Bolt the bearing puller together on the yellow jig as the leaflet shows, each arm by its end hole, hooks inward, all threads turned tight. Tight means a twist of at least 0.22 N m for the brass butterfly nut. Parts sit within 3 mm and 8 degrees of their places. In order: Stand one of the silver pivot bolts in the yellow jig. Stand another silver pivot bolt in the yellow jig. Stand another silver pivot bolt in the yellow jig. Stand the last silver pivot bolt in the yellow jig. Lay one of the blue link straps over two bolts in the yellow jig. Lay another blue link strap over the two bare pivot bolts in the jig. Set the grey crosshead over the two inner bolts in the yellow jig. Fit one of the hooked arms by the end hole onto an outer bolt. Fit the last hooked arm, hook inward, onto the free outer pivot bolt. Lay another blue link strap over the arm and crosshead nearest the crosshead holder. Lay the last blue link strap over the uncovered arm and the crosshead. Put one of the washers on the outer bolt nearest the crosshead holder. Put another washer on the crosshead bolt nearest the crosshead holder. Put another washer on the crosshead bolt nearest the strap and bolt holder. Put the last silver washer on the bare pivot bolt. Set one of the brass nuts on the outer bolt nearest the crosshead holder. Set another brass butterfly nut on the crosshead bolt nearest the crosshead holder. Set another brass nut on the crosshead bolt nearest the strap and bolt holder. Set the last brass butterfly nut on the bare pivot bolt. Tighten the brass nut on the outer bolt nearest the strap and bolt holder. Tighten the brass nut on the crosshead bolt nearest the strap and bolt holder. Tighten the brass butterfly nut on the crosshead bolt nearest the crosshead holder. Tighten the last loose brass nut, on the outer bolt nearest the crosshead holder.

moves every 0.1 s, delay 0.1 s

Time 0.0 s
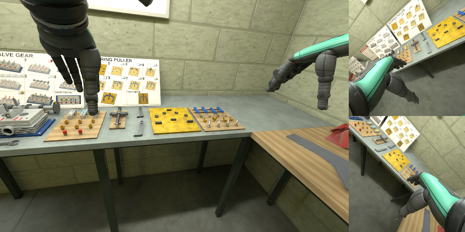C528 R573525336501600500458500591096t515488623i521606624m504606625r487607622l472604602e620540272 L461529323500600501541501409096t515512623i521394624m504394625r487393622l472396602e407508249 E475518

hold
Rm500498500
Ri498500500m500481499r500489501l500498501
Ri496500500m500456485r500458494l502476507
Ri495500500m502446462r502437467l506446496
Rm502461457r503451448l507440468
Ri498500500m502484471l505464455
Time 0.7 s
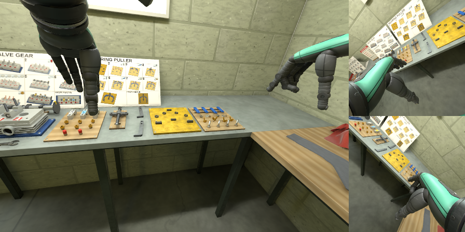C528 R573525336501600500458500591075t515488623i517605624m505552598r489548601l476560605e620540272 L461529323500600501541501409096t515512623i521394624m504394625r487393622l472396602e407508249 E475518

Rl501490466
Rm500499494l500501485
Rm500500495r500500498
R500497499r500501496l500501497 L500497499
R500492499r500501496e500495501 L501491499e501503504
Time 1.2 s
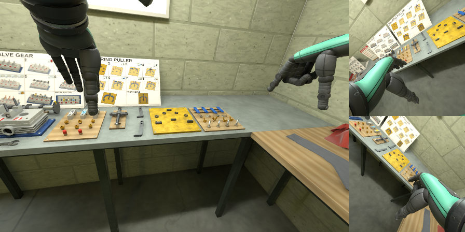C528 R573525336501600500458500591072t515488623i515606624m506544575r490539569l479539561e620540272 L461529322500600501541501409096t515512623i521394624m504394625r487393622l472396602e407508249 E475518

R500485498r500500498e500488501 L501483498501500500500e502502507
R501478498501500500500r500500499e500482500 L501478498e504496505
R500475498e500478501 L501476498e506491504
R500478499e500479500 L501479499e506491502
R500483500e501482498 L500483500e504491501
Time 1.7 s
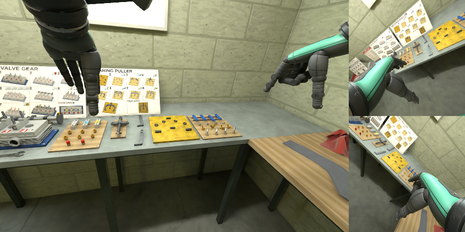C526 R571523339501600501458499591072t515488623i515606624m506544574r490540566l478539559e617542278 L459527326500600502542502409096t515512623i521394624m504394625r487393622l472396602e407516255 E475518

R500486501e501484498 L499486501e503490501
R499484501e501483498 L500484500e504490500
R499484500e501483498 L500484500e503489500
R500486499e501485497 L500486499e503489500
R500486500500500501500e501485497 L500487500e503490500
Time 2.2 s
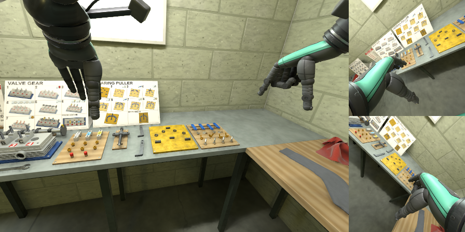C524 R569525343501600501458500591072t515488623i515606624m506544574r490540566l478539559e616541281 L457529329500600502542501409096t515512623i521394624m504394625r487393622l472396602e408520258 E475518

R500485500e502483497 L500485500e503490500
R500484500e501482497 L500484501e504489500
R500485500e501482497 L500485500e503488500
R499484500e501482498 L500485500e503489501
R499483501e501481498 L499484500e504489501
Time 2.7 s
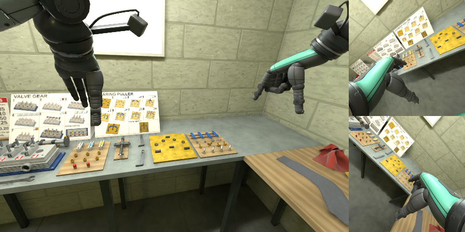C522 R567527347500600501458499591072t515488623i515606624m506544574r490540566l478539559e615542283 L455531333500600502542501409096t515512623i521394624m504394625r487393622l472396602e408524261 E475518

R499483501e501481498 L499484500e504490501
R500485500e501482499 L500485501e504491502
R500486500e501483498 L500486501e505492502
R500486501e501483498 L500487501e505493503
R499489501499499499500e501485499 L500489500499500500500e506497502
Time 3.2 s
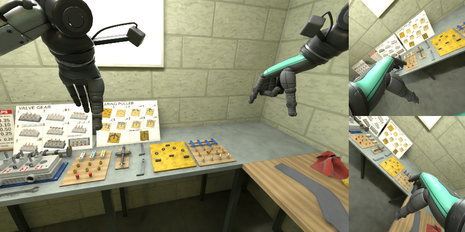C521 R566528350500600501458499591072t515488623i515606624m506544574r490540566l478539559e614542285 L454532337500600502542501409096t515512623i521394624m504394625r487393622l472396602e409529265 E475518

Re501491499 L499495500e505503503
R499499501500500500500
hold
L500500500
R500498499
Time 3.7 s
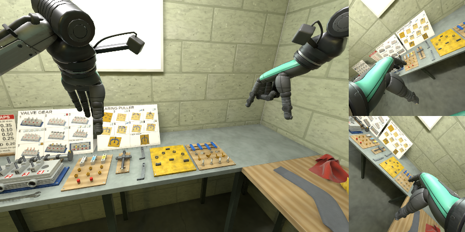C520 R565530352501600500458500591072t515488623i515606624m506544574r490540566l478539559e614542285 L453534338500600501542500409096t515512623i521394624m504394625r487393622l472396602e410532267 E475518

hold
R500502499500499500500
R502513500499496499500
R504529500497492497500
R505545498496487496500
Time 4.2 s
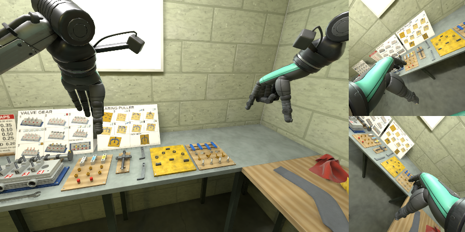C520 R566536352503600498452503588072t515488623i515606624m506544574r490540566l478539559e614545285 L453534338500600501542501409096t515512623i521394624m504394625r487393622l472396602e410532267 E475518

R502559495495482496500
R496569491495477497500e497546490
R489573486496473499500e493553487
R480571481498471501500e489554484
R473566477499470503500e485550484
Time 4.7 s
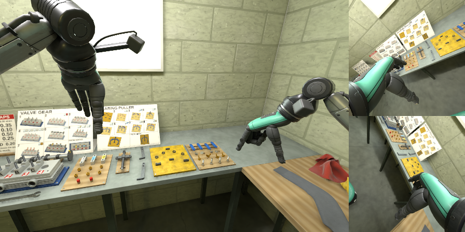C520 R564568347509599493423511563072t515488623i515606624m506544574r490540566l478539559e613565280 L453534338500600501542501409096t515512623i521394624m504394625r487393622l472396602e410532267 E475518

R468557475501471505500e482546484
R467545476502474506500e482539485
R471532480503479506500e484530487
R478521485503485505500e487521490
R487511491501492504500e492512494
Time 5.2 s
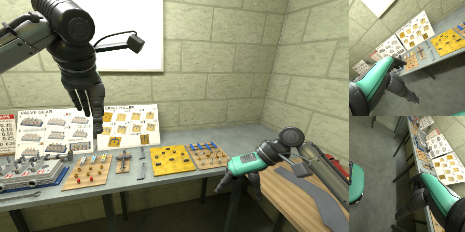C520 R548593335502600499402502522072t515488623i515606624m506544574r490540566l478539559e604587272 L453534338500600501542501409096t515512623i521394624m504394625r487393622l472396602e410532267 E475518

R495503496500497502500
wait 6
R500499500
hold
hold
hold
hold
L499502499500501499500
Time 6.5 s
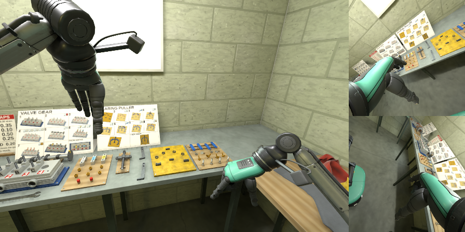C520 R546595334500600500402500518072t515488623i515606624m506544574r490540566l478539559e602590270 L453534338500600501542501409096t515512623i521394624m504394625r487393622l472396602e410532267 E475518

L498505498499503498500
L497508497497505496500e497512500
L495511496496507495500e496518500
L494514495496509494500e492521497
L491518494496510492500e490527495
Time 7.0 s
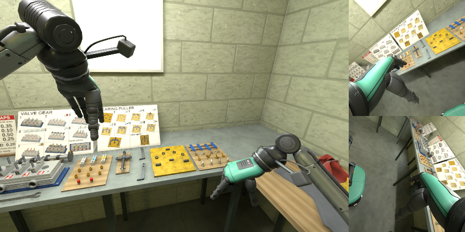C520 R546595334500600500402500518072t515488623i515606624m506544574r490540566l478539559e602590270 L452538336506600496534494406096t515512623i521394624m504394625r487393622l472396602e408537266 E475518

L488518493496511491500e490530493
L485521490496512490500e490534491
L482524488496513489500e489537487
L479526486498513489500e489540483
L475527484500513489500e490541479
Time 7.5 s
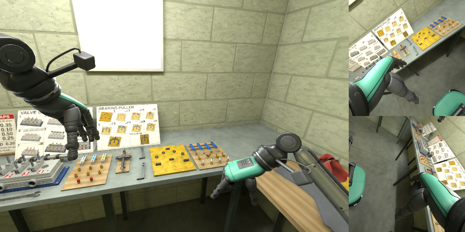C520 R546595334500600500402500518072t515488623i515606624m506544574r490540566l478539559e602590270 L445549331522597486510484402096t515512623i521394624m504394625r487393622l472396602e403554262 E475518

L472530482501512489500e491543475
L469531479502512490500e492542471
L466533475503511491500e493541466
L464533472505509492500e495539462
L462534469506507494500e497536458
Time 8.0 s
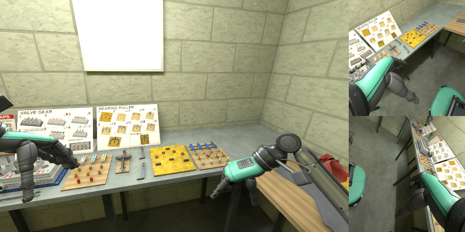C520 R546595334500600500402500518072t515488623i515606624m506544574r490540566l478539559e602590270 L429566320536592484486488402096t515512623i521394624m504394625r487393622l472396602e398576247 E475518

L462534465506507496500e498532455
L464532462506506499500e499527453
L465531460506505501500e500523452
L467528458506505503500e501518451
L469525457506505505500e502512451
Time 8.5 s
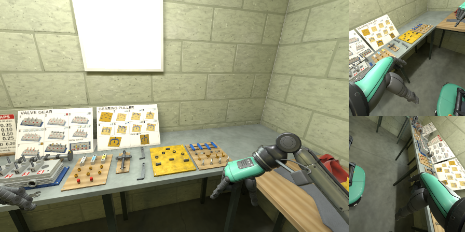C520 R546595334500600500402500518072t515488623i515606624m506544574r490540566l478539559e602590270 L409583301538592492475502403096t515512623i521394624m504394625r487393622l472396602e397593222 E475518

L472521457505505507500e502507452
L476518458504505508500e502502455
L479514460504506509500e502499458
L482510463503506510500e502495461
L485507467502506510500e501493465
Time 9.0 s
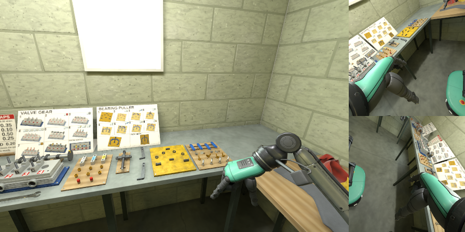C520 R546595334500600500402500518072t515488623i515606624m506544574r490540566l478539559e602590270 L395593279524597499466507406096t515512623i521394624m504394625r487393622l472396602e398597197 E475518

L488505471501506510500e501491469
L490503474501507509500e501490473
L492501478501506508500e501490477
L494500482500505507500e500491481
L496500486500505506500e499492486
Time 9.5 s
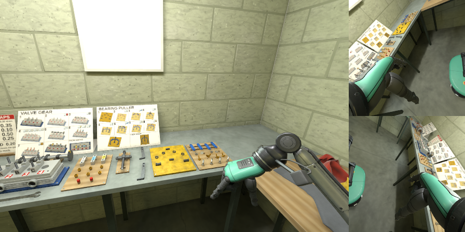C520 R546595334500600500402500518072t515488623i515606624m506544574r490540566l478539559e602590270 L388595265506600500455503411096t515512623i521394624m504394625r487393622l472396602e399593181 E475518

L497499490500504505500e499493489
L498499493500503503500e500495493
L499499496
hold
L500501500499500500500
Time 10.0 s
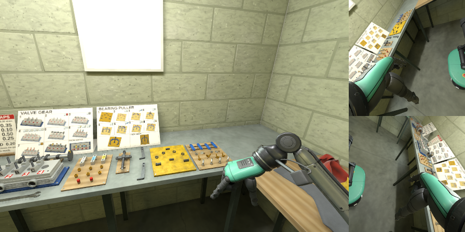C520 R546595334500600500402500517072t515488623i515606624m506544574r490540566l478539559e602590270 L387595260500600501450501414096t515512623i521394624m504394625r487393622l472396602e400590176 E475518

hold
hold
E502503
E516521
L500499500 E540551
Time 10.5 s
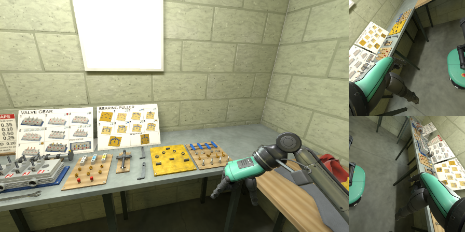C521 R546595334500600500402500518072t515488623i515606624m506544574r490540566l478539559e603590270 L387595261500600500449500414096t515512623i521394624m504394625r487393622l472396602e399590176 E475518

E565583
E580602
E579602
E562581
hold
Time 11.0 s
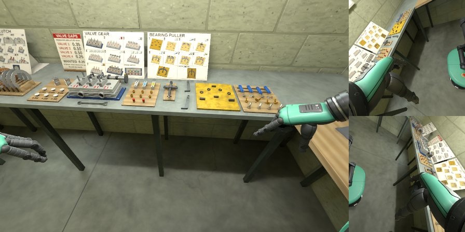C549 R581585313500600500415500553072t515488623i515606624m506544574r490540566l478539559e611580232 L407585303500600500421500438096t515512623i521394624m504394625r487393622l472396602e387579220 E497546

hold
hold
hold
hold
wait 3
B503498499
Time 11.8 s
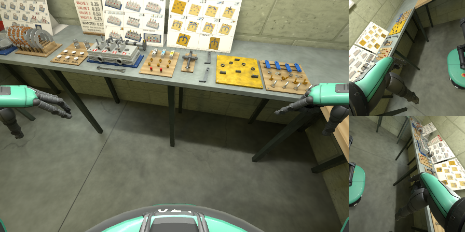C553 R586583309500600500418500557072t515488623i515606624m506544574r490540566l478539559e611578227 L411583309500600500418500443096t515512623i521394624m504394625r487393622l472396602e387578227 E500550

B508495498
B514492496
B518490495
B522487494
B526485493
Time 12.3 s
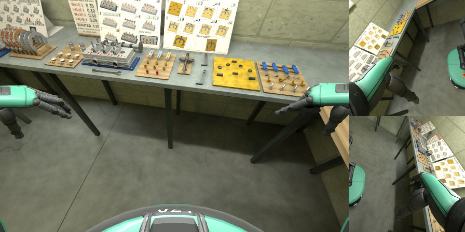C553 R586583309500600500418500557072t515488623i515606624m506544574r490540566l478539559e610578226 L411583309500600500418500443096t515512623i521394624m504394625r487393622l472396602e386578226 E500550

B531482492
B534480491
B537478490
B540477489
B543475488
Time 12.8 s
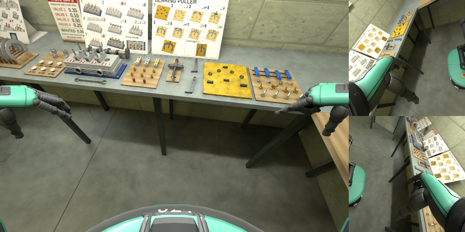C553 R586583309500600500418500557072t515488623i515606624m506544574r490540566l478539559e610578225 L411583309500600500418500443096t515512623i521394624m504394625r487393622l472396602e385578224 E500550

B545474488
B546473487
B547472487
B548471487
B548471487
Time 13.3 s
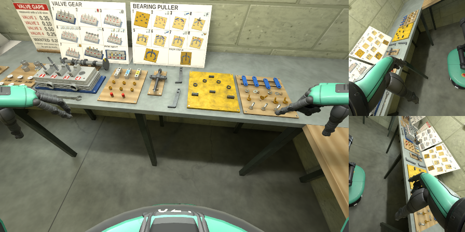C553 R586583309500600500418500557072t515488623i515606624m506544574r490540566l478539559e609578225 L411583309500600500418500443096t515512623i521394624m504394625r487393622l472396602e385578224 E500550

B548472487
B547473487
B546473487
B544474488
B542475489
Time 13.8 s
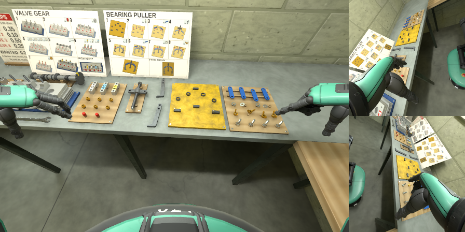C553 R586583309500600500418500557072t515488623i515606624m506544574r490540566l478539559e610578225 L411584309500600500418500443096t515512623i521394624m504394625r487393622l472396602e385578224 E500550

B540477489
B537479490
B533481491
B529483492
B525485493
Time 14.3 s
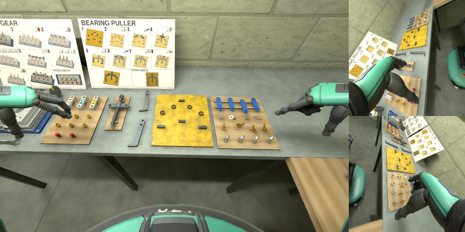C553 R586583309500600500418500557072t515488623i515606624m506544574r490540566l478539559e610578225 L411583309500600499418500443096t515512623i521394624m504394625r487393622l472396602e386578224 E500550

B521488494
B516490496
B512493497
B507496498
hold
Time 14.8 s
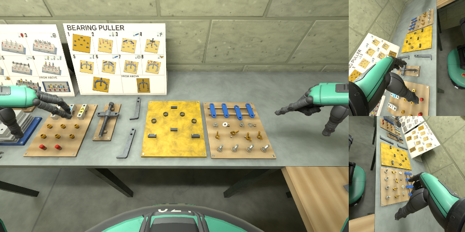C553 R586583309500600500418500557072t515488623i515606624m506544574r490540566l478539559e610578226 L411583309500600499418500443096t515512623i521394624m504394625r487393622l472396602e386578226 E500550

hold
R497514499500502500500t500501500i500499500
R495531500500503500500t500506502i500494502
R494548502500505499500t500511501i500489501
R493555503500506499500t500515501i500485501
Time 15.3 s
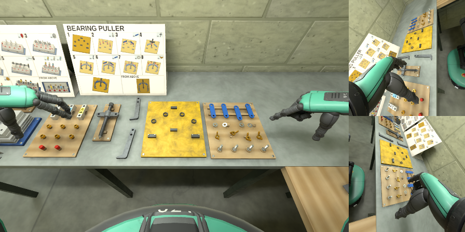C553 R585592309500600500420500560066t515491624i515602625m506544574r490540566l478539559e609581225 L411583309500600500418500443096t515512623i521394624m504394625r487393622l472396602e387578227 E500550

R493548501501505499500i500489500
R495534500501504499500t500510500i500490500
R496520500t500511500i500488500
R498511500t500512500i500489500
Rt500510500i500489500
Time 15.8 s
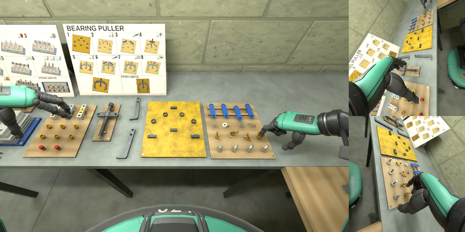C553 R582612310501600500424501565036t515511625i515580626m506544574r490540566l478539559e601586217 L411583309500600500418500443096t515512623i521394624m504394625r487393622l472396602e387578227 E500550

R500501500t500509500i500488500
Rt500509500i500488500
Rt500510500i500494500
Rt500502499i500496499
Rt501511497i502486496m500500498r500501498l501500499
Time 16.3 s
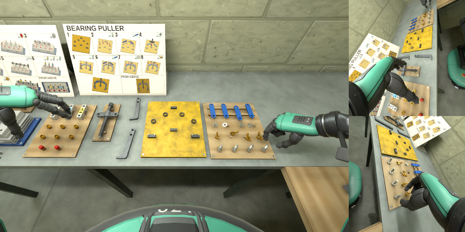C553 R582612309501600500424501565014t515526625i516565626m506544574r490540566l478539559e601586216 L411583309500600500418500443096t515512623i521394624m504394625r487393622l472396602e387578227 E500550

Rt500504500i500498500m500500501r500501500l501500500
Rt500507499i500495499m500500499r500500499
Rt499497501i498506502m500500501r500500501
Rt499499501i499504501
hold
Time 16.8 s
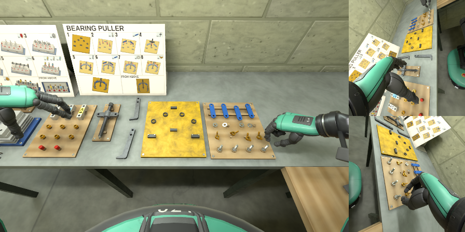C553 R582612309501600500424501565006t515531624i516561625m506544574r490540566l479539559e601586216 L411583309500600500418500443096t515512623i521394624m504394625r487393622l472396602e387578227 E500550

hold
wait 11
R500510499
R499520497
R499520497
R500514499
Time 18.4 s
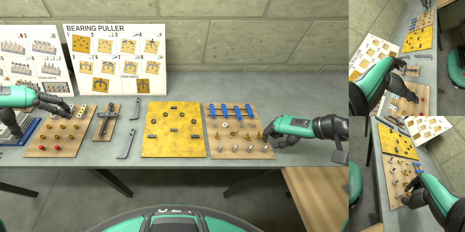C553 R582616309501600500424501565008t515531625i515563625m506544574r490541566l479539559e600587215 L411583309500600500418500443096t515512623i521394624m504394625r487393622l472396602e387578227 E500550

R500507500
hold
hold
hold
Rt500507500i500495500
hold
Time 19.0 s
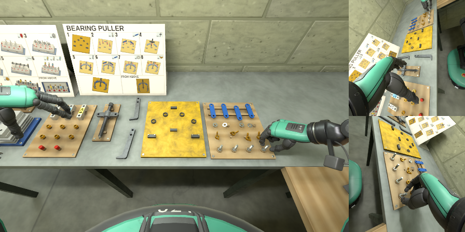C553 R582620309501600500424501565007t515531625i515563625m506544574r490541566l479539559e599587214 L411583309500600500418500443096t515512623i521394624m504394625r487393622l472396602e387578227 E500550

Ri501494500
Rt501504499i501496499
Rt501508497i501492497m500500497r500500497l500500498
Ri501493498
Rm500500497r500500497l500500497
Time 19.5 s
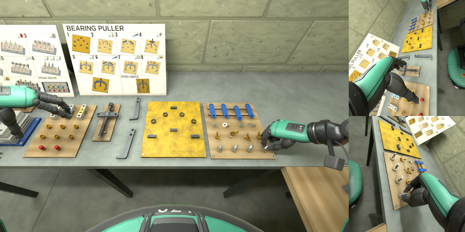C553 R582620309501600500424501565000t515538624i516556625m506544573r490541564l479539558e599587214 L411583309500600500418500443096t515512623i521394624m504394625r487393622l472396602e387578227 E500550

Rm500500497r500500497
Rm500500497l501500498
Rm500500497r500500497l501501498
hold
R500493500m500500497r500501497l500500498
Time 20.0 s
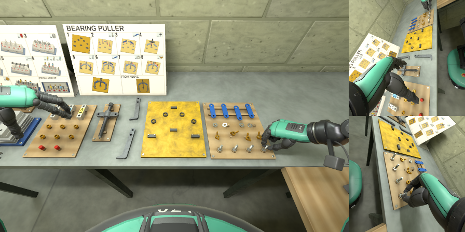C553 R582620309501600500424501565000t515538624i516556626m506544568r491540560l479540555e599587214 L411583309500600500418500443096t515512623i521394624m504394625r487393622l472396602e387578227 E500550

R500480500
R492472503500500501500m500500497l500501498
R476474508501500501500
R459481512r499501499l500501499
R446491516501501500500
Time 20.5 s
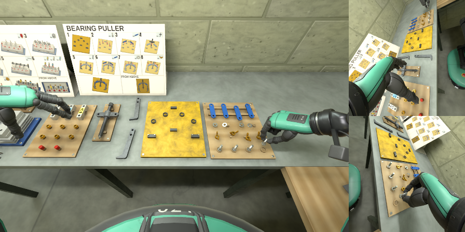C553 R575610311500600501424499565000t515538624i516556626m506544565r491541558l479541552e601587217 L411583309500600500418500443096t515512623i521394624m504394625r487393622l472396602e386578227 E500550

R439497518502502501500e491512528
R437499519e485515531
R436499519502501501500e480516534
R436499518503501501500e475516536
R435500518503501502500e469517535
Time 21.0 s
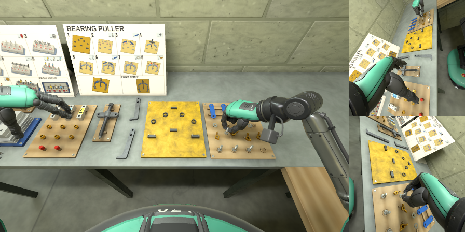C553 R543609321500600504426498567000t515538624i516556626m506544565r490542557l479541552e596592233 L411584309500600500418500443096t515512623i521394624m504394625r487393622l472396602e387578227 E500550

R435500518502502502500e464515535
R435499519502502501500e460511534
R436499519502501501500e457508532
R435499518503501501500e456506530
R435499518e461500531
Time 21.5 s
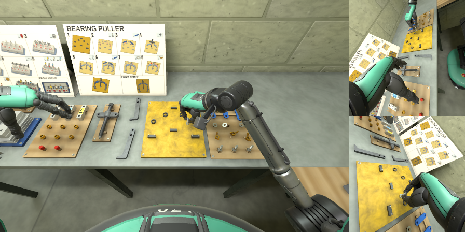C553 R509609331499600507428494569000t515538624i516556626m506544565r490542557l479541552e577599252 L411584309500600500418500443096t515512623i521394624m504394625r487393622l472396602e387578227 E500550

R437499517502501502500e473491537
R441499516502501502500e483483541
R454503513502501501500e489483534
R471506509e496486522
R486508504501501501500e501492511
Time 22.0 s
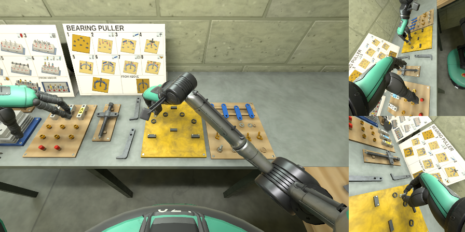C553 R480609339498599510429491570000t515538624i516556626m506544565r490542557l479541552e563593272 L411583309500600500418500443096t515512623i521394624m504394625r487393622l472396602e387578227 E500550

R495508501
R499505500
hold
hold
hold
hold
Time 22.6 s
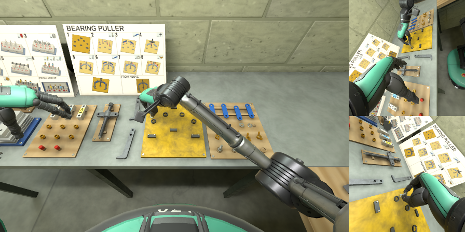C553 R478612340497599511430490570000t515538624i516556626m506544565r490542557l479541552e564592274 L411583309500600500418500443096t515512623i521394624m504394625r487393622l472396602e387578227 E500550

R501500500
hold
R500500500
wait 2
R501507501499501502500t501505499i501493497
R502515502498502503500
R503516502498502503500
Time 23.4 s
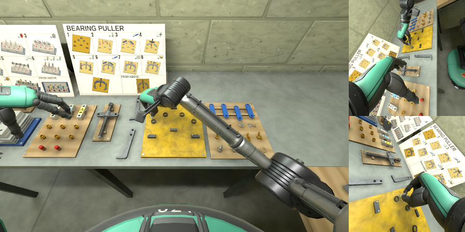C553 R478613340496599510430490571000t515538624i516556625m506544565r490542557l479541552e564592274 L411583309500600500418500443096t515512623i521394624m504394625r487393622l472396602e387578227 E500550

R502512502498501503500t502507498i501495498
R501509501
R500506500
R500505500
R500505500
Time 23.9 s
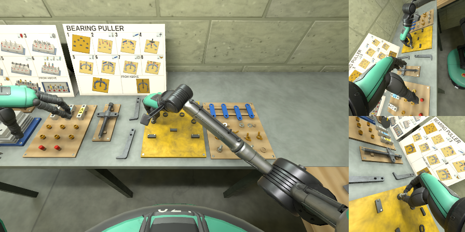C553 R479619341492599508432489572000t515538624i516556625m506544564r490542557l479541552e565594271 L411583309500600500418500443096t515512623i521394624m504394625r487393622l472396602e387578227 E500550

R500505499
hold
hold
R500502500
Rt500505499i500496499
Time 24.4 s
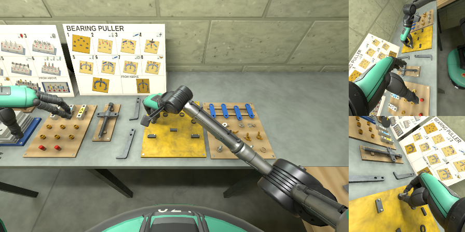C553 R479620341492599508432489572000t516538624i517556625m506544564r490542557l479541552e565594271 L411583309500600500418500443096t515512623i521394624m504394625r487393622l472396602e387578227 E500550

Rt500502500i500499500
Rt500499500i500501500
Rt500499500i500501500
Rt500498500i500502500
Rt501498500i500503500
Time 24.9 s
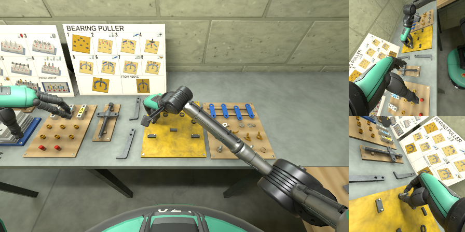C553 R479621341493599508432489572000t515536625i516557625m506544564r490542557l479541552e565594271 L411583309500600500418500443096t515512623i521394624m504394625r487393622l472396602e387578227 E500550

Rt501496500i500504500
Rt500496499i499503500m500499503r500499502l500499502
Ri499503500m500499505r500499504l500499504
Rt499498500m500500504l500499503
Rm500500502
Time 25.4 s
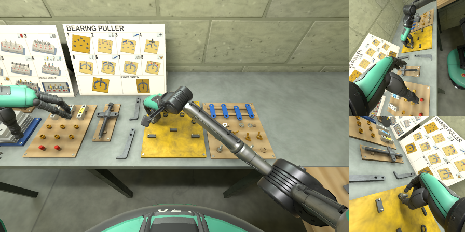C553 R479621341493599508432489572006t515531624i516562625m506543568r490541560l478540555e565594271 L411583309500600500418500443096t515512623i521394624m504394625r487393622l472396602e387578227 E500550

Ri500501500m500500502r500500502l500500502
Rm500500502
Rm500500502r500500502
R500498500m500500502r500500502l501500502
R501488499m500500502r500500502
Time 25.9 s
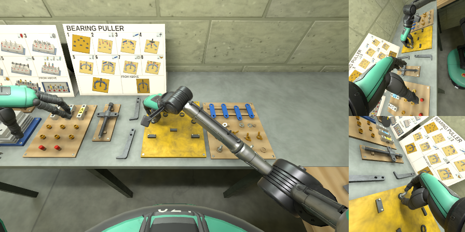C553 R479621341493599508432489572008t515530625i516564625m507543571r490541563l478540557e565594271 L411583309500600500418500443096t515512623i521394624m504394625r487393622l472396602e387578227 E500550

R505478498m500500502r500500502
R522480493500498499500m500500502l500499501
R540488487499496498500m500501502r500499501
R553494482499495499500
R559498480499495499500
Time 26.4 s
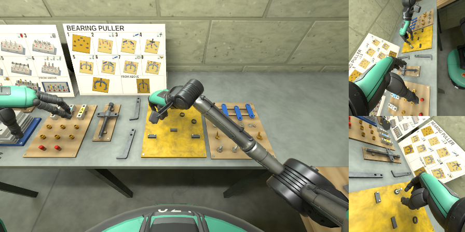C553 R488613338494600507430490571008t515530625i516564625m507543574r490541565l478539559e572593270 L411584309500600500418500443096t515512623i521394624m504394625r487393622l472396602e387578227 E500550

R561500479498494498500
R561500479498494498500
R561500479498494498500
R561500479498495498500
R562500479498495498500
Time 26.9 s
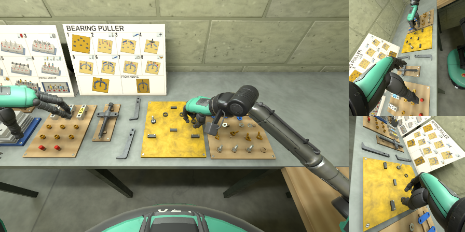C553 R519612327495600505423493563008t515530625i516564625m507544574r490540566l478539559e600585254 L411583309500600500418500443096t515512623i521394624m504394625r487393622l472396602e387578227 E500550

R562501479498494498500
R559501480498494498500
R555500481499495498500
R546499485499496498500
R533499489e512459487
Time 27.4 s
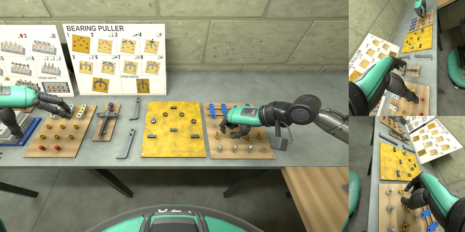C553 R550612316498600503417497555008t515530625i516564625m507544574r490540566l478539559e623558237 L411583309500600500418500443096t515512623i521394624m504394625r487393622l472396602e387578227 E500550

R525500492499498499500e501497480
R525500491499498499500
R524500491499498499500
R521502492499498499500
R514503495
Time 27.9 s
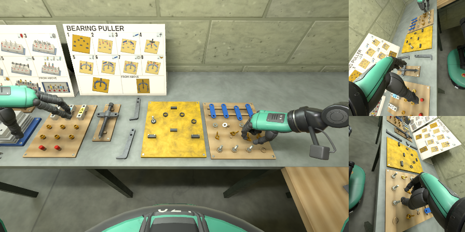C553 R566612310500600501414499551008t515530625i516564625m507544574r490540566l478539559e623555224 L411583309500600500418500443096t515512623i521394624m504394625r487393622l472396602e387578227 E500550

R507504498
R501503500
hold
R500500500
hold
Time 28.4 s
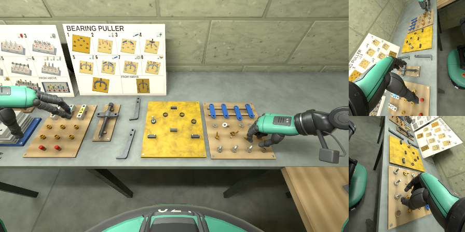C553 R568614309500600501414500551008t515530625i516564625m507544574r490540566l478539559e623555223 L411584309500600500418500443096t515512623i521394624m504394625r487393622l472396602e387578227 E500550

hold
R499509499500499500500
R498517499
R498517500
R499512500500500499500
hold
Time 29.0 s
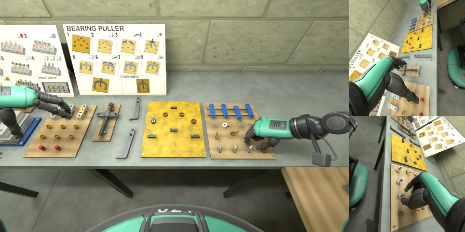C553 R568619309500600501413500550008t515530625i516564625m507544574r490540566l478539559e623555224 L411583309500600500418500443096t515512623i521394624m504394625r487393622l472396602e387578227 E500550

R500501500500500500500
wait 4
R500500500
hold
hold
Rt500503500
Rt500506500i500497501
hold
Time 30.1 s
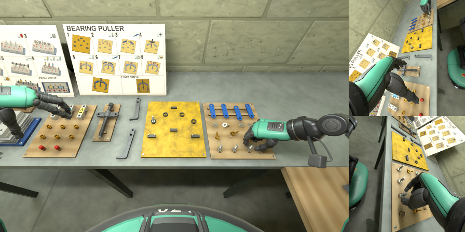C553 R568621309501600500413500550008t515531625i516564625m507544574r490540566l478539559e623555224 L411583309500600500418500443096t515512623i521394624m504394625r487393622l472396602e387578227 E500550

Rt500505500i500495500
Rt500501499
Rt501505498i501494498m500500499r500500499l501500499
Rt500501500i500498500r500500501l501500500
Rt500501500i500498500
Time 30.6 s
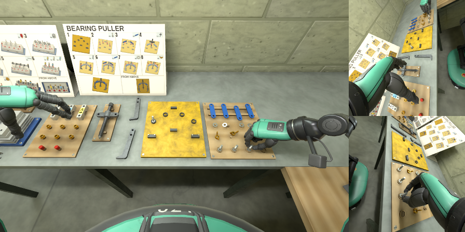C553 R568621309501600501413500550000t515537624i516558625m507544574r490540565l478539559e623555224 L411583309500600500418500443096t515512623i521394624m504394625r487393622l472396602e387578227 E500550

Rt500505498i501494498m500500498r500501498l500501498
Rt500506498m500500497r500500497l501500497
Rt501507498i501494498m500500497r500500497l501500497
Rm500500497r500500497l500500498
Rm500500497r500500497l500500498
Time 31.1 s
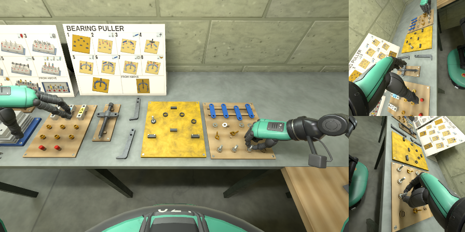C553 R568621309501600500413500550000t515538624i516556625m507544571r490540563l479539557e623555224 L411583309500600500418500443096t515512623i521394624m504394625r487393622l472396602e387578227 E500550

Rm500500497r500500497l500500498
hold
R500498501i501493498m500500497r500501498l500501498
R499488501
R497478502
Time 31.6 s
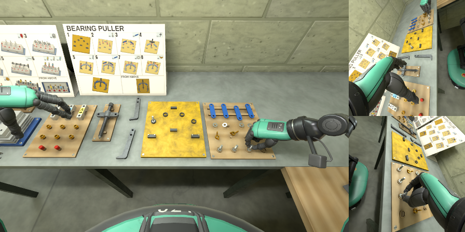C553 R568620309501600500413500550000t515538624i516557625m507544567r490540559l479540554e623555224 L411583309500600500418500443096t515512623i521394624m504394625r487393622l472396602e387578227 E500550

R488482506i501494498m500500499r500501499l500501499e505487513
R480491510e508477527
R477495512500499501500e506480530
R478496512e499503522
R472498516e488539518
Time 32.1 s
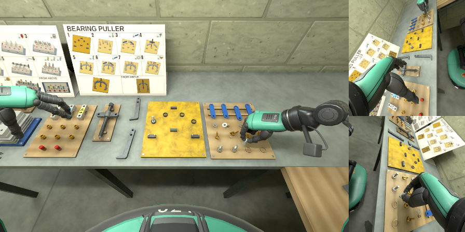C553 R561614312501600500413500549000t515538624i516557625m507544565r490542558l478541552e626548233 L411584309500600500418500443096t515512623i521394624m504394625r487393622l472396602e387578227 E500550

R460499521e476561524
R451499525
R445498528501499501500
R442499530
R440499531501499501500
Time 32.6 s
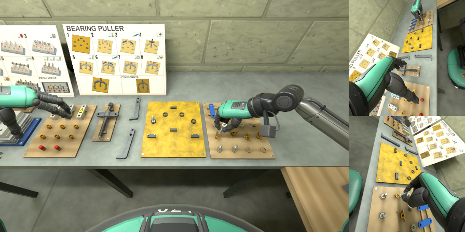C553 R540613324499600500413499549000t515538624i516556625m507544565r490542558l478541552e613573249 L411583309500600500418500443096t515512623i521394624m504394625r487393622l472396602e386578227 E500550

R441498531501499501500
R442498530501499501500
R443499529
R446500528501500501500
R453500525
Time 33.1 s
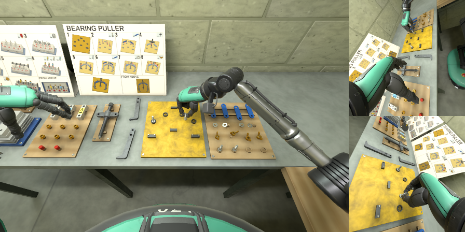C553 R508613340499600500412499547000t515538624i516556625m507544565r490542558l478541552e587584272 L411583309500600500418500443096t515512623i521394624m504394625r487393622l472396602e387578227 E500550

R465500519501500501500
R478500513
R488500508501500501500
R494500504
hold
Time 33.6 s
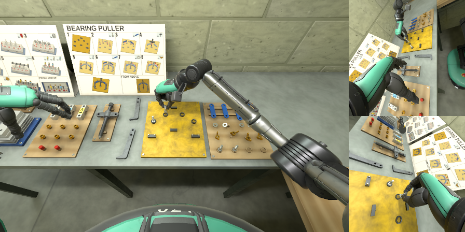C553 R491613350498600501412498547000t515538624i516556625m507544565r490542558l478541552e572583282 L411583309500600500418500443096t515512623i521394624m504394625r487393622l472396602e387578227 E500550

hold
hold
hold
hold
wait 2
R501507500500498502500
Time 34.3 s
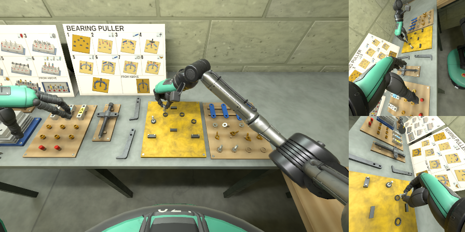C553 R490613350498600501412497547000t515538624i516556625m507544565r490542558l478541552e571583282 L411583309500600500418500443096t515512623i521394624m504394625r487393622l472396602e387578227 E500550

R502514501501496503500
R502514501501496502500
R502509500501497501500
R501506499
R500505499
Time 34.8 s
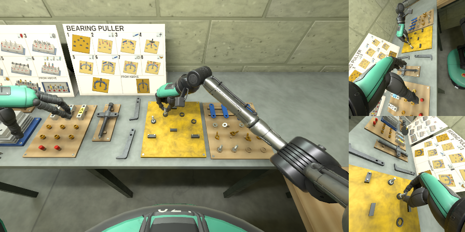C553 R491619350495600502409494542000t515538624i516556625m507544565r490542558l478541552e572585281 L411583309500600500418500443096t515512623i521394624m504394625r487393622l472396602e387578227 E500550

R499504500
R499504500
R500503500
hold
hold
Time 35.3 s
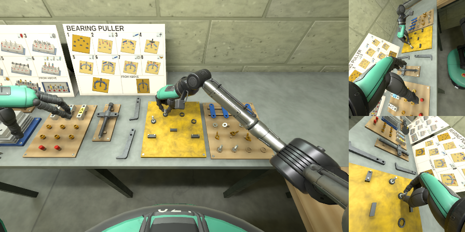C553 R491621350495600502409494542000t515538624i516556625m507544565r490542558l478541552e572585280 L411583309500600500418500443096t515512623i521394624m504394625r487393622l472396602e387578227 E500550

Rt500503499i500497499
Rt500499500i500499500
Ri500501500
Rt500498500i500502500
Rt500498500i500502500
Rt500497500i499503500
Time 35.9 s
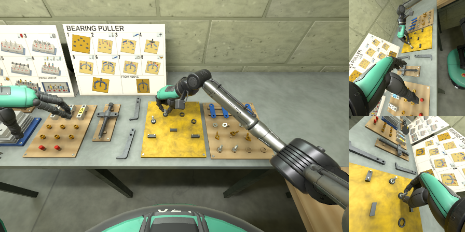C553 R491621350495600502409494542000t515536624i516558625m507544565r490542558l478541552e572585280 L411583309500600500418500443096t515512623i521394624m504394625r487393622l472396602e387578227 E500550

Rt500496500i499504500m500500502r500500502l500500502
R500499500t500496500m500501504r500500503
Rm500500504r500500504l501497503
Ri500501500m499500504r500500504l501498503
Rl501499503
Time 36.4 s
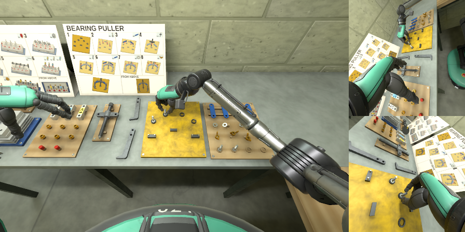C553 R491621350495600502409494542007t515531624i515563625m507544569r490541562l479539555e572585280 L411583309500600500418500443096t515512623i521394624m504394625r487393622l472396602e387578227 E500550

Rm500500502l500500502
Rm500500502r499500502l500500502
Rm500500502l500500502
R501493500m500500502r500499501
R502481499m500500502r500499501
R513477492
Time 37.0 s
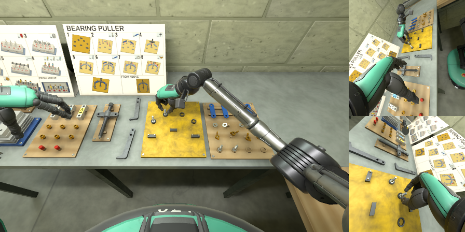C553 R491619350495600502409494542007t515531624i515563625m506544573r490541565l479539559e572585280 L411583309500600500418500443096t515512623i521394624m504394625r487393622l472396602e387578227 E500550

R532483480499499499500
R548492470499498499500
R556497465499498499500
R559500463499498498500
R558501463499498498500
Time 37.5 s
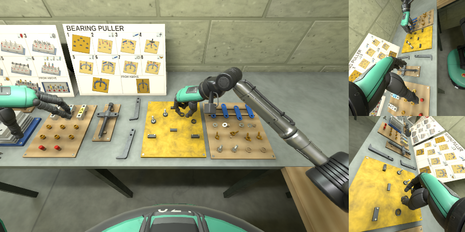C553 R512612337496600502408495540007t515531624i515563625m506544574r490540566l479539559e589584271 L411583309500600500418500443096t515512623i521394624m504394625r487393622l472396602e387578227 E500550

R558501463499498498500
R558501463499498498500
R558501464499498499500
R556501465498498499500
R546500471
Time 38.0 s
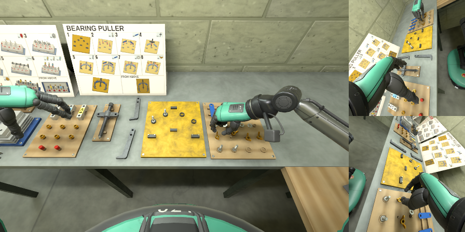C553 R542613317498600502407498537007t515531624i515563625m506544574r490540566l479539559e615571247 L411583309500600500418500443096t515512623i521394624m504394625r487393622l472396602e387578227 E500550

R533501479499499499500
R519502488e511468489
R509504495499499499500e503489496
R503504499
hold
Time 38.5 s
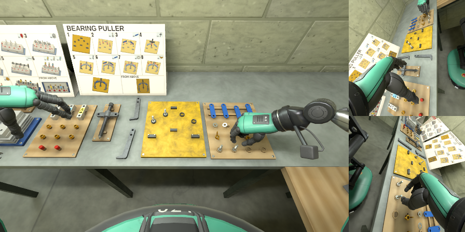C553 R555614309500600501406500535007t515531624i515563625m506544574r490540566l479539559e625550236 L411584309500600500418500443096t515512623i521394624m504394625r487393622l472396602e387578227 E500550

hold
hold
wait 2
R500509499500501500500
R500517498
R500517499
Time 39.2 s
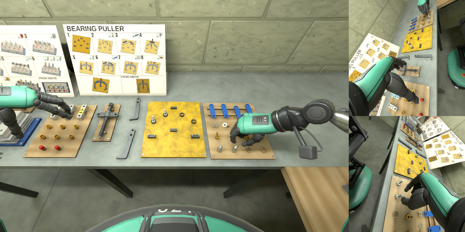C553 R555615309500600500406500535007t515531624i515563625m506544574r490540566l479539559e625551236 L411584309500600500418500443096t515512623i521394624m504394625r487393622l472396602e387578227 E500550

R499511500
R500505500
hold
R500500500
hold
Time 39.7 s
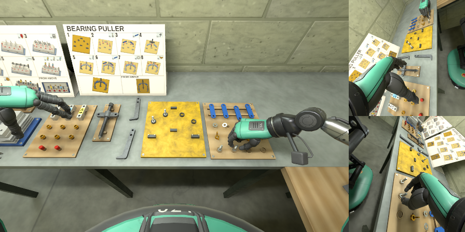C553 R555621309500600500406500535007t515531624i515563625m506544574r490540566l479539559e624555235 L411584309500600500418500443096t515512623i521394624m504394625r487393622l472396602e387578227 E500550

Rt500501500i500497500
Rt500503500i500495500
Ri500495500
Rt500503500i501495500
Rt500503501
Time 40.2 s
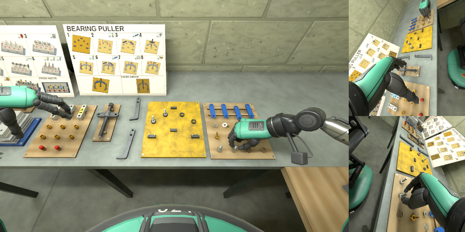C553 R555621309500600500406500535003t515533624i516559626m506544574r490540566l479539559e624555235 L411584309500600500418500443096t515512623i521394624m504394625r487393622l472396602e387578227 E500550

Rt500503501i500498500
Rt500501500i500498500
Rt500504498i501493498m500500499r500500499l500500499
Rt500505498m500500497r500500497l501500497
hold
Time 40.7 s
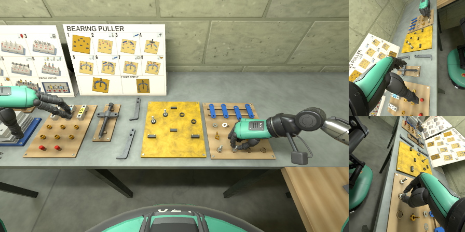C553 R555621309500600500406500535000t515535624i516555626m506544574r490540566l479539559e624555235 L411584309500600500418500443096t515512623i521394624m504394625r487393622l472396602e387578227 E500550

Rt501507498i501494498m500500497r500500497l501501498
Ri501493498m500500497r500500497l500501498
Rt501508498m500500497l500500498
R500498500m500500497r500500497l500500498
R499487501t500506499m500500497r500501498l500501498
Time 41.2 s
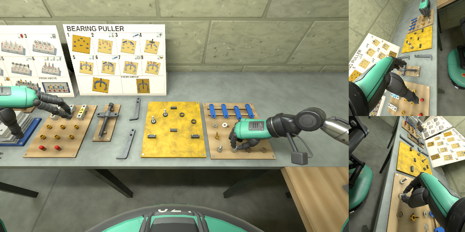C553 R555621309500600500406500535000t515536624i516554626m506544569r490540561l479540555e624555235 L411584309500600500418500443096t515512623i521394624m504394625r487393622l472396602e387578227 E500550

R496477503t500504499i501494498
R485480514500500499500t500503499i501496499m500500499l500501500e490526511
R472489525t500503499i500497499m500500502r500500501l501500502e476554523
R461495534499500499500t500502499i500498499m500500503r500500502e466557538
R454497540m500499503r500500503l501499502e459547550
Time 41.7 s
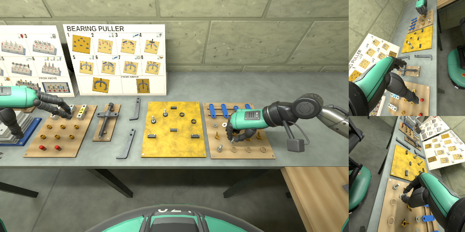C553 R549613315501600500407501536000t515535625i516554626m506544566r490541559l478541554e620564241 L411583309500600500418500443096t515512623i521394624m504394625r487393622l472396602e387578227 E500550

R448498544499500499500m500499503r500500503l500499502
R447499545t501505499i501496499m500500502
R449498544500500499500t501507498i501493498m500500499r500500499
R452499541500501499500t501508498m500500497r500500497l500501498
R460499534500501499500t501506499
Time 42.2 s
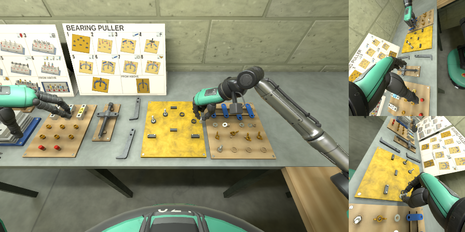C553 R523613337503600497407504535000t515536624i516554626m506543570r490541563l479540557e595581268 L411583309500600500418500443096t515512623i521394624m504394625r487393622l472396602e387578227 E500550

R471499525t501505499i501494498m500501498r500501498l500501498
R483500516t501504499i501495499
R491501509t500503499i500496499
R496500505t500502499i500497499m500500501r500500501l501499501
Rm500499503r500499502l501499502
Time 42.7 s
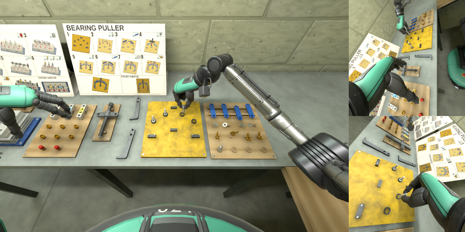C553 R509613349504600497407505536000t515536625i516554626m506544567r490542559l478541554e581580281 L411583309500600500418500443096t515512623i521394624m504394625r487393622l472396602e387578227 E500550

Rt500502499i500498499r500499503
R501500500m500500503l500500502
Rr500500502
Rt501506499i501495499
Rt501508498i501493498m500500498r500500498l500500499
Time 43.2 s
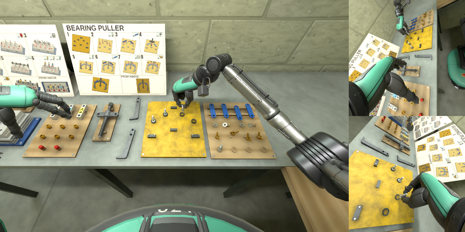C553 R508613350504600497407504536000t515535624i516554626m506544571r490541563l479540557e580580281 L411583309500600500418500443096t515512623i521394624m504394625r487393622l472396602e387578227 E500550

Rm500500497l500500498
Rt500505499m500500497r500500497
Rt500504499i501495498l501500498
Rt500503500i501496499l501500500
R501504500500499502500t500502499i500498499m500500502r500500501
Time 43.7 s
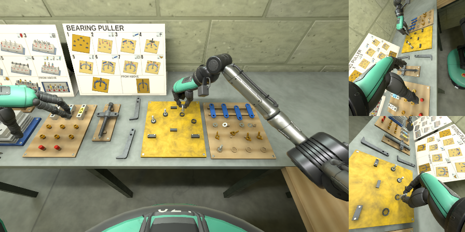C553 R508613350504600497407504536000t515535625i516554626m506544568r490541560l478540555e580580281 L411583309500600500418500443096t515512623i521394624m504394625r487393622l472396602e387578227 E500550

R502511500502498507500r500500502l500500502
R502514500502498509500t500502499m500500503r500500503l500500502
R501512500502498507500
R501508500t501507499i501495499
R500506500t501508498i501493498m500500498r499500498l500500499
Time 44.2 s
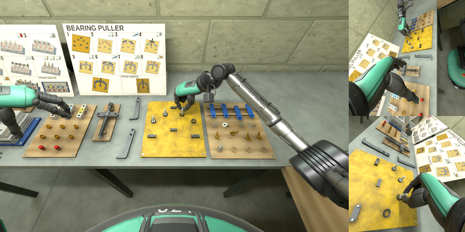C553 R508618350494600500406494534000t515535624i516554626m506544571r491541563l479540557e581583277 L411583309500600500418500443096t515512623i521394624m504394625r487393622l472396602e386578227 E500550

R500505500500500501500m500500497l500500498
R499505500t500505499i501494498m500500497r500500497
R500503500t500503499i501496498r500501499
Rt500503499i500497499m500500501
Rt500502499r500500501l501500501
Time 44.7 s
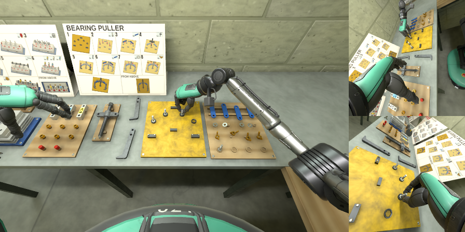C553 R508620350492600500406493533000t515535625i516554626m507544568r490541560l478540555e581584276 L411583309500600500418500443096t515512623i521394624m504394625r487393622l472396602e387578227 E500550

Rm500500502r500499502
Rm500500502l500500502
Rt500501500i500498500m500500501l500500501
Ri500501500m500500499r500501499l500500499
Rt500499500
Rt500498500i500502500
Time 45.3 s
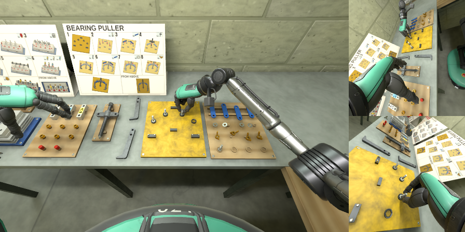C553 R508620350492600500406493533000t515535625i516555626m507544570r490541562l478540556e581584276 L411583309500600500418500443096t515512623i521394624m504394625r487393622l472396602e387578227 E500550

Rt500497500i500503500
R500500500t500497500
Rt500496500i499507500m500500502r500500502l500500502
Rt500498500m500499503r500499503
Rm500499503r500499503
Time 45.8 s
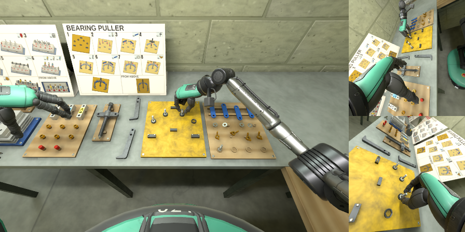C553 R509621350492600500406493533006t515531624i516559626m507544570r490541562l478540556e581584276 L411583309500600500418500443096t515512623i521394624m504394625r487393622l472396602e387578227 E500550

Rm500500502r500500502l500500502
Rm500501502r500500502
Ri500500499
Rl501500501
hold
Rl501499501
hold
R501493499
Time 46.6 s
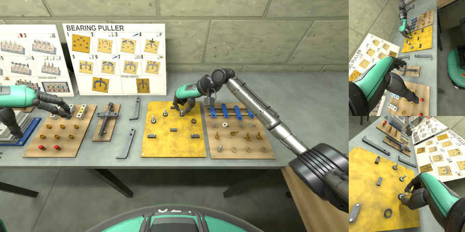C553 R508621350492600500406493533009t515530625i515563625m507544574r490540566l479539560e581584276 L411583309500600500418500443096t515512623i521394624m504394625r487393622l472396602e387578227 E500550

R503482496
R513480485500498499500
R529488466500496498500
R540496451500495497500
R544499445500494497500
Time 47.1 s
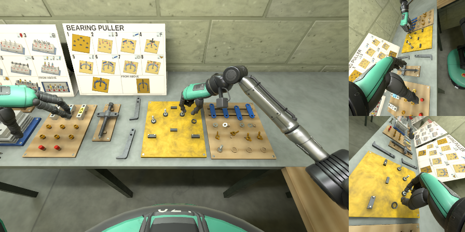C553 R517614340494600500405494530009t515530625i515563625m507544574r490540566l479539560e589583272 L411583309500600500418500443096t515512623i521394624m504394625r487393622l472396602e387578227 E500550

R544500445500494497500
R543501447499494497500
R537501455499495497500
R527500467499496498500
R517500479499497498500
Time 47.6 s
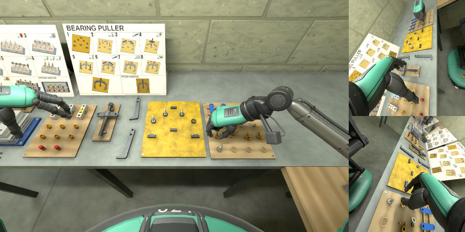C553 R538614314499600501402499521009t515530625i515563625m507544574r490540566l479539560e612574248 L411583309500600500418500443096t515512623i521394624m504394625r487393622l472396602e387578227 E500550

R510501488
R505501494
hold
hold
hold
hold
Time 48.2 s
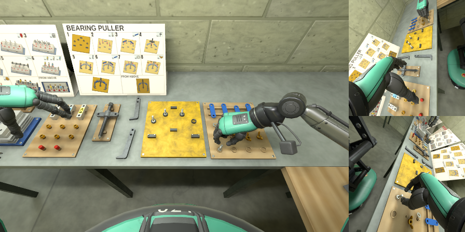C553 R541614309501600500402501519009t515530625i515563625m507544574r490540566l479539560e617568243 L411583309500600500418500443096t515512623i521394624m504394625r487393622l472396602e387578227 E500550

hold
R500508500
R500516501500499500500
R500516501
R500511500
R500506499
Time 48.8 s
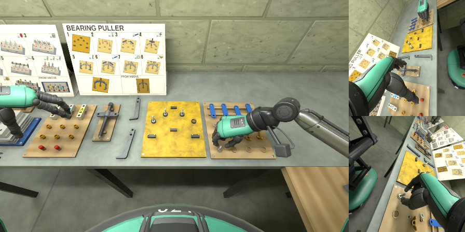C553 R541619309501600500402501518009t515530625i515563625m507544574r490540566l479539560e616570242 L411583309500600500418500443096t515512623i521394624m504394625r487393622l472396602e387578227 E500550

hold
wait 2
Rt500506500i500497501
hold
Rt500505500i500495500
Rt500502499i500496499
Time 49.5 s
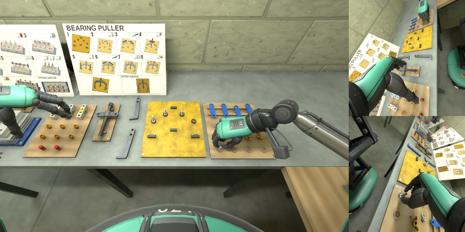C553 R541620309501600500402501518004t515534625i515561626m507544574r490540566l479539560e616570242 L411583309500600500418500443096t515512623i521394624m504394625r487393622l472396602e387578227 E500550

Rt500506498i501492498m500500498r500500498l500501498
Rt500501500i500498500m500499500r499500500l500501500
Rt501504499i501496499m500499499r500500499l500500499
Rt501506498i501494498m500500497r500500497l500500497
Rt501507498i501493498m500500497l500500497
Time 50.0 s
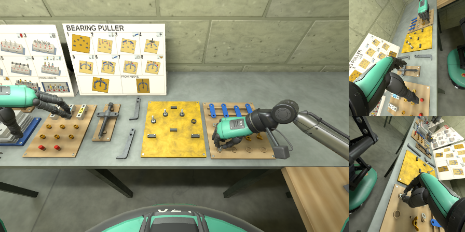C553 R541620309501600500402501518000t515537624i516556625m507543573r490540565l479539559e616570242 L411583309500600500418500443096t515512623i521394624m504394625r487393622l472396602e387578227 E500550

Ri501494498m500500497r500500497
Rm500500497r500500497l501501498
Rm500500497l501501498
Rm500500497r500501497l500501498
R500494501
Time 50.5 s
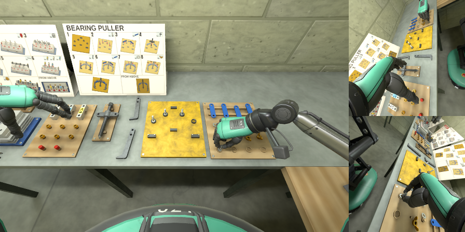C553 R541620309501600500402501518000t515537624i516556625m507544568r490540560l479540555e616570242 L411583309500600500418500443096t515512623i521394624m504394625r487393622l472396602e387578227 E500550

R500483501m500501498l500501498
R494479509500501501500
R484483524500502501500m500501498r500501499
R475490537499503500500
R469495546498504500500
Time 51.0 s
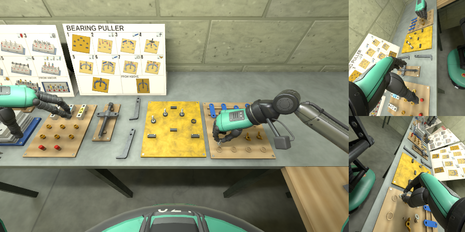C553 R538614314500600500402500519000t515537624i516556625m507545565r490541558l479542552e614572247 L411583309500600500418500443096t515512623i521394624m504394625r487393622l472396602e386578227 E500550

R468498547498505501500
R471499543499505501500
R477499534
R484500523501502500500
R490500514501502500500
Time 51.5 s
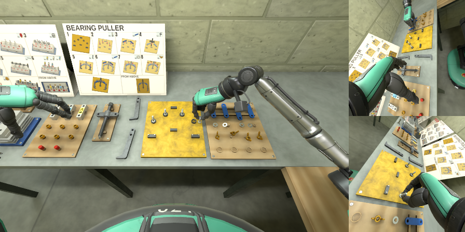C553 R524612336499600497404500526000t515537624i516556625m507545564r490542558l479542552e596581268 L411583309500600500418500443096t515512623i521394624m504394625r487393622l472396602e387578227 E500550

R495500508
R498499505
R499500502
hold
hold
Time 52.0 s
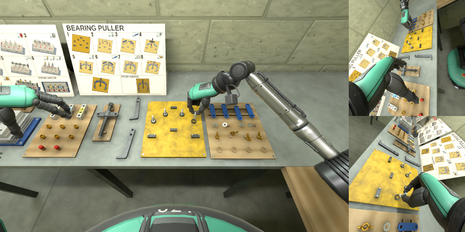C553 R521613341499600497404500528000t515537624i516556625m507545564r490542558l479542552e592581272 L411583309500600500418500443096t515512623i521394624m504394625r487393622l472396602e387578227 E500550

hold
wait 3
R501507500500502501500
R501514499501503502500
R500515499501503502500
R500510500
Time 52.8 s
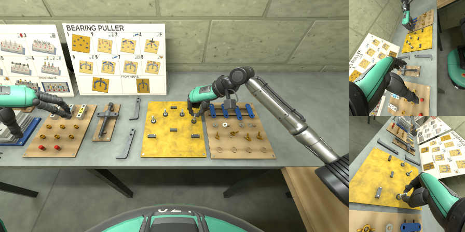C553 R521616341497600498405498531000t515537624i516556625m507545564r490542558l479542552e592582270 L411583309500600500418500443096t515512623i521394624m504394625r487393622l472396602e387578227 E500550

R500507500501501501500
R500505500501500500500
R500504500
R500504500
hold
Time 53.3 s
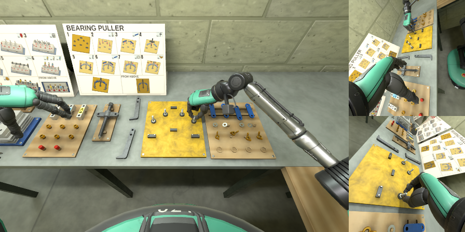C553 R521620341497600499405497531000t515537624i516556625m507545564r490542558l479542552e592583268 L411583309500600500418500443096t515512623i521394624m504394625r487393622l472396602e387578227 E500550

R500501500
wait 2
Rt501505499i500496499
Rt500502500i500499500
Rt500499500i500501500
Rt500498500
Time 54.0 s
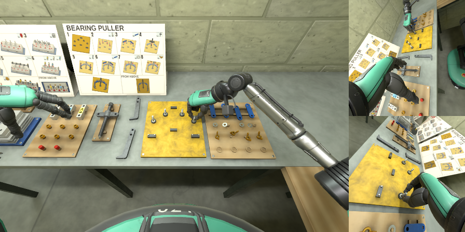C553 R521620341496600499405497531000t515537624i516557626m507545564r490542558l479542552e592583268 L411583309500600500418500443096t515512623i521394624m504394625r487393622l472396602e387578227 E500550

Rt500498500i500502500
Rt500498500i500502500
Rt500495500i499506500m500500502r500500501l500499501
Rt500491500i499510500m500499505r500499504l500498504
Rt500491500i499509500m500500504l500499503
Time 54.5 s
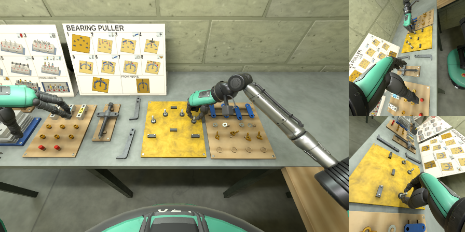C553 R521621341497600499405497531006t515532624i516561625m507545565r490542558l478541553e592584268 L411583309500600500418500443096t515512623i521394624m504394625r487393622l472396602e387578227 E500550

Rm499499506r500500504l500500503
Rm499499505r499501503l500500503
Rr500500502l500500502
Rm500500502r500500502l500500502
hold
Rr500499501
Rr500499501l501499501
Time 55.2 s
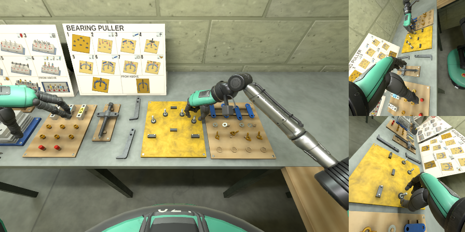C553 R521620341497600499405497531016t515525624i515569625m506543574r490541565l478540559e592584268 L411583309500600500418500443096t515512623i521394624m504394625r487393622l472396602e387578227 E500550

R501498500r500499501
R504493502500498500500
R510487506500496500500
R524490516501490499500
R538496525501484498500
R542500526501483498500
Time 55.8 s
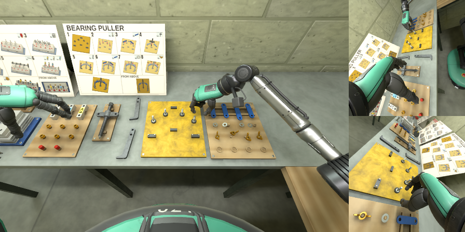C553 R528617346498600500402498521016t515525624i515569625m506543574r490540566l479539560e593581271 L411583309500600500418500443096t515512623i521394624m504394625r487393622l472396602e387578227 E500550

R537501523501485498500
R524504515500489499500
R511507508500494499500
R504508503
R501505501
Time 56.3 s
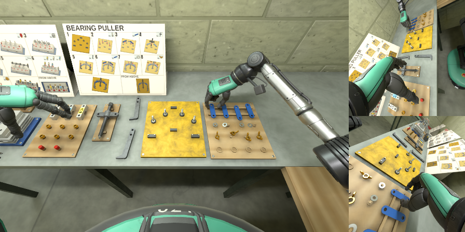C553 R542619354500600500400500501016t515525624i515569625m506543574r490540566l479539560e591575279 L411583309500600500418500443096t515512623i521394624m504394625r487393622l472396602e387578227 E500550

R500503500
hold
hold
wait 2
R501506499
R501513499
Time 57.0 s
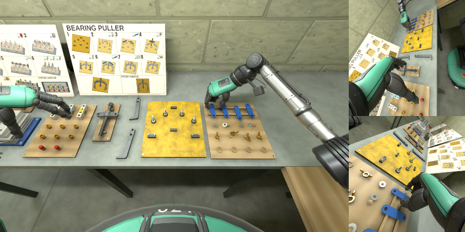C553 R542620354500600500400500501016t515525624i515569625m506543574r490540566l479539560e591576279 L411583309500600500418500443096t515512623i521394624m504394625r487393622l472396602e387578227 E500550

R500513500
R499509500
hold
hold
R500500500501500500500
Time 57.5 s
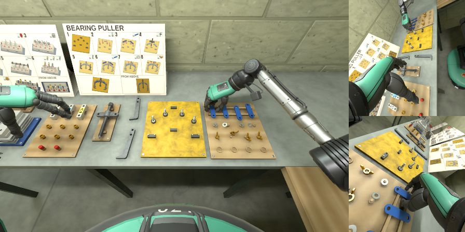C553 R542625354500600500400500501016t515525624i515569625m506543574r490540566l479539560e590577278 L411583309500600500418500443096t515512623i521394624m504394625r487393622l472396602e387578227 E500550

hold
hold
Rt500502500i500497500
Rt500505500i500495500
Ri500495500
Rt500504500i500494500
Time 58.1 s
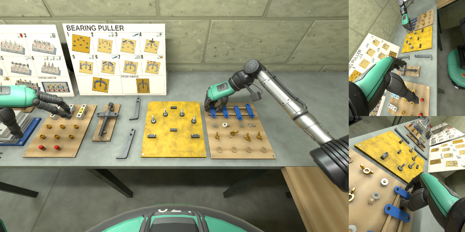C553 R542625354500600501400500501013t515527624i515567626m506543574r490540566l479539560e590577278 L411583309500600500418500443096t515512623i521394624m504394625r487393622l472396602e387578227 E500550

Rt500504500i500494500
Rt500504500i500494500
Rt500501500i500496499
Rt500505498i501493497m500500499r500500499l500500499
Rt501510497i502489496m500500497r500500497l500500497
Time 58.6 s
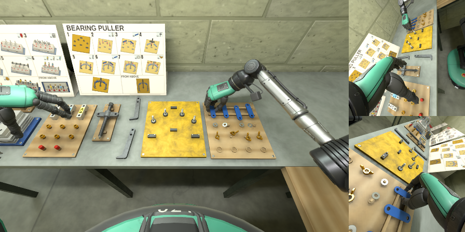C553 R542625354500600501400500501008t515530625i515562626m506543574r490540566l479539560e590577278 L411583309500600500418500443096t515512623i521394624m504394625r487393622l472396602e387578227 E500550

Rt502512496l501500497
Rt502512497i502490497m500500497r500500497
Rt501512497m500500497r500500497l501501498
Rm500500497l500500498
Ri501489497m500500497r500500497l500500498
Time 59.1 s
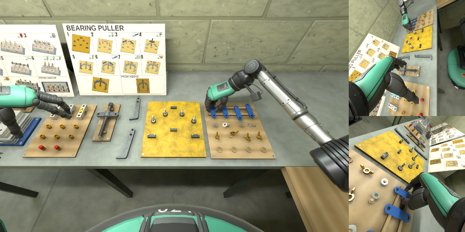C553 R542626354500600501400500501007t515531624i516561625m506544570r490540562l479539556e590577278 L411583309500600500418500443096t515512623i521394624m504394625r487393622l472396602e387578227 E500550

Rm500500497l500500498
R500497500m500500497r500501497l500501498
R500486500
R497474500500502500500m500500497l500501498
R482472497500509500500m500501498r499501499
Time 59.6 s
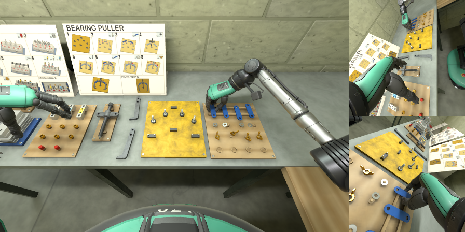C553 R542623354500600501400500501007t515531624i515561626m506544565r491541558l479540553e590577278 L411583309500600500418500443096t515512623i521394624m504394625r487393622l472396602e387578227 E500550

R464477494499517500500
R447487491499524500500
R436495490500529500500m500500499r500501499l500501499
R431499489500532500500
R432499490500532500500
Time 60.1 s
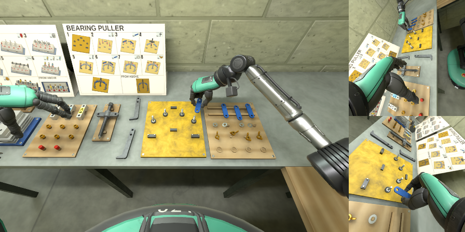C553 R521614351501600500406501534007t515531624i515561626m506545563r490542557l478541551e588580277 L411583309500600500418500443096t515512623i521394624m504394625r487393622l472396602e387578227 E500550

R434500490500531500500
R439500491501529501500
R454500493501522501500
R469500495500515500500
R485503497500508500500
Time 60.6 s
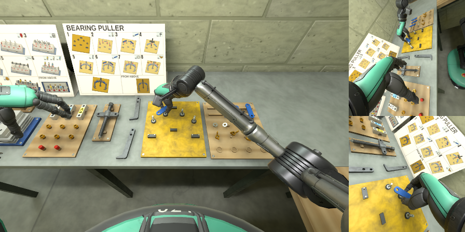C553 R489614347500600500436500576007t515531624i515561626m507545562r490542556l478542551e569587279 L411583309500600500418500443096t515512623i521394624m504394625r487393622l472396602e387578227 E500550

R495504499
R500504500
hold
hold
hold
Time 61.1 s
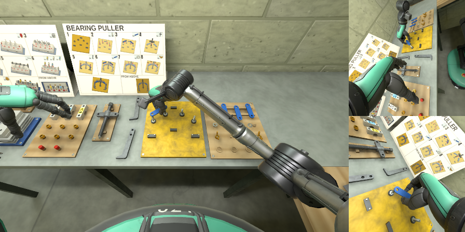C553 R485615346500600500441500581007t515531624i515561626m506545562r490542556l478542551e565588278 L411583309500600500418500443096t515512623i521394624m504394625r487393622l472396602e387578227 E500550

hold
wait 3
R500504499501501500500
R500508498
R500508499501501501500
R501505500
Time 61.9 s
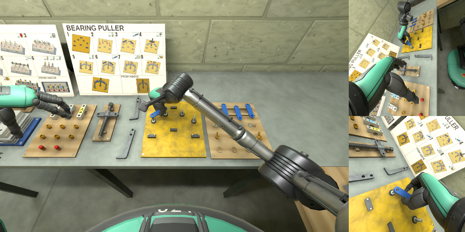C553 R485618346499600502442498581007t515531624i515561626m506545562r490542556l478542551e566589277 L411583309500600500418500443096t515512623i521394624m504394625r487393622l472396602e387578227 E500550

hold
R500501500
hold
hold
hold
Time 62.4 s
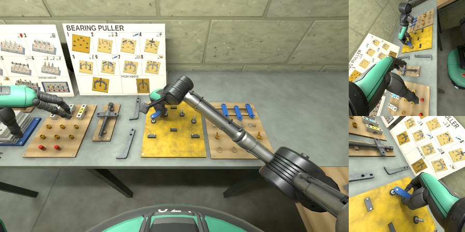C553 R485619346499600502442498582007t515531624i515561626m507545562r490542556l478542551e566590277 L411583309500600500418500443096t515512623i521394624m504394625r487393622l472396602e387578227 E500550

R500507500
R500515500
R500517499499500500500
R500513500
hold
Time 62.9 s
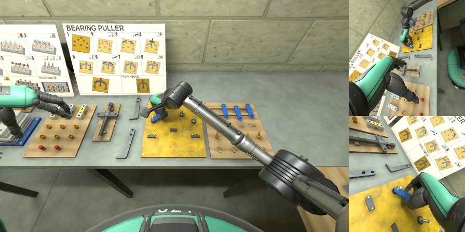C553 R485625346499600501442499582007t515531624i515561626m507545562r490542556l478542551e566591275 L411583309500600500418500443096t515512623i521394624m504394625r487393622l472396602e387578227 E500550

R500501500
R500501500
hold
Rt501508498i501492498r500501500
Rt500503499i500497499
Rt500499500i500501500r500499500
Rt500499500i500501500r500499500
Rt500498500i500502500
Rt500497500i499503500
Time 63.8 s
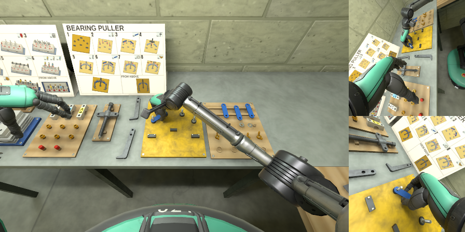C553 R485625346499600501442499582009t515529624i515562626m507545562r490542556l478542551e566591275 L411583309500600500418500443096t515512623i521394624m504394625r487393622l472396602e387578227 E500550

Rt500494500i499508500m500500502r500500501l500499501
Rt501487500i500514499r500498503l501497503
Rt500480500i500520499m500500505r500499506l500499504
Rt501475499i501520499m500500506r500499504l500499503
Rt500472497i500515500m500500506l501500505
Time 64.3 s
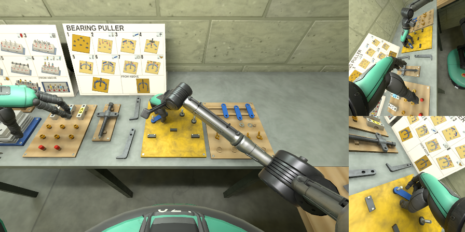C553 R485625346499600501442499582028t515518624i515577625m506545565r490540559l478540553e566591275 L411583309500600500418500443096t515512623i521394624m504394625r487393622l472396602e387578227 E500550

Rt501472496i500513501m500500505r500500502l501499504
R500500500t500485499m500499504r500500502l501500504
Rt500502502i500507500m500499503r500500502l500500502
Rt499508503r500500502
Rt500508502r500500502
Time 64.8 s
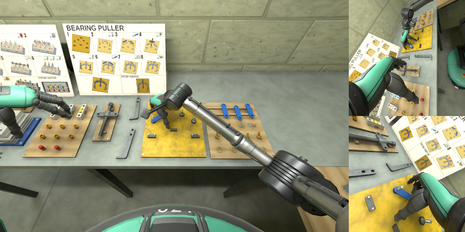C553 R485625346499600501442499582070t515486622i515598626m506544573r490540564l479539559e565591275 L411583309500600500418500443096t515512623i521394624m504394625r487393622l472396602e387578227 E500550

Rt499504501r500500502
Rt500502500
hold
Rt500501500
R500497500
R501486500t500501500
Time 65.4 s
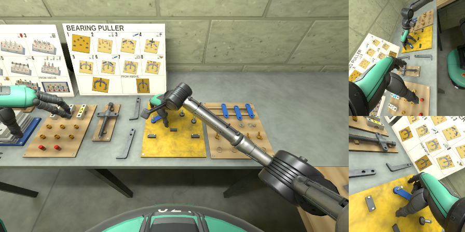C553 R485625346499600501442499582063t515494624i515600625m506543574r490540566l479539559e565591275 L411583309500600500418500443096t515512623i521394624m504394625r487393622l472396602e387578227 E500550

R505475501500501500500
R523475503500506500500t500499500
R543483505500511500500t500499500
R558492507500515500500
R566497508500517500500
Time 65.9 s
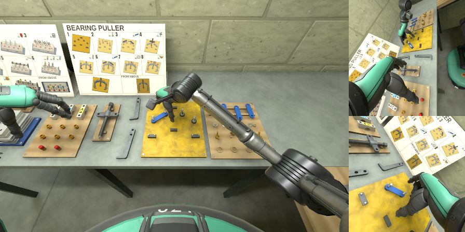C553 R494616347499600501449498586063t515494624i515600625m506543574r490540566l479539559e571590275 L411583309500600500418500443096t515512623i521394624m504394625r487393622l472396602e387578227 E500550

R569500508499517499500
R569500509499517499500
R568500509499517499500
R568500509500518499500
R565501508500517499500
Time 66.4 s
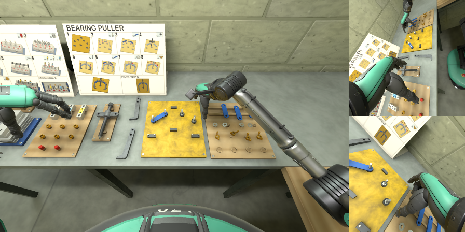C553 R530615351500600501479499598063t515494624i515600625m506543574r490540566l479539559e589588264 L411583309500600500418500443096t515512623i521394624m504394625r487393622l472396602e387578227 E500550

R558503507500515499500
R539508505500510499500
R519512503500505499500
R506512501
R501509500
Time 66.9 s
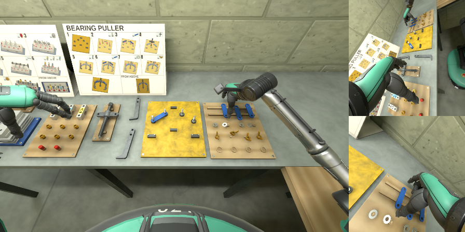C553 R555619354501600501501499600063t515494624i515600625m506543574r490540566l479539559e597586257 L411583309500600500418500443096t515512623i521394624m504394625r487393622l472396602e386578227 E500550

hold
R500501500
hold
hold
hold
R500505499
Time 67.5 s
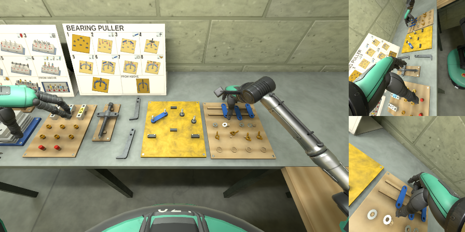C553 R555621354501600501501499600063t515494624i515600625m506543574r490540566l479539559e597586257 L411583309500600500418500443096t515512623i521394624m504394625r487393622l472396602e387578227 E500550

R500511499
R501511499
R501508499499500500500
R500504500
hold
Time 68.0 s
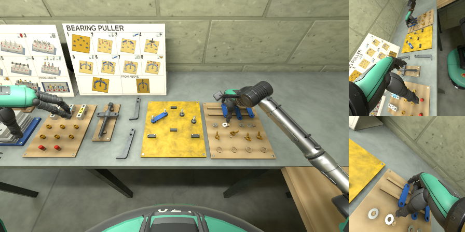C553 R556625354501600500501500600063t515494624i515600625m506543574r490540566l479539559e597587256 L411583309500600500418500443096t515512623i521394624m504394625r487393622l472396602e387578227 E500550

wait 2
Rt500505500i500495500
hold
Rt500505500i500495500
Rt500505500i500495500
Rt500505500i500495500
Rt500501500i500499500
Rt500505501i500496501r500500499
Rt500509501i500491501m500500497r500500497l500500498
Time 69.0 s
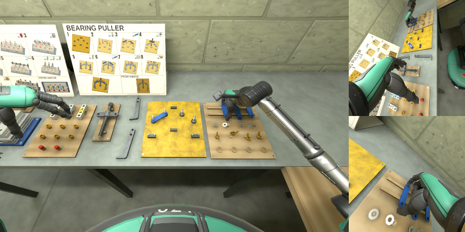C553 R556625354501600500501500600053t515500624i515593625m506543574r490540566l479539559e597587256 L411583309500600500418500443096t515512623i521394624m504394625r487393622l472396602e387578227 E500550

Rt500512501i500488501l501500497
Rm500500497r500500497
Rm500500497r500500497l501501497
Rm500500497r500500497
Rm500500497r500500497l500500498
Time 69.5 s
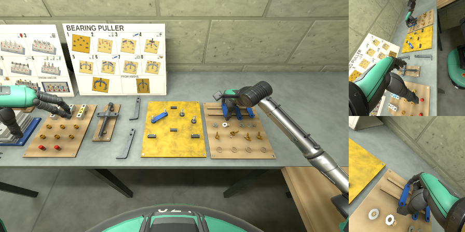C553 R556625354501600500501500600051t515502625i515592626m507543569r490540561l479540555e597587256 L411583309500600500418500443096t515512623i521394624m504394625r487393622l472396602e387578227 E500550

Rm500500497r500500497l500500498
hold
R500493500m500500497r500501498l500501498
R500481500
R490475498500493500500
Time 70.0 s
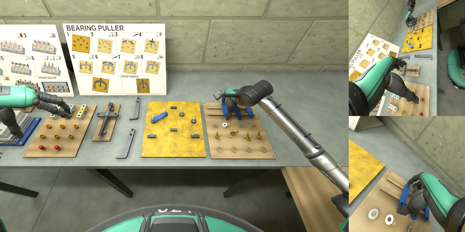C553 R555623354501600500501500600051t515502625i515592626m507544565r491541558l479541552e597587256 L411583309500600500418500443096t515512623i521394624m504394625r487393622l472396602e387578227 E500550

R473477494500482500500m500501498r499501499l500501499
R456484490500471500500e500493512
R444493488499463500500
R440498487499461501500m500501500r500502499
R441500487499462501500
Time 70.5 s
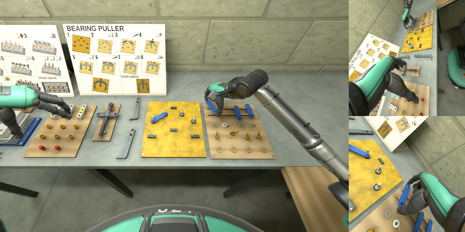C553 R535615350502600500456501590052t515502625i514592626m507545563r490542557l478542551e597584262 L411583309500600500418500443096t515512623i521394624m504394625r487393622l472396602e387578227 E500550

R451500490500468501500
R465499493500477501500
R478499495500486501500
R488500497500492501500
R494500498500496500500
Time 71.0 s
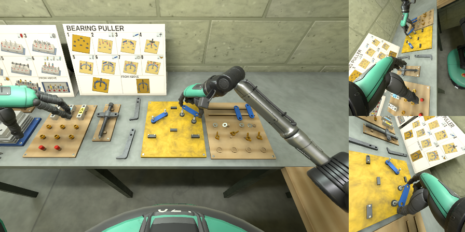C553 R516615346501600500422501563052t515502625i514592626m507545563r490543556l478542551e589584271 L411583309500600500418500443096t515512623i521394624m504394625r487393622l472396602e387578227 E500550

hold
hold
R500500500500500501500
hold
hold
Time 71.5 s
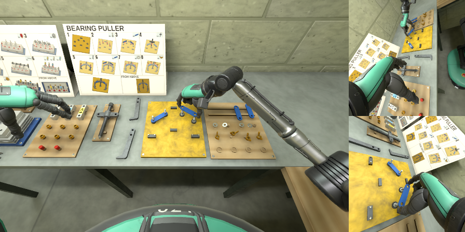C553 R515615345501600500421501561052t515502625i514592626m507545563r490543556l478542551e589584271 L411583309500600500418500443096t515512623i521394624m504394625r487393622l472396602e387578227 E500550

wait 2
R500504500
R500508501499500501500
R500508500
R501505500
R500502500
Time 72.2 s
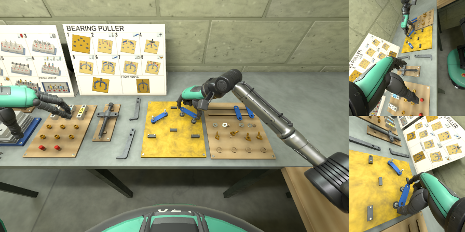C553 R515618345500600499421500561052t515502625i514592626m507545563r490543556l478542551e588585271 L411583309500600500418500443096t515512623i521394624m504394625r487393622l472396602e387578227 E500550

hold
hold
hold
hold
R500507499
R500515499
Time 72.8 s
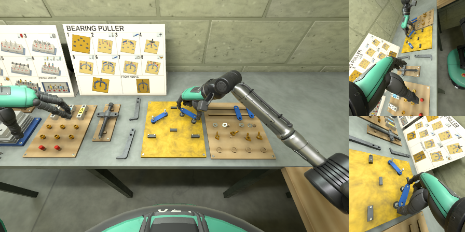C553 R515619346500600499421500561052t515502625i514592626m507545563r490543556l478542551e588585270 L411583309500600500418500443096t515512623i521394624m504394625r487393622l472396602e387578227 E500550

R500517499500499500500
R500513499
R500507499t499511500i502489500
hold
hold
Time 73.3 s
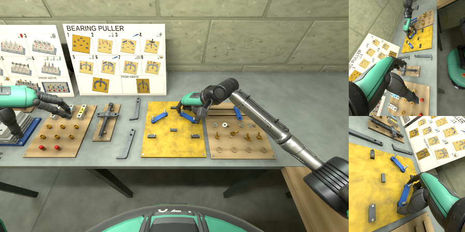C553 R515625345500600499420500560052t515501625i515592625m507545563r490543556l478542551e588586269 L411583309500600500418500443096t515512623i521394624m504394625r487393622l472396602e387578227 E500550

hold
hold
hold
Lr500502501
Li501500500m501500500r500525500l501510505
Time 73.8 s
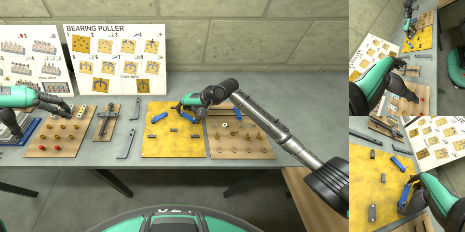C553 R515625345500600499420500560052t514502624i516592625m507545563r490543556l478542551e588586269 L411583309500600500418500443096t515512623i521394624m504394625r487393622l472396602e387578227 E500550

Rt501511501i500489501 Li502500500m502500500r501555484l504540505
Li502500500r502558458l507562483
Lr502535447l506550456
Lr501511464l503522457
Lr501501486l500501478
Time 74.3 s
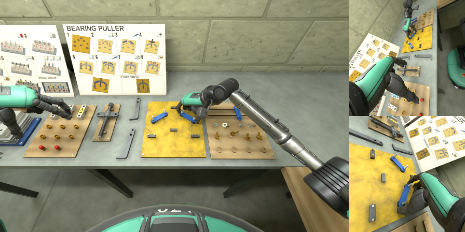C553 R515625345500600499420500560052t515502625i515592625m507545563r490543556l478542551e588586269 L411583309500600500418500443096t515512623i523394624m506394625r490460574l479463575e387578227 E500550

Lr500500496l500499494
Rt500508501i500492501 L501501502500501500500l501500498
Rt500502500i500498500 L505508511500505500500r500500499l501500498
Rt500499500i500501500 L510517522500510500500
Rt500499500i500501500 L515526534500515500500l500500498
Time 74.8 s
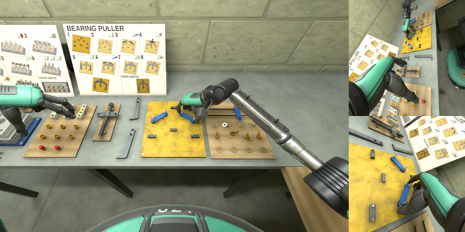C553 R515625345500600499420500560053t515501625i515593625m507545563r490543556l478542551e588586269 L413587314500600499414500449096t515512623i523394624m506394625r490460566l479461561e385576231 E500550

Rt500498500i500501500 L519532543501519500500
Rt500498500i500502500 L521536548502520500500l500500499e505499551
R500497501t500497500i500503500 L521537549502521500500e518508556
R500485501t500498500i500503500m500499502r500499501l500499501 L522536547502520500500
R500470500m500499505r500499502l500500503 L520531542502518500500
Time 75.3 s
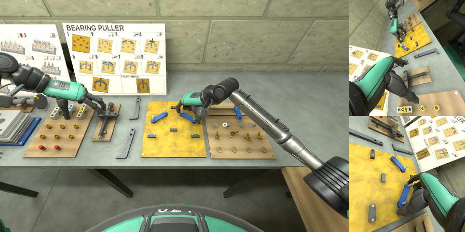C553 R515624345500600499420500560059t515497625i515597625m507545563r490543556l478542551e588586269 L422604335500600500402499480096t515512623i523394624m506394625r490460566l479461560e387575251 E500550

R501454499t500499500m500500506r500498506l500499504 L516523532501514500500
R501442500m500500506r500499504l501497504 L511515521501510500500
R501435500m500500505r500497504l501498504 L506508512501506500500
R503437498m500499504r500498503l501499504 L503504506501503500500
R513448494500500499500m500499503r500499503 L501502503
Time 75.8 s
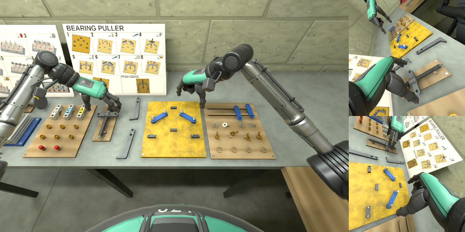C553 R515596345499600500420500560060t514496625i515598625m507544572r490540562l479539557e589580276 L429613348500600500400500499096t515512623i523394624m506394625r490460566l479461560e398576270 E500550

R526462488
R543480480500499500500r500501501
R555494474r500501501
R561501472r500501501
R561501471
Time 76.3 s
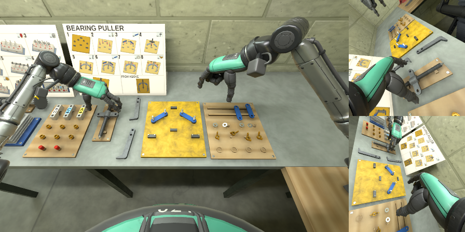C553 R535583336500600500420500560060t515496625i515598625m507543574r490540565l479539559e601574270 L429614349500600501400500500096t515512623i523394624m506394625r490460566l479461560e399576270 E500550

R561501471
R560501472e532478443
R558501473e519487446
R556501474500499500500e505502453
R554501475e495514460
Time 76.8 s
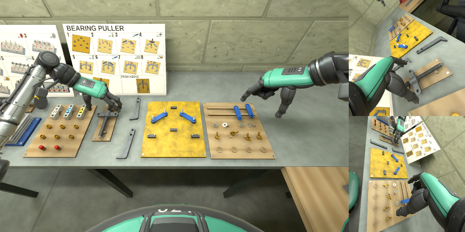C553 R566583321500600501419500559060t515496625i515598625m507543574r490540566l479539559e619565241 L429614349500600501400500500096t515512623i523394624m506394625r490460566l479461560e399577270 E500550

R552501475
R542501480
R529501486
R517501493
R510501496
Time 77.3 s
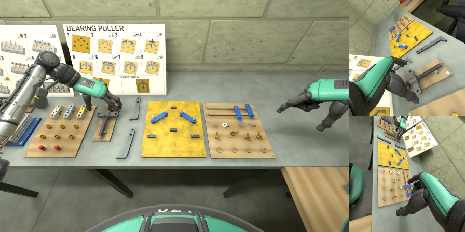C553 R587582311499600501419499559060t515496625i515598625m507543574r490540566l479539559e615572226 L429614349500600501400500500096t515512623i523394624m506394625r490460566l479461560e399577270 E500550

hold
R502500499500500499500
R500500500
hold
hold
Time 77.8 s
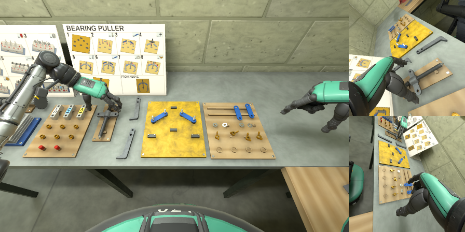C553 R588583310501600501419500559060t515496625i515598625m507543574r490540566l479539559e615573225 L429614349500600501400500500096t515512623i523394624m506394625r490460566l479461560e399576270 E500550

hold
L499511499
L498521499
L499521499500501499500
L500515500
L500508500
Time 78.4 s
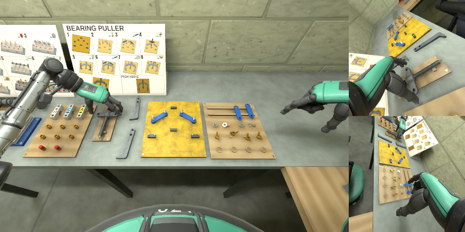C553 R588583310501600501419500559060t515496625i515598625m507543574r490540566l479539559e615573225 L428620349500600501400500500096t515512623i523394624m506394625r490460566l479461560e400578270 E500550

hold
hold
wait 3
L500499501
hold
hold
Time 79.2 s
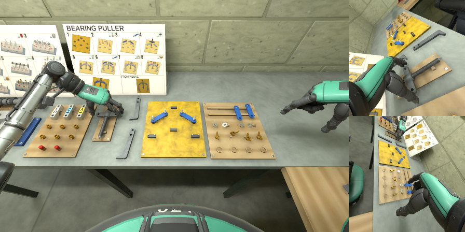C553 R588583310501600501419500559060t515496625i515598625m507543574r490540566l479539559e615573225 L428622349500600501400500500096t515512623i523394624m506394625r490460566l479461560e400578270 E500550

hold
Lt500495501i500508501m500505500
hold
Lt500496501i501507500m500505500
Lt500494500i501500500m500505500
Lt500494500m500505500
Lt500499500m500505500
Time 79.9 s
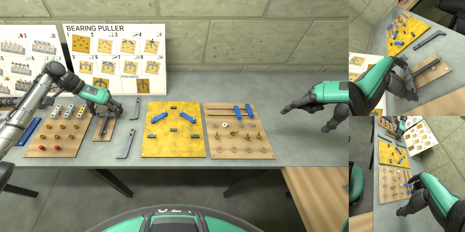C553 R588583310501600501419500559060t515496625i515598625m507543574r490540566l479539559e615573225 L428622349500600501400500501091t515507624i524401625m506400625r490460566l479461560e400578270 E500550

Lt500494501i499505501m500502500
Lt500482502i499511502m501507500r500500498l500499498
Lt501470501i498516502m500512500r500500497l501500497
Lt501467500i498517501m500514499r500500497l501500497
Lm501515499r500500497l501499497
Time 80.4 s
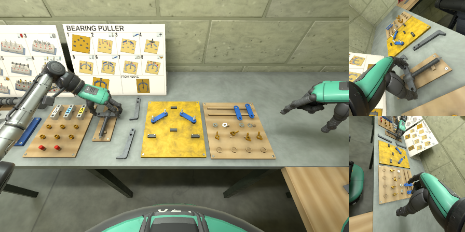C553 R588583310501600501419500559060t515496625i515598625m507543574r490540566l479539559e615573225 L428622349500600501400500500083t515502625i525404626m505404625r490460563l479461557e400578270 E500550

Lr500500497l501500497
Lr500500497l500500498
Lr500500497l500500498
hold
L500492500r500499498l500499498
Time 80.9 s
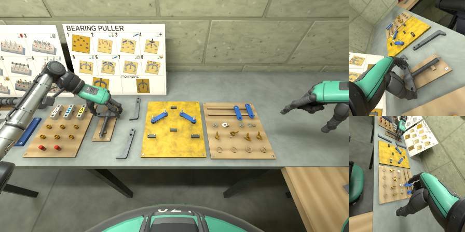C553 R588583310501600501419500559060t515496625i515598625m507543574r490540566l479539559e615573225 L428622349500600501400500500083t515502625i525404625m504404625r490460559l479461554e400578270 E500550

L500478500
L509468500
L525467500r500499499l500499499
L543475501500500500500
L559487502
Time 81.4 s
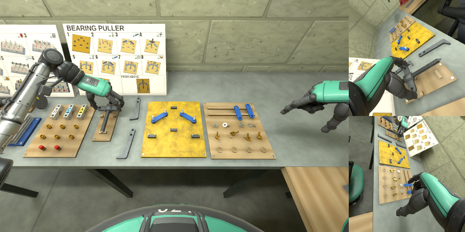C553 R588583310501600501419500559060t515496625i515598625m507543574r490540566l479539559e615573225 L435610349500600501400500500082t515502625i526404626m504404625r490459557l478459552e400577271 E500550

L568496503i496515501r499499499l500499499
L570498503
L569498502
L569498501
L567498501m503515499r500499499
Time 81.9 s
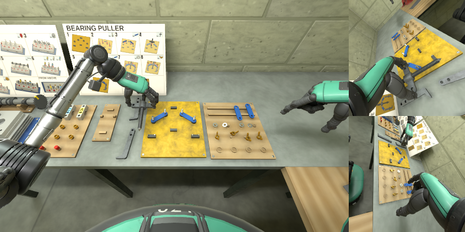C553 R588583310501600501419500559060t515496625i515598625m507543574r490540566l479539559e615572225 L471609350500600501400500500082t515502625i525404626m504404625r490458556l478458551e413581278 E500550

L564498502
L552500502
L534504501
L517507500
L505506499
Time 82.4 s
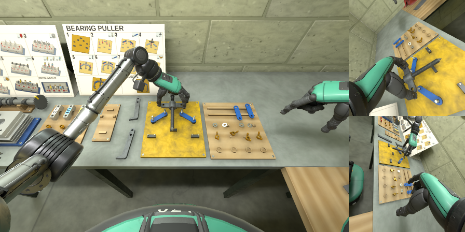C553 R588583310501600501419500559060t515496625i515598625m507543574r490540566l479539559e615572225 L497611351500600501400500500083t515502625i525404626m505404625r490457556l478458551e429581285 E500550

L500504499
hold
hold
L500498500
hold
hold
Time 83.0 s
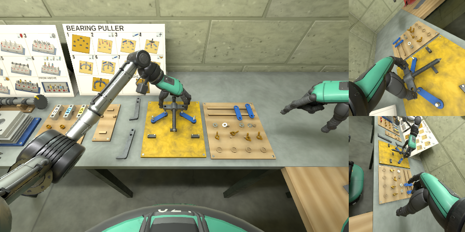C553 R588583310501600501419500559060t515496625i515598625m507543574r490540566l479539559e615573225 L498613351500600501400500500083t515502625i525404626m505404625r490457556l478458551e431582285 E500550

Li495515501m503515500
hold
hold
L499502500496500500500
L498505500493501500500
L499505500
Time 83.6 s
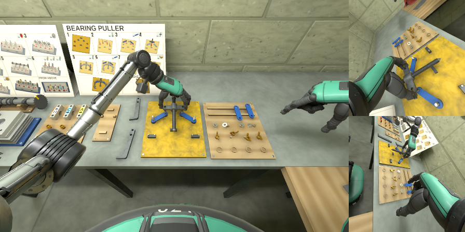C553 R588583310501600501419500559060t515496625i515598625m507543574r490540566l479539559e615573225 L498614351500600497400500500083t515502625i525404625m505404625r490457556l478458551e431582285 E500550

L499504500
L500502499
hold
hold
hold
hold
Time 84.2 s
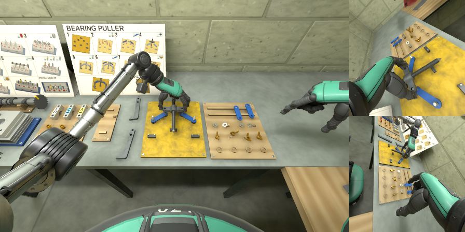C553 R588583310501600501419500559060t515496625i515598625m507543574r490540566l479539559e615573225 L498616351500600495400500501083t515502625i525404625m505404625r490457556l478458551e432581286 E500550

L500506499t502469499i495515501m504516499
L500513499501500500500
L500513499
L500508499
L500504499501500499500
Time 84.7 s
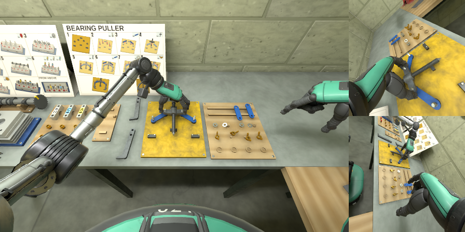C553 R588583310501600501419500559060t515496625i515598625m507543574r490540566l479539559e615573225 L498620351500600496400500501083t515502625i525404625m505404625r490457556l478458551e432583285 E500550

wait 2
L500500500t501477501i497512501m503512500
Lt500492501i498504501m501504500
Lt500501500i500499500m500499500
Lt500501500i500499500
Lt500501500i500498500m500498500
Lt500501500i499498500m501498500
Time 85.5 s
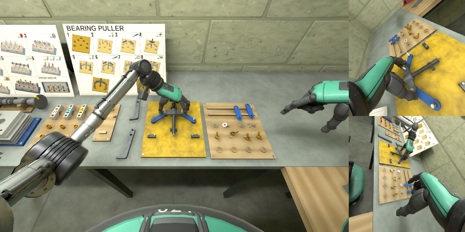C553 R588583310501600501419500559060t515496625i515598625m507543574r490540566l479539559e615573225 L498621351501600497400501501088t515505624i526402625m504402625r490457556l478458551e432583284 E500550

Lt500505500i499497500m501494500r500501501l500501501
Li498498500m502493500r500501502
Li498496500r500500505l501502505
Lt500501500m501499500r500501504l501501503
Lm500501500r500502507l501501505
Lr500501505l501501504
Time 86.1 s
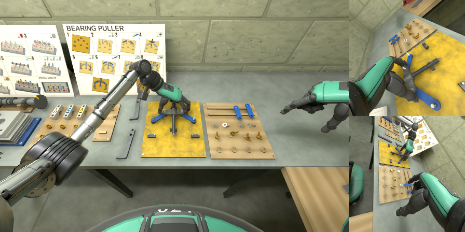C553 R588583310501600501419500559060t515496625i515598625m507543574r490540566l479539559e615573225 L498622351501600497400501501096t515510624i523396625m506395625r490458560l478460555e432583284 E500550

Lm500501500r500501504l500501504
Lr500500502l500500502
L500498500
L500489500
L500479500
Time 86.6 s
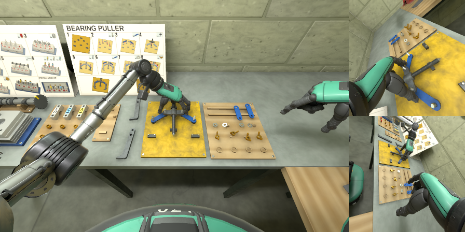C553 R588583310501600501419500559060t515496625i515598625m507543574r490540566l479539559e615573225 L498621351501600497400501501096t515510624i523396625m506396625r490460566l478461559e432583284 E500550

L500476500
L499480500
L499487500
hold
hold
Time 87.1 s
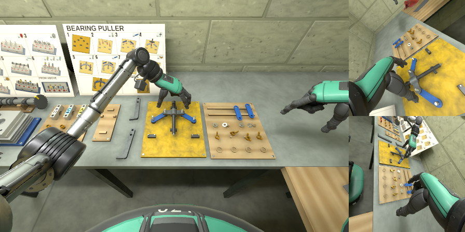C553 R588583310501600501419500559060t515496625i515598625m507543574r490540566l479539559e615573225 L498611351501600497400501501096t515510624i523396625m506396625r490460566l478461559e431581286 E500550

hold
L493497494t500493501i500508501m500505500
L483495486500501501500t500488501i500513501m500511500
L467496475501502501500t500488500i500512500m500512500
L456498466501503500500t500491500i500510500m500512500
L450499462501503500500t500491500i500510500m500512500
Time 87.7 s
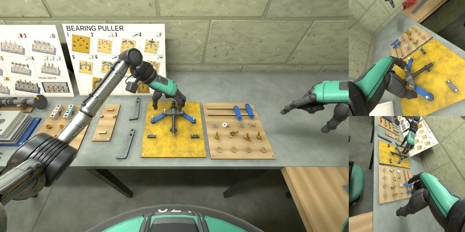C553 R588583310501600501419500559060t515496625i515598625m507543574r490540566l479539559e615573225 L490610345500600498400500503076t515498625i523409626m506406625r490460566l478461559e424583282 E500550

L448500460501504500500t500488500i501511500m500512500
L447500460500504500500i500510500m500512500
L449502462500503500500t500491500i500512500m500512500
L459510469500503500500t500491500i500506500m500507500
L471519477t500491500i500506500m500505500
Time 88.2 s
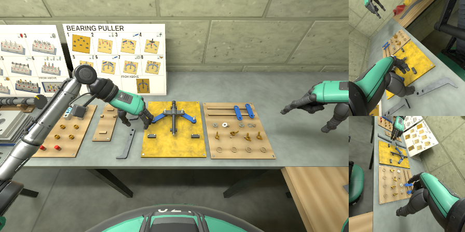C553 R588583310501600501419500559060t515496625i515598625m507543574r490540566l479539559e615573225 L463610325501600501400501508044t515484625i523425626m506425625r490460566l478461559e401585260 E500550

L485523488500501501500t500497499i500504499m500503499
L495522496t501489497i499509498m500509498r500500498l501500498
L500516500t500497500i500502500m500501500r500501500l501500500
L500509501t500492499i500503500m500502500r500500499l500500499
L500504500t499504501i501496501m500497501r500500501l500500501
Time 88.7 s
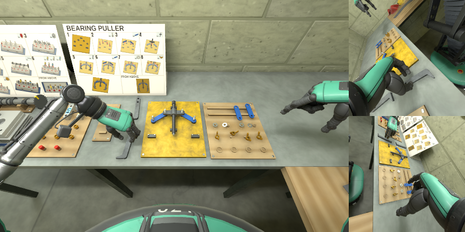C553 R588583310501600501419500559060t515496625i515598625m507543574r490540566l479539559e615573225 L456620318500600501401500510022t516471623i523435625m506434624r490460565l479461558e395585251 E500550

hold
hold
Li500499500
hold
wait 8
L500507500
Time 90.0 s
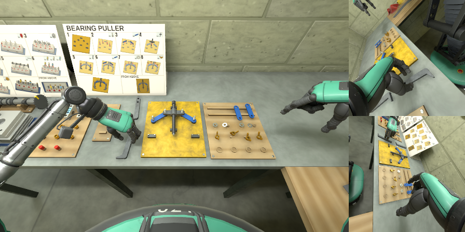C553 R588583310501600501419500559060t515496625i515598625m507543574r490540566l479539559e615573225 L456621319500600501401500510029t515475624i524431625m506431625r490460566l479461559e396585251 E500550

L501513500500500499500
L501513500
L500509500
L499505500
hold
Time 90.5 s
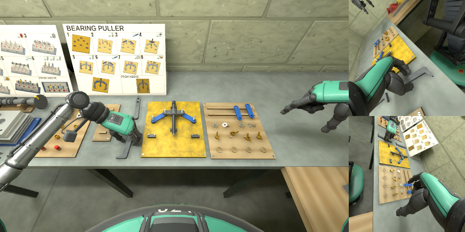C553 R588583310501600501419500559060t515496625i515598625m507543574r490540566l479539559e615573225 L456626319501600501401500511029t515475624i524431625m506431625r490460566l479461559e396586250 E500550

hold
Lt500495500i500505500m500505500
R500500500
Li500505500m500505500
Lt500495500i500506500m500505500
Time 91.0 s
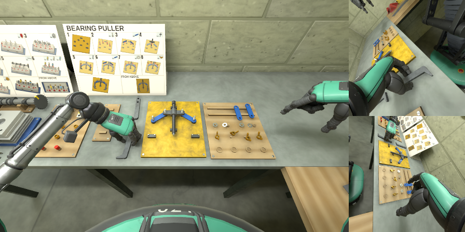C553 R588583310501600501419500559060t515496625i515598625m507543574r490540566l479539559e615573225 L456627319500600501401500510022t515473624i524436626m506436625r490460566l479461559e396586250 E500550

Lt500495500i500506500m500505500
Lt500495500i500506500m500505500
Lt500499500i500501500m500505500
Lt501493498i499503499m500502499
Lt502485496i498507498m500505497r500499498l500500498
Lt502478492i498510496m499508495r500500497
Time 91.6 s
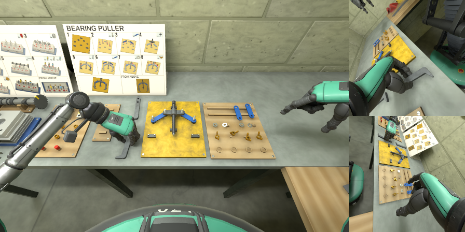C553 R588583310501600501419500559060t515496625i515598625m507543574r490540566l479539559e615573225 L456626319500600501401500511015t515471625i524441626m506441626r490460566l479461559e396586250 E500550

Lt502478493r500500497l501500497
Lt502478493i498511496m499509496r500500497
Lr500500497l501499498
Lr500500497l501499498
Lr500500497l500500498
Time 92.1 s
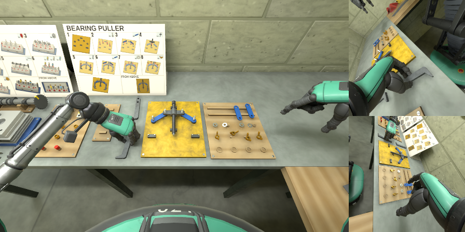C553 R588583310501600501419500559060t515496625i515598625m507543574r490540566l479539559e615573225 L456627319500600501401500510013t514469624i523441626m506441625r490460561l479460556e396586250 E500550

L501494500l500500498
L501482500r500499497l500500498
L505470502
L515464503
L532470505499499500500r499499499l500499499
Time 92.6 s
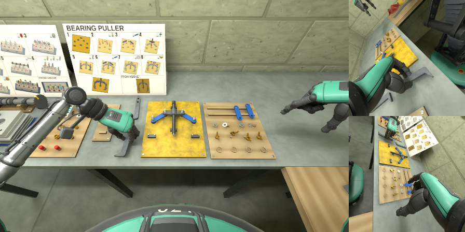C553 R588583310501600501419500559060t515496625i515598625m507543574r490540566l479539559e615573225 L456620319500600501401500510013t514469624i523441626m506441625r490459557l479460552e396585251 E500550

L549485507499497500500
L560495510500497500500e536515526
L564499510500497500500r500498499l500499499
L565499510500497500500
L564499510501497500500
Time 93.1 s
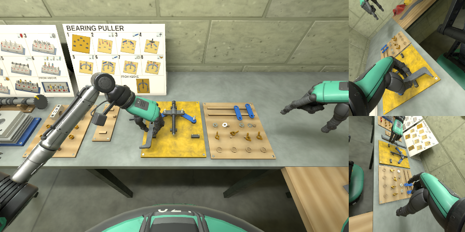C553 R588583310501600501419500559060t515496625i515598625m507543574r490540566l479539559e615573225 L482612323500600500400500506013t514469624i523441626m506441625r490458556l478459551e410589264 E500550

L561499510501497499500
L557499508500497499500
L547499507
L534499505501498500500
L521499503e511495508
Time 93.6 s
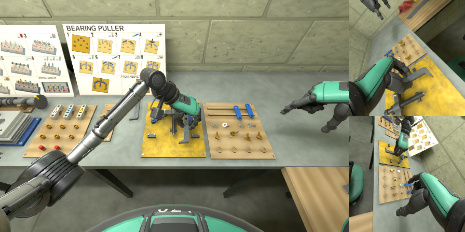C553 R588583310501600501419500559060t515496625i515598625m507543574r490540566l479539559e615573225 L513612327500600499400500502012t514469624i523441626m506441625r490457556l478458551e431590276 E500550

L511499502e501494507
L505500501e498496505
hold
hold
hold
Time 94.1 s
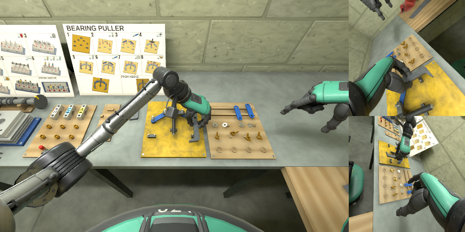C553 R588583310501600501419500559060t515496625i515598625m507543574r490540566l479539559e615573225 L519612328500600500400500500012t514469624i523441626m506441625r490457556l478458551e434588280 E500550

hold
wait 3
L501504500498500499500
L502508501496500499500e499497503
L502508501497500499500e496495505
L500505501t501479493e495496504
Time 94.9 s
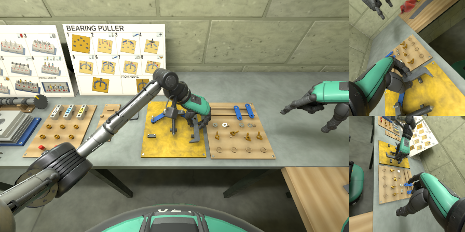C553 R588583310501600501419500559060t515496625i515598625m507543574r490540566l479539559e615573225 L520614328501600498400501501012t514469624i523441626m506441625r490457556l478458551e434588280 E500550

Le497498501
hold
hold
hold
hold
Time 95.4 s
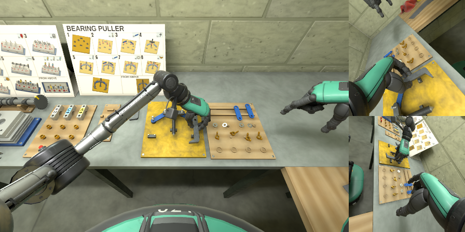C553 R588583310501600501419500559060t515496625i515598625m507543574r490540566l479539559e615573225 L520616329502600497400502501012t514469624i523441626m506441625r490457556l478458551e433587281 E500550

L500504499
L500508499500499500500
L500510499
L500509499500499500500
L500508499
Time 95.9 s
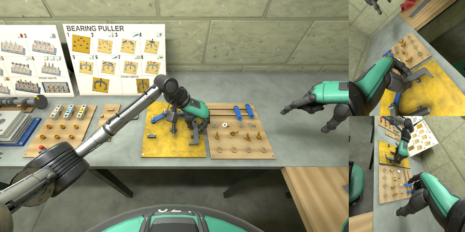C553 R588583310501600501419500559060t515496625i515598625m507543574r490540566l479539559e615573225 L520619328502600497400502499012t514469624i523441626m506441625r490457556l478458551e433587280 E500550

L500506500
hold
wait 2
Ri501500500m500500501
Rt501498500i503502500m499501512
Rt501495499i506505500m498510532
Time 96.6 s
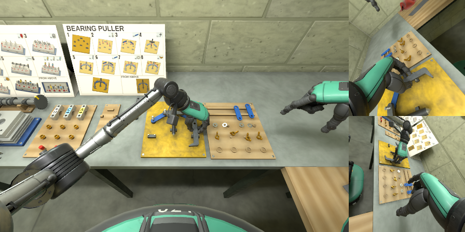C553 R588583310501600501419500559060t515496625i515598625m506543575r490540566l479539559e615573225 L520621328502600497400502499012t514469624i523441626m506441625r490457556l478458551e433588279 E500550

Rt500493499i507507499m499538546
Rt500494498i506505499m501559535
Rt500496499m502543517
Rm501524501
Rm500510499
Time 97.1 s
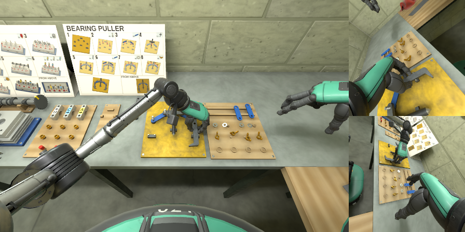C553 R588583310501600501419500559096t515488623i524606624m506598626r490540566l479539559e615573225 L520621328502600497400502499012t514469624i523441626m506441625r490457556l478458551e433588279 E500550

Rm500507499
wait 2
L500500500t502482494i499510496m500508496
Lt501493498i500504499m500504499
Lt500501500i500499500m500499500
hold
Lt500501500i499498500m500498500
Lt500501500i499498500m500498500
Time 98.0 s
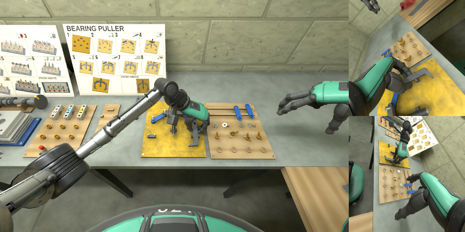C553 R588583310501600501419500559096t515487623i524606624m506606625r490540566l479539559e615573225 L520622328502600497400502499017t514471625i524440626m506439625r490457556l478458551e433588279 E500550

Lt500504500i500495500m500495500
Lt501507500i500492500m500493500r500500503l500501501
Lt501504500r500502506l501502505
Lt501501500r500504505l500502504
Lt501499500r500502505l501501506
Lr500499503
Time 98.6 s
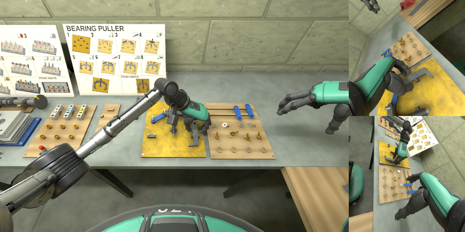C553 R588583310501600501419500559096t515487623i524606624m506606625r490540566l479539559e615573225 L520622328502600497400502499030t514477625i523431626m506432626r490459561l478460555e433588279 E500550

Lt500499500r500499503l501500504
Lr500500502
hold
Lr500501501
L500499500
L500489500
L499477500
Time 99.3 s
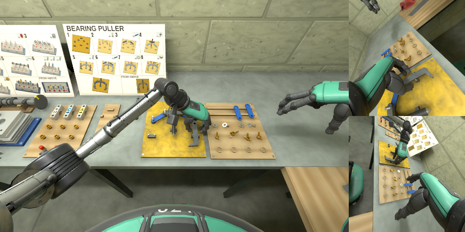C553 R588583310501600501419500559096t515487623i524606624m506606625r490540566l479539559e615573225 L520622328502600497400501499029t515475625i523431626m506432626r490460566l479461560e433588279 E500550

L488473505
L474476512500499500500m501500500
L458485519
L447493524501499500500
L442499527
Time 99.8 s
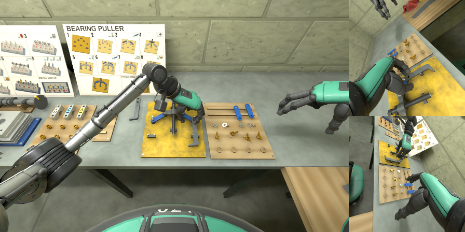C553 R588583310501600501419500559096t515487623i524606624m506606625r490540566l479539559e615573225 L510610333502600497400502498029t515475625i523431626m506432626r490460566l479461560e427585281 E500550

L441500527501499500500
L442499527501499501500
L442500526501498501500
L442500526
L443501526501499501500
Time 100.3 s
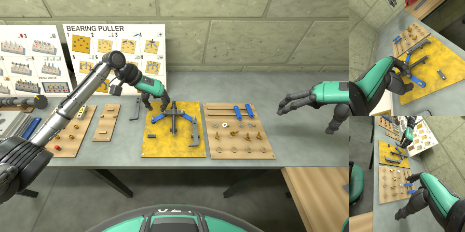C553 R588583310501600501419500559096t515487623i524606624m506606625r490540566l479539559e615573225 L479610347501600499400501496029t515475625i523431626m507432626r490460566l479461560e413580280 E500550

L454508522
L468519515
L483524507500499500500
L494522502
L500516500
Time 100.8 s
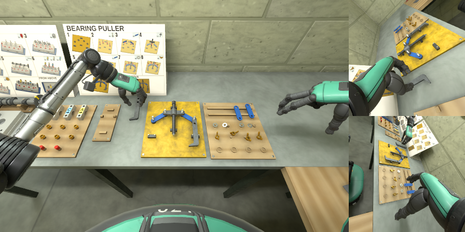C553 R588583310501600501419500559096t515487623i524606624m506606625r490540566l479539559e615573225 L458616357501600500400501495029t515475625i523431626m507432626r490460566l479461560e409577280 E500550

L501510499
L500505500
hold
hold
hold
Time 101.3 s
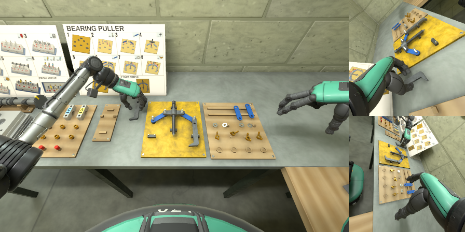C553 R588583310501600501419500559096t515487623i524606624m506606625r490540566l479539559e615573225 L457622357501600500400501494029t515475625i523431626m507432626r490460566l479461560e410578280 E500550

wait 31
L501506499501500501500
L501512499
L500513499
L500509500
L500504500
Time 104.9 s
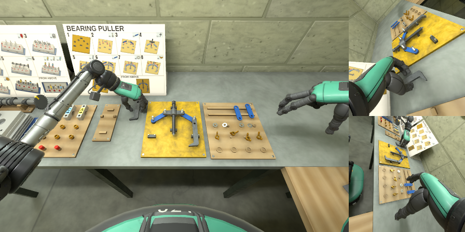C553 R588583310501600501419500559096t515487623i524606624m506606625r490540566l479539559e615573225 L457625357500600501400500494029t515475625i523431626m507432626r490460566l479461560e411579279 E500550

hold
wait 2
Lt500499500i501502500m500501500
Lt500494500i501507500m500506500
hold
Lt500494500i500507500m500506500
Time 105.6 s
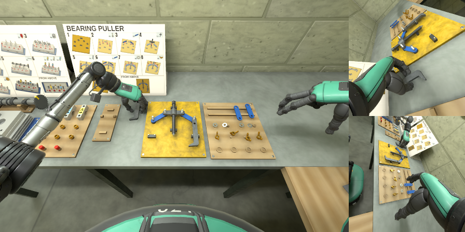C553 R588583310501600501419500559096t515487623i524606624m506606625r490540566l479539559e615573225 L457626357500600501400500494025t515474625i524434626m507434626r490460566l479461560e411579279 E500550

Lt500495500i500507500m500506500
Lt500495500i499508500m500506500
Lt501494498i499504498m499502498
Lt502486495i498506497m499504497r500500498l500500498
Lt503478492i498509496m499507496r500500497
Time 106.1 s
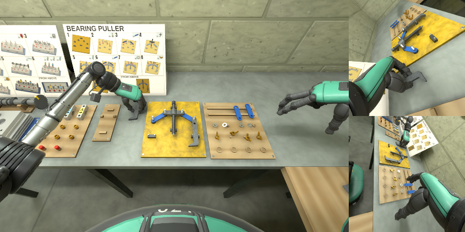C553 R588583310501600501419500559096t515487623i524606624m506606625r490540566l479539559e615573225 L457626357500600501400500494014t515470625i524441627m507440626r490460566l479461560e411579279 E500550

L500500500i498510496m500509496r500500497l501500497
Li498511496m500510496r500500497
Lt502480493r500500497l501500498
Lr500500497l500500498
hold
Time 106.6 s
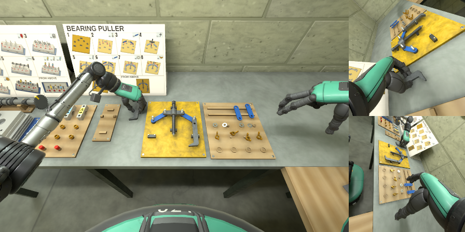C553 R588583310501600501419500559096t515487623i524606624m506606625r490540566l479539559e615573225 L457626357500600501400500494013t515468624i524440626m507440625r490460561l479460555e411579279 E500550

Lm499509496r500499497l500500498
hold
Lr500499498l500499498
hold
Lr499499498l500499498
hold
hold
Lr500498499l500499499
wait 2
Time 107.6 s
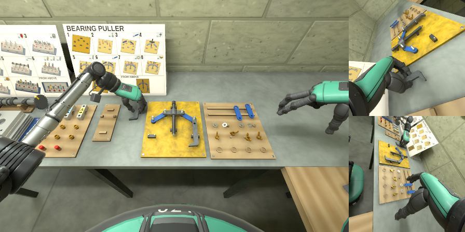C553 R588583310501600501419500559096t515487623i524606624m506606625r490540566l479539559e615573225 L457626357500600501400500494013t515468624i524440626m507440625r490457555l478458551e411579279 E500550

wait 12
R494492502500499504500t500505501i500497501m500498500 L500486500
R486485505501498509500t500512501i500490501m500493500 L500470500
R468489511504496520500t500516501i500485501m500487500 L500451501501500500500
R450497516506494530500t500514500i500488500m500487500 L500440500
R441501519507493536500t500513500i500489500m500487500 L499433501
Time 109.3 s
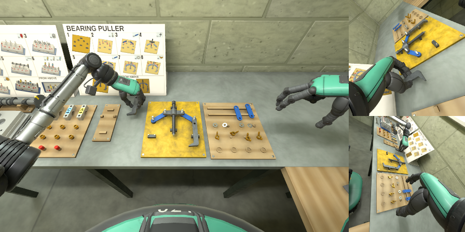C553 R581579313486599503418487556082t515499624i524595626m506599625r490540566l479539559e614574228 L458615357500600501400500494013t515468624i524440626m507440625r490457555l478458551e409577280 E500550

R438502520507493538500t500513500i500488500m500488500 L500432501
R437504520507493539500t500513500i500489500m500488500 L502433499
R437504520507494539500t500511500i500488500m500488500 L504440496499500497500
R436504521507494538500t500508500i500495500m500488500 L513460488498498481500
R435505521507493537500t500501500i500494500m500495500 L522482478496497463500
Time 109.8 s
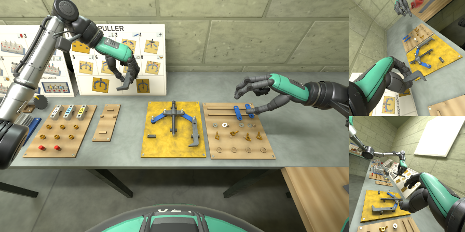C553 R546579323426567508441431541043t515519624i524576626m506578625r490540566l479539559e594593235 L458580357502600502400502494013t515468624i524440626m507440625r490457555l478458551e407567287 E500550

R436505520507493536500t500502500m500496500e438522522 L527498472495496453500
R440504518506494534500t500504499i500496499e453511522 L530503470495496451500
R454504514504496526500t500501500i500499500e470504519 L532506469494496451500
R470503509503498518500t500503500i500497500m500498500e481500516 L534506468495496451500
R483502505502499511500t501509498i499494499m500495498r500500498l500500498e490499511 L535507469495495452500e550543446
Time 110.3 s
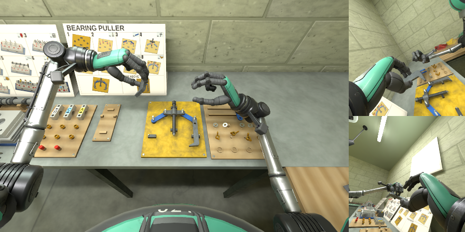C553 R515580333401511502490404528031t515524624i524570625m506570625r490540566l479539559e568603247 L476575342572569496431571486013t515468624i524440626m507440625r490457555l478458551e413589267 E500550

R491501502501499505500t500499500i500501500m500501500r500500501l500500501e496499507 L532506472495495456500e544529452
R496500501501500502500m500502501l500500501e499499503 L524506479496497467500e530516465
L517504486497498477500e519508479
Ri500501500 L510502492499499486500e512504488
L506502495499500493500
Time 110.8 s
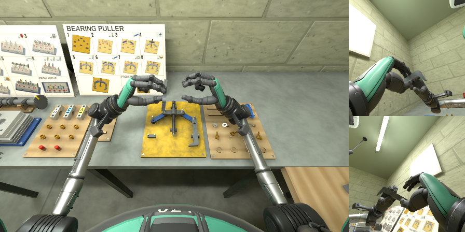C553 R509580335400500501500403525031t515524624i524570625m506570625r490540566l479539560e564602251 L491576330600507500493597476013t515468624i524440626m507440625r490457555l478458551e432603245 E500550

L503500497500500497500
hold
hold
hold
hold
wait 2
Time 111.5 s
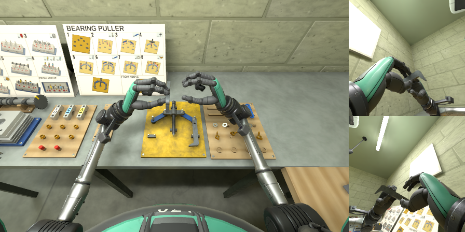C553 R509580335400500501500403525032t515523624i524570625m506570626r490540566l479539560e564602250 L492576328600500500500597476013t515468624i524440626m507440625r490457555l478458551e434604243 E500550

R490499499500500501500
R480499500501501502500
R477500500
R479500500
R483499500
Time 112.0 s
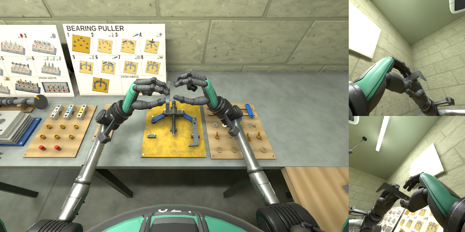C553 R502580335400499501502403524032t515523624i524570625m506570626r490540566l479539560e560603251 L492576328600500500500597476013t515468624i524440626m507440625r490457555l478458551e434604243 E500550

R486499500
R491499499
hold
hold
hold
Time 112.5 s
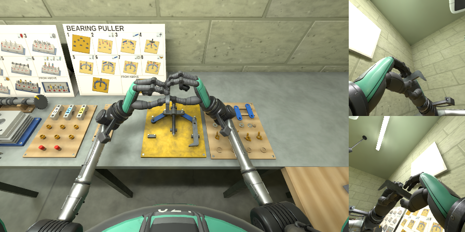C553 R496580335400499502502403524032t515523624i524570625m506570626r490540566l479539560e557603251 L492576328600500500500597476013t515468624i524440626m507440625r490457555l478458551e434604243 E500550

hold
hold
R501500500
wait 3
Rt500504500i500496500m500495500
hold
Rt500504500i500496500m500494500
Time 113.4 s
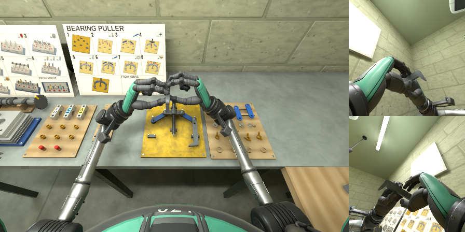C553 R497580335400499502502403524028t515525624i524568625m506568626r490540566l479539560e557603251 L492576328600500500500597476013t515468624i524440626m507440625r490457555l478458551e434604243 E500550

Rt500503500i500495500m500494500 Lt501480493
Rt500503500m500494499
Rt500503500i500495500m500494499
Rt500503500i500495500m500500499
Rt500504500i500495500m500501500
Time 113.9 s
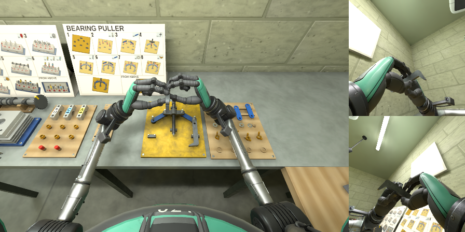C553 R497580335400499502502403524016t515530624i524561625m506560625r490540566l479539560e557603251 L492576328600500500500597476013t515468624i524440626m507440625r490457555l478458551e434604243 E500550

Rt500502499i500499499m500497499
Rt501509497i499495498m500493498r500500498l500500498
Rt501517494i498491496m500490496r500500497l501500497
Rt502519494i498490497
Rm499491496r500500497l501501497
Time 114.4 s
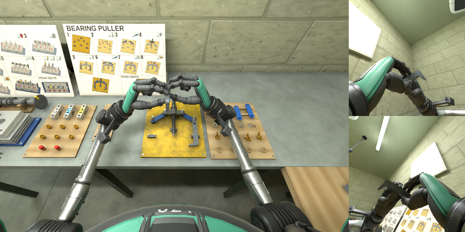C553 R497580335400499502502403524013t515532624i524560625m507560625r490540564l479539558e557603251 L492576328600500500500597476013t515468624i524441626m507440625r490457555l478458551e434604243 E500550

Rr500500497
Rr500500497l500500498
Rr500500497l500500498
hold
Rr500501497l500501498 L500500500t500490497i499505498m499504498
Lt500499500i500501500m500501500
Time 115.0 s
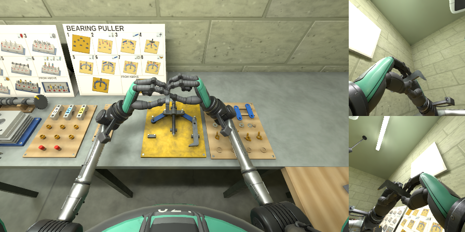C553 R497580335400499502502403524013t515532624i523560625m506560625r491540559l479540554e557603251 L492576328600500500500597476013t515468624i524441626m507440625r490457555l478458551e434604243 E500550

Lt500501500i500499500m500499500
Rr499501499l500501499 Lt500501500i500498500m500498500
Lt500501500i500497500m500497500
Lt500502500i500497500m500497500
Rr500501499l500501499 Lt500507500i500492500m500493500r500502504l500501503
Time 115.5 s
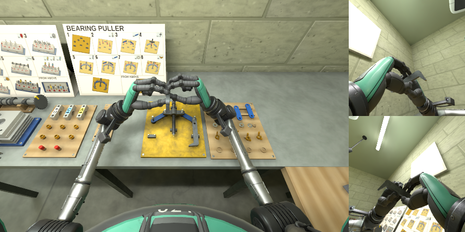C553 R497580335400499502502403524013t515532624i523560625m506560625r490542557l478541552e557603251 L492576328600500500500597476018t515471625i524438626m506438625r490457555l478458551e434604244 E500550

Lr500501503
Lt500503500r500502506l501502506
Lt501499500m500498500r500501504l501501503
Ll500500503
Lr500500502l500500502
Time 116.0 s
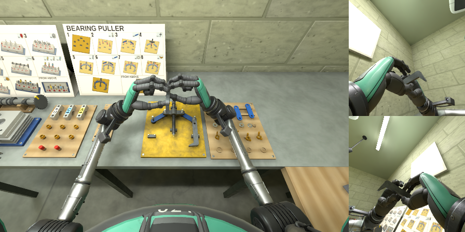C553 R497580335400499502502403524013t515532624i523559625m506560625r490542556l478542551e557603251 L492576328600500500500597476031t515477625i524430626m506431625r490459562l478460556e434604244 E500550

Lr500500502
Lr500500502
Lr500500502l501500501
Lr500500502
L499499500
L496499500l500501501
L490500500
L483500499
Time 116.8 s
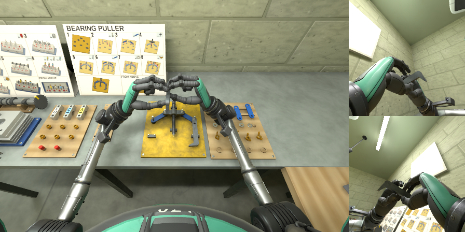C553 R497580335400499502502403524013t515532624i523559625m506560625r490542556l478542551e557603251 L492576329600500500500597476030t515476625i524430626m506431625r490459566l479461559e434604244 E500550

R498502499501499496500 L476500499
R495507499502498487500e524497506 L470499499
R490514498503497475500e537493511 L466500498499500505500
R486521496504496465500 L466500495497498513500
R482525495505495458500 L459499491495496523500
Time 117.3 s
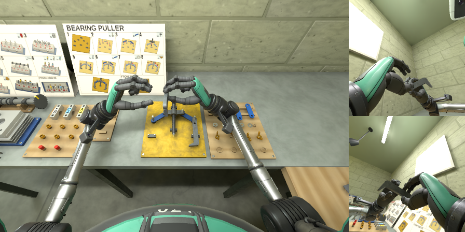C553 R493585334403524498476405521013t515532624i523559625m506560625r490542556l478542551e569600255 L476576328600506501495597475030t515476625i524430626m506431625r490459566l478461560e423602241 E500550

R479528494505494455500 L446499486494494533500e434473477
R477529495505495454500 L437499484493493540500e426459475
R477530495505495453500 L435500484492493542500e431450476
R479530495505495455500 L437500484492493543500
R481529496505495458500 L438501484492493543500
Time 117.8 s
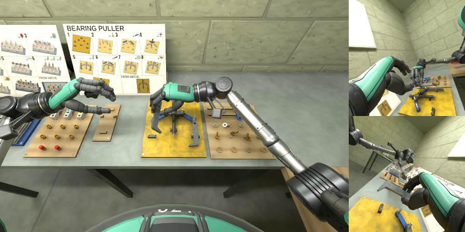C553 R485602332445583495417445509013t515532624i523560625m506560625r490542556l478542551e580590270 L449579322580560507447575462030t515476625i524430626m506431625r490459566l478461560e395587231 E500550

R484523497505496466500 L440501485492494542500
R488516497504498475500 L441503486492494540500
R493510498502499484500 L449503488493494535500
R496505499501499491500 L463502491495496526500
R498502499501499496500 L476501494497497517500
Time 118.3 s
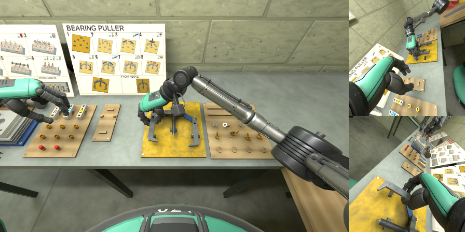C553 R480614331498600499400498502013t515532624i523560625m506559625r490542556l478542551e571580286 L415581314518598503417516446030t515476625i524430626m506431625r490459566l478461560e378564224 E500550

L486502496498499510500
L493501498499500505500
hold
hold
hold
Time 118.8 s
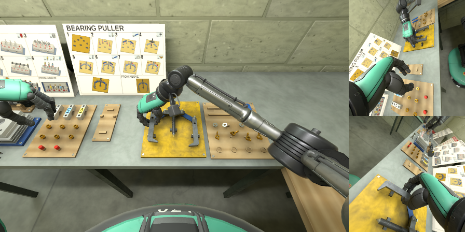C553 R479615330501600500400501501013t515532624i523560625m506559625r490542556l478542551e570579287 L407582312500600500417500444030t515476625i524430626m506431625r490459566l478461560e377561224 E500550

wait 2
R499502501496499501500
R497505501492498502500
R497505501494499502500
R499504500497500501500
R501503500
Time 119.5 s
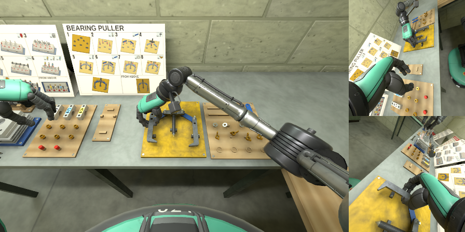C553 R478617331499600492400499499013t515532624i523560625m506559625r490542556l478542551e568579287 L407582312500600500417500444030t515476625i524430626m506431625r490459566l478461560e377561223 E500550

R501503500
hold
hold
hold
hold
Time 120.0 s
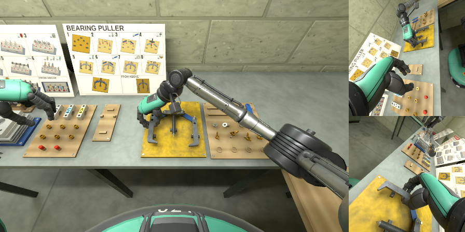C553 R478618331499600492400499499013t515532624i523560625m506559625r490542556l478542551e567580287 L407582312500600500417500444030t515476625i524430626m506431625r490459566l478461560e377561223 E500550

hold
R500503499
R500508499
R499511500
R499510500
R500508500
R500506499
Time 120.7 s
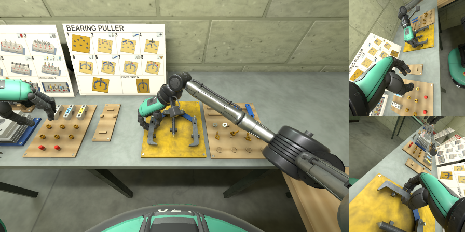C553 R478622331499600492400499500013t515532624i523560625m506559625r490542556l478542551e567581286 L407582312500600500417500444030t515476625i524430626m506431625r490459566l478461560e377561224 E500550

hold
R500500500
hold
hold
Rt500509497i499495498m500496498
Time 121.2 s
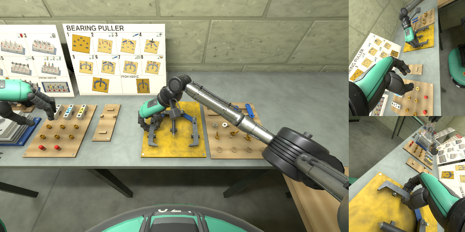C553 R478624331499600492400499499013t515532624i523560625m506559625r490542556l478542551e567581285 L407582313500600500417500444030t515476625i524430626m506431625r490459566l478461560e377561224 E500550

Rt500501500i500500501m500499500
Rt500499500i500501500m500501500
Rt500499500i500502500m500502500
Rt500499500m500502500
Rt500498500i500503500m500503500
Rt500497500i500503500m500503500
Ri500504500m500503500r500499502l500499501
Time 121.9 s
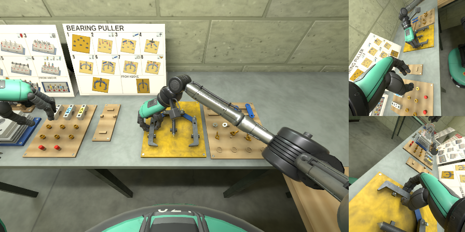C553 R478624331499600492400499499020t515528624i523563626m506563625r490542556l478542551e567581285 L407582313500600500417500444030t515476625i524430626m506431625r490459566l478461560e377561224 E500550

Rt500499500m500503500r500499504l500498503
Rl501498506
Rr500499506l500499504
Rl500500502
Rr500499505l500500502
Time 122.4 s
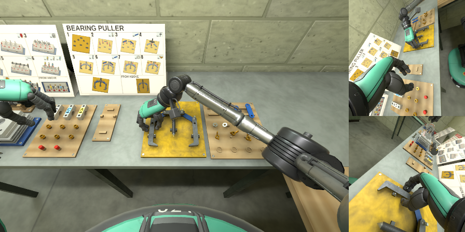C553 R478624331499600492400499499025t515527624i523567626m506567625r490541562l478540556e567581285 L407582313500600500417500444030t515476625i524430626m506431625r490459566l478461560e377561224 E500550

Rr500500502
R500496500r500500502
R500489500l501500501
R500485500
R501486499
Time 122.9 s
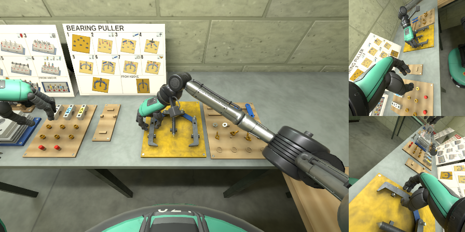C553 R478621331499600492400499500025t515527624i523567626m506567625r490540566l479540558e567581286 L407582313500600500417500444030t515476625i524430626m506431625r490459566l478461560e377561224 E500550

R501490500l500499501
hold
hold
hold
Rt500499500i500502500
Rt500491502i499512502m500493496
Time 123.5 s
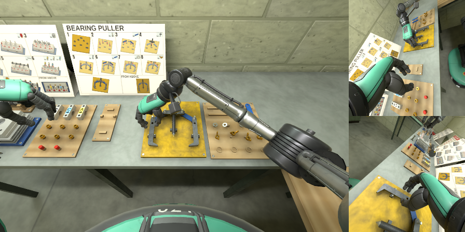C553 R478618331499600492400499499025t515527624i523567626m506567625r490540566l479539559e567580287 L407582313500600500417500444030t515476625i524430626m506431625r490459566l478461560e377561224 E500550

Rt500477502i497525502m499481478
Rt500469500i496531499m499480463
Rt500472497i495525496m501489461
Rt500483497i494513496m501496474
Ri496505498m501499489
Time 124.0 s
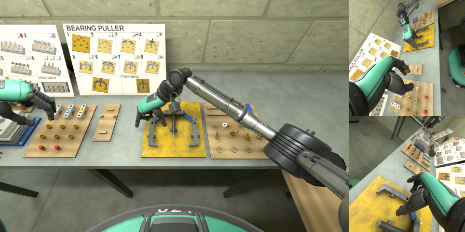C553 R478618331499600492400499499066t515493624i518603625m506545582r490540566l479539559e567580287 L407582313500600500417500444030t515476625i524430626m506431625r490459566l478461560e377561224 E500550

Rm500499495
hold
hold
R503489500t500506502i500498501
R509481502t500512501i500492501
R528485507501500500500t500515501i500489501
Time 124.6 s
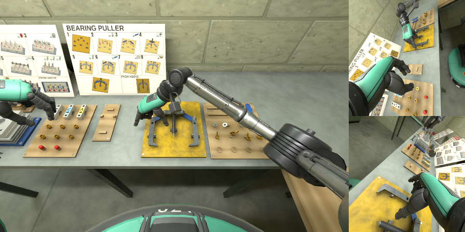C553 R479616331499600492400499499070t515489623i515605624m506544574r490540566l479539559e568579287 L407582312500600500417500444030t515476625i524430626m506431625r490459566l478461560e377561224 E500550

R548494511i500488501
R561499514501500500500t500510499i500487500
R564500514502500500500t500512500i500488500
R563500514t500513500i500489500
R562500515501500499500t500512500i500488500
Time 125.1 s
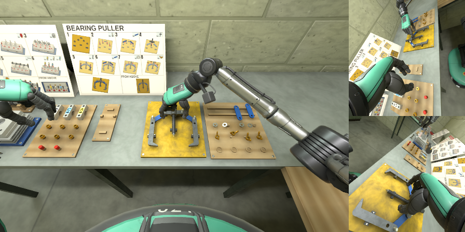C553 R503612336499600494400499500039t515510624i515584625m506544574r490540566l479539559e583577282 L407582312500600500417500444030t515476625i524430626m506431625r490459566l478461560e377561223 E500550

R563500515t500509500i500488500
R563500515501500499500t500498500i500499500
R563500515501501500500t501506499i501492499m500500499r500500498l500500499
R563500515501501500500t500501500i499497500m500500501r500500499l501500500
R563500514502500499500t500504500i499496500m500500501
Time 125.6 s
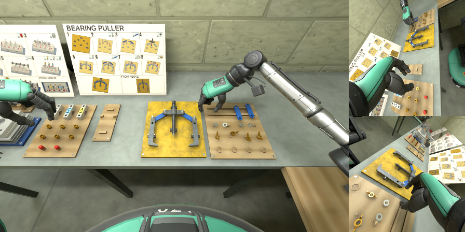C553 R540612345499600497400499501020t515522624i516570625m506544574r490540565l479539559e600571274 L407582313500600500417500444030t515476625i524430626m506431625r490459566l478461560e377561224 E500550

R563500514502500499500t500505499i500495499m501500500
R563500515t501516497i502484496m500500497r500501498l500501498
R561501515501500500500t500501500i500498500m499500500r500500501l500500501
R553506512i499506501m500500501l500500501
R541511509501500499500m500500502
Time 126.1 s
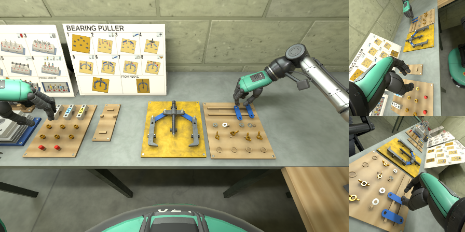C553 R571612351499600499400499501004t516532623i516559623m506543573r490540565l479539558e604567274 L407582313500600500417500444030t515476625i524430626m506431625r490459566l478461560e377561224 E500550

R524516506t500497501
R509517503
R501514500
R499509500
R500504500
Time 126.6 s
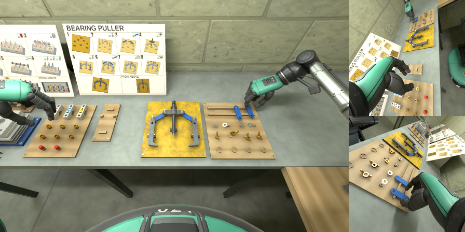C553 R583619354500600500400500501016t515525625i515568625m506543575r490540566l479539560e602566276 L407582312500600500417500444030t515476625i524430626m506431625r490459566l478461560e377561224 E500550

hold
hold
hold
hold
R500506499501501500500
R500511498501501499500e502501496
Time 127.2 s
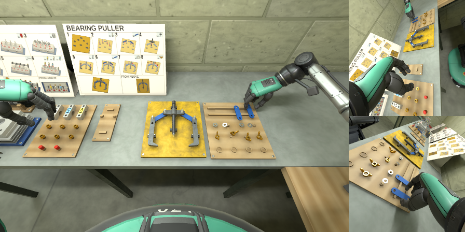C553 R583621354500600500400500501016t515525625i515568625m506543575r490540566l479539560e602567276 L407582313500600500417500444030t515476625i524430626m506431625r490459566l478461560e377561224 E500550

R500511498500501499500e501500498
R500507499
R500504500
hold
R500500500
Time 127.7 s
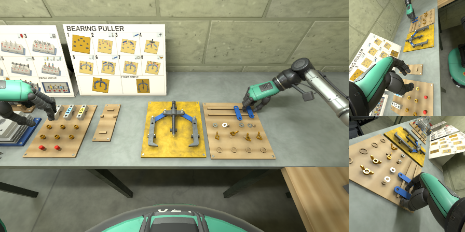C553 R583625354501600500400501502016t515525625i515568625m506543575r490540566l479539560e602567275 L407582313500600500417500444030t515476625i524430626m506431625r490459566l478461560e377561224 E500550

hold
Rt500505500i500499501
Rt500507500i500497501
Ri500495500
Rt500506500i500493500
Rt500505500i501493500
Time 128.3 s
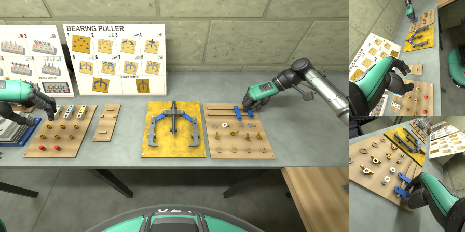C553 R583625354501600500400501502008t515531625i515565626m506543574r490540566l479539560e602567275 L407582313500600500417500444030t515476625i524430626m506431625r490459566l478461560e377561224 E500550

Rt500502499i500497499
Rt500506497i501493497m500500498r500500498l500500499
Rt501511496i502489496m500500497r500500497l500500497
Rt501513496m500500497r500500497
Rm500500497r500500497l501500497
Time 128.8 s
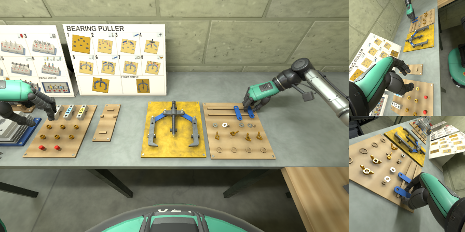C553 R583625354501600500400501502006t515532624i516562625m506544572r490540564l479539558e602567275 L407582313500600500417500444030t515476625i524430626m506431625r490459566l478461560e377561224 E500550

Rt501512497m500500497r500500497
Rt501511497i501489497m500500497r500500497l501501498
Rm500500497r500500497l500500498
R500497500
R500486500m500500497r500501497l500500498
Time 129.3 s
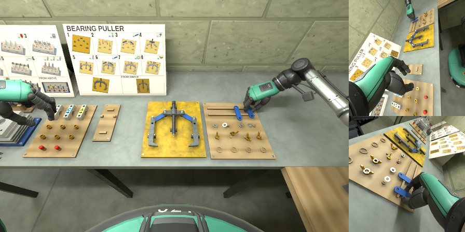C553 R583625354501600500400501502006t515533624i516563626m506544568r491540560l479540554e602567275 L407582313500600500417500444030t515476625i524430626m506431625r490459566l478461560e377561224 E500550

R497475500
R483472498500505500500m500500497l500501498
R465477497500510500500r499501499
R449487495500514500500
R439495494500517500500t502511497m500501499r499501499l500501499
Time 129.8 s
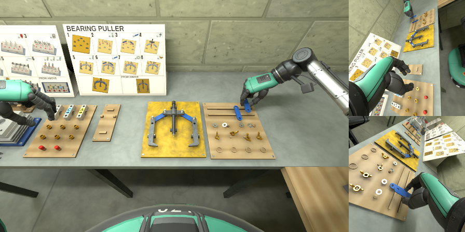C553 R573614353501600501401501512006t515533624i516563626m506544564r490541557l479540552e605567272 L407582313500600500417500444030t515476625i524430626m506431625r490459566l478461560e377561224 E500550

R434499493500518501500
R433500494500518501500e494510499
R433500494500518501500r500501499
R433500494500518501500
R433499493500519501500
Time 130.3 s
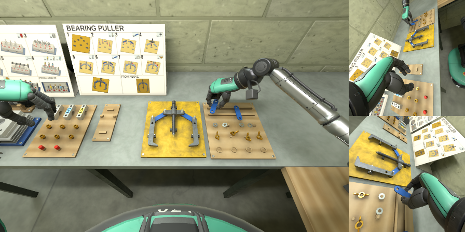C553 R538614350501600500410501543006t516533624i515563626m506545563r490542556l478541551e603572270 L407582312500600500417500444030t515476625i524430626m506431625r490459566l478461560e377561224 E500550

R434499493500519501500
R434499494500519500500
R434500494500518500500
R437500494500517500500
R443500495501516500500
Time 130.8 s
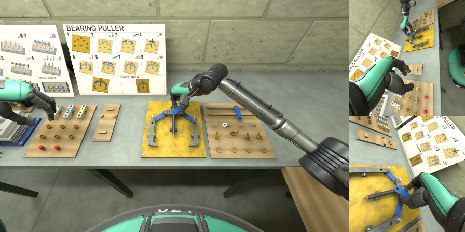C553 R502614347501600500429501570006t516533624i515563626m506545563r490543556l478541551e586580278 L407582313500600500417500444030t515476625i524430626m506431625r490459566l478461560e377561224 E500550

R457500496501513500500
R472501497500509500500
R487503498
R496504499
hold
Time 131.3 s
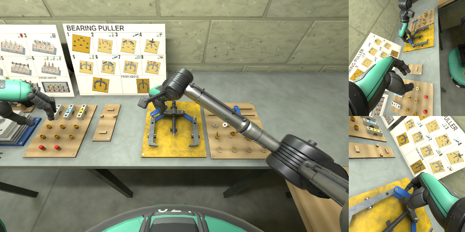C553 R485615346501600500442501581006t516533624i515563626m506545563r490543556l478541551e569584282 L407582313500600500417500444030t515476625i524430626m506431625r490459566l478461560e377561224 E500550

hold
hold
R500500500
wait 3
R500503500502500501500
R500507500502499502500
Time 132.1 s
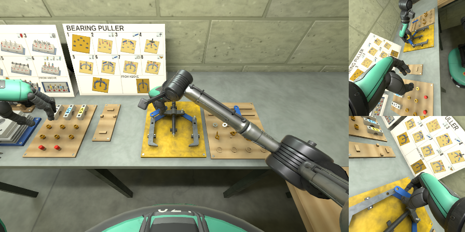C553 R485616346501600500441501581006t516533624i515563626m506545563r490543556l478541551e569584282 L407582313500600500417500444030t515476625i524430626m506431625r490459566l478461560e377561224 E500550

R500508500
R501506500t500511497r500501500
R500503500501500500500
hold
hold
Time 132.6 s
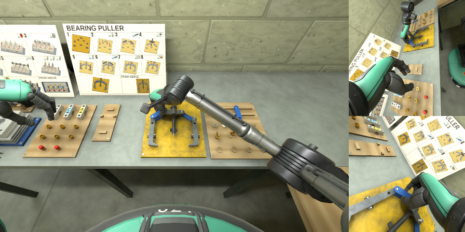C553 R485619346499600502441498580006t516533624i515563626m506545563r490543556l478541551e570586280 L407582313500600500417500444030t515476625i524430626m506431625r490459566l478461560e377561224 E500550

hold
hold
R501499500498500501500
R501500500497499503500
R500503500
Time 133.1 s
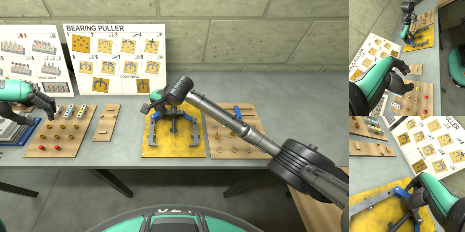C553 R485619346499600501441498580006t515533624i515563626m506545563r490543556l478541551e570586280 L407582313500600500417500444030t515476625i524430626m506431625r490459566l478461560e377561224 E500550

R500506500498500501500
R500506500
R500505500
hold
R500501500
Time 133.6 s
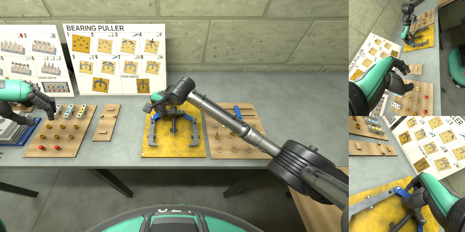C553 R485621346496600498440499580006t515533624i515563626m506545563r490543556l478541551e570586279 L407582313500600500417500444030t515476625i524430626m506431625r490459566l478461560e377561224 E500550

hold
hold
Rt500508498i501492498
Rt500503499i500497499
Rt500499500i500501500
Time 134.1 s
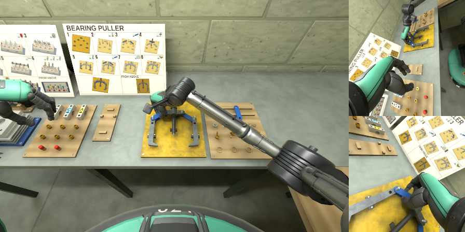C553 R485622346496600498440499580006t515532624i515563626m506545563r490543556l478541551e570586279 L407582313500600500417500444030t515476625i524430626m506431625r490459566l478461560e377561224 E500550

Rt500499500i500501500
Rt500498500i500502500
Rt500498500i500502500
Rt500494500i500505500m500500502r500499501l500499501
Rt500495500i500503500m500499505r500499502l501497503
Rm500500506r500498506l501498505
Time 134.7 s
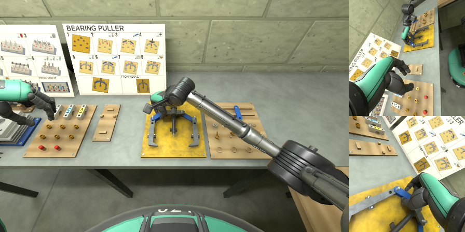C553 R485622346496600498440499580013t515528624i515567626m506545564r490543556l478541551e570586279 L407582313500600500417500444030t515476625i524430626m506431625r490459566l478461560e377561224 E500550

Rm500500506r500499504
Rm500501504r500497504
Rm500500502r500498503l500501503
Rm500500502r500499503
Rl500500503
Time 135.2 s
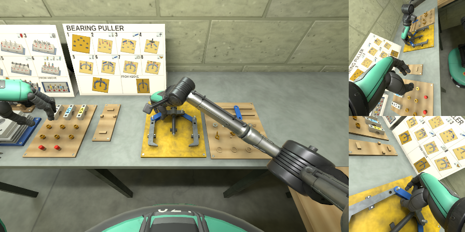C553 R485622346496600498440499580017t515525624i515569626m507544571r490539563l479539556e570586279 L407582313500600500417500444030t515476625i524430626m506431625r490459566l478461560e377561224 E500550

R500497500m500500502r500501502
R501486500
R506476500500498500500m500499501
R525477502501492500500
R546485504501486500500
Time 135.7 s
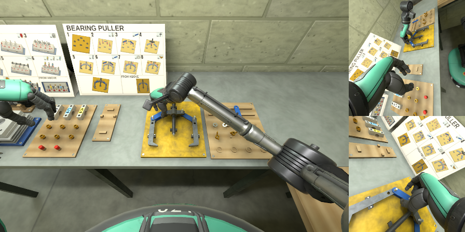C553 R486616346496600499439499580016t515525624i515569626m507544574r490540566l478539559e571585280 L407582313500600500417500444030t515476625i524430626m506431625r490459566l478461560e377561224 E500550

R561493506500481500500
R568498506500479500500
R570500506500478500500
R570501506500478499500
R569500507500478499500
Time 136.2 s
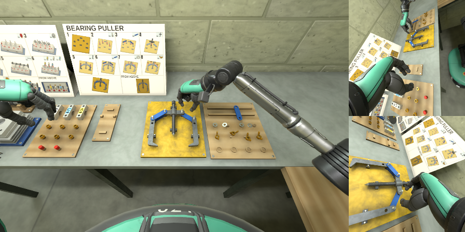C553 R517612348498600499417499555016t515525624i515569626m507543574r490540566l478539559e593577275 L407582313500600500417500444030t515476625i524430626m506431625r490459566l478461560e377561224 E500550

R569500507501478500500
R569500507501478500500
R568501506500478499500
R563504505500480499500
R554508505501482499500
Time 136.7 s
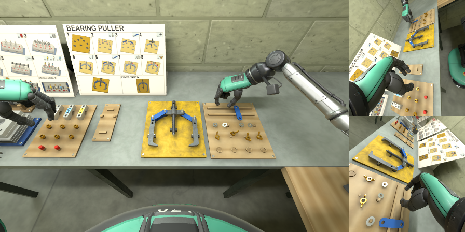C553 R553612351499600500402499518016t515525624i515569626m507543574r490540566l478539559e603569272 L407582313500600500417500444030t515476625i524430626m506431625r490459566l478461560e377561224 E500550

R533514503501489499500
R514518501500496499500
R504516500
R500510500
hold
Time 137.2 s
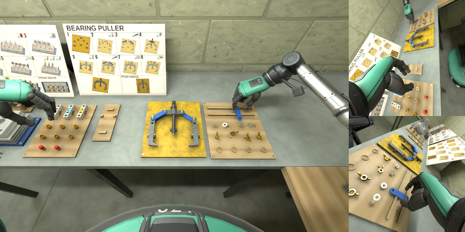C553 R570619352499600500400499502016t515525624i515569626m507543574r490540566l478539559e603568274 L407582313500600500417500444030t515476625i524430626m506431625r490459566l478461560e377561224 E500550

hold
R500500500
hold
hold
R500506500500499499500
R499512500
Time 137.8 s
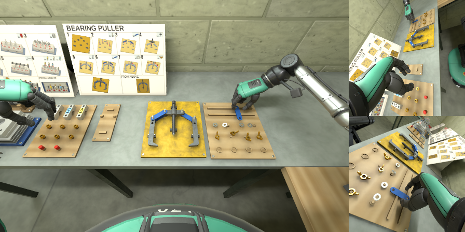C553 R569621352500600500400500502016t515525624i515569626m507543574r490540566l478539559e602569274 L407582313500600500417500444030t515476625i524430626m506431625r490459566l478461560e377561224 E500550

R499512500
R500508500
R500504500
hold
hold
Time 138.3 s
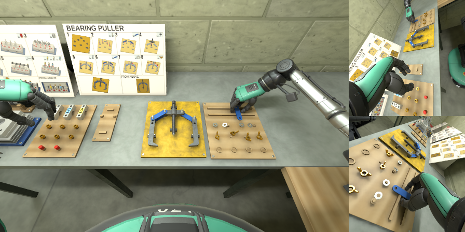C553 R569625352501600500400501501016t515525624i515569626m507543574r490540566l478539559e601570274 L407582313500600500417500444030t515476625i524430626m506431625r490459566l478461560e377561224 E500550

Rt500503500i500496500
Rt500505500i500494500
Rt500505500i500494500
Rt500505500i500493500
Rt500504500i501493500
Rt500502499i501496498
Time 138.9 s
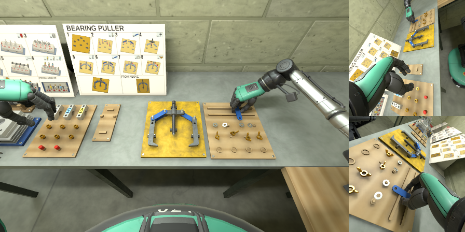C553 R569625352501600500400501501008t515530625i515562626m507543574r490540566l478539559e601570274 L407582313500600500417500444030t515476625i524430626m506431625r490459566l478461560e377561224 E500550

Rt501509497i502491496m500500498r500500499l501500499
Rt501515495i502486495m500500497r500500497l501500497
Rt501517495i502485495m500500497
Rm500500497r500500497l501500497
Rm500500497r500500497
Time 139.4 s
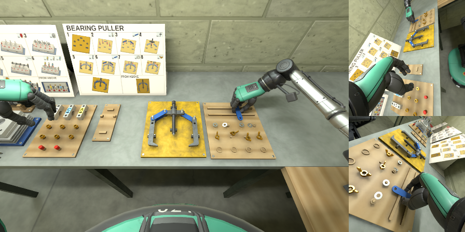C553 R569625352501600500400501501006t515531624i516560625m507543571r490540563l479539557e601570274 L407582313500600500417500444030t515476625i524430626m506431625r490459566l478461560e377561224 E500550

Rm500500497l500500498
Rm500500497r500500497l500500498
R500497500
R500486500m500500497r500501497l500501498
R498474500500502499500
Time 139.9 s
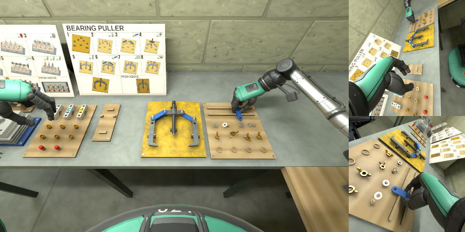C553 R569624352501600500400501501006t515531624i516560625m507544567r491540559l479539554e601570274 L407582313500600500417500444030t515476625i524430626m506431625r490459566l478461560e377561224 E500550

R489472498500514499500
R478478496499528500500t503515495m500501498r499501499l500501499e519497479
R469488494499539500500
R463496493500545500500
R461499492501546501500r500502499l500501499e506509479
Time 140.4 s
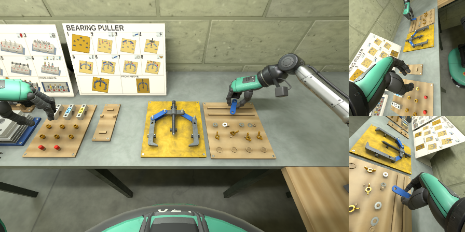C553 R559614351502600499410503544007t516531624i515560625m507545563r490541557l478541552e608568267 L407582312500600500417500444030t515476625i524430626m506431625r490459566l478461560e377561224 E500550

R462500493501545501500e497514487
R462500494500545500500e486520497
R461500494500546500500
R460500494501548500500
R459500493501550500500
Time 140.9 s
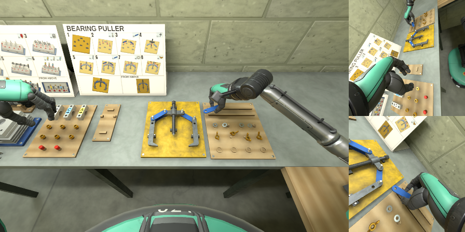C553 R538614347501600499472501596007t516531624i515560625m507545563r490543556l478542551e604577263 L407582313500600500417500444030t515476625i524430626m506431625r490459566l478461560e377561224 E500550

R458499493500550500500
R459499493500548499500
R466500494499541499500
R475501495499530499500t500515496
R486503497499518499500
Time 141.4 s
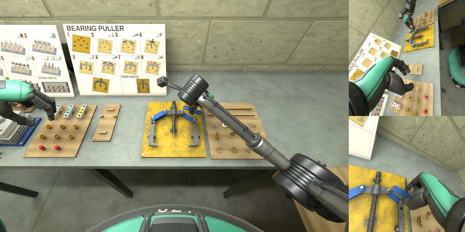C553 R519614344499600500551500586007t516531624i515560625m507545563r490543556l478542551e574590273 L407582313500600500417500444030t515476625i524430626m506431625r490459566l478461560e377561223 E500550

R494504498500508499500
R498504499
hold
hold
hold
hold
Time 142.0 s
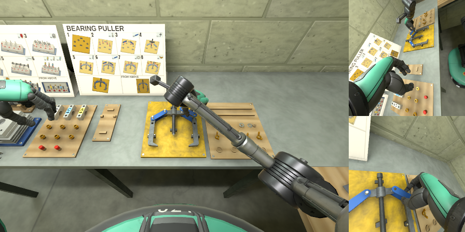C553 R516615344501600500561499579007t515531624i515560625m507545563r490543556l478542551e565591274 L407582313500600500417500444030t515476625i524430626m506431625r490459566l478461560e377561224 E500550

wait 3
R502502500502501503500
R503505500504502505500
R503506500504502504500
R501505499
R500503500
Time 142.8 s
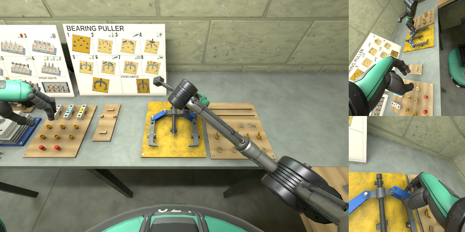C553 R516617344496600504562499578007t515531624i515560625m507545563r490543556l478542551e567593272 L407582313500600500417500444030t515476625i524430626m506431625r490459566l478461560e377561224 E500550

R500503500
R500502500
Rt502515495
hold
hold
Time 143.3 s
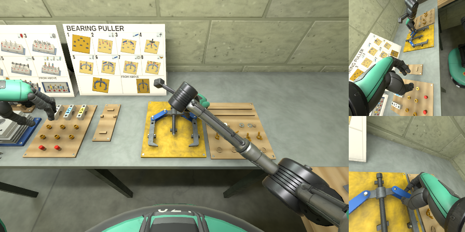C553 R516619344496600505562499578007t515531624i515560625m507545563r490543556l478542551e567593271 L407582313500600500417500444030t515476625i524430626m506431625r490459566l478461560e377561224 E500550

hold
R500504500500499501500
R499509500
R500509500500500501500
R500505500e503500500
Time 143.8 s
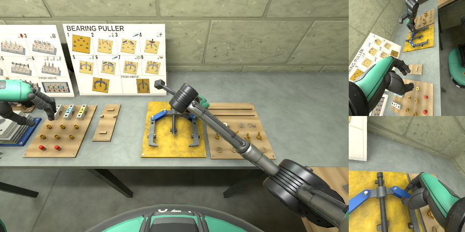C553 R516620344495600505562500579007t515531624i515560625m507545563r490543556l478542551e568594270 L407582313500600500417500444030t515476625i524430626m506431625r490459566l478461560e377561224 E500550

R501502500
hold
R500500500
hold
hold
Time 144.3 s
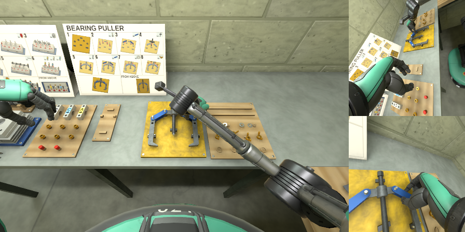C553 R516622344494600505562500579007t515531624i515561625m507545563r490543556l478542551e568593270 L407582313500600500417500444030t515476625i524430626m506431625r490459566l478461560e377561224 E500550

hold
Rt501508498i501492498
Rt500499500i500499500
Ri500501500
Rt500499500i500501500
Rt500499500i500502500
Rt500498500i500503500
Rt500496500i500505500m500500502r500499504l501498502
Rt500497500m500499507l500499503
Rt500499500r500498507l501498506
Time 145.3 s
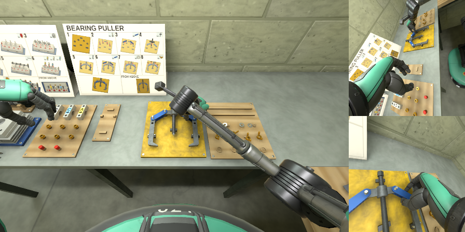C553 R516622344494600505562500579013t515527624i515565626m507545564r490543557l478541551e568593270 L407582313500600500417500444030t515476625i524430626m506431625r490459566l478461560e377561224 E500550

Rm499501505l500499504
Rm499501503r500500503
Rr500500502l500500502
Rm500500502r500500502
Rm500500502
R500494500l501500501
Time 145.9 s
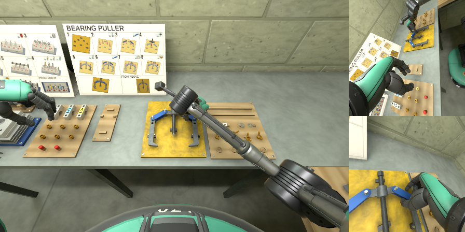C553 R516622344494600505562500579015t515526624i515568626m506544572r490541565l478540558e568593270 L407582313500600500417500444030t515476625i524430626m506431625r490459566l478461560e377561224 E500550

R500485500
R500484500m500499501
R500491499
Rr500499501
hold
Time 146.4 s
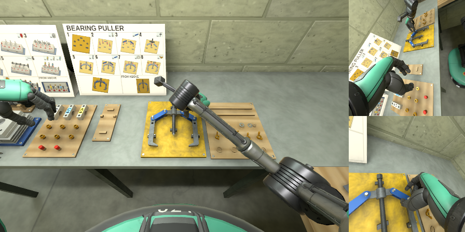C553 R516617344494600505562500579015t515526624i515568626m506543574r490541566l479540559e568593271 L407582313500600500417500444030t515476625i524430626m506431625r490459566l478461560e377561224 E500550

hold
Rt500499500i499502500
Rt500491502i499511502
Rt500478502i499522501
Rt500472500i500531498
Rt501472497i501524497
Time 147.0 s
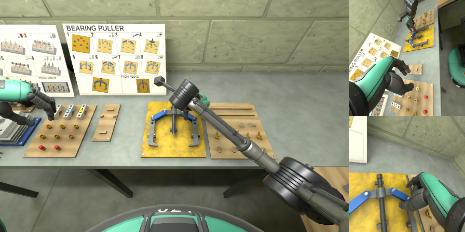C553 R516617344494600505562500579047t515506626i514592627m506543574r490540566l479540559e568593271 L407582313500600500417500444030t515476625i524430626m506431625r490459566l478461560e377561224 E500550

Ri501514497
Rt500491498
hold
hold
R506502498500490499500t500506501i500495501
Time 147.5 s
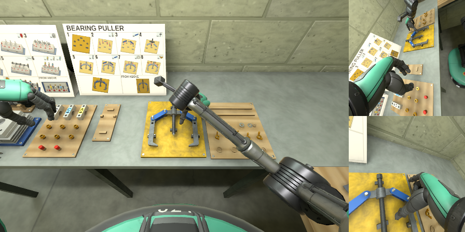C553 R516617344494600505562500579071t515488623i515605624m506543574r490540566l479540559e568593271 L407582313500600500417500444030t515476625i524430626m506431625r490459566l478461560e377561224 E500550

R514504496500478499500t500511501i500489501
R523507494500466498500t500514501i500485500e553491482
R529509492500458498500t500512496i500487493e564482478
R532510491500453498500t500511490i500487485e567472475
R532510491500451497500t501512483i501489484e562465477
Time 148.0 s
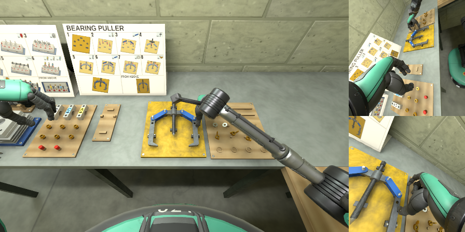C553 R526620341496600501512499599044t515505622i515585621m506543574r490540566l479540559e588589265 L407582313500600500417500444030t515476625i524430626m506431625r490459566l478461560e377561224 E500550

R530509491500453497500t500510486i501490490e551461482
R527509491500457498500t500511492i501490497
R522506494500466499500t500504498i500499499
R516504496500477500500t501508498i501494498m500500498r500501498l500500499
R510502498500486500500t500503500i500497500m500500501r500500499l500500501
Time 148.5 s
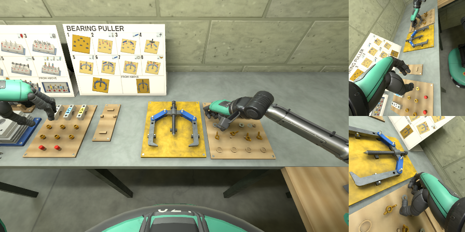C553 R540625336501600500442501581023t516520607i517573607m506543574r490540566l479540559e611571256 L407582313500600500417500444030t515476625i524430626m506431625r490459566l478461560e377561224 E500550

R505501499500492500500t500502500m500500501
Ri500500501r500500501
Rt501502499i501496499m500500499r500501500l500500499
R500500500t501508498i502491497m500500497r500500497l500500497
Rt500501500i500499500m500501500r499500500l500499500
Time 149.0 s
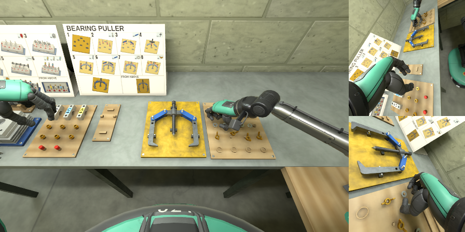C553 R542626336501600500434501575013t517526606i518565606m506543573r490541565l479540558e613568256 L407582313500600500417500444030t515476625i524430626m506431625r490459566l478461560e377561224 E500550

Ri499504502m500500501r500500501
Rt500497501i499506502r500500502
hold
hold
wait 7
R500506500
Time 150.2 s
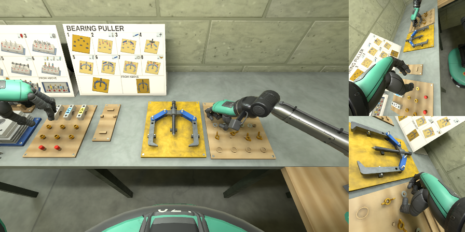C553 R542626336501600500434501575016t517525606i517569608m506543574r490540566l479539560e613568256 L407582313500600500417500444030t515476625i524430626m506431625r490459566l478461560e377561224 E500550

R500511500500499500500
R500509499
hold
hold
hold
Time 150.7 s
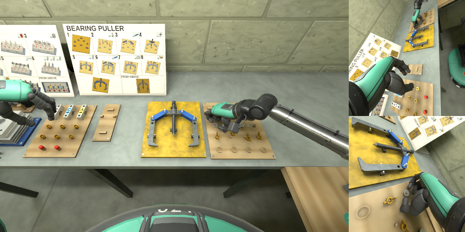C553 R542629336501600500433501574016t517525606i517569608m506543574r490540566l479539560e613569256 L407582313500600500417500444030t515476625i524430626m506431625r490459566l478461560e377561224 E500550

hold
Rt500503500i500497500
Rt500505500i500495500
Ri500495500
Ri501495500
Ri501495500
Rt501502500i501495500
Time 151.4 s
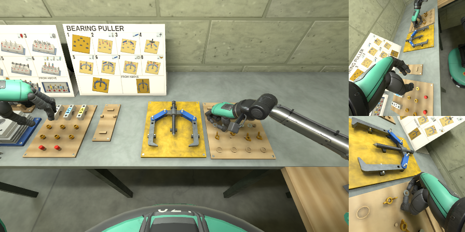C553 R542629336501600500433501574008t517530606i518562608m506543574r490540566l479539560e613569256 L407582313500600500417500444030t515476625i524430626m506431625r490459566l478461560e377561224 E500550

Rt500503500i500495500
Rt500500499i500498499
R500500500t500502498i500497497m500500497r500500497l501501498
hold
Rt501504499i501496499m500500497r500500497l501500497
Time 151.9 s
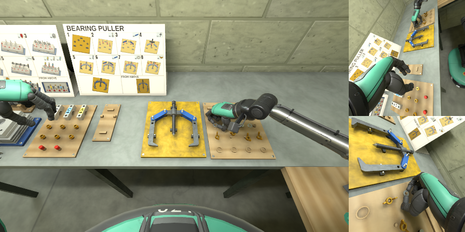C553 R542629336501600500433501574006t517530606i518560607m506543572r490540564l479539558e613569256 L407582313500600500417500444030t515476625i524430626m506431625r490459566l478461560e377561224 E500550

Rm500500497r500500497l500500497
Rm500500497r500500497
Rm500500497r500500497l500500498
Rt500503498m500500497r500501497l500501498
R500499500
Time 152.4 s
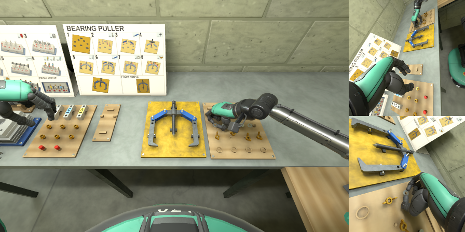C553 R542628336501600500433501574005t518531607i518560608m506543567r490540560l479539554e613569256 L407582313500600500417500444030t515476625i524430626m506431625r490459566l478461560e377561224 E500550

R500489500
R498477501i501495497m500501498r500501499l500501499
R488472501
R474474502500501500500
R456483504
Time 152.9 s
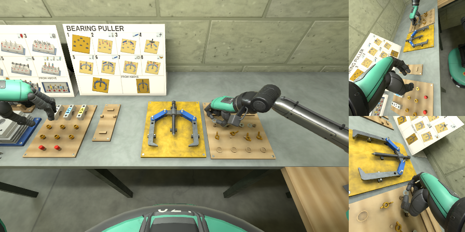C553 R539619336501600500433501574006t518532607i519560608m506544564r490542558l478541553e613568257 L407582313500600500417500444030t515476625i524430626m506431625r490459566l478461560e377561224 E500550

R443494505
R438499505500501499500
R437500505
R437500504501501500500
R439499504501501500500
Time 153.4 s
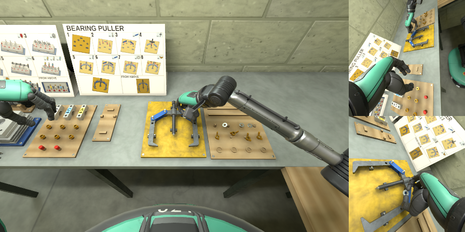C553 R508617339502600500435501576006t518532607i519560608m506544564r490542558l478541553e595579272 L407582313500600500417500444030t515476625i524430626m506431625r490459566l478461560e377561223 E500550

R443499504501501500500
R450499504501501500500
R463500503
R475500501e481499509
R486500500
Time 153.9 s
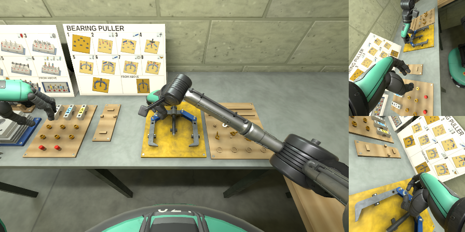C553 R483617342502600501436501577006t518532607i519560608m506544564r490542558l478541553e571583282 L407582313500600500417500444030t515476625i524430626m506431625r490459566l478461560e377561223 E500550

R493499501
R497499500
R499500500
hold
hold
hold
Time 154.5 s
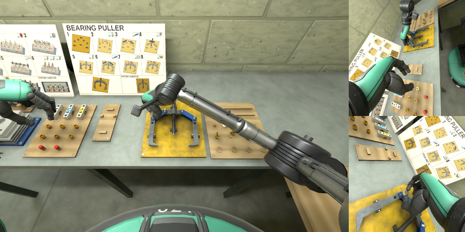C553 R479616342502600501436500577006t518532607i519560608m506544564r490542558l478541553e568583284 L407582312500600500417500444030t515476625i524430626m506431625r490459566l478461560e377561224 E500550

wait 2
R501506500497502505500
R501511501494503509500
R501511501495502507500
R500507501
R500506500500500501500
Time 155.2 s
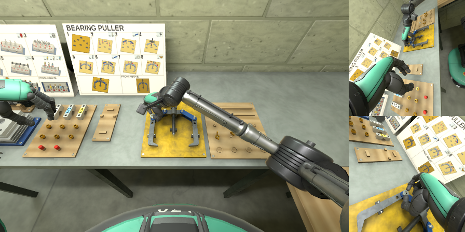C553 R479620342493600495438500578006t518532607i519560608m506544564r490542558l478541553e569585281 L407582312500600500417500444030t515476625i524430626m506431625r490459566l478461560e377561224 E500550

R500506500
R500507500
R500507500
hold
hold
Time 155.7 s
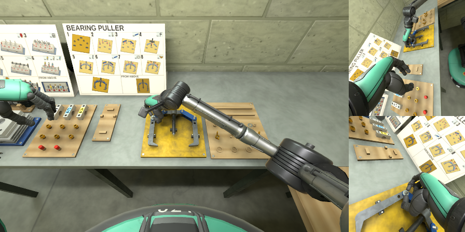C553 R479624342492600495438499578006t518532606i519560608m506544564r490542558l478541553e569586280 L407582312500600500417500444030t515476625i524430626m506431625r490459566l478461560e377561224 E500550

hold
hold
Rt500502499i500496499
Rt500501500i500499500
Rt500499500i500501500
Rt500498500
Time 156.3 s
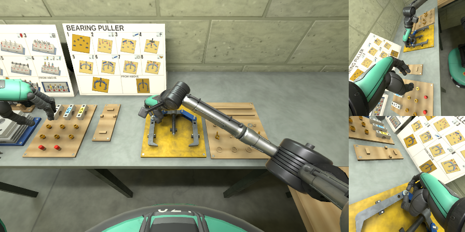C553 R479624342493600495438499578006t518532607i518561608m506544564r490542558l478541553e569586280 L407582312500600500417500444030t515476625i524430626m506431625r490459566l478461560e377561224 E500550

Rt500497500i500502500
Rt500497500i500503500
Rt499494501i499507500m500500502r500500501l500500501
R500500500i499507499m500499505r500499504
Rt500497500i499504500m500499507r500499504l501497503
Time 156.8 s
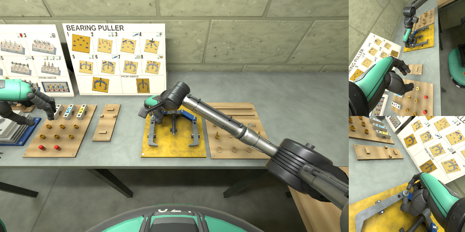C553 R479624342493600495438499578014t517526607i518566608m506544565r490541559l478541553e569586280 L407582312500600500417500444030t515476625i524430626m506431625r490459566l478461560e377561224 E500550

Rm500500506r500500504l501498504
Rm500500504r499501503l500499502
Rm500500503r500500502l500500502
Rr500500502l500500502
hold
R501498500r500500502l500500502
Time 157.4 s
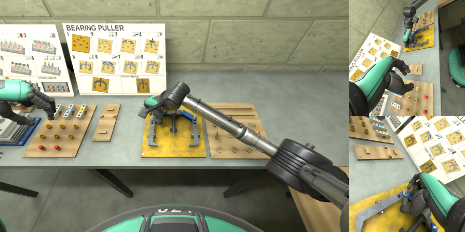C553 R479624342493600495438499578016t517525607i517569608m506543574r490541565l478539558e569586280 L407582312500600500417500444030t515476625i524430626m506431625r490459566l478461560e377561224 E500550

R504489500r500499501
R512481499
R533485498
R555494497501500499500
R568499496501500499500
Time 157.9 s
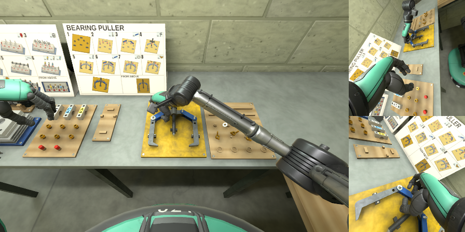C553 R489619341493600496438499578017t517525607i517569608m506543574r490540566l478539560e575584279 L407582312500600500417500444030t515476625i524430626m506431625r490459566l478461560e377561223 E500550

R570500496501500499500
R570500496501500498500e552480473
R569500496501500498500e550474471
R569500496501500498500
R569501496
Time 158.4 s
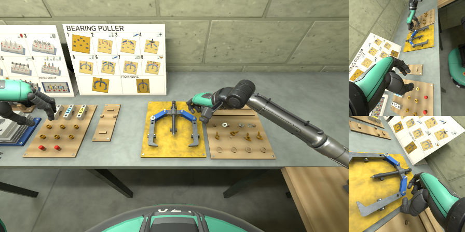C553 R526618339495600499438498578016t517525607i517569608m506543574r490540566l478539560e603577265 L407582313500600500417500444030t515476625i524430626m506431625r490459566l478461560e377561224 E500550

R570501496501500499500
R569500496501500499500
R564502496501500498500
R556505496501500498500
R537511498
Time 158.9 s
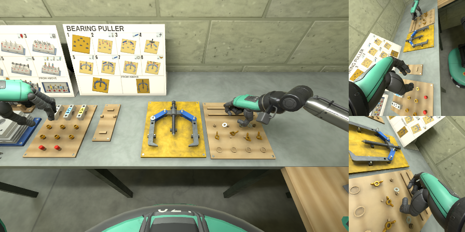C553 R562619337498600501438498578016t517525606i517569608m506543574r490540566l478539560e621558249 L407582313500600500417500444030t515476625i524430626m506431625r490459566l478461560e377561224 E500550

R518515499
R505514500
R501509500
R500504500
hold
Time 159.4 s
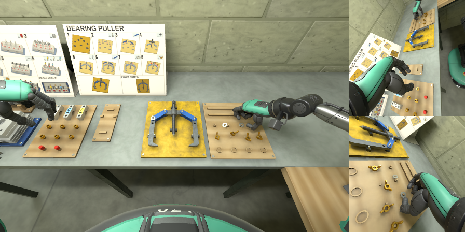C553 R569625336499600501438498578016t517525606i517569608m506543574r490540566l478539560e623555246 L407582313500600500417500444030t515476625i524430626m506431625r490459566l478461560e377561223 E500550

R500500499
hold
R500500500
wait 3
R500504500501499500500
R500508499501498499500
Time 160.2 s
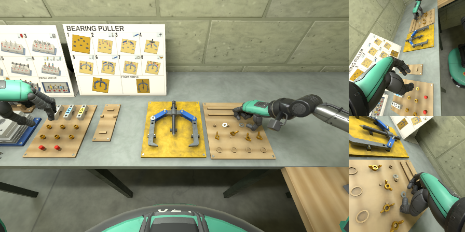C553 R569625336499600502438498578016t517525607i517569608m506543574r490540566l478539560e622555246 L407582313500600500417500444030t515476625i524430626m506431625r490459566l478461560e377561224 E500550

R500509499
R499506500
hold
hold
hold
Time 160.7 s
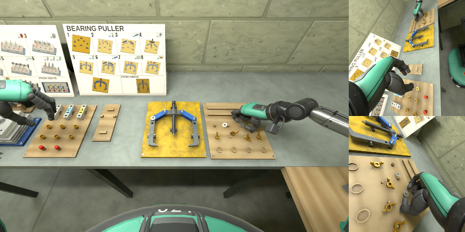C553 R569629336500600502436498577016t517525606i517569608m506543574r490540566l478539560e622557246 L407582313500600500417500444030t515476625i524430626m506431625r490459566l478461560e377561224 E500550

Rt500505500i500495500
hold
Ri500495500
Rt500502500i501494500
Rt500502500
Rt500502500i501494500
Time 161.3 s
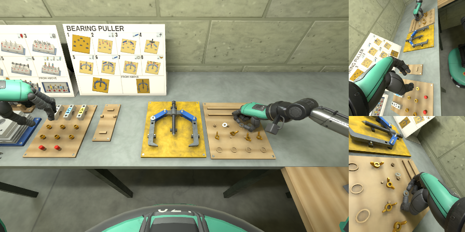C553 R569628336500600502436498577007t517530607i518561608m506543574r490540566l478539560e622557246 L407582313500600500417500444030t515476625i524430626m506431625r490459566l478461560e377561224 E500550

Rt500499499i500498499
Rt500502498i500497497m500500498r500500498l501500498
Rt501503498m500500497r500500497
Rt501504499i501496499m500500497r500500497l501501497
Rm500500497r500500497
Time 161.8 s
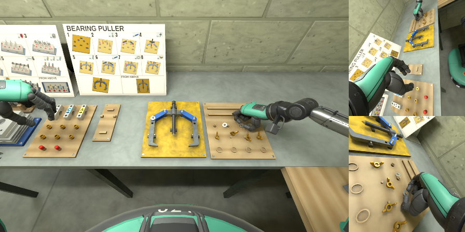C553 R569628336500600502436498577006t518531606i518560607m506543572r490540564l479539558e622557246 L407582313500600500417500444030t515476625i524430626m506431625r490459566l478461560e377561224 E500550

Rm500500497r500500497l500500498
Rm500500497r500500497l500500498
R500495500m500500497r500500497l500500498
R500483500
R493473502i501495497m500500497r500501498l500501498
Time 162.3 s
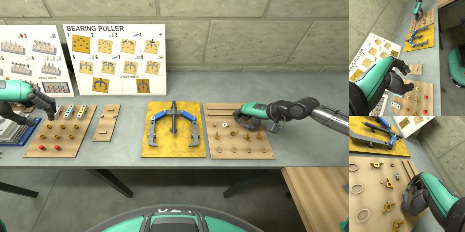C553 R569627336500600502436498577005t518532606i518560609m506544567r490540559l479540554e622556246 L407582313500600500417500444030t515476625i524430626m506431625r490459566l478461560e377561224 E500550

R480471504
R463478506
R448489509m500501499r499502499l500501499
R439498512500500499500
R436500512
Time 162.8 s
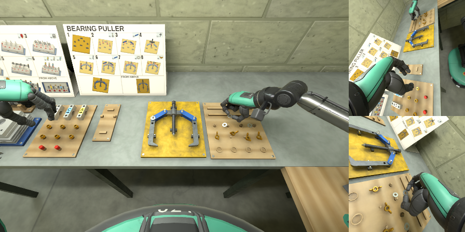C553 R551616339500600502436498577005t518532607i519560609m506544564r490542557l478541552e619561251 L407582313500600500417500444030t515476625i524430626m506431625r490459566l478461560e377561224 E500550

R437499512500500499500
R437499511
R437500511501500499500e457520535
R437500511501500499500
R440499510
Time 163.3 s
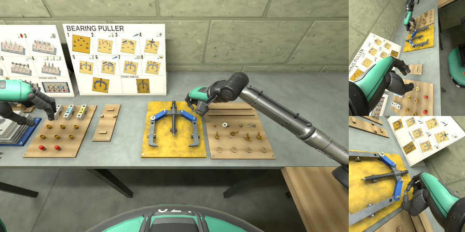C553 R518617346502600502436500577005t518532607i519560609m506544564r490542557l478542552e598577270 L407582313500600500417500444030t515476625i524430626m506431625r490459566l478461560e377561224 E500550

R444499509500500499500
R454500508
R467499506
R481500503
R490500501
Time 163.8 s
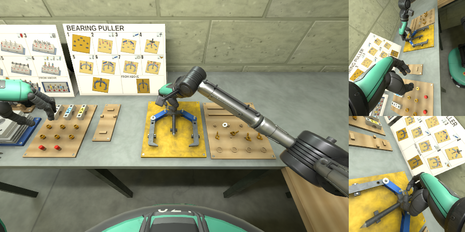C553 R494616350503600502436501577005t518532607i519560609m506544564r490542557l478542552e577581282 L407582313500600500417500444030t515476625i524430626m506431625r490459566l478461560e377561224 E500550

R495500501
hold
hold
hold
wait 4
R500503500505500502500
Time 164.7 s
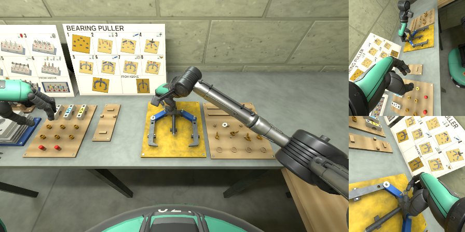C553 R491617351503600502437500577005t518532607i519560609m506544564r490542557l478542552e574581283 L407582313500600500417500444030t515476625i524430626m506431625r490459566l478461560e377561224 E500550

R501507500510500504500
R502509499511500504500
R501507499509500504500
R500506500
R500505500
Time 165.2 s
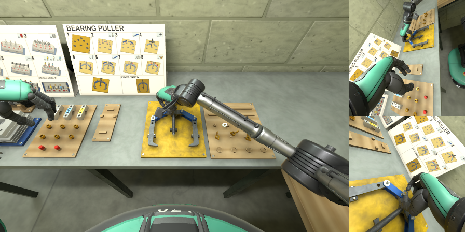C553 R492620351497599516437486576005t518532607i519560609m506544564r490542557l478542552e578584278 L407582313500600500417500444030t515476625i524430626m506431625r490459566l478461560e377561224 E500550

R500505500
R500507500500500500500
R500507500
R500506500
R500504500
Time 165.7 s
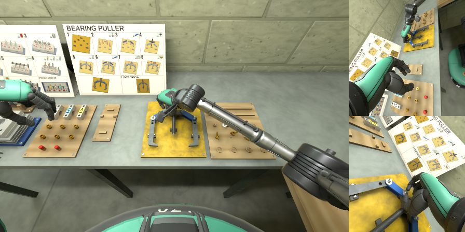C553 R492623351496598517437485576005t518532606i519560609m506544564r490542557l478542552e578585277 L407582313500600500417500444030t515476625i524430626m506431625r490459566l478461560e377561224 E500550

hold
Rt499501499
hold
Rt499500500i500495497
Rt500501500i500498499
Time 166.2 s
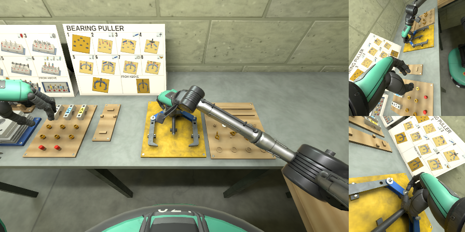C553 R492624351496598517437485576005t518532606i519560609m506544564r490542557l478542552e578586277 L407582313500600500417500444030t515476625i524430626m506431625r490459566l478461560e377561224 E500550

Rt500499500i500501500
Ri500502500
Rt500497501i500502500
Rt500496501i500503500
Rt500493501i500507500m500500502r500499501l500499501
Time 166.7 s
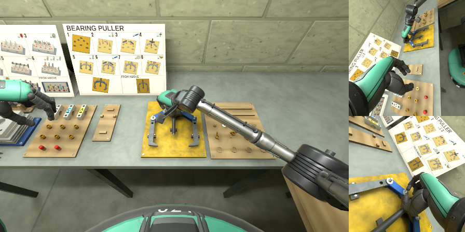C553 R492624351496598517437485576007t518531605i518562609m506544564r490542557l478542552e578586277 L407582313500600500417500444030t515476625i524430626m506431625r490459566l478461560e377561224 E500550

R500500500t499492502i499507499m500499505r500498503l501498503
Rt499495500m500499507r500497504l500499502
Ri499501499m500500506r500499506l501498503
Rt499498500m500500505l501499505
Rr500501503
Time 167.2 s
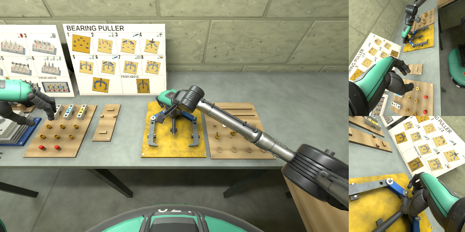C553 R491624351497599517437485576017t518524606i517569608m506543571r490540562l478540555e578586277 L407582313500600500417500444030t515476625i524430626m506431625r490459566l478461560e377561224 E500550

Rr500500502
Rt499499500
R501498500r500500501l500500501
R502488500
R506478499500501501500
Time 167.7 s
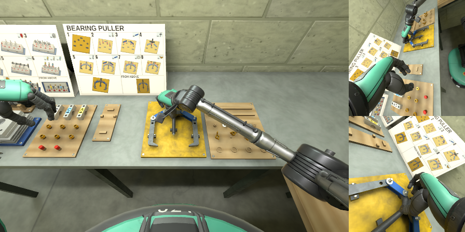C553 R492623351497599517437485576018t517523606i517569607m506543574r490540566l479539559e578586277 L407582313500600500417500444030t515476625i524430626m506431625r490459566l478461560e377561224 E500550

R524479496499505501500t500501500
R544488493497510500500e532493487
R557495491496513500500
R563498490496514501500t500501500
R565500490496515500500
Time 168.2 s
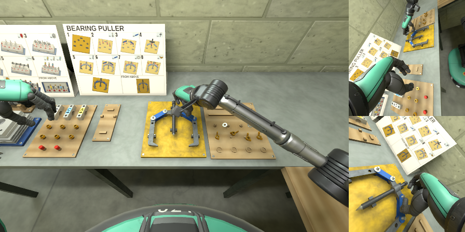C553 R511616348498599514449487585017t517524606i517569607m506543574r490540566l479539560e590583272 L407582313500600500417500444030t515476625i524430626m506431625r490459566l478461560e377561224 E500550

R565500490496515500500
R564500490496515500500
R565500490496515500500
R565500490496515500500e535468473
R565501490495514500500
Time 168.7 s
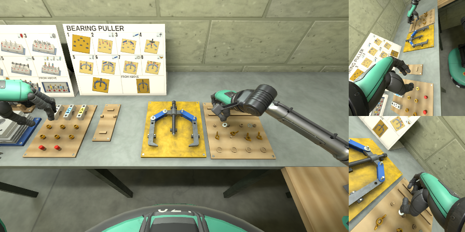C553 R546616342500600507475493596016t517525606i517569607m506543574r490540566l479539560e610574256 L407582313500600500417500444030t515476625i524430626m506431625r490459566l478461560e377561224 E500550

R565500490495514501500
R562501490496514501500
R550510492497512500500
R535520494498508499500
R518524497499504499500
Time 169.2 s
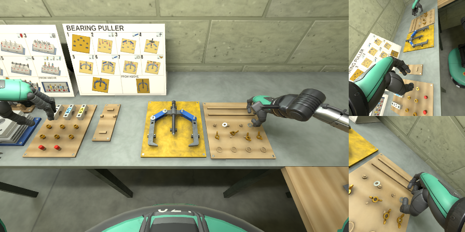C553 R576618337500600501498499600016t517525606i517569607m506543574r490540566l479539560e623554243 L407582313500600500417500444030t515476625i524430626m506431625r490459566l478461560e377561224 E500550

R506522499
R500516500
R500510500
hold
hold
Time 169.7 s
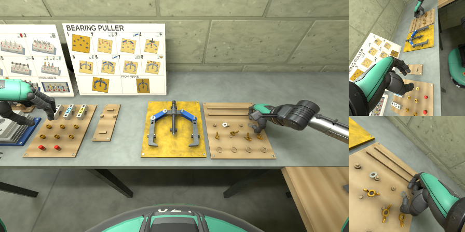C553 R579627336500600500500500600016t517525606i517569607m506543574r490540566l479539560e623556242 L407582312500600500417500444030t515476625i524430626m506431625r490459566l478461560e377561224 E500550

hold
hold
R500500500
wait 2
R499506499
R498511499
R499508499
hold
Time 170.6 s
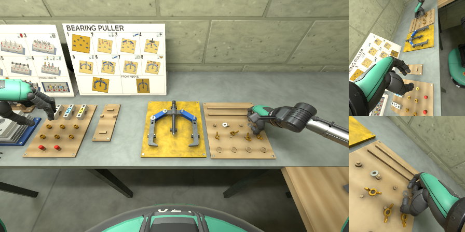C553 R579630336501600500500500600016t517525606i517569607m506543574r490540566l479539560e622558242 L407582313500600500417500444030t515476625i524430626m506431625r490459566l478461560e377561224 E500550

hold
R500501500t501505500i501496501
hold
Ri500496500
Ri500496500
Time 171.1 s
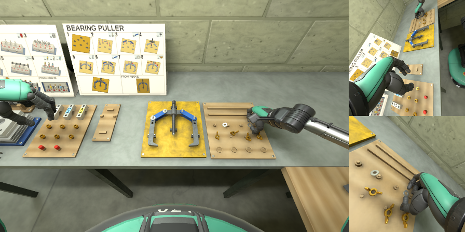C553 R579630336501600500500500600010t517529606i518565607m506543574r490540566l479539560e622558242 L407582313500600500417500444030t515476625i524430626m506431625r490459566l478461560e377561224 E500550

Rt500501500i500496500
Rt500502501i500496501
Rt500503501i500496501
Rt500504500i500496501
Rt500500499i500499499
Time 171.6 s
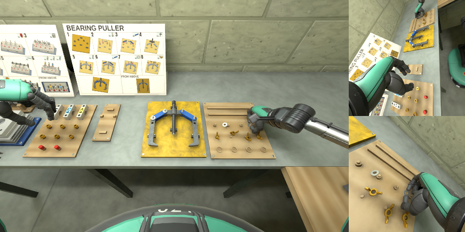C553 R579630336501600500500500600006t517531607i518561608m506543574r490540566l479539560e622558242 L407582313500600500417500444030t515476625i524430626m506431625r490459566l478461560e377561224 E500550

Rt501502498i501497498m500500499r500500499l500501499
Rt501503498m500500497r500500497l501500497
Ri501496499l501500497
Rm500500497r500500497l501500497
Rt500503498m500500497r500500497l501500498
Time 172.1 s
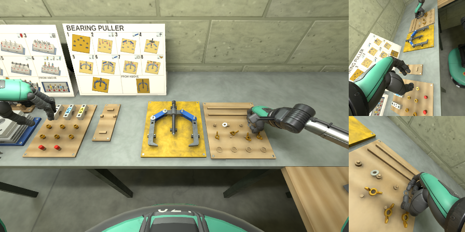C553 R579630336501600500500500600006t518531607i518561608m507543571r490540563l479539556e622558242 L407582313500600500417500444030t515476625i524430626m506431625r490459566l478461560e377561224 E500550

Rm500500497r500500497l500500498
hold
Rm500500497r500501497l500501498
R500494500
R500481500
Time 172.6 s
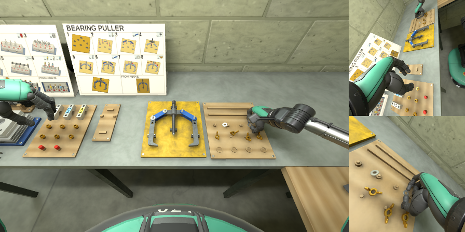C553 R579630336500600500500500600005t518532606i519561608m507544566r490540559l479540554e622558242 L407582313500600500417500444030t515476625i524430626m506431625r490459566l478461560e377561224 E500550

R493469502t500503499i500495498m500501498r500501499l500501499
R481466504500501500500
R463474507499503500500
R446487511499504500500t500502499i500497498m500500501
R435496513500505500500m500500502r500500501l500500501e462551536
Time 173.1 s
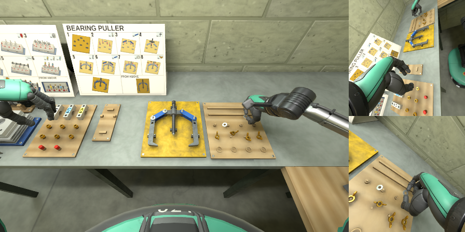C553 R568616338500600500503500600006t518532607i518560608m507545564r490541558l478541552e621559245 L407582313500600500417500444030t515476625i524430626m506431625r490459566l478461560e377561224 E500550

R433500513500505500500m500500503
R433500513500505500500r500500502l501499502
R432500512500504500500
R434499512501504500500
R437499512501504500500
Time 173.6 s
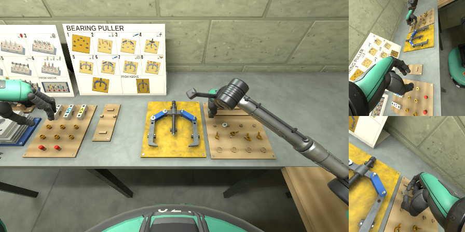C553 R532616345500600499512501599006t518532607i518560608m507544567r490541560l479540554e597582265 L407582313500600500417500444030t515476625i524430626m506431625r490459566l478461560e377561224 E500550

R447500510500504500500
R462500506500503500500e467502518
R476500503
R487499502
R494499501
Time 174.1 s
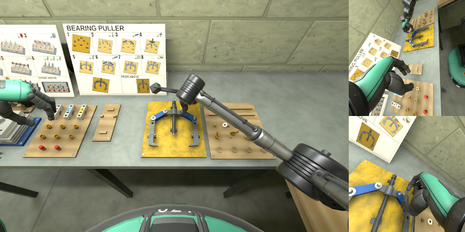C553 R511617349501600500517500598006t518532607i518560608m507544567r490541560l479540554e576586277 L407582313500600500417500444030t515476625i524430626m506431625r490459566l478461560e377561224 E500550

R499500501500501500500
hold
hold
R500499500
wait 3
R500506500500499502500
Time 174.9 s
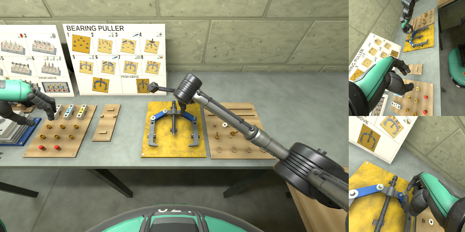C553 R510616350501600500518500598006t518532607i518560608m507544567r490541560l479540554e574586278 L407582313500600500417500444030t515476625i524430626m506431625r490459566l478461560e377561224 E500550

R500512499500499503500
R501512499
R501507500
R501505500
R500506500
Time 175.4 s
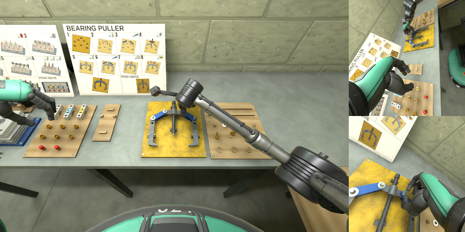C553 R510621350498600500517501598006t518532607i518560608m507544567r490541560l479540554e574588276 L407582313500600500417500444030t515476625i524430626m506431625r490459566l478461560e377561224 E500550

R500507500
R500506500
R500504499
hold
R500500500
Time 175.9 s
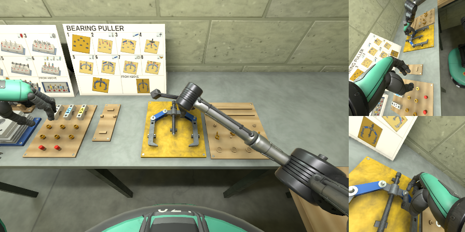C553 R510624350498600500517501598006t518532607i518561608m507544567r490541560l479540554e575588275 L407582313500600500417500444030t515476625i524430626m506431625r490459566l478461560e377561224 E500550

hold
Rt500501499i500498499
Ri500499500
Rt500499500i500501500
Rt500498500
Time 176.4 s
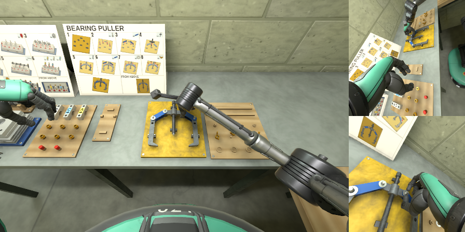C553 R510624350498600500517501598006t518532607i518561608m507544567r490541560l479540554e575588275 L407582313500600500417500444030t515476625i524430626m506431625r490459566l478461560e377561224 E500550

Rt500497501i500502500
Rt500494500i499506500m500499502r500500502l500500502
Rt500494501i499507500m500499504l500499502
Rt499495500m500499505l500499503
Rm500500504r500500502
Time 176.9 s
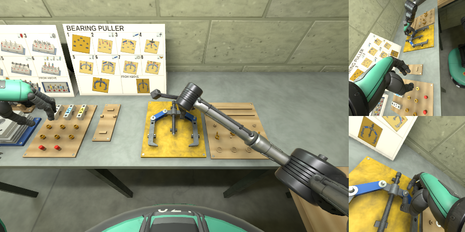C553 R510624350498600500517501598014t518526607i517566608m507544569r490541562l479540556e575588275 L407582313500600500417500444030t515476625i524430626m506431625r490459566l478461560e377561224 E500550

Rt500500499m500500503l500500502
Rr499500502l500500502
Rr499500502
hold
Rr500499501
R500498500
R501488499r500499501
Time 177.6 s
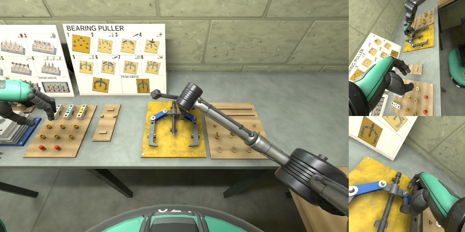C553 R510624350498600500517501598017t517524606i517569608m507543574r490540565l478539559e575588275 L407582313500600500417500444030t515476625i524430626m506431625r490459566l478461560e377561224 E500550

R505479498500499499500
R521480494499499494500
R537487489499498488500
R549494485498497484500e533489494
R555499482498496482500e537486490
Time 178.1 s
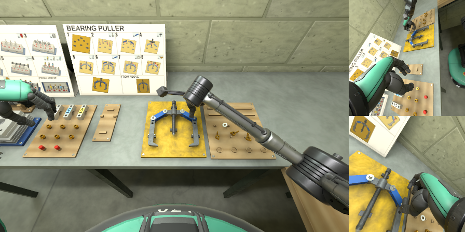C553 R521616346510600499515500599017t517524606i517569608m507543574r490540566l478539559e580586275 L407582313500600500417500444030t515476625i524430626m506431625r490459566l478461560e377561224 E500550

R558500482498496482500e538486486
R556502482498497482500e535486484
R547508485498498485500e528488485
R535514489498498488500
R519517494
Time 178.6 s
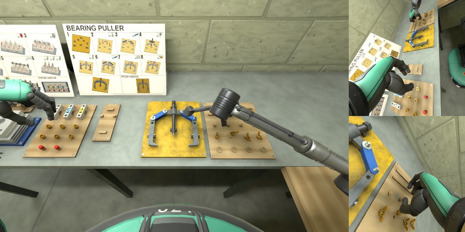C553 R550617337539592497509499600017t517524606i517569608m507543574r490540566l478539559e599579268 L407582313500600500417500444030t515476625i524430626m506431625r490459566l478461560e377561224 E500550

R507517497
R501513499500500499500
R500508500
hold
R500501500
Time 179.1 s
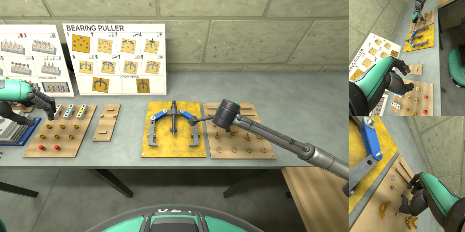C553 R553624336543590497508500600017t517524606i517569608m507543574r490540566l478539559e601579264 L407582312500600500417500444030t515476625i524430626m506431625r490459566l478461560e377561224 E500550

hold
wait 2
R497500501498492503500
R493500503497483507500
R490501505495474510500
R487502506493466513500
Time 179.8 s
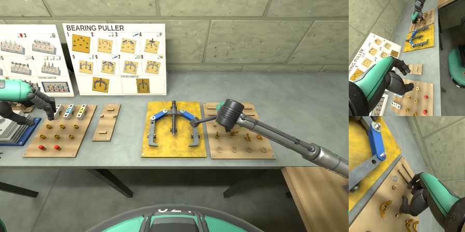C553 R552625336539592499496502600017t517524606i517569608m507543574r490540566l478539559e604577263 L407582312500600500417500444030t515476625i524430626m506431625r490459566l478461560e377561224 E500550

R485502507492461515500
R485501508492460516500
R486500508493463515500
R488500508494467514500
R491500507496475511500
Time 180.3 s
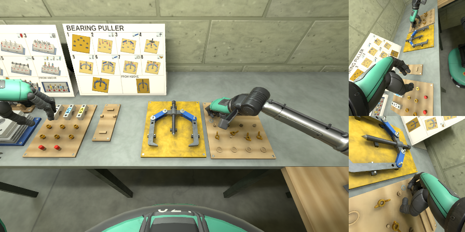C553 R543626340514599503434507575017t517524606i517569608m507543574r490540566l478539559e611568261 L407582313500600500417500444030t515476625i524430626m506431625r490459566l478461560e377561224 E500550

R493499505498484508500e497497508
R496499503499490505500
R498500501499494502500
hold
hold
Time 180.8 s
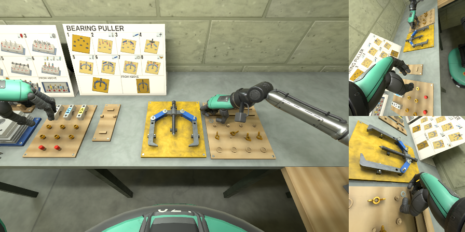C553 R540626342501600501415500553017t517524606i517569608m507543574r490540566l478539559e610567265 L407582313500600500417500444030t515476625i524430626m506431625r490459566l478461560e377561224 E500550

hold
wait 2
R500505500500500501500
R500510500500501501500
R500511500
R500507500
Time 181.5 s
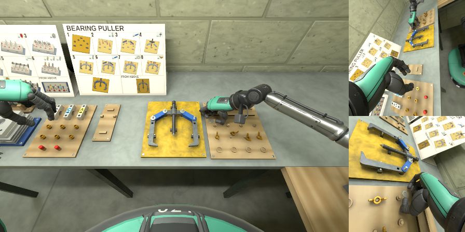C553 R540629342500600500415500553017t517524606i517569608m507543574r490540566l478539559e610568265 L407582313500600500417500444030t515476625i524430626m506431625r490459566l478461560e377561224 E500550

R500503500
hold
Ri500501500
hold
Rt500503500i500498500
R500501500t500505500i500496500
hold
Ri500496500
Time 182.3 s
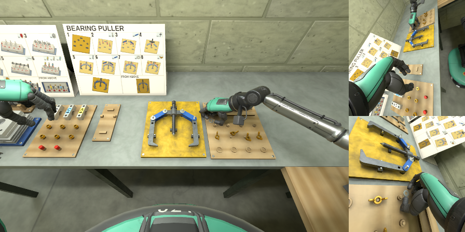C553 R540631342500600500415500553012t517528606i517566607m507543574r490540566l478539559e609568265 L407582313500600500417500444030t515476625i524430626m506431625r490459566l478461560e377561224 E500550

Ri500496501
Rt500502501i500496501
Rt500503501i500496501
Rt500503500i500495500
Rt500504500i500495500
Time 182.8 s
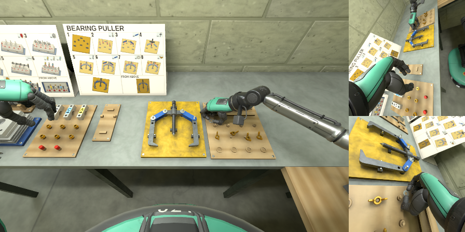C553 R539630343500600501415500553006t517531607i518561608m507543574r490540566l478539559e609568265 L407582313500600500417500444030t515476625i524430626m506431625r490459566l478461560e377561224 E500550

Rt500500499i500499499
Rt501502498i501497498m500500498r500501498l501500499
Rt501503498i501496498m500500497r500500497l501500497
Rm500500497
Rm500500497r500500497l501500497
Rt500503498m500500497r500500497
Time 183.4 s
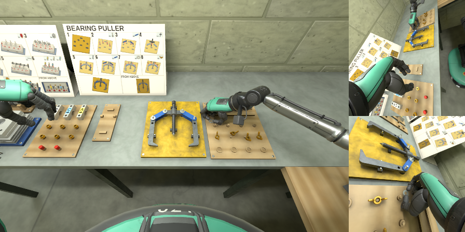C553 R539630343500600501415500553005t518532607i518560608m507543571r490540563l479539557e609568265 L407582313500600500417500444030t515476625i524430626m506431625r490459566l478461560e377561224 E500550

Rm500500497r500500497l500500498
hold
R501499500m500500497r500501498l500501498
R501489500
R500477500500501500500
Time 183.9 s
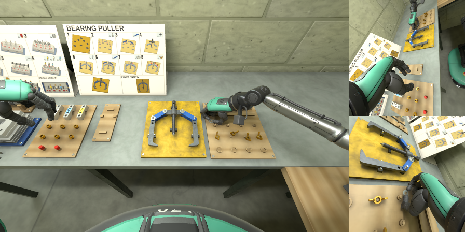C553 R540630342500600500415500553005t518532606i518561608m507543566r490540559l479540554e609568265 L407582313500600500417500444030t515476625i524430626m506431625r490459566l478461560e377561224 E500550

R497467500500506500500m500501499r500501498l500501499
R492466499499514500500
R485479498499527500500e497507497
R479493497499539500500e488521498
R476499497500545500500e479528503
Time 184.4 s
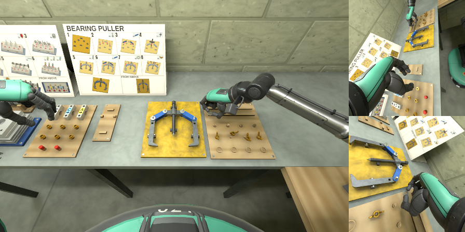C553 R535617342500600499434501575005t518532606i518561608m507544565r490541558l478541552e611566265 L407582313500600500417500444030t515476625i524430626m506431625r490459566l478461560e377561224 E500550

R476499499501545500500
R477499499501542500500
R480499498500538500500
R485499498500529500500
R490501498500519500500
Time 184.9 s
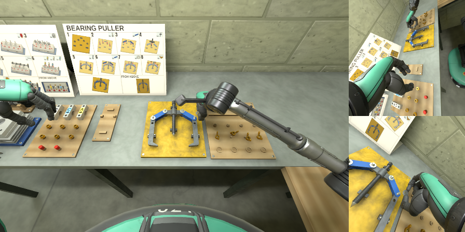C553 R524616341499600501503500600005t518532606i518561608m507544565r490541558l478541552e596581269 L407582313500600500417500444030t515476625i524430626m506431625r490459566l478461560e377561224 E500550

R494501498500511500500
R496501499499506499500
R498500500499503499500
Ri501494497r500501500
hold
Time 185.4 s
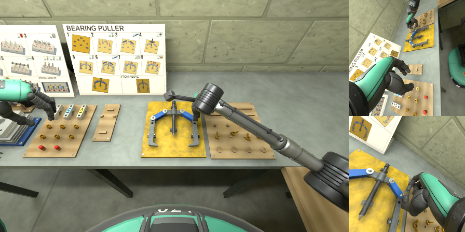C553 R521616341499600500519500598005t518532606i518561608m507544565r490541558l478541552e588585271 L407582313500600500417500444030t515476625i524430626m506431625r490459566l478461560e377561224 E500550

hold
hold
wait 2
R501507499502499498500
R502513499504498496500
R501512498503499497500
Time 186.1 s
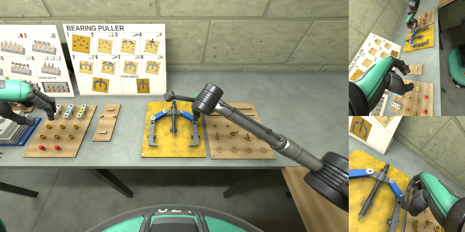C553 R521617341500600501518499598005t518532606i518561608m507544565r490542558l478541552e588585271 L407582313500600500417500444030t515476625i524430626m506431625r490459566l478461560e377561224 E500550

R500507499
R500506500
R500506500
R500507500
R500506500t499502499
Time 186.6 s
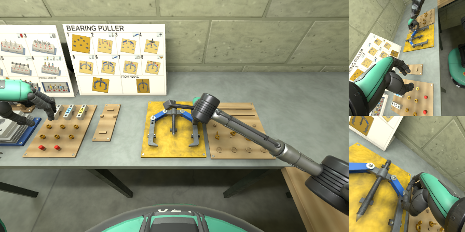C553 R522622341503600504517496598005t518532606i518561608m507544565r490542558l478541552e588586269 L407582313500600500417500444030t515476625i524430626m506431625r490459566l478461560e377561224 E500550

R500504500
hold
hold
Rt500501499i501497498
Rt501500500i500499500
Rt500499500i500501500
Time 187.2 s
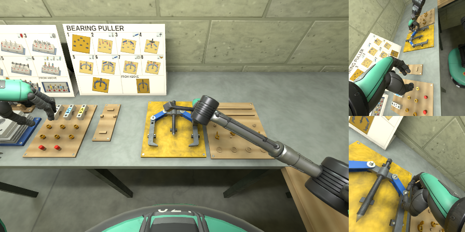C553 R522624341503600504517496598006t518532607i518560608m507544565r490542558l478541552e588586269 L407582313500600500417500444030t515476625i524430626m506431625r490459566l478461560e377561224 E500550

Rt500498500i500502500
Rt500497500i500503500
Rt499496500i499504500
Rt499495500i498508500m500499504r500499502l500499502
Rt499497500i498508500m500500506r500497503l501498503
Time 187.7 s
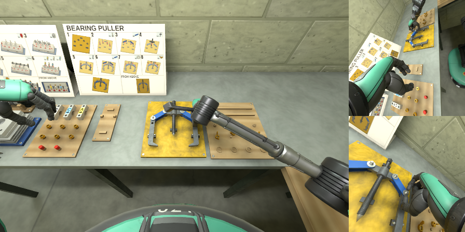C553 R522624341503600504517496598010t518529606i518563607m507544565r490542558l478541552e588586269 L407582313500600500417500444030t515476625i524430626m506431625r490459566l478461560e377561224 E500550

Rt500499500i499504500m500500506r500499506l501497503
Ri500499500m500500505r500500505l501498503
Ri500498500l500500502
Rr500500502l500500502
Rm500500501r500500502
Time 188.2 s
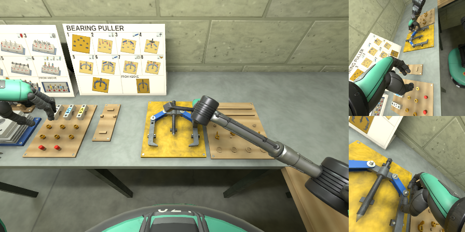C553 R522624341503600504517496598015t517526606i517568608m507544573r490541564l479538557e588586269 L407582313500600500417500444030t515476625i524430626m506431625r490459566l478461560e377561224 E500550

Rl500500501
R500492500l500501501
R500478500e502494507
R500461500l500501501e501490512
R500446500e499488517
R500437500e495486521
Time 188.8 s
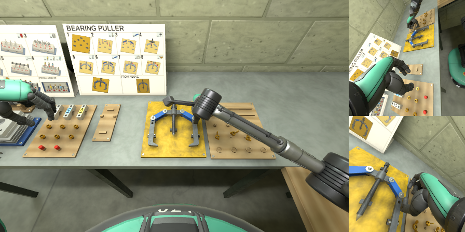C553 R522615341503600504517495598015t517526606i517568608m507544574r490540566l478539559e589584271 L407582313500600500417500444030t515476625i524430626m506431625r490459566l478461560e377561224 E500550

R501433500500499499500e492484524
R510442496500495499500e504483514
R527461488499487500500
R545479484498479500500
R558492483498473500500
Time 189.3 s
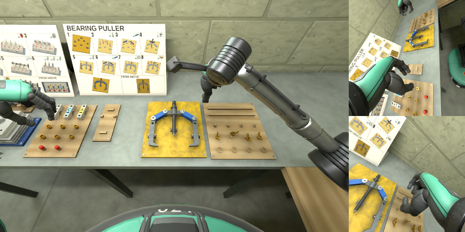C553 R527585338503600504509495600015t517526606i517568608m507544574r490540566l478539559e592576277 L407582313500600500417500444030t515476625i524430626m506431625r490459566l478461560e377561223 E500550

R559498483499473500500
R553500483499476500500
R547500484499479500500
R538499486499483501500
R525498487499488501500e518454466
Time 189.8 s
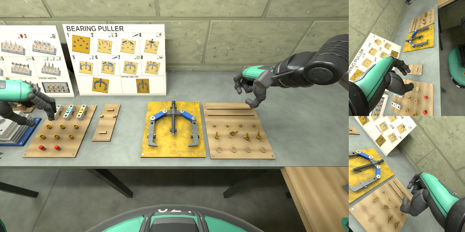C553 R555584329502600503464498593015t517526606i517568608m507544574r490540566l478539559e621557248 L407582313500600500417500444030t515476625i524430626m506431625r490459566l478461560e377561224 E500550

R517499488499491500500e506488476
R516500488499492500500e497519480
R517500488499493500500e493531481
R517500488500493500500e492528481
R517501487500492500500e491523484
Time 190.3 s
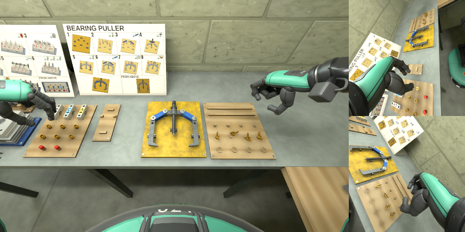C553 R565583323501600502447498585015t517526606i517568608m507544574r490540566l478539559e624553233 L407582313500600500417500444030t515476625i524430626m506431625r490459566l478461560e377561223 E500550

R519500486499491499500e492520485
R533500482499484499500
R546500478499477499500
R543499480499479500500
R530499486499485500500
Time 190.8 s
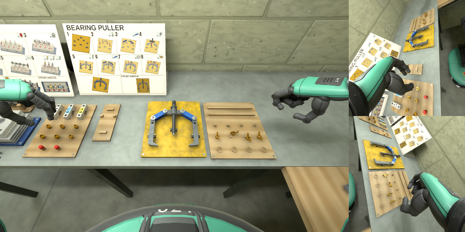C553 R581583314501600502427499569015t517526606i517568608m507544574r490540566l478539559e619566223 L407582312500600500417500444030t515476625i524430626m506431625r490459566l478461560e377561224 E500550

R515500494499492500500
hold
R500499500499500499500
R500499500
hold
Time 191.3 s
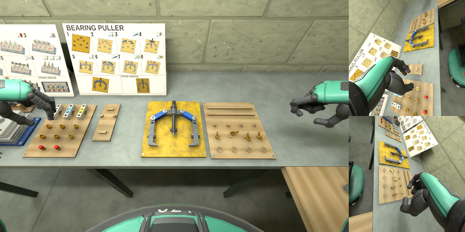C553 R589582310500600501419500558015t517526606i517568608m507544574r490540566l478539559e618567222 L407582312500600500417500444030t515476625i524430626m506431625r490459566l478461560e377561224 E500550

B501506500
B501518500
B501531500
B500540501
B500546501
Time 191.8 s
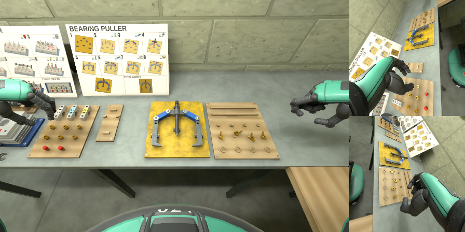C553 R588583310500600501419499558015t517526606i517568608m507544574r490540566l478539559e616567222 L407581312499600500417499444030t515476625i524430626m506431625r490459566l478461560e374561224 E500550

B501548501
B501546501
B501540501
B500531500
B500520500
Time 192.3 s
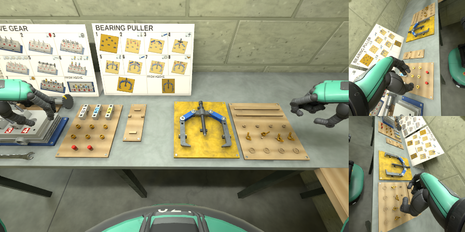C553 R589582310501600501419500558015t517526606i517568608m507544574r490540566l478539559e619567222 L407582312500600500417500444030t515476625i524430626m506431625r490459566l478461560e378561223 E500550

hold
hold
hold
hold
hold
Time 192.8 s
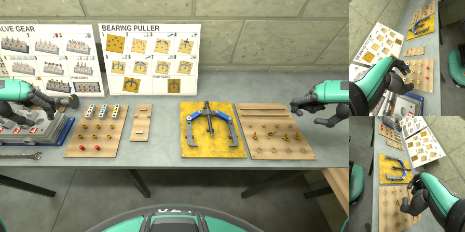C553 R588582310501600501419500558015t517526606i517568608m507544574r490540566l478539559e617567222 L407581312500600500417500444030t515476625i524430626m506431625r490459566l478461560e376561224 E500550

hold
hold
hold
hold
hold
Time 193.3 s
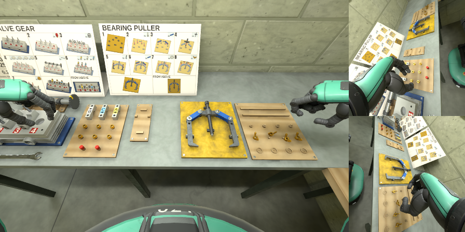C553 R589582310501600501419500558015t517526606i517568608m507544574r490540566l478539559e618567222 L407582312500600500417500444030t515476625i524430626m506431625r490459566l478461560e377561224 E500550

E497499
E479497
E449493
E415489
E391486
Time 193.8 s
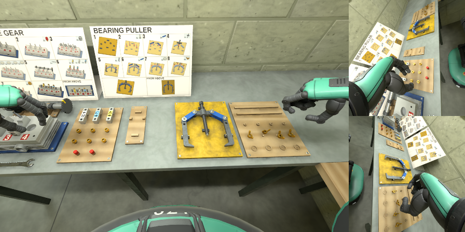C552 R583582316501600501415500552015t517526606i517568608m507544574r490540566l478539559e619567231 L401582305500600500422500438030t515476625i524430626m506431625r490459566l478461560e378561214 E496549

E385485
E399487
E431491
hold
hold
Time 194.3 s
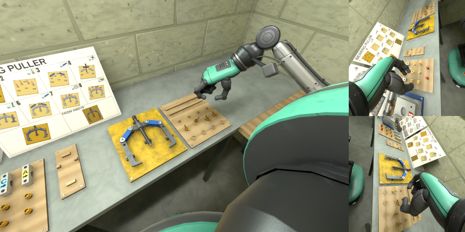C548 R528584346500600501400500501015t517526606i517568608m507544574r490540566l478539559e602568291 L378583245500600500464500407030t515476625i524430626m506431625r490459566l478461560e403563154 E465545

hold
hold
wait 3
Rt500499502i499502503
Rt501492511i498511513
Rt501479517i498525517
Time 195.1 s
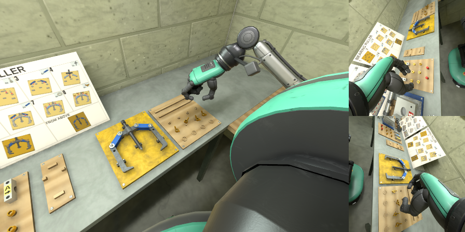C548 R522584347500600501400500496017t517525608i516570610m507544574r490540566l478539559e599568296 L377583238500600500469500405030t515476625i524430626m506431625r490459566l478461560e407563149 E462545

Rt498468513i499531510
Rt500473506i501520503
Rt499485500i501509500
Rt498494499i500504499
Rt498497499
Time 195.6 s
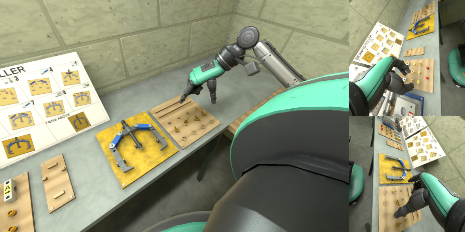C548 R522584347500600501400500496068t517490624i515603625m507544574r490540566l478539559e599568296 L377583238500600500469500405030t515476625i524430626m506431625r490459566l478461560e407563149 E462545

hold
R500500500t500502500i500499500
R502508504500506500500t500508501i500493501
R505521511500515500500t500512501i500489500
R508536518500527500500t500514500i500493499
R511549524500536500500t500513500i500495498
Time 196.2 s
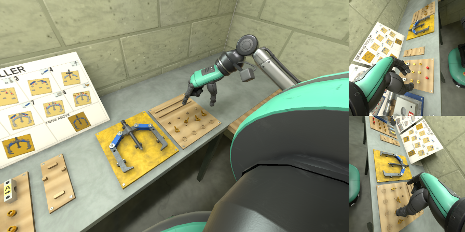C548 R523590351500600501401500511054t515498624i515592627m507544574r490540566l478539559e599570293 L377583238500600500469500405030t515476625i524430626m506431625r490459566l478461560e408563149 E462545

R512554527500540500500t500513500i500493499
R512554527500540500500t500507500i500488500
R510544522500533500500t500506500i500494500
R507532516501523500500i500494500
R504519510501514499500t500503500
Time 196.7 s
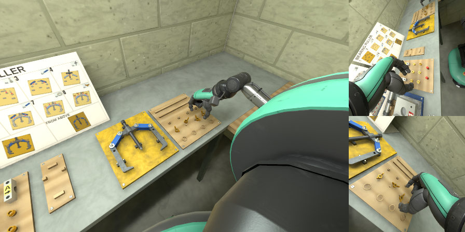C548 R529616363500600500428500569034t515513624i515581625m507544574r490540566l478539559e597580281 L377583238500600500469500405030t515476625i524430626m506431625r490459566l478461560e407563149 E462545

R502511505501508499500t500500501i500498500
R501505503501504500500t501508499i501491499m500500499r500500499l501500499
Rt500502500i500499500m499500500r499500500l501500500
hold
Rm500500501
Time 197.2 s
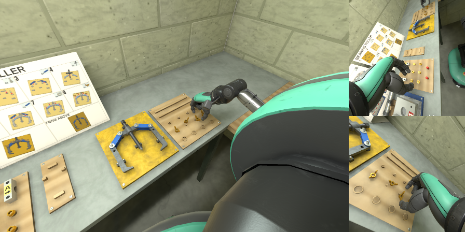C548 R530620366500600501436500576026t516518624i515575625m506544574r490540566l479539559e595582280 L377583238500600500469500405030t515476625i524430626m506431625r490459566l478461560e407563149 E462545

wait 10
R499500499
hold
hold
hold
R501506501
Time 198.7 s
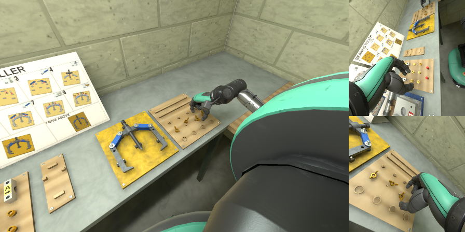C548 R530620365501600501435499576029t515517624i515577625m506544574r490540566l479539559e595582280 L377583238500600500469500405030t515476625i524430626m506431625r490459566l478461560e408563149 E462545

R502511502
R502511501
R501508500
R500505500500500499500
hold
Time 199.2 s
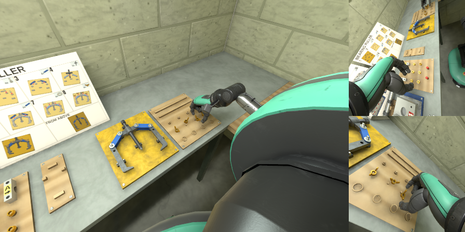C548 R530624366500600501435500576029t515517624i515577625m506544574r490540566l479539559e595583279 L377583238500600500469500405030t515476625i524430626m506431625r490459566l478461560e407563149 E462545

hold
hold
Rt500506500i500496500
hold
Rt500505500i500496500
Rt500504500i500496500
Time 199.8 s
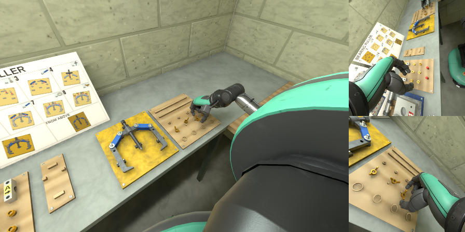C548 R530625366501600501435500576022t515521624i515573625m506544574r490540566l479539559e595583279 L377583238500600500469500405030t515476625i524430626m506431625r490459566l478461560e407563149 E462545

Rt500504500i500496500
Rt500504500i500496500
Rt500503499m500500499
Rt500507498i501493498m500500497r500500497l500500498
Rt500508498i501492498
Rt501509498i501491498m500500497l501500497
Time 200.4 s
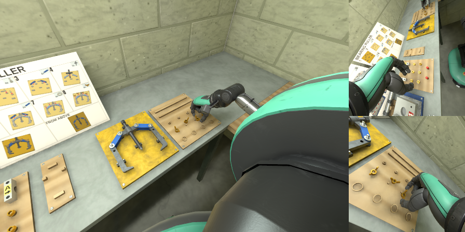C548 R530625366501600501435500576018t515524624i515570625m506544572r490540564l479539558e595583279 L377583238500600500469500405030t515476625i524430626m506431625r490459566l478461560e407563149 E462545

Rm500500497r500500497
Rm500500497l501501498
Rm500500497r500500497l500500498
R500493500
R500480500i501492499m500500497r500501497l500500498
R494471497
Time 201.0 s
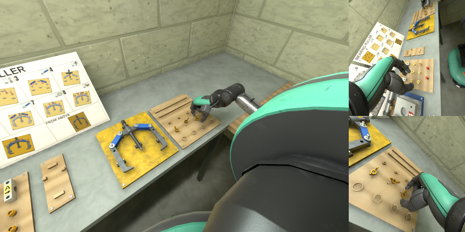C548 R530624366501600501435500576018t515524624i515570625m506544567r490540560l479540555e595583279 L377583238500600500469500405030t515476625i524430626m506431625r490459566l478461560e407563149 E462545

R483469492499499500500m500500497r500501497l500501498
R467475485499498500500
R452488478500496500500
R443497474500496500500t500508499m500501499r500501499l500501499
R440499472500496500500
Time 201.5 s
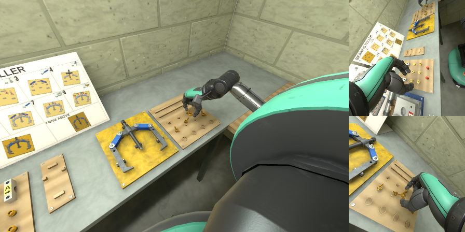C548 R517612360501600501433500574018t515525624i515571625m506544564r490541557l478541552e593582286 L377583238500600500469500405030t515476625i524430626m506431625r490459566l478461560e407563149 E462545

R440499472500495501500
R441499472500495501500
R441499471500496500500
R440499471500496500500
R440499471499495501500
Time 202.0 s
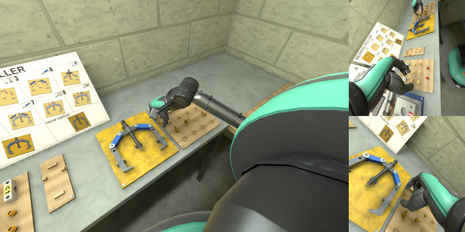C548 R486611345502600501428501569018t515524624i515571625m506545563r490542556l478541551e578588299 L377583238500600500469500405030t515476625i524430626m506431625r490459566l478461560e407563149 E462545

R440499471499495501500
R443499472500495501500
R447499474500496500500
R456499478500497500500
R468499484500497501500
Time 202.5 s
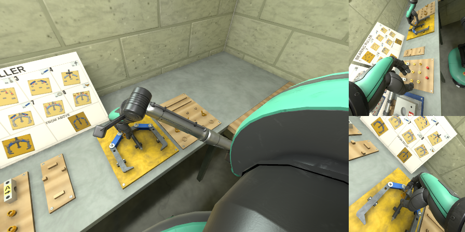C548 R455611331502600500423501563018t515524624i515571625m506545563r490542556l478541551e550596304 L377583238500600500469500405030t515476625i524430626m506431625r490459566l478461560e408563149 E462545

R481500490
R490500495
R496500498
hold
hold
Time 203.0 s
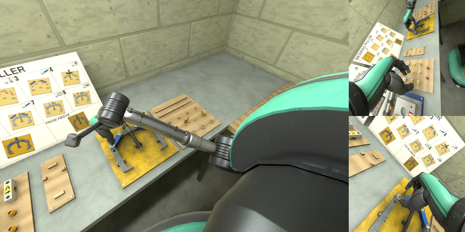C548 R444611326501600501421500561018t515524624i515571625m506545563r490542556l478541551e541596303 L377583238500600500469500405030t515476625i524430626m506431625r490459566l478461560e407563149 E462545

hold
R500500500
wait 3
R501506499502500500500
R502512499503500500500
R502511499
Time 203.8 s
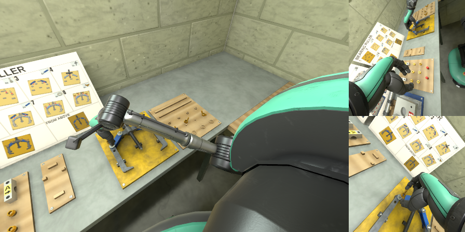C548 R445613326501600502421499561018t515524624i515571625m506545563r490542556l478541551e541597303 L377583238500600500469500405030t515476625i524430626m506431625r490459566l478461560e408563149 E462545

R501507500501500501500t502508498r500501499
R500505500
R500505500
R500503500
R500501500
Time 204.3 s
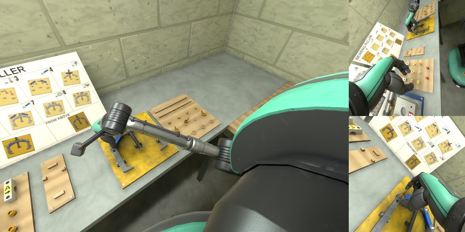C548 R445617326500600504421498561018t516525624i515571625m506545563r490543556l478541551e544597302 L377583238500600500469500405030t515476625i524430626m506431625r490459566l478461560e408563149 E462545

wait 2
Rt500504499i500496499
Rt500499500i500499500
Ri500501500
Rt500499500i500502500
R500500500t500498500i500502500
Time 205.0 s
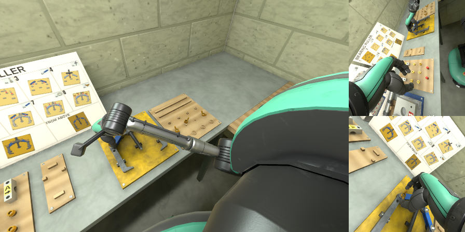C548 R445617326500600504421498561020t516523624i515572626m506545563r490543556l478541551e544598302 L377583238500600500469500405030t515476625i524430626m506431625r490459566l478461560e408563149 E462545

Rt500497500i500503500
Rt500494500i500504500m500499504r500499504l500499501
Rm500500506l501498505
Rt499497500i500502500m500500506r500498507l500499504
Rm500500506l501499503
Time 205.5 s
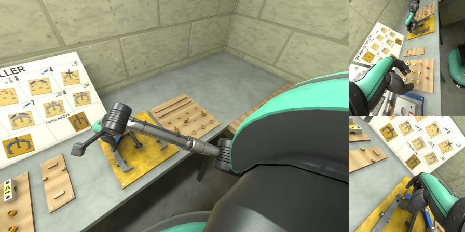C548 R445617326500600504421498561028t516517624i515577625m506544568r490542559l478540554e544598302 L377583238500600500469500405030t515476625i524430626m506431625r490459566l478461560e408563149 E462545

Rm500499505r500500503l500500502
Rr500500502
Rr500500502l500500502
Rm500500501
R502494501r500500502l501500502
R506484503500501500500
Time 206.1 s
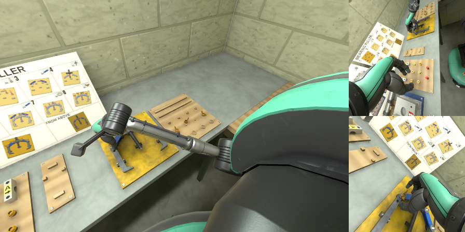C548 R445617326500600504421498561029t515516624i515577625m506543574r490541565l478539558e544598302 L377583238500600500469500405030t515476625i524430626m506431625r490459566l478461560e408563149 E462545

R520482511500502500500
R542490522500503499500
R557498530499504499500
R563500533499505500500
R563500533500506500500
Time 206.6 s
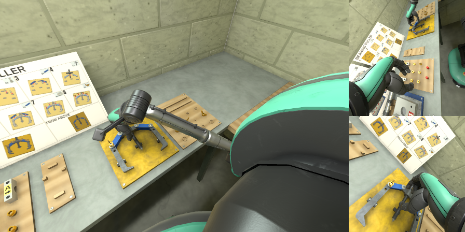C548 R461612334501600503424498565029t515516624i515577625m506543574r490541566l479540559e557595303 L377583238500600500469500405030t515476625i524430626m506431625r490459566l478461560e408563149 E462545

R563500533500505500500
R562500533500505500500
R562500533500505499500e546476484
R563500533500506499500e537480479
R564500534500506499500e530485477
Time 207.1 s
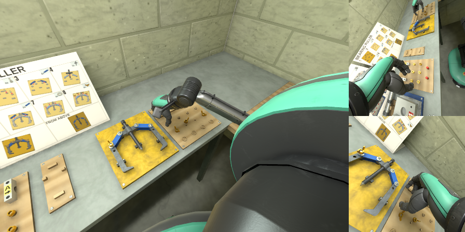C548 R494611351501600503430498571029t515516624i515577625m506543574r490541566l479540559e586583298 L377583238500600500469500405030t515476625i524430626m506431625r490459566l478461560e408563149 E462545

R563499534500505499500
R563500533500505500500
R560502531500505500500
R554506528500505499500
R540511521500504499500
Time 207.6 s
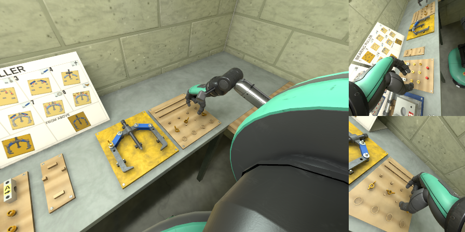C548 R527612368501600502437499577029t515516624i515577625m506543574r490541566l479540559e597578286 L377583238500600500469500405030t515476625i524430626m506431625r490459566l478461560e408563149 E462545

R521518511
R507519504
R501514501
R499507500
hold
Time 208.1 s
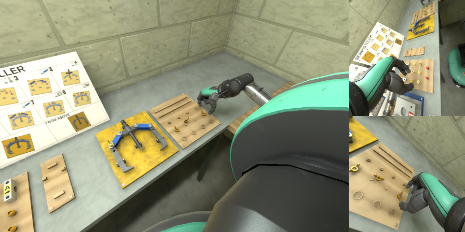C548 R539619374501600502439499580029t515516624i515577625m506543574r490541566l479540559e598578283 L377583238500600500469500405030t515476625i524430626m506431625r490459566l478461560e407563149 E462545

R500500499
hold
R500500500
hold
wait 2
R500506500499500500500
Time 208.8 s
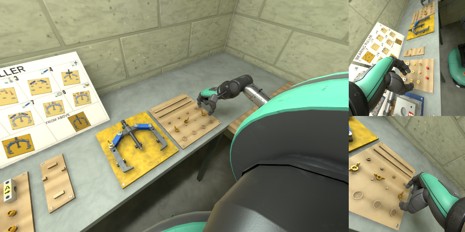C548 R538620374502600502439499580029t515516624i515577625m506543574r490541566l479540559e597579283 L377583238500600500469500405030t515476625i524430626m506431625r490459566l478461560e407563149 E462545

R500512500498500501500
R500512501
R500508501
R500504500
hold
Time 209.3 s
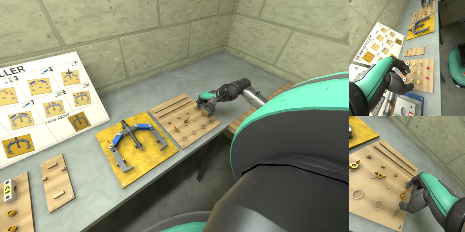C548 R538624374501600500439500580029t515516624i515577625m506543574r490541566l479540559e597579283 L377583238500600500469500405030t515476625i524430626m506431625r490459566l478461560e407563149 E462545

hold
Rt500503500i500497500
Rt500505500i500495500
Rt500505500i500495500
Rt500504500i500495500
Rt500504500i500495500
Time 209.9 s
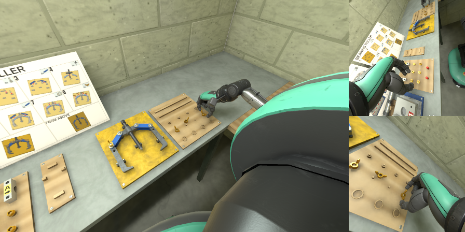C548 R538625374501600501439500580022t515521624i515573625m506543574r490541566l479540559e597579283 L377583238500600500469500405030t515476625i524430626m506431625r490459566l478461560e407563149 E462545

Rt500504500i500495500
Rt500502499i500497499r500500499
Rt501506499i501493498m500500498r500500498l500500499
Rt501508498i501491498m500500497r500500497l500500497
Ri501492499m500500497r500500497
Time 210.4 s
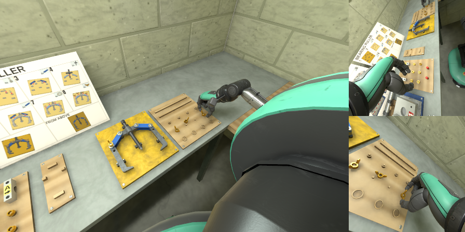C548 R538625374501600501439500580019t515522624i515569625m507543573r490541565l479540558e597579283 L377583238500600500469500405030t515476625i524430626m506431625r490459566l478461560e407563149 E462545

Rt501509499m500500497r500500497l501501498
Ri501492498m500500497r500500497l501501498
Rt500508499m500500497r500500497l501501498
R500498500
R501487500m500500497r500500497l500500498
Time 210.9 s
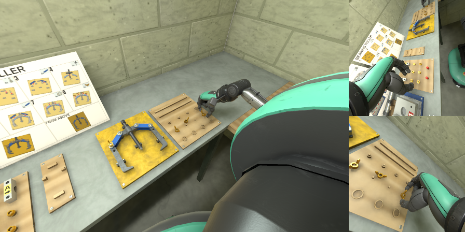C548 R538625374501600501439500580018t515523624i515569625m507543568r490541560l479541554e597579283 L377583238500600500469500405030t515476625i524430626m506431625r490459566l478461560e407563149 E462545

R499475500
R488469496m500500497r500501497l500500498
R474470490500499500500
R457481484500498500500m500501498l500501499
R444494480r499501499
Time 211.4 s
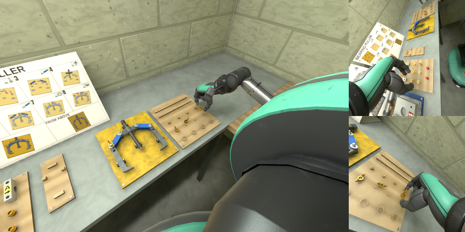C548 R531612371501600501439500579018t515523624i515569625m507544564r491541557l479541552e597578286 L377583238500600500469500405030t515476625i524430626m506431625r490459566l478461560e407563149 E462545

R439499477500498500500
R438499476500498500500
R438499476500498500500
R438499477500498500500
R438500476500498501500
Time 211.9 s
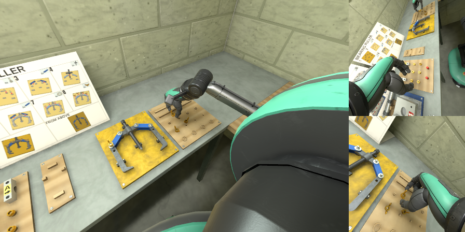C548 R499611359502600501436500577019t515523624i515569625m507544564r490542556l478542551e589579299 L377583238500600500469500405030t515476625i524430626m506431625r490459566l478461560e407563149 E462545

R437500476500498501500
R437499475500498501500
R438499475500497501500
R442499477
R448499480500498500500
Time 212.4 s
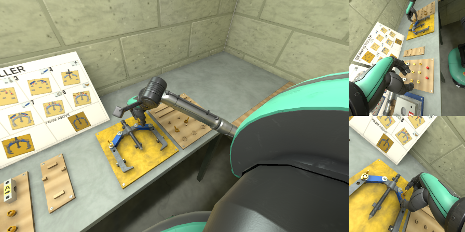C548 R466612347501600501434500575019t515523624i515569625m507544564r490542556l478542551e562590308 L377583238500600500469500405030t515476625i524430626m506431625r490459566l478461560e408563149 E462545

R460500484
R473500489
R485499494
R493499497
R497500499
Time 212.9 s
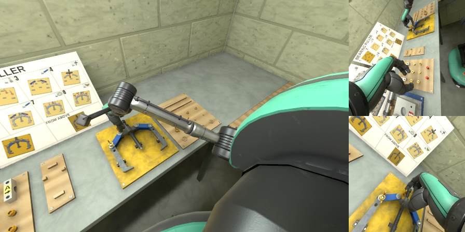C548 R449611341501600501433500574019t515523624i515569625m507544564r490542556l478542551e544593309 L377583238500600500469500405030t515476625i524430626m506431625r490459566l478461560e408563149 E462545

hold
hold
hold
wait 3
R501506500
R502511500500501499500
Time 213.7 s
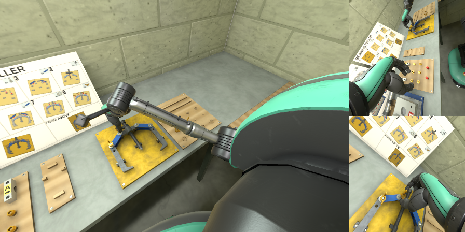C548 R449613340501600501433500574019t515523624i515569625m507544564r490542556l478542551e544593308 L377583238500600500469500405030t515476625i524430626m506431625r490459566l478461560e408563149 E462545

R502510500
R500506500
R500505500
R500505500
R500503500
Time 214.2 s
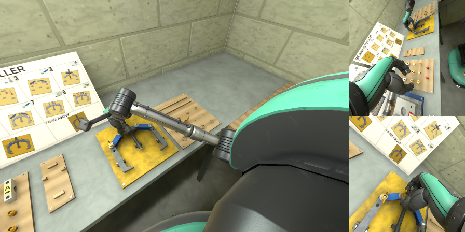C548 R449616340502600501434501575019t515523624i515569625m507544564r490542556l478542551e544594307 L377583238500600500469500405030t515476625i524430626m506431625r490459566l478461560e408563149 E462545

hold
Rt501509498m500501499r500501499l500500499
hold
Rt501507499i500494499
Rt500502500i500498500m500499500l500500501
Rt500499500i501500500m500499501r500499501
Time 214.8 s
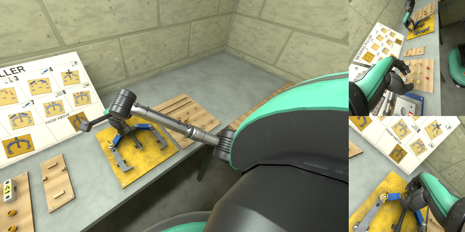C548 R449617340502600501434500575019t515523624i515569625m507545563r490543556l478542551e544594307 L377583238500600500469500405030t515476625i524430626m506431625r490459566l478461560e407563149 E462545

Rt500498500i501501500
Rt500498500i500502500
Rt500498500i500502500
Rt500495500i500505500m500500502r500500501l501500501
Ri500505500m500499505r500499504l500500503
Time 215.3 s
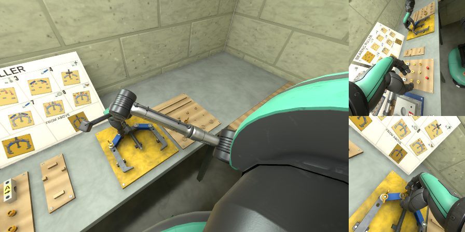C548 R449617340502600501434501575023t515520624i515572625m507544564r490542557l478542552e544594307 L377583238500600500469500405030t515476625i524430626m506431625r490459566l478461560e408563149 E462545

Rt500497500m500499507r500499503l501498504
Rm500500506r500499506l500499503
Rm500500505l501498504
Rr500500504
Rm500500502r500500502l501499503
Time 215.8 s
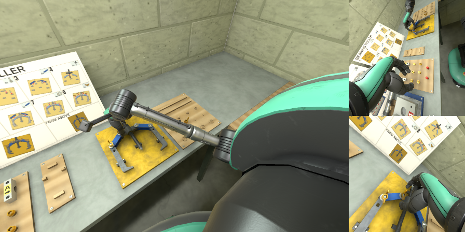C548 R449617340502600501434501575029t515516624i515577625m507544572r490540563l478540556e544594307 L377583238500600500469500405030t515476625i524430626m506431625r490459566l478461560e407563149 E462545

Rr500500502
R501499500l500500501
R507493501
R516488503
R536491506500502500500
R554496509500503501500
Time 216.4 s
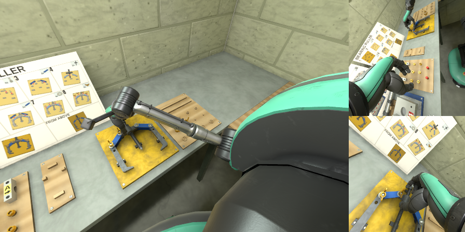C548 R452614341502600501434500575029t515516624i515577625m507544574r490540566l479539560e547594308 L377583238500600500469500405030t515476625i524430626m506431625r490459566l478461560e408563149 E462545

R564499510500503501500
R566500511500502500500
R567501511500503500500
R565501511500503500500
R559503509500503499500
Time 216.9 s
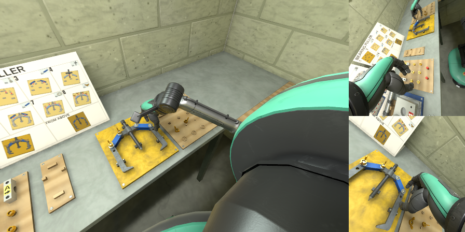C548 R484613346500600501437499578029t515516624i515577625m507544574r490540566l479539560e579585302 L377583238500600500469500405030t515476625i524430626m506431625r490459566l478461560e407563149 E462545

R550506508500502499500e538478473
R533511505
R516514503
R505513502
R501509501
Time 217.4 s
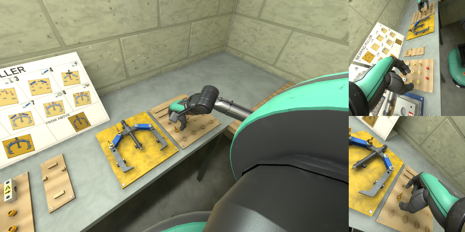C548 R506618349500600501439499579029t515516624i515577625m507544574r490540566l479539560e596576291 L377583238500600500469500405030t515476625i524430626m506431625r490459566l478461560e407563150 E462545

R500504500
hold
hold
hold
hold
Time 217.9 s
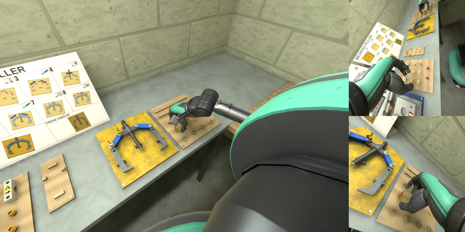C548 R506620349501600501439499579029t515516624i515577625m507544574r490540566l479539560e596577290 L377583238500600500469500405030t515476625i524430626m506431625r490459566l478461560e407563149 E462545

R500507500
R500513500
R500513500
R500508500
R500504500
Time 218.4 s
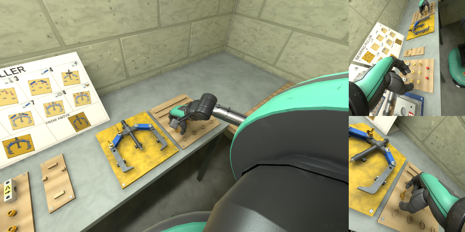C548 R506624349501600501439500579029t515516624i515577625m507544574r490540566l479539560e596578289 L377583238500600500469500405030t515476625i524430626m506431625r490459566l478461560e407563149 E462545

hold
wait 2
Rt500505500i499495500
hold
Rt500505500i500495500
Rt500505500i500494500
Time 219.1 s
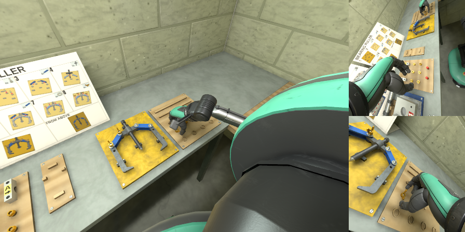C548 R506625349501600501439499579024t515519625i515573626m507544574r490540566l479539560e596578289 L377583238500600500469500405030t515476625i524430626m506431625r490459566l478461560e407563149 E462545

Rt500504500i500494500
Rt500500499i500499500
Rt500504499i501495499r500500499l500500499
Rt501509498i502491498m500500497r500500497l501500497
Ri501491498
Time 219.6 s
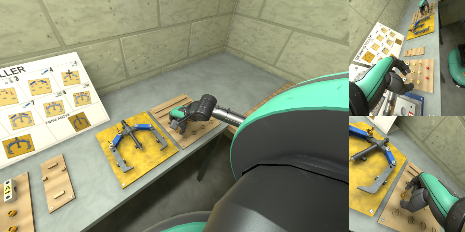C548 R506625349501600501439499579020t515522624i515570626m507544574r490540566l479539559e596578289 L377583238500600500469500405030t515476625i524430626m506431625r490459566l478461560e407563149 E462545

Rt501509499i501491498m500500497r500500497l501501497
Rm500500497r500500497
Rm500500497r500500497l500500498
Rm500500497r500500497l500500498
R500493500
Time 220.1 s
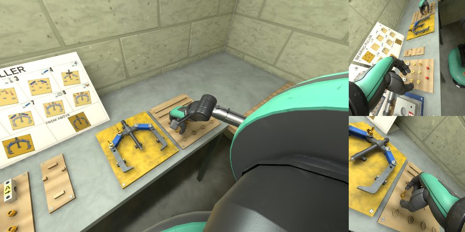C548 R506625349501600501439499579019t515523624i515569625m507544569r490540561l479540555e596578289 L377583238500600500469500405030t515476625i524430626m506431625r490459566l478461560e407563149 E462545

R500479500m500500497r500501497l500501498
R492470500500499500500
R476469501500496500500m500500497l500501498
R460477502499493500500m500501498r500501498
R447489503499491500500e458517534
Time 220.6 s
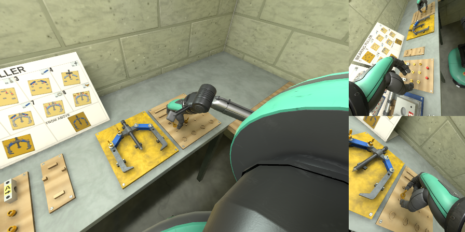C548 R502615349501600502437499578019t515523624i515569625m507544565r490541558l479541552e594577295 L377583238500600500469500405030t515476625i524430626m506431625r490459566l478461560e407563150 E462545

R439497503500489500500e447526528
R436499502500488500500m500501499r499502499l500501499
R442499501500490500500
R456499501501492501500
R472500500501495501500
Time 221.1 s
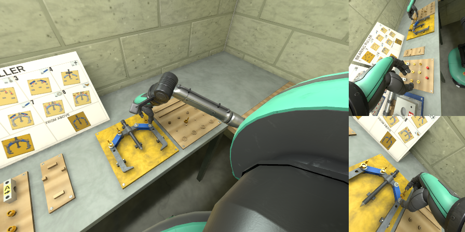C548 R472612351502600501425501566019t515523624i515569625m507545563r490543556l478542551e568586310 L377583238500600500469500405030t515476625i524430626m506431625r490459566l478461560e408563149 E462545

R484500500500497501500
R492500500
R497500500
hold
hold
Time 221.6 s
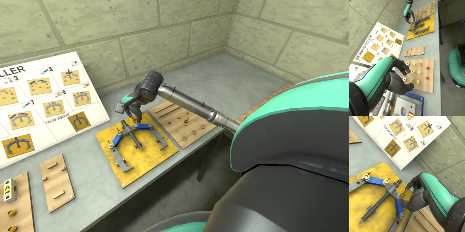C548 R463612351501600501421500561019t515523624i515569625m507546563r490543555l478542550e560587312 L377583238500600500469500405030t515476625i524430626m506431625r490459566l478461560e407563149 E462545

hold
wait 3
R501506501
R501511501500501501500
R501510500
R500507500
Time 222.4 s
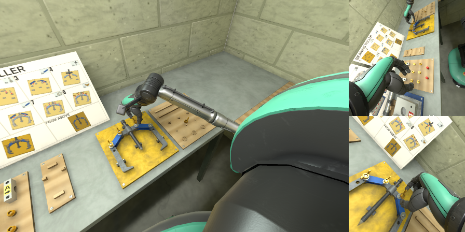C548 R464615352500600501422500562019t515523624i515569625m507546563r490543555l478542550e561588311 L377583238500600500469500405030t515476625i524430626m506431625r490459566l478461560e408563149 E462545

R500505500
R500505500
hold
R500501500
hold
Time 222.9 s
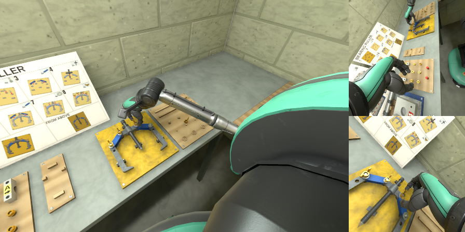C548 R464617352500600501422499562020t515523625i515569625m507546563r490543555l478542550e561588310 L377583238500600500469500405030t515476625i524430626m506431625r490459566l478461560e407563149 E462545

hold
Rt500505499i500496499
Rt500501500i500499500
Rt500499500i500501500
Rt500498500i500502500
Rt500498500i500502500
Rt500497500i500503500
Rt500495500i500506500m500499504r500498504l500498503
Rt500496500m500498507l500499503
Rt500498500m500498507r500498507l501498506
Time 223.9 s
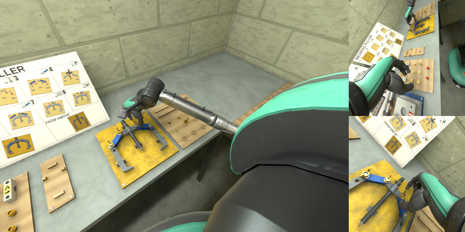C548 R464617352500600501422500562028t515517625i515575626m507545565r490542558l478541552e561589310 L377583238500600500469500405030t515476625i524430626m506431625r490459566l478461560e407563149 E462545

Rm499500506r500500504l501499503
Rm499500505r500500504
Rm500500503l500500502
Rm500500502r500500502
Rr500500502
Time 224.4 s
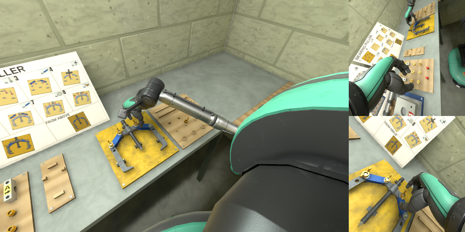C548 R464617352500600501422499562029t515516625i515577626m506543574r490541564l478539557e561589310 L377583238500600500469500405030t515476625i524430626m506431625r490459566l478461560e407563149 E462545

R502494500500499500500l501500502
R506484501500496500500r500499501
R521483504500484500500
R542491509499467499500
R557498513499455499500
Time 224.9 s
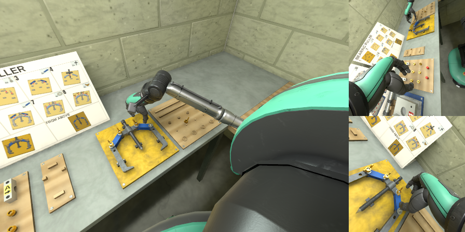C548 R470612353501600501412500548030t515516625i515577626m506543574r490540566l479539559e565585312 L377583238500600500469500405030t515476625i524430626m506431625r490459566l478461560e408563149 E462545

R562499515500451501500e540466502
R562499514500451501500e525475501
R562499514499450501500e511482505
R560501513499450500500
R555505512499451500500
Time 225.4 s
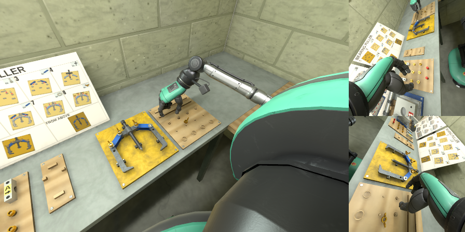C548 R502612360500600502407501462030t515516625i515577626m506543574r490540566l479539559e583570314 L377583238500600500469500405030t515476625i524430626m506431625r490459566l478461560e407563150 E462545

R544511509499461500500
R525517505499480499500
R510518502500494499500
R503514500
R501508499
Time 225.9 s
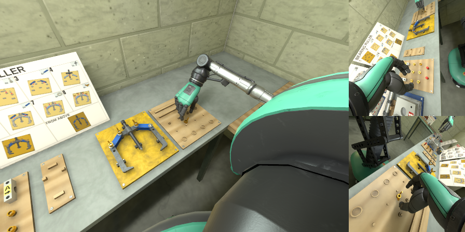C548 R517619363500600501433500426030t515516625i515577626m506543574r490540566l479539559e580569317 L377583238500600500469500405030t515476625i524430626m506431625r490459566l478461560e407563149 E462545

hold
R500501500
hold
hold
hold
R500506500
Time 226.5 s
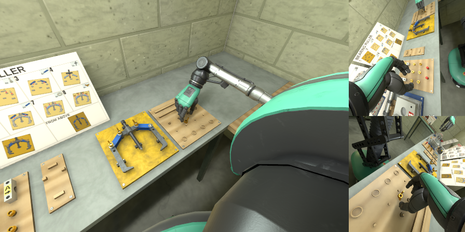C548 R518620363500600501433501426030t515516625i515577626m506543574r490540566l479539559e580569317 L377583238500600500469500405030t515476625i524430626m506431625r490459566l478461560e407563149 E462545

R500512501
R500513500
R500509500
hold
hold
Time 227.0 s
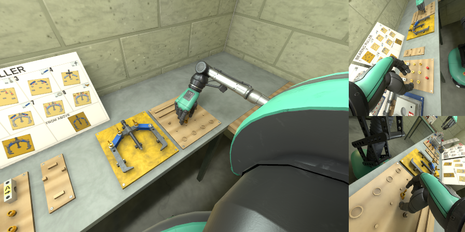C548 R518625363500600501433501426030t515516625i515577626m506543574r490540566l479539559e579571317 L377583238500600500469500405030t515476625i524430626m506431625r490459566l478461560e407563149 E462545

hold
Rt500505500i500495500
hold
Rt500505500i500494500
Rt500505500i500494500
Rt500505500i500494500
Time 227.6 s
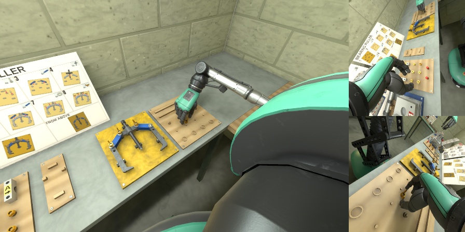C548 R518625363500600501433501426021t515522625i515571626m506543574r490540566l479539559e579571317 L377583238500600500469500405030t515476625i524430626m506431625r490459566l478461560e407563149 E462545

Rt500501500i500499500
Rt500504499i500495499m500500499
Rt501509498i501490498m500500497r500500497l500500497
hold
Rt501510498i501490498m500500497r500500497
Rm500500497r500500497l501501498
Rm500500497l501501498
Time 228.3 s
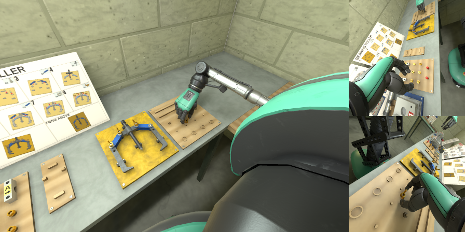C548 R518625363500600501433501426018t515523624i515569626m506544570r490540563l479540556e579571317 L377583238500600500469500405030t515476625i524430626m506431625r490459566l478461560e407563149 E462545

Rm500500497r500500497l501501498
R500493500m500500497r500501497l500500498
R500480500
R496470499500506500500t500509498m500500497r500501497l500500498
R489468497500515499500
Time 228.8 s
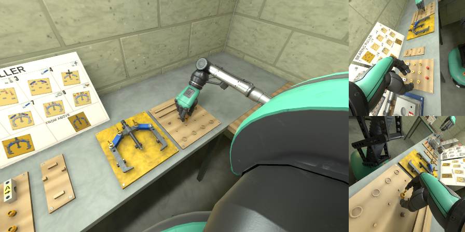C548 R517618363500600501430501428018t515523624i515569626m506544565r490541558l479540553e581569317 L377583238500600500469500405030t515476625i524430626m506431625r490459566l478461560e408563149 E462545

R479476493499528500500
R471489491499540500500m500501498r500501499l500501499
R465497489500547500500
R463500489500549500500
R463500488500548501500r499502499e508505489
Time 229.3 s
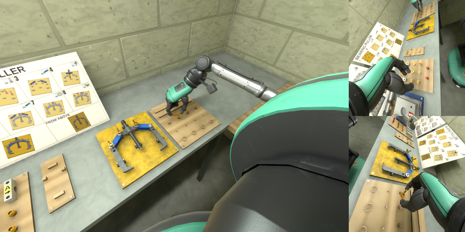C548 R503612359502600501402502482019t515523624i515569626m506545563r490542556l478541551e587567312 L377583238500600500469500405030t515476625i524430626m506431625r490459566l478461560e407563149 E462545

R463500488501547501500e495521488
R464500489501546501500e482532490
R465499490501545501500e471536494
R469500491501540500500
R476499494501530500500
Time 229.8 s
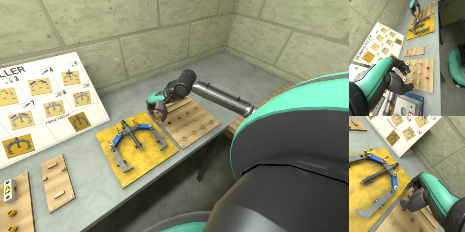C548 R485612353501600500421501561019t515523624i515569626m506545563r490543556l478542551e583578308 L377583238500600500469500405030t515476625i524430626m506431625r490459566l478461560e407563149 E462545

R484499496501519500500
R492500497501511500500
R496500498501506500500
R499500499500502500500
R500500500
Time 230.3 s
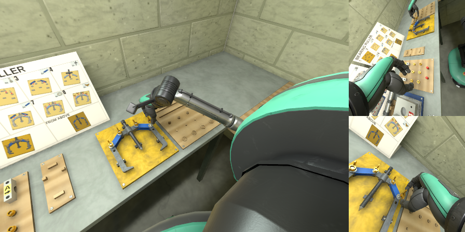C548 R478612351500600501440499580019t515523624i515569626m506545563r490543556l478542551e571586307 L377583238500600500469500405030t515476625i524430626m506431625r490459566l478461560e407563149 E462545

hold
hold
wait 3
R501505500501499501500
R501511501
R501511501
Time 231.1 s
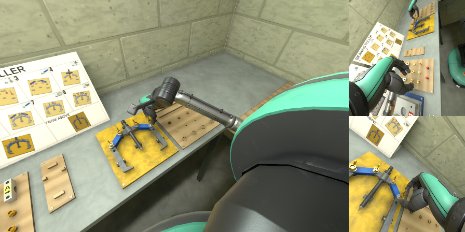C548 R479613351500600502439499580019t515523624i515569626m506545563r490543556l478542551e572586307 L377583238500600500469500405030t515476625i524430626m506431625r490459566l478461560e408563149 E462545

R500507500
R500505500
R500505500
hold
hold
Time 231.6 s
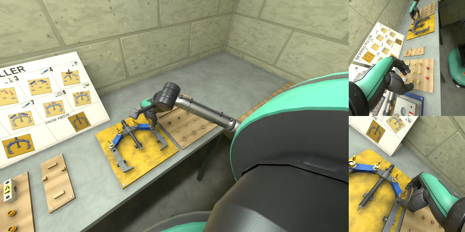C548 R479617352500600502439499579019t515523624i515569626m506545563r490543556l478542551e573587305 L377583238500600500469500405030t515476625i524430626m506431625r490459566l478461560e408563149 E462545

hold
Rt500505499i501495499
Rt500499500i500499500
Ri500501500
Rt500499500i500502500
Rt500498500i500502500
Rt500497500i500503500
Rt500496500i500504500m500499504r500498504l500499502
Rt500498500m500499506r500499503l501498505
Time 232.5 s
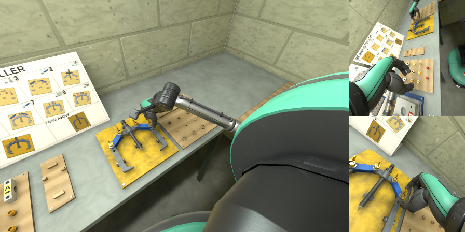C548 R479617352500600502439499579024t514520624i515572626m506545563r490543556l478542551e573587305 L377583238500600500469500405030t515476625i524430626m506431625r490459566l478461560e407563149 E462545

Rm500500507r500498507l500499504
Rm500500506r500500504
Rm500500505r500500503l500500502
Rr500500502
Rm500500502r500500502l501500502
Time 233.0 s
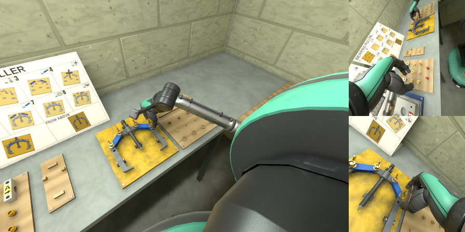C548 R479617352500600502439499579027t514518624i515576626m506544572r490541563l478540556e573587305 L377583238500600500469500405030t515476625i524430626m506431625r490459566l478461560e407563149 E462545

Rr500500502
R500495500500498500500l501500501
R500486500500496500500r500499501l500500501
R500484500500486500500l500499501
R500491500500470500500r500499501
R500497501500460500500
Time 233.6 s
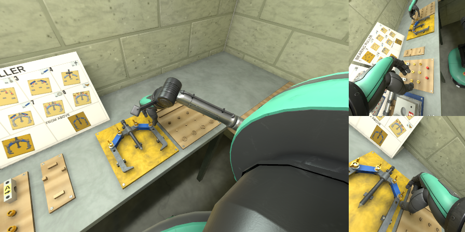C548 R479613351500600502432499573027t514518624i515576626m506543574r490541566l478540559e574585307 L377583238500600500469500405030t515476625i524430626m506431625r490459566l478461560e408563149 E462545

R500499501500458500500
R499500500499464500500
R499500500499474500500
R500499500500483500500
R500500500500490500500
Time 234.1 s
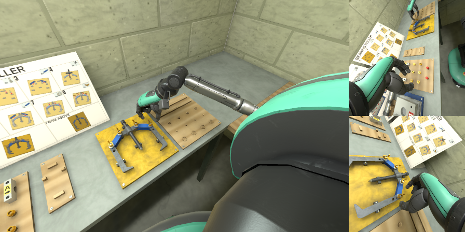C548 R478612352500600501402500517027t514518624i515576626m506543574r490540566l478539559e577576314 L377583238500600500469500405030t515476625i524430626m506431625r490459566l478461560e407563149 E462545

R500500500499495500500
hold
hold
hold
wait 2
R501508500501501500500t500506500i500493500
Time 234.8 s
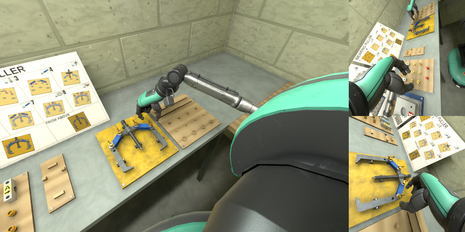C548 R478612352500600500400500508027t514518624i515576626m506543574r490540566l478539559e576576315 L377583238500600500469500405030t515476625i524430626m506431625r490459566l478461560e408563149 E462545

R501515500501505500500t500511500i500488500
R501514499500524500500t501505500i501494499
R500507499500543500500t501500500i500497499e503515483
R500502499501554500500t500503500i500497500e492526479
R499500499501558500500t500504500
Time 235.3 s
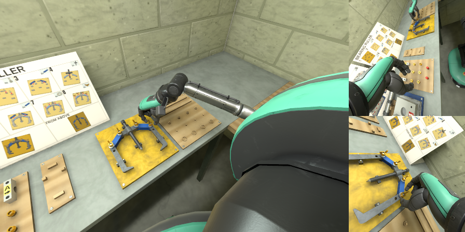C548 R479617351501600501408501539015t515525624i516567625m506544574r490540566l478539559e578579310 L377583238500600500469500405030t515476625i524430626m506431625r490459566l478461560e407563149 E462545

R499499500501559500500t500505500i500501500
R500499500501559500500t501508498i501491497r500500499
R500499500501559500500t502517495i502482494m500500497r500500497l501501498
R500499499501556500500t503520493i503479493
R499498498500537500500t502514496i502486496m500500497r500500497l501501497
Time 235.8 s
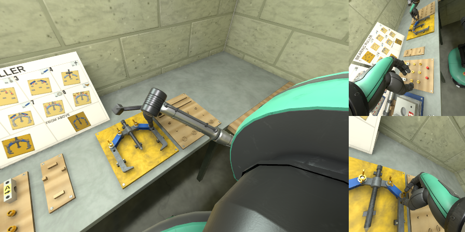C548 R479618351500600501490499599003t514533623i516559624m506544573r490540565l478539559e559596301 L377583238500600500469500405030t515476625i524430626m506431625r490459566l478461560e408563149 E462545

R499499498500512499500t502506498i501494498m500500497r500500497
R500500500500481499500t502502500i500497499m500500497r500500497l500500498
R501500500500456499500t502497501i500502501m500500497r500500497l500500498e546485509
R501498500500443499500t501494502i499505502m500500497l500500498
R500496500500439500500t500493502i499506502r500501498l500501498
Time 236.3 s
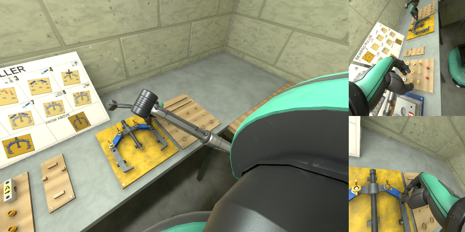C548 R479617352501600501491499600000t516539622i517554623m506544568r490540560l479540555e558596301 L377583238500600500469500405030t515476625i524430626m506431625r490459566l478461560e408563150 E462545

R500494500499439500500t499494502i498509502m500498505r500499504l501498504
R499492500499440500500t499496501m500498505r500499504l501498504
R499492501500441501500r500499503l501498503
R500492502500442501500i500501500m500500502r500500502l500500502
R500493502499441501500
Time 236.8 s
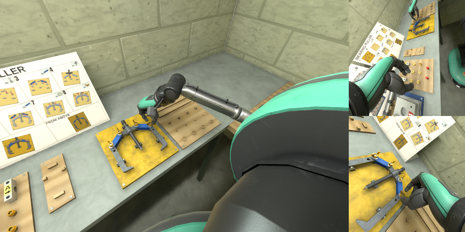C548 R479615351502600501407502538007t515530624i515564626m507542571r490539563l479538557e577579311 L377583238500600500469500405030t515476625i524430626m506431625r490459566l478461560e408563149 E462545

R500495501499440501500m500501502
R499497500499440501500r500501501l500500501
R499497500499439500500r500501501
R499498499499439500500m500501501r500501501
R499500499500439500500
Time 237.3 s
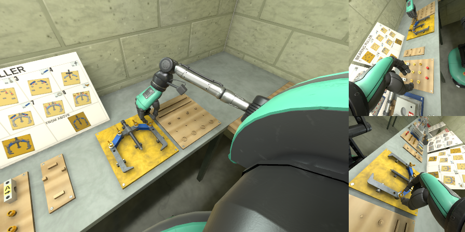C548 R479614352501600502423502436008t515530624i515564625m507543573r490540565l479538559e562575323 L377583238500600500469500405030t515476625i524430626m506431625r490459566l478461560e407563149 E462545

R499504498500439499500e453476520
R499508499500441499500e460465521
R501506501500460499500e475472515
R501502501500484499500
hold
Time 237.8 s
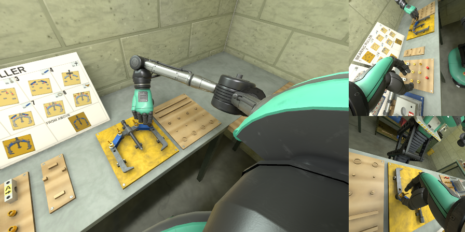C548 R479617351500600502513502401009t515530624i515564625m507543574r490540566l479538559e541564332 L377584238500600500469500405030t515476625i524430626m506431625r490459566l478461560e408563149 E462545

hold
R500502500500524501500e519497501
R499504500500549501500
R501503501500560501500
R502501501499561501500
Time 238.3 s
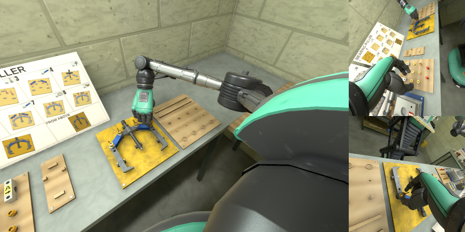C548 R479618352501600502482502402009t515530624i515564625m507543574r490540566l479538559e548563332 L377584238500600500469500405030t515476625i524430626m506431625r490459566l478461560e408563149 E462545

R501499501499561501500
R500500501500560501500
R500500500501555502500t502500500
R500499500501550502500
R500499500500546502500i500498500
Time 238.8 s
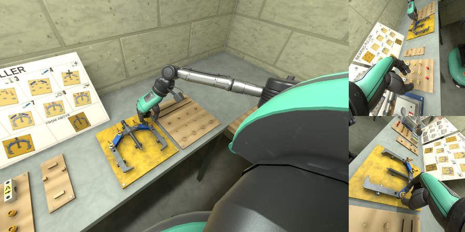C548 R479618352502600502405502469009t514530624i515565626m507543574r490540566l479538559e574561326 L377584238500600500469500405030t515476625i524430626m506431625r490459566l478461560e407563150 E462545

R500499500500543501500e516486496
R500499499500541501500
R500500499500541501500i499498499
R500500499500545501500
R500499500500548501500
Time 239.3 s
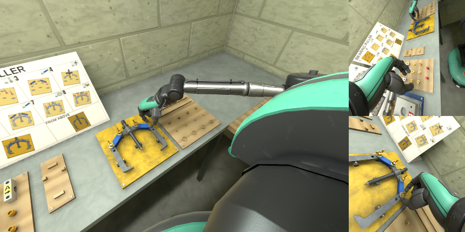C548 R479618351501600501411500546009t515529624i515564626m507543574r490540566l479538559e582556323 L377583238500600500469500405030t515476625i524430626m506431625r490459566l478461560e408563149 E462545

R500499500500553500500t502500500
R500500500500558500500t502501500
R500500500501560500500e451538501
R500500499501558500500
R500499499500539499500
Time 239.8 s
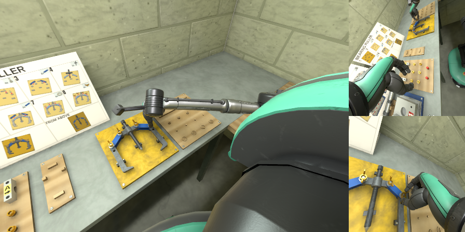C548 R479618351499600501488499599009t515529624i515563625m507544574r490540566l479538559e567572323 L377583238500600500469500405030t515476625i524430626m506431625r490459566l478461560e407563149 E462545

R500500498499513498500i499500500
R501500500500481498500
R501499501500456499500
R501498500499443499500e550462503
R500496500499440499500t499500500i500501500
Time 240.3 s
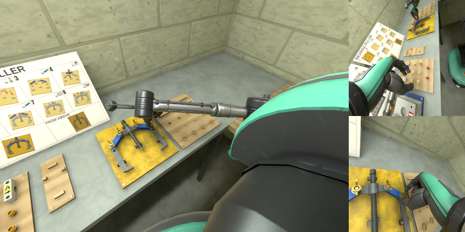C548 R479617352501600502491498600008t516530624i515563625m507544574r490540566l479538559e566573323 L377583238500600500469500405030t515476625i524430626m506431625r490459566l478461560e408563149 E462545

R500494500499443500500
R500494500499447501500e524464501
R500494500499451501500e513466505
R500493501500455501500e504478505
R500494502500457501500e497493504
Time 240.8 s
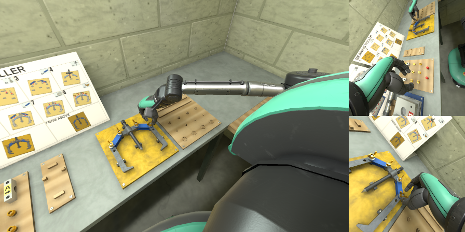C548 R479615351502600501411501546009t515530624i515564625m507544574r490540566l479538559e582553324 L377583238500600500469500405030t515476625i524430626m506431625r490459566l478461560e407563149 E462545

R500496501499457500500e490501506
R499497501499456500500
R499498500500453500500
R499498500500448500500
R500499500499443500500
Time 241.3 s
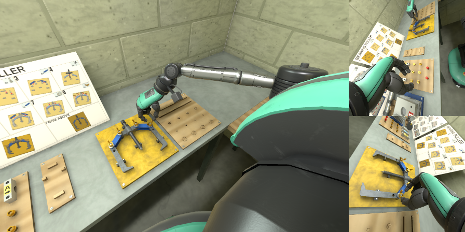C548 R479614352501600502405502468009t515530624i515564625m507544574r490540566l479538559e575554328 L377583238500600500469500405030t515476625i524430626m506431625r490459566l478461560e407563149 E462545

R500500500499440500500
R500502499500439499500
R500506499501440498500e444500509
R500509499501444498500e450496505
R500507500500464499500
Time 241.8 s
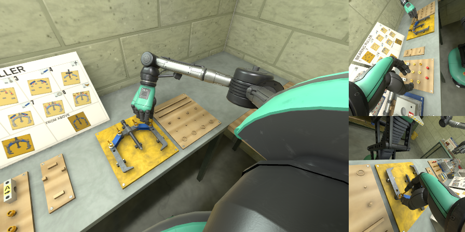C548 R479615351500600501484501401009t515530624i515564625m507544574r490540566l479538559e549559334 L377583238500600500469500405030t515476625i524430626m506431625r490459566l478461560e408563149 E462545

hold
R502501500501498499500
hold
hold
R499502501500525500500
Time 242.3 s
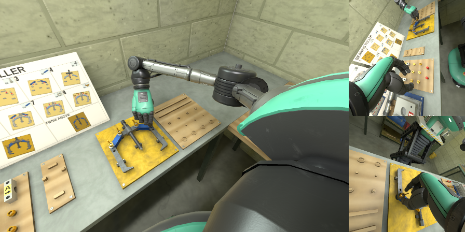C548 R479617351500600501516501401009t515530624i515564625m507544574r490540566l479538559e541559334 L377583238500600500469500405030t515476625i524430626m506431625r490459566l478461560e407563149 E462545

R499504501500549500500
R502503501500559501500
R502501501500560501500e557497491
R501500501500561501500i500499500
R500500501500560501500
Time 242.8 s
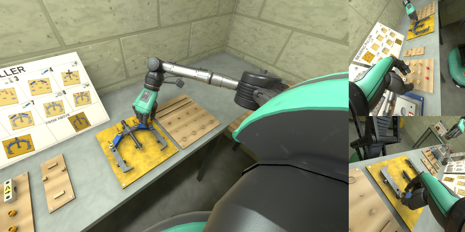C548 R478618352501600502442502419009t514530624i515565625m507544574r490540566l479538559e559560331 L377583238500600500469500405030t515476625i524430626m506431625r490459566l478461560e407563149 E462545

R500500500500555501500
R500500500500549502500
R500500500501545502500
R500500499500542501500t501500500i499499500
R500500499500540501500t502500500e508501494
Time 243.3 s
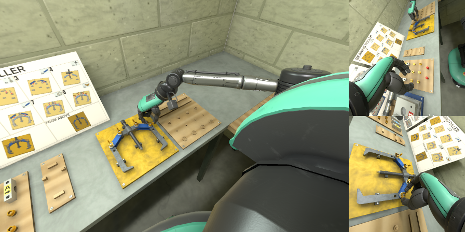C548 R479618352501600502400501501009t514529624i515564625m507544574r490540566l479538559e579554325 L377583238500600500469500405030t515476625i524430626m506431625r490459566l478461560e407563149 E462545

R500500499500542500500t502501500e504515492
R501499500500547500500
R501500500500552501500i500498500
R500499500501556501500
R500500500501559500500t502501500
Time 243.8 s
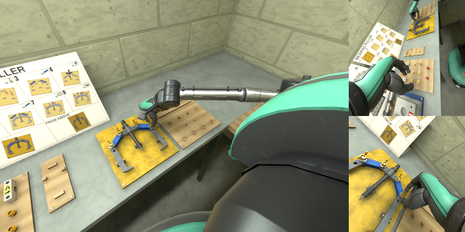C548 R479618351501600501433500574009t515530624i515564626m507544574r490540566l479538559e579560322 L377583238500600500469500405030t515476625i524430626m506431625r490459566l478461560e407563149 E462545

R500500500500560500500
R500500499500557499500i500499499
R500500498500536499500
R500500499500510499500
R501500500500479498500
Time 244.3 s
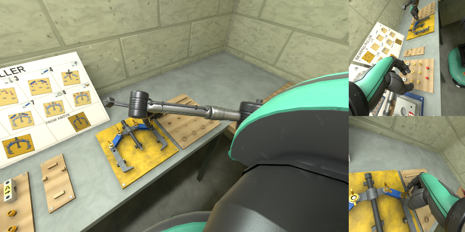C548 R479618351499600502520499598009t515529625i515563625m507544574r490540566l479538559e559578321 L377583238500600500469500405030t515476625i524430626m506431625r490459566l478461560e408563149 E462545

R501499501500454498500
R501498500499442499500i500501500
R501496500499440499500t499500500
R500494500500443500500e535458502
R499493500499446500500e522459505
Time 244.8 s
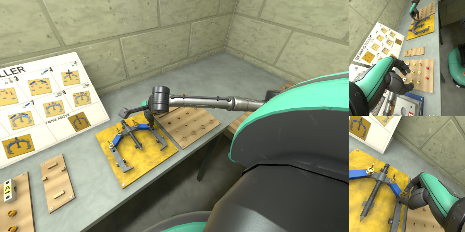C548 R479617351502600501448500585008t516530625i515563625m507544574r490540566l479538559e576566322 L377583238500600500469500405030t515476625i524430626m506431625r490459566l478461560e407563149 E462545

R500494500499450500500e511464507
R500493502499455501500e503477506
R500494502499458501500
R500495501499457501500
R500497500499455501500
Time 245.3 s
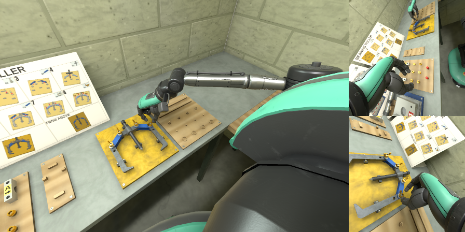C548 R479614352502600502401502514008t515530625i515563625m507544574r490540566l479538559e581552325 L377583238500600500469500405030t515476625i524430626m506431625r490459566l478461560e408563149 E462545

R499498500500452500500
R499499500500447500500
R499499500500442500500
R500501499500440499500e446508514
R500503499500439498500
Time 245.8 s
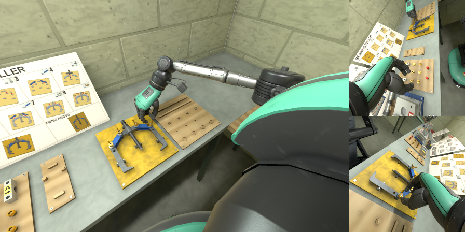C548 R479614352500600502429501429008t515530625i515563625m507544574r490540566l479538559e565558330 L377583238500600500469500405030t515476625i524430626m506431625r490459566l478461560e407563149 E462545

R500507500500440498500
R500509499500447498500
R501506500501469499500
R501502501501489499500
hold
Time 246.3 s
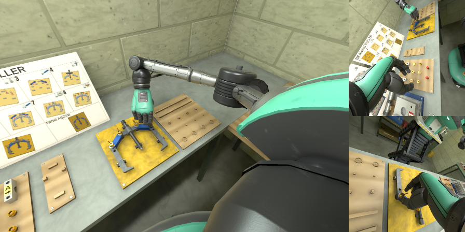C548 R479617351500600501514501401008t515530625i515563625m507544574r490540566l479538559e541560334 L377584238500600500469500405030t515476625i524430626m506431625r490459566l478461560e408563149 E462545

hold
hold
R500502500501525500500e520500500
R500503500500549500500
R501502501500559501500
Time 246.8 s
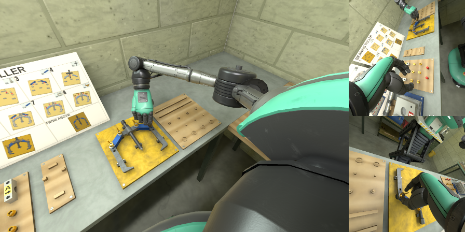C548 R479618352501600502492502400008t515530625i515563625m507544574r490540566l479538559e548560333 L377584238500600500469500405030t515476625i524430626m506431625r490459566l478461560e408563149 E462545

R501501501500561502500
R501500501500561502500e557492488
R500500501500560501500
R500500500500555501500i499500501
R500500500500549502500
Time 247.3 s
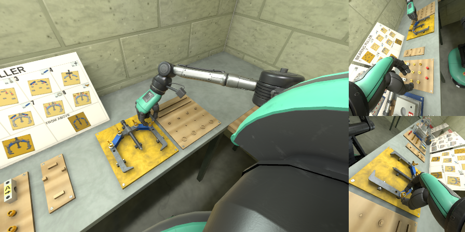C548 R479618352502600502408502460009t514530625i515564625m507544574r490540566l479538559e574556327 L377583238500600500469500405030t515476625i524430626m506431625r490459566l478461560e407563149 E462545

R500500500500544502500
R500500500500542501500
R500500499500541500500i500499499e510503493
R500500499500542500500t502500499e504516492
R500500500500547501500
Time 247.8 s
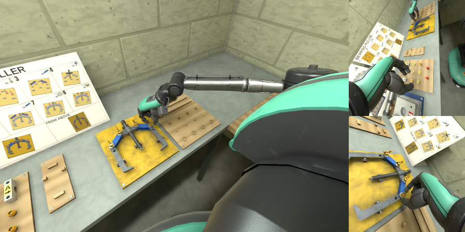C548 R479618351501600501405501530009t514530625i515564626m507544574r490540566l479538559e581554324 L377583238500600500469500405030t515476625i524430626m506431625r490459566l478461560e407563149 E462545

R500500500501552501500
R500499500501556501500t502500500
R500499500500559500500
R500500500500560500500
R500500499500557499500
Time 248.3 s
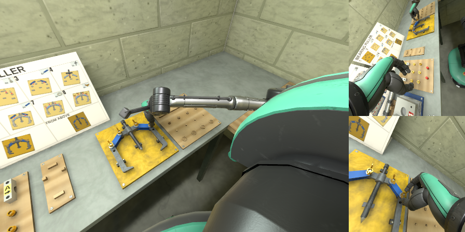C548 R479618351500600501469499595010t515529624i515564625m507544574r490540566l479538559e572569322 L377583238500600500469500405030t515476625i524430626m506431625r490459566l478461560e407563149 E462545

R500500498500536499500t502502501
R500500499500510498500
R501500501500479498500
R501500501500454499500
R501498500500442499500e551461504
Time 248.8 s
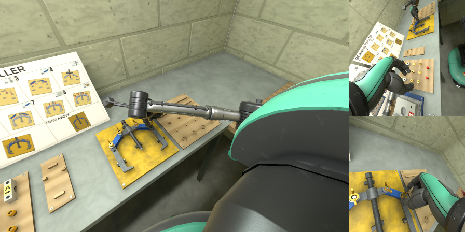C548 R479618352500600502509498600009t516529625i515563625m507544574r490540566l479538559e562577322 L377583238500600500469500405030t515476625i524430626m506431625r490459566l478461560e408563149 E462545

R501496499499440499500t499500499
R500495500499450500500
R499495500500473501500
hold
R500500500
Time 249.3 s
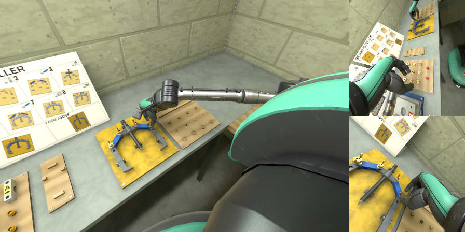C548 R479616351501600502430500571008t516530624i515563625m507544574r490540566l479538559e580560322 L377583238500600500469500405030t515476625i524430626m506431625r490459566l478461560e407563149 E462545

hold
R500499500500497500500
R501499501500483499500
R501499503499468499500
R501497503499460499500
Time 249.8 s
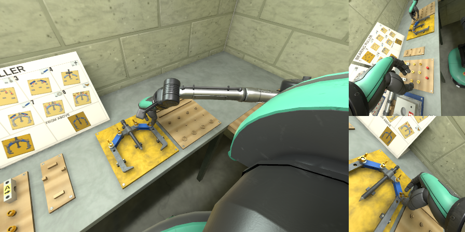C548 R479616351501600502422500563008t515530624i515563625m507544574r490540566l479538559e581559322 L377583238500600500469500405030t515476625i524430626m506431625r490459566l478461560e407563149 E462545

R501495502499458500500
R500495501499457500500
R499496500499454500500
R499497500499452500500e476509510
R500498500499448500500
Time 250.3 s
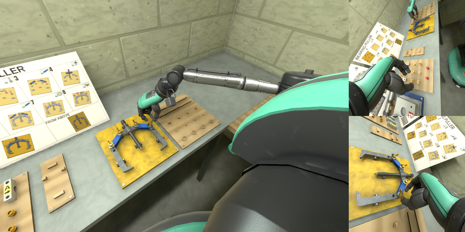C548 R479615352503600501400503491008t515530624i515563625m507544574r490540566l479538559e578557325 L377583238500600500469500405030t515476625i524430626m506431625r490459566l478461560e407563149 E462545

R500499500499444500500
R500500499499441500500
R500501499500439500500e445501514
R500505499500439499500
R500510499500441498500
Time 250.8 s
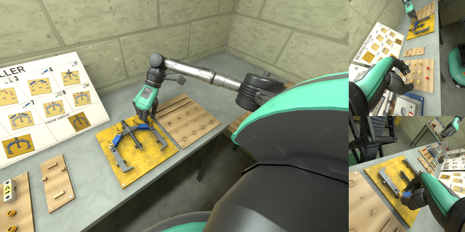C548 R479615352500600501466501406008t515530624i515564625m507544574r490540566l479538559e549561333 L377583238500600500469500405030t515476625i524430626m506431625r490459566l478461560e408563149 E462545

R501509499500458498500i500501500
R502506500500481498500
Ri500502501
hold
hold
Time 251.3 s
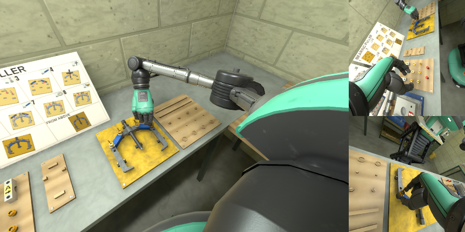C548 R479617352501600501515500401009t515530624i515563625m507544574r490540566l479538559e540561333 L377584238500600500469500405030t515476625i524430626m506431625r490459566l478461560e408563149 E462545

hold
Rt500499500i500502500
Rt500498501i500503500
Rt500497501i500504500
Rt500499500
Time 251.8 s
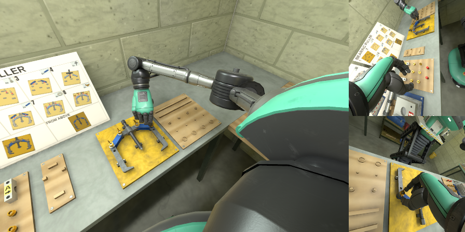C548 R479617352502600501515500401010t515529624i515564625m507544574r490540566l479538559e539561333 L377584238500600500469500405030t515476625i524430626m506431625r490459566l478461560e408563149 E462545

R502501500
R502500500
R502498500501500500500
R501495500e504495502
R501492500e503492504
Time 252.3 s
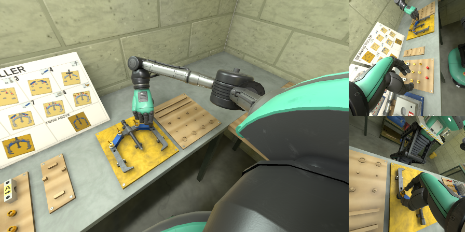C548 R479617352502600501515501401012t515528624i515567625m507544574r490540566l479538559e540561333 L377583238500600500469500405030t515476625i524430626m506431625r490459566l478461560e408563149 E462545

R501492500e503492503
R501493500i500499500e502493502
R500495500e501495502
Ri500498500
hold
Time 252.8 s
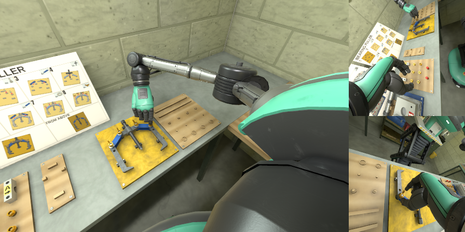C548 R479614352502600502515501401013t515528624i515567626m507544574r490540566l479538559e541557335 L377583238500600500469500405030t515476625i524430626m506431625r490459566l478461560e407563149 E462545

hold
hold
R500497500500508500500t500501500i500498500
R500494500500518500500t500503499i500496499l500501500
R501495500500530501500t501508498i501492498m500500498r500500499l500501499
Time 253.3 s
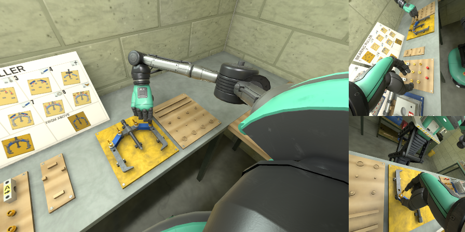C548 R479612352502600501507501400011t515528624i515565626m507544574r490540566l479538559e542557335 L377583238500600500469500405030t515476625i524430626m506431625r490459566l478461560e408563149 E462545

R501498499500541501500t500501500i500498500m499500500r500500501l501500500
R501500499501547501500t500503499i500496499m500500499r500500499l501500500e544499494
R501500500501549501500t499497501i499504501m500500501r500500501l500500501
R500500500500550502500
R500500499500550502500t500497501
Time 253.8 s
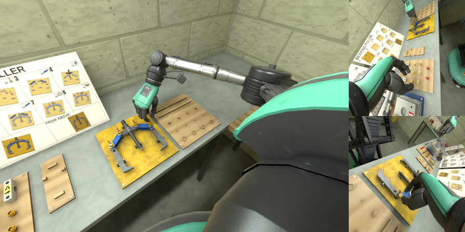C548 R479612352502600502434503425006t515532624i515562625m507543574r490540566l479539559e560557332 L377583238500600500469500405030t515476625i524430626m506431625r490459566l478461560e407563149 E462545

R500500499501550501500
R500500499501549501500
R500500499501546501500
R500500499501543501500
R500500499501542501500
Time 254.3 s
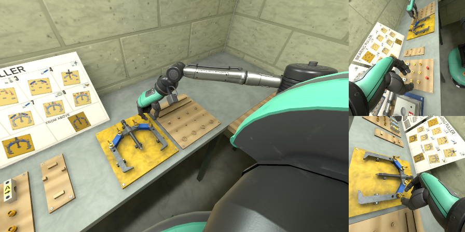C548 R479612352502600502401502510009t515530624i515564625m506544574r490540566l478539560e581551325 L377583238500600500469500405030t515476625i524430626m506431625r490459566l478461560e407563149 E462545

R500500499500542501500
R500500500500537501500e500501500
R500501501501528501500
R500501501501518501500
R500503500
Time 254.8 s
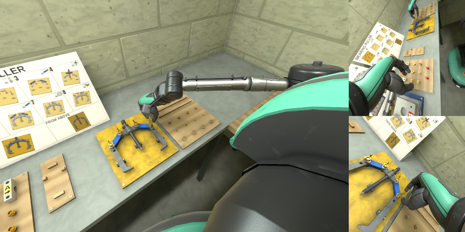C548 R479612352501600502421500561009t515530624i515564625m506544574r490540566l478539560e582551324 L377583238500600500469500405030t515476625i524430626m506431625r490459566l478461560e408563149 E462545

R500504500500502500500
hold
hold
hold
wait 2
R499499500499487500500
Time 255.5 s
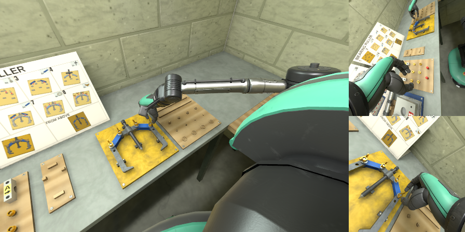C548 R479613352501600502423500564009t515530624i515564625m506544574r490540566l478539560e581552324 L377583238500600500469500405030t515476625i524430626m506431625r490459566l478461560e407563149 E462545

R498500500499476500500
R499506501499481501500
R500513500500496501500
R501512499500519500500
R501507499500538500500
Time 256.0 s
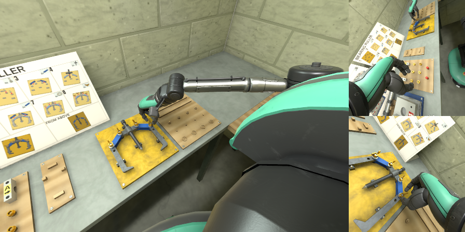C548 R479617351501600501413500549009t515530624i515564625m506544574r490540566l478539560e582552324 L377583238500600500469500405030t515476625i524430626m506431625r490459566l478461560e407563149 E462545

R500502500500549501500
R500500500501556501500
R501500500501561500500
R501500500501562500500
R501500500501549499500
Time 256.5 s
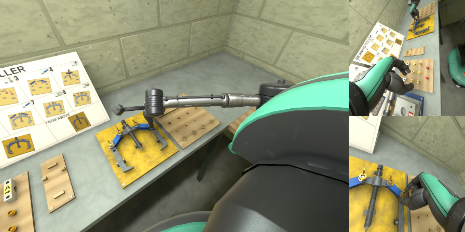C548 R479618351500600500490500599009t515529624i515564626m506544574r490540566l478539560e570565326 L377583238500600500469500405030t515476625i524430626m506431625r490459566l478461560e407563149 E462545

R501500499501525499500
R501499500501494499500t501501500
R501499501500464499500e531478502
R500498501499447499500
R499495500499441500500
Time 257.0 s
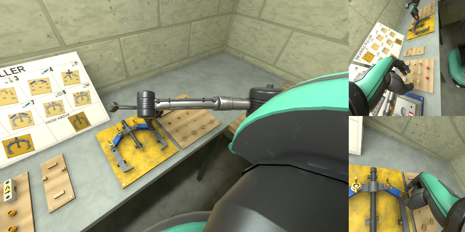C548 R479618352502600501488499599009t515530624i515564625m506544574r490540566l478539560e565568326 L377583238500600500469500405030t515476625i524430626m506431625r490459566l478461560e408563149 E462545

R499494499500442501500
R499493500500445501500e528467497
R499493500499449501500e515469501
R500493501499454501500e507478502
R500493502500458501500
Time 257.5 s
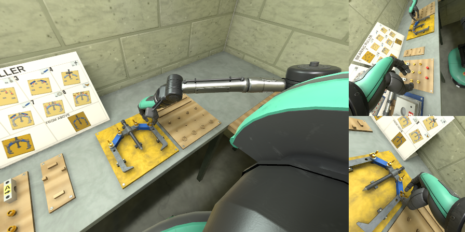C548 R479616351502600501410502544009t515530624i515564625m506544574r490540566l478539560e581552325 L377583238500600500469500405030t515476625i524430626m506431625r490459566l478461560e408563149 E462545

R500495501500459501500
R500496501499458501500
R500497501499456501500
R500499500500452500500
R499499500500447500500
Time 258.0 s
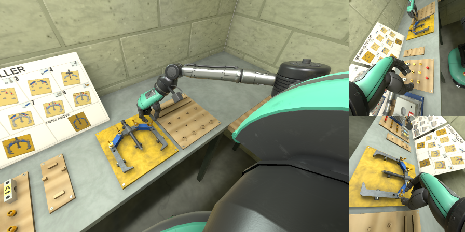C548 R479614352501600501405501468009t515530624i515564625m506544574r490540566l478539560e576551328 L377583238500600500469500405030t515476625i524430626m506431625r490459566l478461560e407563149 E462545

R499499499500442500500
R500501499500440499500e446507514
R500504499500440499500
R500508500500440499500
R501510500500451498500
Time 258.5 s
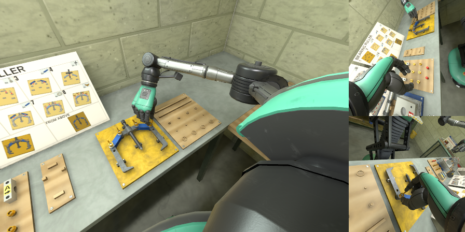C548 R479615351499600501482501402009t515530624i515564625m506544574r490540566l478539560e552557334 L377583238500600500469500405030t515476625i524430626m506431625r490459566l478461560e408563149 E462545

R501505500501474498500
R501502500501492499500
hold
hold
R500502500501524500500e519499500
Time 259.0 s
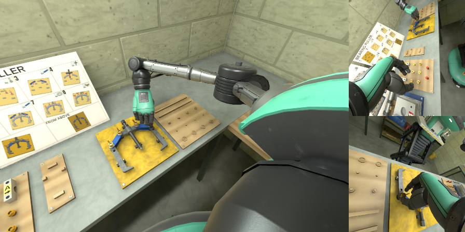C548 R479617351500600501516501401009t515530624i515564625m506544574r490540566l478539560e541557335 L377583238500600500469500405030t515476625i524430626m506431625r490459566l478461560e407563149 E462545

R499503501501549500500
R501502501500560501500
R501501501500561501500
R501500501500561501500e555491488
R500500501500560501500t501500500
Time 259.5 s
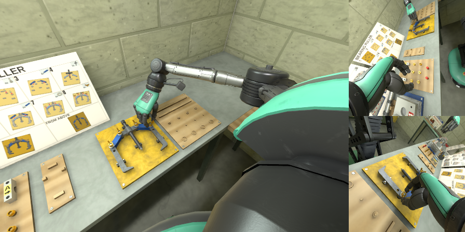C548 R479619352502600502433502426009t514530624i515564626m506544574r490540566l478539560e559558332 L377583238500600500469500405030t515476625i524430626m506431625r490459566l478461560e407563149 E462545

R500499500500554502500i500499500
R500499500500547502500
R500499500500544501500
R500499500500542501500
R499499499500541501500i500499499e511506492
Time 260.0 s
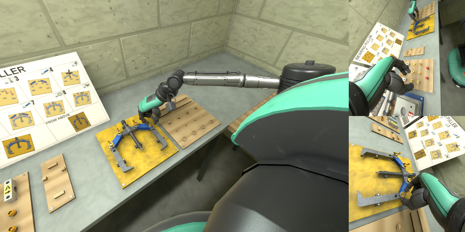C548 R479618352502600501400501507009t515529624i515564626m506544574r490540566l478539560e579551326 L377583238500600500469500405030t515476625i524430626m506431625r490459566l478461560e407563149 E462545

R500500500500543500500
R500500500501546500500
R500499501501548500500i500499500
R500500501501552501500t501503500
R501500501501557500500t501507499i500495499m500500498r500500498l500500498
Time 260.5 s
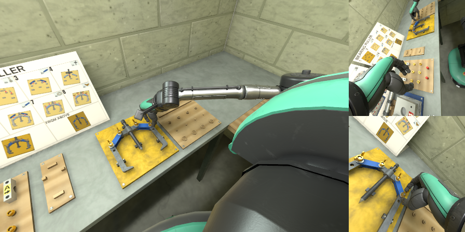C548 R479618351501600500437500578010t515529624i515564625m506544574r490540566l478539560e580556324 L377583238500600500469500405030t515476625i524430626m506431625r490459566l478461560e407563149 E462545

R501500500501560500500t501510498i501492498m500500497r500500497l501500497
R501501500500559499500t501506498i501494498m500500497r500500497
R501500499500541499500t501503499i500497499m500500497r500500497l501501497
Rt501501500i499500501m500500497r500500497
R501500500500485499500t501500501i499501501r500501498
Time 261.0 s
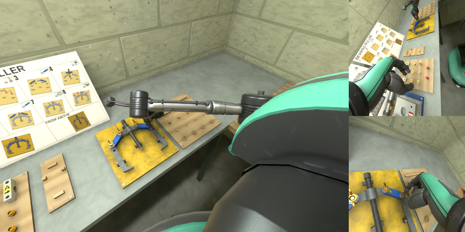C548 R479618351500600501521499598003t514534623i516560624m507544570r490540562l479540556e560573324 L377583238500600500469500405030t515476625i524430626m506431625r490459566l478461560e408563149 E462545

R501500501500457499500i500501500
R501498500500443499500t501499500m500500501r500500501l500500501
R500496499499440499500t500498500i500502500m500500502r500500502l500500502
R499494499499443500500t500496500i499503501
R499493500499446500500m500500502r500500502l500500502e523464500
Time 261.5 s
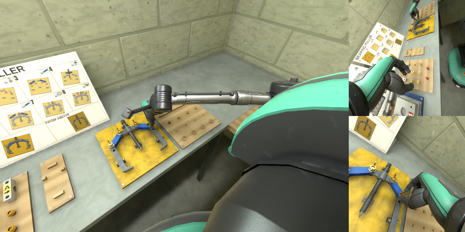C548 R479617351502600501442500582006t515532624i516562625m507544570r490541563l479540556e575562324 L377583238500600500469500405030t515476625i524430626m506431625r490459566l478461560e407563149 E462545

R499494501500450500500m499500502r500500502e512466504
R500493502500455501500m499500502l500500502e504478504
R501494501499458501500m500500502r500500502e498492504
R500495501499457501500m500500502l500499501
R500497501499456501500
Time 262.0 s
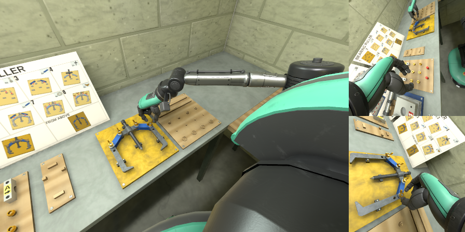C548 R479614351502600501401502510009t515530624i515564626m506543573r490541565l479540559e581549325 L377583238500600500469500405030t515476625i524430626m506431625r490459566l478461560e407563149 E462545

R499498501499455501500l500499501
R499499500499450500500
R500499500500444500500
R500500499500441500500e450510514
R500502499500440499500
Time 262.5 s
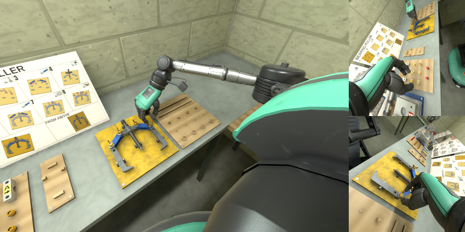C548 R479614352500600501431501427009t515530624i515564626m506543574r490541566l479539560e567555331 L377583238500600500469500405030t515476625i524430626m506431625r490459566l478461560e407563149 E462545

R500506500500440499500
R501510500500441499500
R501508500501460498500e465498502
R500503500501483498500
hold
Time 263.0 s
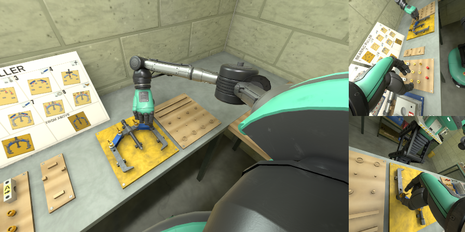C548 R479617351500600500516500401009t515530624i515564626m506543574r490541566l479539560e541557335 L377583238500600500469500405030t515476625i524430626m506431625r490459566l478461560e408563149 E462545

hold
hold
R500500500
R500501500500509500500
R500503500501532500500
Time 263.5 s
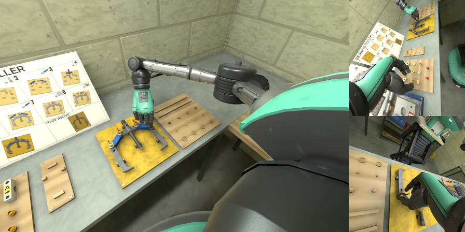C548 R479617351501600501515501401009t515530624i515564626m506543574r490541566l479539560e541557335 L377583238500600500469500405030t515476625i524430626m506431625r490459566l478461560e408563149 E462545

R501504501501551501500
R501502501500559501500e553499493
R501500501500560501500
R500500500500561501500
R500499500500558501500
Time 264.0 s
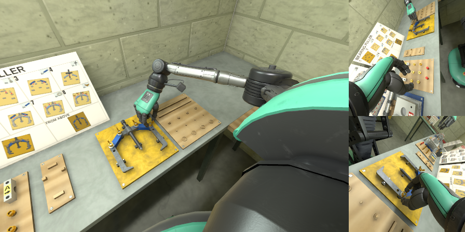C548 R479619352502600501429502430010t514529624i515564626m506544574r490541566l479539560e561558332 L377583238500600500469500405030t515476625i524430626m506431625r490459566l478461560e407563149 E462545

R500499500500552502500t501501500
R500499501501547502500i500499499
R500499500501544501500
R499500499500543501500t501501500e514498492
R499499499500542501500e508509492
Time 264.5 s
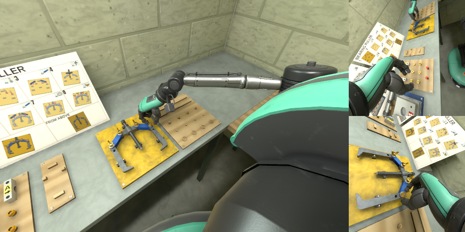C548 R479618352502600501401501513009t515529624i515564625m506544574r490541566l479539560e580552326 L377583238500600500469500405030t515476625i524430626m506431625r490459566l478461560e407563149 E462545

R500499500500544500500
R500500501500547500500
R500500501501550501500t502501500
R501500500501554500500
R502501500500558500500
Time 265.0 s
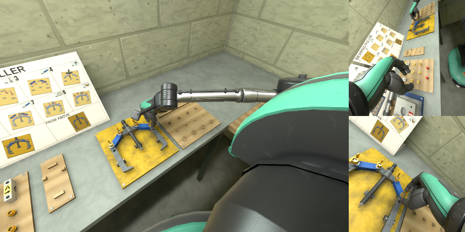C548 R479618351500600501444499583009t515529625i515564625m506544574r490541566l479539560e579559324 L377583238500600500469500405030t515476625i524430626m506431625r490459566l478461560e407563149 E462545

R501501500500561500500t501502500i500499500
R502501500500554499500
R501500499500532498500
R501500499500504498500i499500501
R501500500500472499500
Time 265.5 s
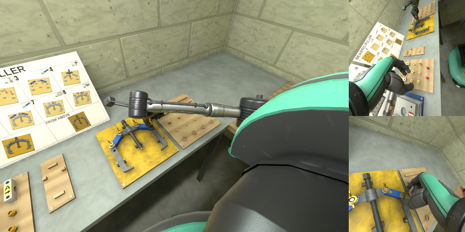C548 R479618351500600501521499598008t515530625i515563625m506544574r490541566l479539560e560575323 L377583238500600500469500405030t515476625i524430626m506431625r490459566l478461560e408563149 E462545

R501499500500450499500e543469503
R501497500500442499500t500499500
R500495500499441499500t499499500
R499494500499444500500i500500499
R498493500499448501500e518465502
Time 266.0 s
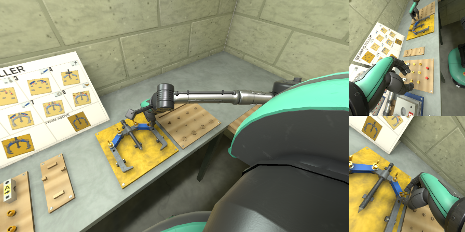C548 R479617351502600501436501577008t515530625i515563626m506544574r490541566l479539560e577561324 L377583238500600500469500405030t515476625i524430626m506431625r490459566l478461560e407563149 E462545

R499493500499452501500e509469505
R501493502500456501500i500501500e501482505
R501495502500458501500
R500496501499457501500
R499497500499456500500
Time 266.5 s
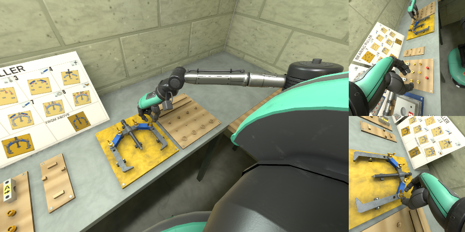C548 R479614352501600501400501496008t515530625i515563625m506544574r490541566l479539560e579551326 L377583238500600500469500405030t515476625i524430626m506431625r490459566l478461560e407563149 E462545

R499498500499454500500
R500500500499448500500
R500500500500442500500
R500501500500440500500e447508514
R500503499500440499500
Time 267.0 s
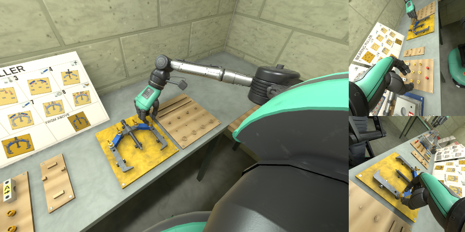C548 R479614352500600501438501421008t515530625i515563625m506544574r490541566l479539560e565557331 L377583238500600500469500405030t515476625i524430626m506431625r490459566l478461560e407563149 E462545

R500507499500440499500
R501510500501447498500
R501506500501469498500
hold
hold
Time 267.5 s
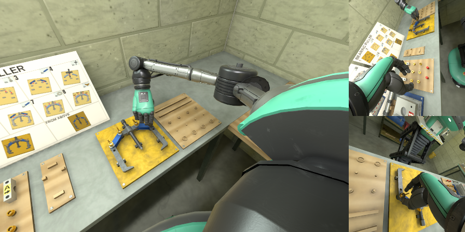C548 R479617351500600501515501401008t515530625i515563625m506544574r490541566l479539560e542558334 L377583238500600500469500405030t515476625i524430626m506431625r490459566l478461560e408563149 E462545

R501501501500500500500
hold
hold
R499502500501524500500e519500499
R500503500501549500500
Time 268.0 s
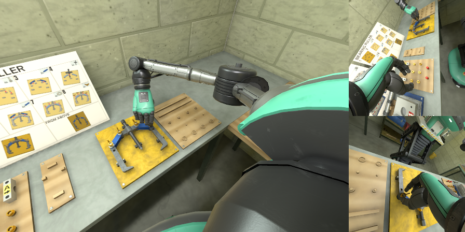C548 R479618351500600501512501401008t515530625i515563625m506544574r490541566l479539560e541558334 L377583238500600500469500405030t515476625i524430626m506431625r490459566l478461560e408563149 E462545

R502502501500559501500
R502501501500560501500e555497491
R500500501500561501500
R499499500500560501500t502500500
R500499500500555502500
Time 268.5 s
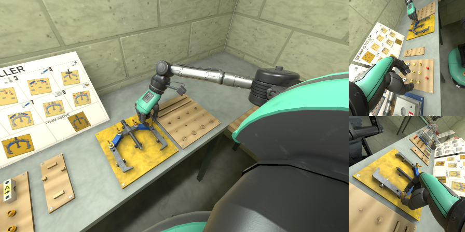C548 R479619352502600501419502442009t514530625i516564625m506544574r490541566l479539560e565558331 L377583238500600500469500405030t515476625i524430626m506431625r490459566l478461560e407563149 E462545

R500499500500549502500i499500500
R500499500500545501500
R500499500500542501500
R499499500500540501500e509501494
R499499500500542500500e504514493
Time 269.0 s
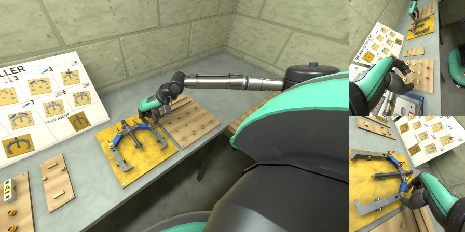C548 R479618351501600501403501523010t515529625i515564625m506544574r490541566l479539560e581552325 L377583238500600500469500405030t515476625i524430626m506431625r490459566l478461560e407563149 E462545

R500500500500546500500
R501500501501550500500t502501499
R501500501501554500500
R501500501501558500500
R501500500501560500500t501501500
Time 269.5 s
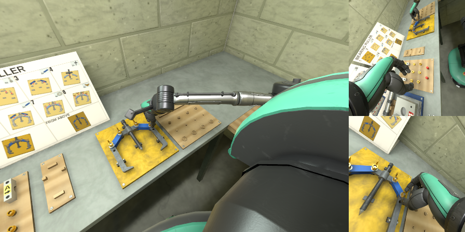C548 R479618351500600500456500590010t516529624i515564625m506544574r490541566l479539560e577562323 L377583238500600500469500405030t515476625i524430626m506431625r490459566l478461560e407563149 E462545

R501500500501558499500
R501500499500539499500i500499500
R501500499500513498500
R501500500500482498500t501502500
R501500501500456499500t500502500
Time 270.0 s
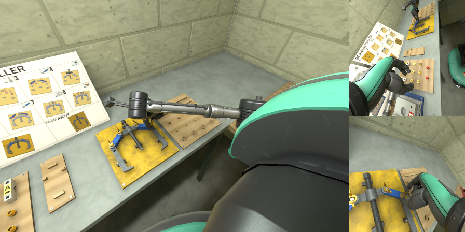C548 R479618351500600501517499599009t516530624i515564626m506544574r490541566l479539560e560576323 L377583238500600500469500405030t515476625i524430626m506431625r490459566l478461560e408563149 E462545

R501498500499443499500t500501500e549462502
R500495499499440499500t499499500
R499493499499442500500i500501500
R499493500499445501500e523465501
R499493501499449501500e512467505
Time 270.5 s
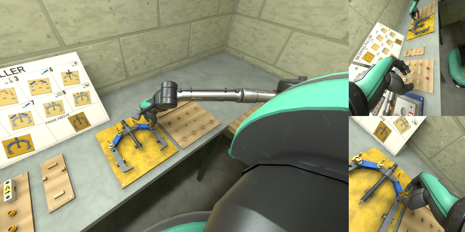C548 R479617351502600501426501567009t515530624i515564625m506544574r490541566l479539560e579560323 L377583238500600500469500405030t515476625i524430626m506431625r490459566l478461560e407563149 E462545

R500494502500454501500e502478506
R500494502500458501500
R500496501499457501500
R500497500499455501500
R500498500499453500500
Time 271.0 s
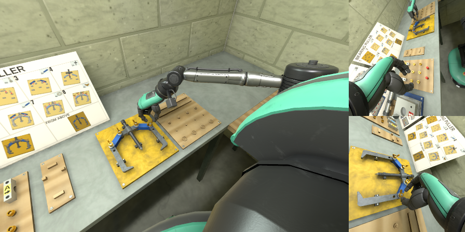C548 R479615352501600501400501490009t515530624i515564625m506544574r490541566l479539560e579551326 L377583238500600500469500405030t515476625i524430626m506431625r490459566l478461560e407563149 E462545

R500499500500448500500
R500499500500442500500
R500500500500440499500
R500503500500440499500e443505512
R500508499500440499500
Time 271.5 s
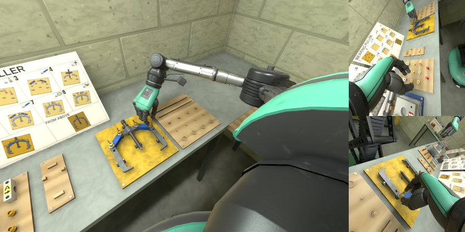C548 R479615351500600501455501411009t515530624i515564625m506544574r490541566l479539560e560558332 L377583238500600500469500405030t515476625i524430626m506431625r490459566l478461560e407563149 E462545

R500510499500445498500
R500507500500466498500
R501502501
hold
hold
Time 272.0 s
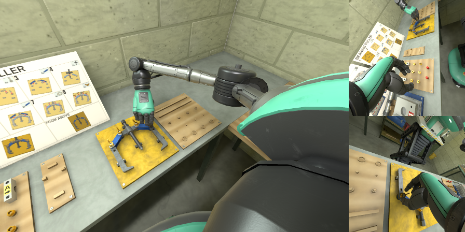C548 R479618351501600500516500401009t515530624i515564625m506544574r490541566l479539560e541559334 L377583238500600500469500405030t515476625i524430626m506431625r490459566l478461560e408563149 E462545

R500500500501500500500
hold
R500501500500515500500
R500503500500539500500e531502498
R501503501500555500500
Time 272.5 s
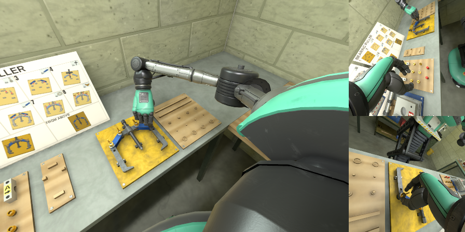C548 R479618351501600501500501400009t515530624i515564625m506544574r490541566l479539560e543559334 L377583238500600500469500405030t515476625i524430626m506431625r490459566l478461560e408563149 E462545

R501501501500560501500
R501500501500561501500e556494489
R500500501500561501500
R500500500500556501500i499499500
R500499500500550501500
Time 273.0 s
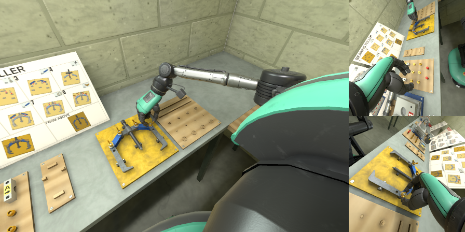C548 R479619352502600501412502453010t514530624i515565626m506544574r490541566l479539560e568558329 L377583238500600500469500405030t515476625i524430626m506431625r490459566l478461560e407563149 E462545

R500499500501546501500t502500501
R500499500501544501500i500498500
R500500499500542501500i500498499e513500492
R500500500500542501500e506514491
R500500500500545500500t501501499
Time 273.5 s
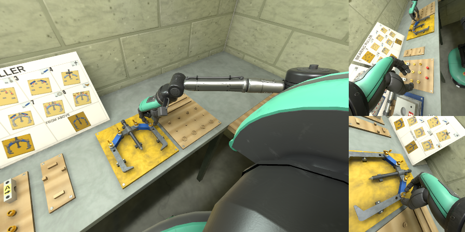C548 R479619351501600501405501532010t515529625i515564625m506544574r490541566l479539560e581553324 L377583238500600500469500405030t515476625i524430626m506431625r490459566l478461560e407563149 E462545

R500499501500547500500
R500500501501551501500
R501501500501556500500
R501500500501560500500t501502500
R501501500500561499500
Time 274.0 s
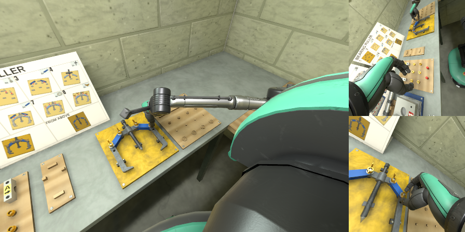C548 R479619351500600501468499595009t515529624i515563625m506544574r490541566l479539560e575566323 L377583238500600500469500405030t515476625i524430626m506431625r490459566l478461560e407563149 E462545

R502501499500548499500
R501500499500524498500
R501500500500494498500e504494503
R501500500500464499500i499500501
R501498500500446499500t500501500
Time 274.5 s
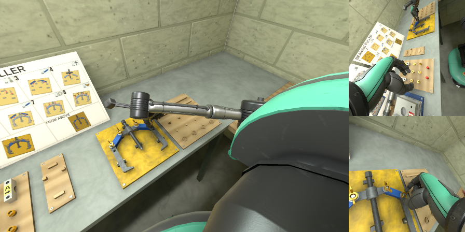C548 R479619352500600501509499600008t516530624i515563625m506544574r490541566l479539560e561577322 L377583238500600500469500405030t515476625i524430626m506431625r490459566l478461560e408563149 E462545

R500496499499440499500t499500500i500501500
R499494500499442500500t499499500
R499494500500447500500e528464501
R499494500500450501500e516469503
R500494500499454501500e508473505
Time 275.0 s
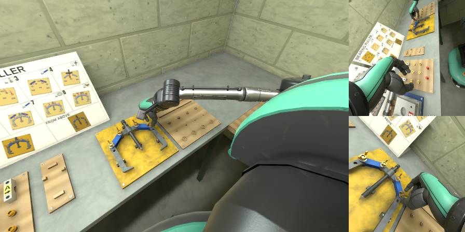C548 R479617351502600502420501560009t515530624i515563625m506544574r490541566l479539560e580559323 L377583238500600500469500405030t515476625i524430626m506431625r490459566l478461560e407563149 E462545

R500493502499457501500e499481507
R500494502499458501500e494494506
R500496501499456501500
R500498500500454500500
R499499500500451500500
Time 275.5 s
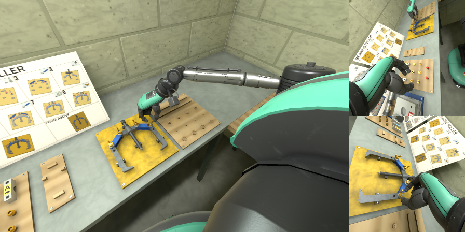C548 R479615352501600501401501484009t515530624i515564625m506544574r490541566l479539560e579552326 L377583238500600500469500405030t515476625i524430626m506431625r490459566l478461560e407563149 E462545

R499499500499445500500
R500499500499441500500
R500501500500440500500e446506513
R500505499500440499500
R501509500501440498500
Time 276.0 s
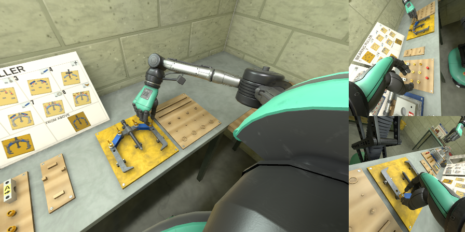C548 R479615351499600501463501407009t515530624i515564625m506544574r490541566l479539560e557559332 L377583238500600500469500405030t515476625i524430626m506431625r490459566l478461560e407563149 E462545

R501511500501453498500
R500512500501476499500
R501509500
R502505500
hold
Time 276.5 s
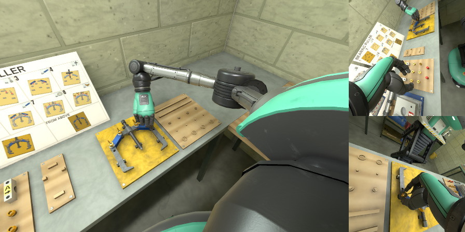C548 R479620351500600501516501401009t515530624i515564625m506544574r490541566l479539560e541560334 L377583238500600500469500405030t515476625i524430626m506431625r490459566l478461560e408563149 E462545

hold
hold
R499500500500502500500t500505500i500496500
R500500500500505500500
R500499500500511500500t500505500i500496500
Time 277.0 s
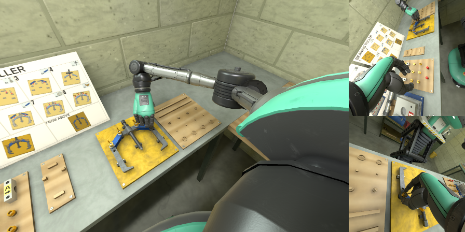C548 R479621351500600501514501401006t515532625i515562625m506544574r490541566l479539560e541561333 L377583238500600500469500405030t515476625i524430626m506431625r490459566l478461560e408563149 E462545

R500499500500518500500t500499500i500497500
R500500500500533500500t501505499i501496499l500500499e527500499
R500500501500546501500t501508498i501494498m500500497r500500497l501500497
R500500501500553501500i501494498
R501500501500555501500t502509497i501492497m500500497r500500497l501501497
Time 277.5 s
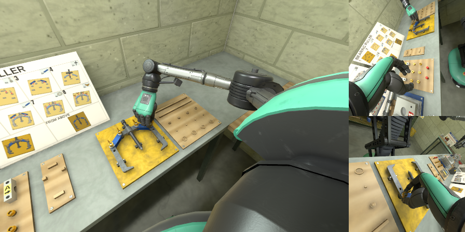C548 R479621352501600501459502409004t514533625i516560626m506544573r491541564l479539558e552561333 L377583238500600500469500405030t515476625i524430626m506431625r490459566l478461560e408563149 E462545

R501500501500555501500t502510497i501490497m500500497r499500497l501500497e549490489
R500500501500554501500t503511496i502489496m500500497l500500498
R500500501500550501500t504512496i502488496m500500497r500500497l500500498
R500500501501547501500t504513495i502487495m500500497l500500498
R501500501501544500500m500500497r500501497l500501498
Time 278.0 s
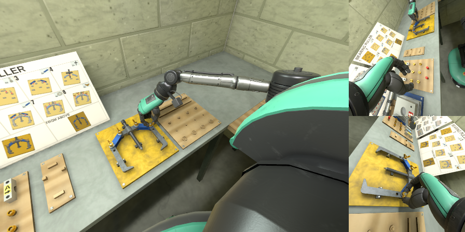C548 R479620352501600500402502481003t513534624i517560625m506544568r490540560l479539554e575556327 L377583238500600500469500405030t515476625i524430626m506431625r490459566l478461560e407563150 E462545

R501500500501542500500m500500497l500501498
R500500500501541501500t503513496m500500497r500501498e509508491
R500500500500544501500e503523489
R501499500500549500500t504512497i501489497m500501498r500501498l500501499
R501500501501553500500t505514496i501488496
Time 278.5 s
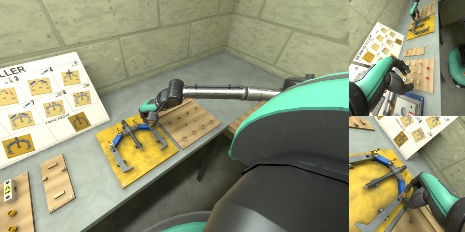C548 R479620351501600500423501564002t512535624i517560625m506544563r490542557l478541552e581561322 L377583238500600500469500405030t515476625i524430626m506431625r490459566l478461560e407563149 E462545

R501500501501554500500t505513496r499501499l500501499
R501500500501540500500
Rt505512496i501489496
R502499500500504499500t505513496i501487496r500501500
hold
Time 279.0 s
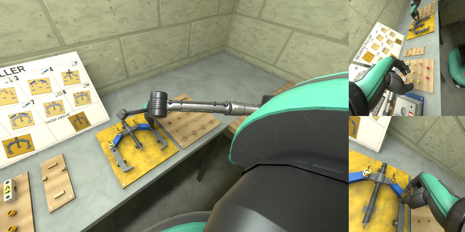C548 R479620351500600501468499595003t513534624i517559625m506545563r490543556l478542551e573571321 L377583238500600500469500405030t515476625i524430626m506431625r490459566l478461560e408563149 E462545

hold
R502500500500512500500t505514496i502486495
R502500500500525500500
R502500500500530500500
R502501500500528499500
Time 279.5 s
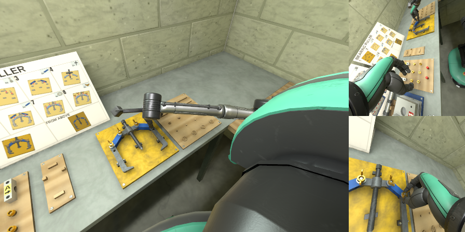C548 R479620351500600501491499600003t513535624i517559625m506545562r490543556l478542551e569574320 L377583238500600500469500405030t515476625i524430626m506431625r490459566l478461560e408563149 E462545

R502500500500518499500
hold
hold
R502500500499476499500t505511497i500490497
R501500500499451499500t502504499i500497499
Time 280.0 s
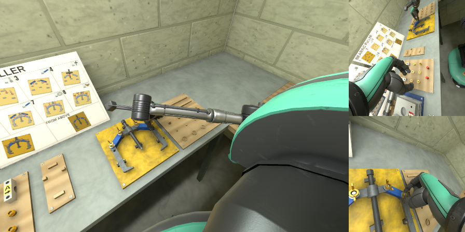C548 R479620351500600501508499600003t513534624i517559625m506545562r490543556l478542551e561579320 L377583238500600500469500405030t515476625i524430626m506431625r490459566l478461560e408563149 E462545

R501498500500440500500t499500500i501501500e549458505
R500495500500440500500t497499500i501501500
R499491500499445500500t497498500i500501500
R498489500499450501500t499497500i500501500e516467504
R499489499499453501500t499496500i500502500
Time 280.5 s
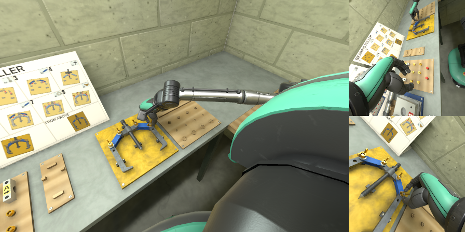C548 R479618351503600501420502560006t513532624i517562626m506545563r490543556l478542551e580561321 L377583238500600500469500405030t515476625i524430626m506431625r490459566l478461560e407563149 E462545

R500490501500455502500t501497500i499502500m500499505r500498503l500499504
R500493501499456502500t502498500m500499506r500499503l500499503
R499495501499455501500i499501500r500498506l501498505
R499496501499451501500r500499504l500500503
R499498500499447500500t501500500m500500502l500501503
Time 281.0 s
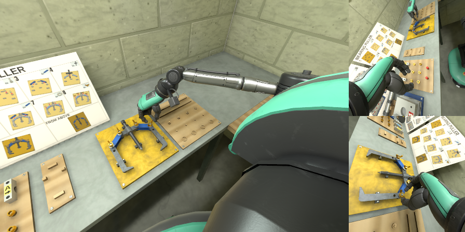C548 R479615352502600501402502481010t514529624i516565626m506544568r490541561l478540555e578557325 L377583238500600500469500405030t515476625i524430626m506431625r490459566l478461560e407563149 E462545

R499498500500443500500m500500502r500500502l500500502
R500499500500441500500m500500502r500500502
R500500499500440500500m500500502r500500502e445501515
R500503499500439499500m500500502r500500502l501500501
R500507500500439499500m500500502e447494508
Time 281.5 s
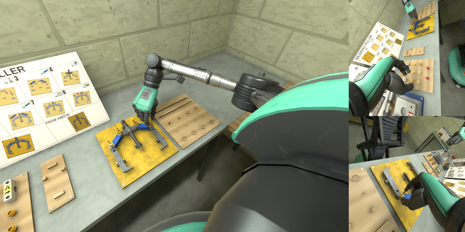C548 R479615351500600501469501405010t515529624i516565626m506544571r490541564l478540558e555562331 L377583238500600500469500405030t515476625i524430626m506431625r490459566l478461560e408563149 E462545

R500511500500447499500m500500502e457489505
R501512500501469498500m500500502l500499501e475492502
R501510501e490498500
hold
hold
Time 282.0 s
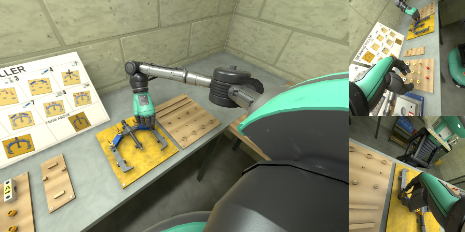C548 R480620351501600501529501404010t515529624i516565626m507544574r490541566l478539559e538559334 L377583238500600500469500405030t515476625i524430626m506431625r490459566l478461560e408563149 E462545

R500500500
hold
hold
R500499500500502500500t501501500i500498500
R500499500500505500500t500505500i500494500
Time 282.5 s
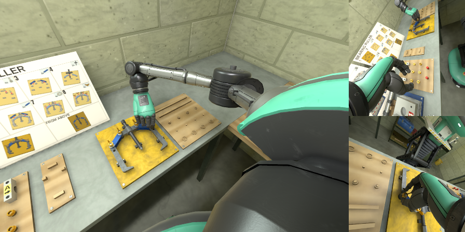C548 R480621351501600501528501404010t515529624i516565626m507544574r490541566l478539560e538560334 L377583238500600500469500405030t515476625i524430626m506431625r490459566l478461560e408563149 E462545

R500500500500510501500t500505500i500494500
R500500500500517501500t500502500i501493500
R500500500500529500500t501502499i501497499
R500500501500539500500t501507498i501492497m500500499r500500499l501500499
R501500501500544501500t503513496i502487495m500500497r500500497l501500497e539501496
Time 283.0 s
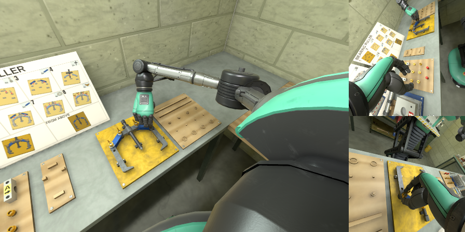C548 R479620351501600501494501400006t513531624i516560626m507544574r490541566l478539559e543561333 L377583238500600500469500405030t515476625i524430626m506431625r490459566l478461560e408563149 E462545

R501500501500543501500t504516495i502485494
R500499501500528501500m500500497r500500497l501500497
Rm500500497r500500497
Rt509512497m500500497l501501498
Rm500500497r500500497l500500498
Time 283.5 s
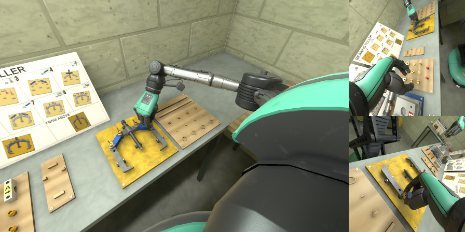C548 R479621351501600501449501414002t508534623i517558625m507544569r490540561l479539555e557561331 L377583238500600500469500405030t515476625i524430626m506431625r490459566l478461560e407563149 E462545

R500499502500503500500
R500499502500514500500m500500497r500501497l500500498
R500499502501524501500
R500499502501519501500t510513497i501486495m500500497l500501498
Rm500501498r499501499
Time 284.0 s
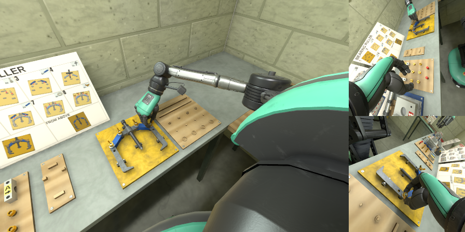C548 R479621351501600501432501427002t508534623i517558625m507544565r490541557l479540552e562561330 L377583238500600500469500405030t515476625i524430626m506431625r490459566l478461560e408563150 E462545

hold
hold
R500500502501511500500t510513497r500501499l500501499
R500500502501519500500
R500500502501515501500
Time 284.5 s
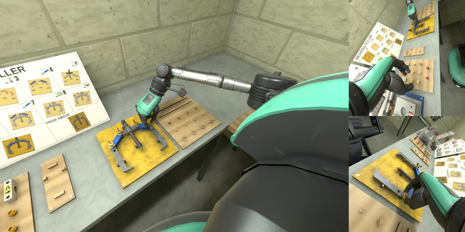C548 R479621351501600501423501436002t508534623i516558625m507545563r490542556l478541551e565561330 L377583238500600500469500405030t515476625i524430626m506431625r490459566l478461560e408563150 E462545

hold
R500500503500502500500
hold
hold
R500500503501489500500t508510498i501489497
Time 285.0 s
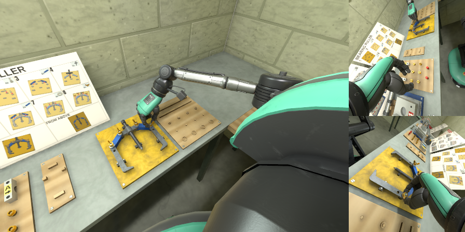C548 R479621351501600500418501442002t508534623i516558625m507545563r490543556l478541551e568560329 L377583238500600500469500405030t515476625i524430626m506431625r490459566l478461560e408563150 E462545

R500500503501478500500t503503499i500496499e481501507
R500500502501473500500t499499500i500500499
R500500501501472500500t498499500i500501500
R500497501500473500500t498498500
R501494500500475499500t499497500i500501500
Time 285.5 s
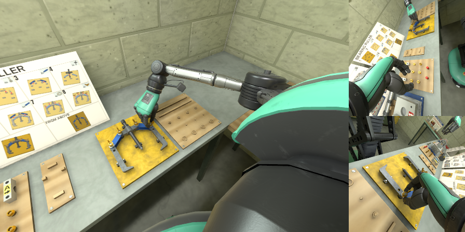C548 R479620351500600501448501415005t508533624i516562626m507545563r490543556l478541551e559561331 L377583238500600500469500405030t515476625i524430626m506431625r490459566l478461560e408563149 E462545

R501489500500480499500t501495500i500503499m500500502r500499501l500499501
R500484500500485500500t504496501i500504499m500499505r500497503l500499503
R498481500500495500500t505498501i499503500m500499503r500498506l501498506
R496482499500506500500t504499500m500498505l501499505
R490489499500522500500t503500500m500498504r500500503
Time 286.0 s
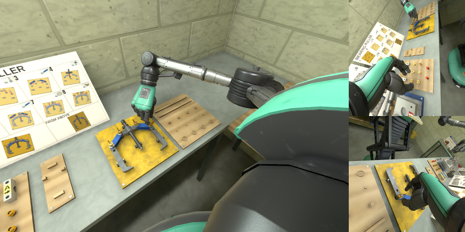C548 R478612351500600501468501405011t513528624i515566626m507543568r490540562l478539556e552559333 L377583238500600500469500405030t515476625i524430626m506431625r490459566l478461560e408563149 E462545

R484496500500536500500m500499504r500500502l500500502e519498497
R480499500500544500500r500500502e523498496
R479500500500546500500t501500500m500500502r500500502l500500502e523498495
R480500500500544501500m499501502r500500502e521498495
R482499500500540501500r500500502
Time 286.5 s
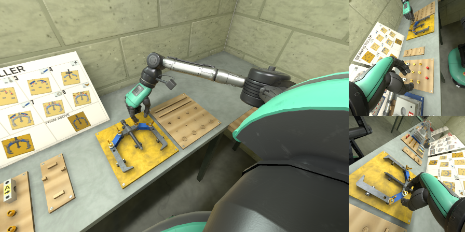C548 R469611352502600501416502445011t515528624i515566626m507542572r490540564l478539558e560559332 L377583238500600500469500405030t515476625i524430626m506431625r490459566l478461560e407563149 E462545

R486501499500530501500l501500501
R490502499501520501500m500501501
R496504500501510501500
R499504500
hold
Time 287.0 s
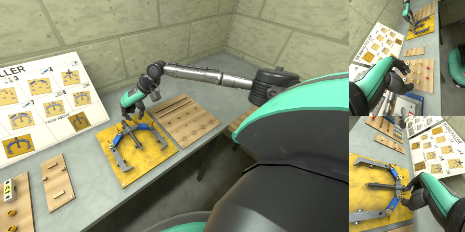C548 R464612352501600501402501483012t515528624i515566626m506543574r490540566l479539560e565558330 L377583238500600500469500405030t515476625i524430626m506431625r490459566l478461560e408563149 E462545

hold
R500500500
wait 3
R499507500499500500500t500502500i500497499
R498513500499503501500t501506499i501492498m500500499r500500499l500500499
R499512501499519500500t500501500i500498500m500500501r500501500l500500499
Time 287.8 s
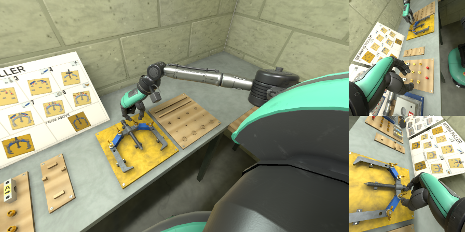C548 R464614352501600501402501482011t515528624i515565625m506543574r490540566l479539560e565559330 L377583238500600500469500405030t515476625i524430626m506431625r490459566l478461560e407563149 E462545

R501507500500535500500t500505499i500495499m500500499r500500499
R501503499500543500500t500498501i500503501m500500501r500500501l500500501
R501501499500545500500
R501500499500545500500
R500500500501549500500t501499500i499502500
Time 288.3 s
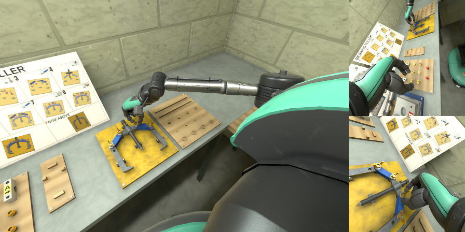C548 R464618352501600500408501540008t514530624i516563625m506543574r490540566l479539560e569560328 L377583238500600500469500405030t515476625i524430626m506431625r490459566l478461560e407563150 E462545

R500501500500555500500
R500500500500559500500
R501500500500558499500t502500500
R501500499501540499500
R500500499501515499500
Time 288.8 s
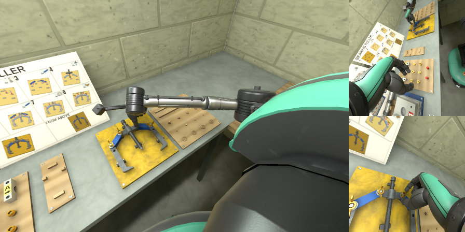C548 R464618352499600500482500598010t514529624i515564625m506543574r490540566l479539560e555572327 L377583238500600500469500405030t515476625i524430626m506431625r490459566l478461560e407563149 E462545

R501500500500484499500i499500500
R501500501500457499500
R501498501500443499500t501501500i500499500
R501495500500440500500t500501500
R499493500500445501500t499501500e526468506
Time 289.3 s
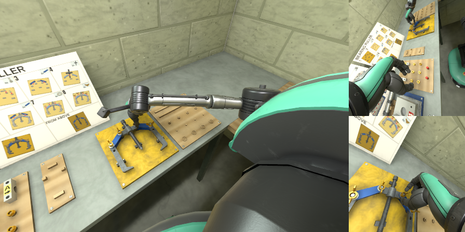C548 R464618352501600500448500585010t516529625i515564625m506543574r490540566l479539560e562568327 L377583238500600500469500405030t515476625i524430626m506431625r490459566l478461560e407563149 E462545

R499493500500452501500t499500500e513465510
R499494501499456501500e504473509
R499494501499457501500
R499493501499457501500
R499494500500455501500
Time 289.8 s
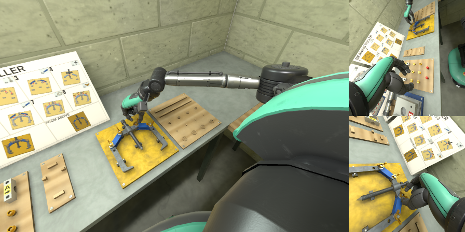C548 R464615352501600500401501513009t515530625i515564625m506543574r490540566l479539560e568555330 L377583238500600500469500405030t515476625i524430626m506431625r490459566l478461560e408563149 E462545

R499496500500451501500
R499497500500447500500
R500499500500443500500
R500500499500441500500e444499506
R501501499500440500500
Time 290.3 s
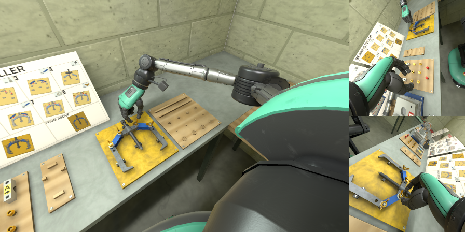C548 R464613352500600501430501429009t515530625i515564625m506543574r490540566l479539560e551558334 L377583238500600500469500405030t515476625i524430626m506431625r490459566l478461560e407563149 E462545

R501502499500440499500e440489499
R501507499501440499500
R501509500501444499500
R501507500501464499500
hold
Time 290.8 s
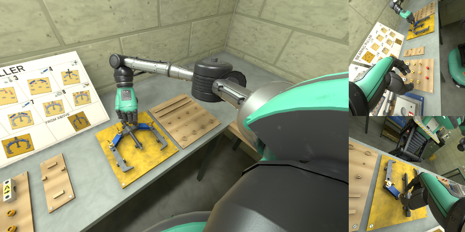C548 R464616351499600499529500404009t515530625i515564625m506543574r490540566l479539560e523554333 L377583238500600500469500405030t515476625i524430626m506431625r490459566l478461560e408563149 E462545

R502500501501498499500
hold
R500500500500504499500
R499502500500524500500
R499504501501546500500e536506507
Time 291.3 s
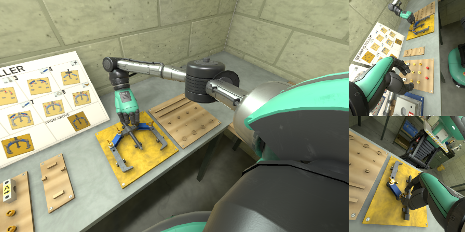C548 R464616351500600500539500408009t515530625i515564625m506543574r490540566l479539560e520554332 L377583238500600500469500405030t515476625i524430626m506431625r490459566l478461560e407563149 E462545

R501503502500558500500e551507508
R501500501499561500500
R500499501499561501500
R500499501500560501500e561500497
R500499500500558501500t502500500
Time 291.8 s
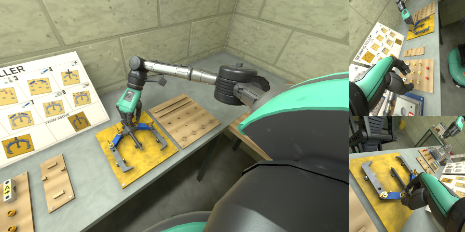C548 R464618352501600501445501417009t514529624i515564625m506543574r490540566l479539560e544558334 L377583238500600500469500405030t515476625i524430626m506431625r490459566l478461560e407563149 E462545

R500499500500556501500
R500500500500551501500
R500500500500546501500t501501500i500498500
R500500499500543501500e518500494
R501500499500543501500e511514491
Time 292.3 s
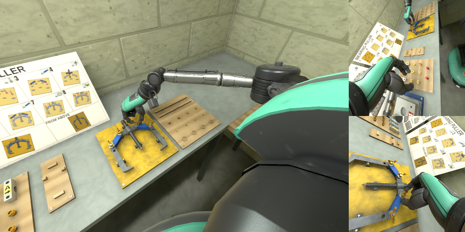C548 R464618352501600501400501498010t515529625i515564626m506543574r490540566l479539560e566555331 L377583238500600500469500405030t515476625i524430626m506431625r490459566l478461560e407563149 E462545

R501500499500545500500
R501500500500549500500
R501500500500554500500t502501499i500498499
R500500500500558500500
R500500500500560500500
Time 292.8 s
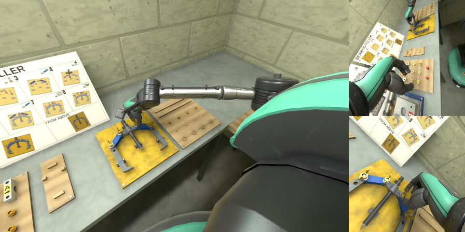C548 R464618351500600500433500574009t515530624i515564626m506543574r490540566l479539560e566563328 L377583238500600500469500405030t515476625i524430626m506431625r490459566l478461560e407563149 E462545

R500500499500552499500
R500499498501530498500t501500500
R501500499500501498500t500504500i500496499m500500499r500500499l500500499
R501500500500470499500t501507499i501493498m500500497r500500497l501500497
R501499501500449500500t501505499i501495499
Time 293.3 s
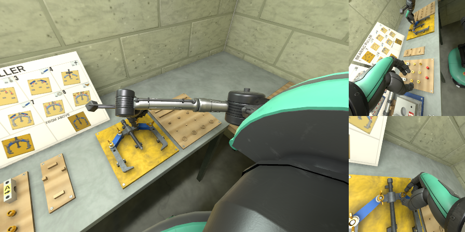C548 R464618351500600500492500600008t515530624i515562625m506543574r490540566l479539560e552572327 L377583238500600500469500405030t515476625i524430626m506431625r490459566l478461560e408563149 E462545

R501497500500441500500t500503499m500500497r500500497l501500497
R501495500500442500500t499500500m500500497r500500497e532470504
R499494500500447500500t499495501i498506501m500500502r500500502l500500502e519467507
R499494501499453501500i499506501m500499503r500501503l500500502e508471508
R499494501499456501500t500496501i499505501e499480507
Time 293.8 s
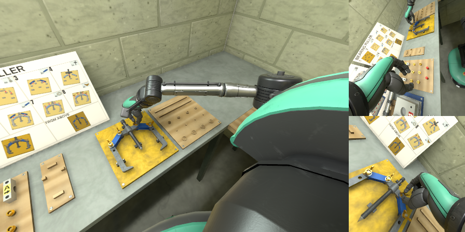C548 R464616351501600501413501549002t515534623i516559624m506543570r490540563l479539556e568559329 L377583238500600500469500405030t515476625i524430626m506431625r490459566l478461560e407563149 E462545

R500494501499456501500m500500502r500500502l500500502
R499493501499456501500m500501501
R499495500499453501500
R499497500500449500500
R499499500500445500500
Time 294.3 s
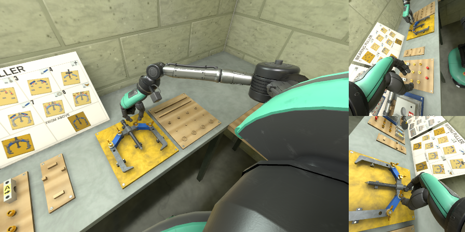C548 R464614352501600500404501470009t515530624i515564625m507543574r490540566l479539560e562555332 L377583238500600500469500405030t515476625i524430626m506431625r490459566l478461560e407563149 E462545

R500499499500441500500
R501500499500440500500e441497504
R501501499500440500500
R501505499501440499500
R501510499501440499500
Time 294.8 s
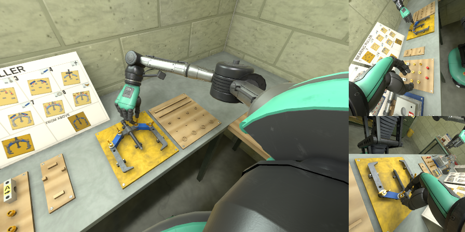C548 R464614352499600500479500402009t515530624i515564625m507544574r490540566l479539560e535556335 L377583238500600500469500405030t515476625i524430626m506431625r490459566l478461560e408563149 E462545

R501509500501455499500
R500504500501479498500
R501500500501494499500
hold
hold
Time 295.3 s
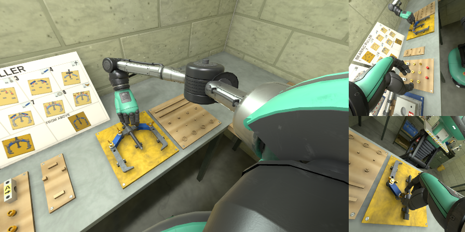C548 R464617351500600500541500409009t515530624i515564625m507544574r490540566l479539560e520555332 L377583238500600500469500405030t515476625i524430626m506431625r490459566l478461560e408563149 E462545

R500501501500505499500
R499502501500525499500e515501504
R499503500500546500500
R501502501500557500500
R501500502500560501500e560508505
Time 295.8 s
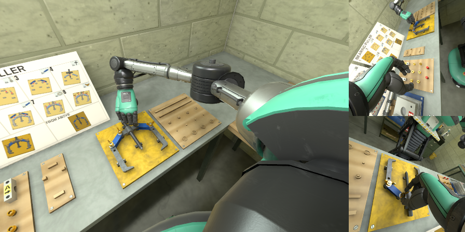C548 R464618351501600501508500400009t515529624i515564625m507544574r490540566l479539560e527556333 L377583238500600500469500405030t515476625i524430626m506431625r490459566l478461560e408563149 E462545

R500500501500561501500
R500499501500561501500
R500499501499559501500t502501500e555495494
R500499501500556501500i500498500
R500499500500552501500
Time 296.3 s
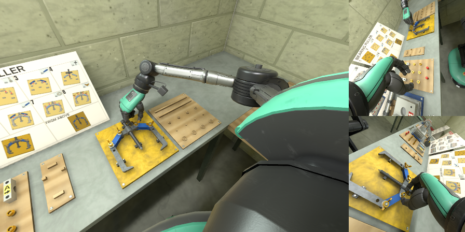C548 R464618352501600501415501447010t514529624i515565625m507544574r490540566l479539560e556558333 L377583238500600500469500405030t515476625i524430626m506431625r490459566l478461560e407563149 E462545

R500500499500547501500
R501500499500543501500e518502493
R501500499500544501500e511517490
R501500499500546501500
R501500500500549500500
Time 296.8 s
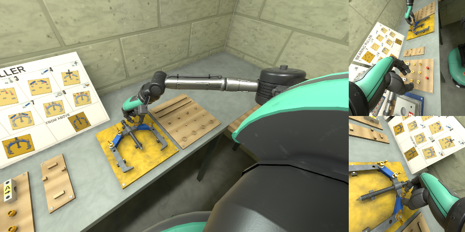C548 R464618352501600500405501530009t515530624i515564626m507544574r490540566l479539560e569558329 L377583238500600500469500405030t515476625i524430626m506431625r490459566l478461560e408563149 E462545

R500500500500555500500i500498499
R500500500500559500500
R500500500500561499500
R500500499500550499500
R501500498501527499500i499499500
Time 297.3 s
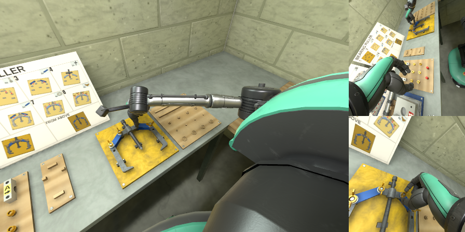C548 R464618352499600500473500596009t515529624i515563625m507544574r490540566l479539560e557570327 L377583238500600500469500405030t515476625i524430626m506431625r490459566l478461560e407563149 E462545

R501500499500497498500t502501500
R501500501500467498500
R501499501500448499500
R501497500500441500500t499500500i500501500e541470504
R500494500499442501500
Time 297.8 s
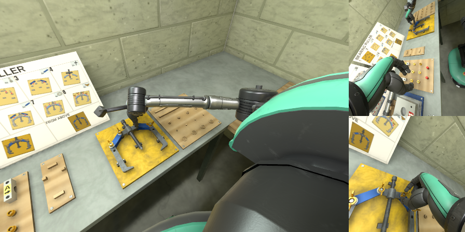C548 R464618352501600500455500589008t516530624i515563625m507544574r490540566l479539560e560569327 L377583238500600500469500405030t515476625i524430626m506431625r490459566l478461560e408563149 E462545

R500493500499448501500e518467507
R499493501500453501500e507471509
R499493502500456501500e499482507
R499494501499457501500e492494505
R499493500499457501500e485500505
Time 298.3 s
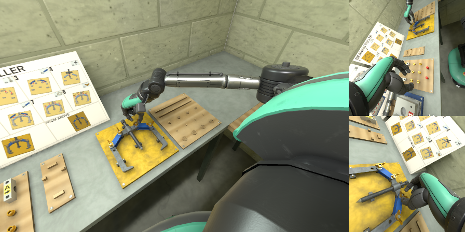C548 R464615352501600501402501517008t515530624i515563625m507544574r490540566l479539560e569554330 L377583238500600500469500405030t515476625i524430626m506431625r490459566l478461560e408563149 E462545

R499496500499453500500
R499498500500448500500
R499499499500444501500
R500499499500441500500
R501500499500440500500e440497504
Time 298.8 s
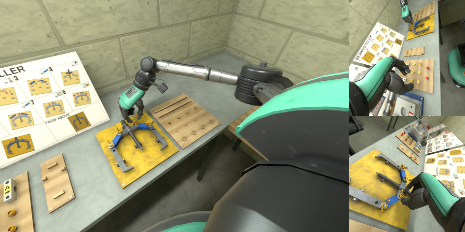C548 R464614352500600501425500434008t515530624i515563625m507544574r490540566l479539560e553557334 L377583238500600500469500405030t515476625i524430626m506431625r490459566l478461560e407563149 E462545

R501501499500440500500
R501505499501440499500
R501510499501440499500
R501508500501457499500
R501504500501481498500
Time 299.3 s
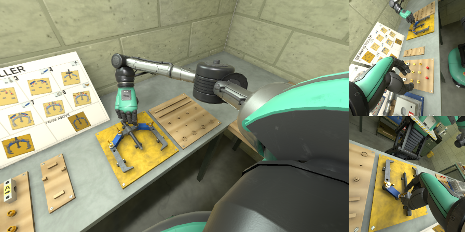C548 R464616351499600499525500403008t515530624i515563625m507544574r490540566l479539560e523556333 L377583238500600500469500405030t515476625i524430626m506431625r490459566l478461560e408563149 E462545

R501501501
R501500501
hold
hold
R500502500500524500500e518501505
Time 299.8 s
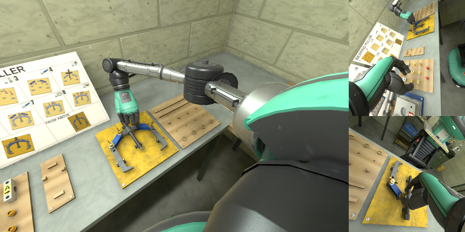C548 R464617351500600500540500408008t515530624i515563625m507544574r490540566l479539560e519555331 L377583238500600500469500405030t515476625i524430626m506431625r490459566l478461560e407563149 E462545

R500503500500549500500
R501502502500559500500
R501501502500560501500
R500500501500561501500e563505501
R499499501500561501500
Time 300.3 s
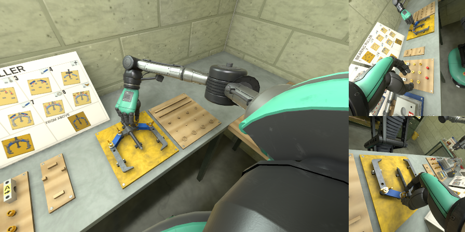C548 R464618351501600501465501406009t514530624i515564625m507544574r490540566l479539560e538559334 L377583238500600500469500405030t515476625i524430626m506431625r490459566l478461560e407563149 E462545

R500499501499559501500
R500499501499556501500t502500500
R500499500500552501500
R500499500500547501500
R501500499500544501500i499499500e518498494
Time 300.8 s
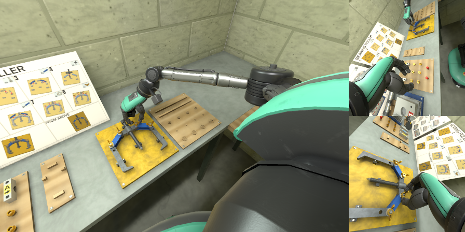C548 R464618352502600500402502483010t515529624i515564625m507544574r490540566l479539560e564557331 L377583238500600500469500405030t515476625i524430626m506431625r490459566l478461560e407563149 E462545

R501500499500544501500e511514490
R501500499500546501500
R501501500500549500500
R500500500500555499500t502501500i500498500
R500500500500559499500
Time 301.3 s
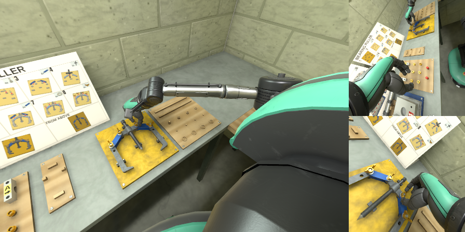C548 R464618351500600500421500561010t515529624i515565626m507544574r490540566l479539560e568562328 L377583238500600500469500405030t515476625i524430626m506431625r490459566l478461560e407563149 E462545

R500500500501561499500
R501500499501550499500i500498499
R501500499500527499500
R501500500500497499500
R501500500500467499500
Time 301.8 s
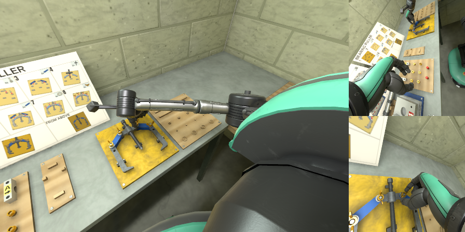C548 R464618351499600500496500600009t515529625i515563625m507544574r490540566l479539560e551574326 L377583238500600500469500405030t515476625i524430626m506431625r490459566l478461560e408563149 E462545

R501499500500448499500t501502499
R501497500500441500500t499500500i500501501e541470505
R500495500500442500500i500501500
R499494501500448501500i500501500e518467508
R499493501499453501500e507470509
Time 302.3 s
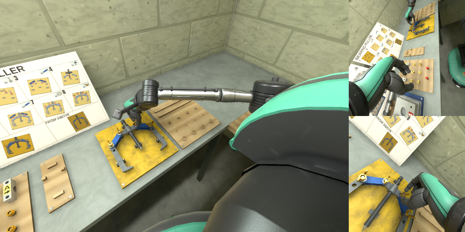C548 R464617351501600501422501563008t516530624i515563626m507544574r490540566l479539560e567563328 L377583238500600500469500405030t515476625i524430626m506431625r490459566l478461560e407563149 E462545

R500493502499456501500e499480507
R499494501499457501500
R499494501500456501500
R499496500500453500500
R499497500500448500500
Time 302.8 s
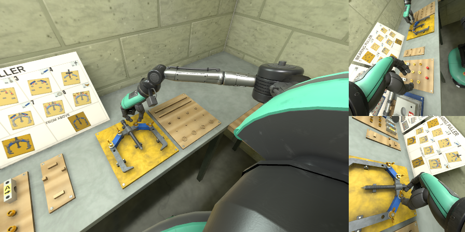C548 R464615352501600501401501486009t515530625i515563625m507544574r490540566l479539560e565555331 L377583238500600500469500405030t515476625i524430626m506431625r490459566l478461560e407563149 E462545

R499498500499444500500
R500499499499441500500
R501500499500440500500e441496504
R501502499501440500500
R501505499501440499500
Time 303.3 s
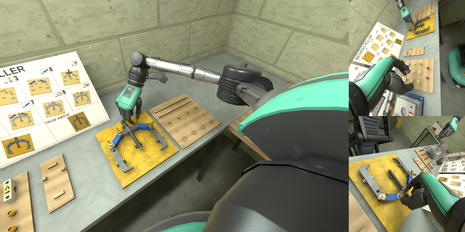C548 R464614351500600500460500408009t515530625i515563625m507544574r490540566l479539560e541557334 L377583238500600500469500405030t515476625i524430626m506431625r490459566l478461560e408563149 E462545

R501510499501441499500
R501508500501457499500
R501504500501481498500
hold
hold
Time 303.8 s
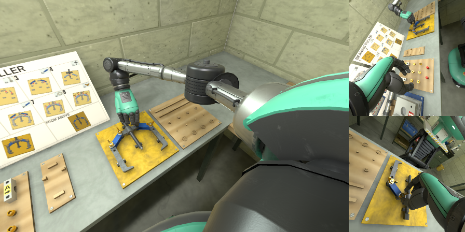C548 R464617351500600500540500408009t515530625i515563625m507544574r490540566l479539560e520555332 L377583238500600500469500405030t515476625i524430626m506431625r490459566l478461560e408563149 E462545

hold
R500500500500499500500
R500500500500507500500
R500502500500529500500e521502506
R500503501500550500500
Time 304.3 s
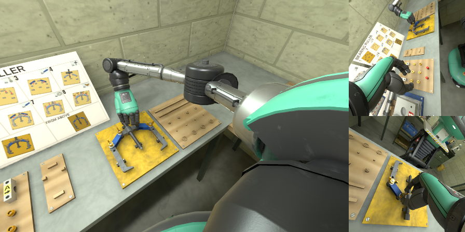C548 R464617351500600500537500407009t515530625i515563625m507544574r490540566l479539560e520556332 L377583238500600500469500405030t515476625i524430626m506431625r490459566l478461560e408563149 E462545

R501502502500559500500
R501500502500560501500
R500500501500560501500e562504500
R499499500500560501500
R500499500499558501500
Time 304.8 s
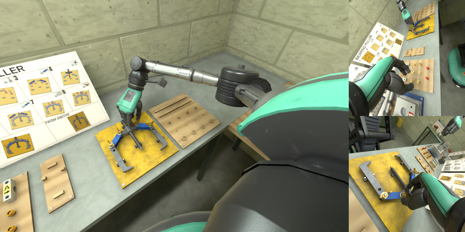C548 R464618352501600501442501419010t514530625i515564625m507544574r490540566l479539560e546559334 L377583238500600500469500405030t515476625i524430626m506431625r490459566l478461560e407563149 E462545

R500500501499556501500
R500500500500551501500
R501500499500546501500i499499500
R501500499500543501500t501501500e517503492
R501500499500544501500e509517490
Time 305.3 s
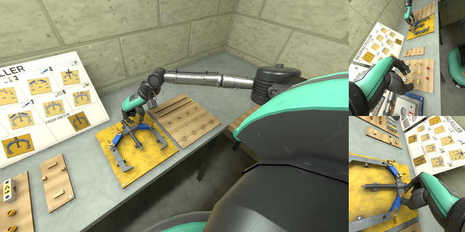C548 R464618352501600500400501502010t514529625i515564626m507544574r490540566l479539560e567556331 L377583238500600500469500405030t515476625i524430626m506431625r490459566l478461560e407563149 E462545

R501500500500546500500t502501499
R501501500500551500500
R500500500500556500500i500498499
R500500500500560499500
R500500500500560499500
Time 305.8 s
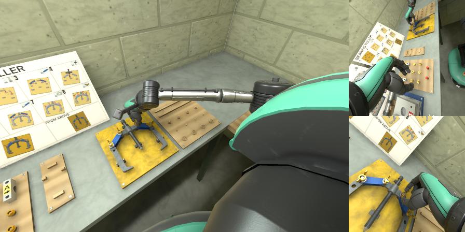C548 R464618351499600500438500579009t515530624i515564626m507544574r490540566l479539560e565566327 L377583238500600500469500405030t515476625i524430626m506431625r490459566l478461560e407563149 E462545

R501499499501545499500
R501499499501522499500t502501501
R501500500500491498500
R501501501499462499500
R501499500499445499500e543473505
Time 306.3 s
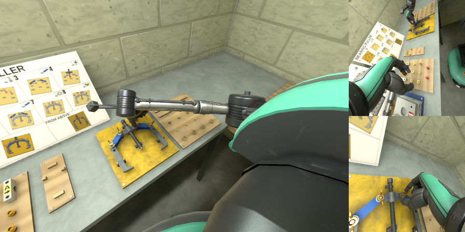C548 R464618351500600501488499599009t516529625i515563625m507544574r490540566l479539560e553574326 L377583238500600500469500405030t515476625i524430626m506431625r490459566l478461560e408563149 E462545

R501496500500440500500t499500500i500501501
R500494500500444501500e528469505
R499494500500450501500e516468508
R499494501500454501500e504472509
R499493502499456501500t499500500
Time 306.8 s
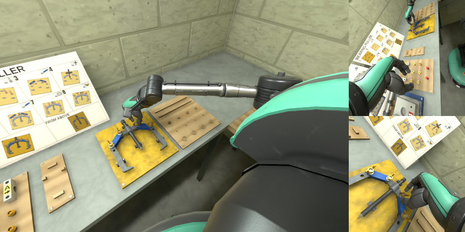C548 R464617351501600500411501545009t516530625i515564626m507544574r490540566l479539560e568559329 L377583238500600500469500405030t515476625i524430626m506431625r490459566l478461560e407563149 E462545

R499493501499457501500
R499494500499455501500
R500496500500451501500
R499498500500447501500
R499499500500444500500
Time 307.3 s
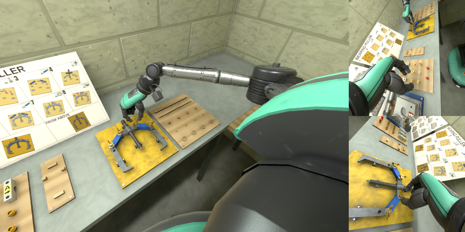C548 R464614352501600500406501465009t515530625i515564626m507544574r490540566l479539560e561557332 L377583238500600500469500405030t515476625i524430626m506431625r490459566l478461560e407563149 E462545

R500499499500441500500e444499506
R501500499500440500500
R501502499501440499500
R501507499501440499500
R501510499501442499500
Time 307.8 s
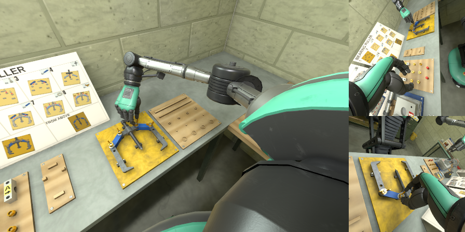C548 R464615351499600500485500401009t515530625i515564626m507544574r490540566l479539560e533557334 L377583238500600500469500405030t515476625i524430626m506431625r490459566l478461560e408563149 E462545

R501507500501462499500
R501502501501485498500
hold
hold
R500500500
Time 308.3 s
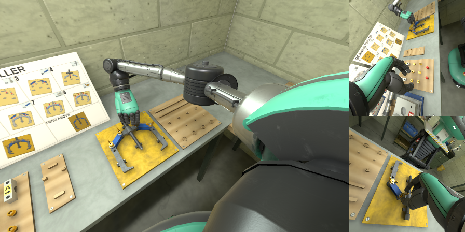C548 R464617351500600500540500409009t515530625i515564626m507544574r490540566l479539560e519556331 L377583238500600500469500405030t515476625i524430626m506431625r490459566l478461560e407563149 E462545

hold
hold
R500500500
hold
R500500500
hold
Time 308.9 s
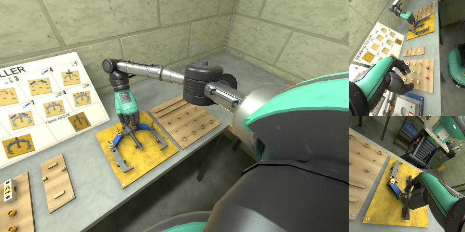C548 R464618351500600500540500408009t515530625i515564626m507544574r490540566l479539560e519556331 L377583238500600500469500405030t515476625i524430626m506431625r490459566l478461560e407563149 E462545

hold
R500502500500524501500e518502506
R500503500500549501500
R501502501500559500500
R500500502499560500500e558508504
R500500501499561501500
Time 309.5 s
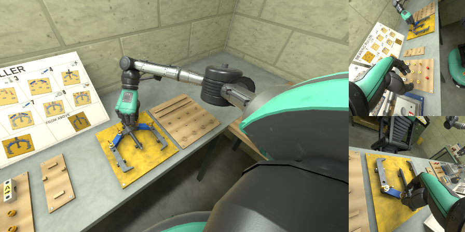C548 R464618351501600501475501403009t514530625i515564626m507544574r490540566l479539560e532558333 L377583238500600500469500405030t515476625i524430626m506431625r490459566l478461560e407563149 E462545

R500500501500561501500i500499499
R500499501500559501500t502500500
R500499501500556501500t502500499
R500499500500551501500t502500499i499498499e536488495
R500499499500547501500
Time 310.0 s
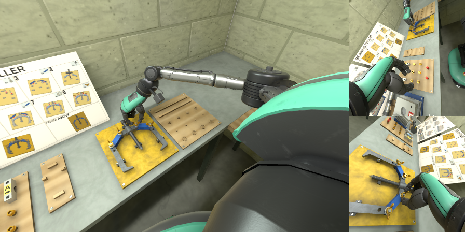C548 R464619352501600501403502474010t515530624i515565625m507544574r490540566l479539560e560559332 L377583238500600500469500405030t515476625i524430626m506431625r490459566l478461560e407563149 E462545

R500499499500544501500e518502493
R501500499500544501500e511517489
R501500499500546501500t502501500e503523489
R501500499500549500500
R501500499500554500500
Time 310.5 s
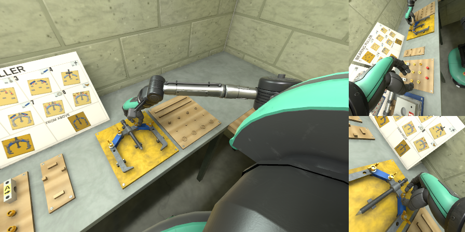C548 R464618351500600500415500553009t515529624i515564625m507544574r490540566l479539560e569562328 L377583238500600500469500405030t515476625i524430626m506431625r490459566l478461560e407563149 E462545

R500500500500559500500i499499501
R500501500500561499500t502501501
R500500499501550499500
R500500498501527499500
R501501499500497499500i500499499e501497502
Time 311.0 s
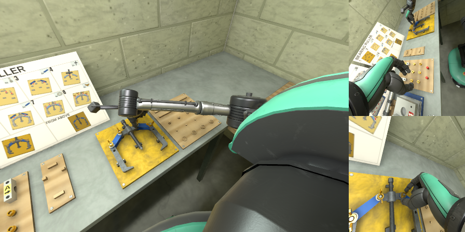C548 R464618351499600501494499600009t515529625i515564626m507544574r490540566l479539560e553575325 L377583238500600500469500405030t515476625i524430626m506431625r490459566l478461560e408563149 E462545

R501501500499467499500e527483506
R501499501500448499500
R501496500500441500500t499500500i500501500
R500494500500442500500e531470505
R499493501500448501500e518466509
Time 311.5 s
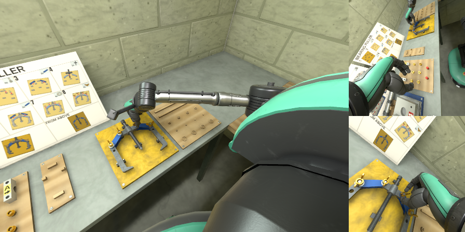C548 R464618351501600500429501571008t516530625i515563625m507544574r490540566l479539560e564567327 L377583238500600500469500405030t515476625i524430626m506431625r490459566l478461560e407563149 E462545

R499494501500453501500e507471509
R499494501499456501500e499481507
R499494501499457501500
R499494501500456501500
R500495500500452500500
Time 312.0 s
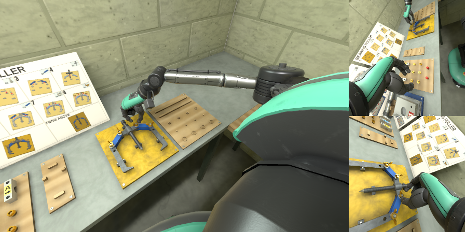C548 R464615352501600501400501494008t516530625i515563625m507544574r490540566l479539560e567556331 L377583238500600500469500405030t515476625i524430626m506431625r490459566l478461560e407563149 E462545

R499497500499448500500
R499499500499444500500
R500499499500441500500
R501500498500440500500e441496504
R501502498500440500500
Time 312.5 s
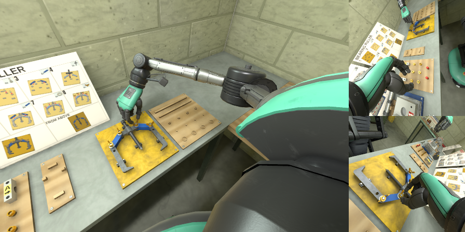C548 R464614352500600501450500413008t516530625i515563625m507544574r490540566l479539560e547559334 L377583238500600500469500405030t515476625i524430626m506431625r490459566l478461560e408563149 E462545

R501505499501440499500
R501509499501441499500
R501508500500457498500
R500504500500481498500
R501501500501495499500
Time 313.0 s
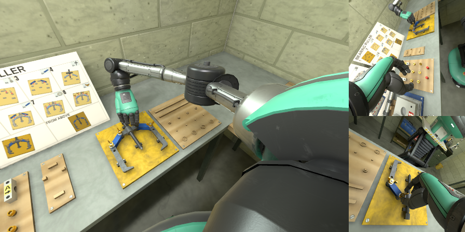C548 R464618351500600499539499408008t516530625i515563625m507544574r490540566l479539560e520556332 L377583238500600500469500405030t515476625i524430626m506431625r490459566l478461560e408563149 E462545

hold
hold
hold
hold
R499502501500525500500e517502504
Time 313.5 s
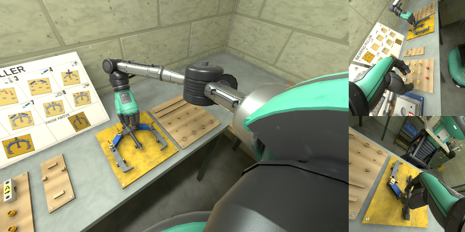C548 R464618351500600500541500409008t516530625i515563625m507544574r490540566l479539560e519556331 L377583238500600500469500405030t515476625i524430626m506431625r490459566l478461560e407563149 E462545

R499503501500549500500
R501502502500559500500
R501500501500560501500e560509505
R500500501500561501500t500500499
R500499501499561501500
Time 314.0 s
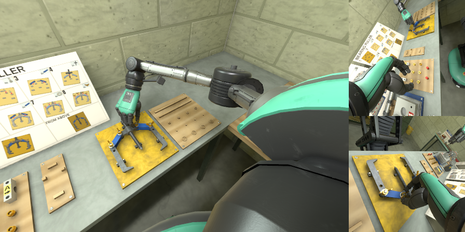C548 R464619351501600501455501411009t514530625i515564625m507544574r490540566l479539560e538560334 L377583238500600500469500405030t515476625i524430626m506431625r490459566l478461560e407563149 E462545

R500499501499559501500e556496495
R500499501500557501500t501500500
R500499500500552501500i499500500
R501499500500546501500
R500500499500544501500e518503492
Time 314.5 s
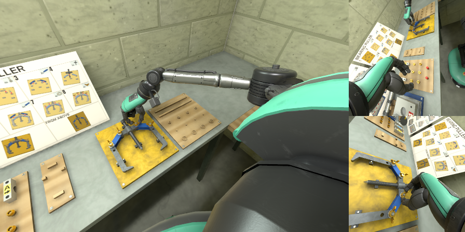C548 R464618352501600501400501491010t514529624i515564625m507544574r490540566l479539560e564557331 L377583238500600500469500405030t515476625i524430626m506431625r490459566l478461560e407563149 E462545

R500500499500545501500t502500500i500499500e511518488
R501500500500547501500t502501500
R501501500500551500500
R500501500500556499500t502501500
R500500500500560500500
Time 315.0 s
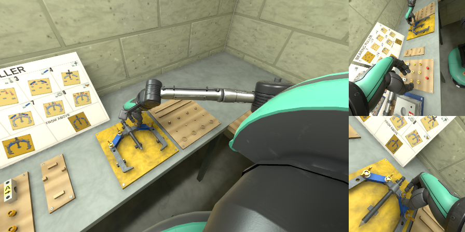C548 R464619351500600500428500570009t515530624i515565626m507544574r490540566l479539560e567564327 L377583238500600500469500405030t515476625i524430626m506431625r490459566l478461560e407563149 E462545

R500500499500561500500i500498499
R500500499500548499500t502501500
R501500499500524498500
R501500499500494498500
R501500500500464499500
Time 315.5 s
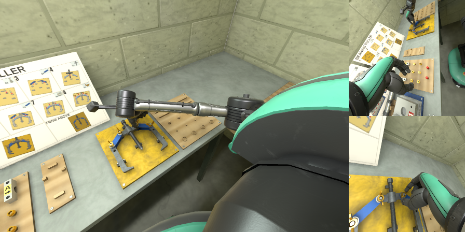C548 R464619351499600500495500600009t515530624i515563625m507544574r490540566l479539560e551576325 L377584238500600500469500405030t515476625i524430626m506431625r490459566l478461560e408563149 E462545

R501499500500446499500
R501497500500441500500t499500500i500501500e540470506
R500495500500443501500
R499494501500449501500i500501501e517467509
R499493501499454501500e507470510
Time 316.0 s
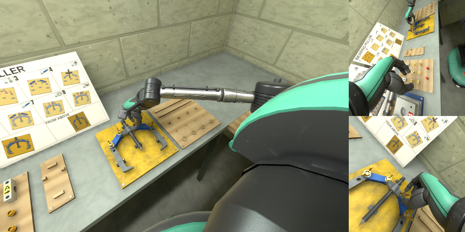C548 R464617351501600501416500554008t516530624i515563625m507544574r490540566l479539560e567564327 L377583238500600500469500405030t515476625i524430626m506431625r490459566l478461560e407563149 E462545

R500493502499456501500e497480509
R500494501499457501500
R499494501500456501500
R499496501500452500500
R499497500500448500500
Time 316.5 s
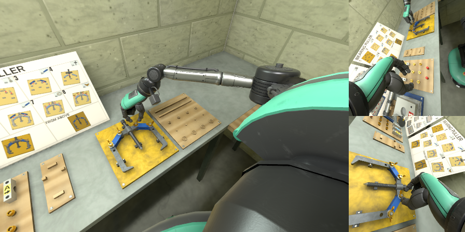C548 R464615352501600501403501476009t515530624i515564626m507544574r490540566l479539560e565556331 L377583238500600500469500405030t515476625i524430626m506431625r490459566l478461560e407563149 E462545

R499498499499444500500
R500499499500441500500
R500501499500440500500e440495503
R501502499500440499500
R501505499501440499500
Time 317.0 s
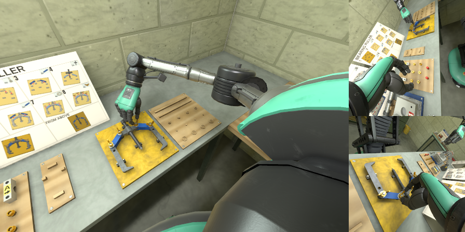C548 R464615351499600500472500404009t515530624i515564626m507544574r490540566l479539560e540559334 L377583238500600500469500405030t515476625i524430626m506431625r490459566l478461560e407563149 E462545

R501510499501441499500
R501508500501459499500
R501503500501483498500
hold
hold
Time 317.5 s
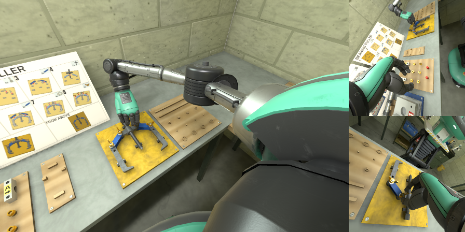C548 R464618351500600500540500409009t515530624i515564626m507544574r490540566l479539560e520556331 L377583238500600500469500405030t515476625i524430626m506431625r490459566l478461560e408563149 E462545

R500499501500500500500
hold
R500500500500509500500
R500503500500532500500e523504506
R500504501500551500500
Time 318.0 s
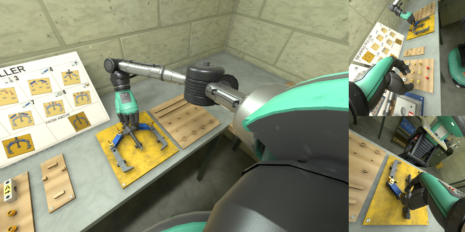C548 R464618351500600500530500405009t515530624i515564626m507544574r490540566l479539560e520556331 L377583238500600500469500405030t515476625i524430626m506431625r490459566l478461560e408563149 E462545

R501502502500559500500
R501500501500560501500
R500499501500560501500e562504500
R499499501499560501500
R500499500499558501500i499499499
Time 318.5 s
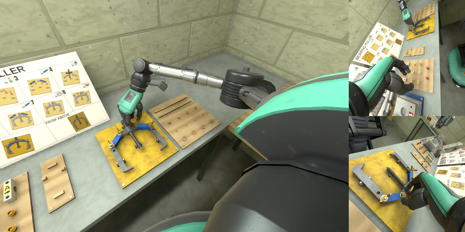C548 R464619352501600501431501427009t514530624i515565626m507544574r490540566l479539560e546560333 L377583238500600500469500405030t515476625i524430626m506431625r490459566l478461560e407563149 E462545

R500499500500555501500t501500500
R500499500500550501500
R500500500500545501500i500499499
R501500499500544501500t502500500e516505492
R501500499500546500500i500499500e509519489
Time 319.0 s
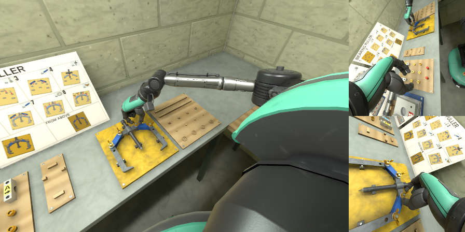C548 R464619352501600500401501511009t514529624i515564625m507544574r490540566l479539560e566558330 L377583238500600500469500405030t515476625i524430626m506431625r490459566l478461560e407563149 E462545

R501500500500548500500
R501500500500552500500i500498500
R500500500500557500500
R500501500500560499500
R500500499500560499500
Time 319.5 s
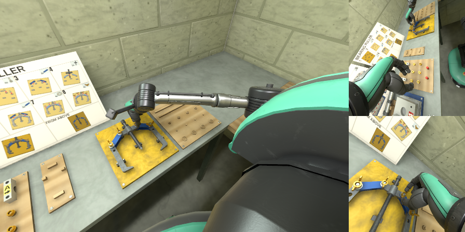C548 R464619352499600499451500587010t515529624i515564625m507544574r490540566l479539560e564568326 L377583238500600500469500405030t515476625i524430626m506431625r490459566l478461560e407563149 E462545

R500500498501541499500t501501500
hold
R501500500500484498500t502502500
R501500501500457499500
R501499501500444500500i499500500
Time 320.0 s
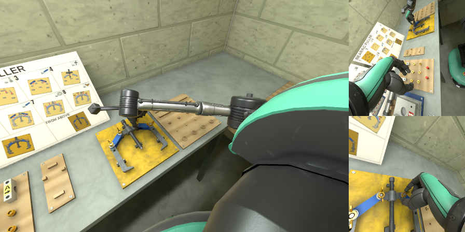C548 R464619351500600500477500597008t516530624i515563625m507544574r490540566l479539560e553575325 L377583238500600500469500405030t515476625i524430626m506431625r490459566l478461560e408563149 E462545

R501496500499441500500t499500500i500501500e538468506
R500493500500444500500e526465509
R499493501500449501500e514466510
R499494501499453501500t499499500e503473510
R499493502499455501500
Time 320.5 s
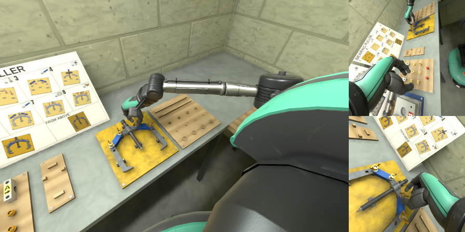C548 R464617351501600501406501534008t516530624i515563625m507544574r490540566l479539560e568560328 L377583238500600500469500405030t515476625i524430626m506431625r490459566l478461560e407563149 E462545

R500494501499456501500
R499494500499455501500
R499496500500451501500
R499498500500446501500
R500499500500442500500
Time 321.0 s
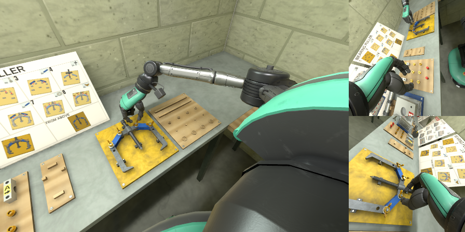C548 R464615352500600501413501451009t515530624i515563625m507544574r490540566l479539560e560558332 L377583238500600500469500405030t515476625i524430626m506431625r490459566l478461560e407563149 E462545

R500500499500440500500
R501501499500440500500e440493502
R501504499501440499500
R501507499501440499500
R501509499501447499500
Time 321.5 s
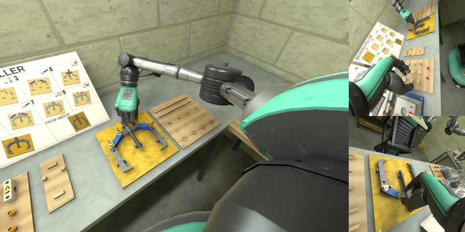C548 R464616351499600500503500400009t515530624i515563625m507544574r490540566l479539560e531558334 L377583238500600500469500405030t515476625i524430626m506431625r490459566l478461560e407563149 E462545

R501506500501469499500
hold
hold
hold
hold
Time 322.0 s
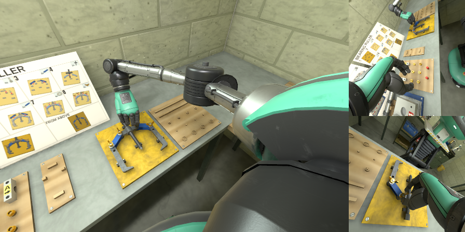C548 R464618351499600500540500408009t515530624i515563625m507544574r490540566l479539560e519556331 L377583238500600500469500405030t515476625i524430626m506431625r490459566l478461560e407563149 E462545

hold
R500500500
hold
hold
R501502501500524500500e516502505
R500503501500549500500
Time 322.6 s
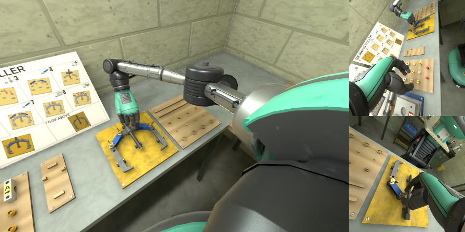C548 R464618351500600500540500408009t515530624i515563625m507544574r490540566l479539560e519556331 L377583238500600500469500405030t515476625i524430626m506431625r490459566l478461560e407563149 E462545

R501502501500559500500
R501500501499560500500
R500499501499561501500e561506501
R499499501500561501500t502501500
R500499501500559501500
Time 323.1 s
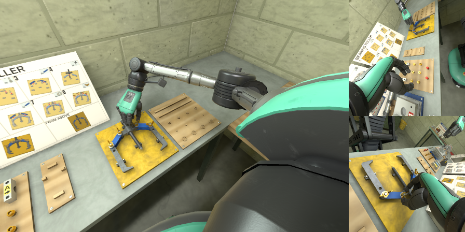C548 R464619352501600501445501416010t514529624i515564625m507544574r490540566l479539560e544561333 L377583238500600500469500405030t515476625i524430626m506431625r490459566l478461560e407563149 E462545

R500499501500556501500t502501500i499499501
R500499501500551501500
R500499500500547501500
R501500500500544501500e519500493
R501501500500545501500i500499499e511516489
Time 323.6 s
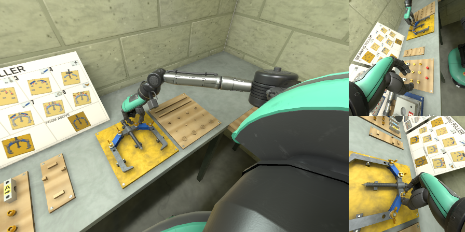C548 R464619352501600501400501499009t515530625i515564626m507544574r490540566l479539560e566558330 L377583238500600500469500405030t515476625i524430626m506431625r490459566l478461560e407563150 E462545

R501501500500547501500
R501501500500551500500
R501500500500556499500t502501500
R501500501500560500500
R501500501500561500500
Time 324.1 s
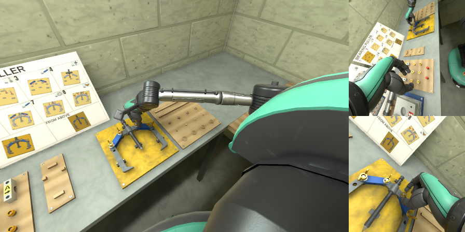C548 R464619351500600500436500577009t514530624i515565626m507544574r490540566l479539560e565568326 L377583238500600500469500405030t515476625i524430626m506431625r490459566l478461560e407563149 E462545

R501500500500548499500i499498499
R501500499501524498500
R501500500501494499500t504502499
R502500501500465499500
R502499500500446499500
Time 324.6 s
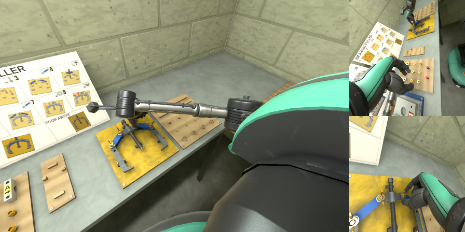C548 R464619351500600501490499599010t514529624i515564625m507544574r490540566l479539560e553576324 L377583238500600500469500405030t515476625i524430626m506431625r490459566l478461560e408563149 E462545

R501496500500440500500
R499494500500442501500t499499500i500501500e530466508
R498493500500447501500t498499501e517463511
R498493501499452501500e506470511
R499493501499454502500e498482508
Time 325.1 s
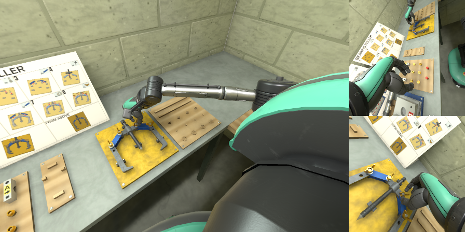C548 R464618351502600501411501546009t516530624i515563625m507544574r490540566l479539560e568561328 L377583238500600500469500405030t515476625i524430626m506431625r490459566l478461560e407563149 E462545

R499493501499456502500
R499493501500456501500
R499496500500451501500
R499497500499447501500
R499498499499444501500
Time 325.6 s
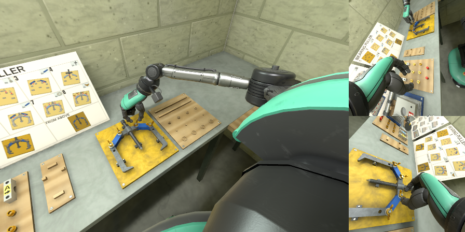C548 R464615352501600501406501465009t516530625i515564625m507544574r490540566l479539560e561558332 L377583238500600500469500405030t515476625i524430626m506431625r490459566l478461560e407563149 E462545

R500499499500441500500
R500500499501440500500e440494504
R500502500501440500500
R501506500501440499500
R501510499501443499500
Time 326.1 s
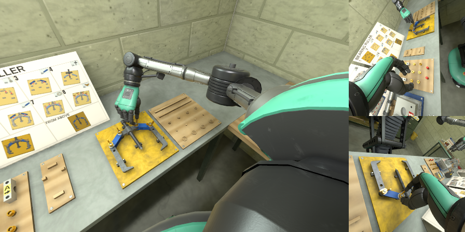C548 R464615351499600500486500401009t515530625i515564625m507544574r490540566l479539560e533558334 L377583238500600500469500405030t515476625i524430626m506431625r490459566l478461560e408563149 E462545

R501512500501462499500
R501512501
R501508501501497499500
hold
hold
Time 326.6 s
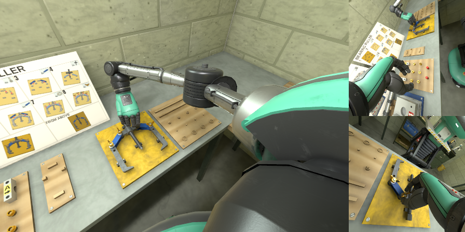C548 R464620351500600500541500409009t515530625i515564625m507544574r490540566l479539560e519557331 L377583238500600500469500405030t515476625i524430626m506431625r490459566l478461560e408563149 E462545

hold
R500500501500502500500t500504500
R500500501500505500500t500506500i500497501
R501500500500511500500t500506500e507499503
R501499500500518500500t500500499i500496500
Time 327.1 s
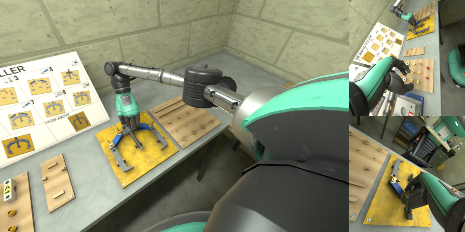C548 R464621352500600500538500407007t515532625i515563625m507544574r490540566l479539560e519558331 L377583238500600500469500405030t515476625i524430626m506431625r490459566l478461560e408563149 E462545

R500499500500528500500i501494500
R500500500500537500500t501506499i500496499
R500500501500542500500t502512498i501492497m500500499r500500498l500500499
R500500501499543501500t505518496i502487495m500500497r500500497l500500497e543506504
R499500501499543501500t506519494i502485494r500500497l501500497
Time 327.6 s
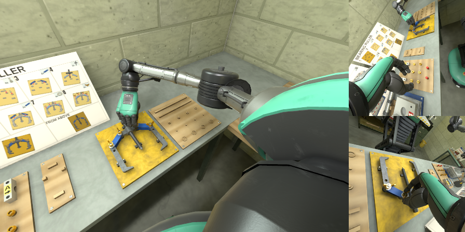C548 R464621352501600501484501401005t510532625i516560626m507544574r490540566l479539560e532560333 L377583238500600500469500405030t515476625i524430626m506431625r490459566l478461560e407563150 E462545

R498499501500540501500m500500497r500500497l501501497
R498499501500526501500t509515496m500500497r500500497
Ri501486495m500500497r500500497l500500498
Rt511515496m500500497r500500497l500500498
hold
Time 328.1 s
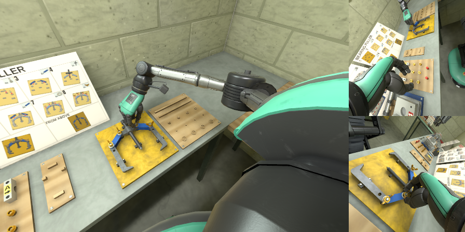C548 R464621351500600500436500423001t507535624i517559625m507544569r490540561l479540555e547562333 L377583238500600500469500405030t515476625i524430626m506431625r490459566l478461560e407563150 E462545

R499499502501502500500m500500497r500501497l500501498
R498499502501510500500
R498499502501517501500m500500497l500501498
R498499502500514501500t511516495r499501499
hold
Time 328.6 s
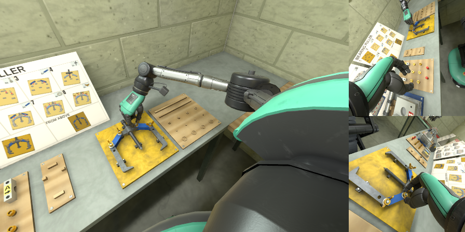C548 R464621351501600500427500432001t507535624i517558625m507544565r491541557l479541552e551562332 L377583238500600500469500405030t515476625i524430626m506431625r490459566l478461560e407563150 E462545

Rt512516495m500501499r499501499l500501499
hold
hold
hold
R499499502501510500500
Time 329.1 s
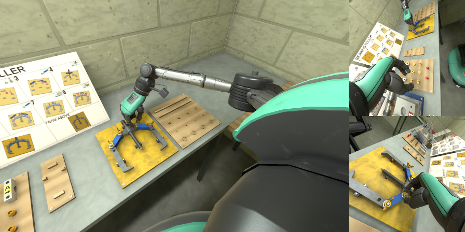C548 R464621351500600499424500435002t508535624i517558625m507545563r490542556l478542551e552562332 L377583238500600500469500405030t515476625i524430626m506431625r490459566l478461560e407563150 E462545

R498499502501518500500
R499498503501514501500
R499498503501506501500
hold
hold
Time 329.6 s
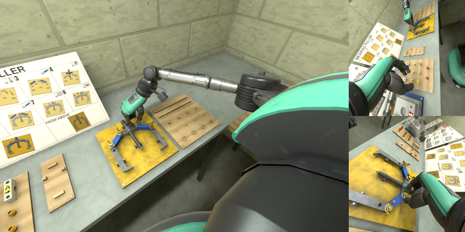C548 R464621351500600499414500449002t507535624i517558625m507545563r490542556l478542551e557562331 L377583238500600500469500405030t515476625i524430626m506431625r490459566l478461560e407563150 E462545

R499499503501511500500t513516496r500501499
R499499503501519500500e515494499
R499498503501515501500
Rt517517496i501488496
hold
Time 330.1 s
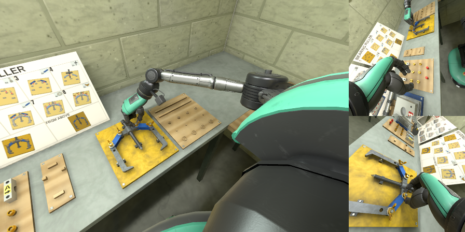C548 R464621351500600499407500464001t505535623i517558625m507545563r490543556l478542551e561561331 L377583238500600500469500405030t515476625i524430626m506431625r490459566l478461560e407563150 E462545

hold
R499499503501487500500t512513497i500490497
R499499503501473500500t504504499i499497499
R499499502501466500500t499499500i500500499
R499499502501466500500t497499499i500500499
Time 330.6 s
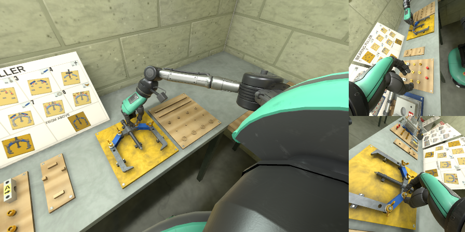C548 R464620351500600499415500448002t508535624i517559626m507545563r490543556l478542551e556562332 L377583238500600500469500405030t515476625i524430626m506431625r490459566l478461560e407563150 E462545

R499497501501469500500t497498499i500500499
R500494500501474500500t499497500i500501500
R501489499500479500500t501493500i500504500m500500502r500499501l500499501
R501485499500485499500t505494501i499506500m500499505r500499502e486490504
R499482499500495499500t507496501i498504500m500500506r500500505l500499504
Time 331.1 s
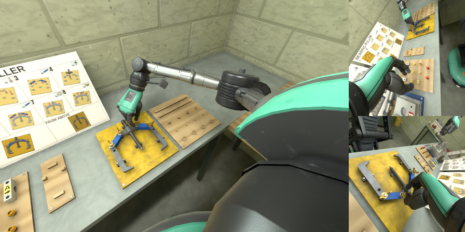C548 R464618352500600500452500412008t506531624i517563625m507545564r490542556l478542551e543561333 L377583238500600500469500405030t515476625i524430626m506431625r490459566l478461560e408563149 E462545

R496482497500506500500t506499501i498501500m500500506r500499504l501497505
R490489492500522500500t504500500m500500505r500499507l501498506
R485496488500537500500m499500502
R482499485500544500500t502500500m499500502r500499504
R480499484500546500500t501500500r500500502l500500502e527498497
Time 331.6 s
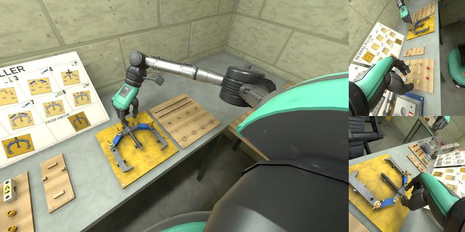C548 R460611349501600501432501426013t514528624i515566625m506544572r490541564l478539558e548559334 L377583238500600500469500405030t515476625i524430626m506431625r490459566l478461560e408563149 E462545

R480500485500545501500m500500502r500500501e520496498
R482500486500540501500
R487501489499530501500m500499501l501500500
R491501493500520501500
R496503497500511501500
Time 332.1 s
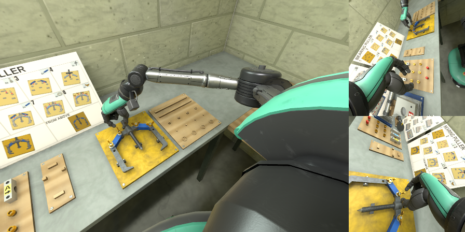C548 R450612341501600500400501494012t515528624i515566625m506543574r490540566l479539560e556559333 L377583238500600500469500405030t515476625i524430626m506431625r490459566l478461560e408563149 E462545

R499504499
hold
hold
R500500500
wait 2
R500507500500500499500t501502500i500499500
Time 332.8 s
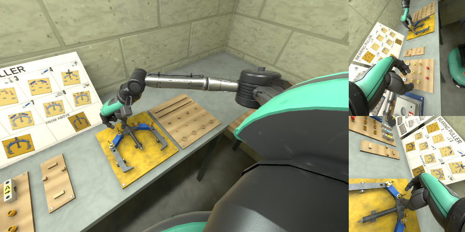C548 R449613341500600500400500500012t515528624i515566625m506543574r490540566l479539560e556559332 L377583238500600500469500405030t515476625i524430626m506431625r490459566l478461560e408563149 E462545

R500513500501503499500t501508498i501493498m500500499r500500499l500500499
R501512500501520499500t500502500i500498500m500501500r500499500l500501500e502517493
R501507499500539499500t501507498i501493498m500500499r500500499l500500499e502523490
R501504499500552500500t500497501i499503501
R501501500501557500500t500500501i499500500m500500501r500501500l500500501
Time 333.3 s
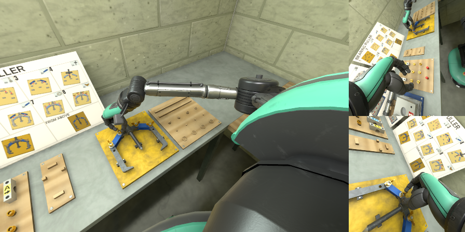C548 R450617340502600500404502528005t515532624i516562625m506543573r490540566l479539559e556565330 L377583238500600500469500405030t515476625i524430626m506431625r490459566l478461560e408563149 E462545

R501500500502558500500t501504499i500496499m500500499r500500499l500500499
R500500500502559500500t501507498i501493498m500500497r500500497l501500497
R500500500501559500500t501504499i501496499
R500499499501558500500t501501500i500498500m500500497r500500497l501501497e448517484
R501499499501542499500t501500500i499500500m500500497r500501498l500501498
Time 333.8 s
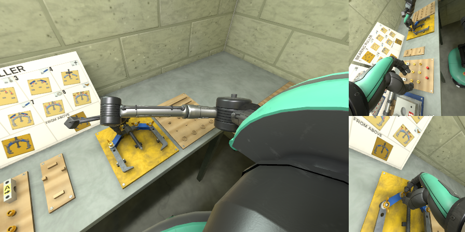C548 R450618341500600500476501597003t514534623i516560624m506543571r490540563l479539556e541578324 L377583238500600500469500405030t515476625i524430626m506431625r490459566l478461560e408563149 E462545

Rt501500500i499501500l500501499
R501499500501488499500t501499500m500501500r500501500l500500501
R500499501500460500500m500500502r500500501
R501498501499444500500t501498501i500501501r500500502l500499502e549480517
R501496500499440500500t500497501i500502501m500500502
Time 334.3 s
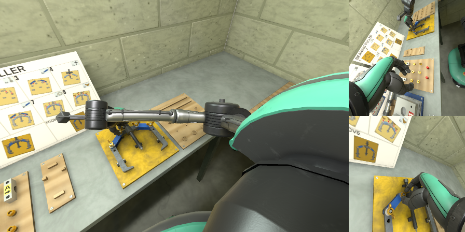C548 R450618341501600500486500599005t515533624i515562625m506544569r490541561l479540556e538578323 L377583238500600500469500405030t515476625i524430626m506431625r490459566l478461560e408563149 E462545

R500494500500440500500m500500502r500500502l500500502
R499492500499441500500m500500502r500500502l500500502
R498491500499445501500m500500502r500500502e520467514
R498491501499450502500m500500502r500500502l500500501e508462516
R499492502499453501500m500500502l501500501e498469513
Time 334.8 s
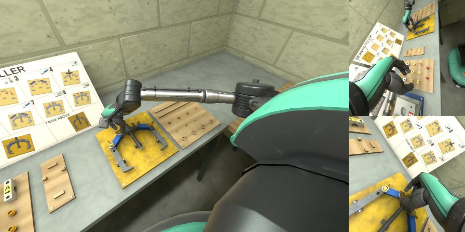C548 R450615340503600501407502536009t515530625i516564626m506543572r490541565l478539558e556565330 L377583238500600500469500405030t515476625i524430626m506431625r490459566l478461560e407563149 E462545

R500494502499454501500r500499501e489485507
R499496501498454501500
R499497500498451500500
R500499500499446500500
R500500499499442500500
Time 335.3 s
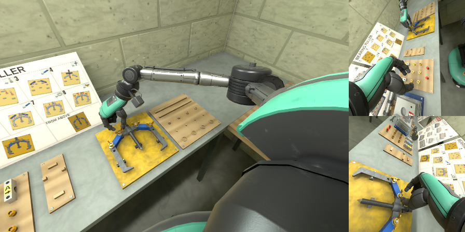C548 R449613341502600501412502452009t515530625i516564626m506543574r490540566l479539559e548558334 L377583238500600500469500405030t515476625i524430626m506431625r490459566l478461560e407563149 E462545

R500501499499440500500
R500504499500439500500e438492492
R500509499500440500500e438489487
R501509499500451499500
R501504500500474499500
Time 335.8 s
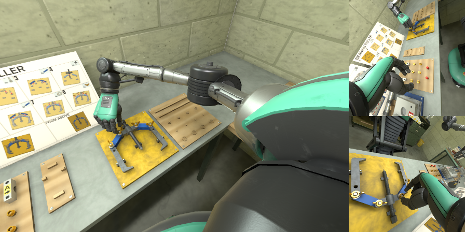C548 R450616340500600500510500401009t515530625i516564626m506543574r490540566l479539559e514555329 L377583238500600500469500405030t515476625i524430626m506431625r490459566l478461560e408563149 E462545

R501501501501492499500
hold
hold
hold
R499502500501525500500
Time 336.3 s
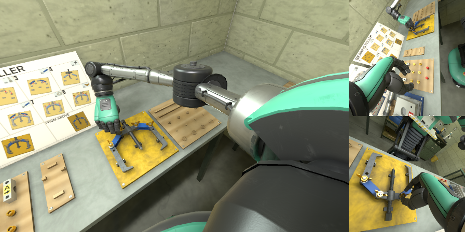C548 R450617340501600500524500403009t515530625i516564626m506543574r490540566l479539559e512555328 L377583238500600500469500405030t515476625i524430626m506431625r490459566l478461560e407563149 E462545

R499503500501549500500
R501502502500559500500e560511513
R501500502500560501500
R501499501500561501500
R500499500500560501500e557498502
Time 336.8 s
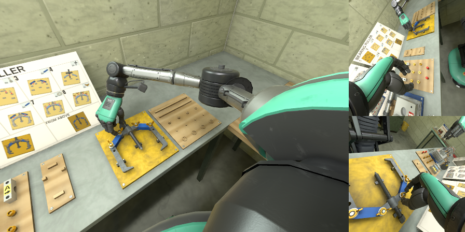C548 R449618341502600501449502414009t514530625i516565626m506543574r490540566l479539559e533560333 L377583238500600500469500405030t515476625i524430626m506431625r490459566l478461560e407563149 E462545

R500498500501555501500
R500499500501550501500i499498499
R500500500500547502500e524500497
R501500500500545502500t502501499
R501500500500545501500
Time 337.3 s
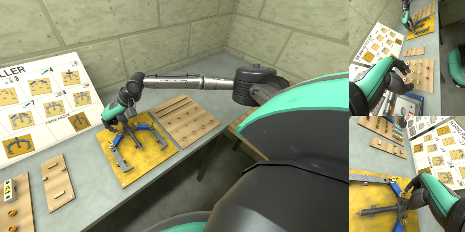C548 R449618341502600501400502494009t514529625i515564625m507543574r490540566l479539559e554558333 L377583238500600500469500405030t515476625i524430626m506431625r490459566l478461560e407563149 E462545

R501501500501548500500
R501501499501552500500
R501501499501556500500
R500501500501558500500t501500501
R500501500501560500500
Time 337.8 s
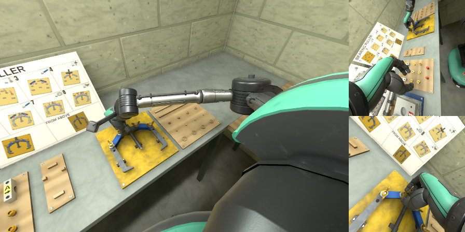C548 R450618341501600500434500575009t515530624i515564625m507543574r490540566l479539559e551566331 L377583238500600500469500405030t515476625i524430626m506431625r490459566l478461560e407563149 E462545

R501500500501561499500e446519487
R501500498500548498500
R501500498500524498500
R501500499500493499500
R501500501500464499500
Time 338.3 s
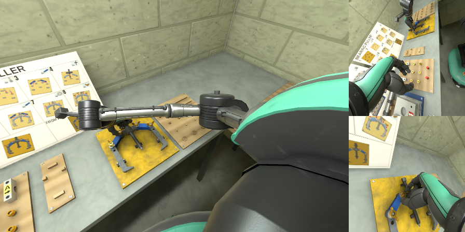C548 R450618340501600500514499599009t515529625i515564625m507543574r490540566l479539559e531574325 L377583238500600500469500405030t515476625i524430626m506431625r490459566l478461560e408563149 E462545

R501499501500447499500e546481515
R501497500499441500500t499500500i500500501
R500495500499440500500
R499493500499441500500e534474508
R499491500499444500500e521466510
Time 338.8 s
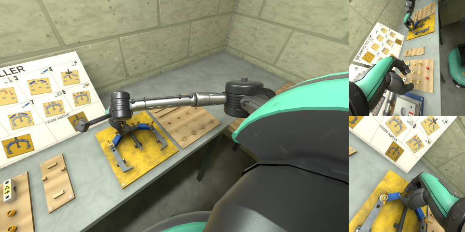C548 R450617341502600501432501573009t515530625i515564626m507543574r490540566l479539559e551565331 L377583238500600500469500405030t515476625i524430626m506431625r490459566l478461560e407563149 E462545

R499492501499454501500e509464511
R499494502499475502500
hold
R500499500499499500500
hold
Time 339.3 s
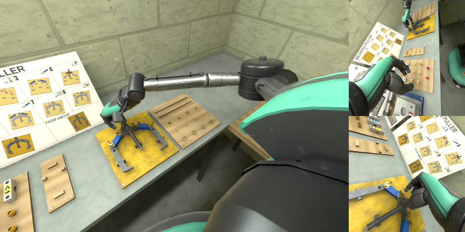C548 R450614341501600501402501519009t515530625i515563626m507543574r490540566l479539559e556553334 L377583238500600500469500405030t515476625i524430626m506431625r490459566l478461560e408563149 E462545

hold
R499498502500487500500
R498496503499473500500
R498496503499463500500
R499498501499458501500
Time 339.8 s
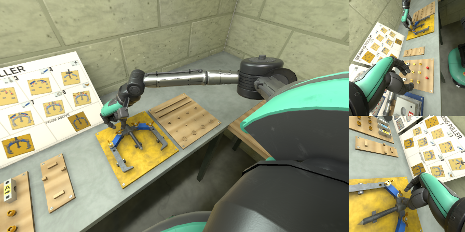C548 R449614341502600500400502500009t515530625i515563626m507543574r490540566l479539559e555553335 L377583238500600500469500405030t515476625i524430626m506431625r490459566l478461560e407563149 E462545

R500499500499454501500
R500500499499447500500
R500500499500442500500
R500501499500440501500e442497496
R500504499500440500500
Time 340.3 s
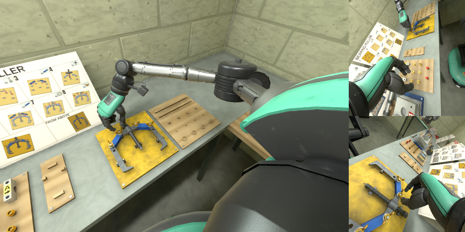C548 R449613342501600500437501422009t515530625i515563626m507543574r490540566l479539559e538556335 L377583238500600500469500405030t515476625i524430626m506431625r490459566l478461560e407563149 E462545

R501508499500440500500
R502510499500449499500
R503510500501471498500i500501500
hold
hold
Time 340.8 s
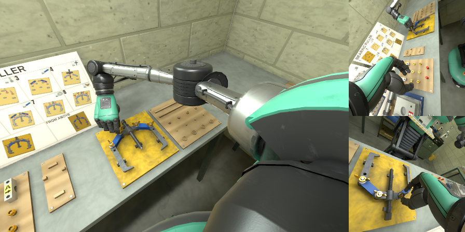C547 R449616341500600499522499403008t515530625i515563626m507543574r490540566l479539559e512554329 L377583238500600500469500405030t515476625i524430626m506431625r490459566l478461560e408563150 E462545

hold
hold
R499501498501524500500
R499503498501549500500e550508517
R501502500500559500500
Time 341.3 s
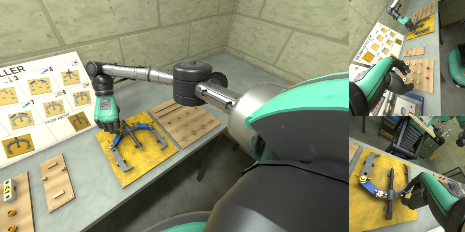C548 R449617341501600501511501401009t515530625i515563626m507543574r490540566l479539559e515555330 L377583238500600500469500405030t515476625i524430626m506431625r490459566l478461560e408563150 E462545

R501499501500560501500
R500498501500561501500e562501507
R500499500500560501500
R499499500500554501500t502500499i500499499
R500499500500548501500
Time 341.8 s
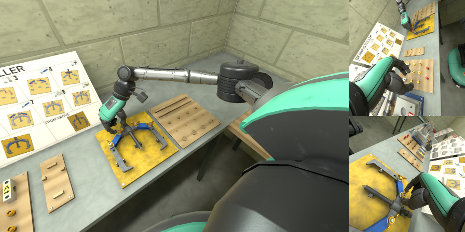C548 R449617341502600501417502444010t514529625i515564626m507543574r490540566l479539559e545556335 L377583238500600500469500405030t515476625i524430626m506431625r490459566l478461560e407563149 E462545

R500499500500544501500t502501499
R500500499501543501500e516509494
R500500499501544501500i499499500e510528488
R501501499500548500500t502502500e501538484
R501502499500555500500
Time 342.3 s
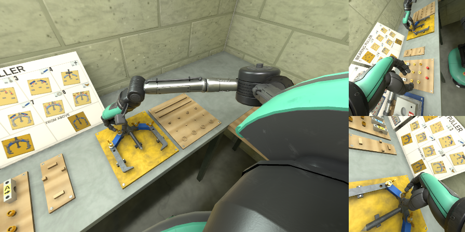C548 R449618340501600500403501523010t514529624i515564625m507543574r490540566l479539559e556560332 L377583238500600500469500405030t515476625i524430626m506431625r490459566l478461560e407563149 E462545

R501501500501559500500
R500500500501561500500t502501501
R500500500501561499500e452521490
R501500499501561499500
R501500499501547498500
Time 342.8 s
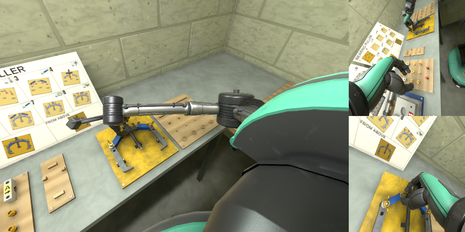C548 R449618340500600499471500596009t515530625i515564625m507543574r490540566l479539559e542574326 L377583238500600500469500405030t515476625i524430626m506431625r490459566l478461560e407563149 E462545

R501500498500524498500e476504493
R501500499500494499500
R501501500500464499500
R501500501499447499500
R501497501499441500500t499499499
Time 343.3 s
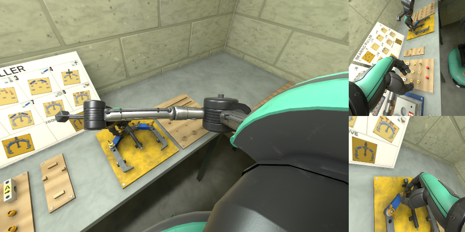C548 R450618340501600501490500599008t516531625i515564625m507543574r490540566l479539559e537576325 L377583238500600500469500405030t515476625i524430626m506431625r490459566l478461560e408563149 E462545

R500494500499440500500
R500492500499441500500t499499500
R499491500499444501500e522471510
R498492501499449502500e510464514
R499492502499454501500e500467513
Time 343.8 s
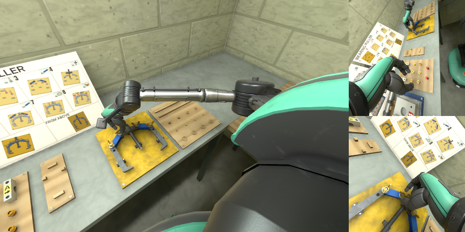C548 R449616340503600500408502540009t515530624i515563625m507543574r490540566l479539559e555564331 L377583238500600500469500405030t515476625i524430626m506431625r490459566l478461560e407563149 E462545

R500494502499456501500e491483508
R499495501499456501500
R499498500499454501500
R499499500499449500500
R500500500499443500500
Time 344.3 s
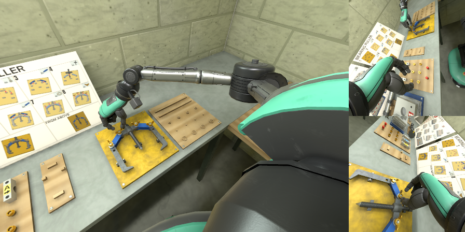C548 R449613341501600501409502459009t515530625i515563625m507543574r490540566l479539559e550556335 L377583238500600500469500405030t515476625i524430626m506431625r490459566l478461560e407563149 E462545

R500501499499440500500
R500502499499440500500e439494492
R501507498500440500500
R501509499500444499500
R501507499500464499500
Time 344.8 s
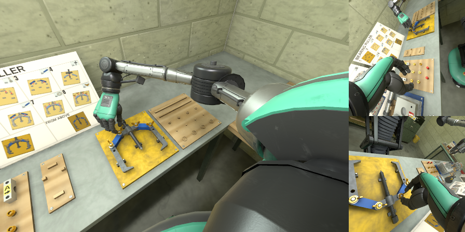C548 R449615340500600500492500400009t515530625i515563625m507543574r490540566l479539559e521556332 L377583238500600500469500405030t515476625i524430626m506431625r490459566l478461560e408563149 E462545

R500502500501486499500
hold
hold
hold
hold
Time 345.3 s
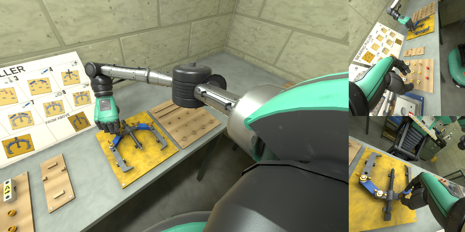C548 R449617340501600500524500403009t515530625i515563625m507543574r490540566l479539559e511555328 L377583238500600500469500405030t515476625i524430626m506431625r490459566l478461560e407563149 E462545

R500502500501525500500e524503510
R500503501501549500500
R501502502500559500500
R501499502500560501500
R500499501500561501500e562502506
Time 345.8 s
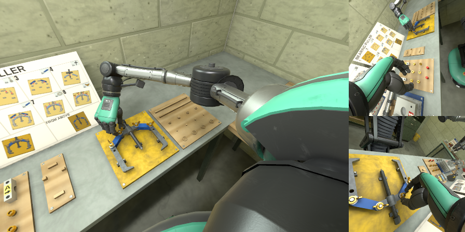C548 R449618340502600501469502405009t515529625i515564625m507543574r490540566l479539559e527558333 L377583238500600500469500405030t515476625i524430626m506431625r490459566l478461560e408563149 E462545

R500499501500560501500
R500499500500555501500i500499500
R500499500500549501500
R500500499500545501500e523501497
R501500499500544501500e516511494
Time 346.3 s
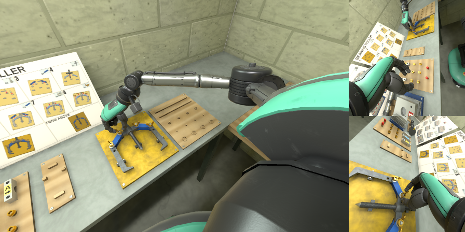C548 R449618341502600501403502477010t514529625i515564626m507543574r490540566l479539559e552557334 L377583238500600500469500405030t515476625i524430626m506431625r490459566l478461560e407563149 E462545

R501500500500545501500t501501499
R501501500501548500500
R501501499501551500500t502501500
R500501499501555500500t502501500
R500501500501558500500
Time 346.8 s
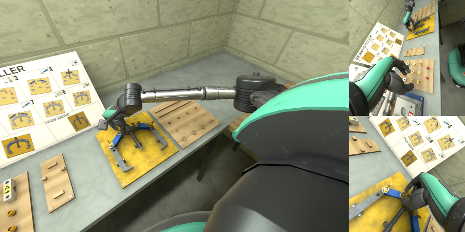C548 R450618340501600500418501558009t514530624i515564626m507543574r490540566l479539559e554564331 L377583238500600500469500405030t515476625i524430626m506431625r490459566l478461560e407563149 E462545

R500501500500560499500
R501501499500561499500e446520486
R501500498501550498500i500499499
R501500498501527498500
R501500499500497498500
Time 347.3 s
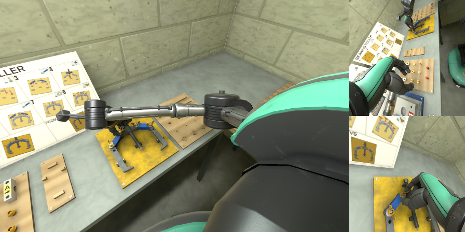C548 R450618340500600500507500600009t515530624i515564625m507543574r490540566l479539559e533575325 L377583238500600500469500405030t515476625i524430626m506431625r490459566l478461560e408563149 E462545

R501500500499467499500
R501499501499448500500i500499500e546481515
R501497500499441500500t499500500
R500495500499440500500i500501501
R500494500499441500500
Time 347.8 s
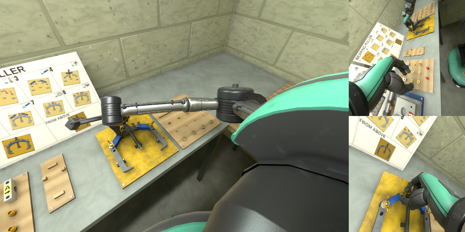C548 R449618340501600500451501587008t516530624i515563625m507543574r490540566l479539559e546569329 L377583238500600500469500405030t515476625i524430626m506431625r490459566l478461560e407563149 E462545

R499492501500444501500e523467511
R499492501499450501500e510460514
R500492502499456501500e500464512
R500493502499459501500e493480507
R499495501499458501500
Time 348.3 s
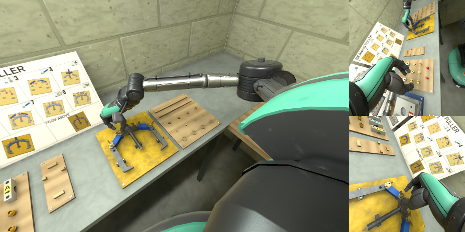C548 R449614340502600501401502510008t515530624i515564626m507543574r490540566l479539559e555553335 L377583238500600500469500405030t515476625i524430626m506431625r490459566l478461560e407563149 E462545

R499498500499457500500
R500499500499453500500
R500499500499446500500
R500500499499441500500
R500502499499440500500e440498494
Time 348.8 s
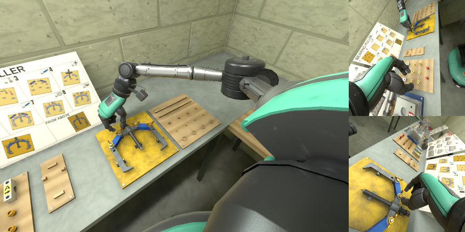C548 R449614341501600501434501425008t515530624i515564626m507543574r490540566l479539559e536555335 L377583238500600500469500405030t515476625i524430626m506431625r490459566l478461560e407563149 E462545

R500506499500440500500
R500510499500440500500e436491483
R501508499500455499500
R501502500501479499500
R502501501501494499500
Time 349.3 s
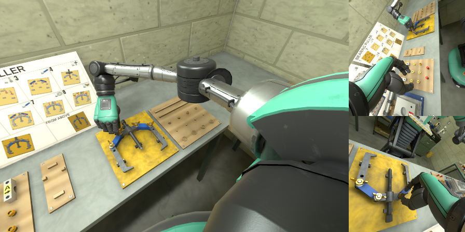C548 R449617340500600499519499402008t515530624i515564626m507543574r490540566l479539559e513552330 L377583238500600500469500405030t515476625i524430626m506431625r490459566l478461560e408563149 E462545

hold
hold
R499500500501505500500
R499502500501525500500
R500503501500546500500
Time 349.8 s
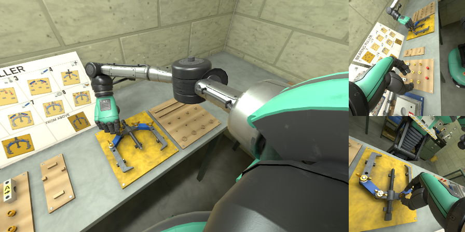C548 R449617340501600501518501402008t515530624i515564626m507543574r490540566l479539559e515553331 L377583238500600500469500405030t515476625i524430626m506431625r490459566l478461560e408563149 E462545

R501502502500557500500e558506516
R501500502500560500500
R500499501500561500500
R499498501501560501500e556494503
R500499500501553501500t501499501i499498499
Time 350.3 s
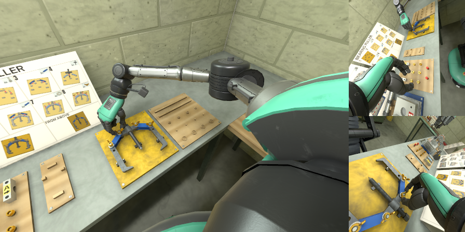C548 R449618341502600501432502427009t514530624i515565626m507543574r490540566l479539559e539555335 L377583238500600500469500405030t515476625i524430626m506431625r490459566l478461560e407563149 E462545

R500499500500545502500t501499501
R500500500500541501500t502500500
R500500499500540501500e515503497
R501500499500541500500t502501500e512521492
R501501499500543500500e505534488
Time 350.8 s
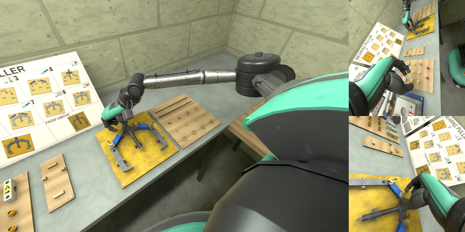C548 R449618341502600500400502503010t514529625i515564625m507543574r490540566l479539559e554552335 L377583238500600500469500405030t515476625i524430626m506431625r490459566l478461560e408563149 E462545

R501501500501549500500
R501501500501555500500
R501501500501559500500t502501500
R501501500501561499500
R500501499501561499500e448520489
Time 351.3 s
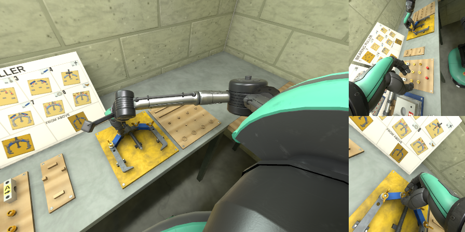C548 R449618340500600500441501581009t515529625i515564625m507543574r490540566l479539559e549567330 L377583238500600500469500405030t515476625i524430626m506431625r490459566l478461560e407563149 E462545

R500500499501557499500t502501499
R501500498501536498500
R501500498500510498500
R501500500499479499500t501501500
R501500501499454499500
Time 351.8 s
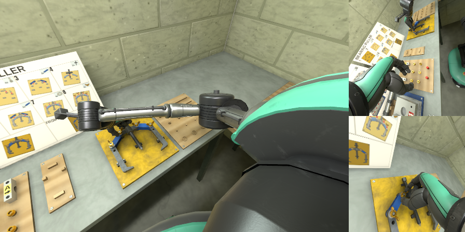C548 R450618340501600501512499599009t516530624i515564625m507543574r490540566l479539559e531574326 L377583238500600500469500405030t515476625i524430626m506431625r490459566l478461560e408563149 E462545

R501498501499442500500
R501496500499440500500t499500500
R500494500500442500500i500501500
R499493500499444501500t499499500
R499492500499448501500e516472509
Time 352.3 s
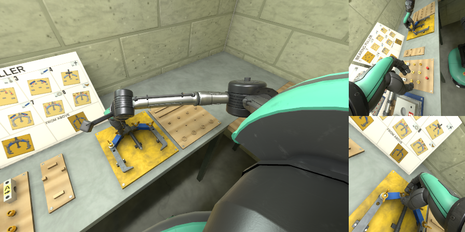C548 R449617340502600500425501566008t516530624i515563625m507543574r490540566l479539559e552565331 L377583238500600500469500405030t515476625i524430626m506431625r490459566l478461560e407563149 E462545

R499492501499453501500e505466512
R500493502499456501500e496474509
R500495502499457501500
R499497501499456501500
R499499500499453500500
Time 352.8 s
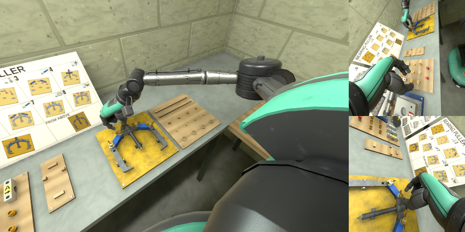C548 R449614341501600501401502486009t515529624i515564625m507543574r490540566l479539559e554553335 L377583238500600500469500405030t515476625i524430626m506431625r490459566l478461560e407563149 E462545

R500499500499447500500
R500500499499442500500
R500501499499440500500e442498496
R500504499500440500500
R501508499500440500500e436491486
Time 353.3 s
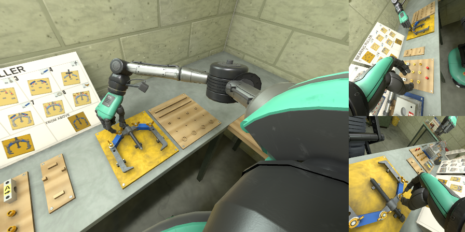C548 R449614340501600500457500410009t515529624i515564625m507543574r490540566l479539559e532556334 L377583238500600500469500405030t515476625i524430626m506431625r490459566l478461560e407563149 E462545

R501509499500449499500e446491483
R501505500501471499500
hold
hold
hold
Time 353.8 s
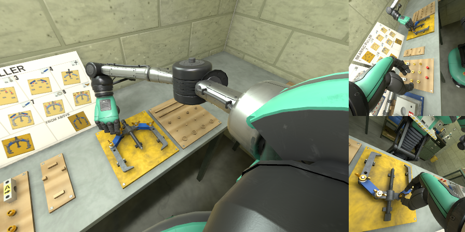C548 R450617340501600500524500403009t515529624i515564625m507543574r490540566l479539559e512553329 L377583238500600500469500405030t515476625i524430626m506431625r490459566l478461560e408563149 E462545

hold
R499501500500524500500
R499503501501549500500
R501502502500560500500e560507516
R501500502500561500500
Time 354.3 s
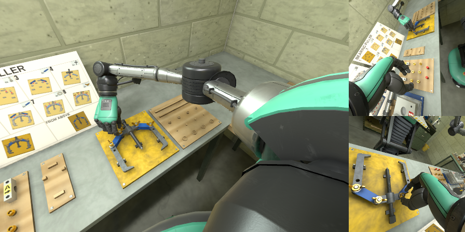C548 R450618340501600501491501400009t515529624i515564625m507543574r490540566l479539559e521555332 L377583238500600500469500405030t515476625i524430626m506431625r490459566l478461560e408563150 E462545

R501499501500561500500
R500499500500559501500i500499500
R499499500500553501500i500498500e542490502
R500499500500546501500t501501500
R500499500501543501500
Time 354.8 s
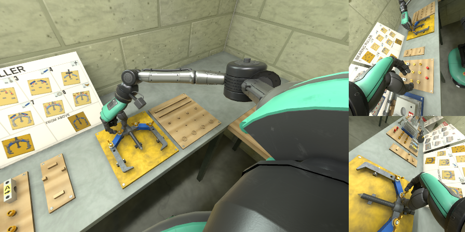C548 R449618341502600500406502467010t514529624i515564625m507543574r490540566l479539559e551553335 L377583238500600500469500405030t515476625i524430626m506431625r490459566l478461560e407563149 E462545

R500500499501542501500i499498500e516509495
R500501499500542501500e512528489
R501501500500546501500t502502500e504538485
R502502500501552500500
R502502500501556499500
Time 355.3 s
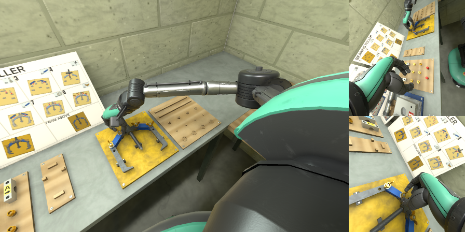C548 R449618340501600500407501536009t514529624i515564626m507543574r490540566l479539559e556561332 L377583238500600500469500405030t515476625i524430626m506431625r490459566l478461560e407563149 E462545

R501501500501559499500
R500501499500561500500e455523490
R501501499501561499500i500499499
R501501499501553498500t502501500e451514487
R501500498500531498500
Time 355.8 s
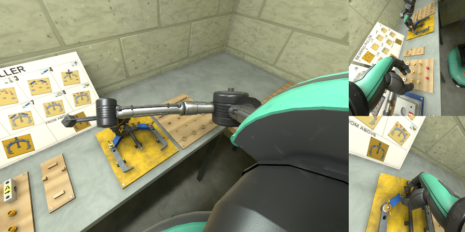C548 R449618341500600500486500599009t515530624i515563626m507543574r490540566l479539559e538574326 L377583238500600500469500405030t515476625i524430626m506431625r490459566l478461560e407563149 E462545

R501500499500504499500
R501501500500473499500
R501500500499451499500
R501497500499441499500t499500500i500501500
R501495500499440500500
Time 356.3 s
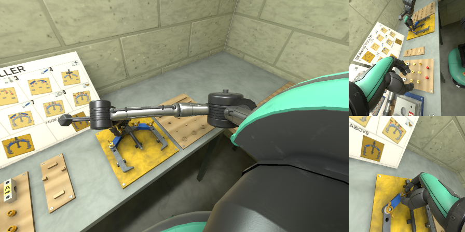C548 R449618340501600500476500597008t517531624i515563625m507543574r490540566l479539559e540573327 L377583238500600500469500405030t515476625i524430626m506431625r490459566l478461560e408563149 E462545

R500494500499442501500t499499500
R499493501499445501500e526475508
R499492501499450501500e513468511
R499492501499454501500e503465513
R500493502499456501500e495476509
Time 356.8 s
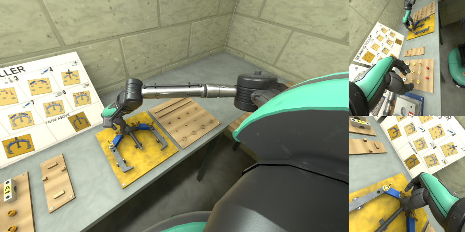C548 R449616340502600500405502530009t515530624i515563625m507543574r490540566l479539559e556560332 L377583238500600500469500405030t515476625i524430626m506431625r490459566l478461560e407563149 E462545

R500496502499457501500
R499497501499456501500
R499499500499452500500
R500499500499446500500
R500500499499441500500
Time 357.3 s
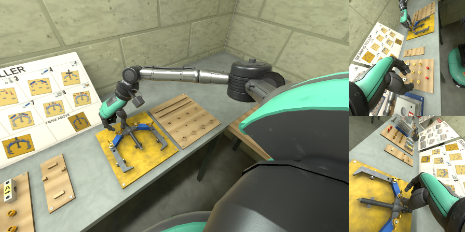C548 R449614341502600501413502451009t515530624i515564625m507543574r490540566l479539559e547556335 L377583238500600500469500405030t515476625i524430626m506431625r490459566l478461560e407563149 E462545

R500502498499440500500e441497495
R500505498500440500500
R501509500500440500500
R501508499500453499500
R501504500501476499500
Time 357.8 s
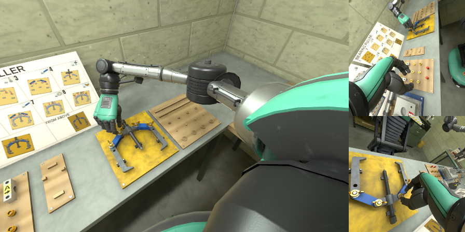C548 R449616340500600500503500400009t515530624i515564625m507543574r490540566l479539559e518555331 L377583238500600500469500405030t515476625i524430626m506431625r490459566l478461560e408563149 E462545

hold
R501500501
hold
R500501500500513500500
R499503501500536500500e534505512
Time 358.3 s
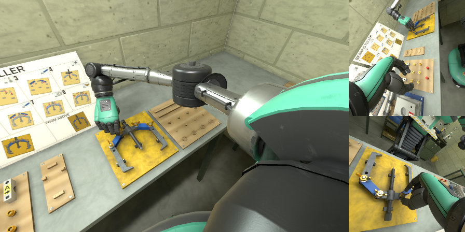C548 R449617340501600500524500403009t515530624i515564625m507543574r490540566l479539559e511555328 L377583238500600500469500405030t515476625i524430626m506431625r490459566l478461560e407563149 E462545

R500503501501554500500
R501501501500560500500
R501499501500561500500e562504509
R500499501500561500500
R499499500500557501500t501501500i500499501
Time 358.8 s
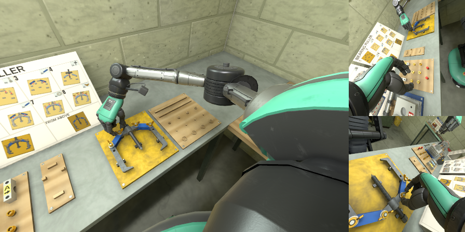C548 R449618341502600501440502420010t514529624i515565625m507543574r490540566l479539559e536558334 L377583238500600500469500405030t515476625i524430626m506431625r490459566l478461560e407563149 E462545

R500499500500550502500
R500499500501545501500i499499500
R500500499500543501500e518500497
R500501499500544501500e513518491
R501501499500545500500
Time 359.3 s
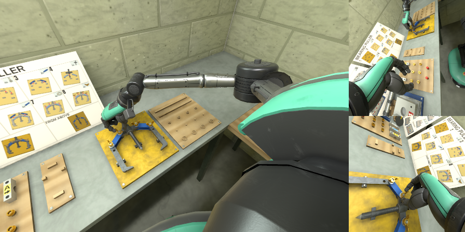C548 R449618341502600500400502499010t514529625i515564626m507543574r490540566l479539559e555556334 L377583238500600500469500405030t515476625i524430626m506431625r490459566l478461560e407563149 E462545

R501501500501549500500t502501500e495524491
R501501500501553500500i500499500
R501502500501557500500t502501499
R501501500501559499500i500498499e458523491
R500501500500561499500
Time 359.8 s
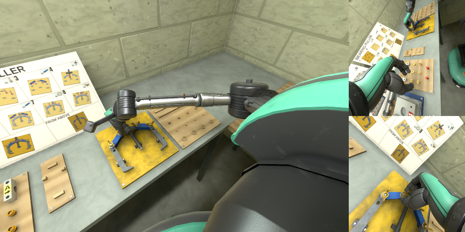C548 R449618340500600500438500578009t515530624i515564626m507543574r490540566l479539559e550569329 L377583238500600500469500405030t515476625i524430626m506431625r490459566l478461560e407563149 E462545

R500500499500559499500
R501500498501541498500e461511488
R501500498501516498500t502502500
R501500500500484499500
R501500500499457499500
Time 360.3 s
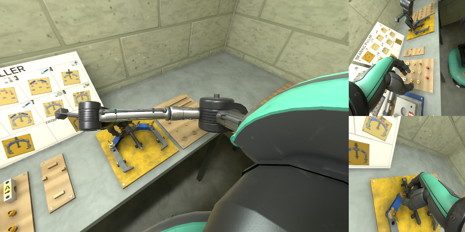C548 R450618340500600501513499599009t515530624i515563625m507543574r490540566l479539559e531576324 L377583238500600500469500405030t515476625i524430626m506431625r490459566l478461560e408563149 E462545

R501499501499444499500t501501501i500500501e548480515
R501496500499440500500t499499501i500501501
R500494500499440500500i500501500
R499492500499442501500e530472510
R499492500499447501500e517464513
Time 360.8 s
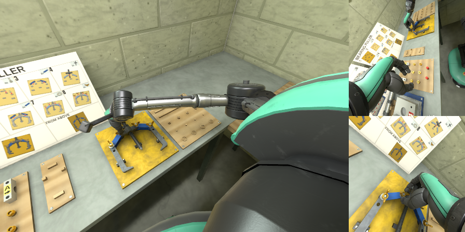C548 R449617340502600500427502568008t516530625i515563626m507543574r490540566l479539559e552567330 L377583238500600500469500405030t515476625i524430626m506431625r490459566l478461560e407563149 E462545

R499492501499452501500e505459514
R499492503499456501500e497470510
R500494503499457501500
R499497500499457501500
R499498500499456501500
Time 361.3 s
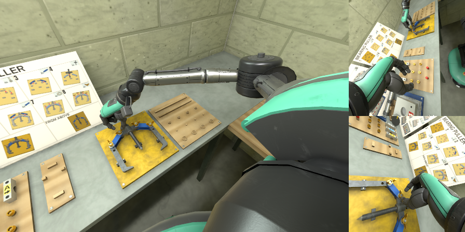C548 R449614341502600501401502488008t516530625i515563625m507543574r490540566l479539559e554552335 L377583238500600500469500405030t515476625i524430626m506431625r490459566l478461560e407563149 E462545

R500499500499449500500
R500500500499443500500
R500501499499440500500e444500495
R500503498500440500500
R500507499500440500500e436491486
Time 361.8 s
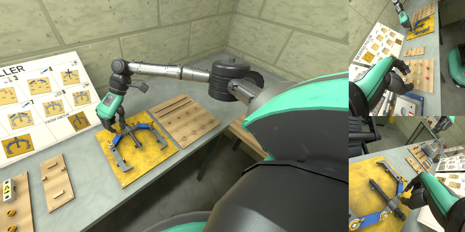C548 R449614341501600500453500412008t516530625i515563625m507543574r490540566l479539559e533555335 L377583238500600500469500405030t515476625i524430626m506431625r490459566l478461560e407563149 E462545

R501510499500445499500e442491482
R501506500500467499500
R501502500501488499500
hold
hold
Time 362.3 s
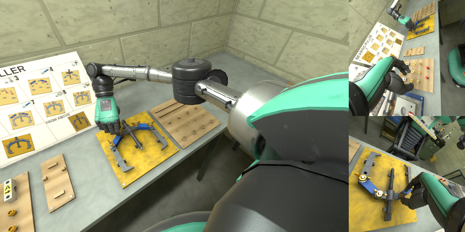C548 R450618340500600499524499403008t516530625i515563625m507543574r490540566l479539559e512553329 L377583238500600500469500405030t515476625i524430626m506431625r490459566l478461560e408563149 E462545

hold
R499500500500504500500
R499502500500524500500
R500503501501547500500
R501502502501558500500e559506516
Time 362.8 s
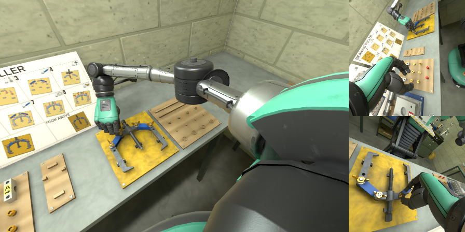C548 R449618340501600500510500401008t516530625i515563625m507543574r490540566l479539559e515554330 L377583238500600500469500405030t515476625i524430626m506431625r490459566l478461560e408563150 E462545

R501500502500560500500
R500499501500561501500
R500499501500560501500t501500499e556495504
R500498500500553501500
R500499500500545501500
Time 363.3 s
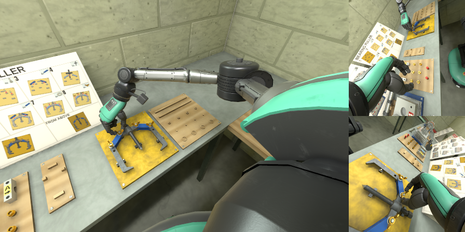C548 R449618341502600501417502444009t515530625i515565625m507543574r490540566l479539559e545555335 L377583238500600500469500405030t515476625i524430626m506431625r490459566l478461560e407563149 E462545

R500499500500541501500i499499500
R500500499501540501500e515504497
R501501499501541500500i499498500e511521492
R501501499500543500500e505534488
R501501500500549500500i500498500e495535487
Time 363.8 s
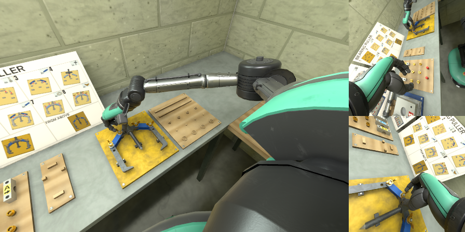C548 R449618340502600500402502518010t514529624i515564626m507543574r490540566l479539559e555555334 L377583238500600500469500405030t515476625i524430626m506431625r490459566l478461560e407563149 E462545

R501502500501555500500t502501501
R501501500501559500500
R501501499501560500500i500499499e457521492
R501501499501561499500e449516491
R501500499501557498500
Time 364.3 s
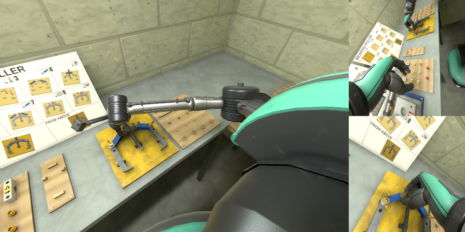C548 R449619340500600499460500592009t515530625i515564626m507543574r490540566l479539559e544570329 L377583238500600500469500405030t515476625i524430626m506431625r490459566l478461560e407563149 E462545

R501500499500536498500
R501500498500510498500
R501500500500478499500
R501500500500454499500t502502499
R501498501499443500500t501501499
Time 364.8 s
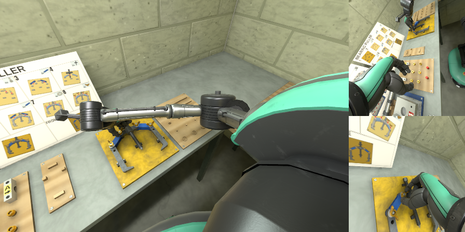C548 R450619340501600500499500600009t515530625i515563625m507543574r490540566l479539559e534574326 L377583238500600500469500405030t515476625i524430626m506431625r490459566l478461560e408563149 E462545

R501496500499440500500t499500499i500501500
R500494500499441500500t499499500
R499493500499444500500e528475508
R499492501499448501500e516468511
R499492501499453501500e505466512
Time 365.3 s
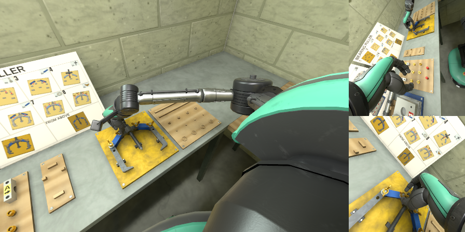C548 R449617340502600500413502550008t516530624i515564625m507543574r490540566l479539559e554563331 L377583238500600500469500405030t515476625i524430626m506431625r490459566l478461560e407563149 E462545

R499493502499456501500e496473509
R500495502499457501500
R500497501499457501500
R499499500499455500500
R499499499499449500500
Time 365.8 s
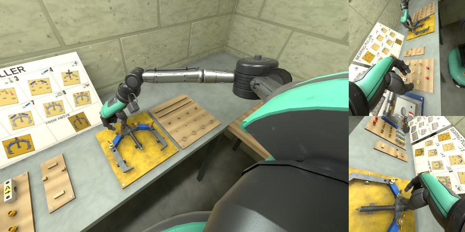C548 R449614341502600501404502471008t516530624i515564625m507543574r490540566l479539559e552554335 L377583238500600500469500405030t515476625i524430626m506431625r490459566l478461560e407563149 E462545

R500500499499443500500
R500501499499440500500e443499496
R500503499499440500500
R501508499500440500500
R501509499500447500500
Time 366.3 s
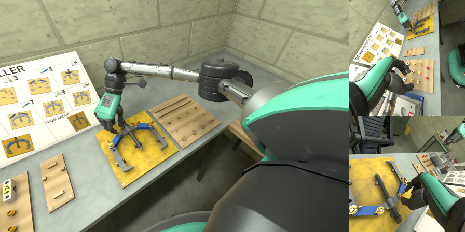C548 R449615340501600500475500403008t516530624i515564625m507543574r490540566l479539559e526555333 L377583238500600500469500405030t515476625i524430626m506431625r490459566l478461560e407563149 E462545

R501506500500469499500
hold
hold
hold
hold
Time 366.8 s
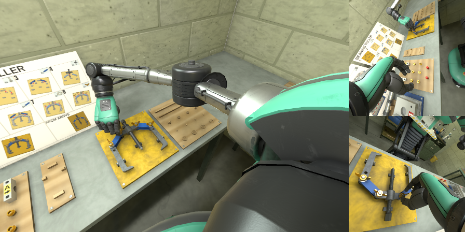C548 R450617340501600499524499403008t516530624i515564625m507543574r490540566l479539559e511554329 L377583238500600500469500405030t515476625i524430626m506431625r490459566l478461560e408563149 E462545

R499502500501524500500e523501509
R499503500501548500500
R501502502500559500500
R501500502500561500500e563507511
R500499501500561500500
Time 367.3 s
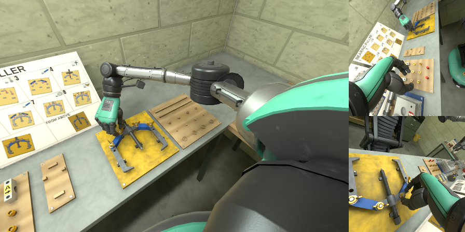C548 R449619341502600501470501405009t515530624i515564625m507543574r490540566l479539559e527557333 L377583238500600500469500405030t515476625i524430626m506431625r490459566l478461560e408563149 E462545

R500499500501560501500e556495504
R500499500501553501500
R500499500500546502500i499498500
R500499500500543501500
R500500499500542501500e516508495
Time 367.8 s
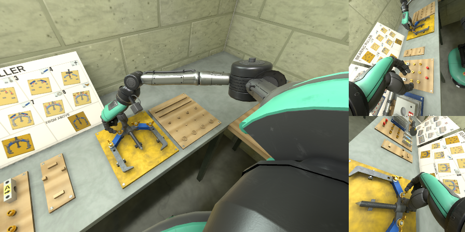C548 R449618341502600500403502474010t515529624i515565625m507543574r490540566l479539559e551555335 L377583238500600500469500405030t515476625i524430626m506431625r490459566l478461560e407563149 E462545

R500500499500542501500i500498500e511525489
R501501500500546500500e503537485
R501502500501553500500
R501502500501558499500
R501500500501561499500
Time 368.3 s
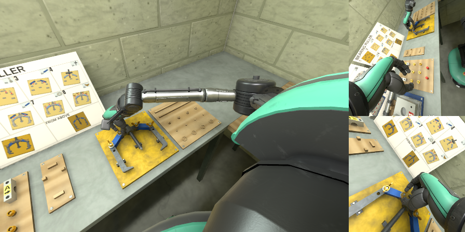C548 R449619340501600499416501554010t514529624i515564626m507543574r490540566l479539559e554566330 L377583238500600500469500405030t515476625i524430626m506431625r490459566l478461560e407563149 E462545

R501501499501561499500t503501500e454522489
R501500499501561499500
R501500499501552499500e453513486
R501500498501529498500t503502500
R501500499500500498500t504502500i499498499
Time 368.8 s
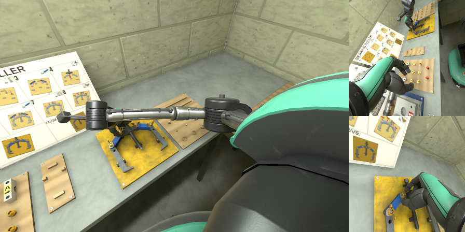C548 R449619341499600500506500600010t513529624i515564626m507543574r490540566l479539559e533577324 L377583238500600500469500405030t515476625i524430626m506431625r490459566l478461560e408563149 E462545

R502500500499470499500
R502500500499450500500
R501498500499442500500t503502500
R500495500499440500500t499500500i500501500
R499492500499441501500t498499500
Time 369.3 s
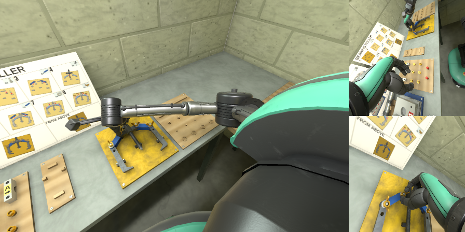C548 R449619340502600500453501588007t517531624i515563625m507543574r490540566l479539559e545572328 L377583238500600500469500405030t515476625i524430626m506431625r490459566l478461560e407563149 E462545

R499492500499443501500e525473510
R499492501500448501500e512465514
R499492502499453501500e501465514
R499493502499456501500e494480508
R499495501499456501500e485495504
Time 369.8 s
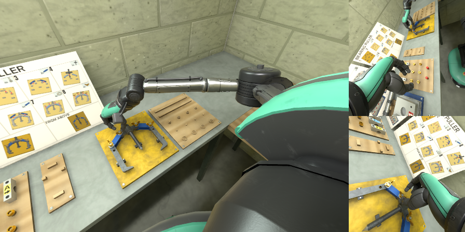C548 R449615340502600501400502510009t516530624i515563625m507543574r490540566l479539559e556557334 L377583238500600500469500405030t515476625i524430626m506431625r490459566l478461560e407563149 E462545

R499497500499455501500
R499499500499450500500
R500500500499444500500
R500500499499441500500
R500502499499440500500e439495493
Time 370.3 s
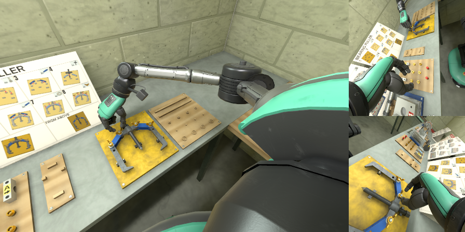C548 R449614341501600501430502429009t516530624i515563625m507543574r490540566l479539559e541557335 L377583238500600500469500405030t515476625i524430626m506431625r490459566l478461560e407563149 E462545

R500506499500440500500
R501510499500441500500
R501512499500459499500
R501511500
R501508501501497499500
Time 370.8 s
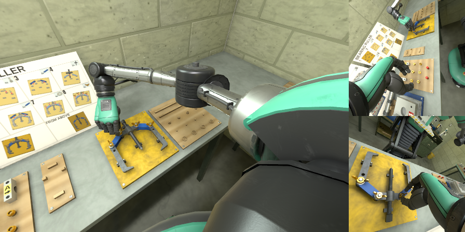C548 R450618340500600499521499402009t515530624i515563625m507543574r490540566l479539559e512556329 L377583238500600500469500405030t515476625i524430626m506431625r490459566l478461560e408563149 E462545

hold
hold
hold
R500500500501502500500t500502500i500499500
R500500500500504500500t500505500i500496500
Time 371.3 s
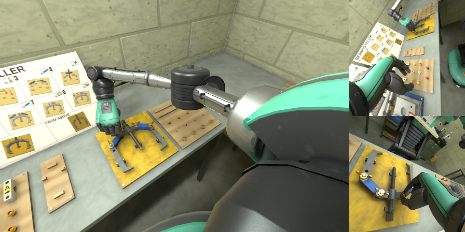C548 R449620340501600500524500403009t515530624i515563625m507543574r490540566l479539559e511556327 L377583238500600500469500405030t515476625i524430626m506431625r490459566l478461560e407563149 E462545

R500500500500510500500
R500500500500518500500t499500500i501496500e517501507
R501499500500528500500t500499499i500498500
R500499500500537500500t501507498i500496499
R500500501500542500500t502514497i501490497m500500497r500500497l500500498
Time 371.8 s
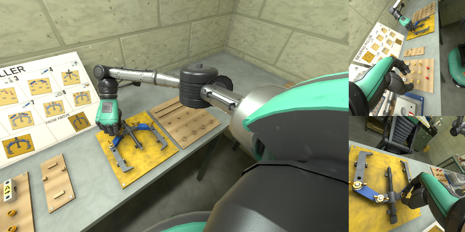C548 R449620340501600500497500400006t513530625i516560626m507543574r490540566l479539559e518557330 L377583238500600500469500405030t515476625i524430626m506431625r490459566l478461560e408563149 E462545

R499499502500543501500t505518495i502486495e546504509
R499499502500543501500m500500497r500500497l500500497
R498499501500540500500m500500497r500500497
R498498501500526501500t507515496m500500497r500500497l501501498
Rt508515496m500500497r500500497l501501498
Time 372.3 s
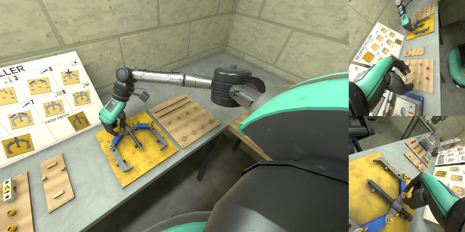C548 R449620340502600500430501429002t508534623i517559625m507544570r491540562l479539556e540559334 L377583238500600500469500405030t515476625i524430626m506431625r490459566l478461560e407563149 E462545

hold
R498498502501501500500t511515496m500500497r500500497l500500498
hold
Rm500500497r499501498l500500498
R498498502501502500500
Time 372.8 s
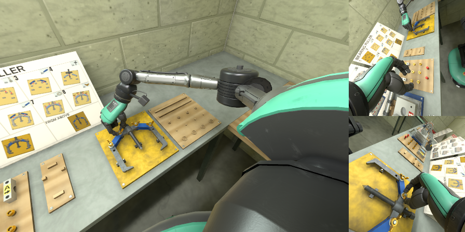C548 R449620340501600500424501436002t507534623i517558625m507544566r491540558l479540553e543560334 L377583238500600500469500405030t515476625i524430626m506431625r490459566l478461560e407563149 E462545

R498498502501510500500
R498498502501517500500t512516496m500501499r500501499l500501499
R499498502501514501500
hold
Rm500501499r500502499
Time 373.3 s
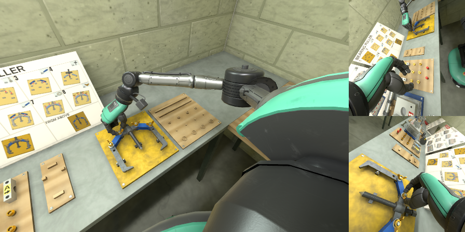C548 R449620340501600500414501449002t508534624i517558625m507544563r490541557l478541552e547559334 L377583238500600500469500405030t515476625i524430626m506431625r490459566l478461560e407563149 E462545

hold
R498498502501503500500
R498498502501511500500
R499498502501517500500
R499498502501514500500t513516496
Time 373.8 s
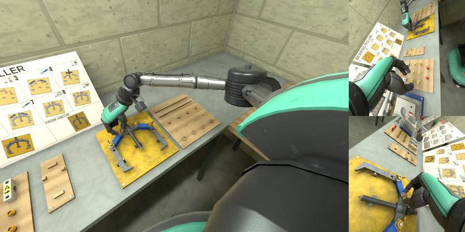C548 R449620340501600500409501458003t507534624i517558625m507545562r490543556l478542551e548559334 L377583238500600500469500405030t515476625i524430626m506431625r490459566l478461560e407563149 E462545

hold
Rt514516496
hold
R499498502501502500500t515517495
R499498503501510500500e505494501
R499498503501518500500
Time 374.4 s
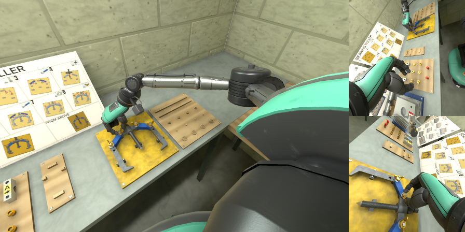C548 R449620340501600499406501466002t507534624i517558625m507545562r490543556l478541551e551559334 L377583238500600500469500405030t515476625i524430626m506431625r490459566l478461560e407563149 E462545

R499498502501514500500
hold
R499498502501502500500
hold
R499498502501499500500t512513497i500491497
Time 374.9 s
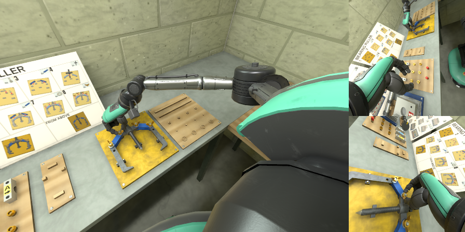C548 R449620340501600499402501481002t507534624i518558625m507545562r490543556l478542551e553557334 L377583238500600500469500405030t515476625i524430626m506431625r490459566l478461560e407563149 E462545

R499499502501488500500t504504499i500497499
R499499502501475500500t500499500i500501500
R499499502501468500500i500501500
R500499502501466500500t499499500i500502500
R500498500500469500500t500498500i500502500
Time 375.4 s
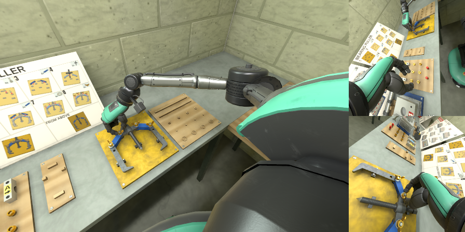C548 R449620341501600500412501453005t508533624i518559625m507545562r490543556l478541551e548559334 L377583238500600500469500405030t515476625i524430626m506431625r490459566l478461560e407563149 E462545

R500495499500474500500t501494500i499505500m500499502r500499501l500499501
R501489499500480500500t504495500i498505500m500499505r500497503l500499504
R501484499500485500500t505497500i498503500m500499506r500498506l500499503e487491503
R500482498500495499500t505499501m500500506r500499504l501499506
R498482494500506499500m500501504r500500503
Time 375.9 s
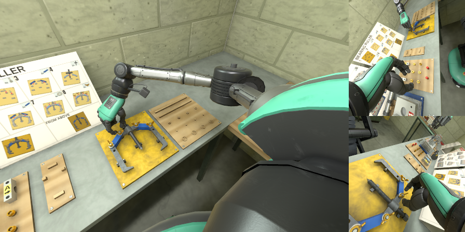C548 R449616341500600500440501420012t511527624i516566625m507544567r490540559l478540554e538558334 L377583238500600500469500405030t515476625i524430626m506431625r490459566l478461560e408563149 E462545

R496488486500522500500t502501500m500500502r500500502
R494496478500536500500m499500502r500500502
R493500474500542500500r500500502l500500501
R493499475500539500500t501500500m500500502r500500502
R494500481500530501500m500500502r500500502e512494501
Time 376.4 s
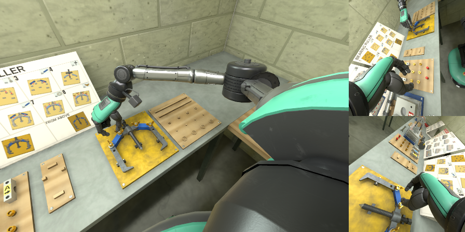C548 R446611332502600501411502454012t514528624i515565625m506544572r490540564l479540559e548556335 L377583238500600500469500405030t515476625i524430626m506431625r490459566l478461560e407563149 E462545

R496501488500520501500
R498503494499511500500m500499501
R500504498
hold
hold
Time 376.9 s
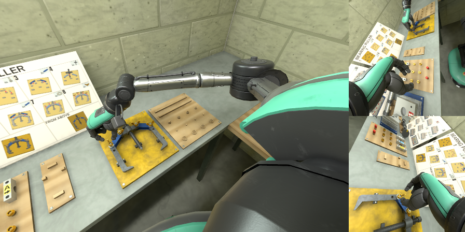C548 R445612326501600500401501485011t515528624i515565625m506543574r490540566l479540559e551554335 L377583238500600500469500405030t515476625i524430626m506431625r490459566l478461560e408563149 E462545

R500500500
hold
hold
R500507500t500502500i500498500
R501514500500503500500t500504499i500496499
R501513499500519500500t500501500i500499500e506521492
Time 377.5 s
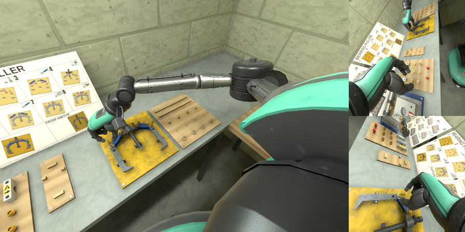C548 R445614326501600500401501485010t515529624i516564625m506543574r490540566l479540559e551555335 L377583238500600500469500405030t515476625i524430626m506431625r490459566l478461560e407563149 E462545

R501508499500537500500e507537484
R501504499501549500500e500538483
R501502500501555500500
R500500500501558500500
R500500501501559500500i499499500
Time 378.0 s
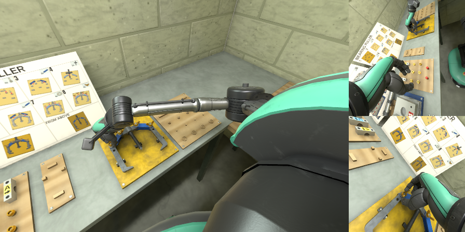C548 R445618326501600499418502557009t514529624i516564626m506543574r490540566l479540559e550570329 L377583238500600500469500405030t515476625i524430626m506431625r490459566l478461560e407563149 E462545

R500500500502559499500e454519486
R501499500502558499500t501501500
R501499500501543499500
R501500499501520499500
R501499500501490499500e507494507
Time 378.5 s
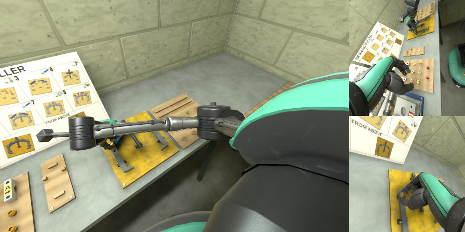C548 R445618326500600499495501600009t515530624i515564626m506543574r490540566l479540559e530580321 L377583238500600500469500405030t515476625i524430626m506431625r490459566l478461560e408563149 E462545

R501500500500462500500
R501499501499445500500i500499499
R501495501499439500500
R500492501500439501500
R499491500499441501500i500501500
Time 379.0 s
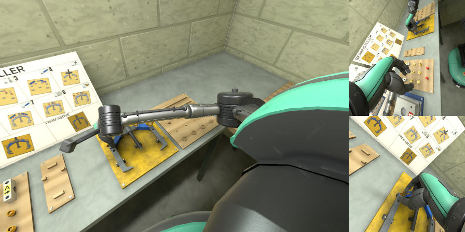C548 R445617326502600500426502568008t515530624i515563625m506543574r490540566l479540559e544573327 L377583238500600500469500405030t515476625i524430626m506431625r490459566l478461560e407563149 E462545

R498490500499444502500i500501501e518469514
R498490500499449502500e506461517
R499491502499454502500e496466514
R499493502499455501500e489482507
R500496501499454501500
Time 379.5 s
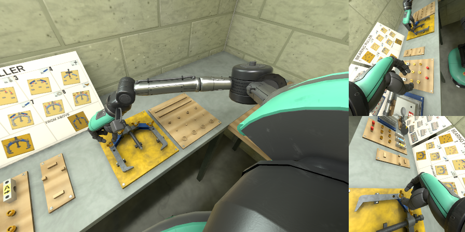C548 R445613326502600500402502481009t515530624i515564626m506543574r490540566l479540559e551557334 L377583238500600500469500405030t515476625i524430626m506431625r490459566l478461560e407563149 E462545

R500497499499452501500
R500499499499447501500
R499500499499442501500
R499501499499440501500
R500503499500440500500e442493489
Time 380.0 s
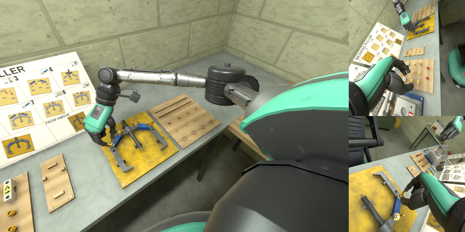C548 R445613326500600500460500408009t515530624i515564626m506543574r490540566l479540559e534558334 L377583238500600500469500405030t515476625i524430626m506431625r490459566l478461560e407563149 E462545

R501508499501440500500
R501509500500447500500
R501506500500469499500
hold
hold
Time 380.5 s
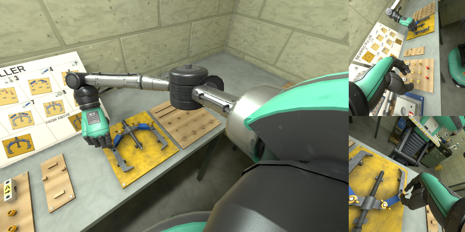C548 R446617326500600499540499408009t515530624i515564626m506543574r490540566l479540559e510556327 L377583238500600500469500405030t515476625i524430626m506431625r490459566l478461560e408563150 E462545

R501500501501500500500
R500501500501507500500
R499502500501529500500e524504510
R499503501500550500500
R500501502500559500500
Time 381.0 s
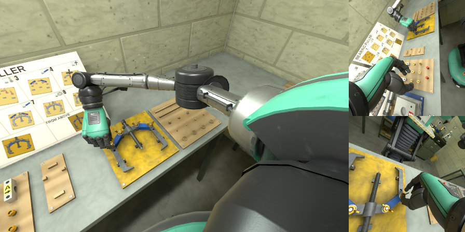C548 R445617326501600501514501401009t515530624i515564626m506543574r490540566l479540559e514557329 L377583238500600500469500405030t515476625i524430626m506431625r490459566l478461560e408563150 E462545

R501500502500560500500e559507512
R501499501500560501500t501500500
R500499501500559501500e553496506
R500498501500554501500t502500500i500498499
R500499500500549501500
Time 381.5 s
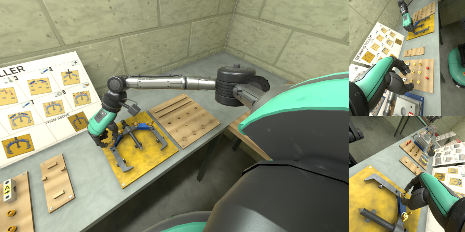C548 R445617327502600501419502441009t514530624i515565626m506543574r490540566l479540559e541559334 L377583238500600500469500405030t515476625i524430626m506431625r490459566l478461560e407563149 E462545

R500500499500547501500i499498499e524507495
R500500499500546501500e516516492
R501500500500547500500
R501501500501550500500t502501500
R500502499501554500500
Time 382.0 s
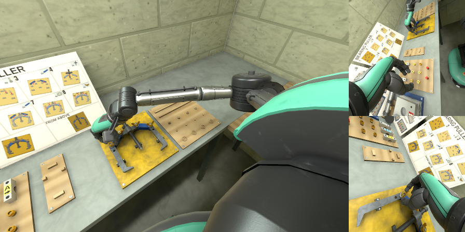C548 R445617326501600499403501523009t515529624i515564625m506543574r490540566l479540559e552562332 L377583238500600500469500405030t515476625i524430626m506431625r490459566l478461560e407563149 E462545

R500501499501557500500
R501501499501559500500
R501500500501560499500e452524484
R501500499501559499500
R501500499501541499500
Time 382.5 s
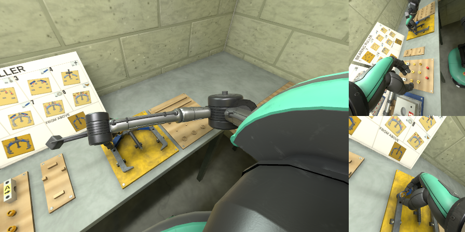C548 R445618326499600499471500596009t516529624i515564625m506543574r490540566l479540559e538575326 L377583238500600500469500405030t515476625i524430626m506431625r490459566l478461560e408563149 E462545

R501500499500516498500
R501500500500484498500e511492508
R501500500500457499500t500501500
R501498501500444500500
R501496500499440500500t499500500e547474517
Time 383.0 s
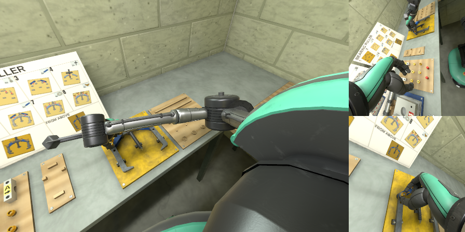C548 R445618326501600500458500591008t516530624i515563625m506543574r490540566l479540559e535575325 L377583238500600500469500405030t515476625i524430626m506431625r490459566l478461560e408563149 E462545

R500494500499440500500i500501500e539471515
R499491500499441501500e528469513
R499491500499446501500e515462514
R499491501499452501500e502457515
R499492502499456501500e494468511
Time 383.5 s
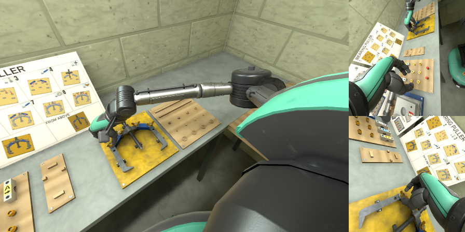C548 R445615326502600500400502502008t515530624i515564625m506543574r490540566l479540559e551555335 L377583238500600500469500405030t515476625i524430626m506431625r490459566l478461560e407563149 E462545

R499495502499456501500e489488505
R499496501499456501500e482501501
R500498500499454501500e474506499
R500499499499448501500
R500500499499442500500
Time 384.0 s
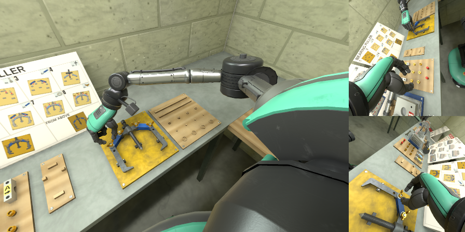C548 R445613326501600500425501434008t515530624i515564625m506543574r490540566l479540559e544553336 L377583238500600500469500405030t515476625i524430626m506431625r490459566l478461560e407563149 E462545

R500502498500440500500
R500504498500440500500e442494489
R501508499500440500500e441490485
R501509500500447500500e450493482
R501506500501469499500
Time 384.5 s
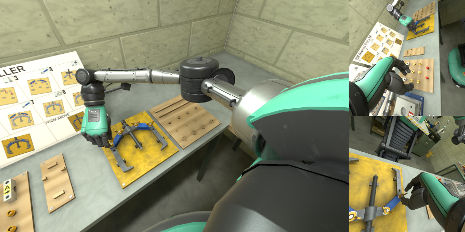C548 R445616326500600499523499403009t515530624i515564625m506543574r490540566l479540559e517553331 L377583238500600500469500405030t515476625i524430626m506431625r490459566l478461560e408563149 E462545

R501502501501489499500
hold
hold
hold
R499502500501525500500
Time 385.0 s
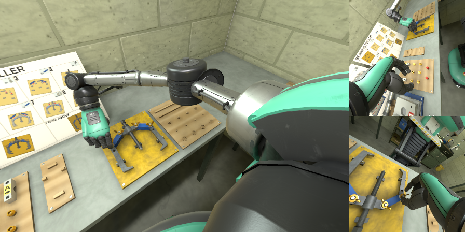C548 R445617326500600499541499409009t515530624i515564625m506543574r490540566l479540559e509552328 L377583238500600500469500405030t515476625i524430626m506431625r490459566l478461560e407563149 E462545

R499503500501549500500
R501502502500559500500e555506518
R501500502500560500500
R501499501500561500500
R500499501500560501500e553493508
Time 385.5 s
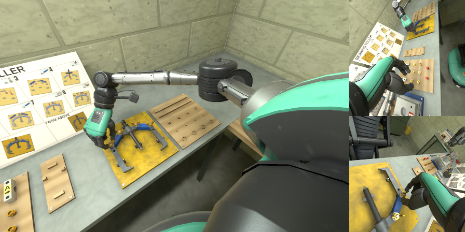C548 R445618326502600501455502411009t514530624i515565625m506543574r490540566l479540559e528555334 L377583238500600500469500405030t515476625i524430626m506431625r490459566l478461560e407563149 E462545

R499498500500553501500t502500500i500499500
R500498500500546501500
R500499500500543501500
R500500499500542501500t502501500i499498500e518509496
R500500499500541501500e514529490
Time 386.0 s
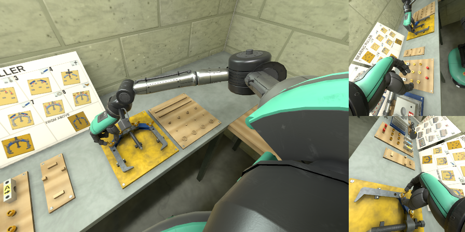C548 R445617326501600500402501480010t515529624i515564625m506543574r490540566l479540559e548550336 L377583238500600500469500405030t515476625i524430626m506431625r490459566l478461560e408563149 E462545

R501501500500543501500t502501500e508539486
R501502500500550500500
R501502500500556499500t502501500
R500501500501559500500
R501501499501560499500
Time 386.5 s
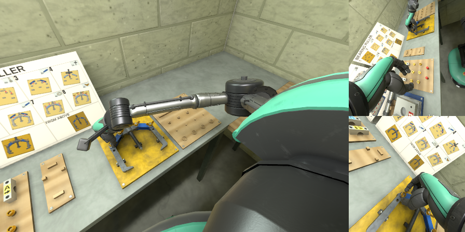C548 R445618326500600499423501563009t515529625i515564626m506543574r490540566l479540559e549566331 L377583238500600500469500405030t515476625i524430626m506431625r490459566l478461560e407563149 E462545

R501501499501561499500e450522484
R501501499501555499500
R501500499501534498500
R502500499500507498500
R502501500500476499500
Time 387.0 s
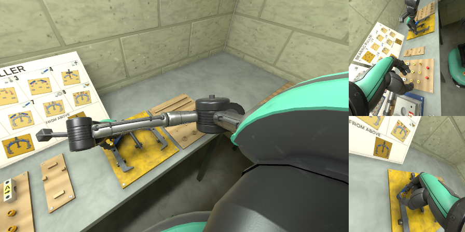C548 R445618326500600500495500600009t515529625i515564626m506543574r490540566l479540559e529576324 L377583238500600500469500405030t515476625i524430626m506431625r490459566l478461560e408563149 E462545

R501500500499452499500
R501497501499442500500t499500500
R500495501500440500500i500501500
R500493500500442500500
R499492500499444501500e524473511
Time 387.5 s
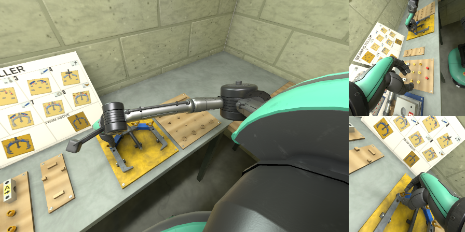C548 R445617326502600500419501559008t515530625i515563625m506543574r490540566l479540559e546569329 L377583238500600500469500405030t515476625i524430626m506431625r490459566l478461560e407563149 E462545

R499492500499449501500e512469512
R499492501499454501500e501466512
R499492502499456501500e493474509
R500495502499456501500e487490504
R500498500499456500500e480502501
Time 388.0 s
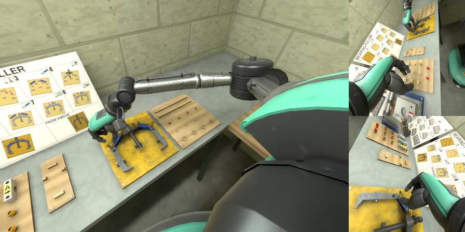C548 R445614327501600501405501467008t515530625i515564625m506543574r490540566l479540559e549554335 L377583238500600500469500405030t515476625i524430626m506431625r490459566l478461560e407563149 E462545

R499498500499453500500
R500499499499446500500
R500501498499441500500
R500502498499440500500e444498492
R500504499500440500500
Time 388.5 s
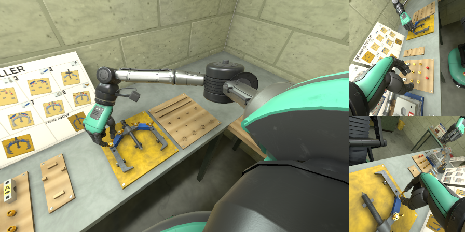C548 R445614326500600500465500407008t515530625i515564625m506543574r490540566l479540559e533556334 L377583238500600500469500405030t515476625i524430626m506431625r490459566l478461560e407563149 E462545

R501509500500440500500e442490483
R501509499500451499500
R501505500501474499500
hold
hold
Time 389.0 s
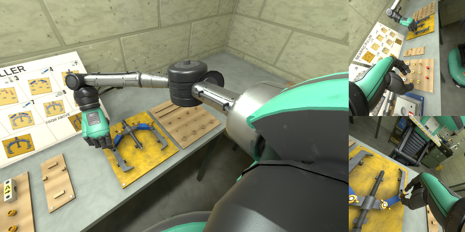C548 R446617326500600499540499409009t515530625i515564625m506543574r490540566l479540559e510553328 L377583238500600500469500405030t515476625i524430626m506431625r490459566l478461560e408563150 E462545

hold
hold
R499501500500524500500
R499503501501549500500e542507516
R501502502500560500500
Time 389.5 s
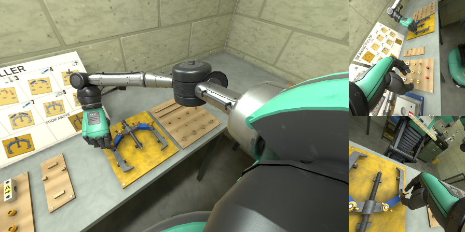C548 R445618326501600501508501400009t515530625i515564625m506543574r490540566l479540559e518555331 L377583238500600500469500405030t515476625i524430626m506431625r490459566l478461560e408563150 E462545

R501499502500560501500
R500499501500561501500e558500511
R500499501500560501500t502500500i500499500
R500498501499554501500
R500499500499547501500t502500500
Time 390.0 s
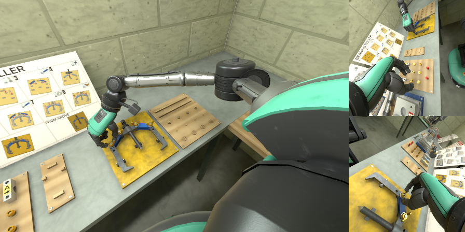C548 R445618327502600501422502438009t514530624i515565626m506543574r490540566l479540559e540555335 L377583238500600500469500405030t515476625i524430626m506431625r490459566l478461560e407563149 E462545

R500499500500544501500
R500500499500543501500e517508496
R500500499500543501500i500498499e513528489
R501501499500546500500e505540484
R501502499500552499500t502501499i499498499
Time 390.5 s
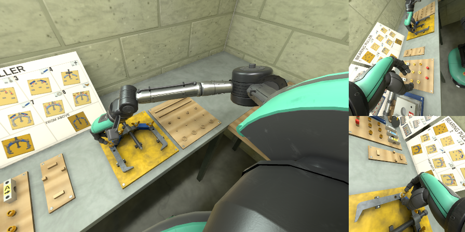C548 R445618326501600500401501513009t515529625i516564625m506543574r490540566l479540559e552558334 L377583238500600500469500405030t515476625i524430626m506431625r490459566l478461560e407563149 E462545

R501502500501557500500
R500501500501559500500t502501500i499499500
R501501499501560499500t501502500i500498500e456525486
R501501499500561499500t500506499i501495499m500500499r500500499l500500499
R501500499501552499500t500509498i501491498m500500497r500500497l500500497e454516483
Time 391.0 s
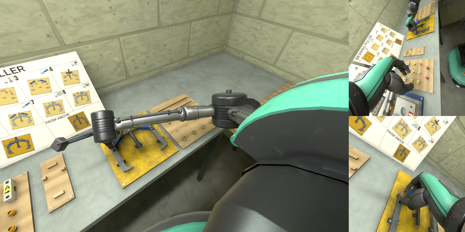C548 R445618326499600499461500592008t516530624i515563625m506543574r490540566l479540559e540574327 L377583238500600500469500405030t515476625i524430626m506431625r490459566l478461560e407563149 E462545

R501500499501529498500t500506499i501494499m500500497
R501500499500500498500t501502499i500497499m500500497r500500497l501500498
R501501500500470499500t501499500i500500499m500500497r500500497l501501498
R501500500500449499500i500501500r499501498l500501498
R501497500499441499500t500498501m500500499r499501500l500500499
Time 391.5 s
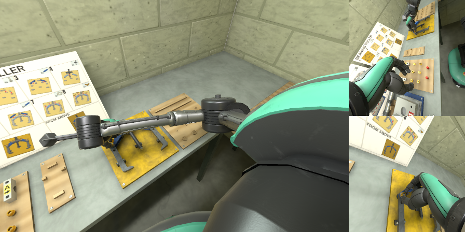C548 R445618326501600500458500591003t515534623i516560624m506543569r490540561l479540555e538575326 L377583238500600500469500405030t515476625i524430626m506431625r490459566l478461560e407563149 E462545

R501495500499440500500i500502501m500500501l500499501
R500493501499442501500t500497501i499503501m500500505r500500504l500499504
R499491501499445501500r500500505l500499504
R499492501499450501500m500500502r500499503e509468512
R499492501499453501500t500499500m500500502r500500502e499464514
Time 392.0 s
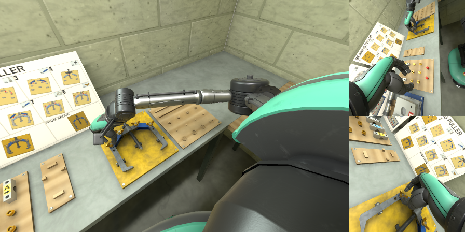C548 R445615326502600500402502519008t515531624i515563626m507543573r490540565l478539559e552565331 L377583238500600500469500405030t515476625i524430626m506431625r490459566l478461560e407563149 E462545

R499493502499455501500e491476510
R499496501499455501500
R499497500499454501500
R500498499499449500500
R500500499499443500500
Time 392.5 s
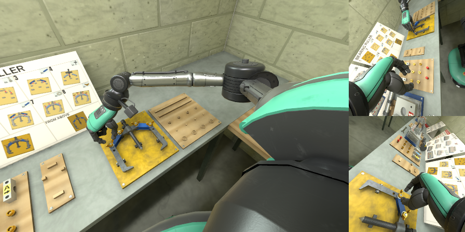C548 R445613326501600501420501440008t515530624i515564626m507543574r490540566l478539559e546556335 L377583238500600500469500405030t515476625i524430626m506431625r490459566l478461560e407563149 E462545

R500501499499440500500
R500503499500440500500e442494490
R501506499500440500500e441488487
R501510499500442500500e444488483
R501508499500460499500e463495485
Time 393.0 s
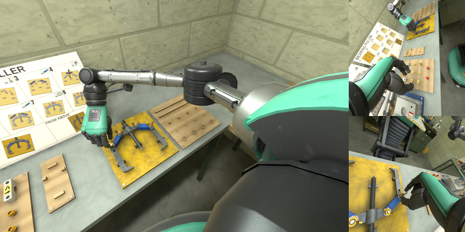C548 R445616326499600499526499403008t515530624i515564626m507543575r490540566l478539559e513554329 L377583238500600500469500405030t515476625i524430626m506431625r490459566l478461560e408563149 E462545

R500503500501483499500
R501501501
hold
hold
hold
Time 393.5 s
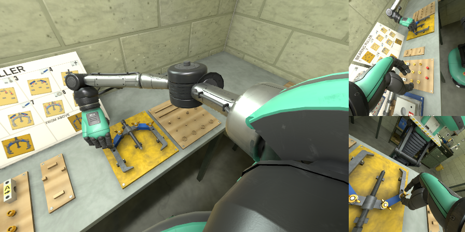C548 R445617326500600499540499408008t515530624i515564626m507543575r490540566l478539559e509554327 L377583238500600500469500405030t515476625i524430626m506431625r490459566l478461560e407563149 E462545

R499502500501524500500
R499503501501549500500
R501501502500559500500e555508517
R501499502500560500500
R500499501500561500500
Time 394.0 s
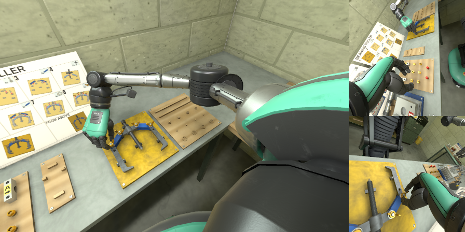C548 R445618326501600501475501403009t514530624i515564626m507543575r490540566l478539559e523557332 L377583238500600500469500405030t515476625i524430626m506431625r490459566l478461560e407563149 E462545

R500499501500560501500e554496507
R500498501500554501500t502500500i500499499
R500498501500547501500
R500499500500544501500
R500500499500544501500e519513494
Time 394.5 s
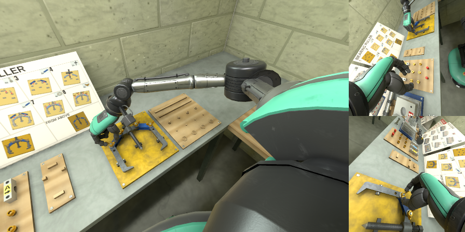C548 R445618327502600500406502466009t515530624i515564625m507543575r490540566l478539559e547555335 L377583238500600500469500405030t515476625i524430626m506431625r490459566l478461560e407563149 E462545

R500500499500544501500i500499500e513533487
R500501499500548501500i500499500e505542482
R501502499500553500500t502501500
R501502499501557500500
R500502500501559499500
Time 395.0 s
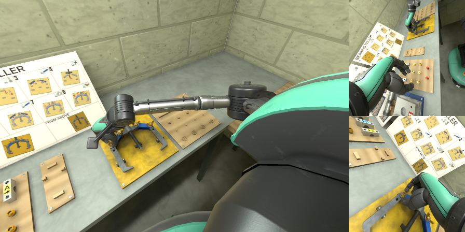C548 R445618326500600499414501551009t515530624i515564625m507543575r490540566l478539559e551568329 L377583238500600500469500405030t515476625i524430626m506431625r490459566l478461560e407563149 E462545

R500501500501561499500e455524484
R501501499500561499500
R502500498501550499500i499499500e456514483
R502500498501526498500
R501501500500497498500
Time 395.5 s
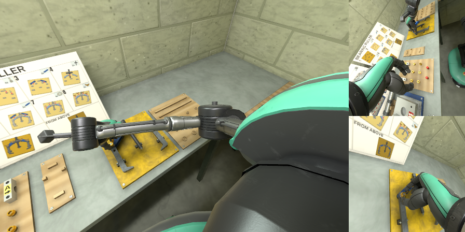C548 R445618326499600500494500600009t516530624i515564625m507543575r490540566l478539559e531580321 L377583238500600500469500405030t515476625i524430626m506431625r490459566l478461560e408563149 E462545

R501501501499467499500t500501500
R501500501499448500500
R501497500500441500500t499500500i500501500
R500494500500440500500
R499492500499441500500
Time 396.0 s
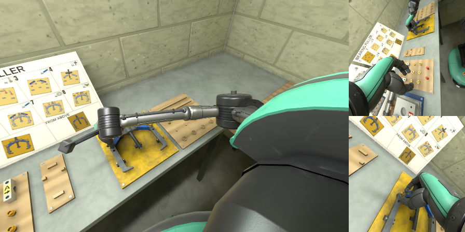C548 R445618326501600500429501571008t516530624i515564625m507543575r490540566l478539559e543574326 L377583238500600500469500405030t515476625i524430626m506431625r490459566l478461560e407563149 E462545

R499491500499443501500
R499491500499448502500e509471513
R499492501499452502500e497466515
R499493502499454501500e488477510
R499495502499454501500e481493504
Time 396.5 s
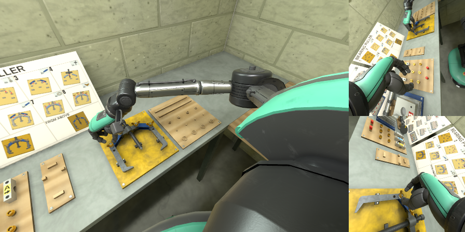C548 R445614326501600501402501482008t515530624i515564625m507543575r490540566l478539559e552559333 L377583238500600500469500405030t515476625i524430626m506431625r490459566l478461560e407563149 E462545

R499498499499452500500
R500499499499447500500
R500500499499442500500
R500501499499440501500
R500503498500440500500e442491490
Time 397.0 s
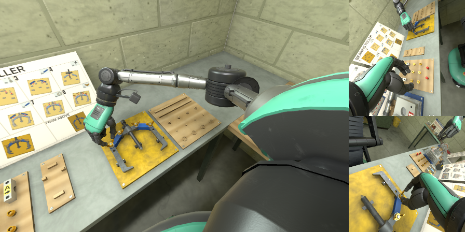C548 R445614326500600500468500405008t515530624i515564625m507543575r490540566l478539559e529559333 L377583238500600500469500405030t515476625i524430626m506431625r490459566l478461560e407563149 E462545

R501508498500440500500
R501510500500446499500e449489483
R501507500501467499500
R501502501501488499500
hold
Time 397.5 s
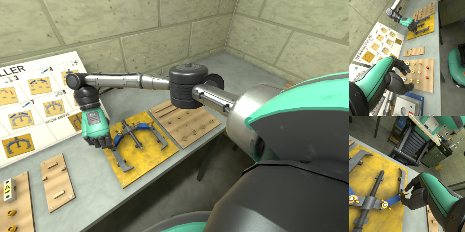C548 R446617326500600500540499408009t515530624i515564625m507543575r490540566l478539559e510555328 L377583238500600500469500405030t515476625i524430626m506431625r490459566l478461560e408563149 E462545

hold
hold
R499500500501504500500
R499501500501524500500
R500503500500546500500
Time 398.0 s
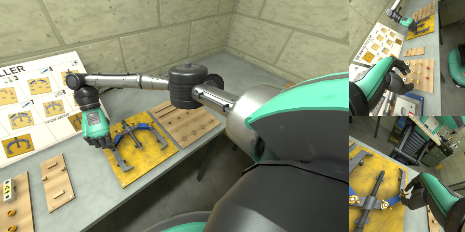C548 R445617326501600500535500406009t515530624i515564625m507543575r490540566l478539559e510555327 L377583238500600500469500405030t515476625i524430626m506431625r490459566l478461560e408563149 E462545

R501502501500558500500e554509516
R501500502500561500500
R500499502500561501500
R500499501500559501500t502500500i500499500e554498506
R500499500500554501500
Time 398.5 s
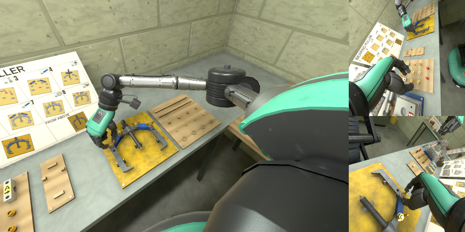C548 R445618326501600501436501423010t514530624i515565626m507543575r490540566l478539559e535559333 L377583238500600500469500405030t515476625i524430626m506431625r490459566l478461560e407563149 E462545

R500499500500549501500i500498499
R500500500500546501500t502501500e525501498
R500500499500545501500e518516492
R500500499500546501500i499498500e512534485
R501501499500551500500e502542480
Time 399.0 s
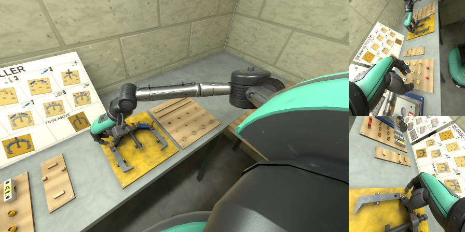C548 R445618326501600500400501500009t515529624i515564625m507543575r490540566l478539559e551560333 L377583238500600500469500405030t515476625i524430626m506431625r490459566l478461560e407563149 E462545

R501502499500556499500t502501500
R501501500501560500500
R501501500501561500500
R501501499501561499500
R501500499500560498500t501501500
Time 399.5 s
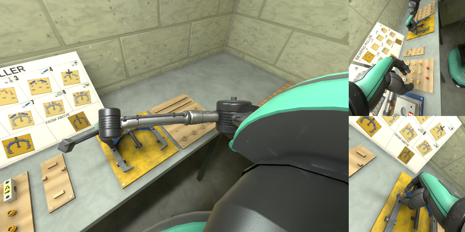C548 R445618326499600499449500586009t516530624i515564625m507543575r490540566l478539559e544578324 L377583238500600500469500405030t515476625i524430626m506431625r490459566l478461560e407563149 E462545

R501500498500543498500
hold
R501501500501487499500e510494508
R501501500500460499500
R501499501500445500500t499500500
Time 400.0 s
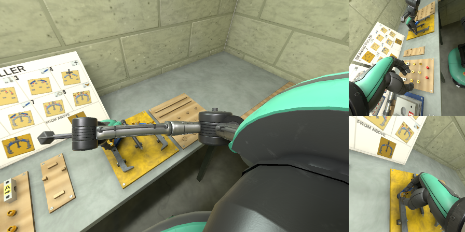C548 R445619326500600500479500598008t516530625i515563625m507543575r490540566l478539559e531584318 L377583238500600500469500405030t515476625i524430626m506431625r490459566l478461560e408563149 E462545

R501495500499440500500i500501500e547473522
R500493500499440500500e540469520
R499492500499441501500
R499491500499444501500e516466517
R499491501499448501500e504458520
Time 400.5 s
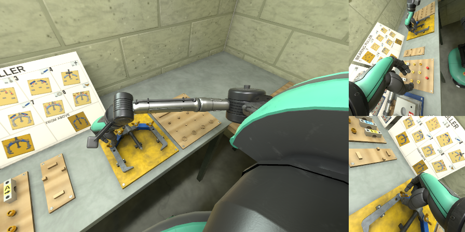C548 R445616326502600500404502529008t515530624i515564625m507543575r490540566l478539559e551571328 L377583238500600500469500405030t515476625i524430626m506431625r490459566l478461560e407563149 E462545

R499492502499451501500e493459518
R499494502499452501500e485476510
R499496501499453501500e478496503
R500498499499450501500e469504500
R500499499499445500500
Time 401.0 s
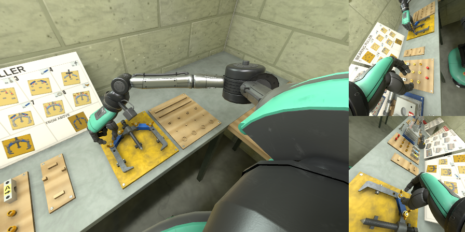C548 R445614326501600501417501444008t515530624i515564625m507543575r490540566l478539559e546557335 L377583238500600500469500405030t515476625i524430626m506431625r490459566l478461560e407563149 E462545

R500500499499442500500
R500502499499440500500
R500505499499440500500e441493487
R501509499500440500500e443491483
R501508499501453500500e457493485
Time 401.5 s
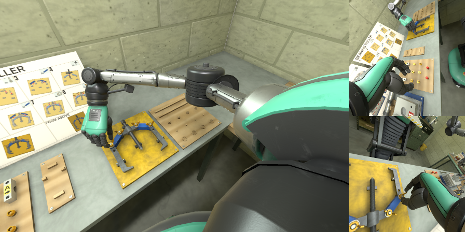C548 R445616326500600499520500402008t515530624i515564625m507543575r490540566l478539559e515556329 L377583238500600500469500405030t515476625i524430626m506431625r490459566l478461560e408563149 E462545

R501504499501476499500
hold
hold
R500500501
hold
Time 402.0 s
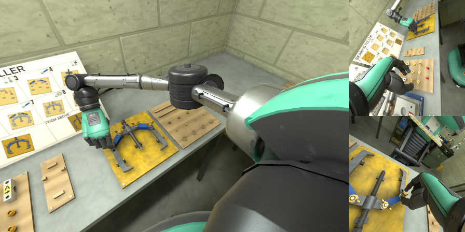C548 R445617326500600500541500409008t515530625i515564625m507543575r490540566l478539559e509555327 L377583238500600500469500405030t515476625i524430626m506431625r490459566l478461560e407563149 E462545

hold
R500501500500524500500
R500503501500549500500
R501502502500560500500e555510516
R501500502500561500500
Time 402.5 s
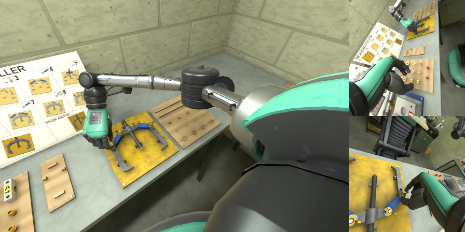C548 R445618326501600501497501400009t514530624i515564625m507543575r490540566l478539559e518558330 L377583238500600500469500405030t515476625i524430626m506431625r490459566l478461560e408563149 E462545

R500499501500561501500t502500500
R500499501500560501500e554497507
R500498500500555501500t502500500
R500499500499550501500t502500500
R500500499499547501500i500498500e525507496
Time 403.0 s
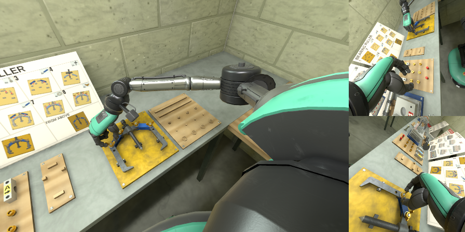C548 R445618327502600500408502461010t514529625i515565626m507543575r490540566l478539559e548557335 L377583238500600500469500405030t515476625i524430626m506431625r490459566l478461560e407563149 E462545

R500500499500547501500e519526488
R500500499500548500500e511539481
R501501499500552500500e500538480
R501502499501556500500i499499499
R501502499501559500500
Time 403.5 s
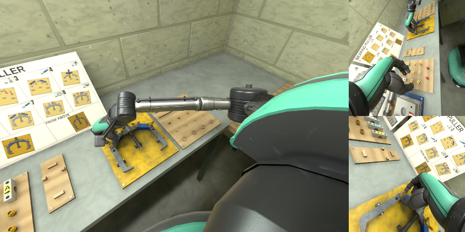C548 R445618326501600499408501540009t515529625i515564626m507543575r490540566l478539559e552570328 L377583238500600500469500405030t515476625i524430626m506431625r490459566l478461560e407563149 E462545

R501501500501560499500
R501501500501560499500t502501499
R501500499501559499500e448519478
R501500498500541498500
R501500498500516498500
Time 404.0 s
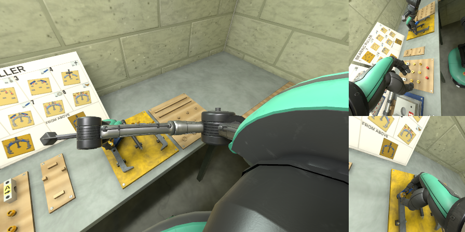C548 R445618326499600500489500599009t516529624i515564625m507543575r490540566l478539559e533584318 L377583238500600500469500405030t515476625i524430626m506431625r490459566l478461560e408563149 E462545

R501501500500484499500t500501500
R501501500500457499500
R501498501500444499500e547479523
R501495500499440500500t499500501
R500493500499440500500i500501501
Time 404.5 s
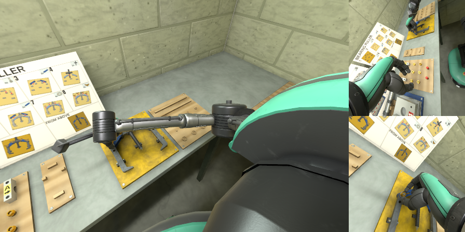C548 R445618326501600500439501579008t516530624i515563625m507543575r490540566l478539559e541580322 L377583238500600500469500405030t515476625i524430626m506431625r490459566l478461560e407563149 E462545

R499492500499441501500i500501500
R499491501499445502500e515467517
R499491501499450502500e503460520
R499492502499453501500e493465517
R500495502499453500500e484482509
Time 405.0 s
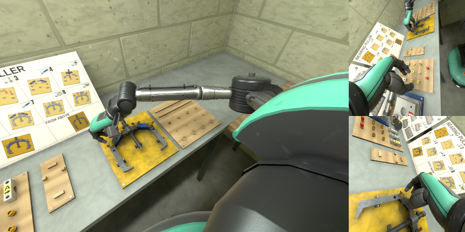C548 R445615326501600501400501492008t515530625i515564625m507543575r490540566l478539559e552563331 L377583238500600500469500405030t515476625i524430626m506431625r490459566l478461560e407563149 E462545

R499497500499452501500
R499498499499448501500
R500499499499444500500
R500500499499441500500
R500501499499440500500
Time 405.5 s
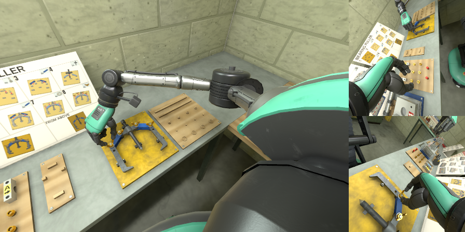C548 R445614326501600501448501414008t515530625i515564625m507543575r490540566l478539559e538560333 L377583238500600500469500405030t515476625i524430626m506431625r490459566l478461560e407563149 E462545

R501505498500440500500e441491488
R501510498500440500500e443489484
R501508499500455499500
R501504500501479499500
R501500501501495499500
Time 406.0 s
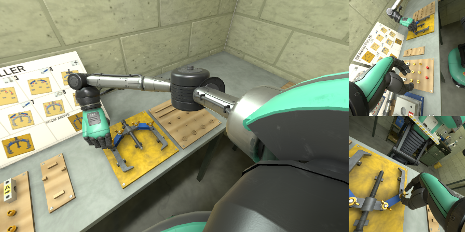C548 R445617326500600499539499408008t515530625i515564625m507543575r490540566l478539559e511557327 L377583238500600500469500405030t515476625i524430626m506431625r490459566l478461560e408563149 E462545

hold
hold
R499501500500515500500
R499503500501539500500
R500503501501555500500e550511515
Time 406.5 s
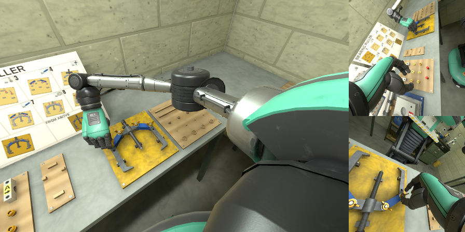C548 R445618326501600500525500403008t515530625i515564625m507543575r490540566l478539559e511557327 L377583238500600500469500405030t515476625i524430626m506431625r490459566l478461560e408563149 E462545

R501501502500560500500
R501499502499560501500t501500500
R500499501500561501500e557502507
R500499501500558500500t502500499i500499500
R500499500500553501500
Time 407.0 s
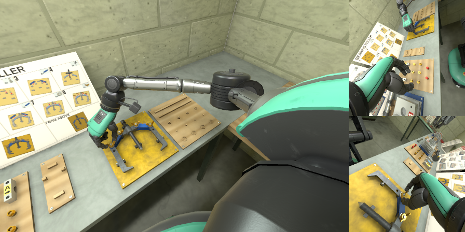C548 R445618327502600501427502432009t514530625i515565625m507543575r490540566l478539559e538562333 L377583238500600500469500405030t515476625i524430626m506431625r490459566l478461560e407563149 E462545

R500499500500549501500i500498500
R500500500500547501500e520504497
R501500499500547501500i499498500
R501501499500549500500i499497500
R501501500500552500500t502500501
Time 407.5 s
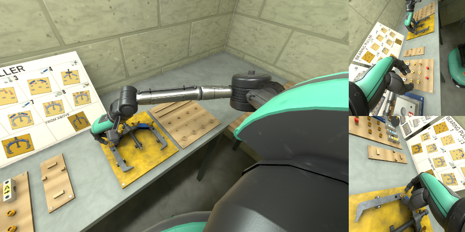C548 R445618326501600500401501514009t515529624i515565626m507543575r490540566l478539559e552562332 L377583238500600500469500405030t515476625i524430626m506431625r490459566l478461560e407563149 E462545

R500501500501555500500
R500502499501558500500
R501501499501560499500t501501500i500498499
R501501499500560499500e450522481
R501500499501551499500
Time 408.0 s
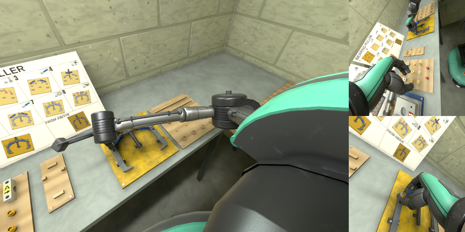C548 R445618326499600499461500592009t515529625i515563626m507543575r490540566l478539559e540575326 L377583238500600500469500405030t515476625i524430626m506431625r490459566l478461560e407563149 E462545

R501500499501529498500t501502500
R501501499500501498500
R501500500500470499500
R501499501500449499500e543480520
R501497501500441500500t499500500i500501500
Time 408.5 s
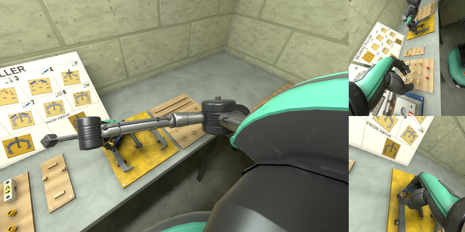C548 R445619326500600500468500595007t516531625i515562625m507543575r490540566l478539559e533578323 L377583238500600500469500405030t515476625i524430626m506431625r490459566l478461560e408563149 E462545

R500495500499440500500t499499500
R500493500499441500500e533471514
R499491500499443501500i500501500e520464516
R499492501499448501500e508460516
R499492502499453501500e498469511
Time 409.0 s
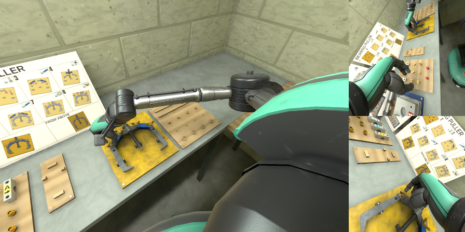C548 R445616326502600501402502518008t515530625i515563625m507543575r490540566l478539559e551562332 L377583238500600500469500405030t515476625i524430626m506431625r490459566l478461560e407563149 E462545

R499493502499456501500
R499495501499456501500
R500498500499455500500
R499499499499450500500
R500500499499444500500
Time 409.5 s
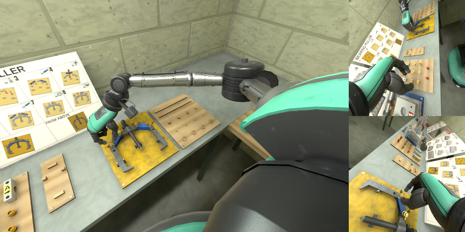C548 R445614326501600501420501440008t515530625i515563625m507543575r490540566l478539559e545555335 L377583238500600500469500405030t515476625i524430626m506431625r490459566l478461560e407563149 E462545

R500501499499440501500
R500502499500440500500e442496490
R501506498500440500500e441489487
R501510499500441500500e444489482
R501508500501460499500
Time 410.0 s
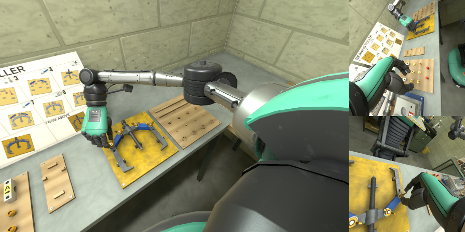C548 R445616326499600499516499401008t515530625i515563625m507543575r490540566l478539559e519555331 L377583238500600500469500405030t515476625i524430626m506431625r490459566l478461560e408563149 E462545

R501503500501483499500
hold
R501500501
hold
R500500500501502500500
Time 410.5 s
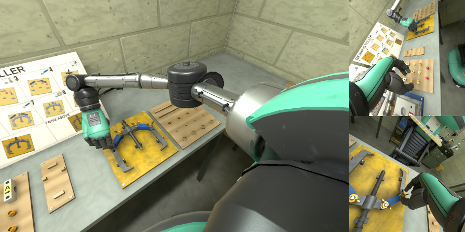C548 R445618326500600499540499409008t515530625i515563625m507543575r490540566l478539559e509554327 L377583238500600500469500405030t515476625i524430626m506431625r490459566l478461560e407563149 E462545

R500502500501520500500
R500503501500543500500
R500502502500556500500e550508517
R500500502500560500500
R500499501500561500500
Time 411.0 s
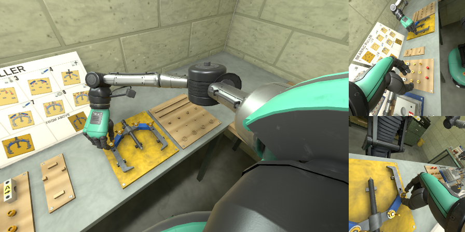C548 R445619326501600501479501402009t514530625i516564625m507543575r490540566l478539559e522556332 L377583238500600500469500405030t515476625i524430626m506431625r490459566l478461560e408563149 E462545

R500498501500560501500e555496507
R500498501500555501500
R500499501500548501500i499499500
R500500500500544501500
R500500500500544501500t501500499e519508496
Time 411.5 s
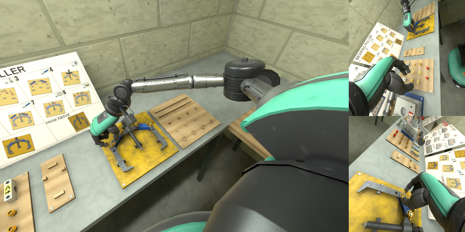C548 R445618327502600500407502463009t514529625i515565625m507543575r490540566l478539559e546555335 L377583238500600500469500405030t515476625i524430626m506431625r490459566l478461560e407563150 E462545

R500500499500544501500t502501499i500498500e515527490
R500501500500547500500e507540484
R501502500500552500500
R501502500501557500500
R501501499501559499500
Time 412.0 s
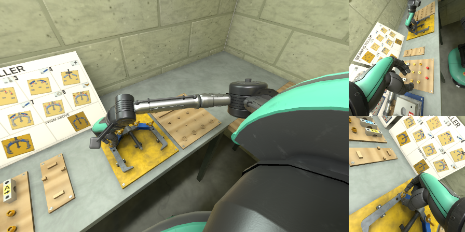C548 R445619326501600499412501547009t515530624i515564626m507543575r490540566l478539559e551567330 L377583238500600500469500405030t515476625i524430626m506431625r490459566l478461560e407563149 E462545

R500501499501560499500
R500501500501561499500e449521483
R501500499501554499500
R501500499501531498500t503501501
R501500499500503498500i499499499
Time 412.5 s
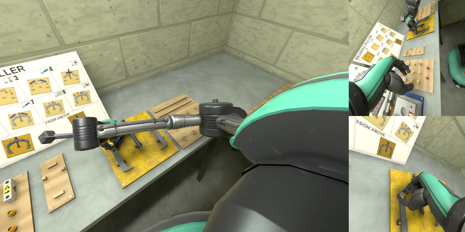C548 R445618326499600500493500600010t513529624i515564626m507543575r490540566l478539559e531579322 L377583238500600500469500405030t515476625i524430626m506431625r490459566l478461560e408563149 E462545

R501501500500473499500t504502501i499498499
R501500500500451500500t504502500
R501497500500442500500t503502500
R500494500499440500500t500500499i500501500
R499493501499442500500t498499499
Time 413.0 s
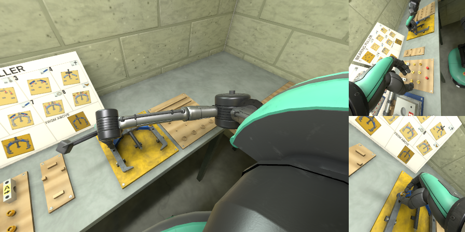C548 R445618326501600500432501574007t517531625i515563625m507543575r490540566l478539559e542574326 L377583238500600500469500405030t515476625i524430626m506431625r490459566l478461560e407563149 E462545

R499492501499444501500t498499500e523471513
R499492500499449501500e510463516
R499491501499453501500e499460516
R499492502499455501500e492473510
R499495502499455501500
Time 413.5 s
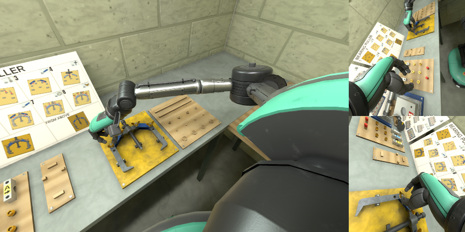C548 R445615326502600501401502488008t515530625i515564625m507543575r490540566l478539559e551558334 L377583238500600500469500405030t515476625i524430626m506431625r490459566l478461560e407563149 E462545

R499498500499454501500
R500499499499449501500
R500499499499444500500
R500500499499441500500
R500502499500440500500e442496491
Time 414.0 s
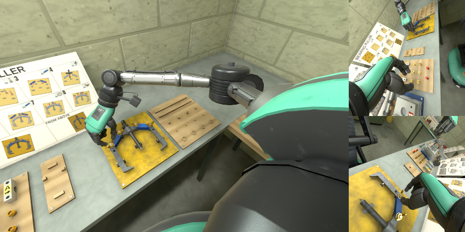C548 R445614326501600500450501413008t515530625i515564625m507543575r490540566l478539559e537558334 L377583238500600500469500405030t515476625i524430626m506431625r490459566l478461560e407563149 E462545

R500506499500439500500
R501510499500440500500
R501512499500457499500
R501512500501481499500
R501508501
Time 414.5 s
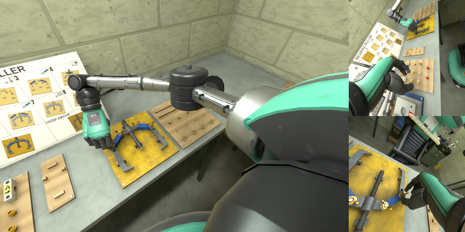C548 R445619326500600499540499408008t515530625i515564625m507543575r490540566l478539559e510556327 L377583238500600500469500405030t515476625i524430626m506431625r490459566l478461560e408563149 E462545

hold
R501501500
hold
R500500500t500502500
R500500500500501500500t500501500i500496501
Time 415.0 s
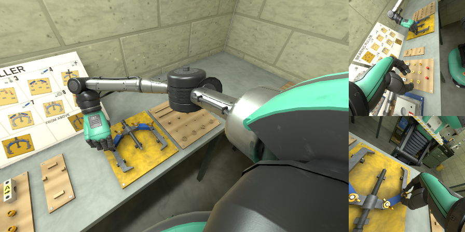C548 R446620326501600500540499409009t515530625i515564625m507543575r490540566l478539559e509557326 L377583238500600500469500405030t515476625i524430626m506431625r490459566l478461560e408563149 E462545

R500500500500503500500e502497502
R500499500500509500500i501494500
R500499500500515500500i501492500
R500500501500525500500i501494500
R500500501500536500500t501506498i501494497m500500499r500500499
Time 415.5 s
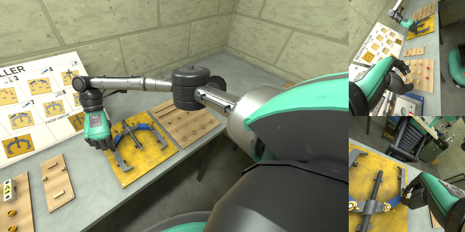C548 R445620326501600500524500403006t515529625i516558627m507543575r490540566l478539559e512557328 L377583238500600500469500405030t515476625i524430626m506431625r490459566l478461560e408563149 E462545

R500500502500542500500t502511497i502490495m500500497r500500497l501501498e540505513
R499499502500544500500t504517495i502485493
R499499502500544500500m500500497r500500497l501501497
R499498502501544501500m500500497r500500497
R499498502501532501500m500500497r500500497l500500498
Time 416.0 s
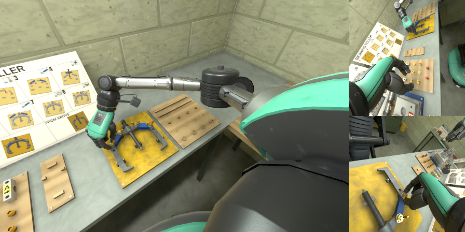C548 R445620326502600500451501413002t509533623i517557626m507543571r490540563l479540556e531559333 L377583238500600500469500405030t515476625i524430626m506431625r490459566l478461560e407563149 E462545

R498498503500515501500m500500497r500500497l500500498
R498498503
Rt510514497m500500497r500501497l500501498
R499498503501501501500
R499498503501508501500m500500497r500501497l500501498
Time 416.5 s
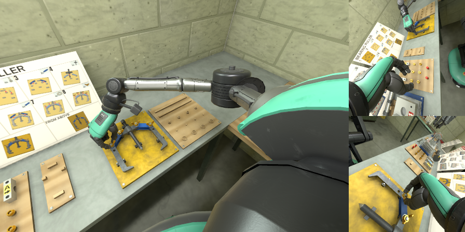C548 R445620326501600499434500425002t508533623i517557626m507543566r490541559l478541553e539560334 L377583238500600500469500405030t515476625i524430626m506431625r490459566l478461560e407563149 E462545

R499498503501518501500e514494502
R499498503501517501500
Ri502485494m500501498r500501499l500500499
hold
R499498502500501500500
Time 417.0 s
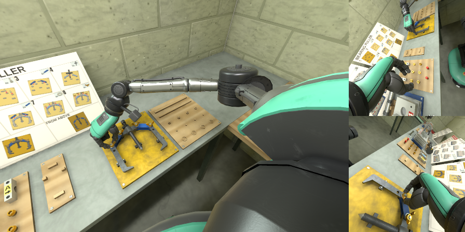C548 R445620326500600500421500438003t509533624i517557626m507544563r490542556l478541551e543559334 L377583238500600500469500405030t515476625i524430626m506431625r490459566l478461560e407563150 E462545

hold
hold
hold
hold
hold
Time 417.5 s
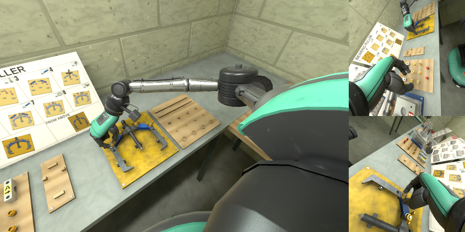C548 R445620326500600499421500439003t511532624i517557626m507544563r490542556l478541551e543559334 L377583238500600500469500405030t515476625i524430626m506431625r490459566l478461560e408563149 E462545

R499499502501514500500
R499499502501525500500t505515496m500501500r499501500
R500498503501519500500
hold
Rt511515496
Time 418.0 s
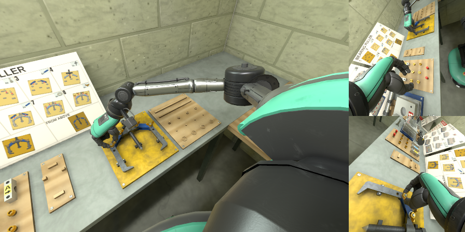C548 R445620326501600499409501459003t507533624i517557625m507545563r490543556l478541551e547558334 L377583238500600500469500405030t515476625i524430626m506431625r490459566l478461560e407563150 E462545

R499498503501501501500
hold
hold
hold
hold
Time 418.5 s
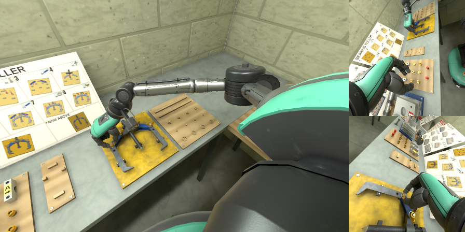C548 R445620326500600499409500459003t509533624i517557625m507545563r489543556l478541551e547558334 L377583238500600500469500405030t515476625i524430626m506431625r490459566l478461560e407563149 E462545

hold
hold
R500499502500510500500
R500499502500518500500
R500499502501514500500
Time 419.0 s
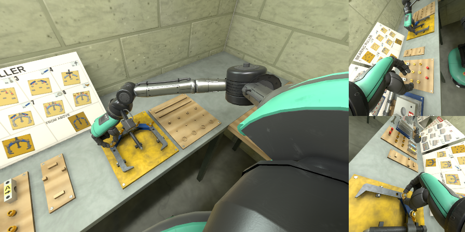C548 R445620326500600499405500468003t509533624i517556625m507545563r489543556l478541551e548558334 L377583238500600500469500405030t515476625i524430626m506431625r490459566l478461560e408563149 E462545

R500499502501506500500
hold
hold
hold
hold
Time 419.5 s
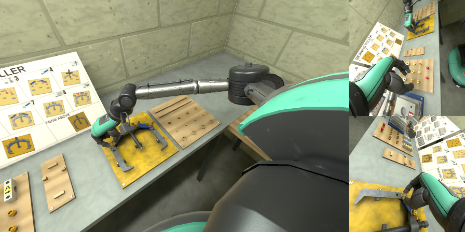C548 R445620326500600499403500476003t509533624i517556625m507545563r489543556l478541551e550558334 L377583238500600500469500405030t515476625i524430626m506431625r490459566l478461560e408563149 E462545

R500500502501514500500
R500500502501525500500
R501499502501520500500
hold
hold
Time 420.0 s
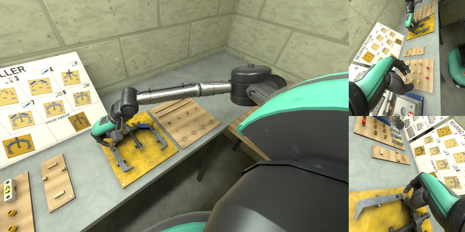C548 R445620326500600500400500499003t507533624i517556625m507545563r489543556l478541551e551558334 L377583238500600500469500405030t515476625i524430626m506431625r490459566l478461560e408563150 E462545

hold
hold
hold
hold
hold
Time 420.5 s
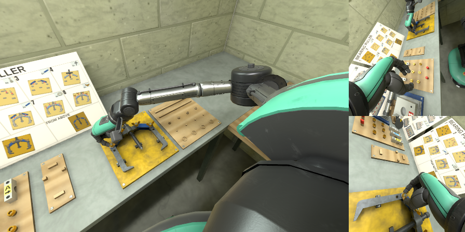C548 R445620326500600500400500500003t509533624i517556625m507545563r489543556l478541551e552558334 L377583238500600500469500405030t515476625i524430626m506431625r490459566l478461560e408563149 E462545

R501500502500510499500
R501500502500518500500i501486495
R501500502501515500500
Rt512516495
hold
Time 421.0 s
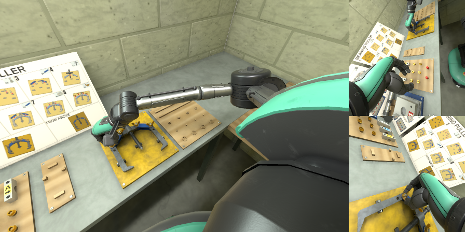C548 R445620326500600500401500517003t506533623i516556625m507545563r489543556l478541551e552560333 L377583238500600500469500405030t515476625i524430626m506431625r490459566l478461560e408563150 E462545

hold
R502501503500513499500e498501500
R502501503500524499500
R502501503501519499500t516516496i502487496
hold
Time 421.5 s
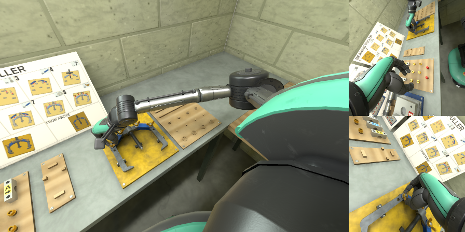C548 R445620326500600499406500535002t503534622i516555625m507545563r489543556l478541551e551561333 L377583238500600500469500405030t515476625i524430626m506431625r490459566l478461560e408563150 E462545

R503501503501503499500
Rt518517496i501487495
R502501502501500499500t512513497i501490496
R502501502501490499500t505504500i500496499
R502501502500479499500t500499500i500501500
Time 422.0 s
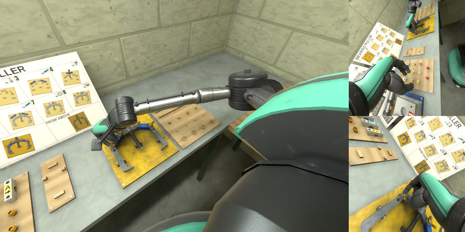C548 R445620326500600500406500535002t505534623i518556626m507545563r489543556l478541551e551561333 L377583238500600500469500405030t515476625i524430626m506431625r490459566l478461560e408563150 E462545

R502500502500473499500t499499500
R501499502500472500500t499498500i500501500
R500497502500473500500t499497500i499501500
R500494501500475500500t501494500i499506499m500499502r500499501l500499501
R500489500500479500500t506495501i498508499m500499505r500500503
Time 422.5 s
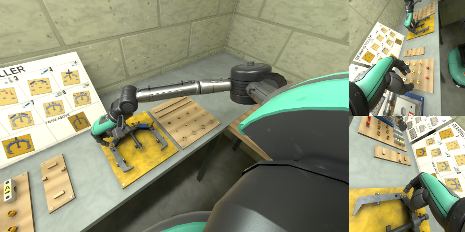C548 R445619326501600500401501489007t504530623i517560626m507545563r489543556l478541551e551557334 L377583238500600500469500405030t515476625i524430626m506431625r490459566l478461560e408563149 E462545

R500483500500484500500t508498501i498507499m500499507r500499504l501498505
R500476499500491500500t507500501i499503500m500500504r501497505l501499504e498489504
R500469499t504501500i499500500m500500502r501497504e501486504
R500455500t503501500i500499500m499500502r500498503l501500502e502482504
R502444500r500500502e503479504
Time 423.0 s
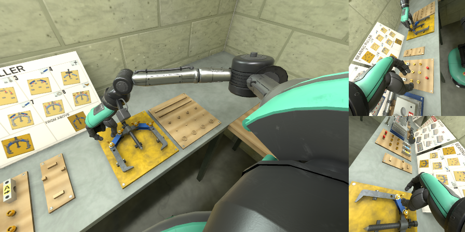C548 R445607326501600500405501470013t513527624i515567625m507544569r490539562l478540556e550552336 L377583238500600500469500405030t515476625i524430626m506431625r490459566l478461560e408563149 E462545

R509444501499501500500i500499500m500500502r500500502l500500502
R519454504499502500500m500500502l500500502
R538473511500504499500m500500502r500500502
R555490516500505499500m500500502r500501501l500500502
R564499518499506500500m500500502r500501501
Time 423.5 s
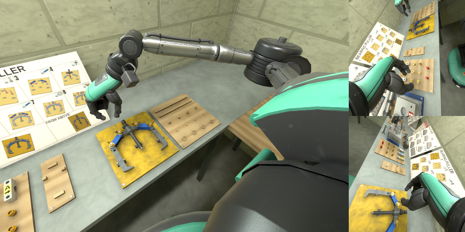C548 R457584330501600501403501474012t515528624i515566626m506544572r490539565l479539558e559543336 L377583238500600500469500405030t515476625i524430626m506431625r490459566l478461560e408563149 E462545

R565501518499507500500
R565501518500507499500
R564501518500506499500
R564501518500506500500
R564501518499506500500
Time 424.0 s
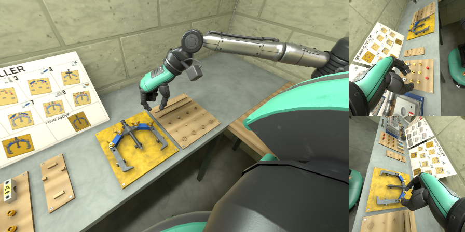C548 R491584339500600500401500486012t515528624i515566625m506544574r490540566l478539560e590536320 L377583238500600500469500405030t515476625i524430626m506431625r490459566l478461560e407563149 E462545

R562501518499506499500e534485458
R557501517500506499500
R544500513500504500500
R530500509500503499500
R515500505
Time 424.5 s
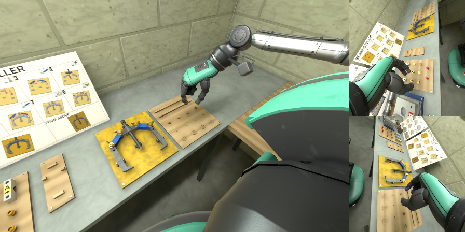C548 R519584346500600500400500496012t515528624i515566625m506544574r490540566l478539560e607528299 L377583238500600500469500405030t515476625i524430626m506431625r490459566l478461560e407563149 E462545

hold
hold
hold
hold
hold
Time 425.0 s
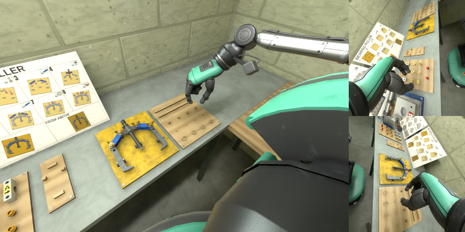C548 R522584347501600500400501497012t515528624i515566625m506544574r490540566l478539560e608528297 L377583238500600500469500405030t515476625i524430626m506431625r490459566l478461560e407563149 E462545

hold
hold
hold
hold
hold
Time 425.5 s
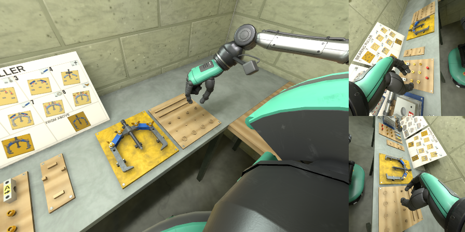C548 R522584347501600500400501497012t515528624i515566625m506544574r490540566l478539560e608528297 L377583238500600500469500405030t515476625i524430626m506431625r490459566l478461560e407563149 E462545

done
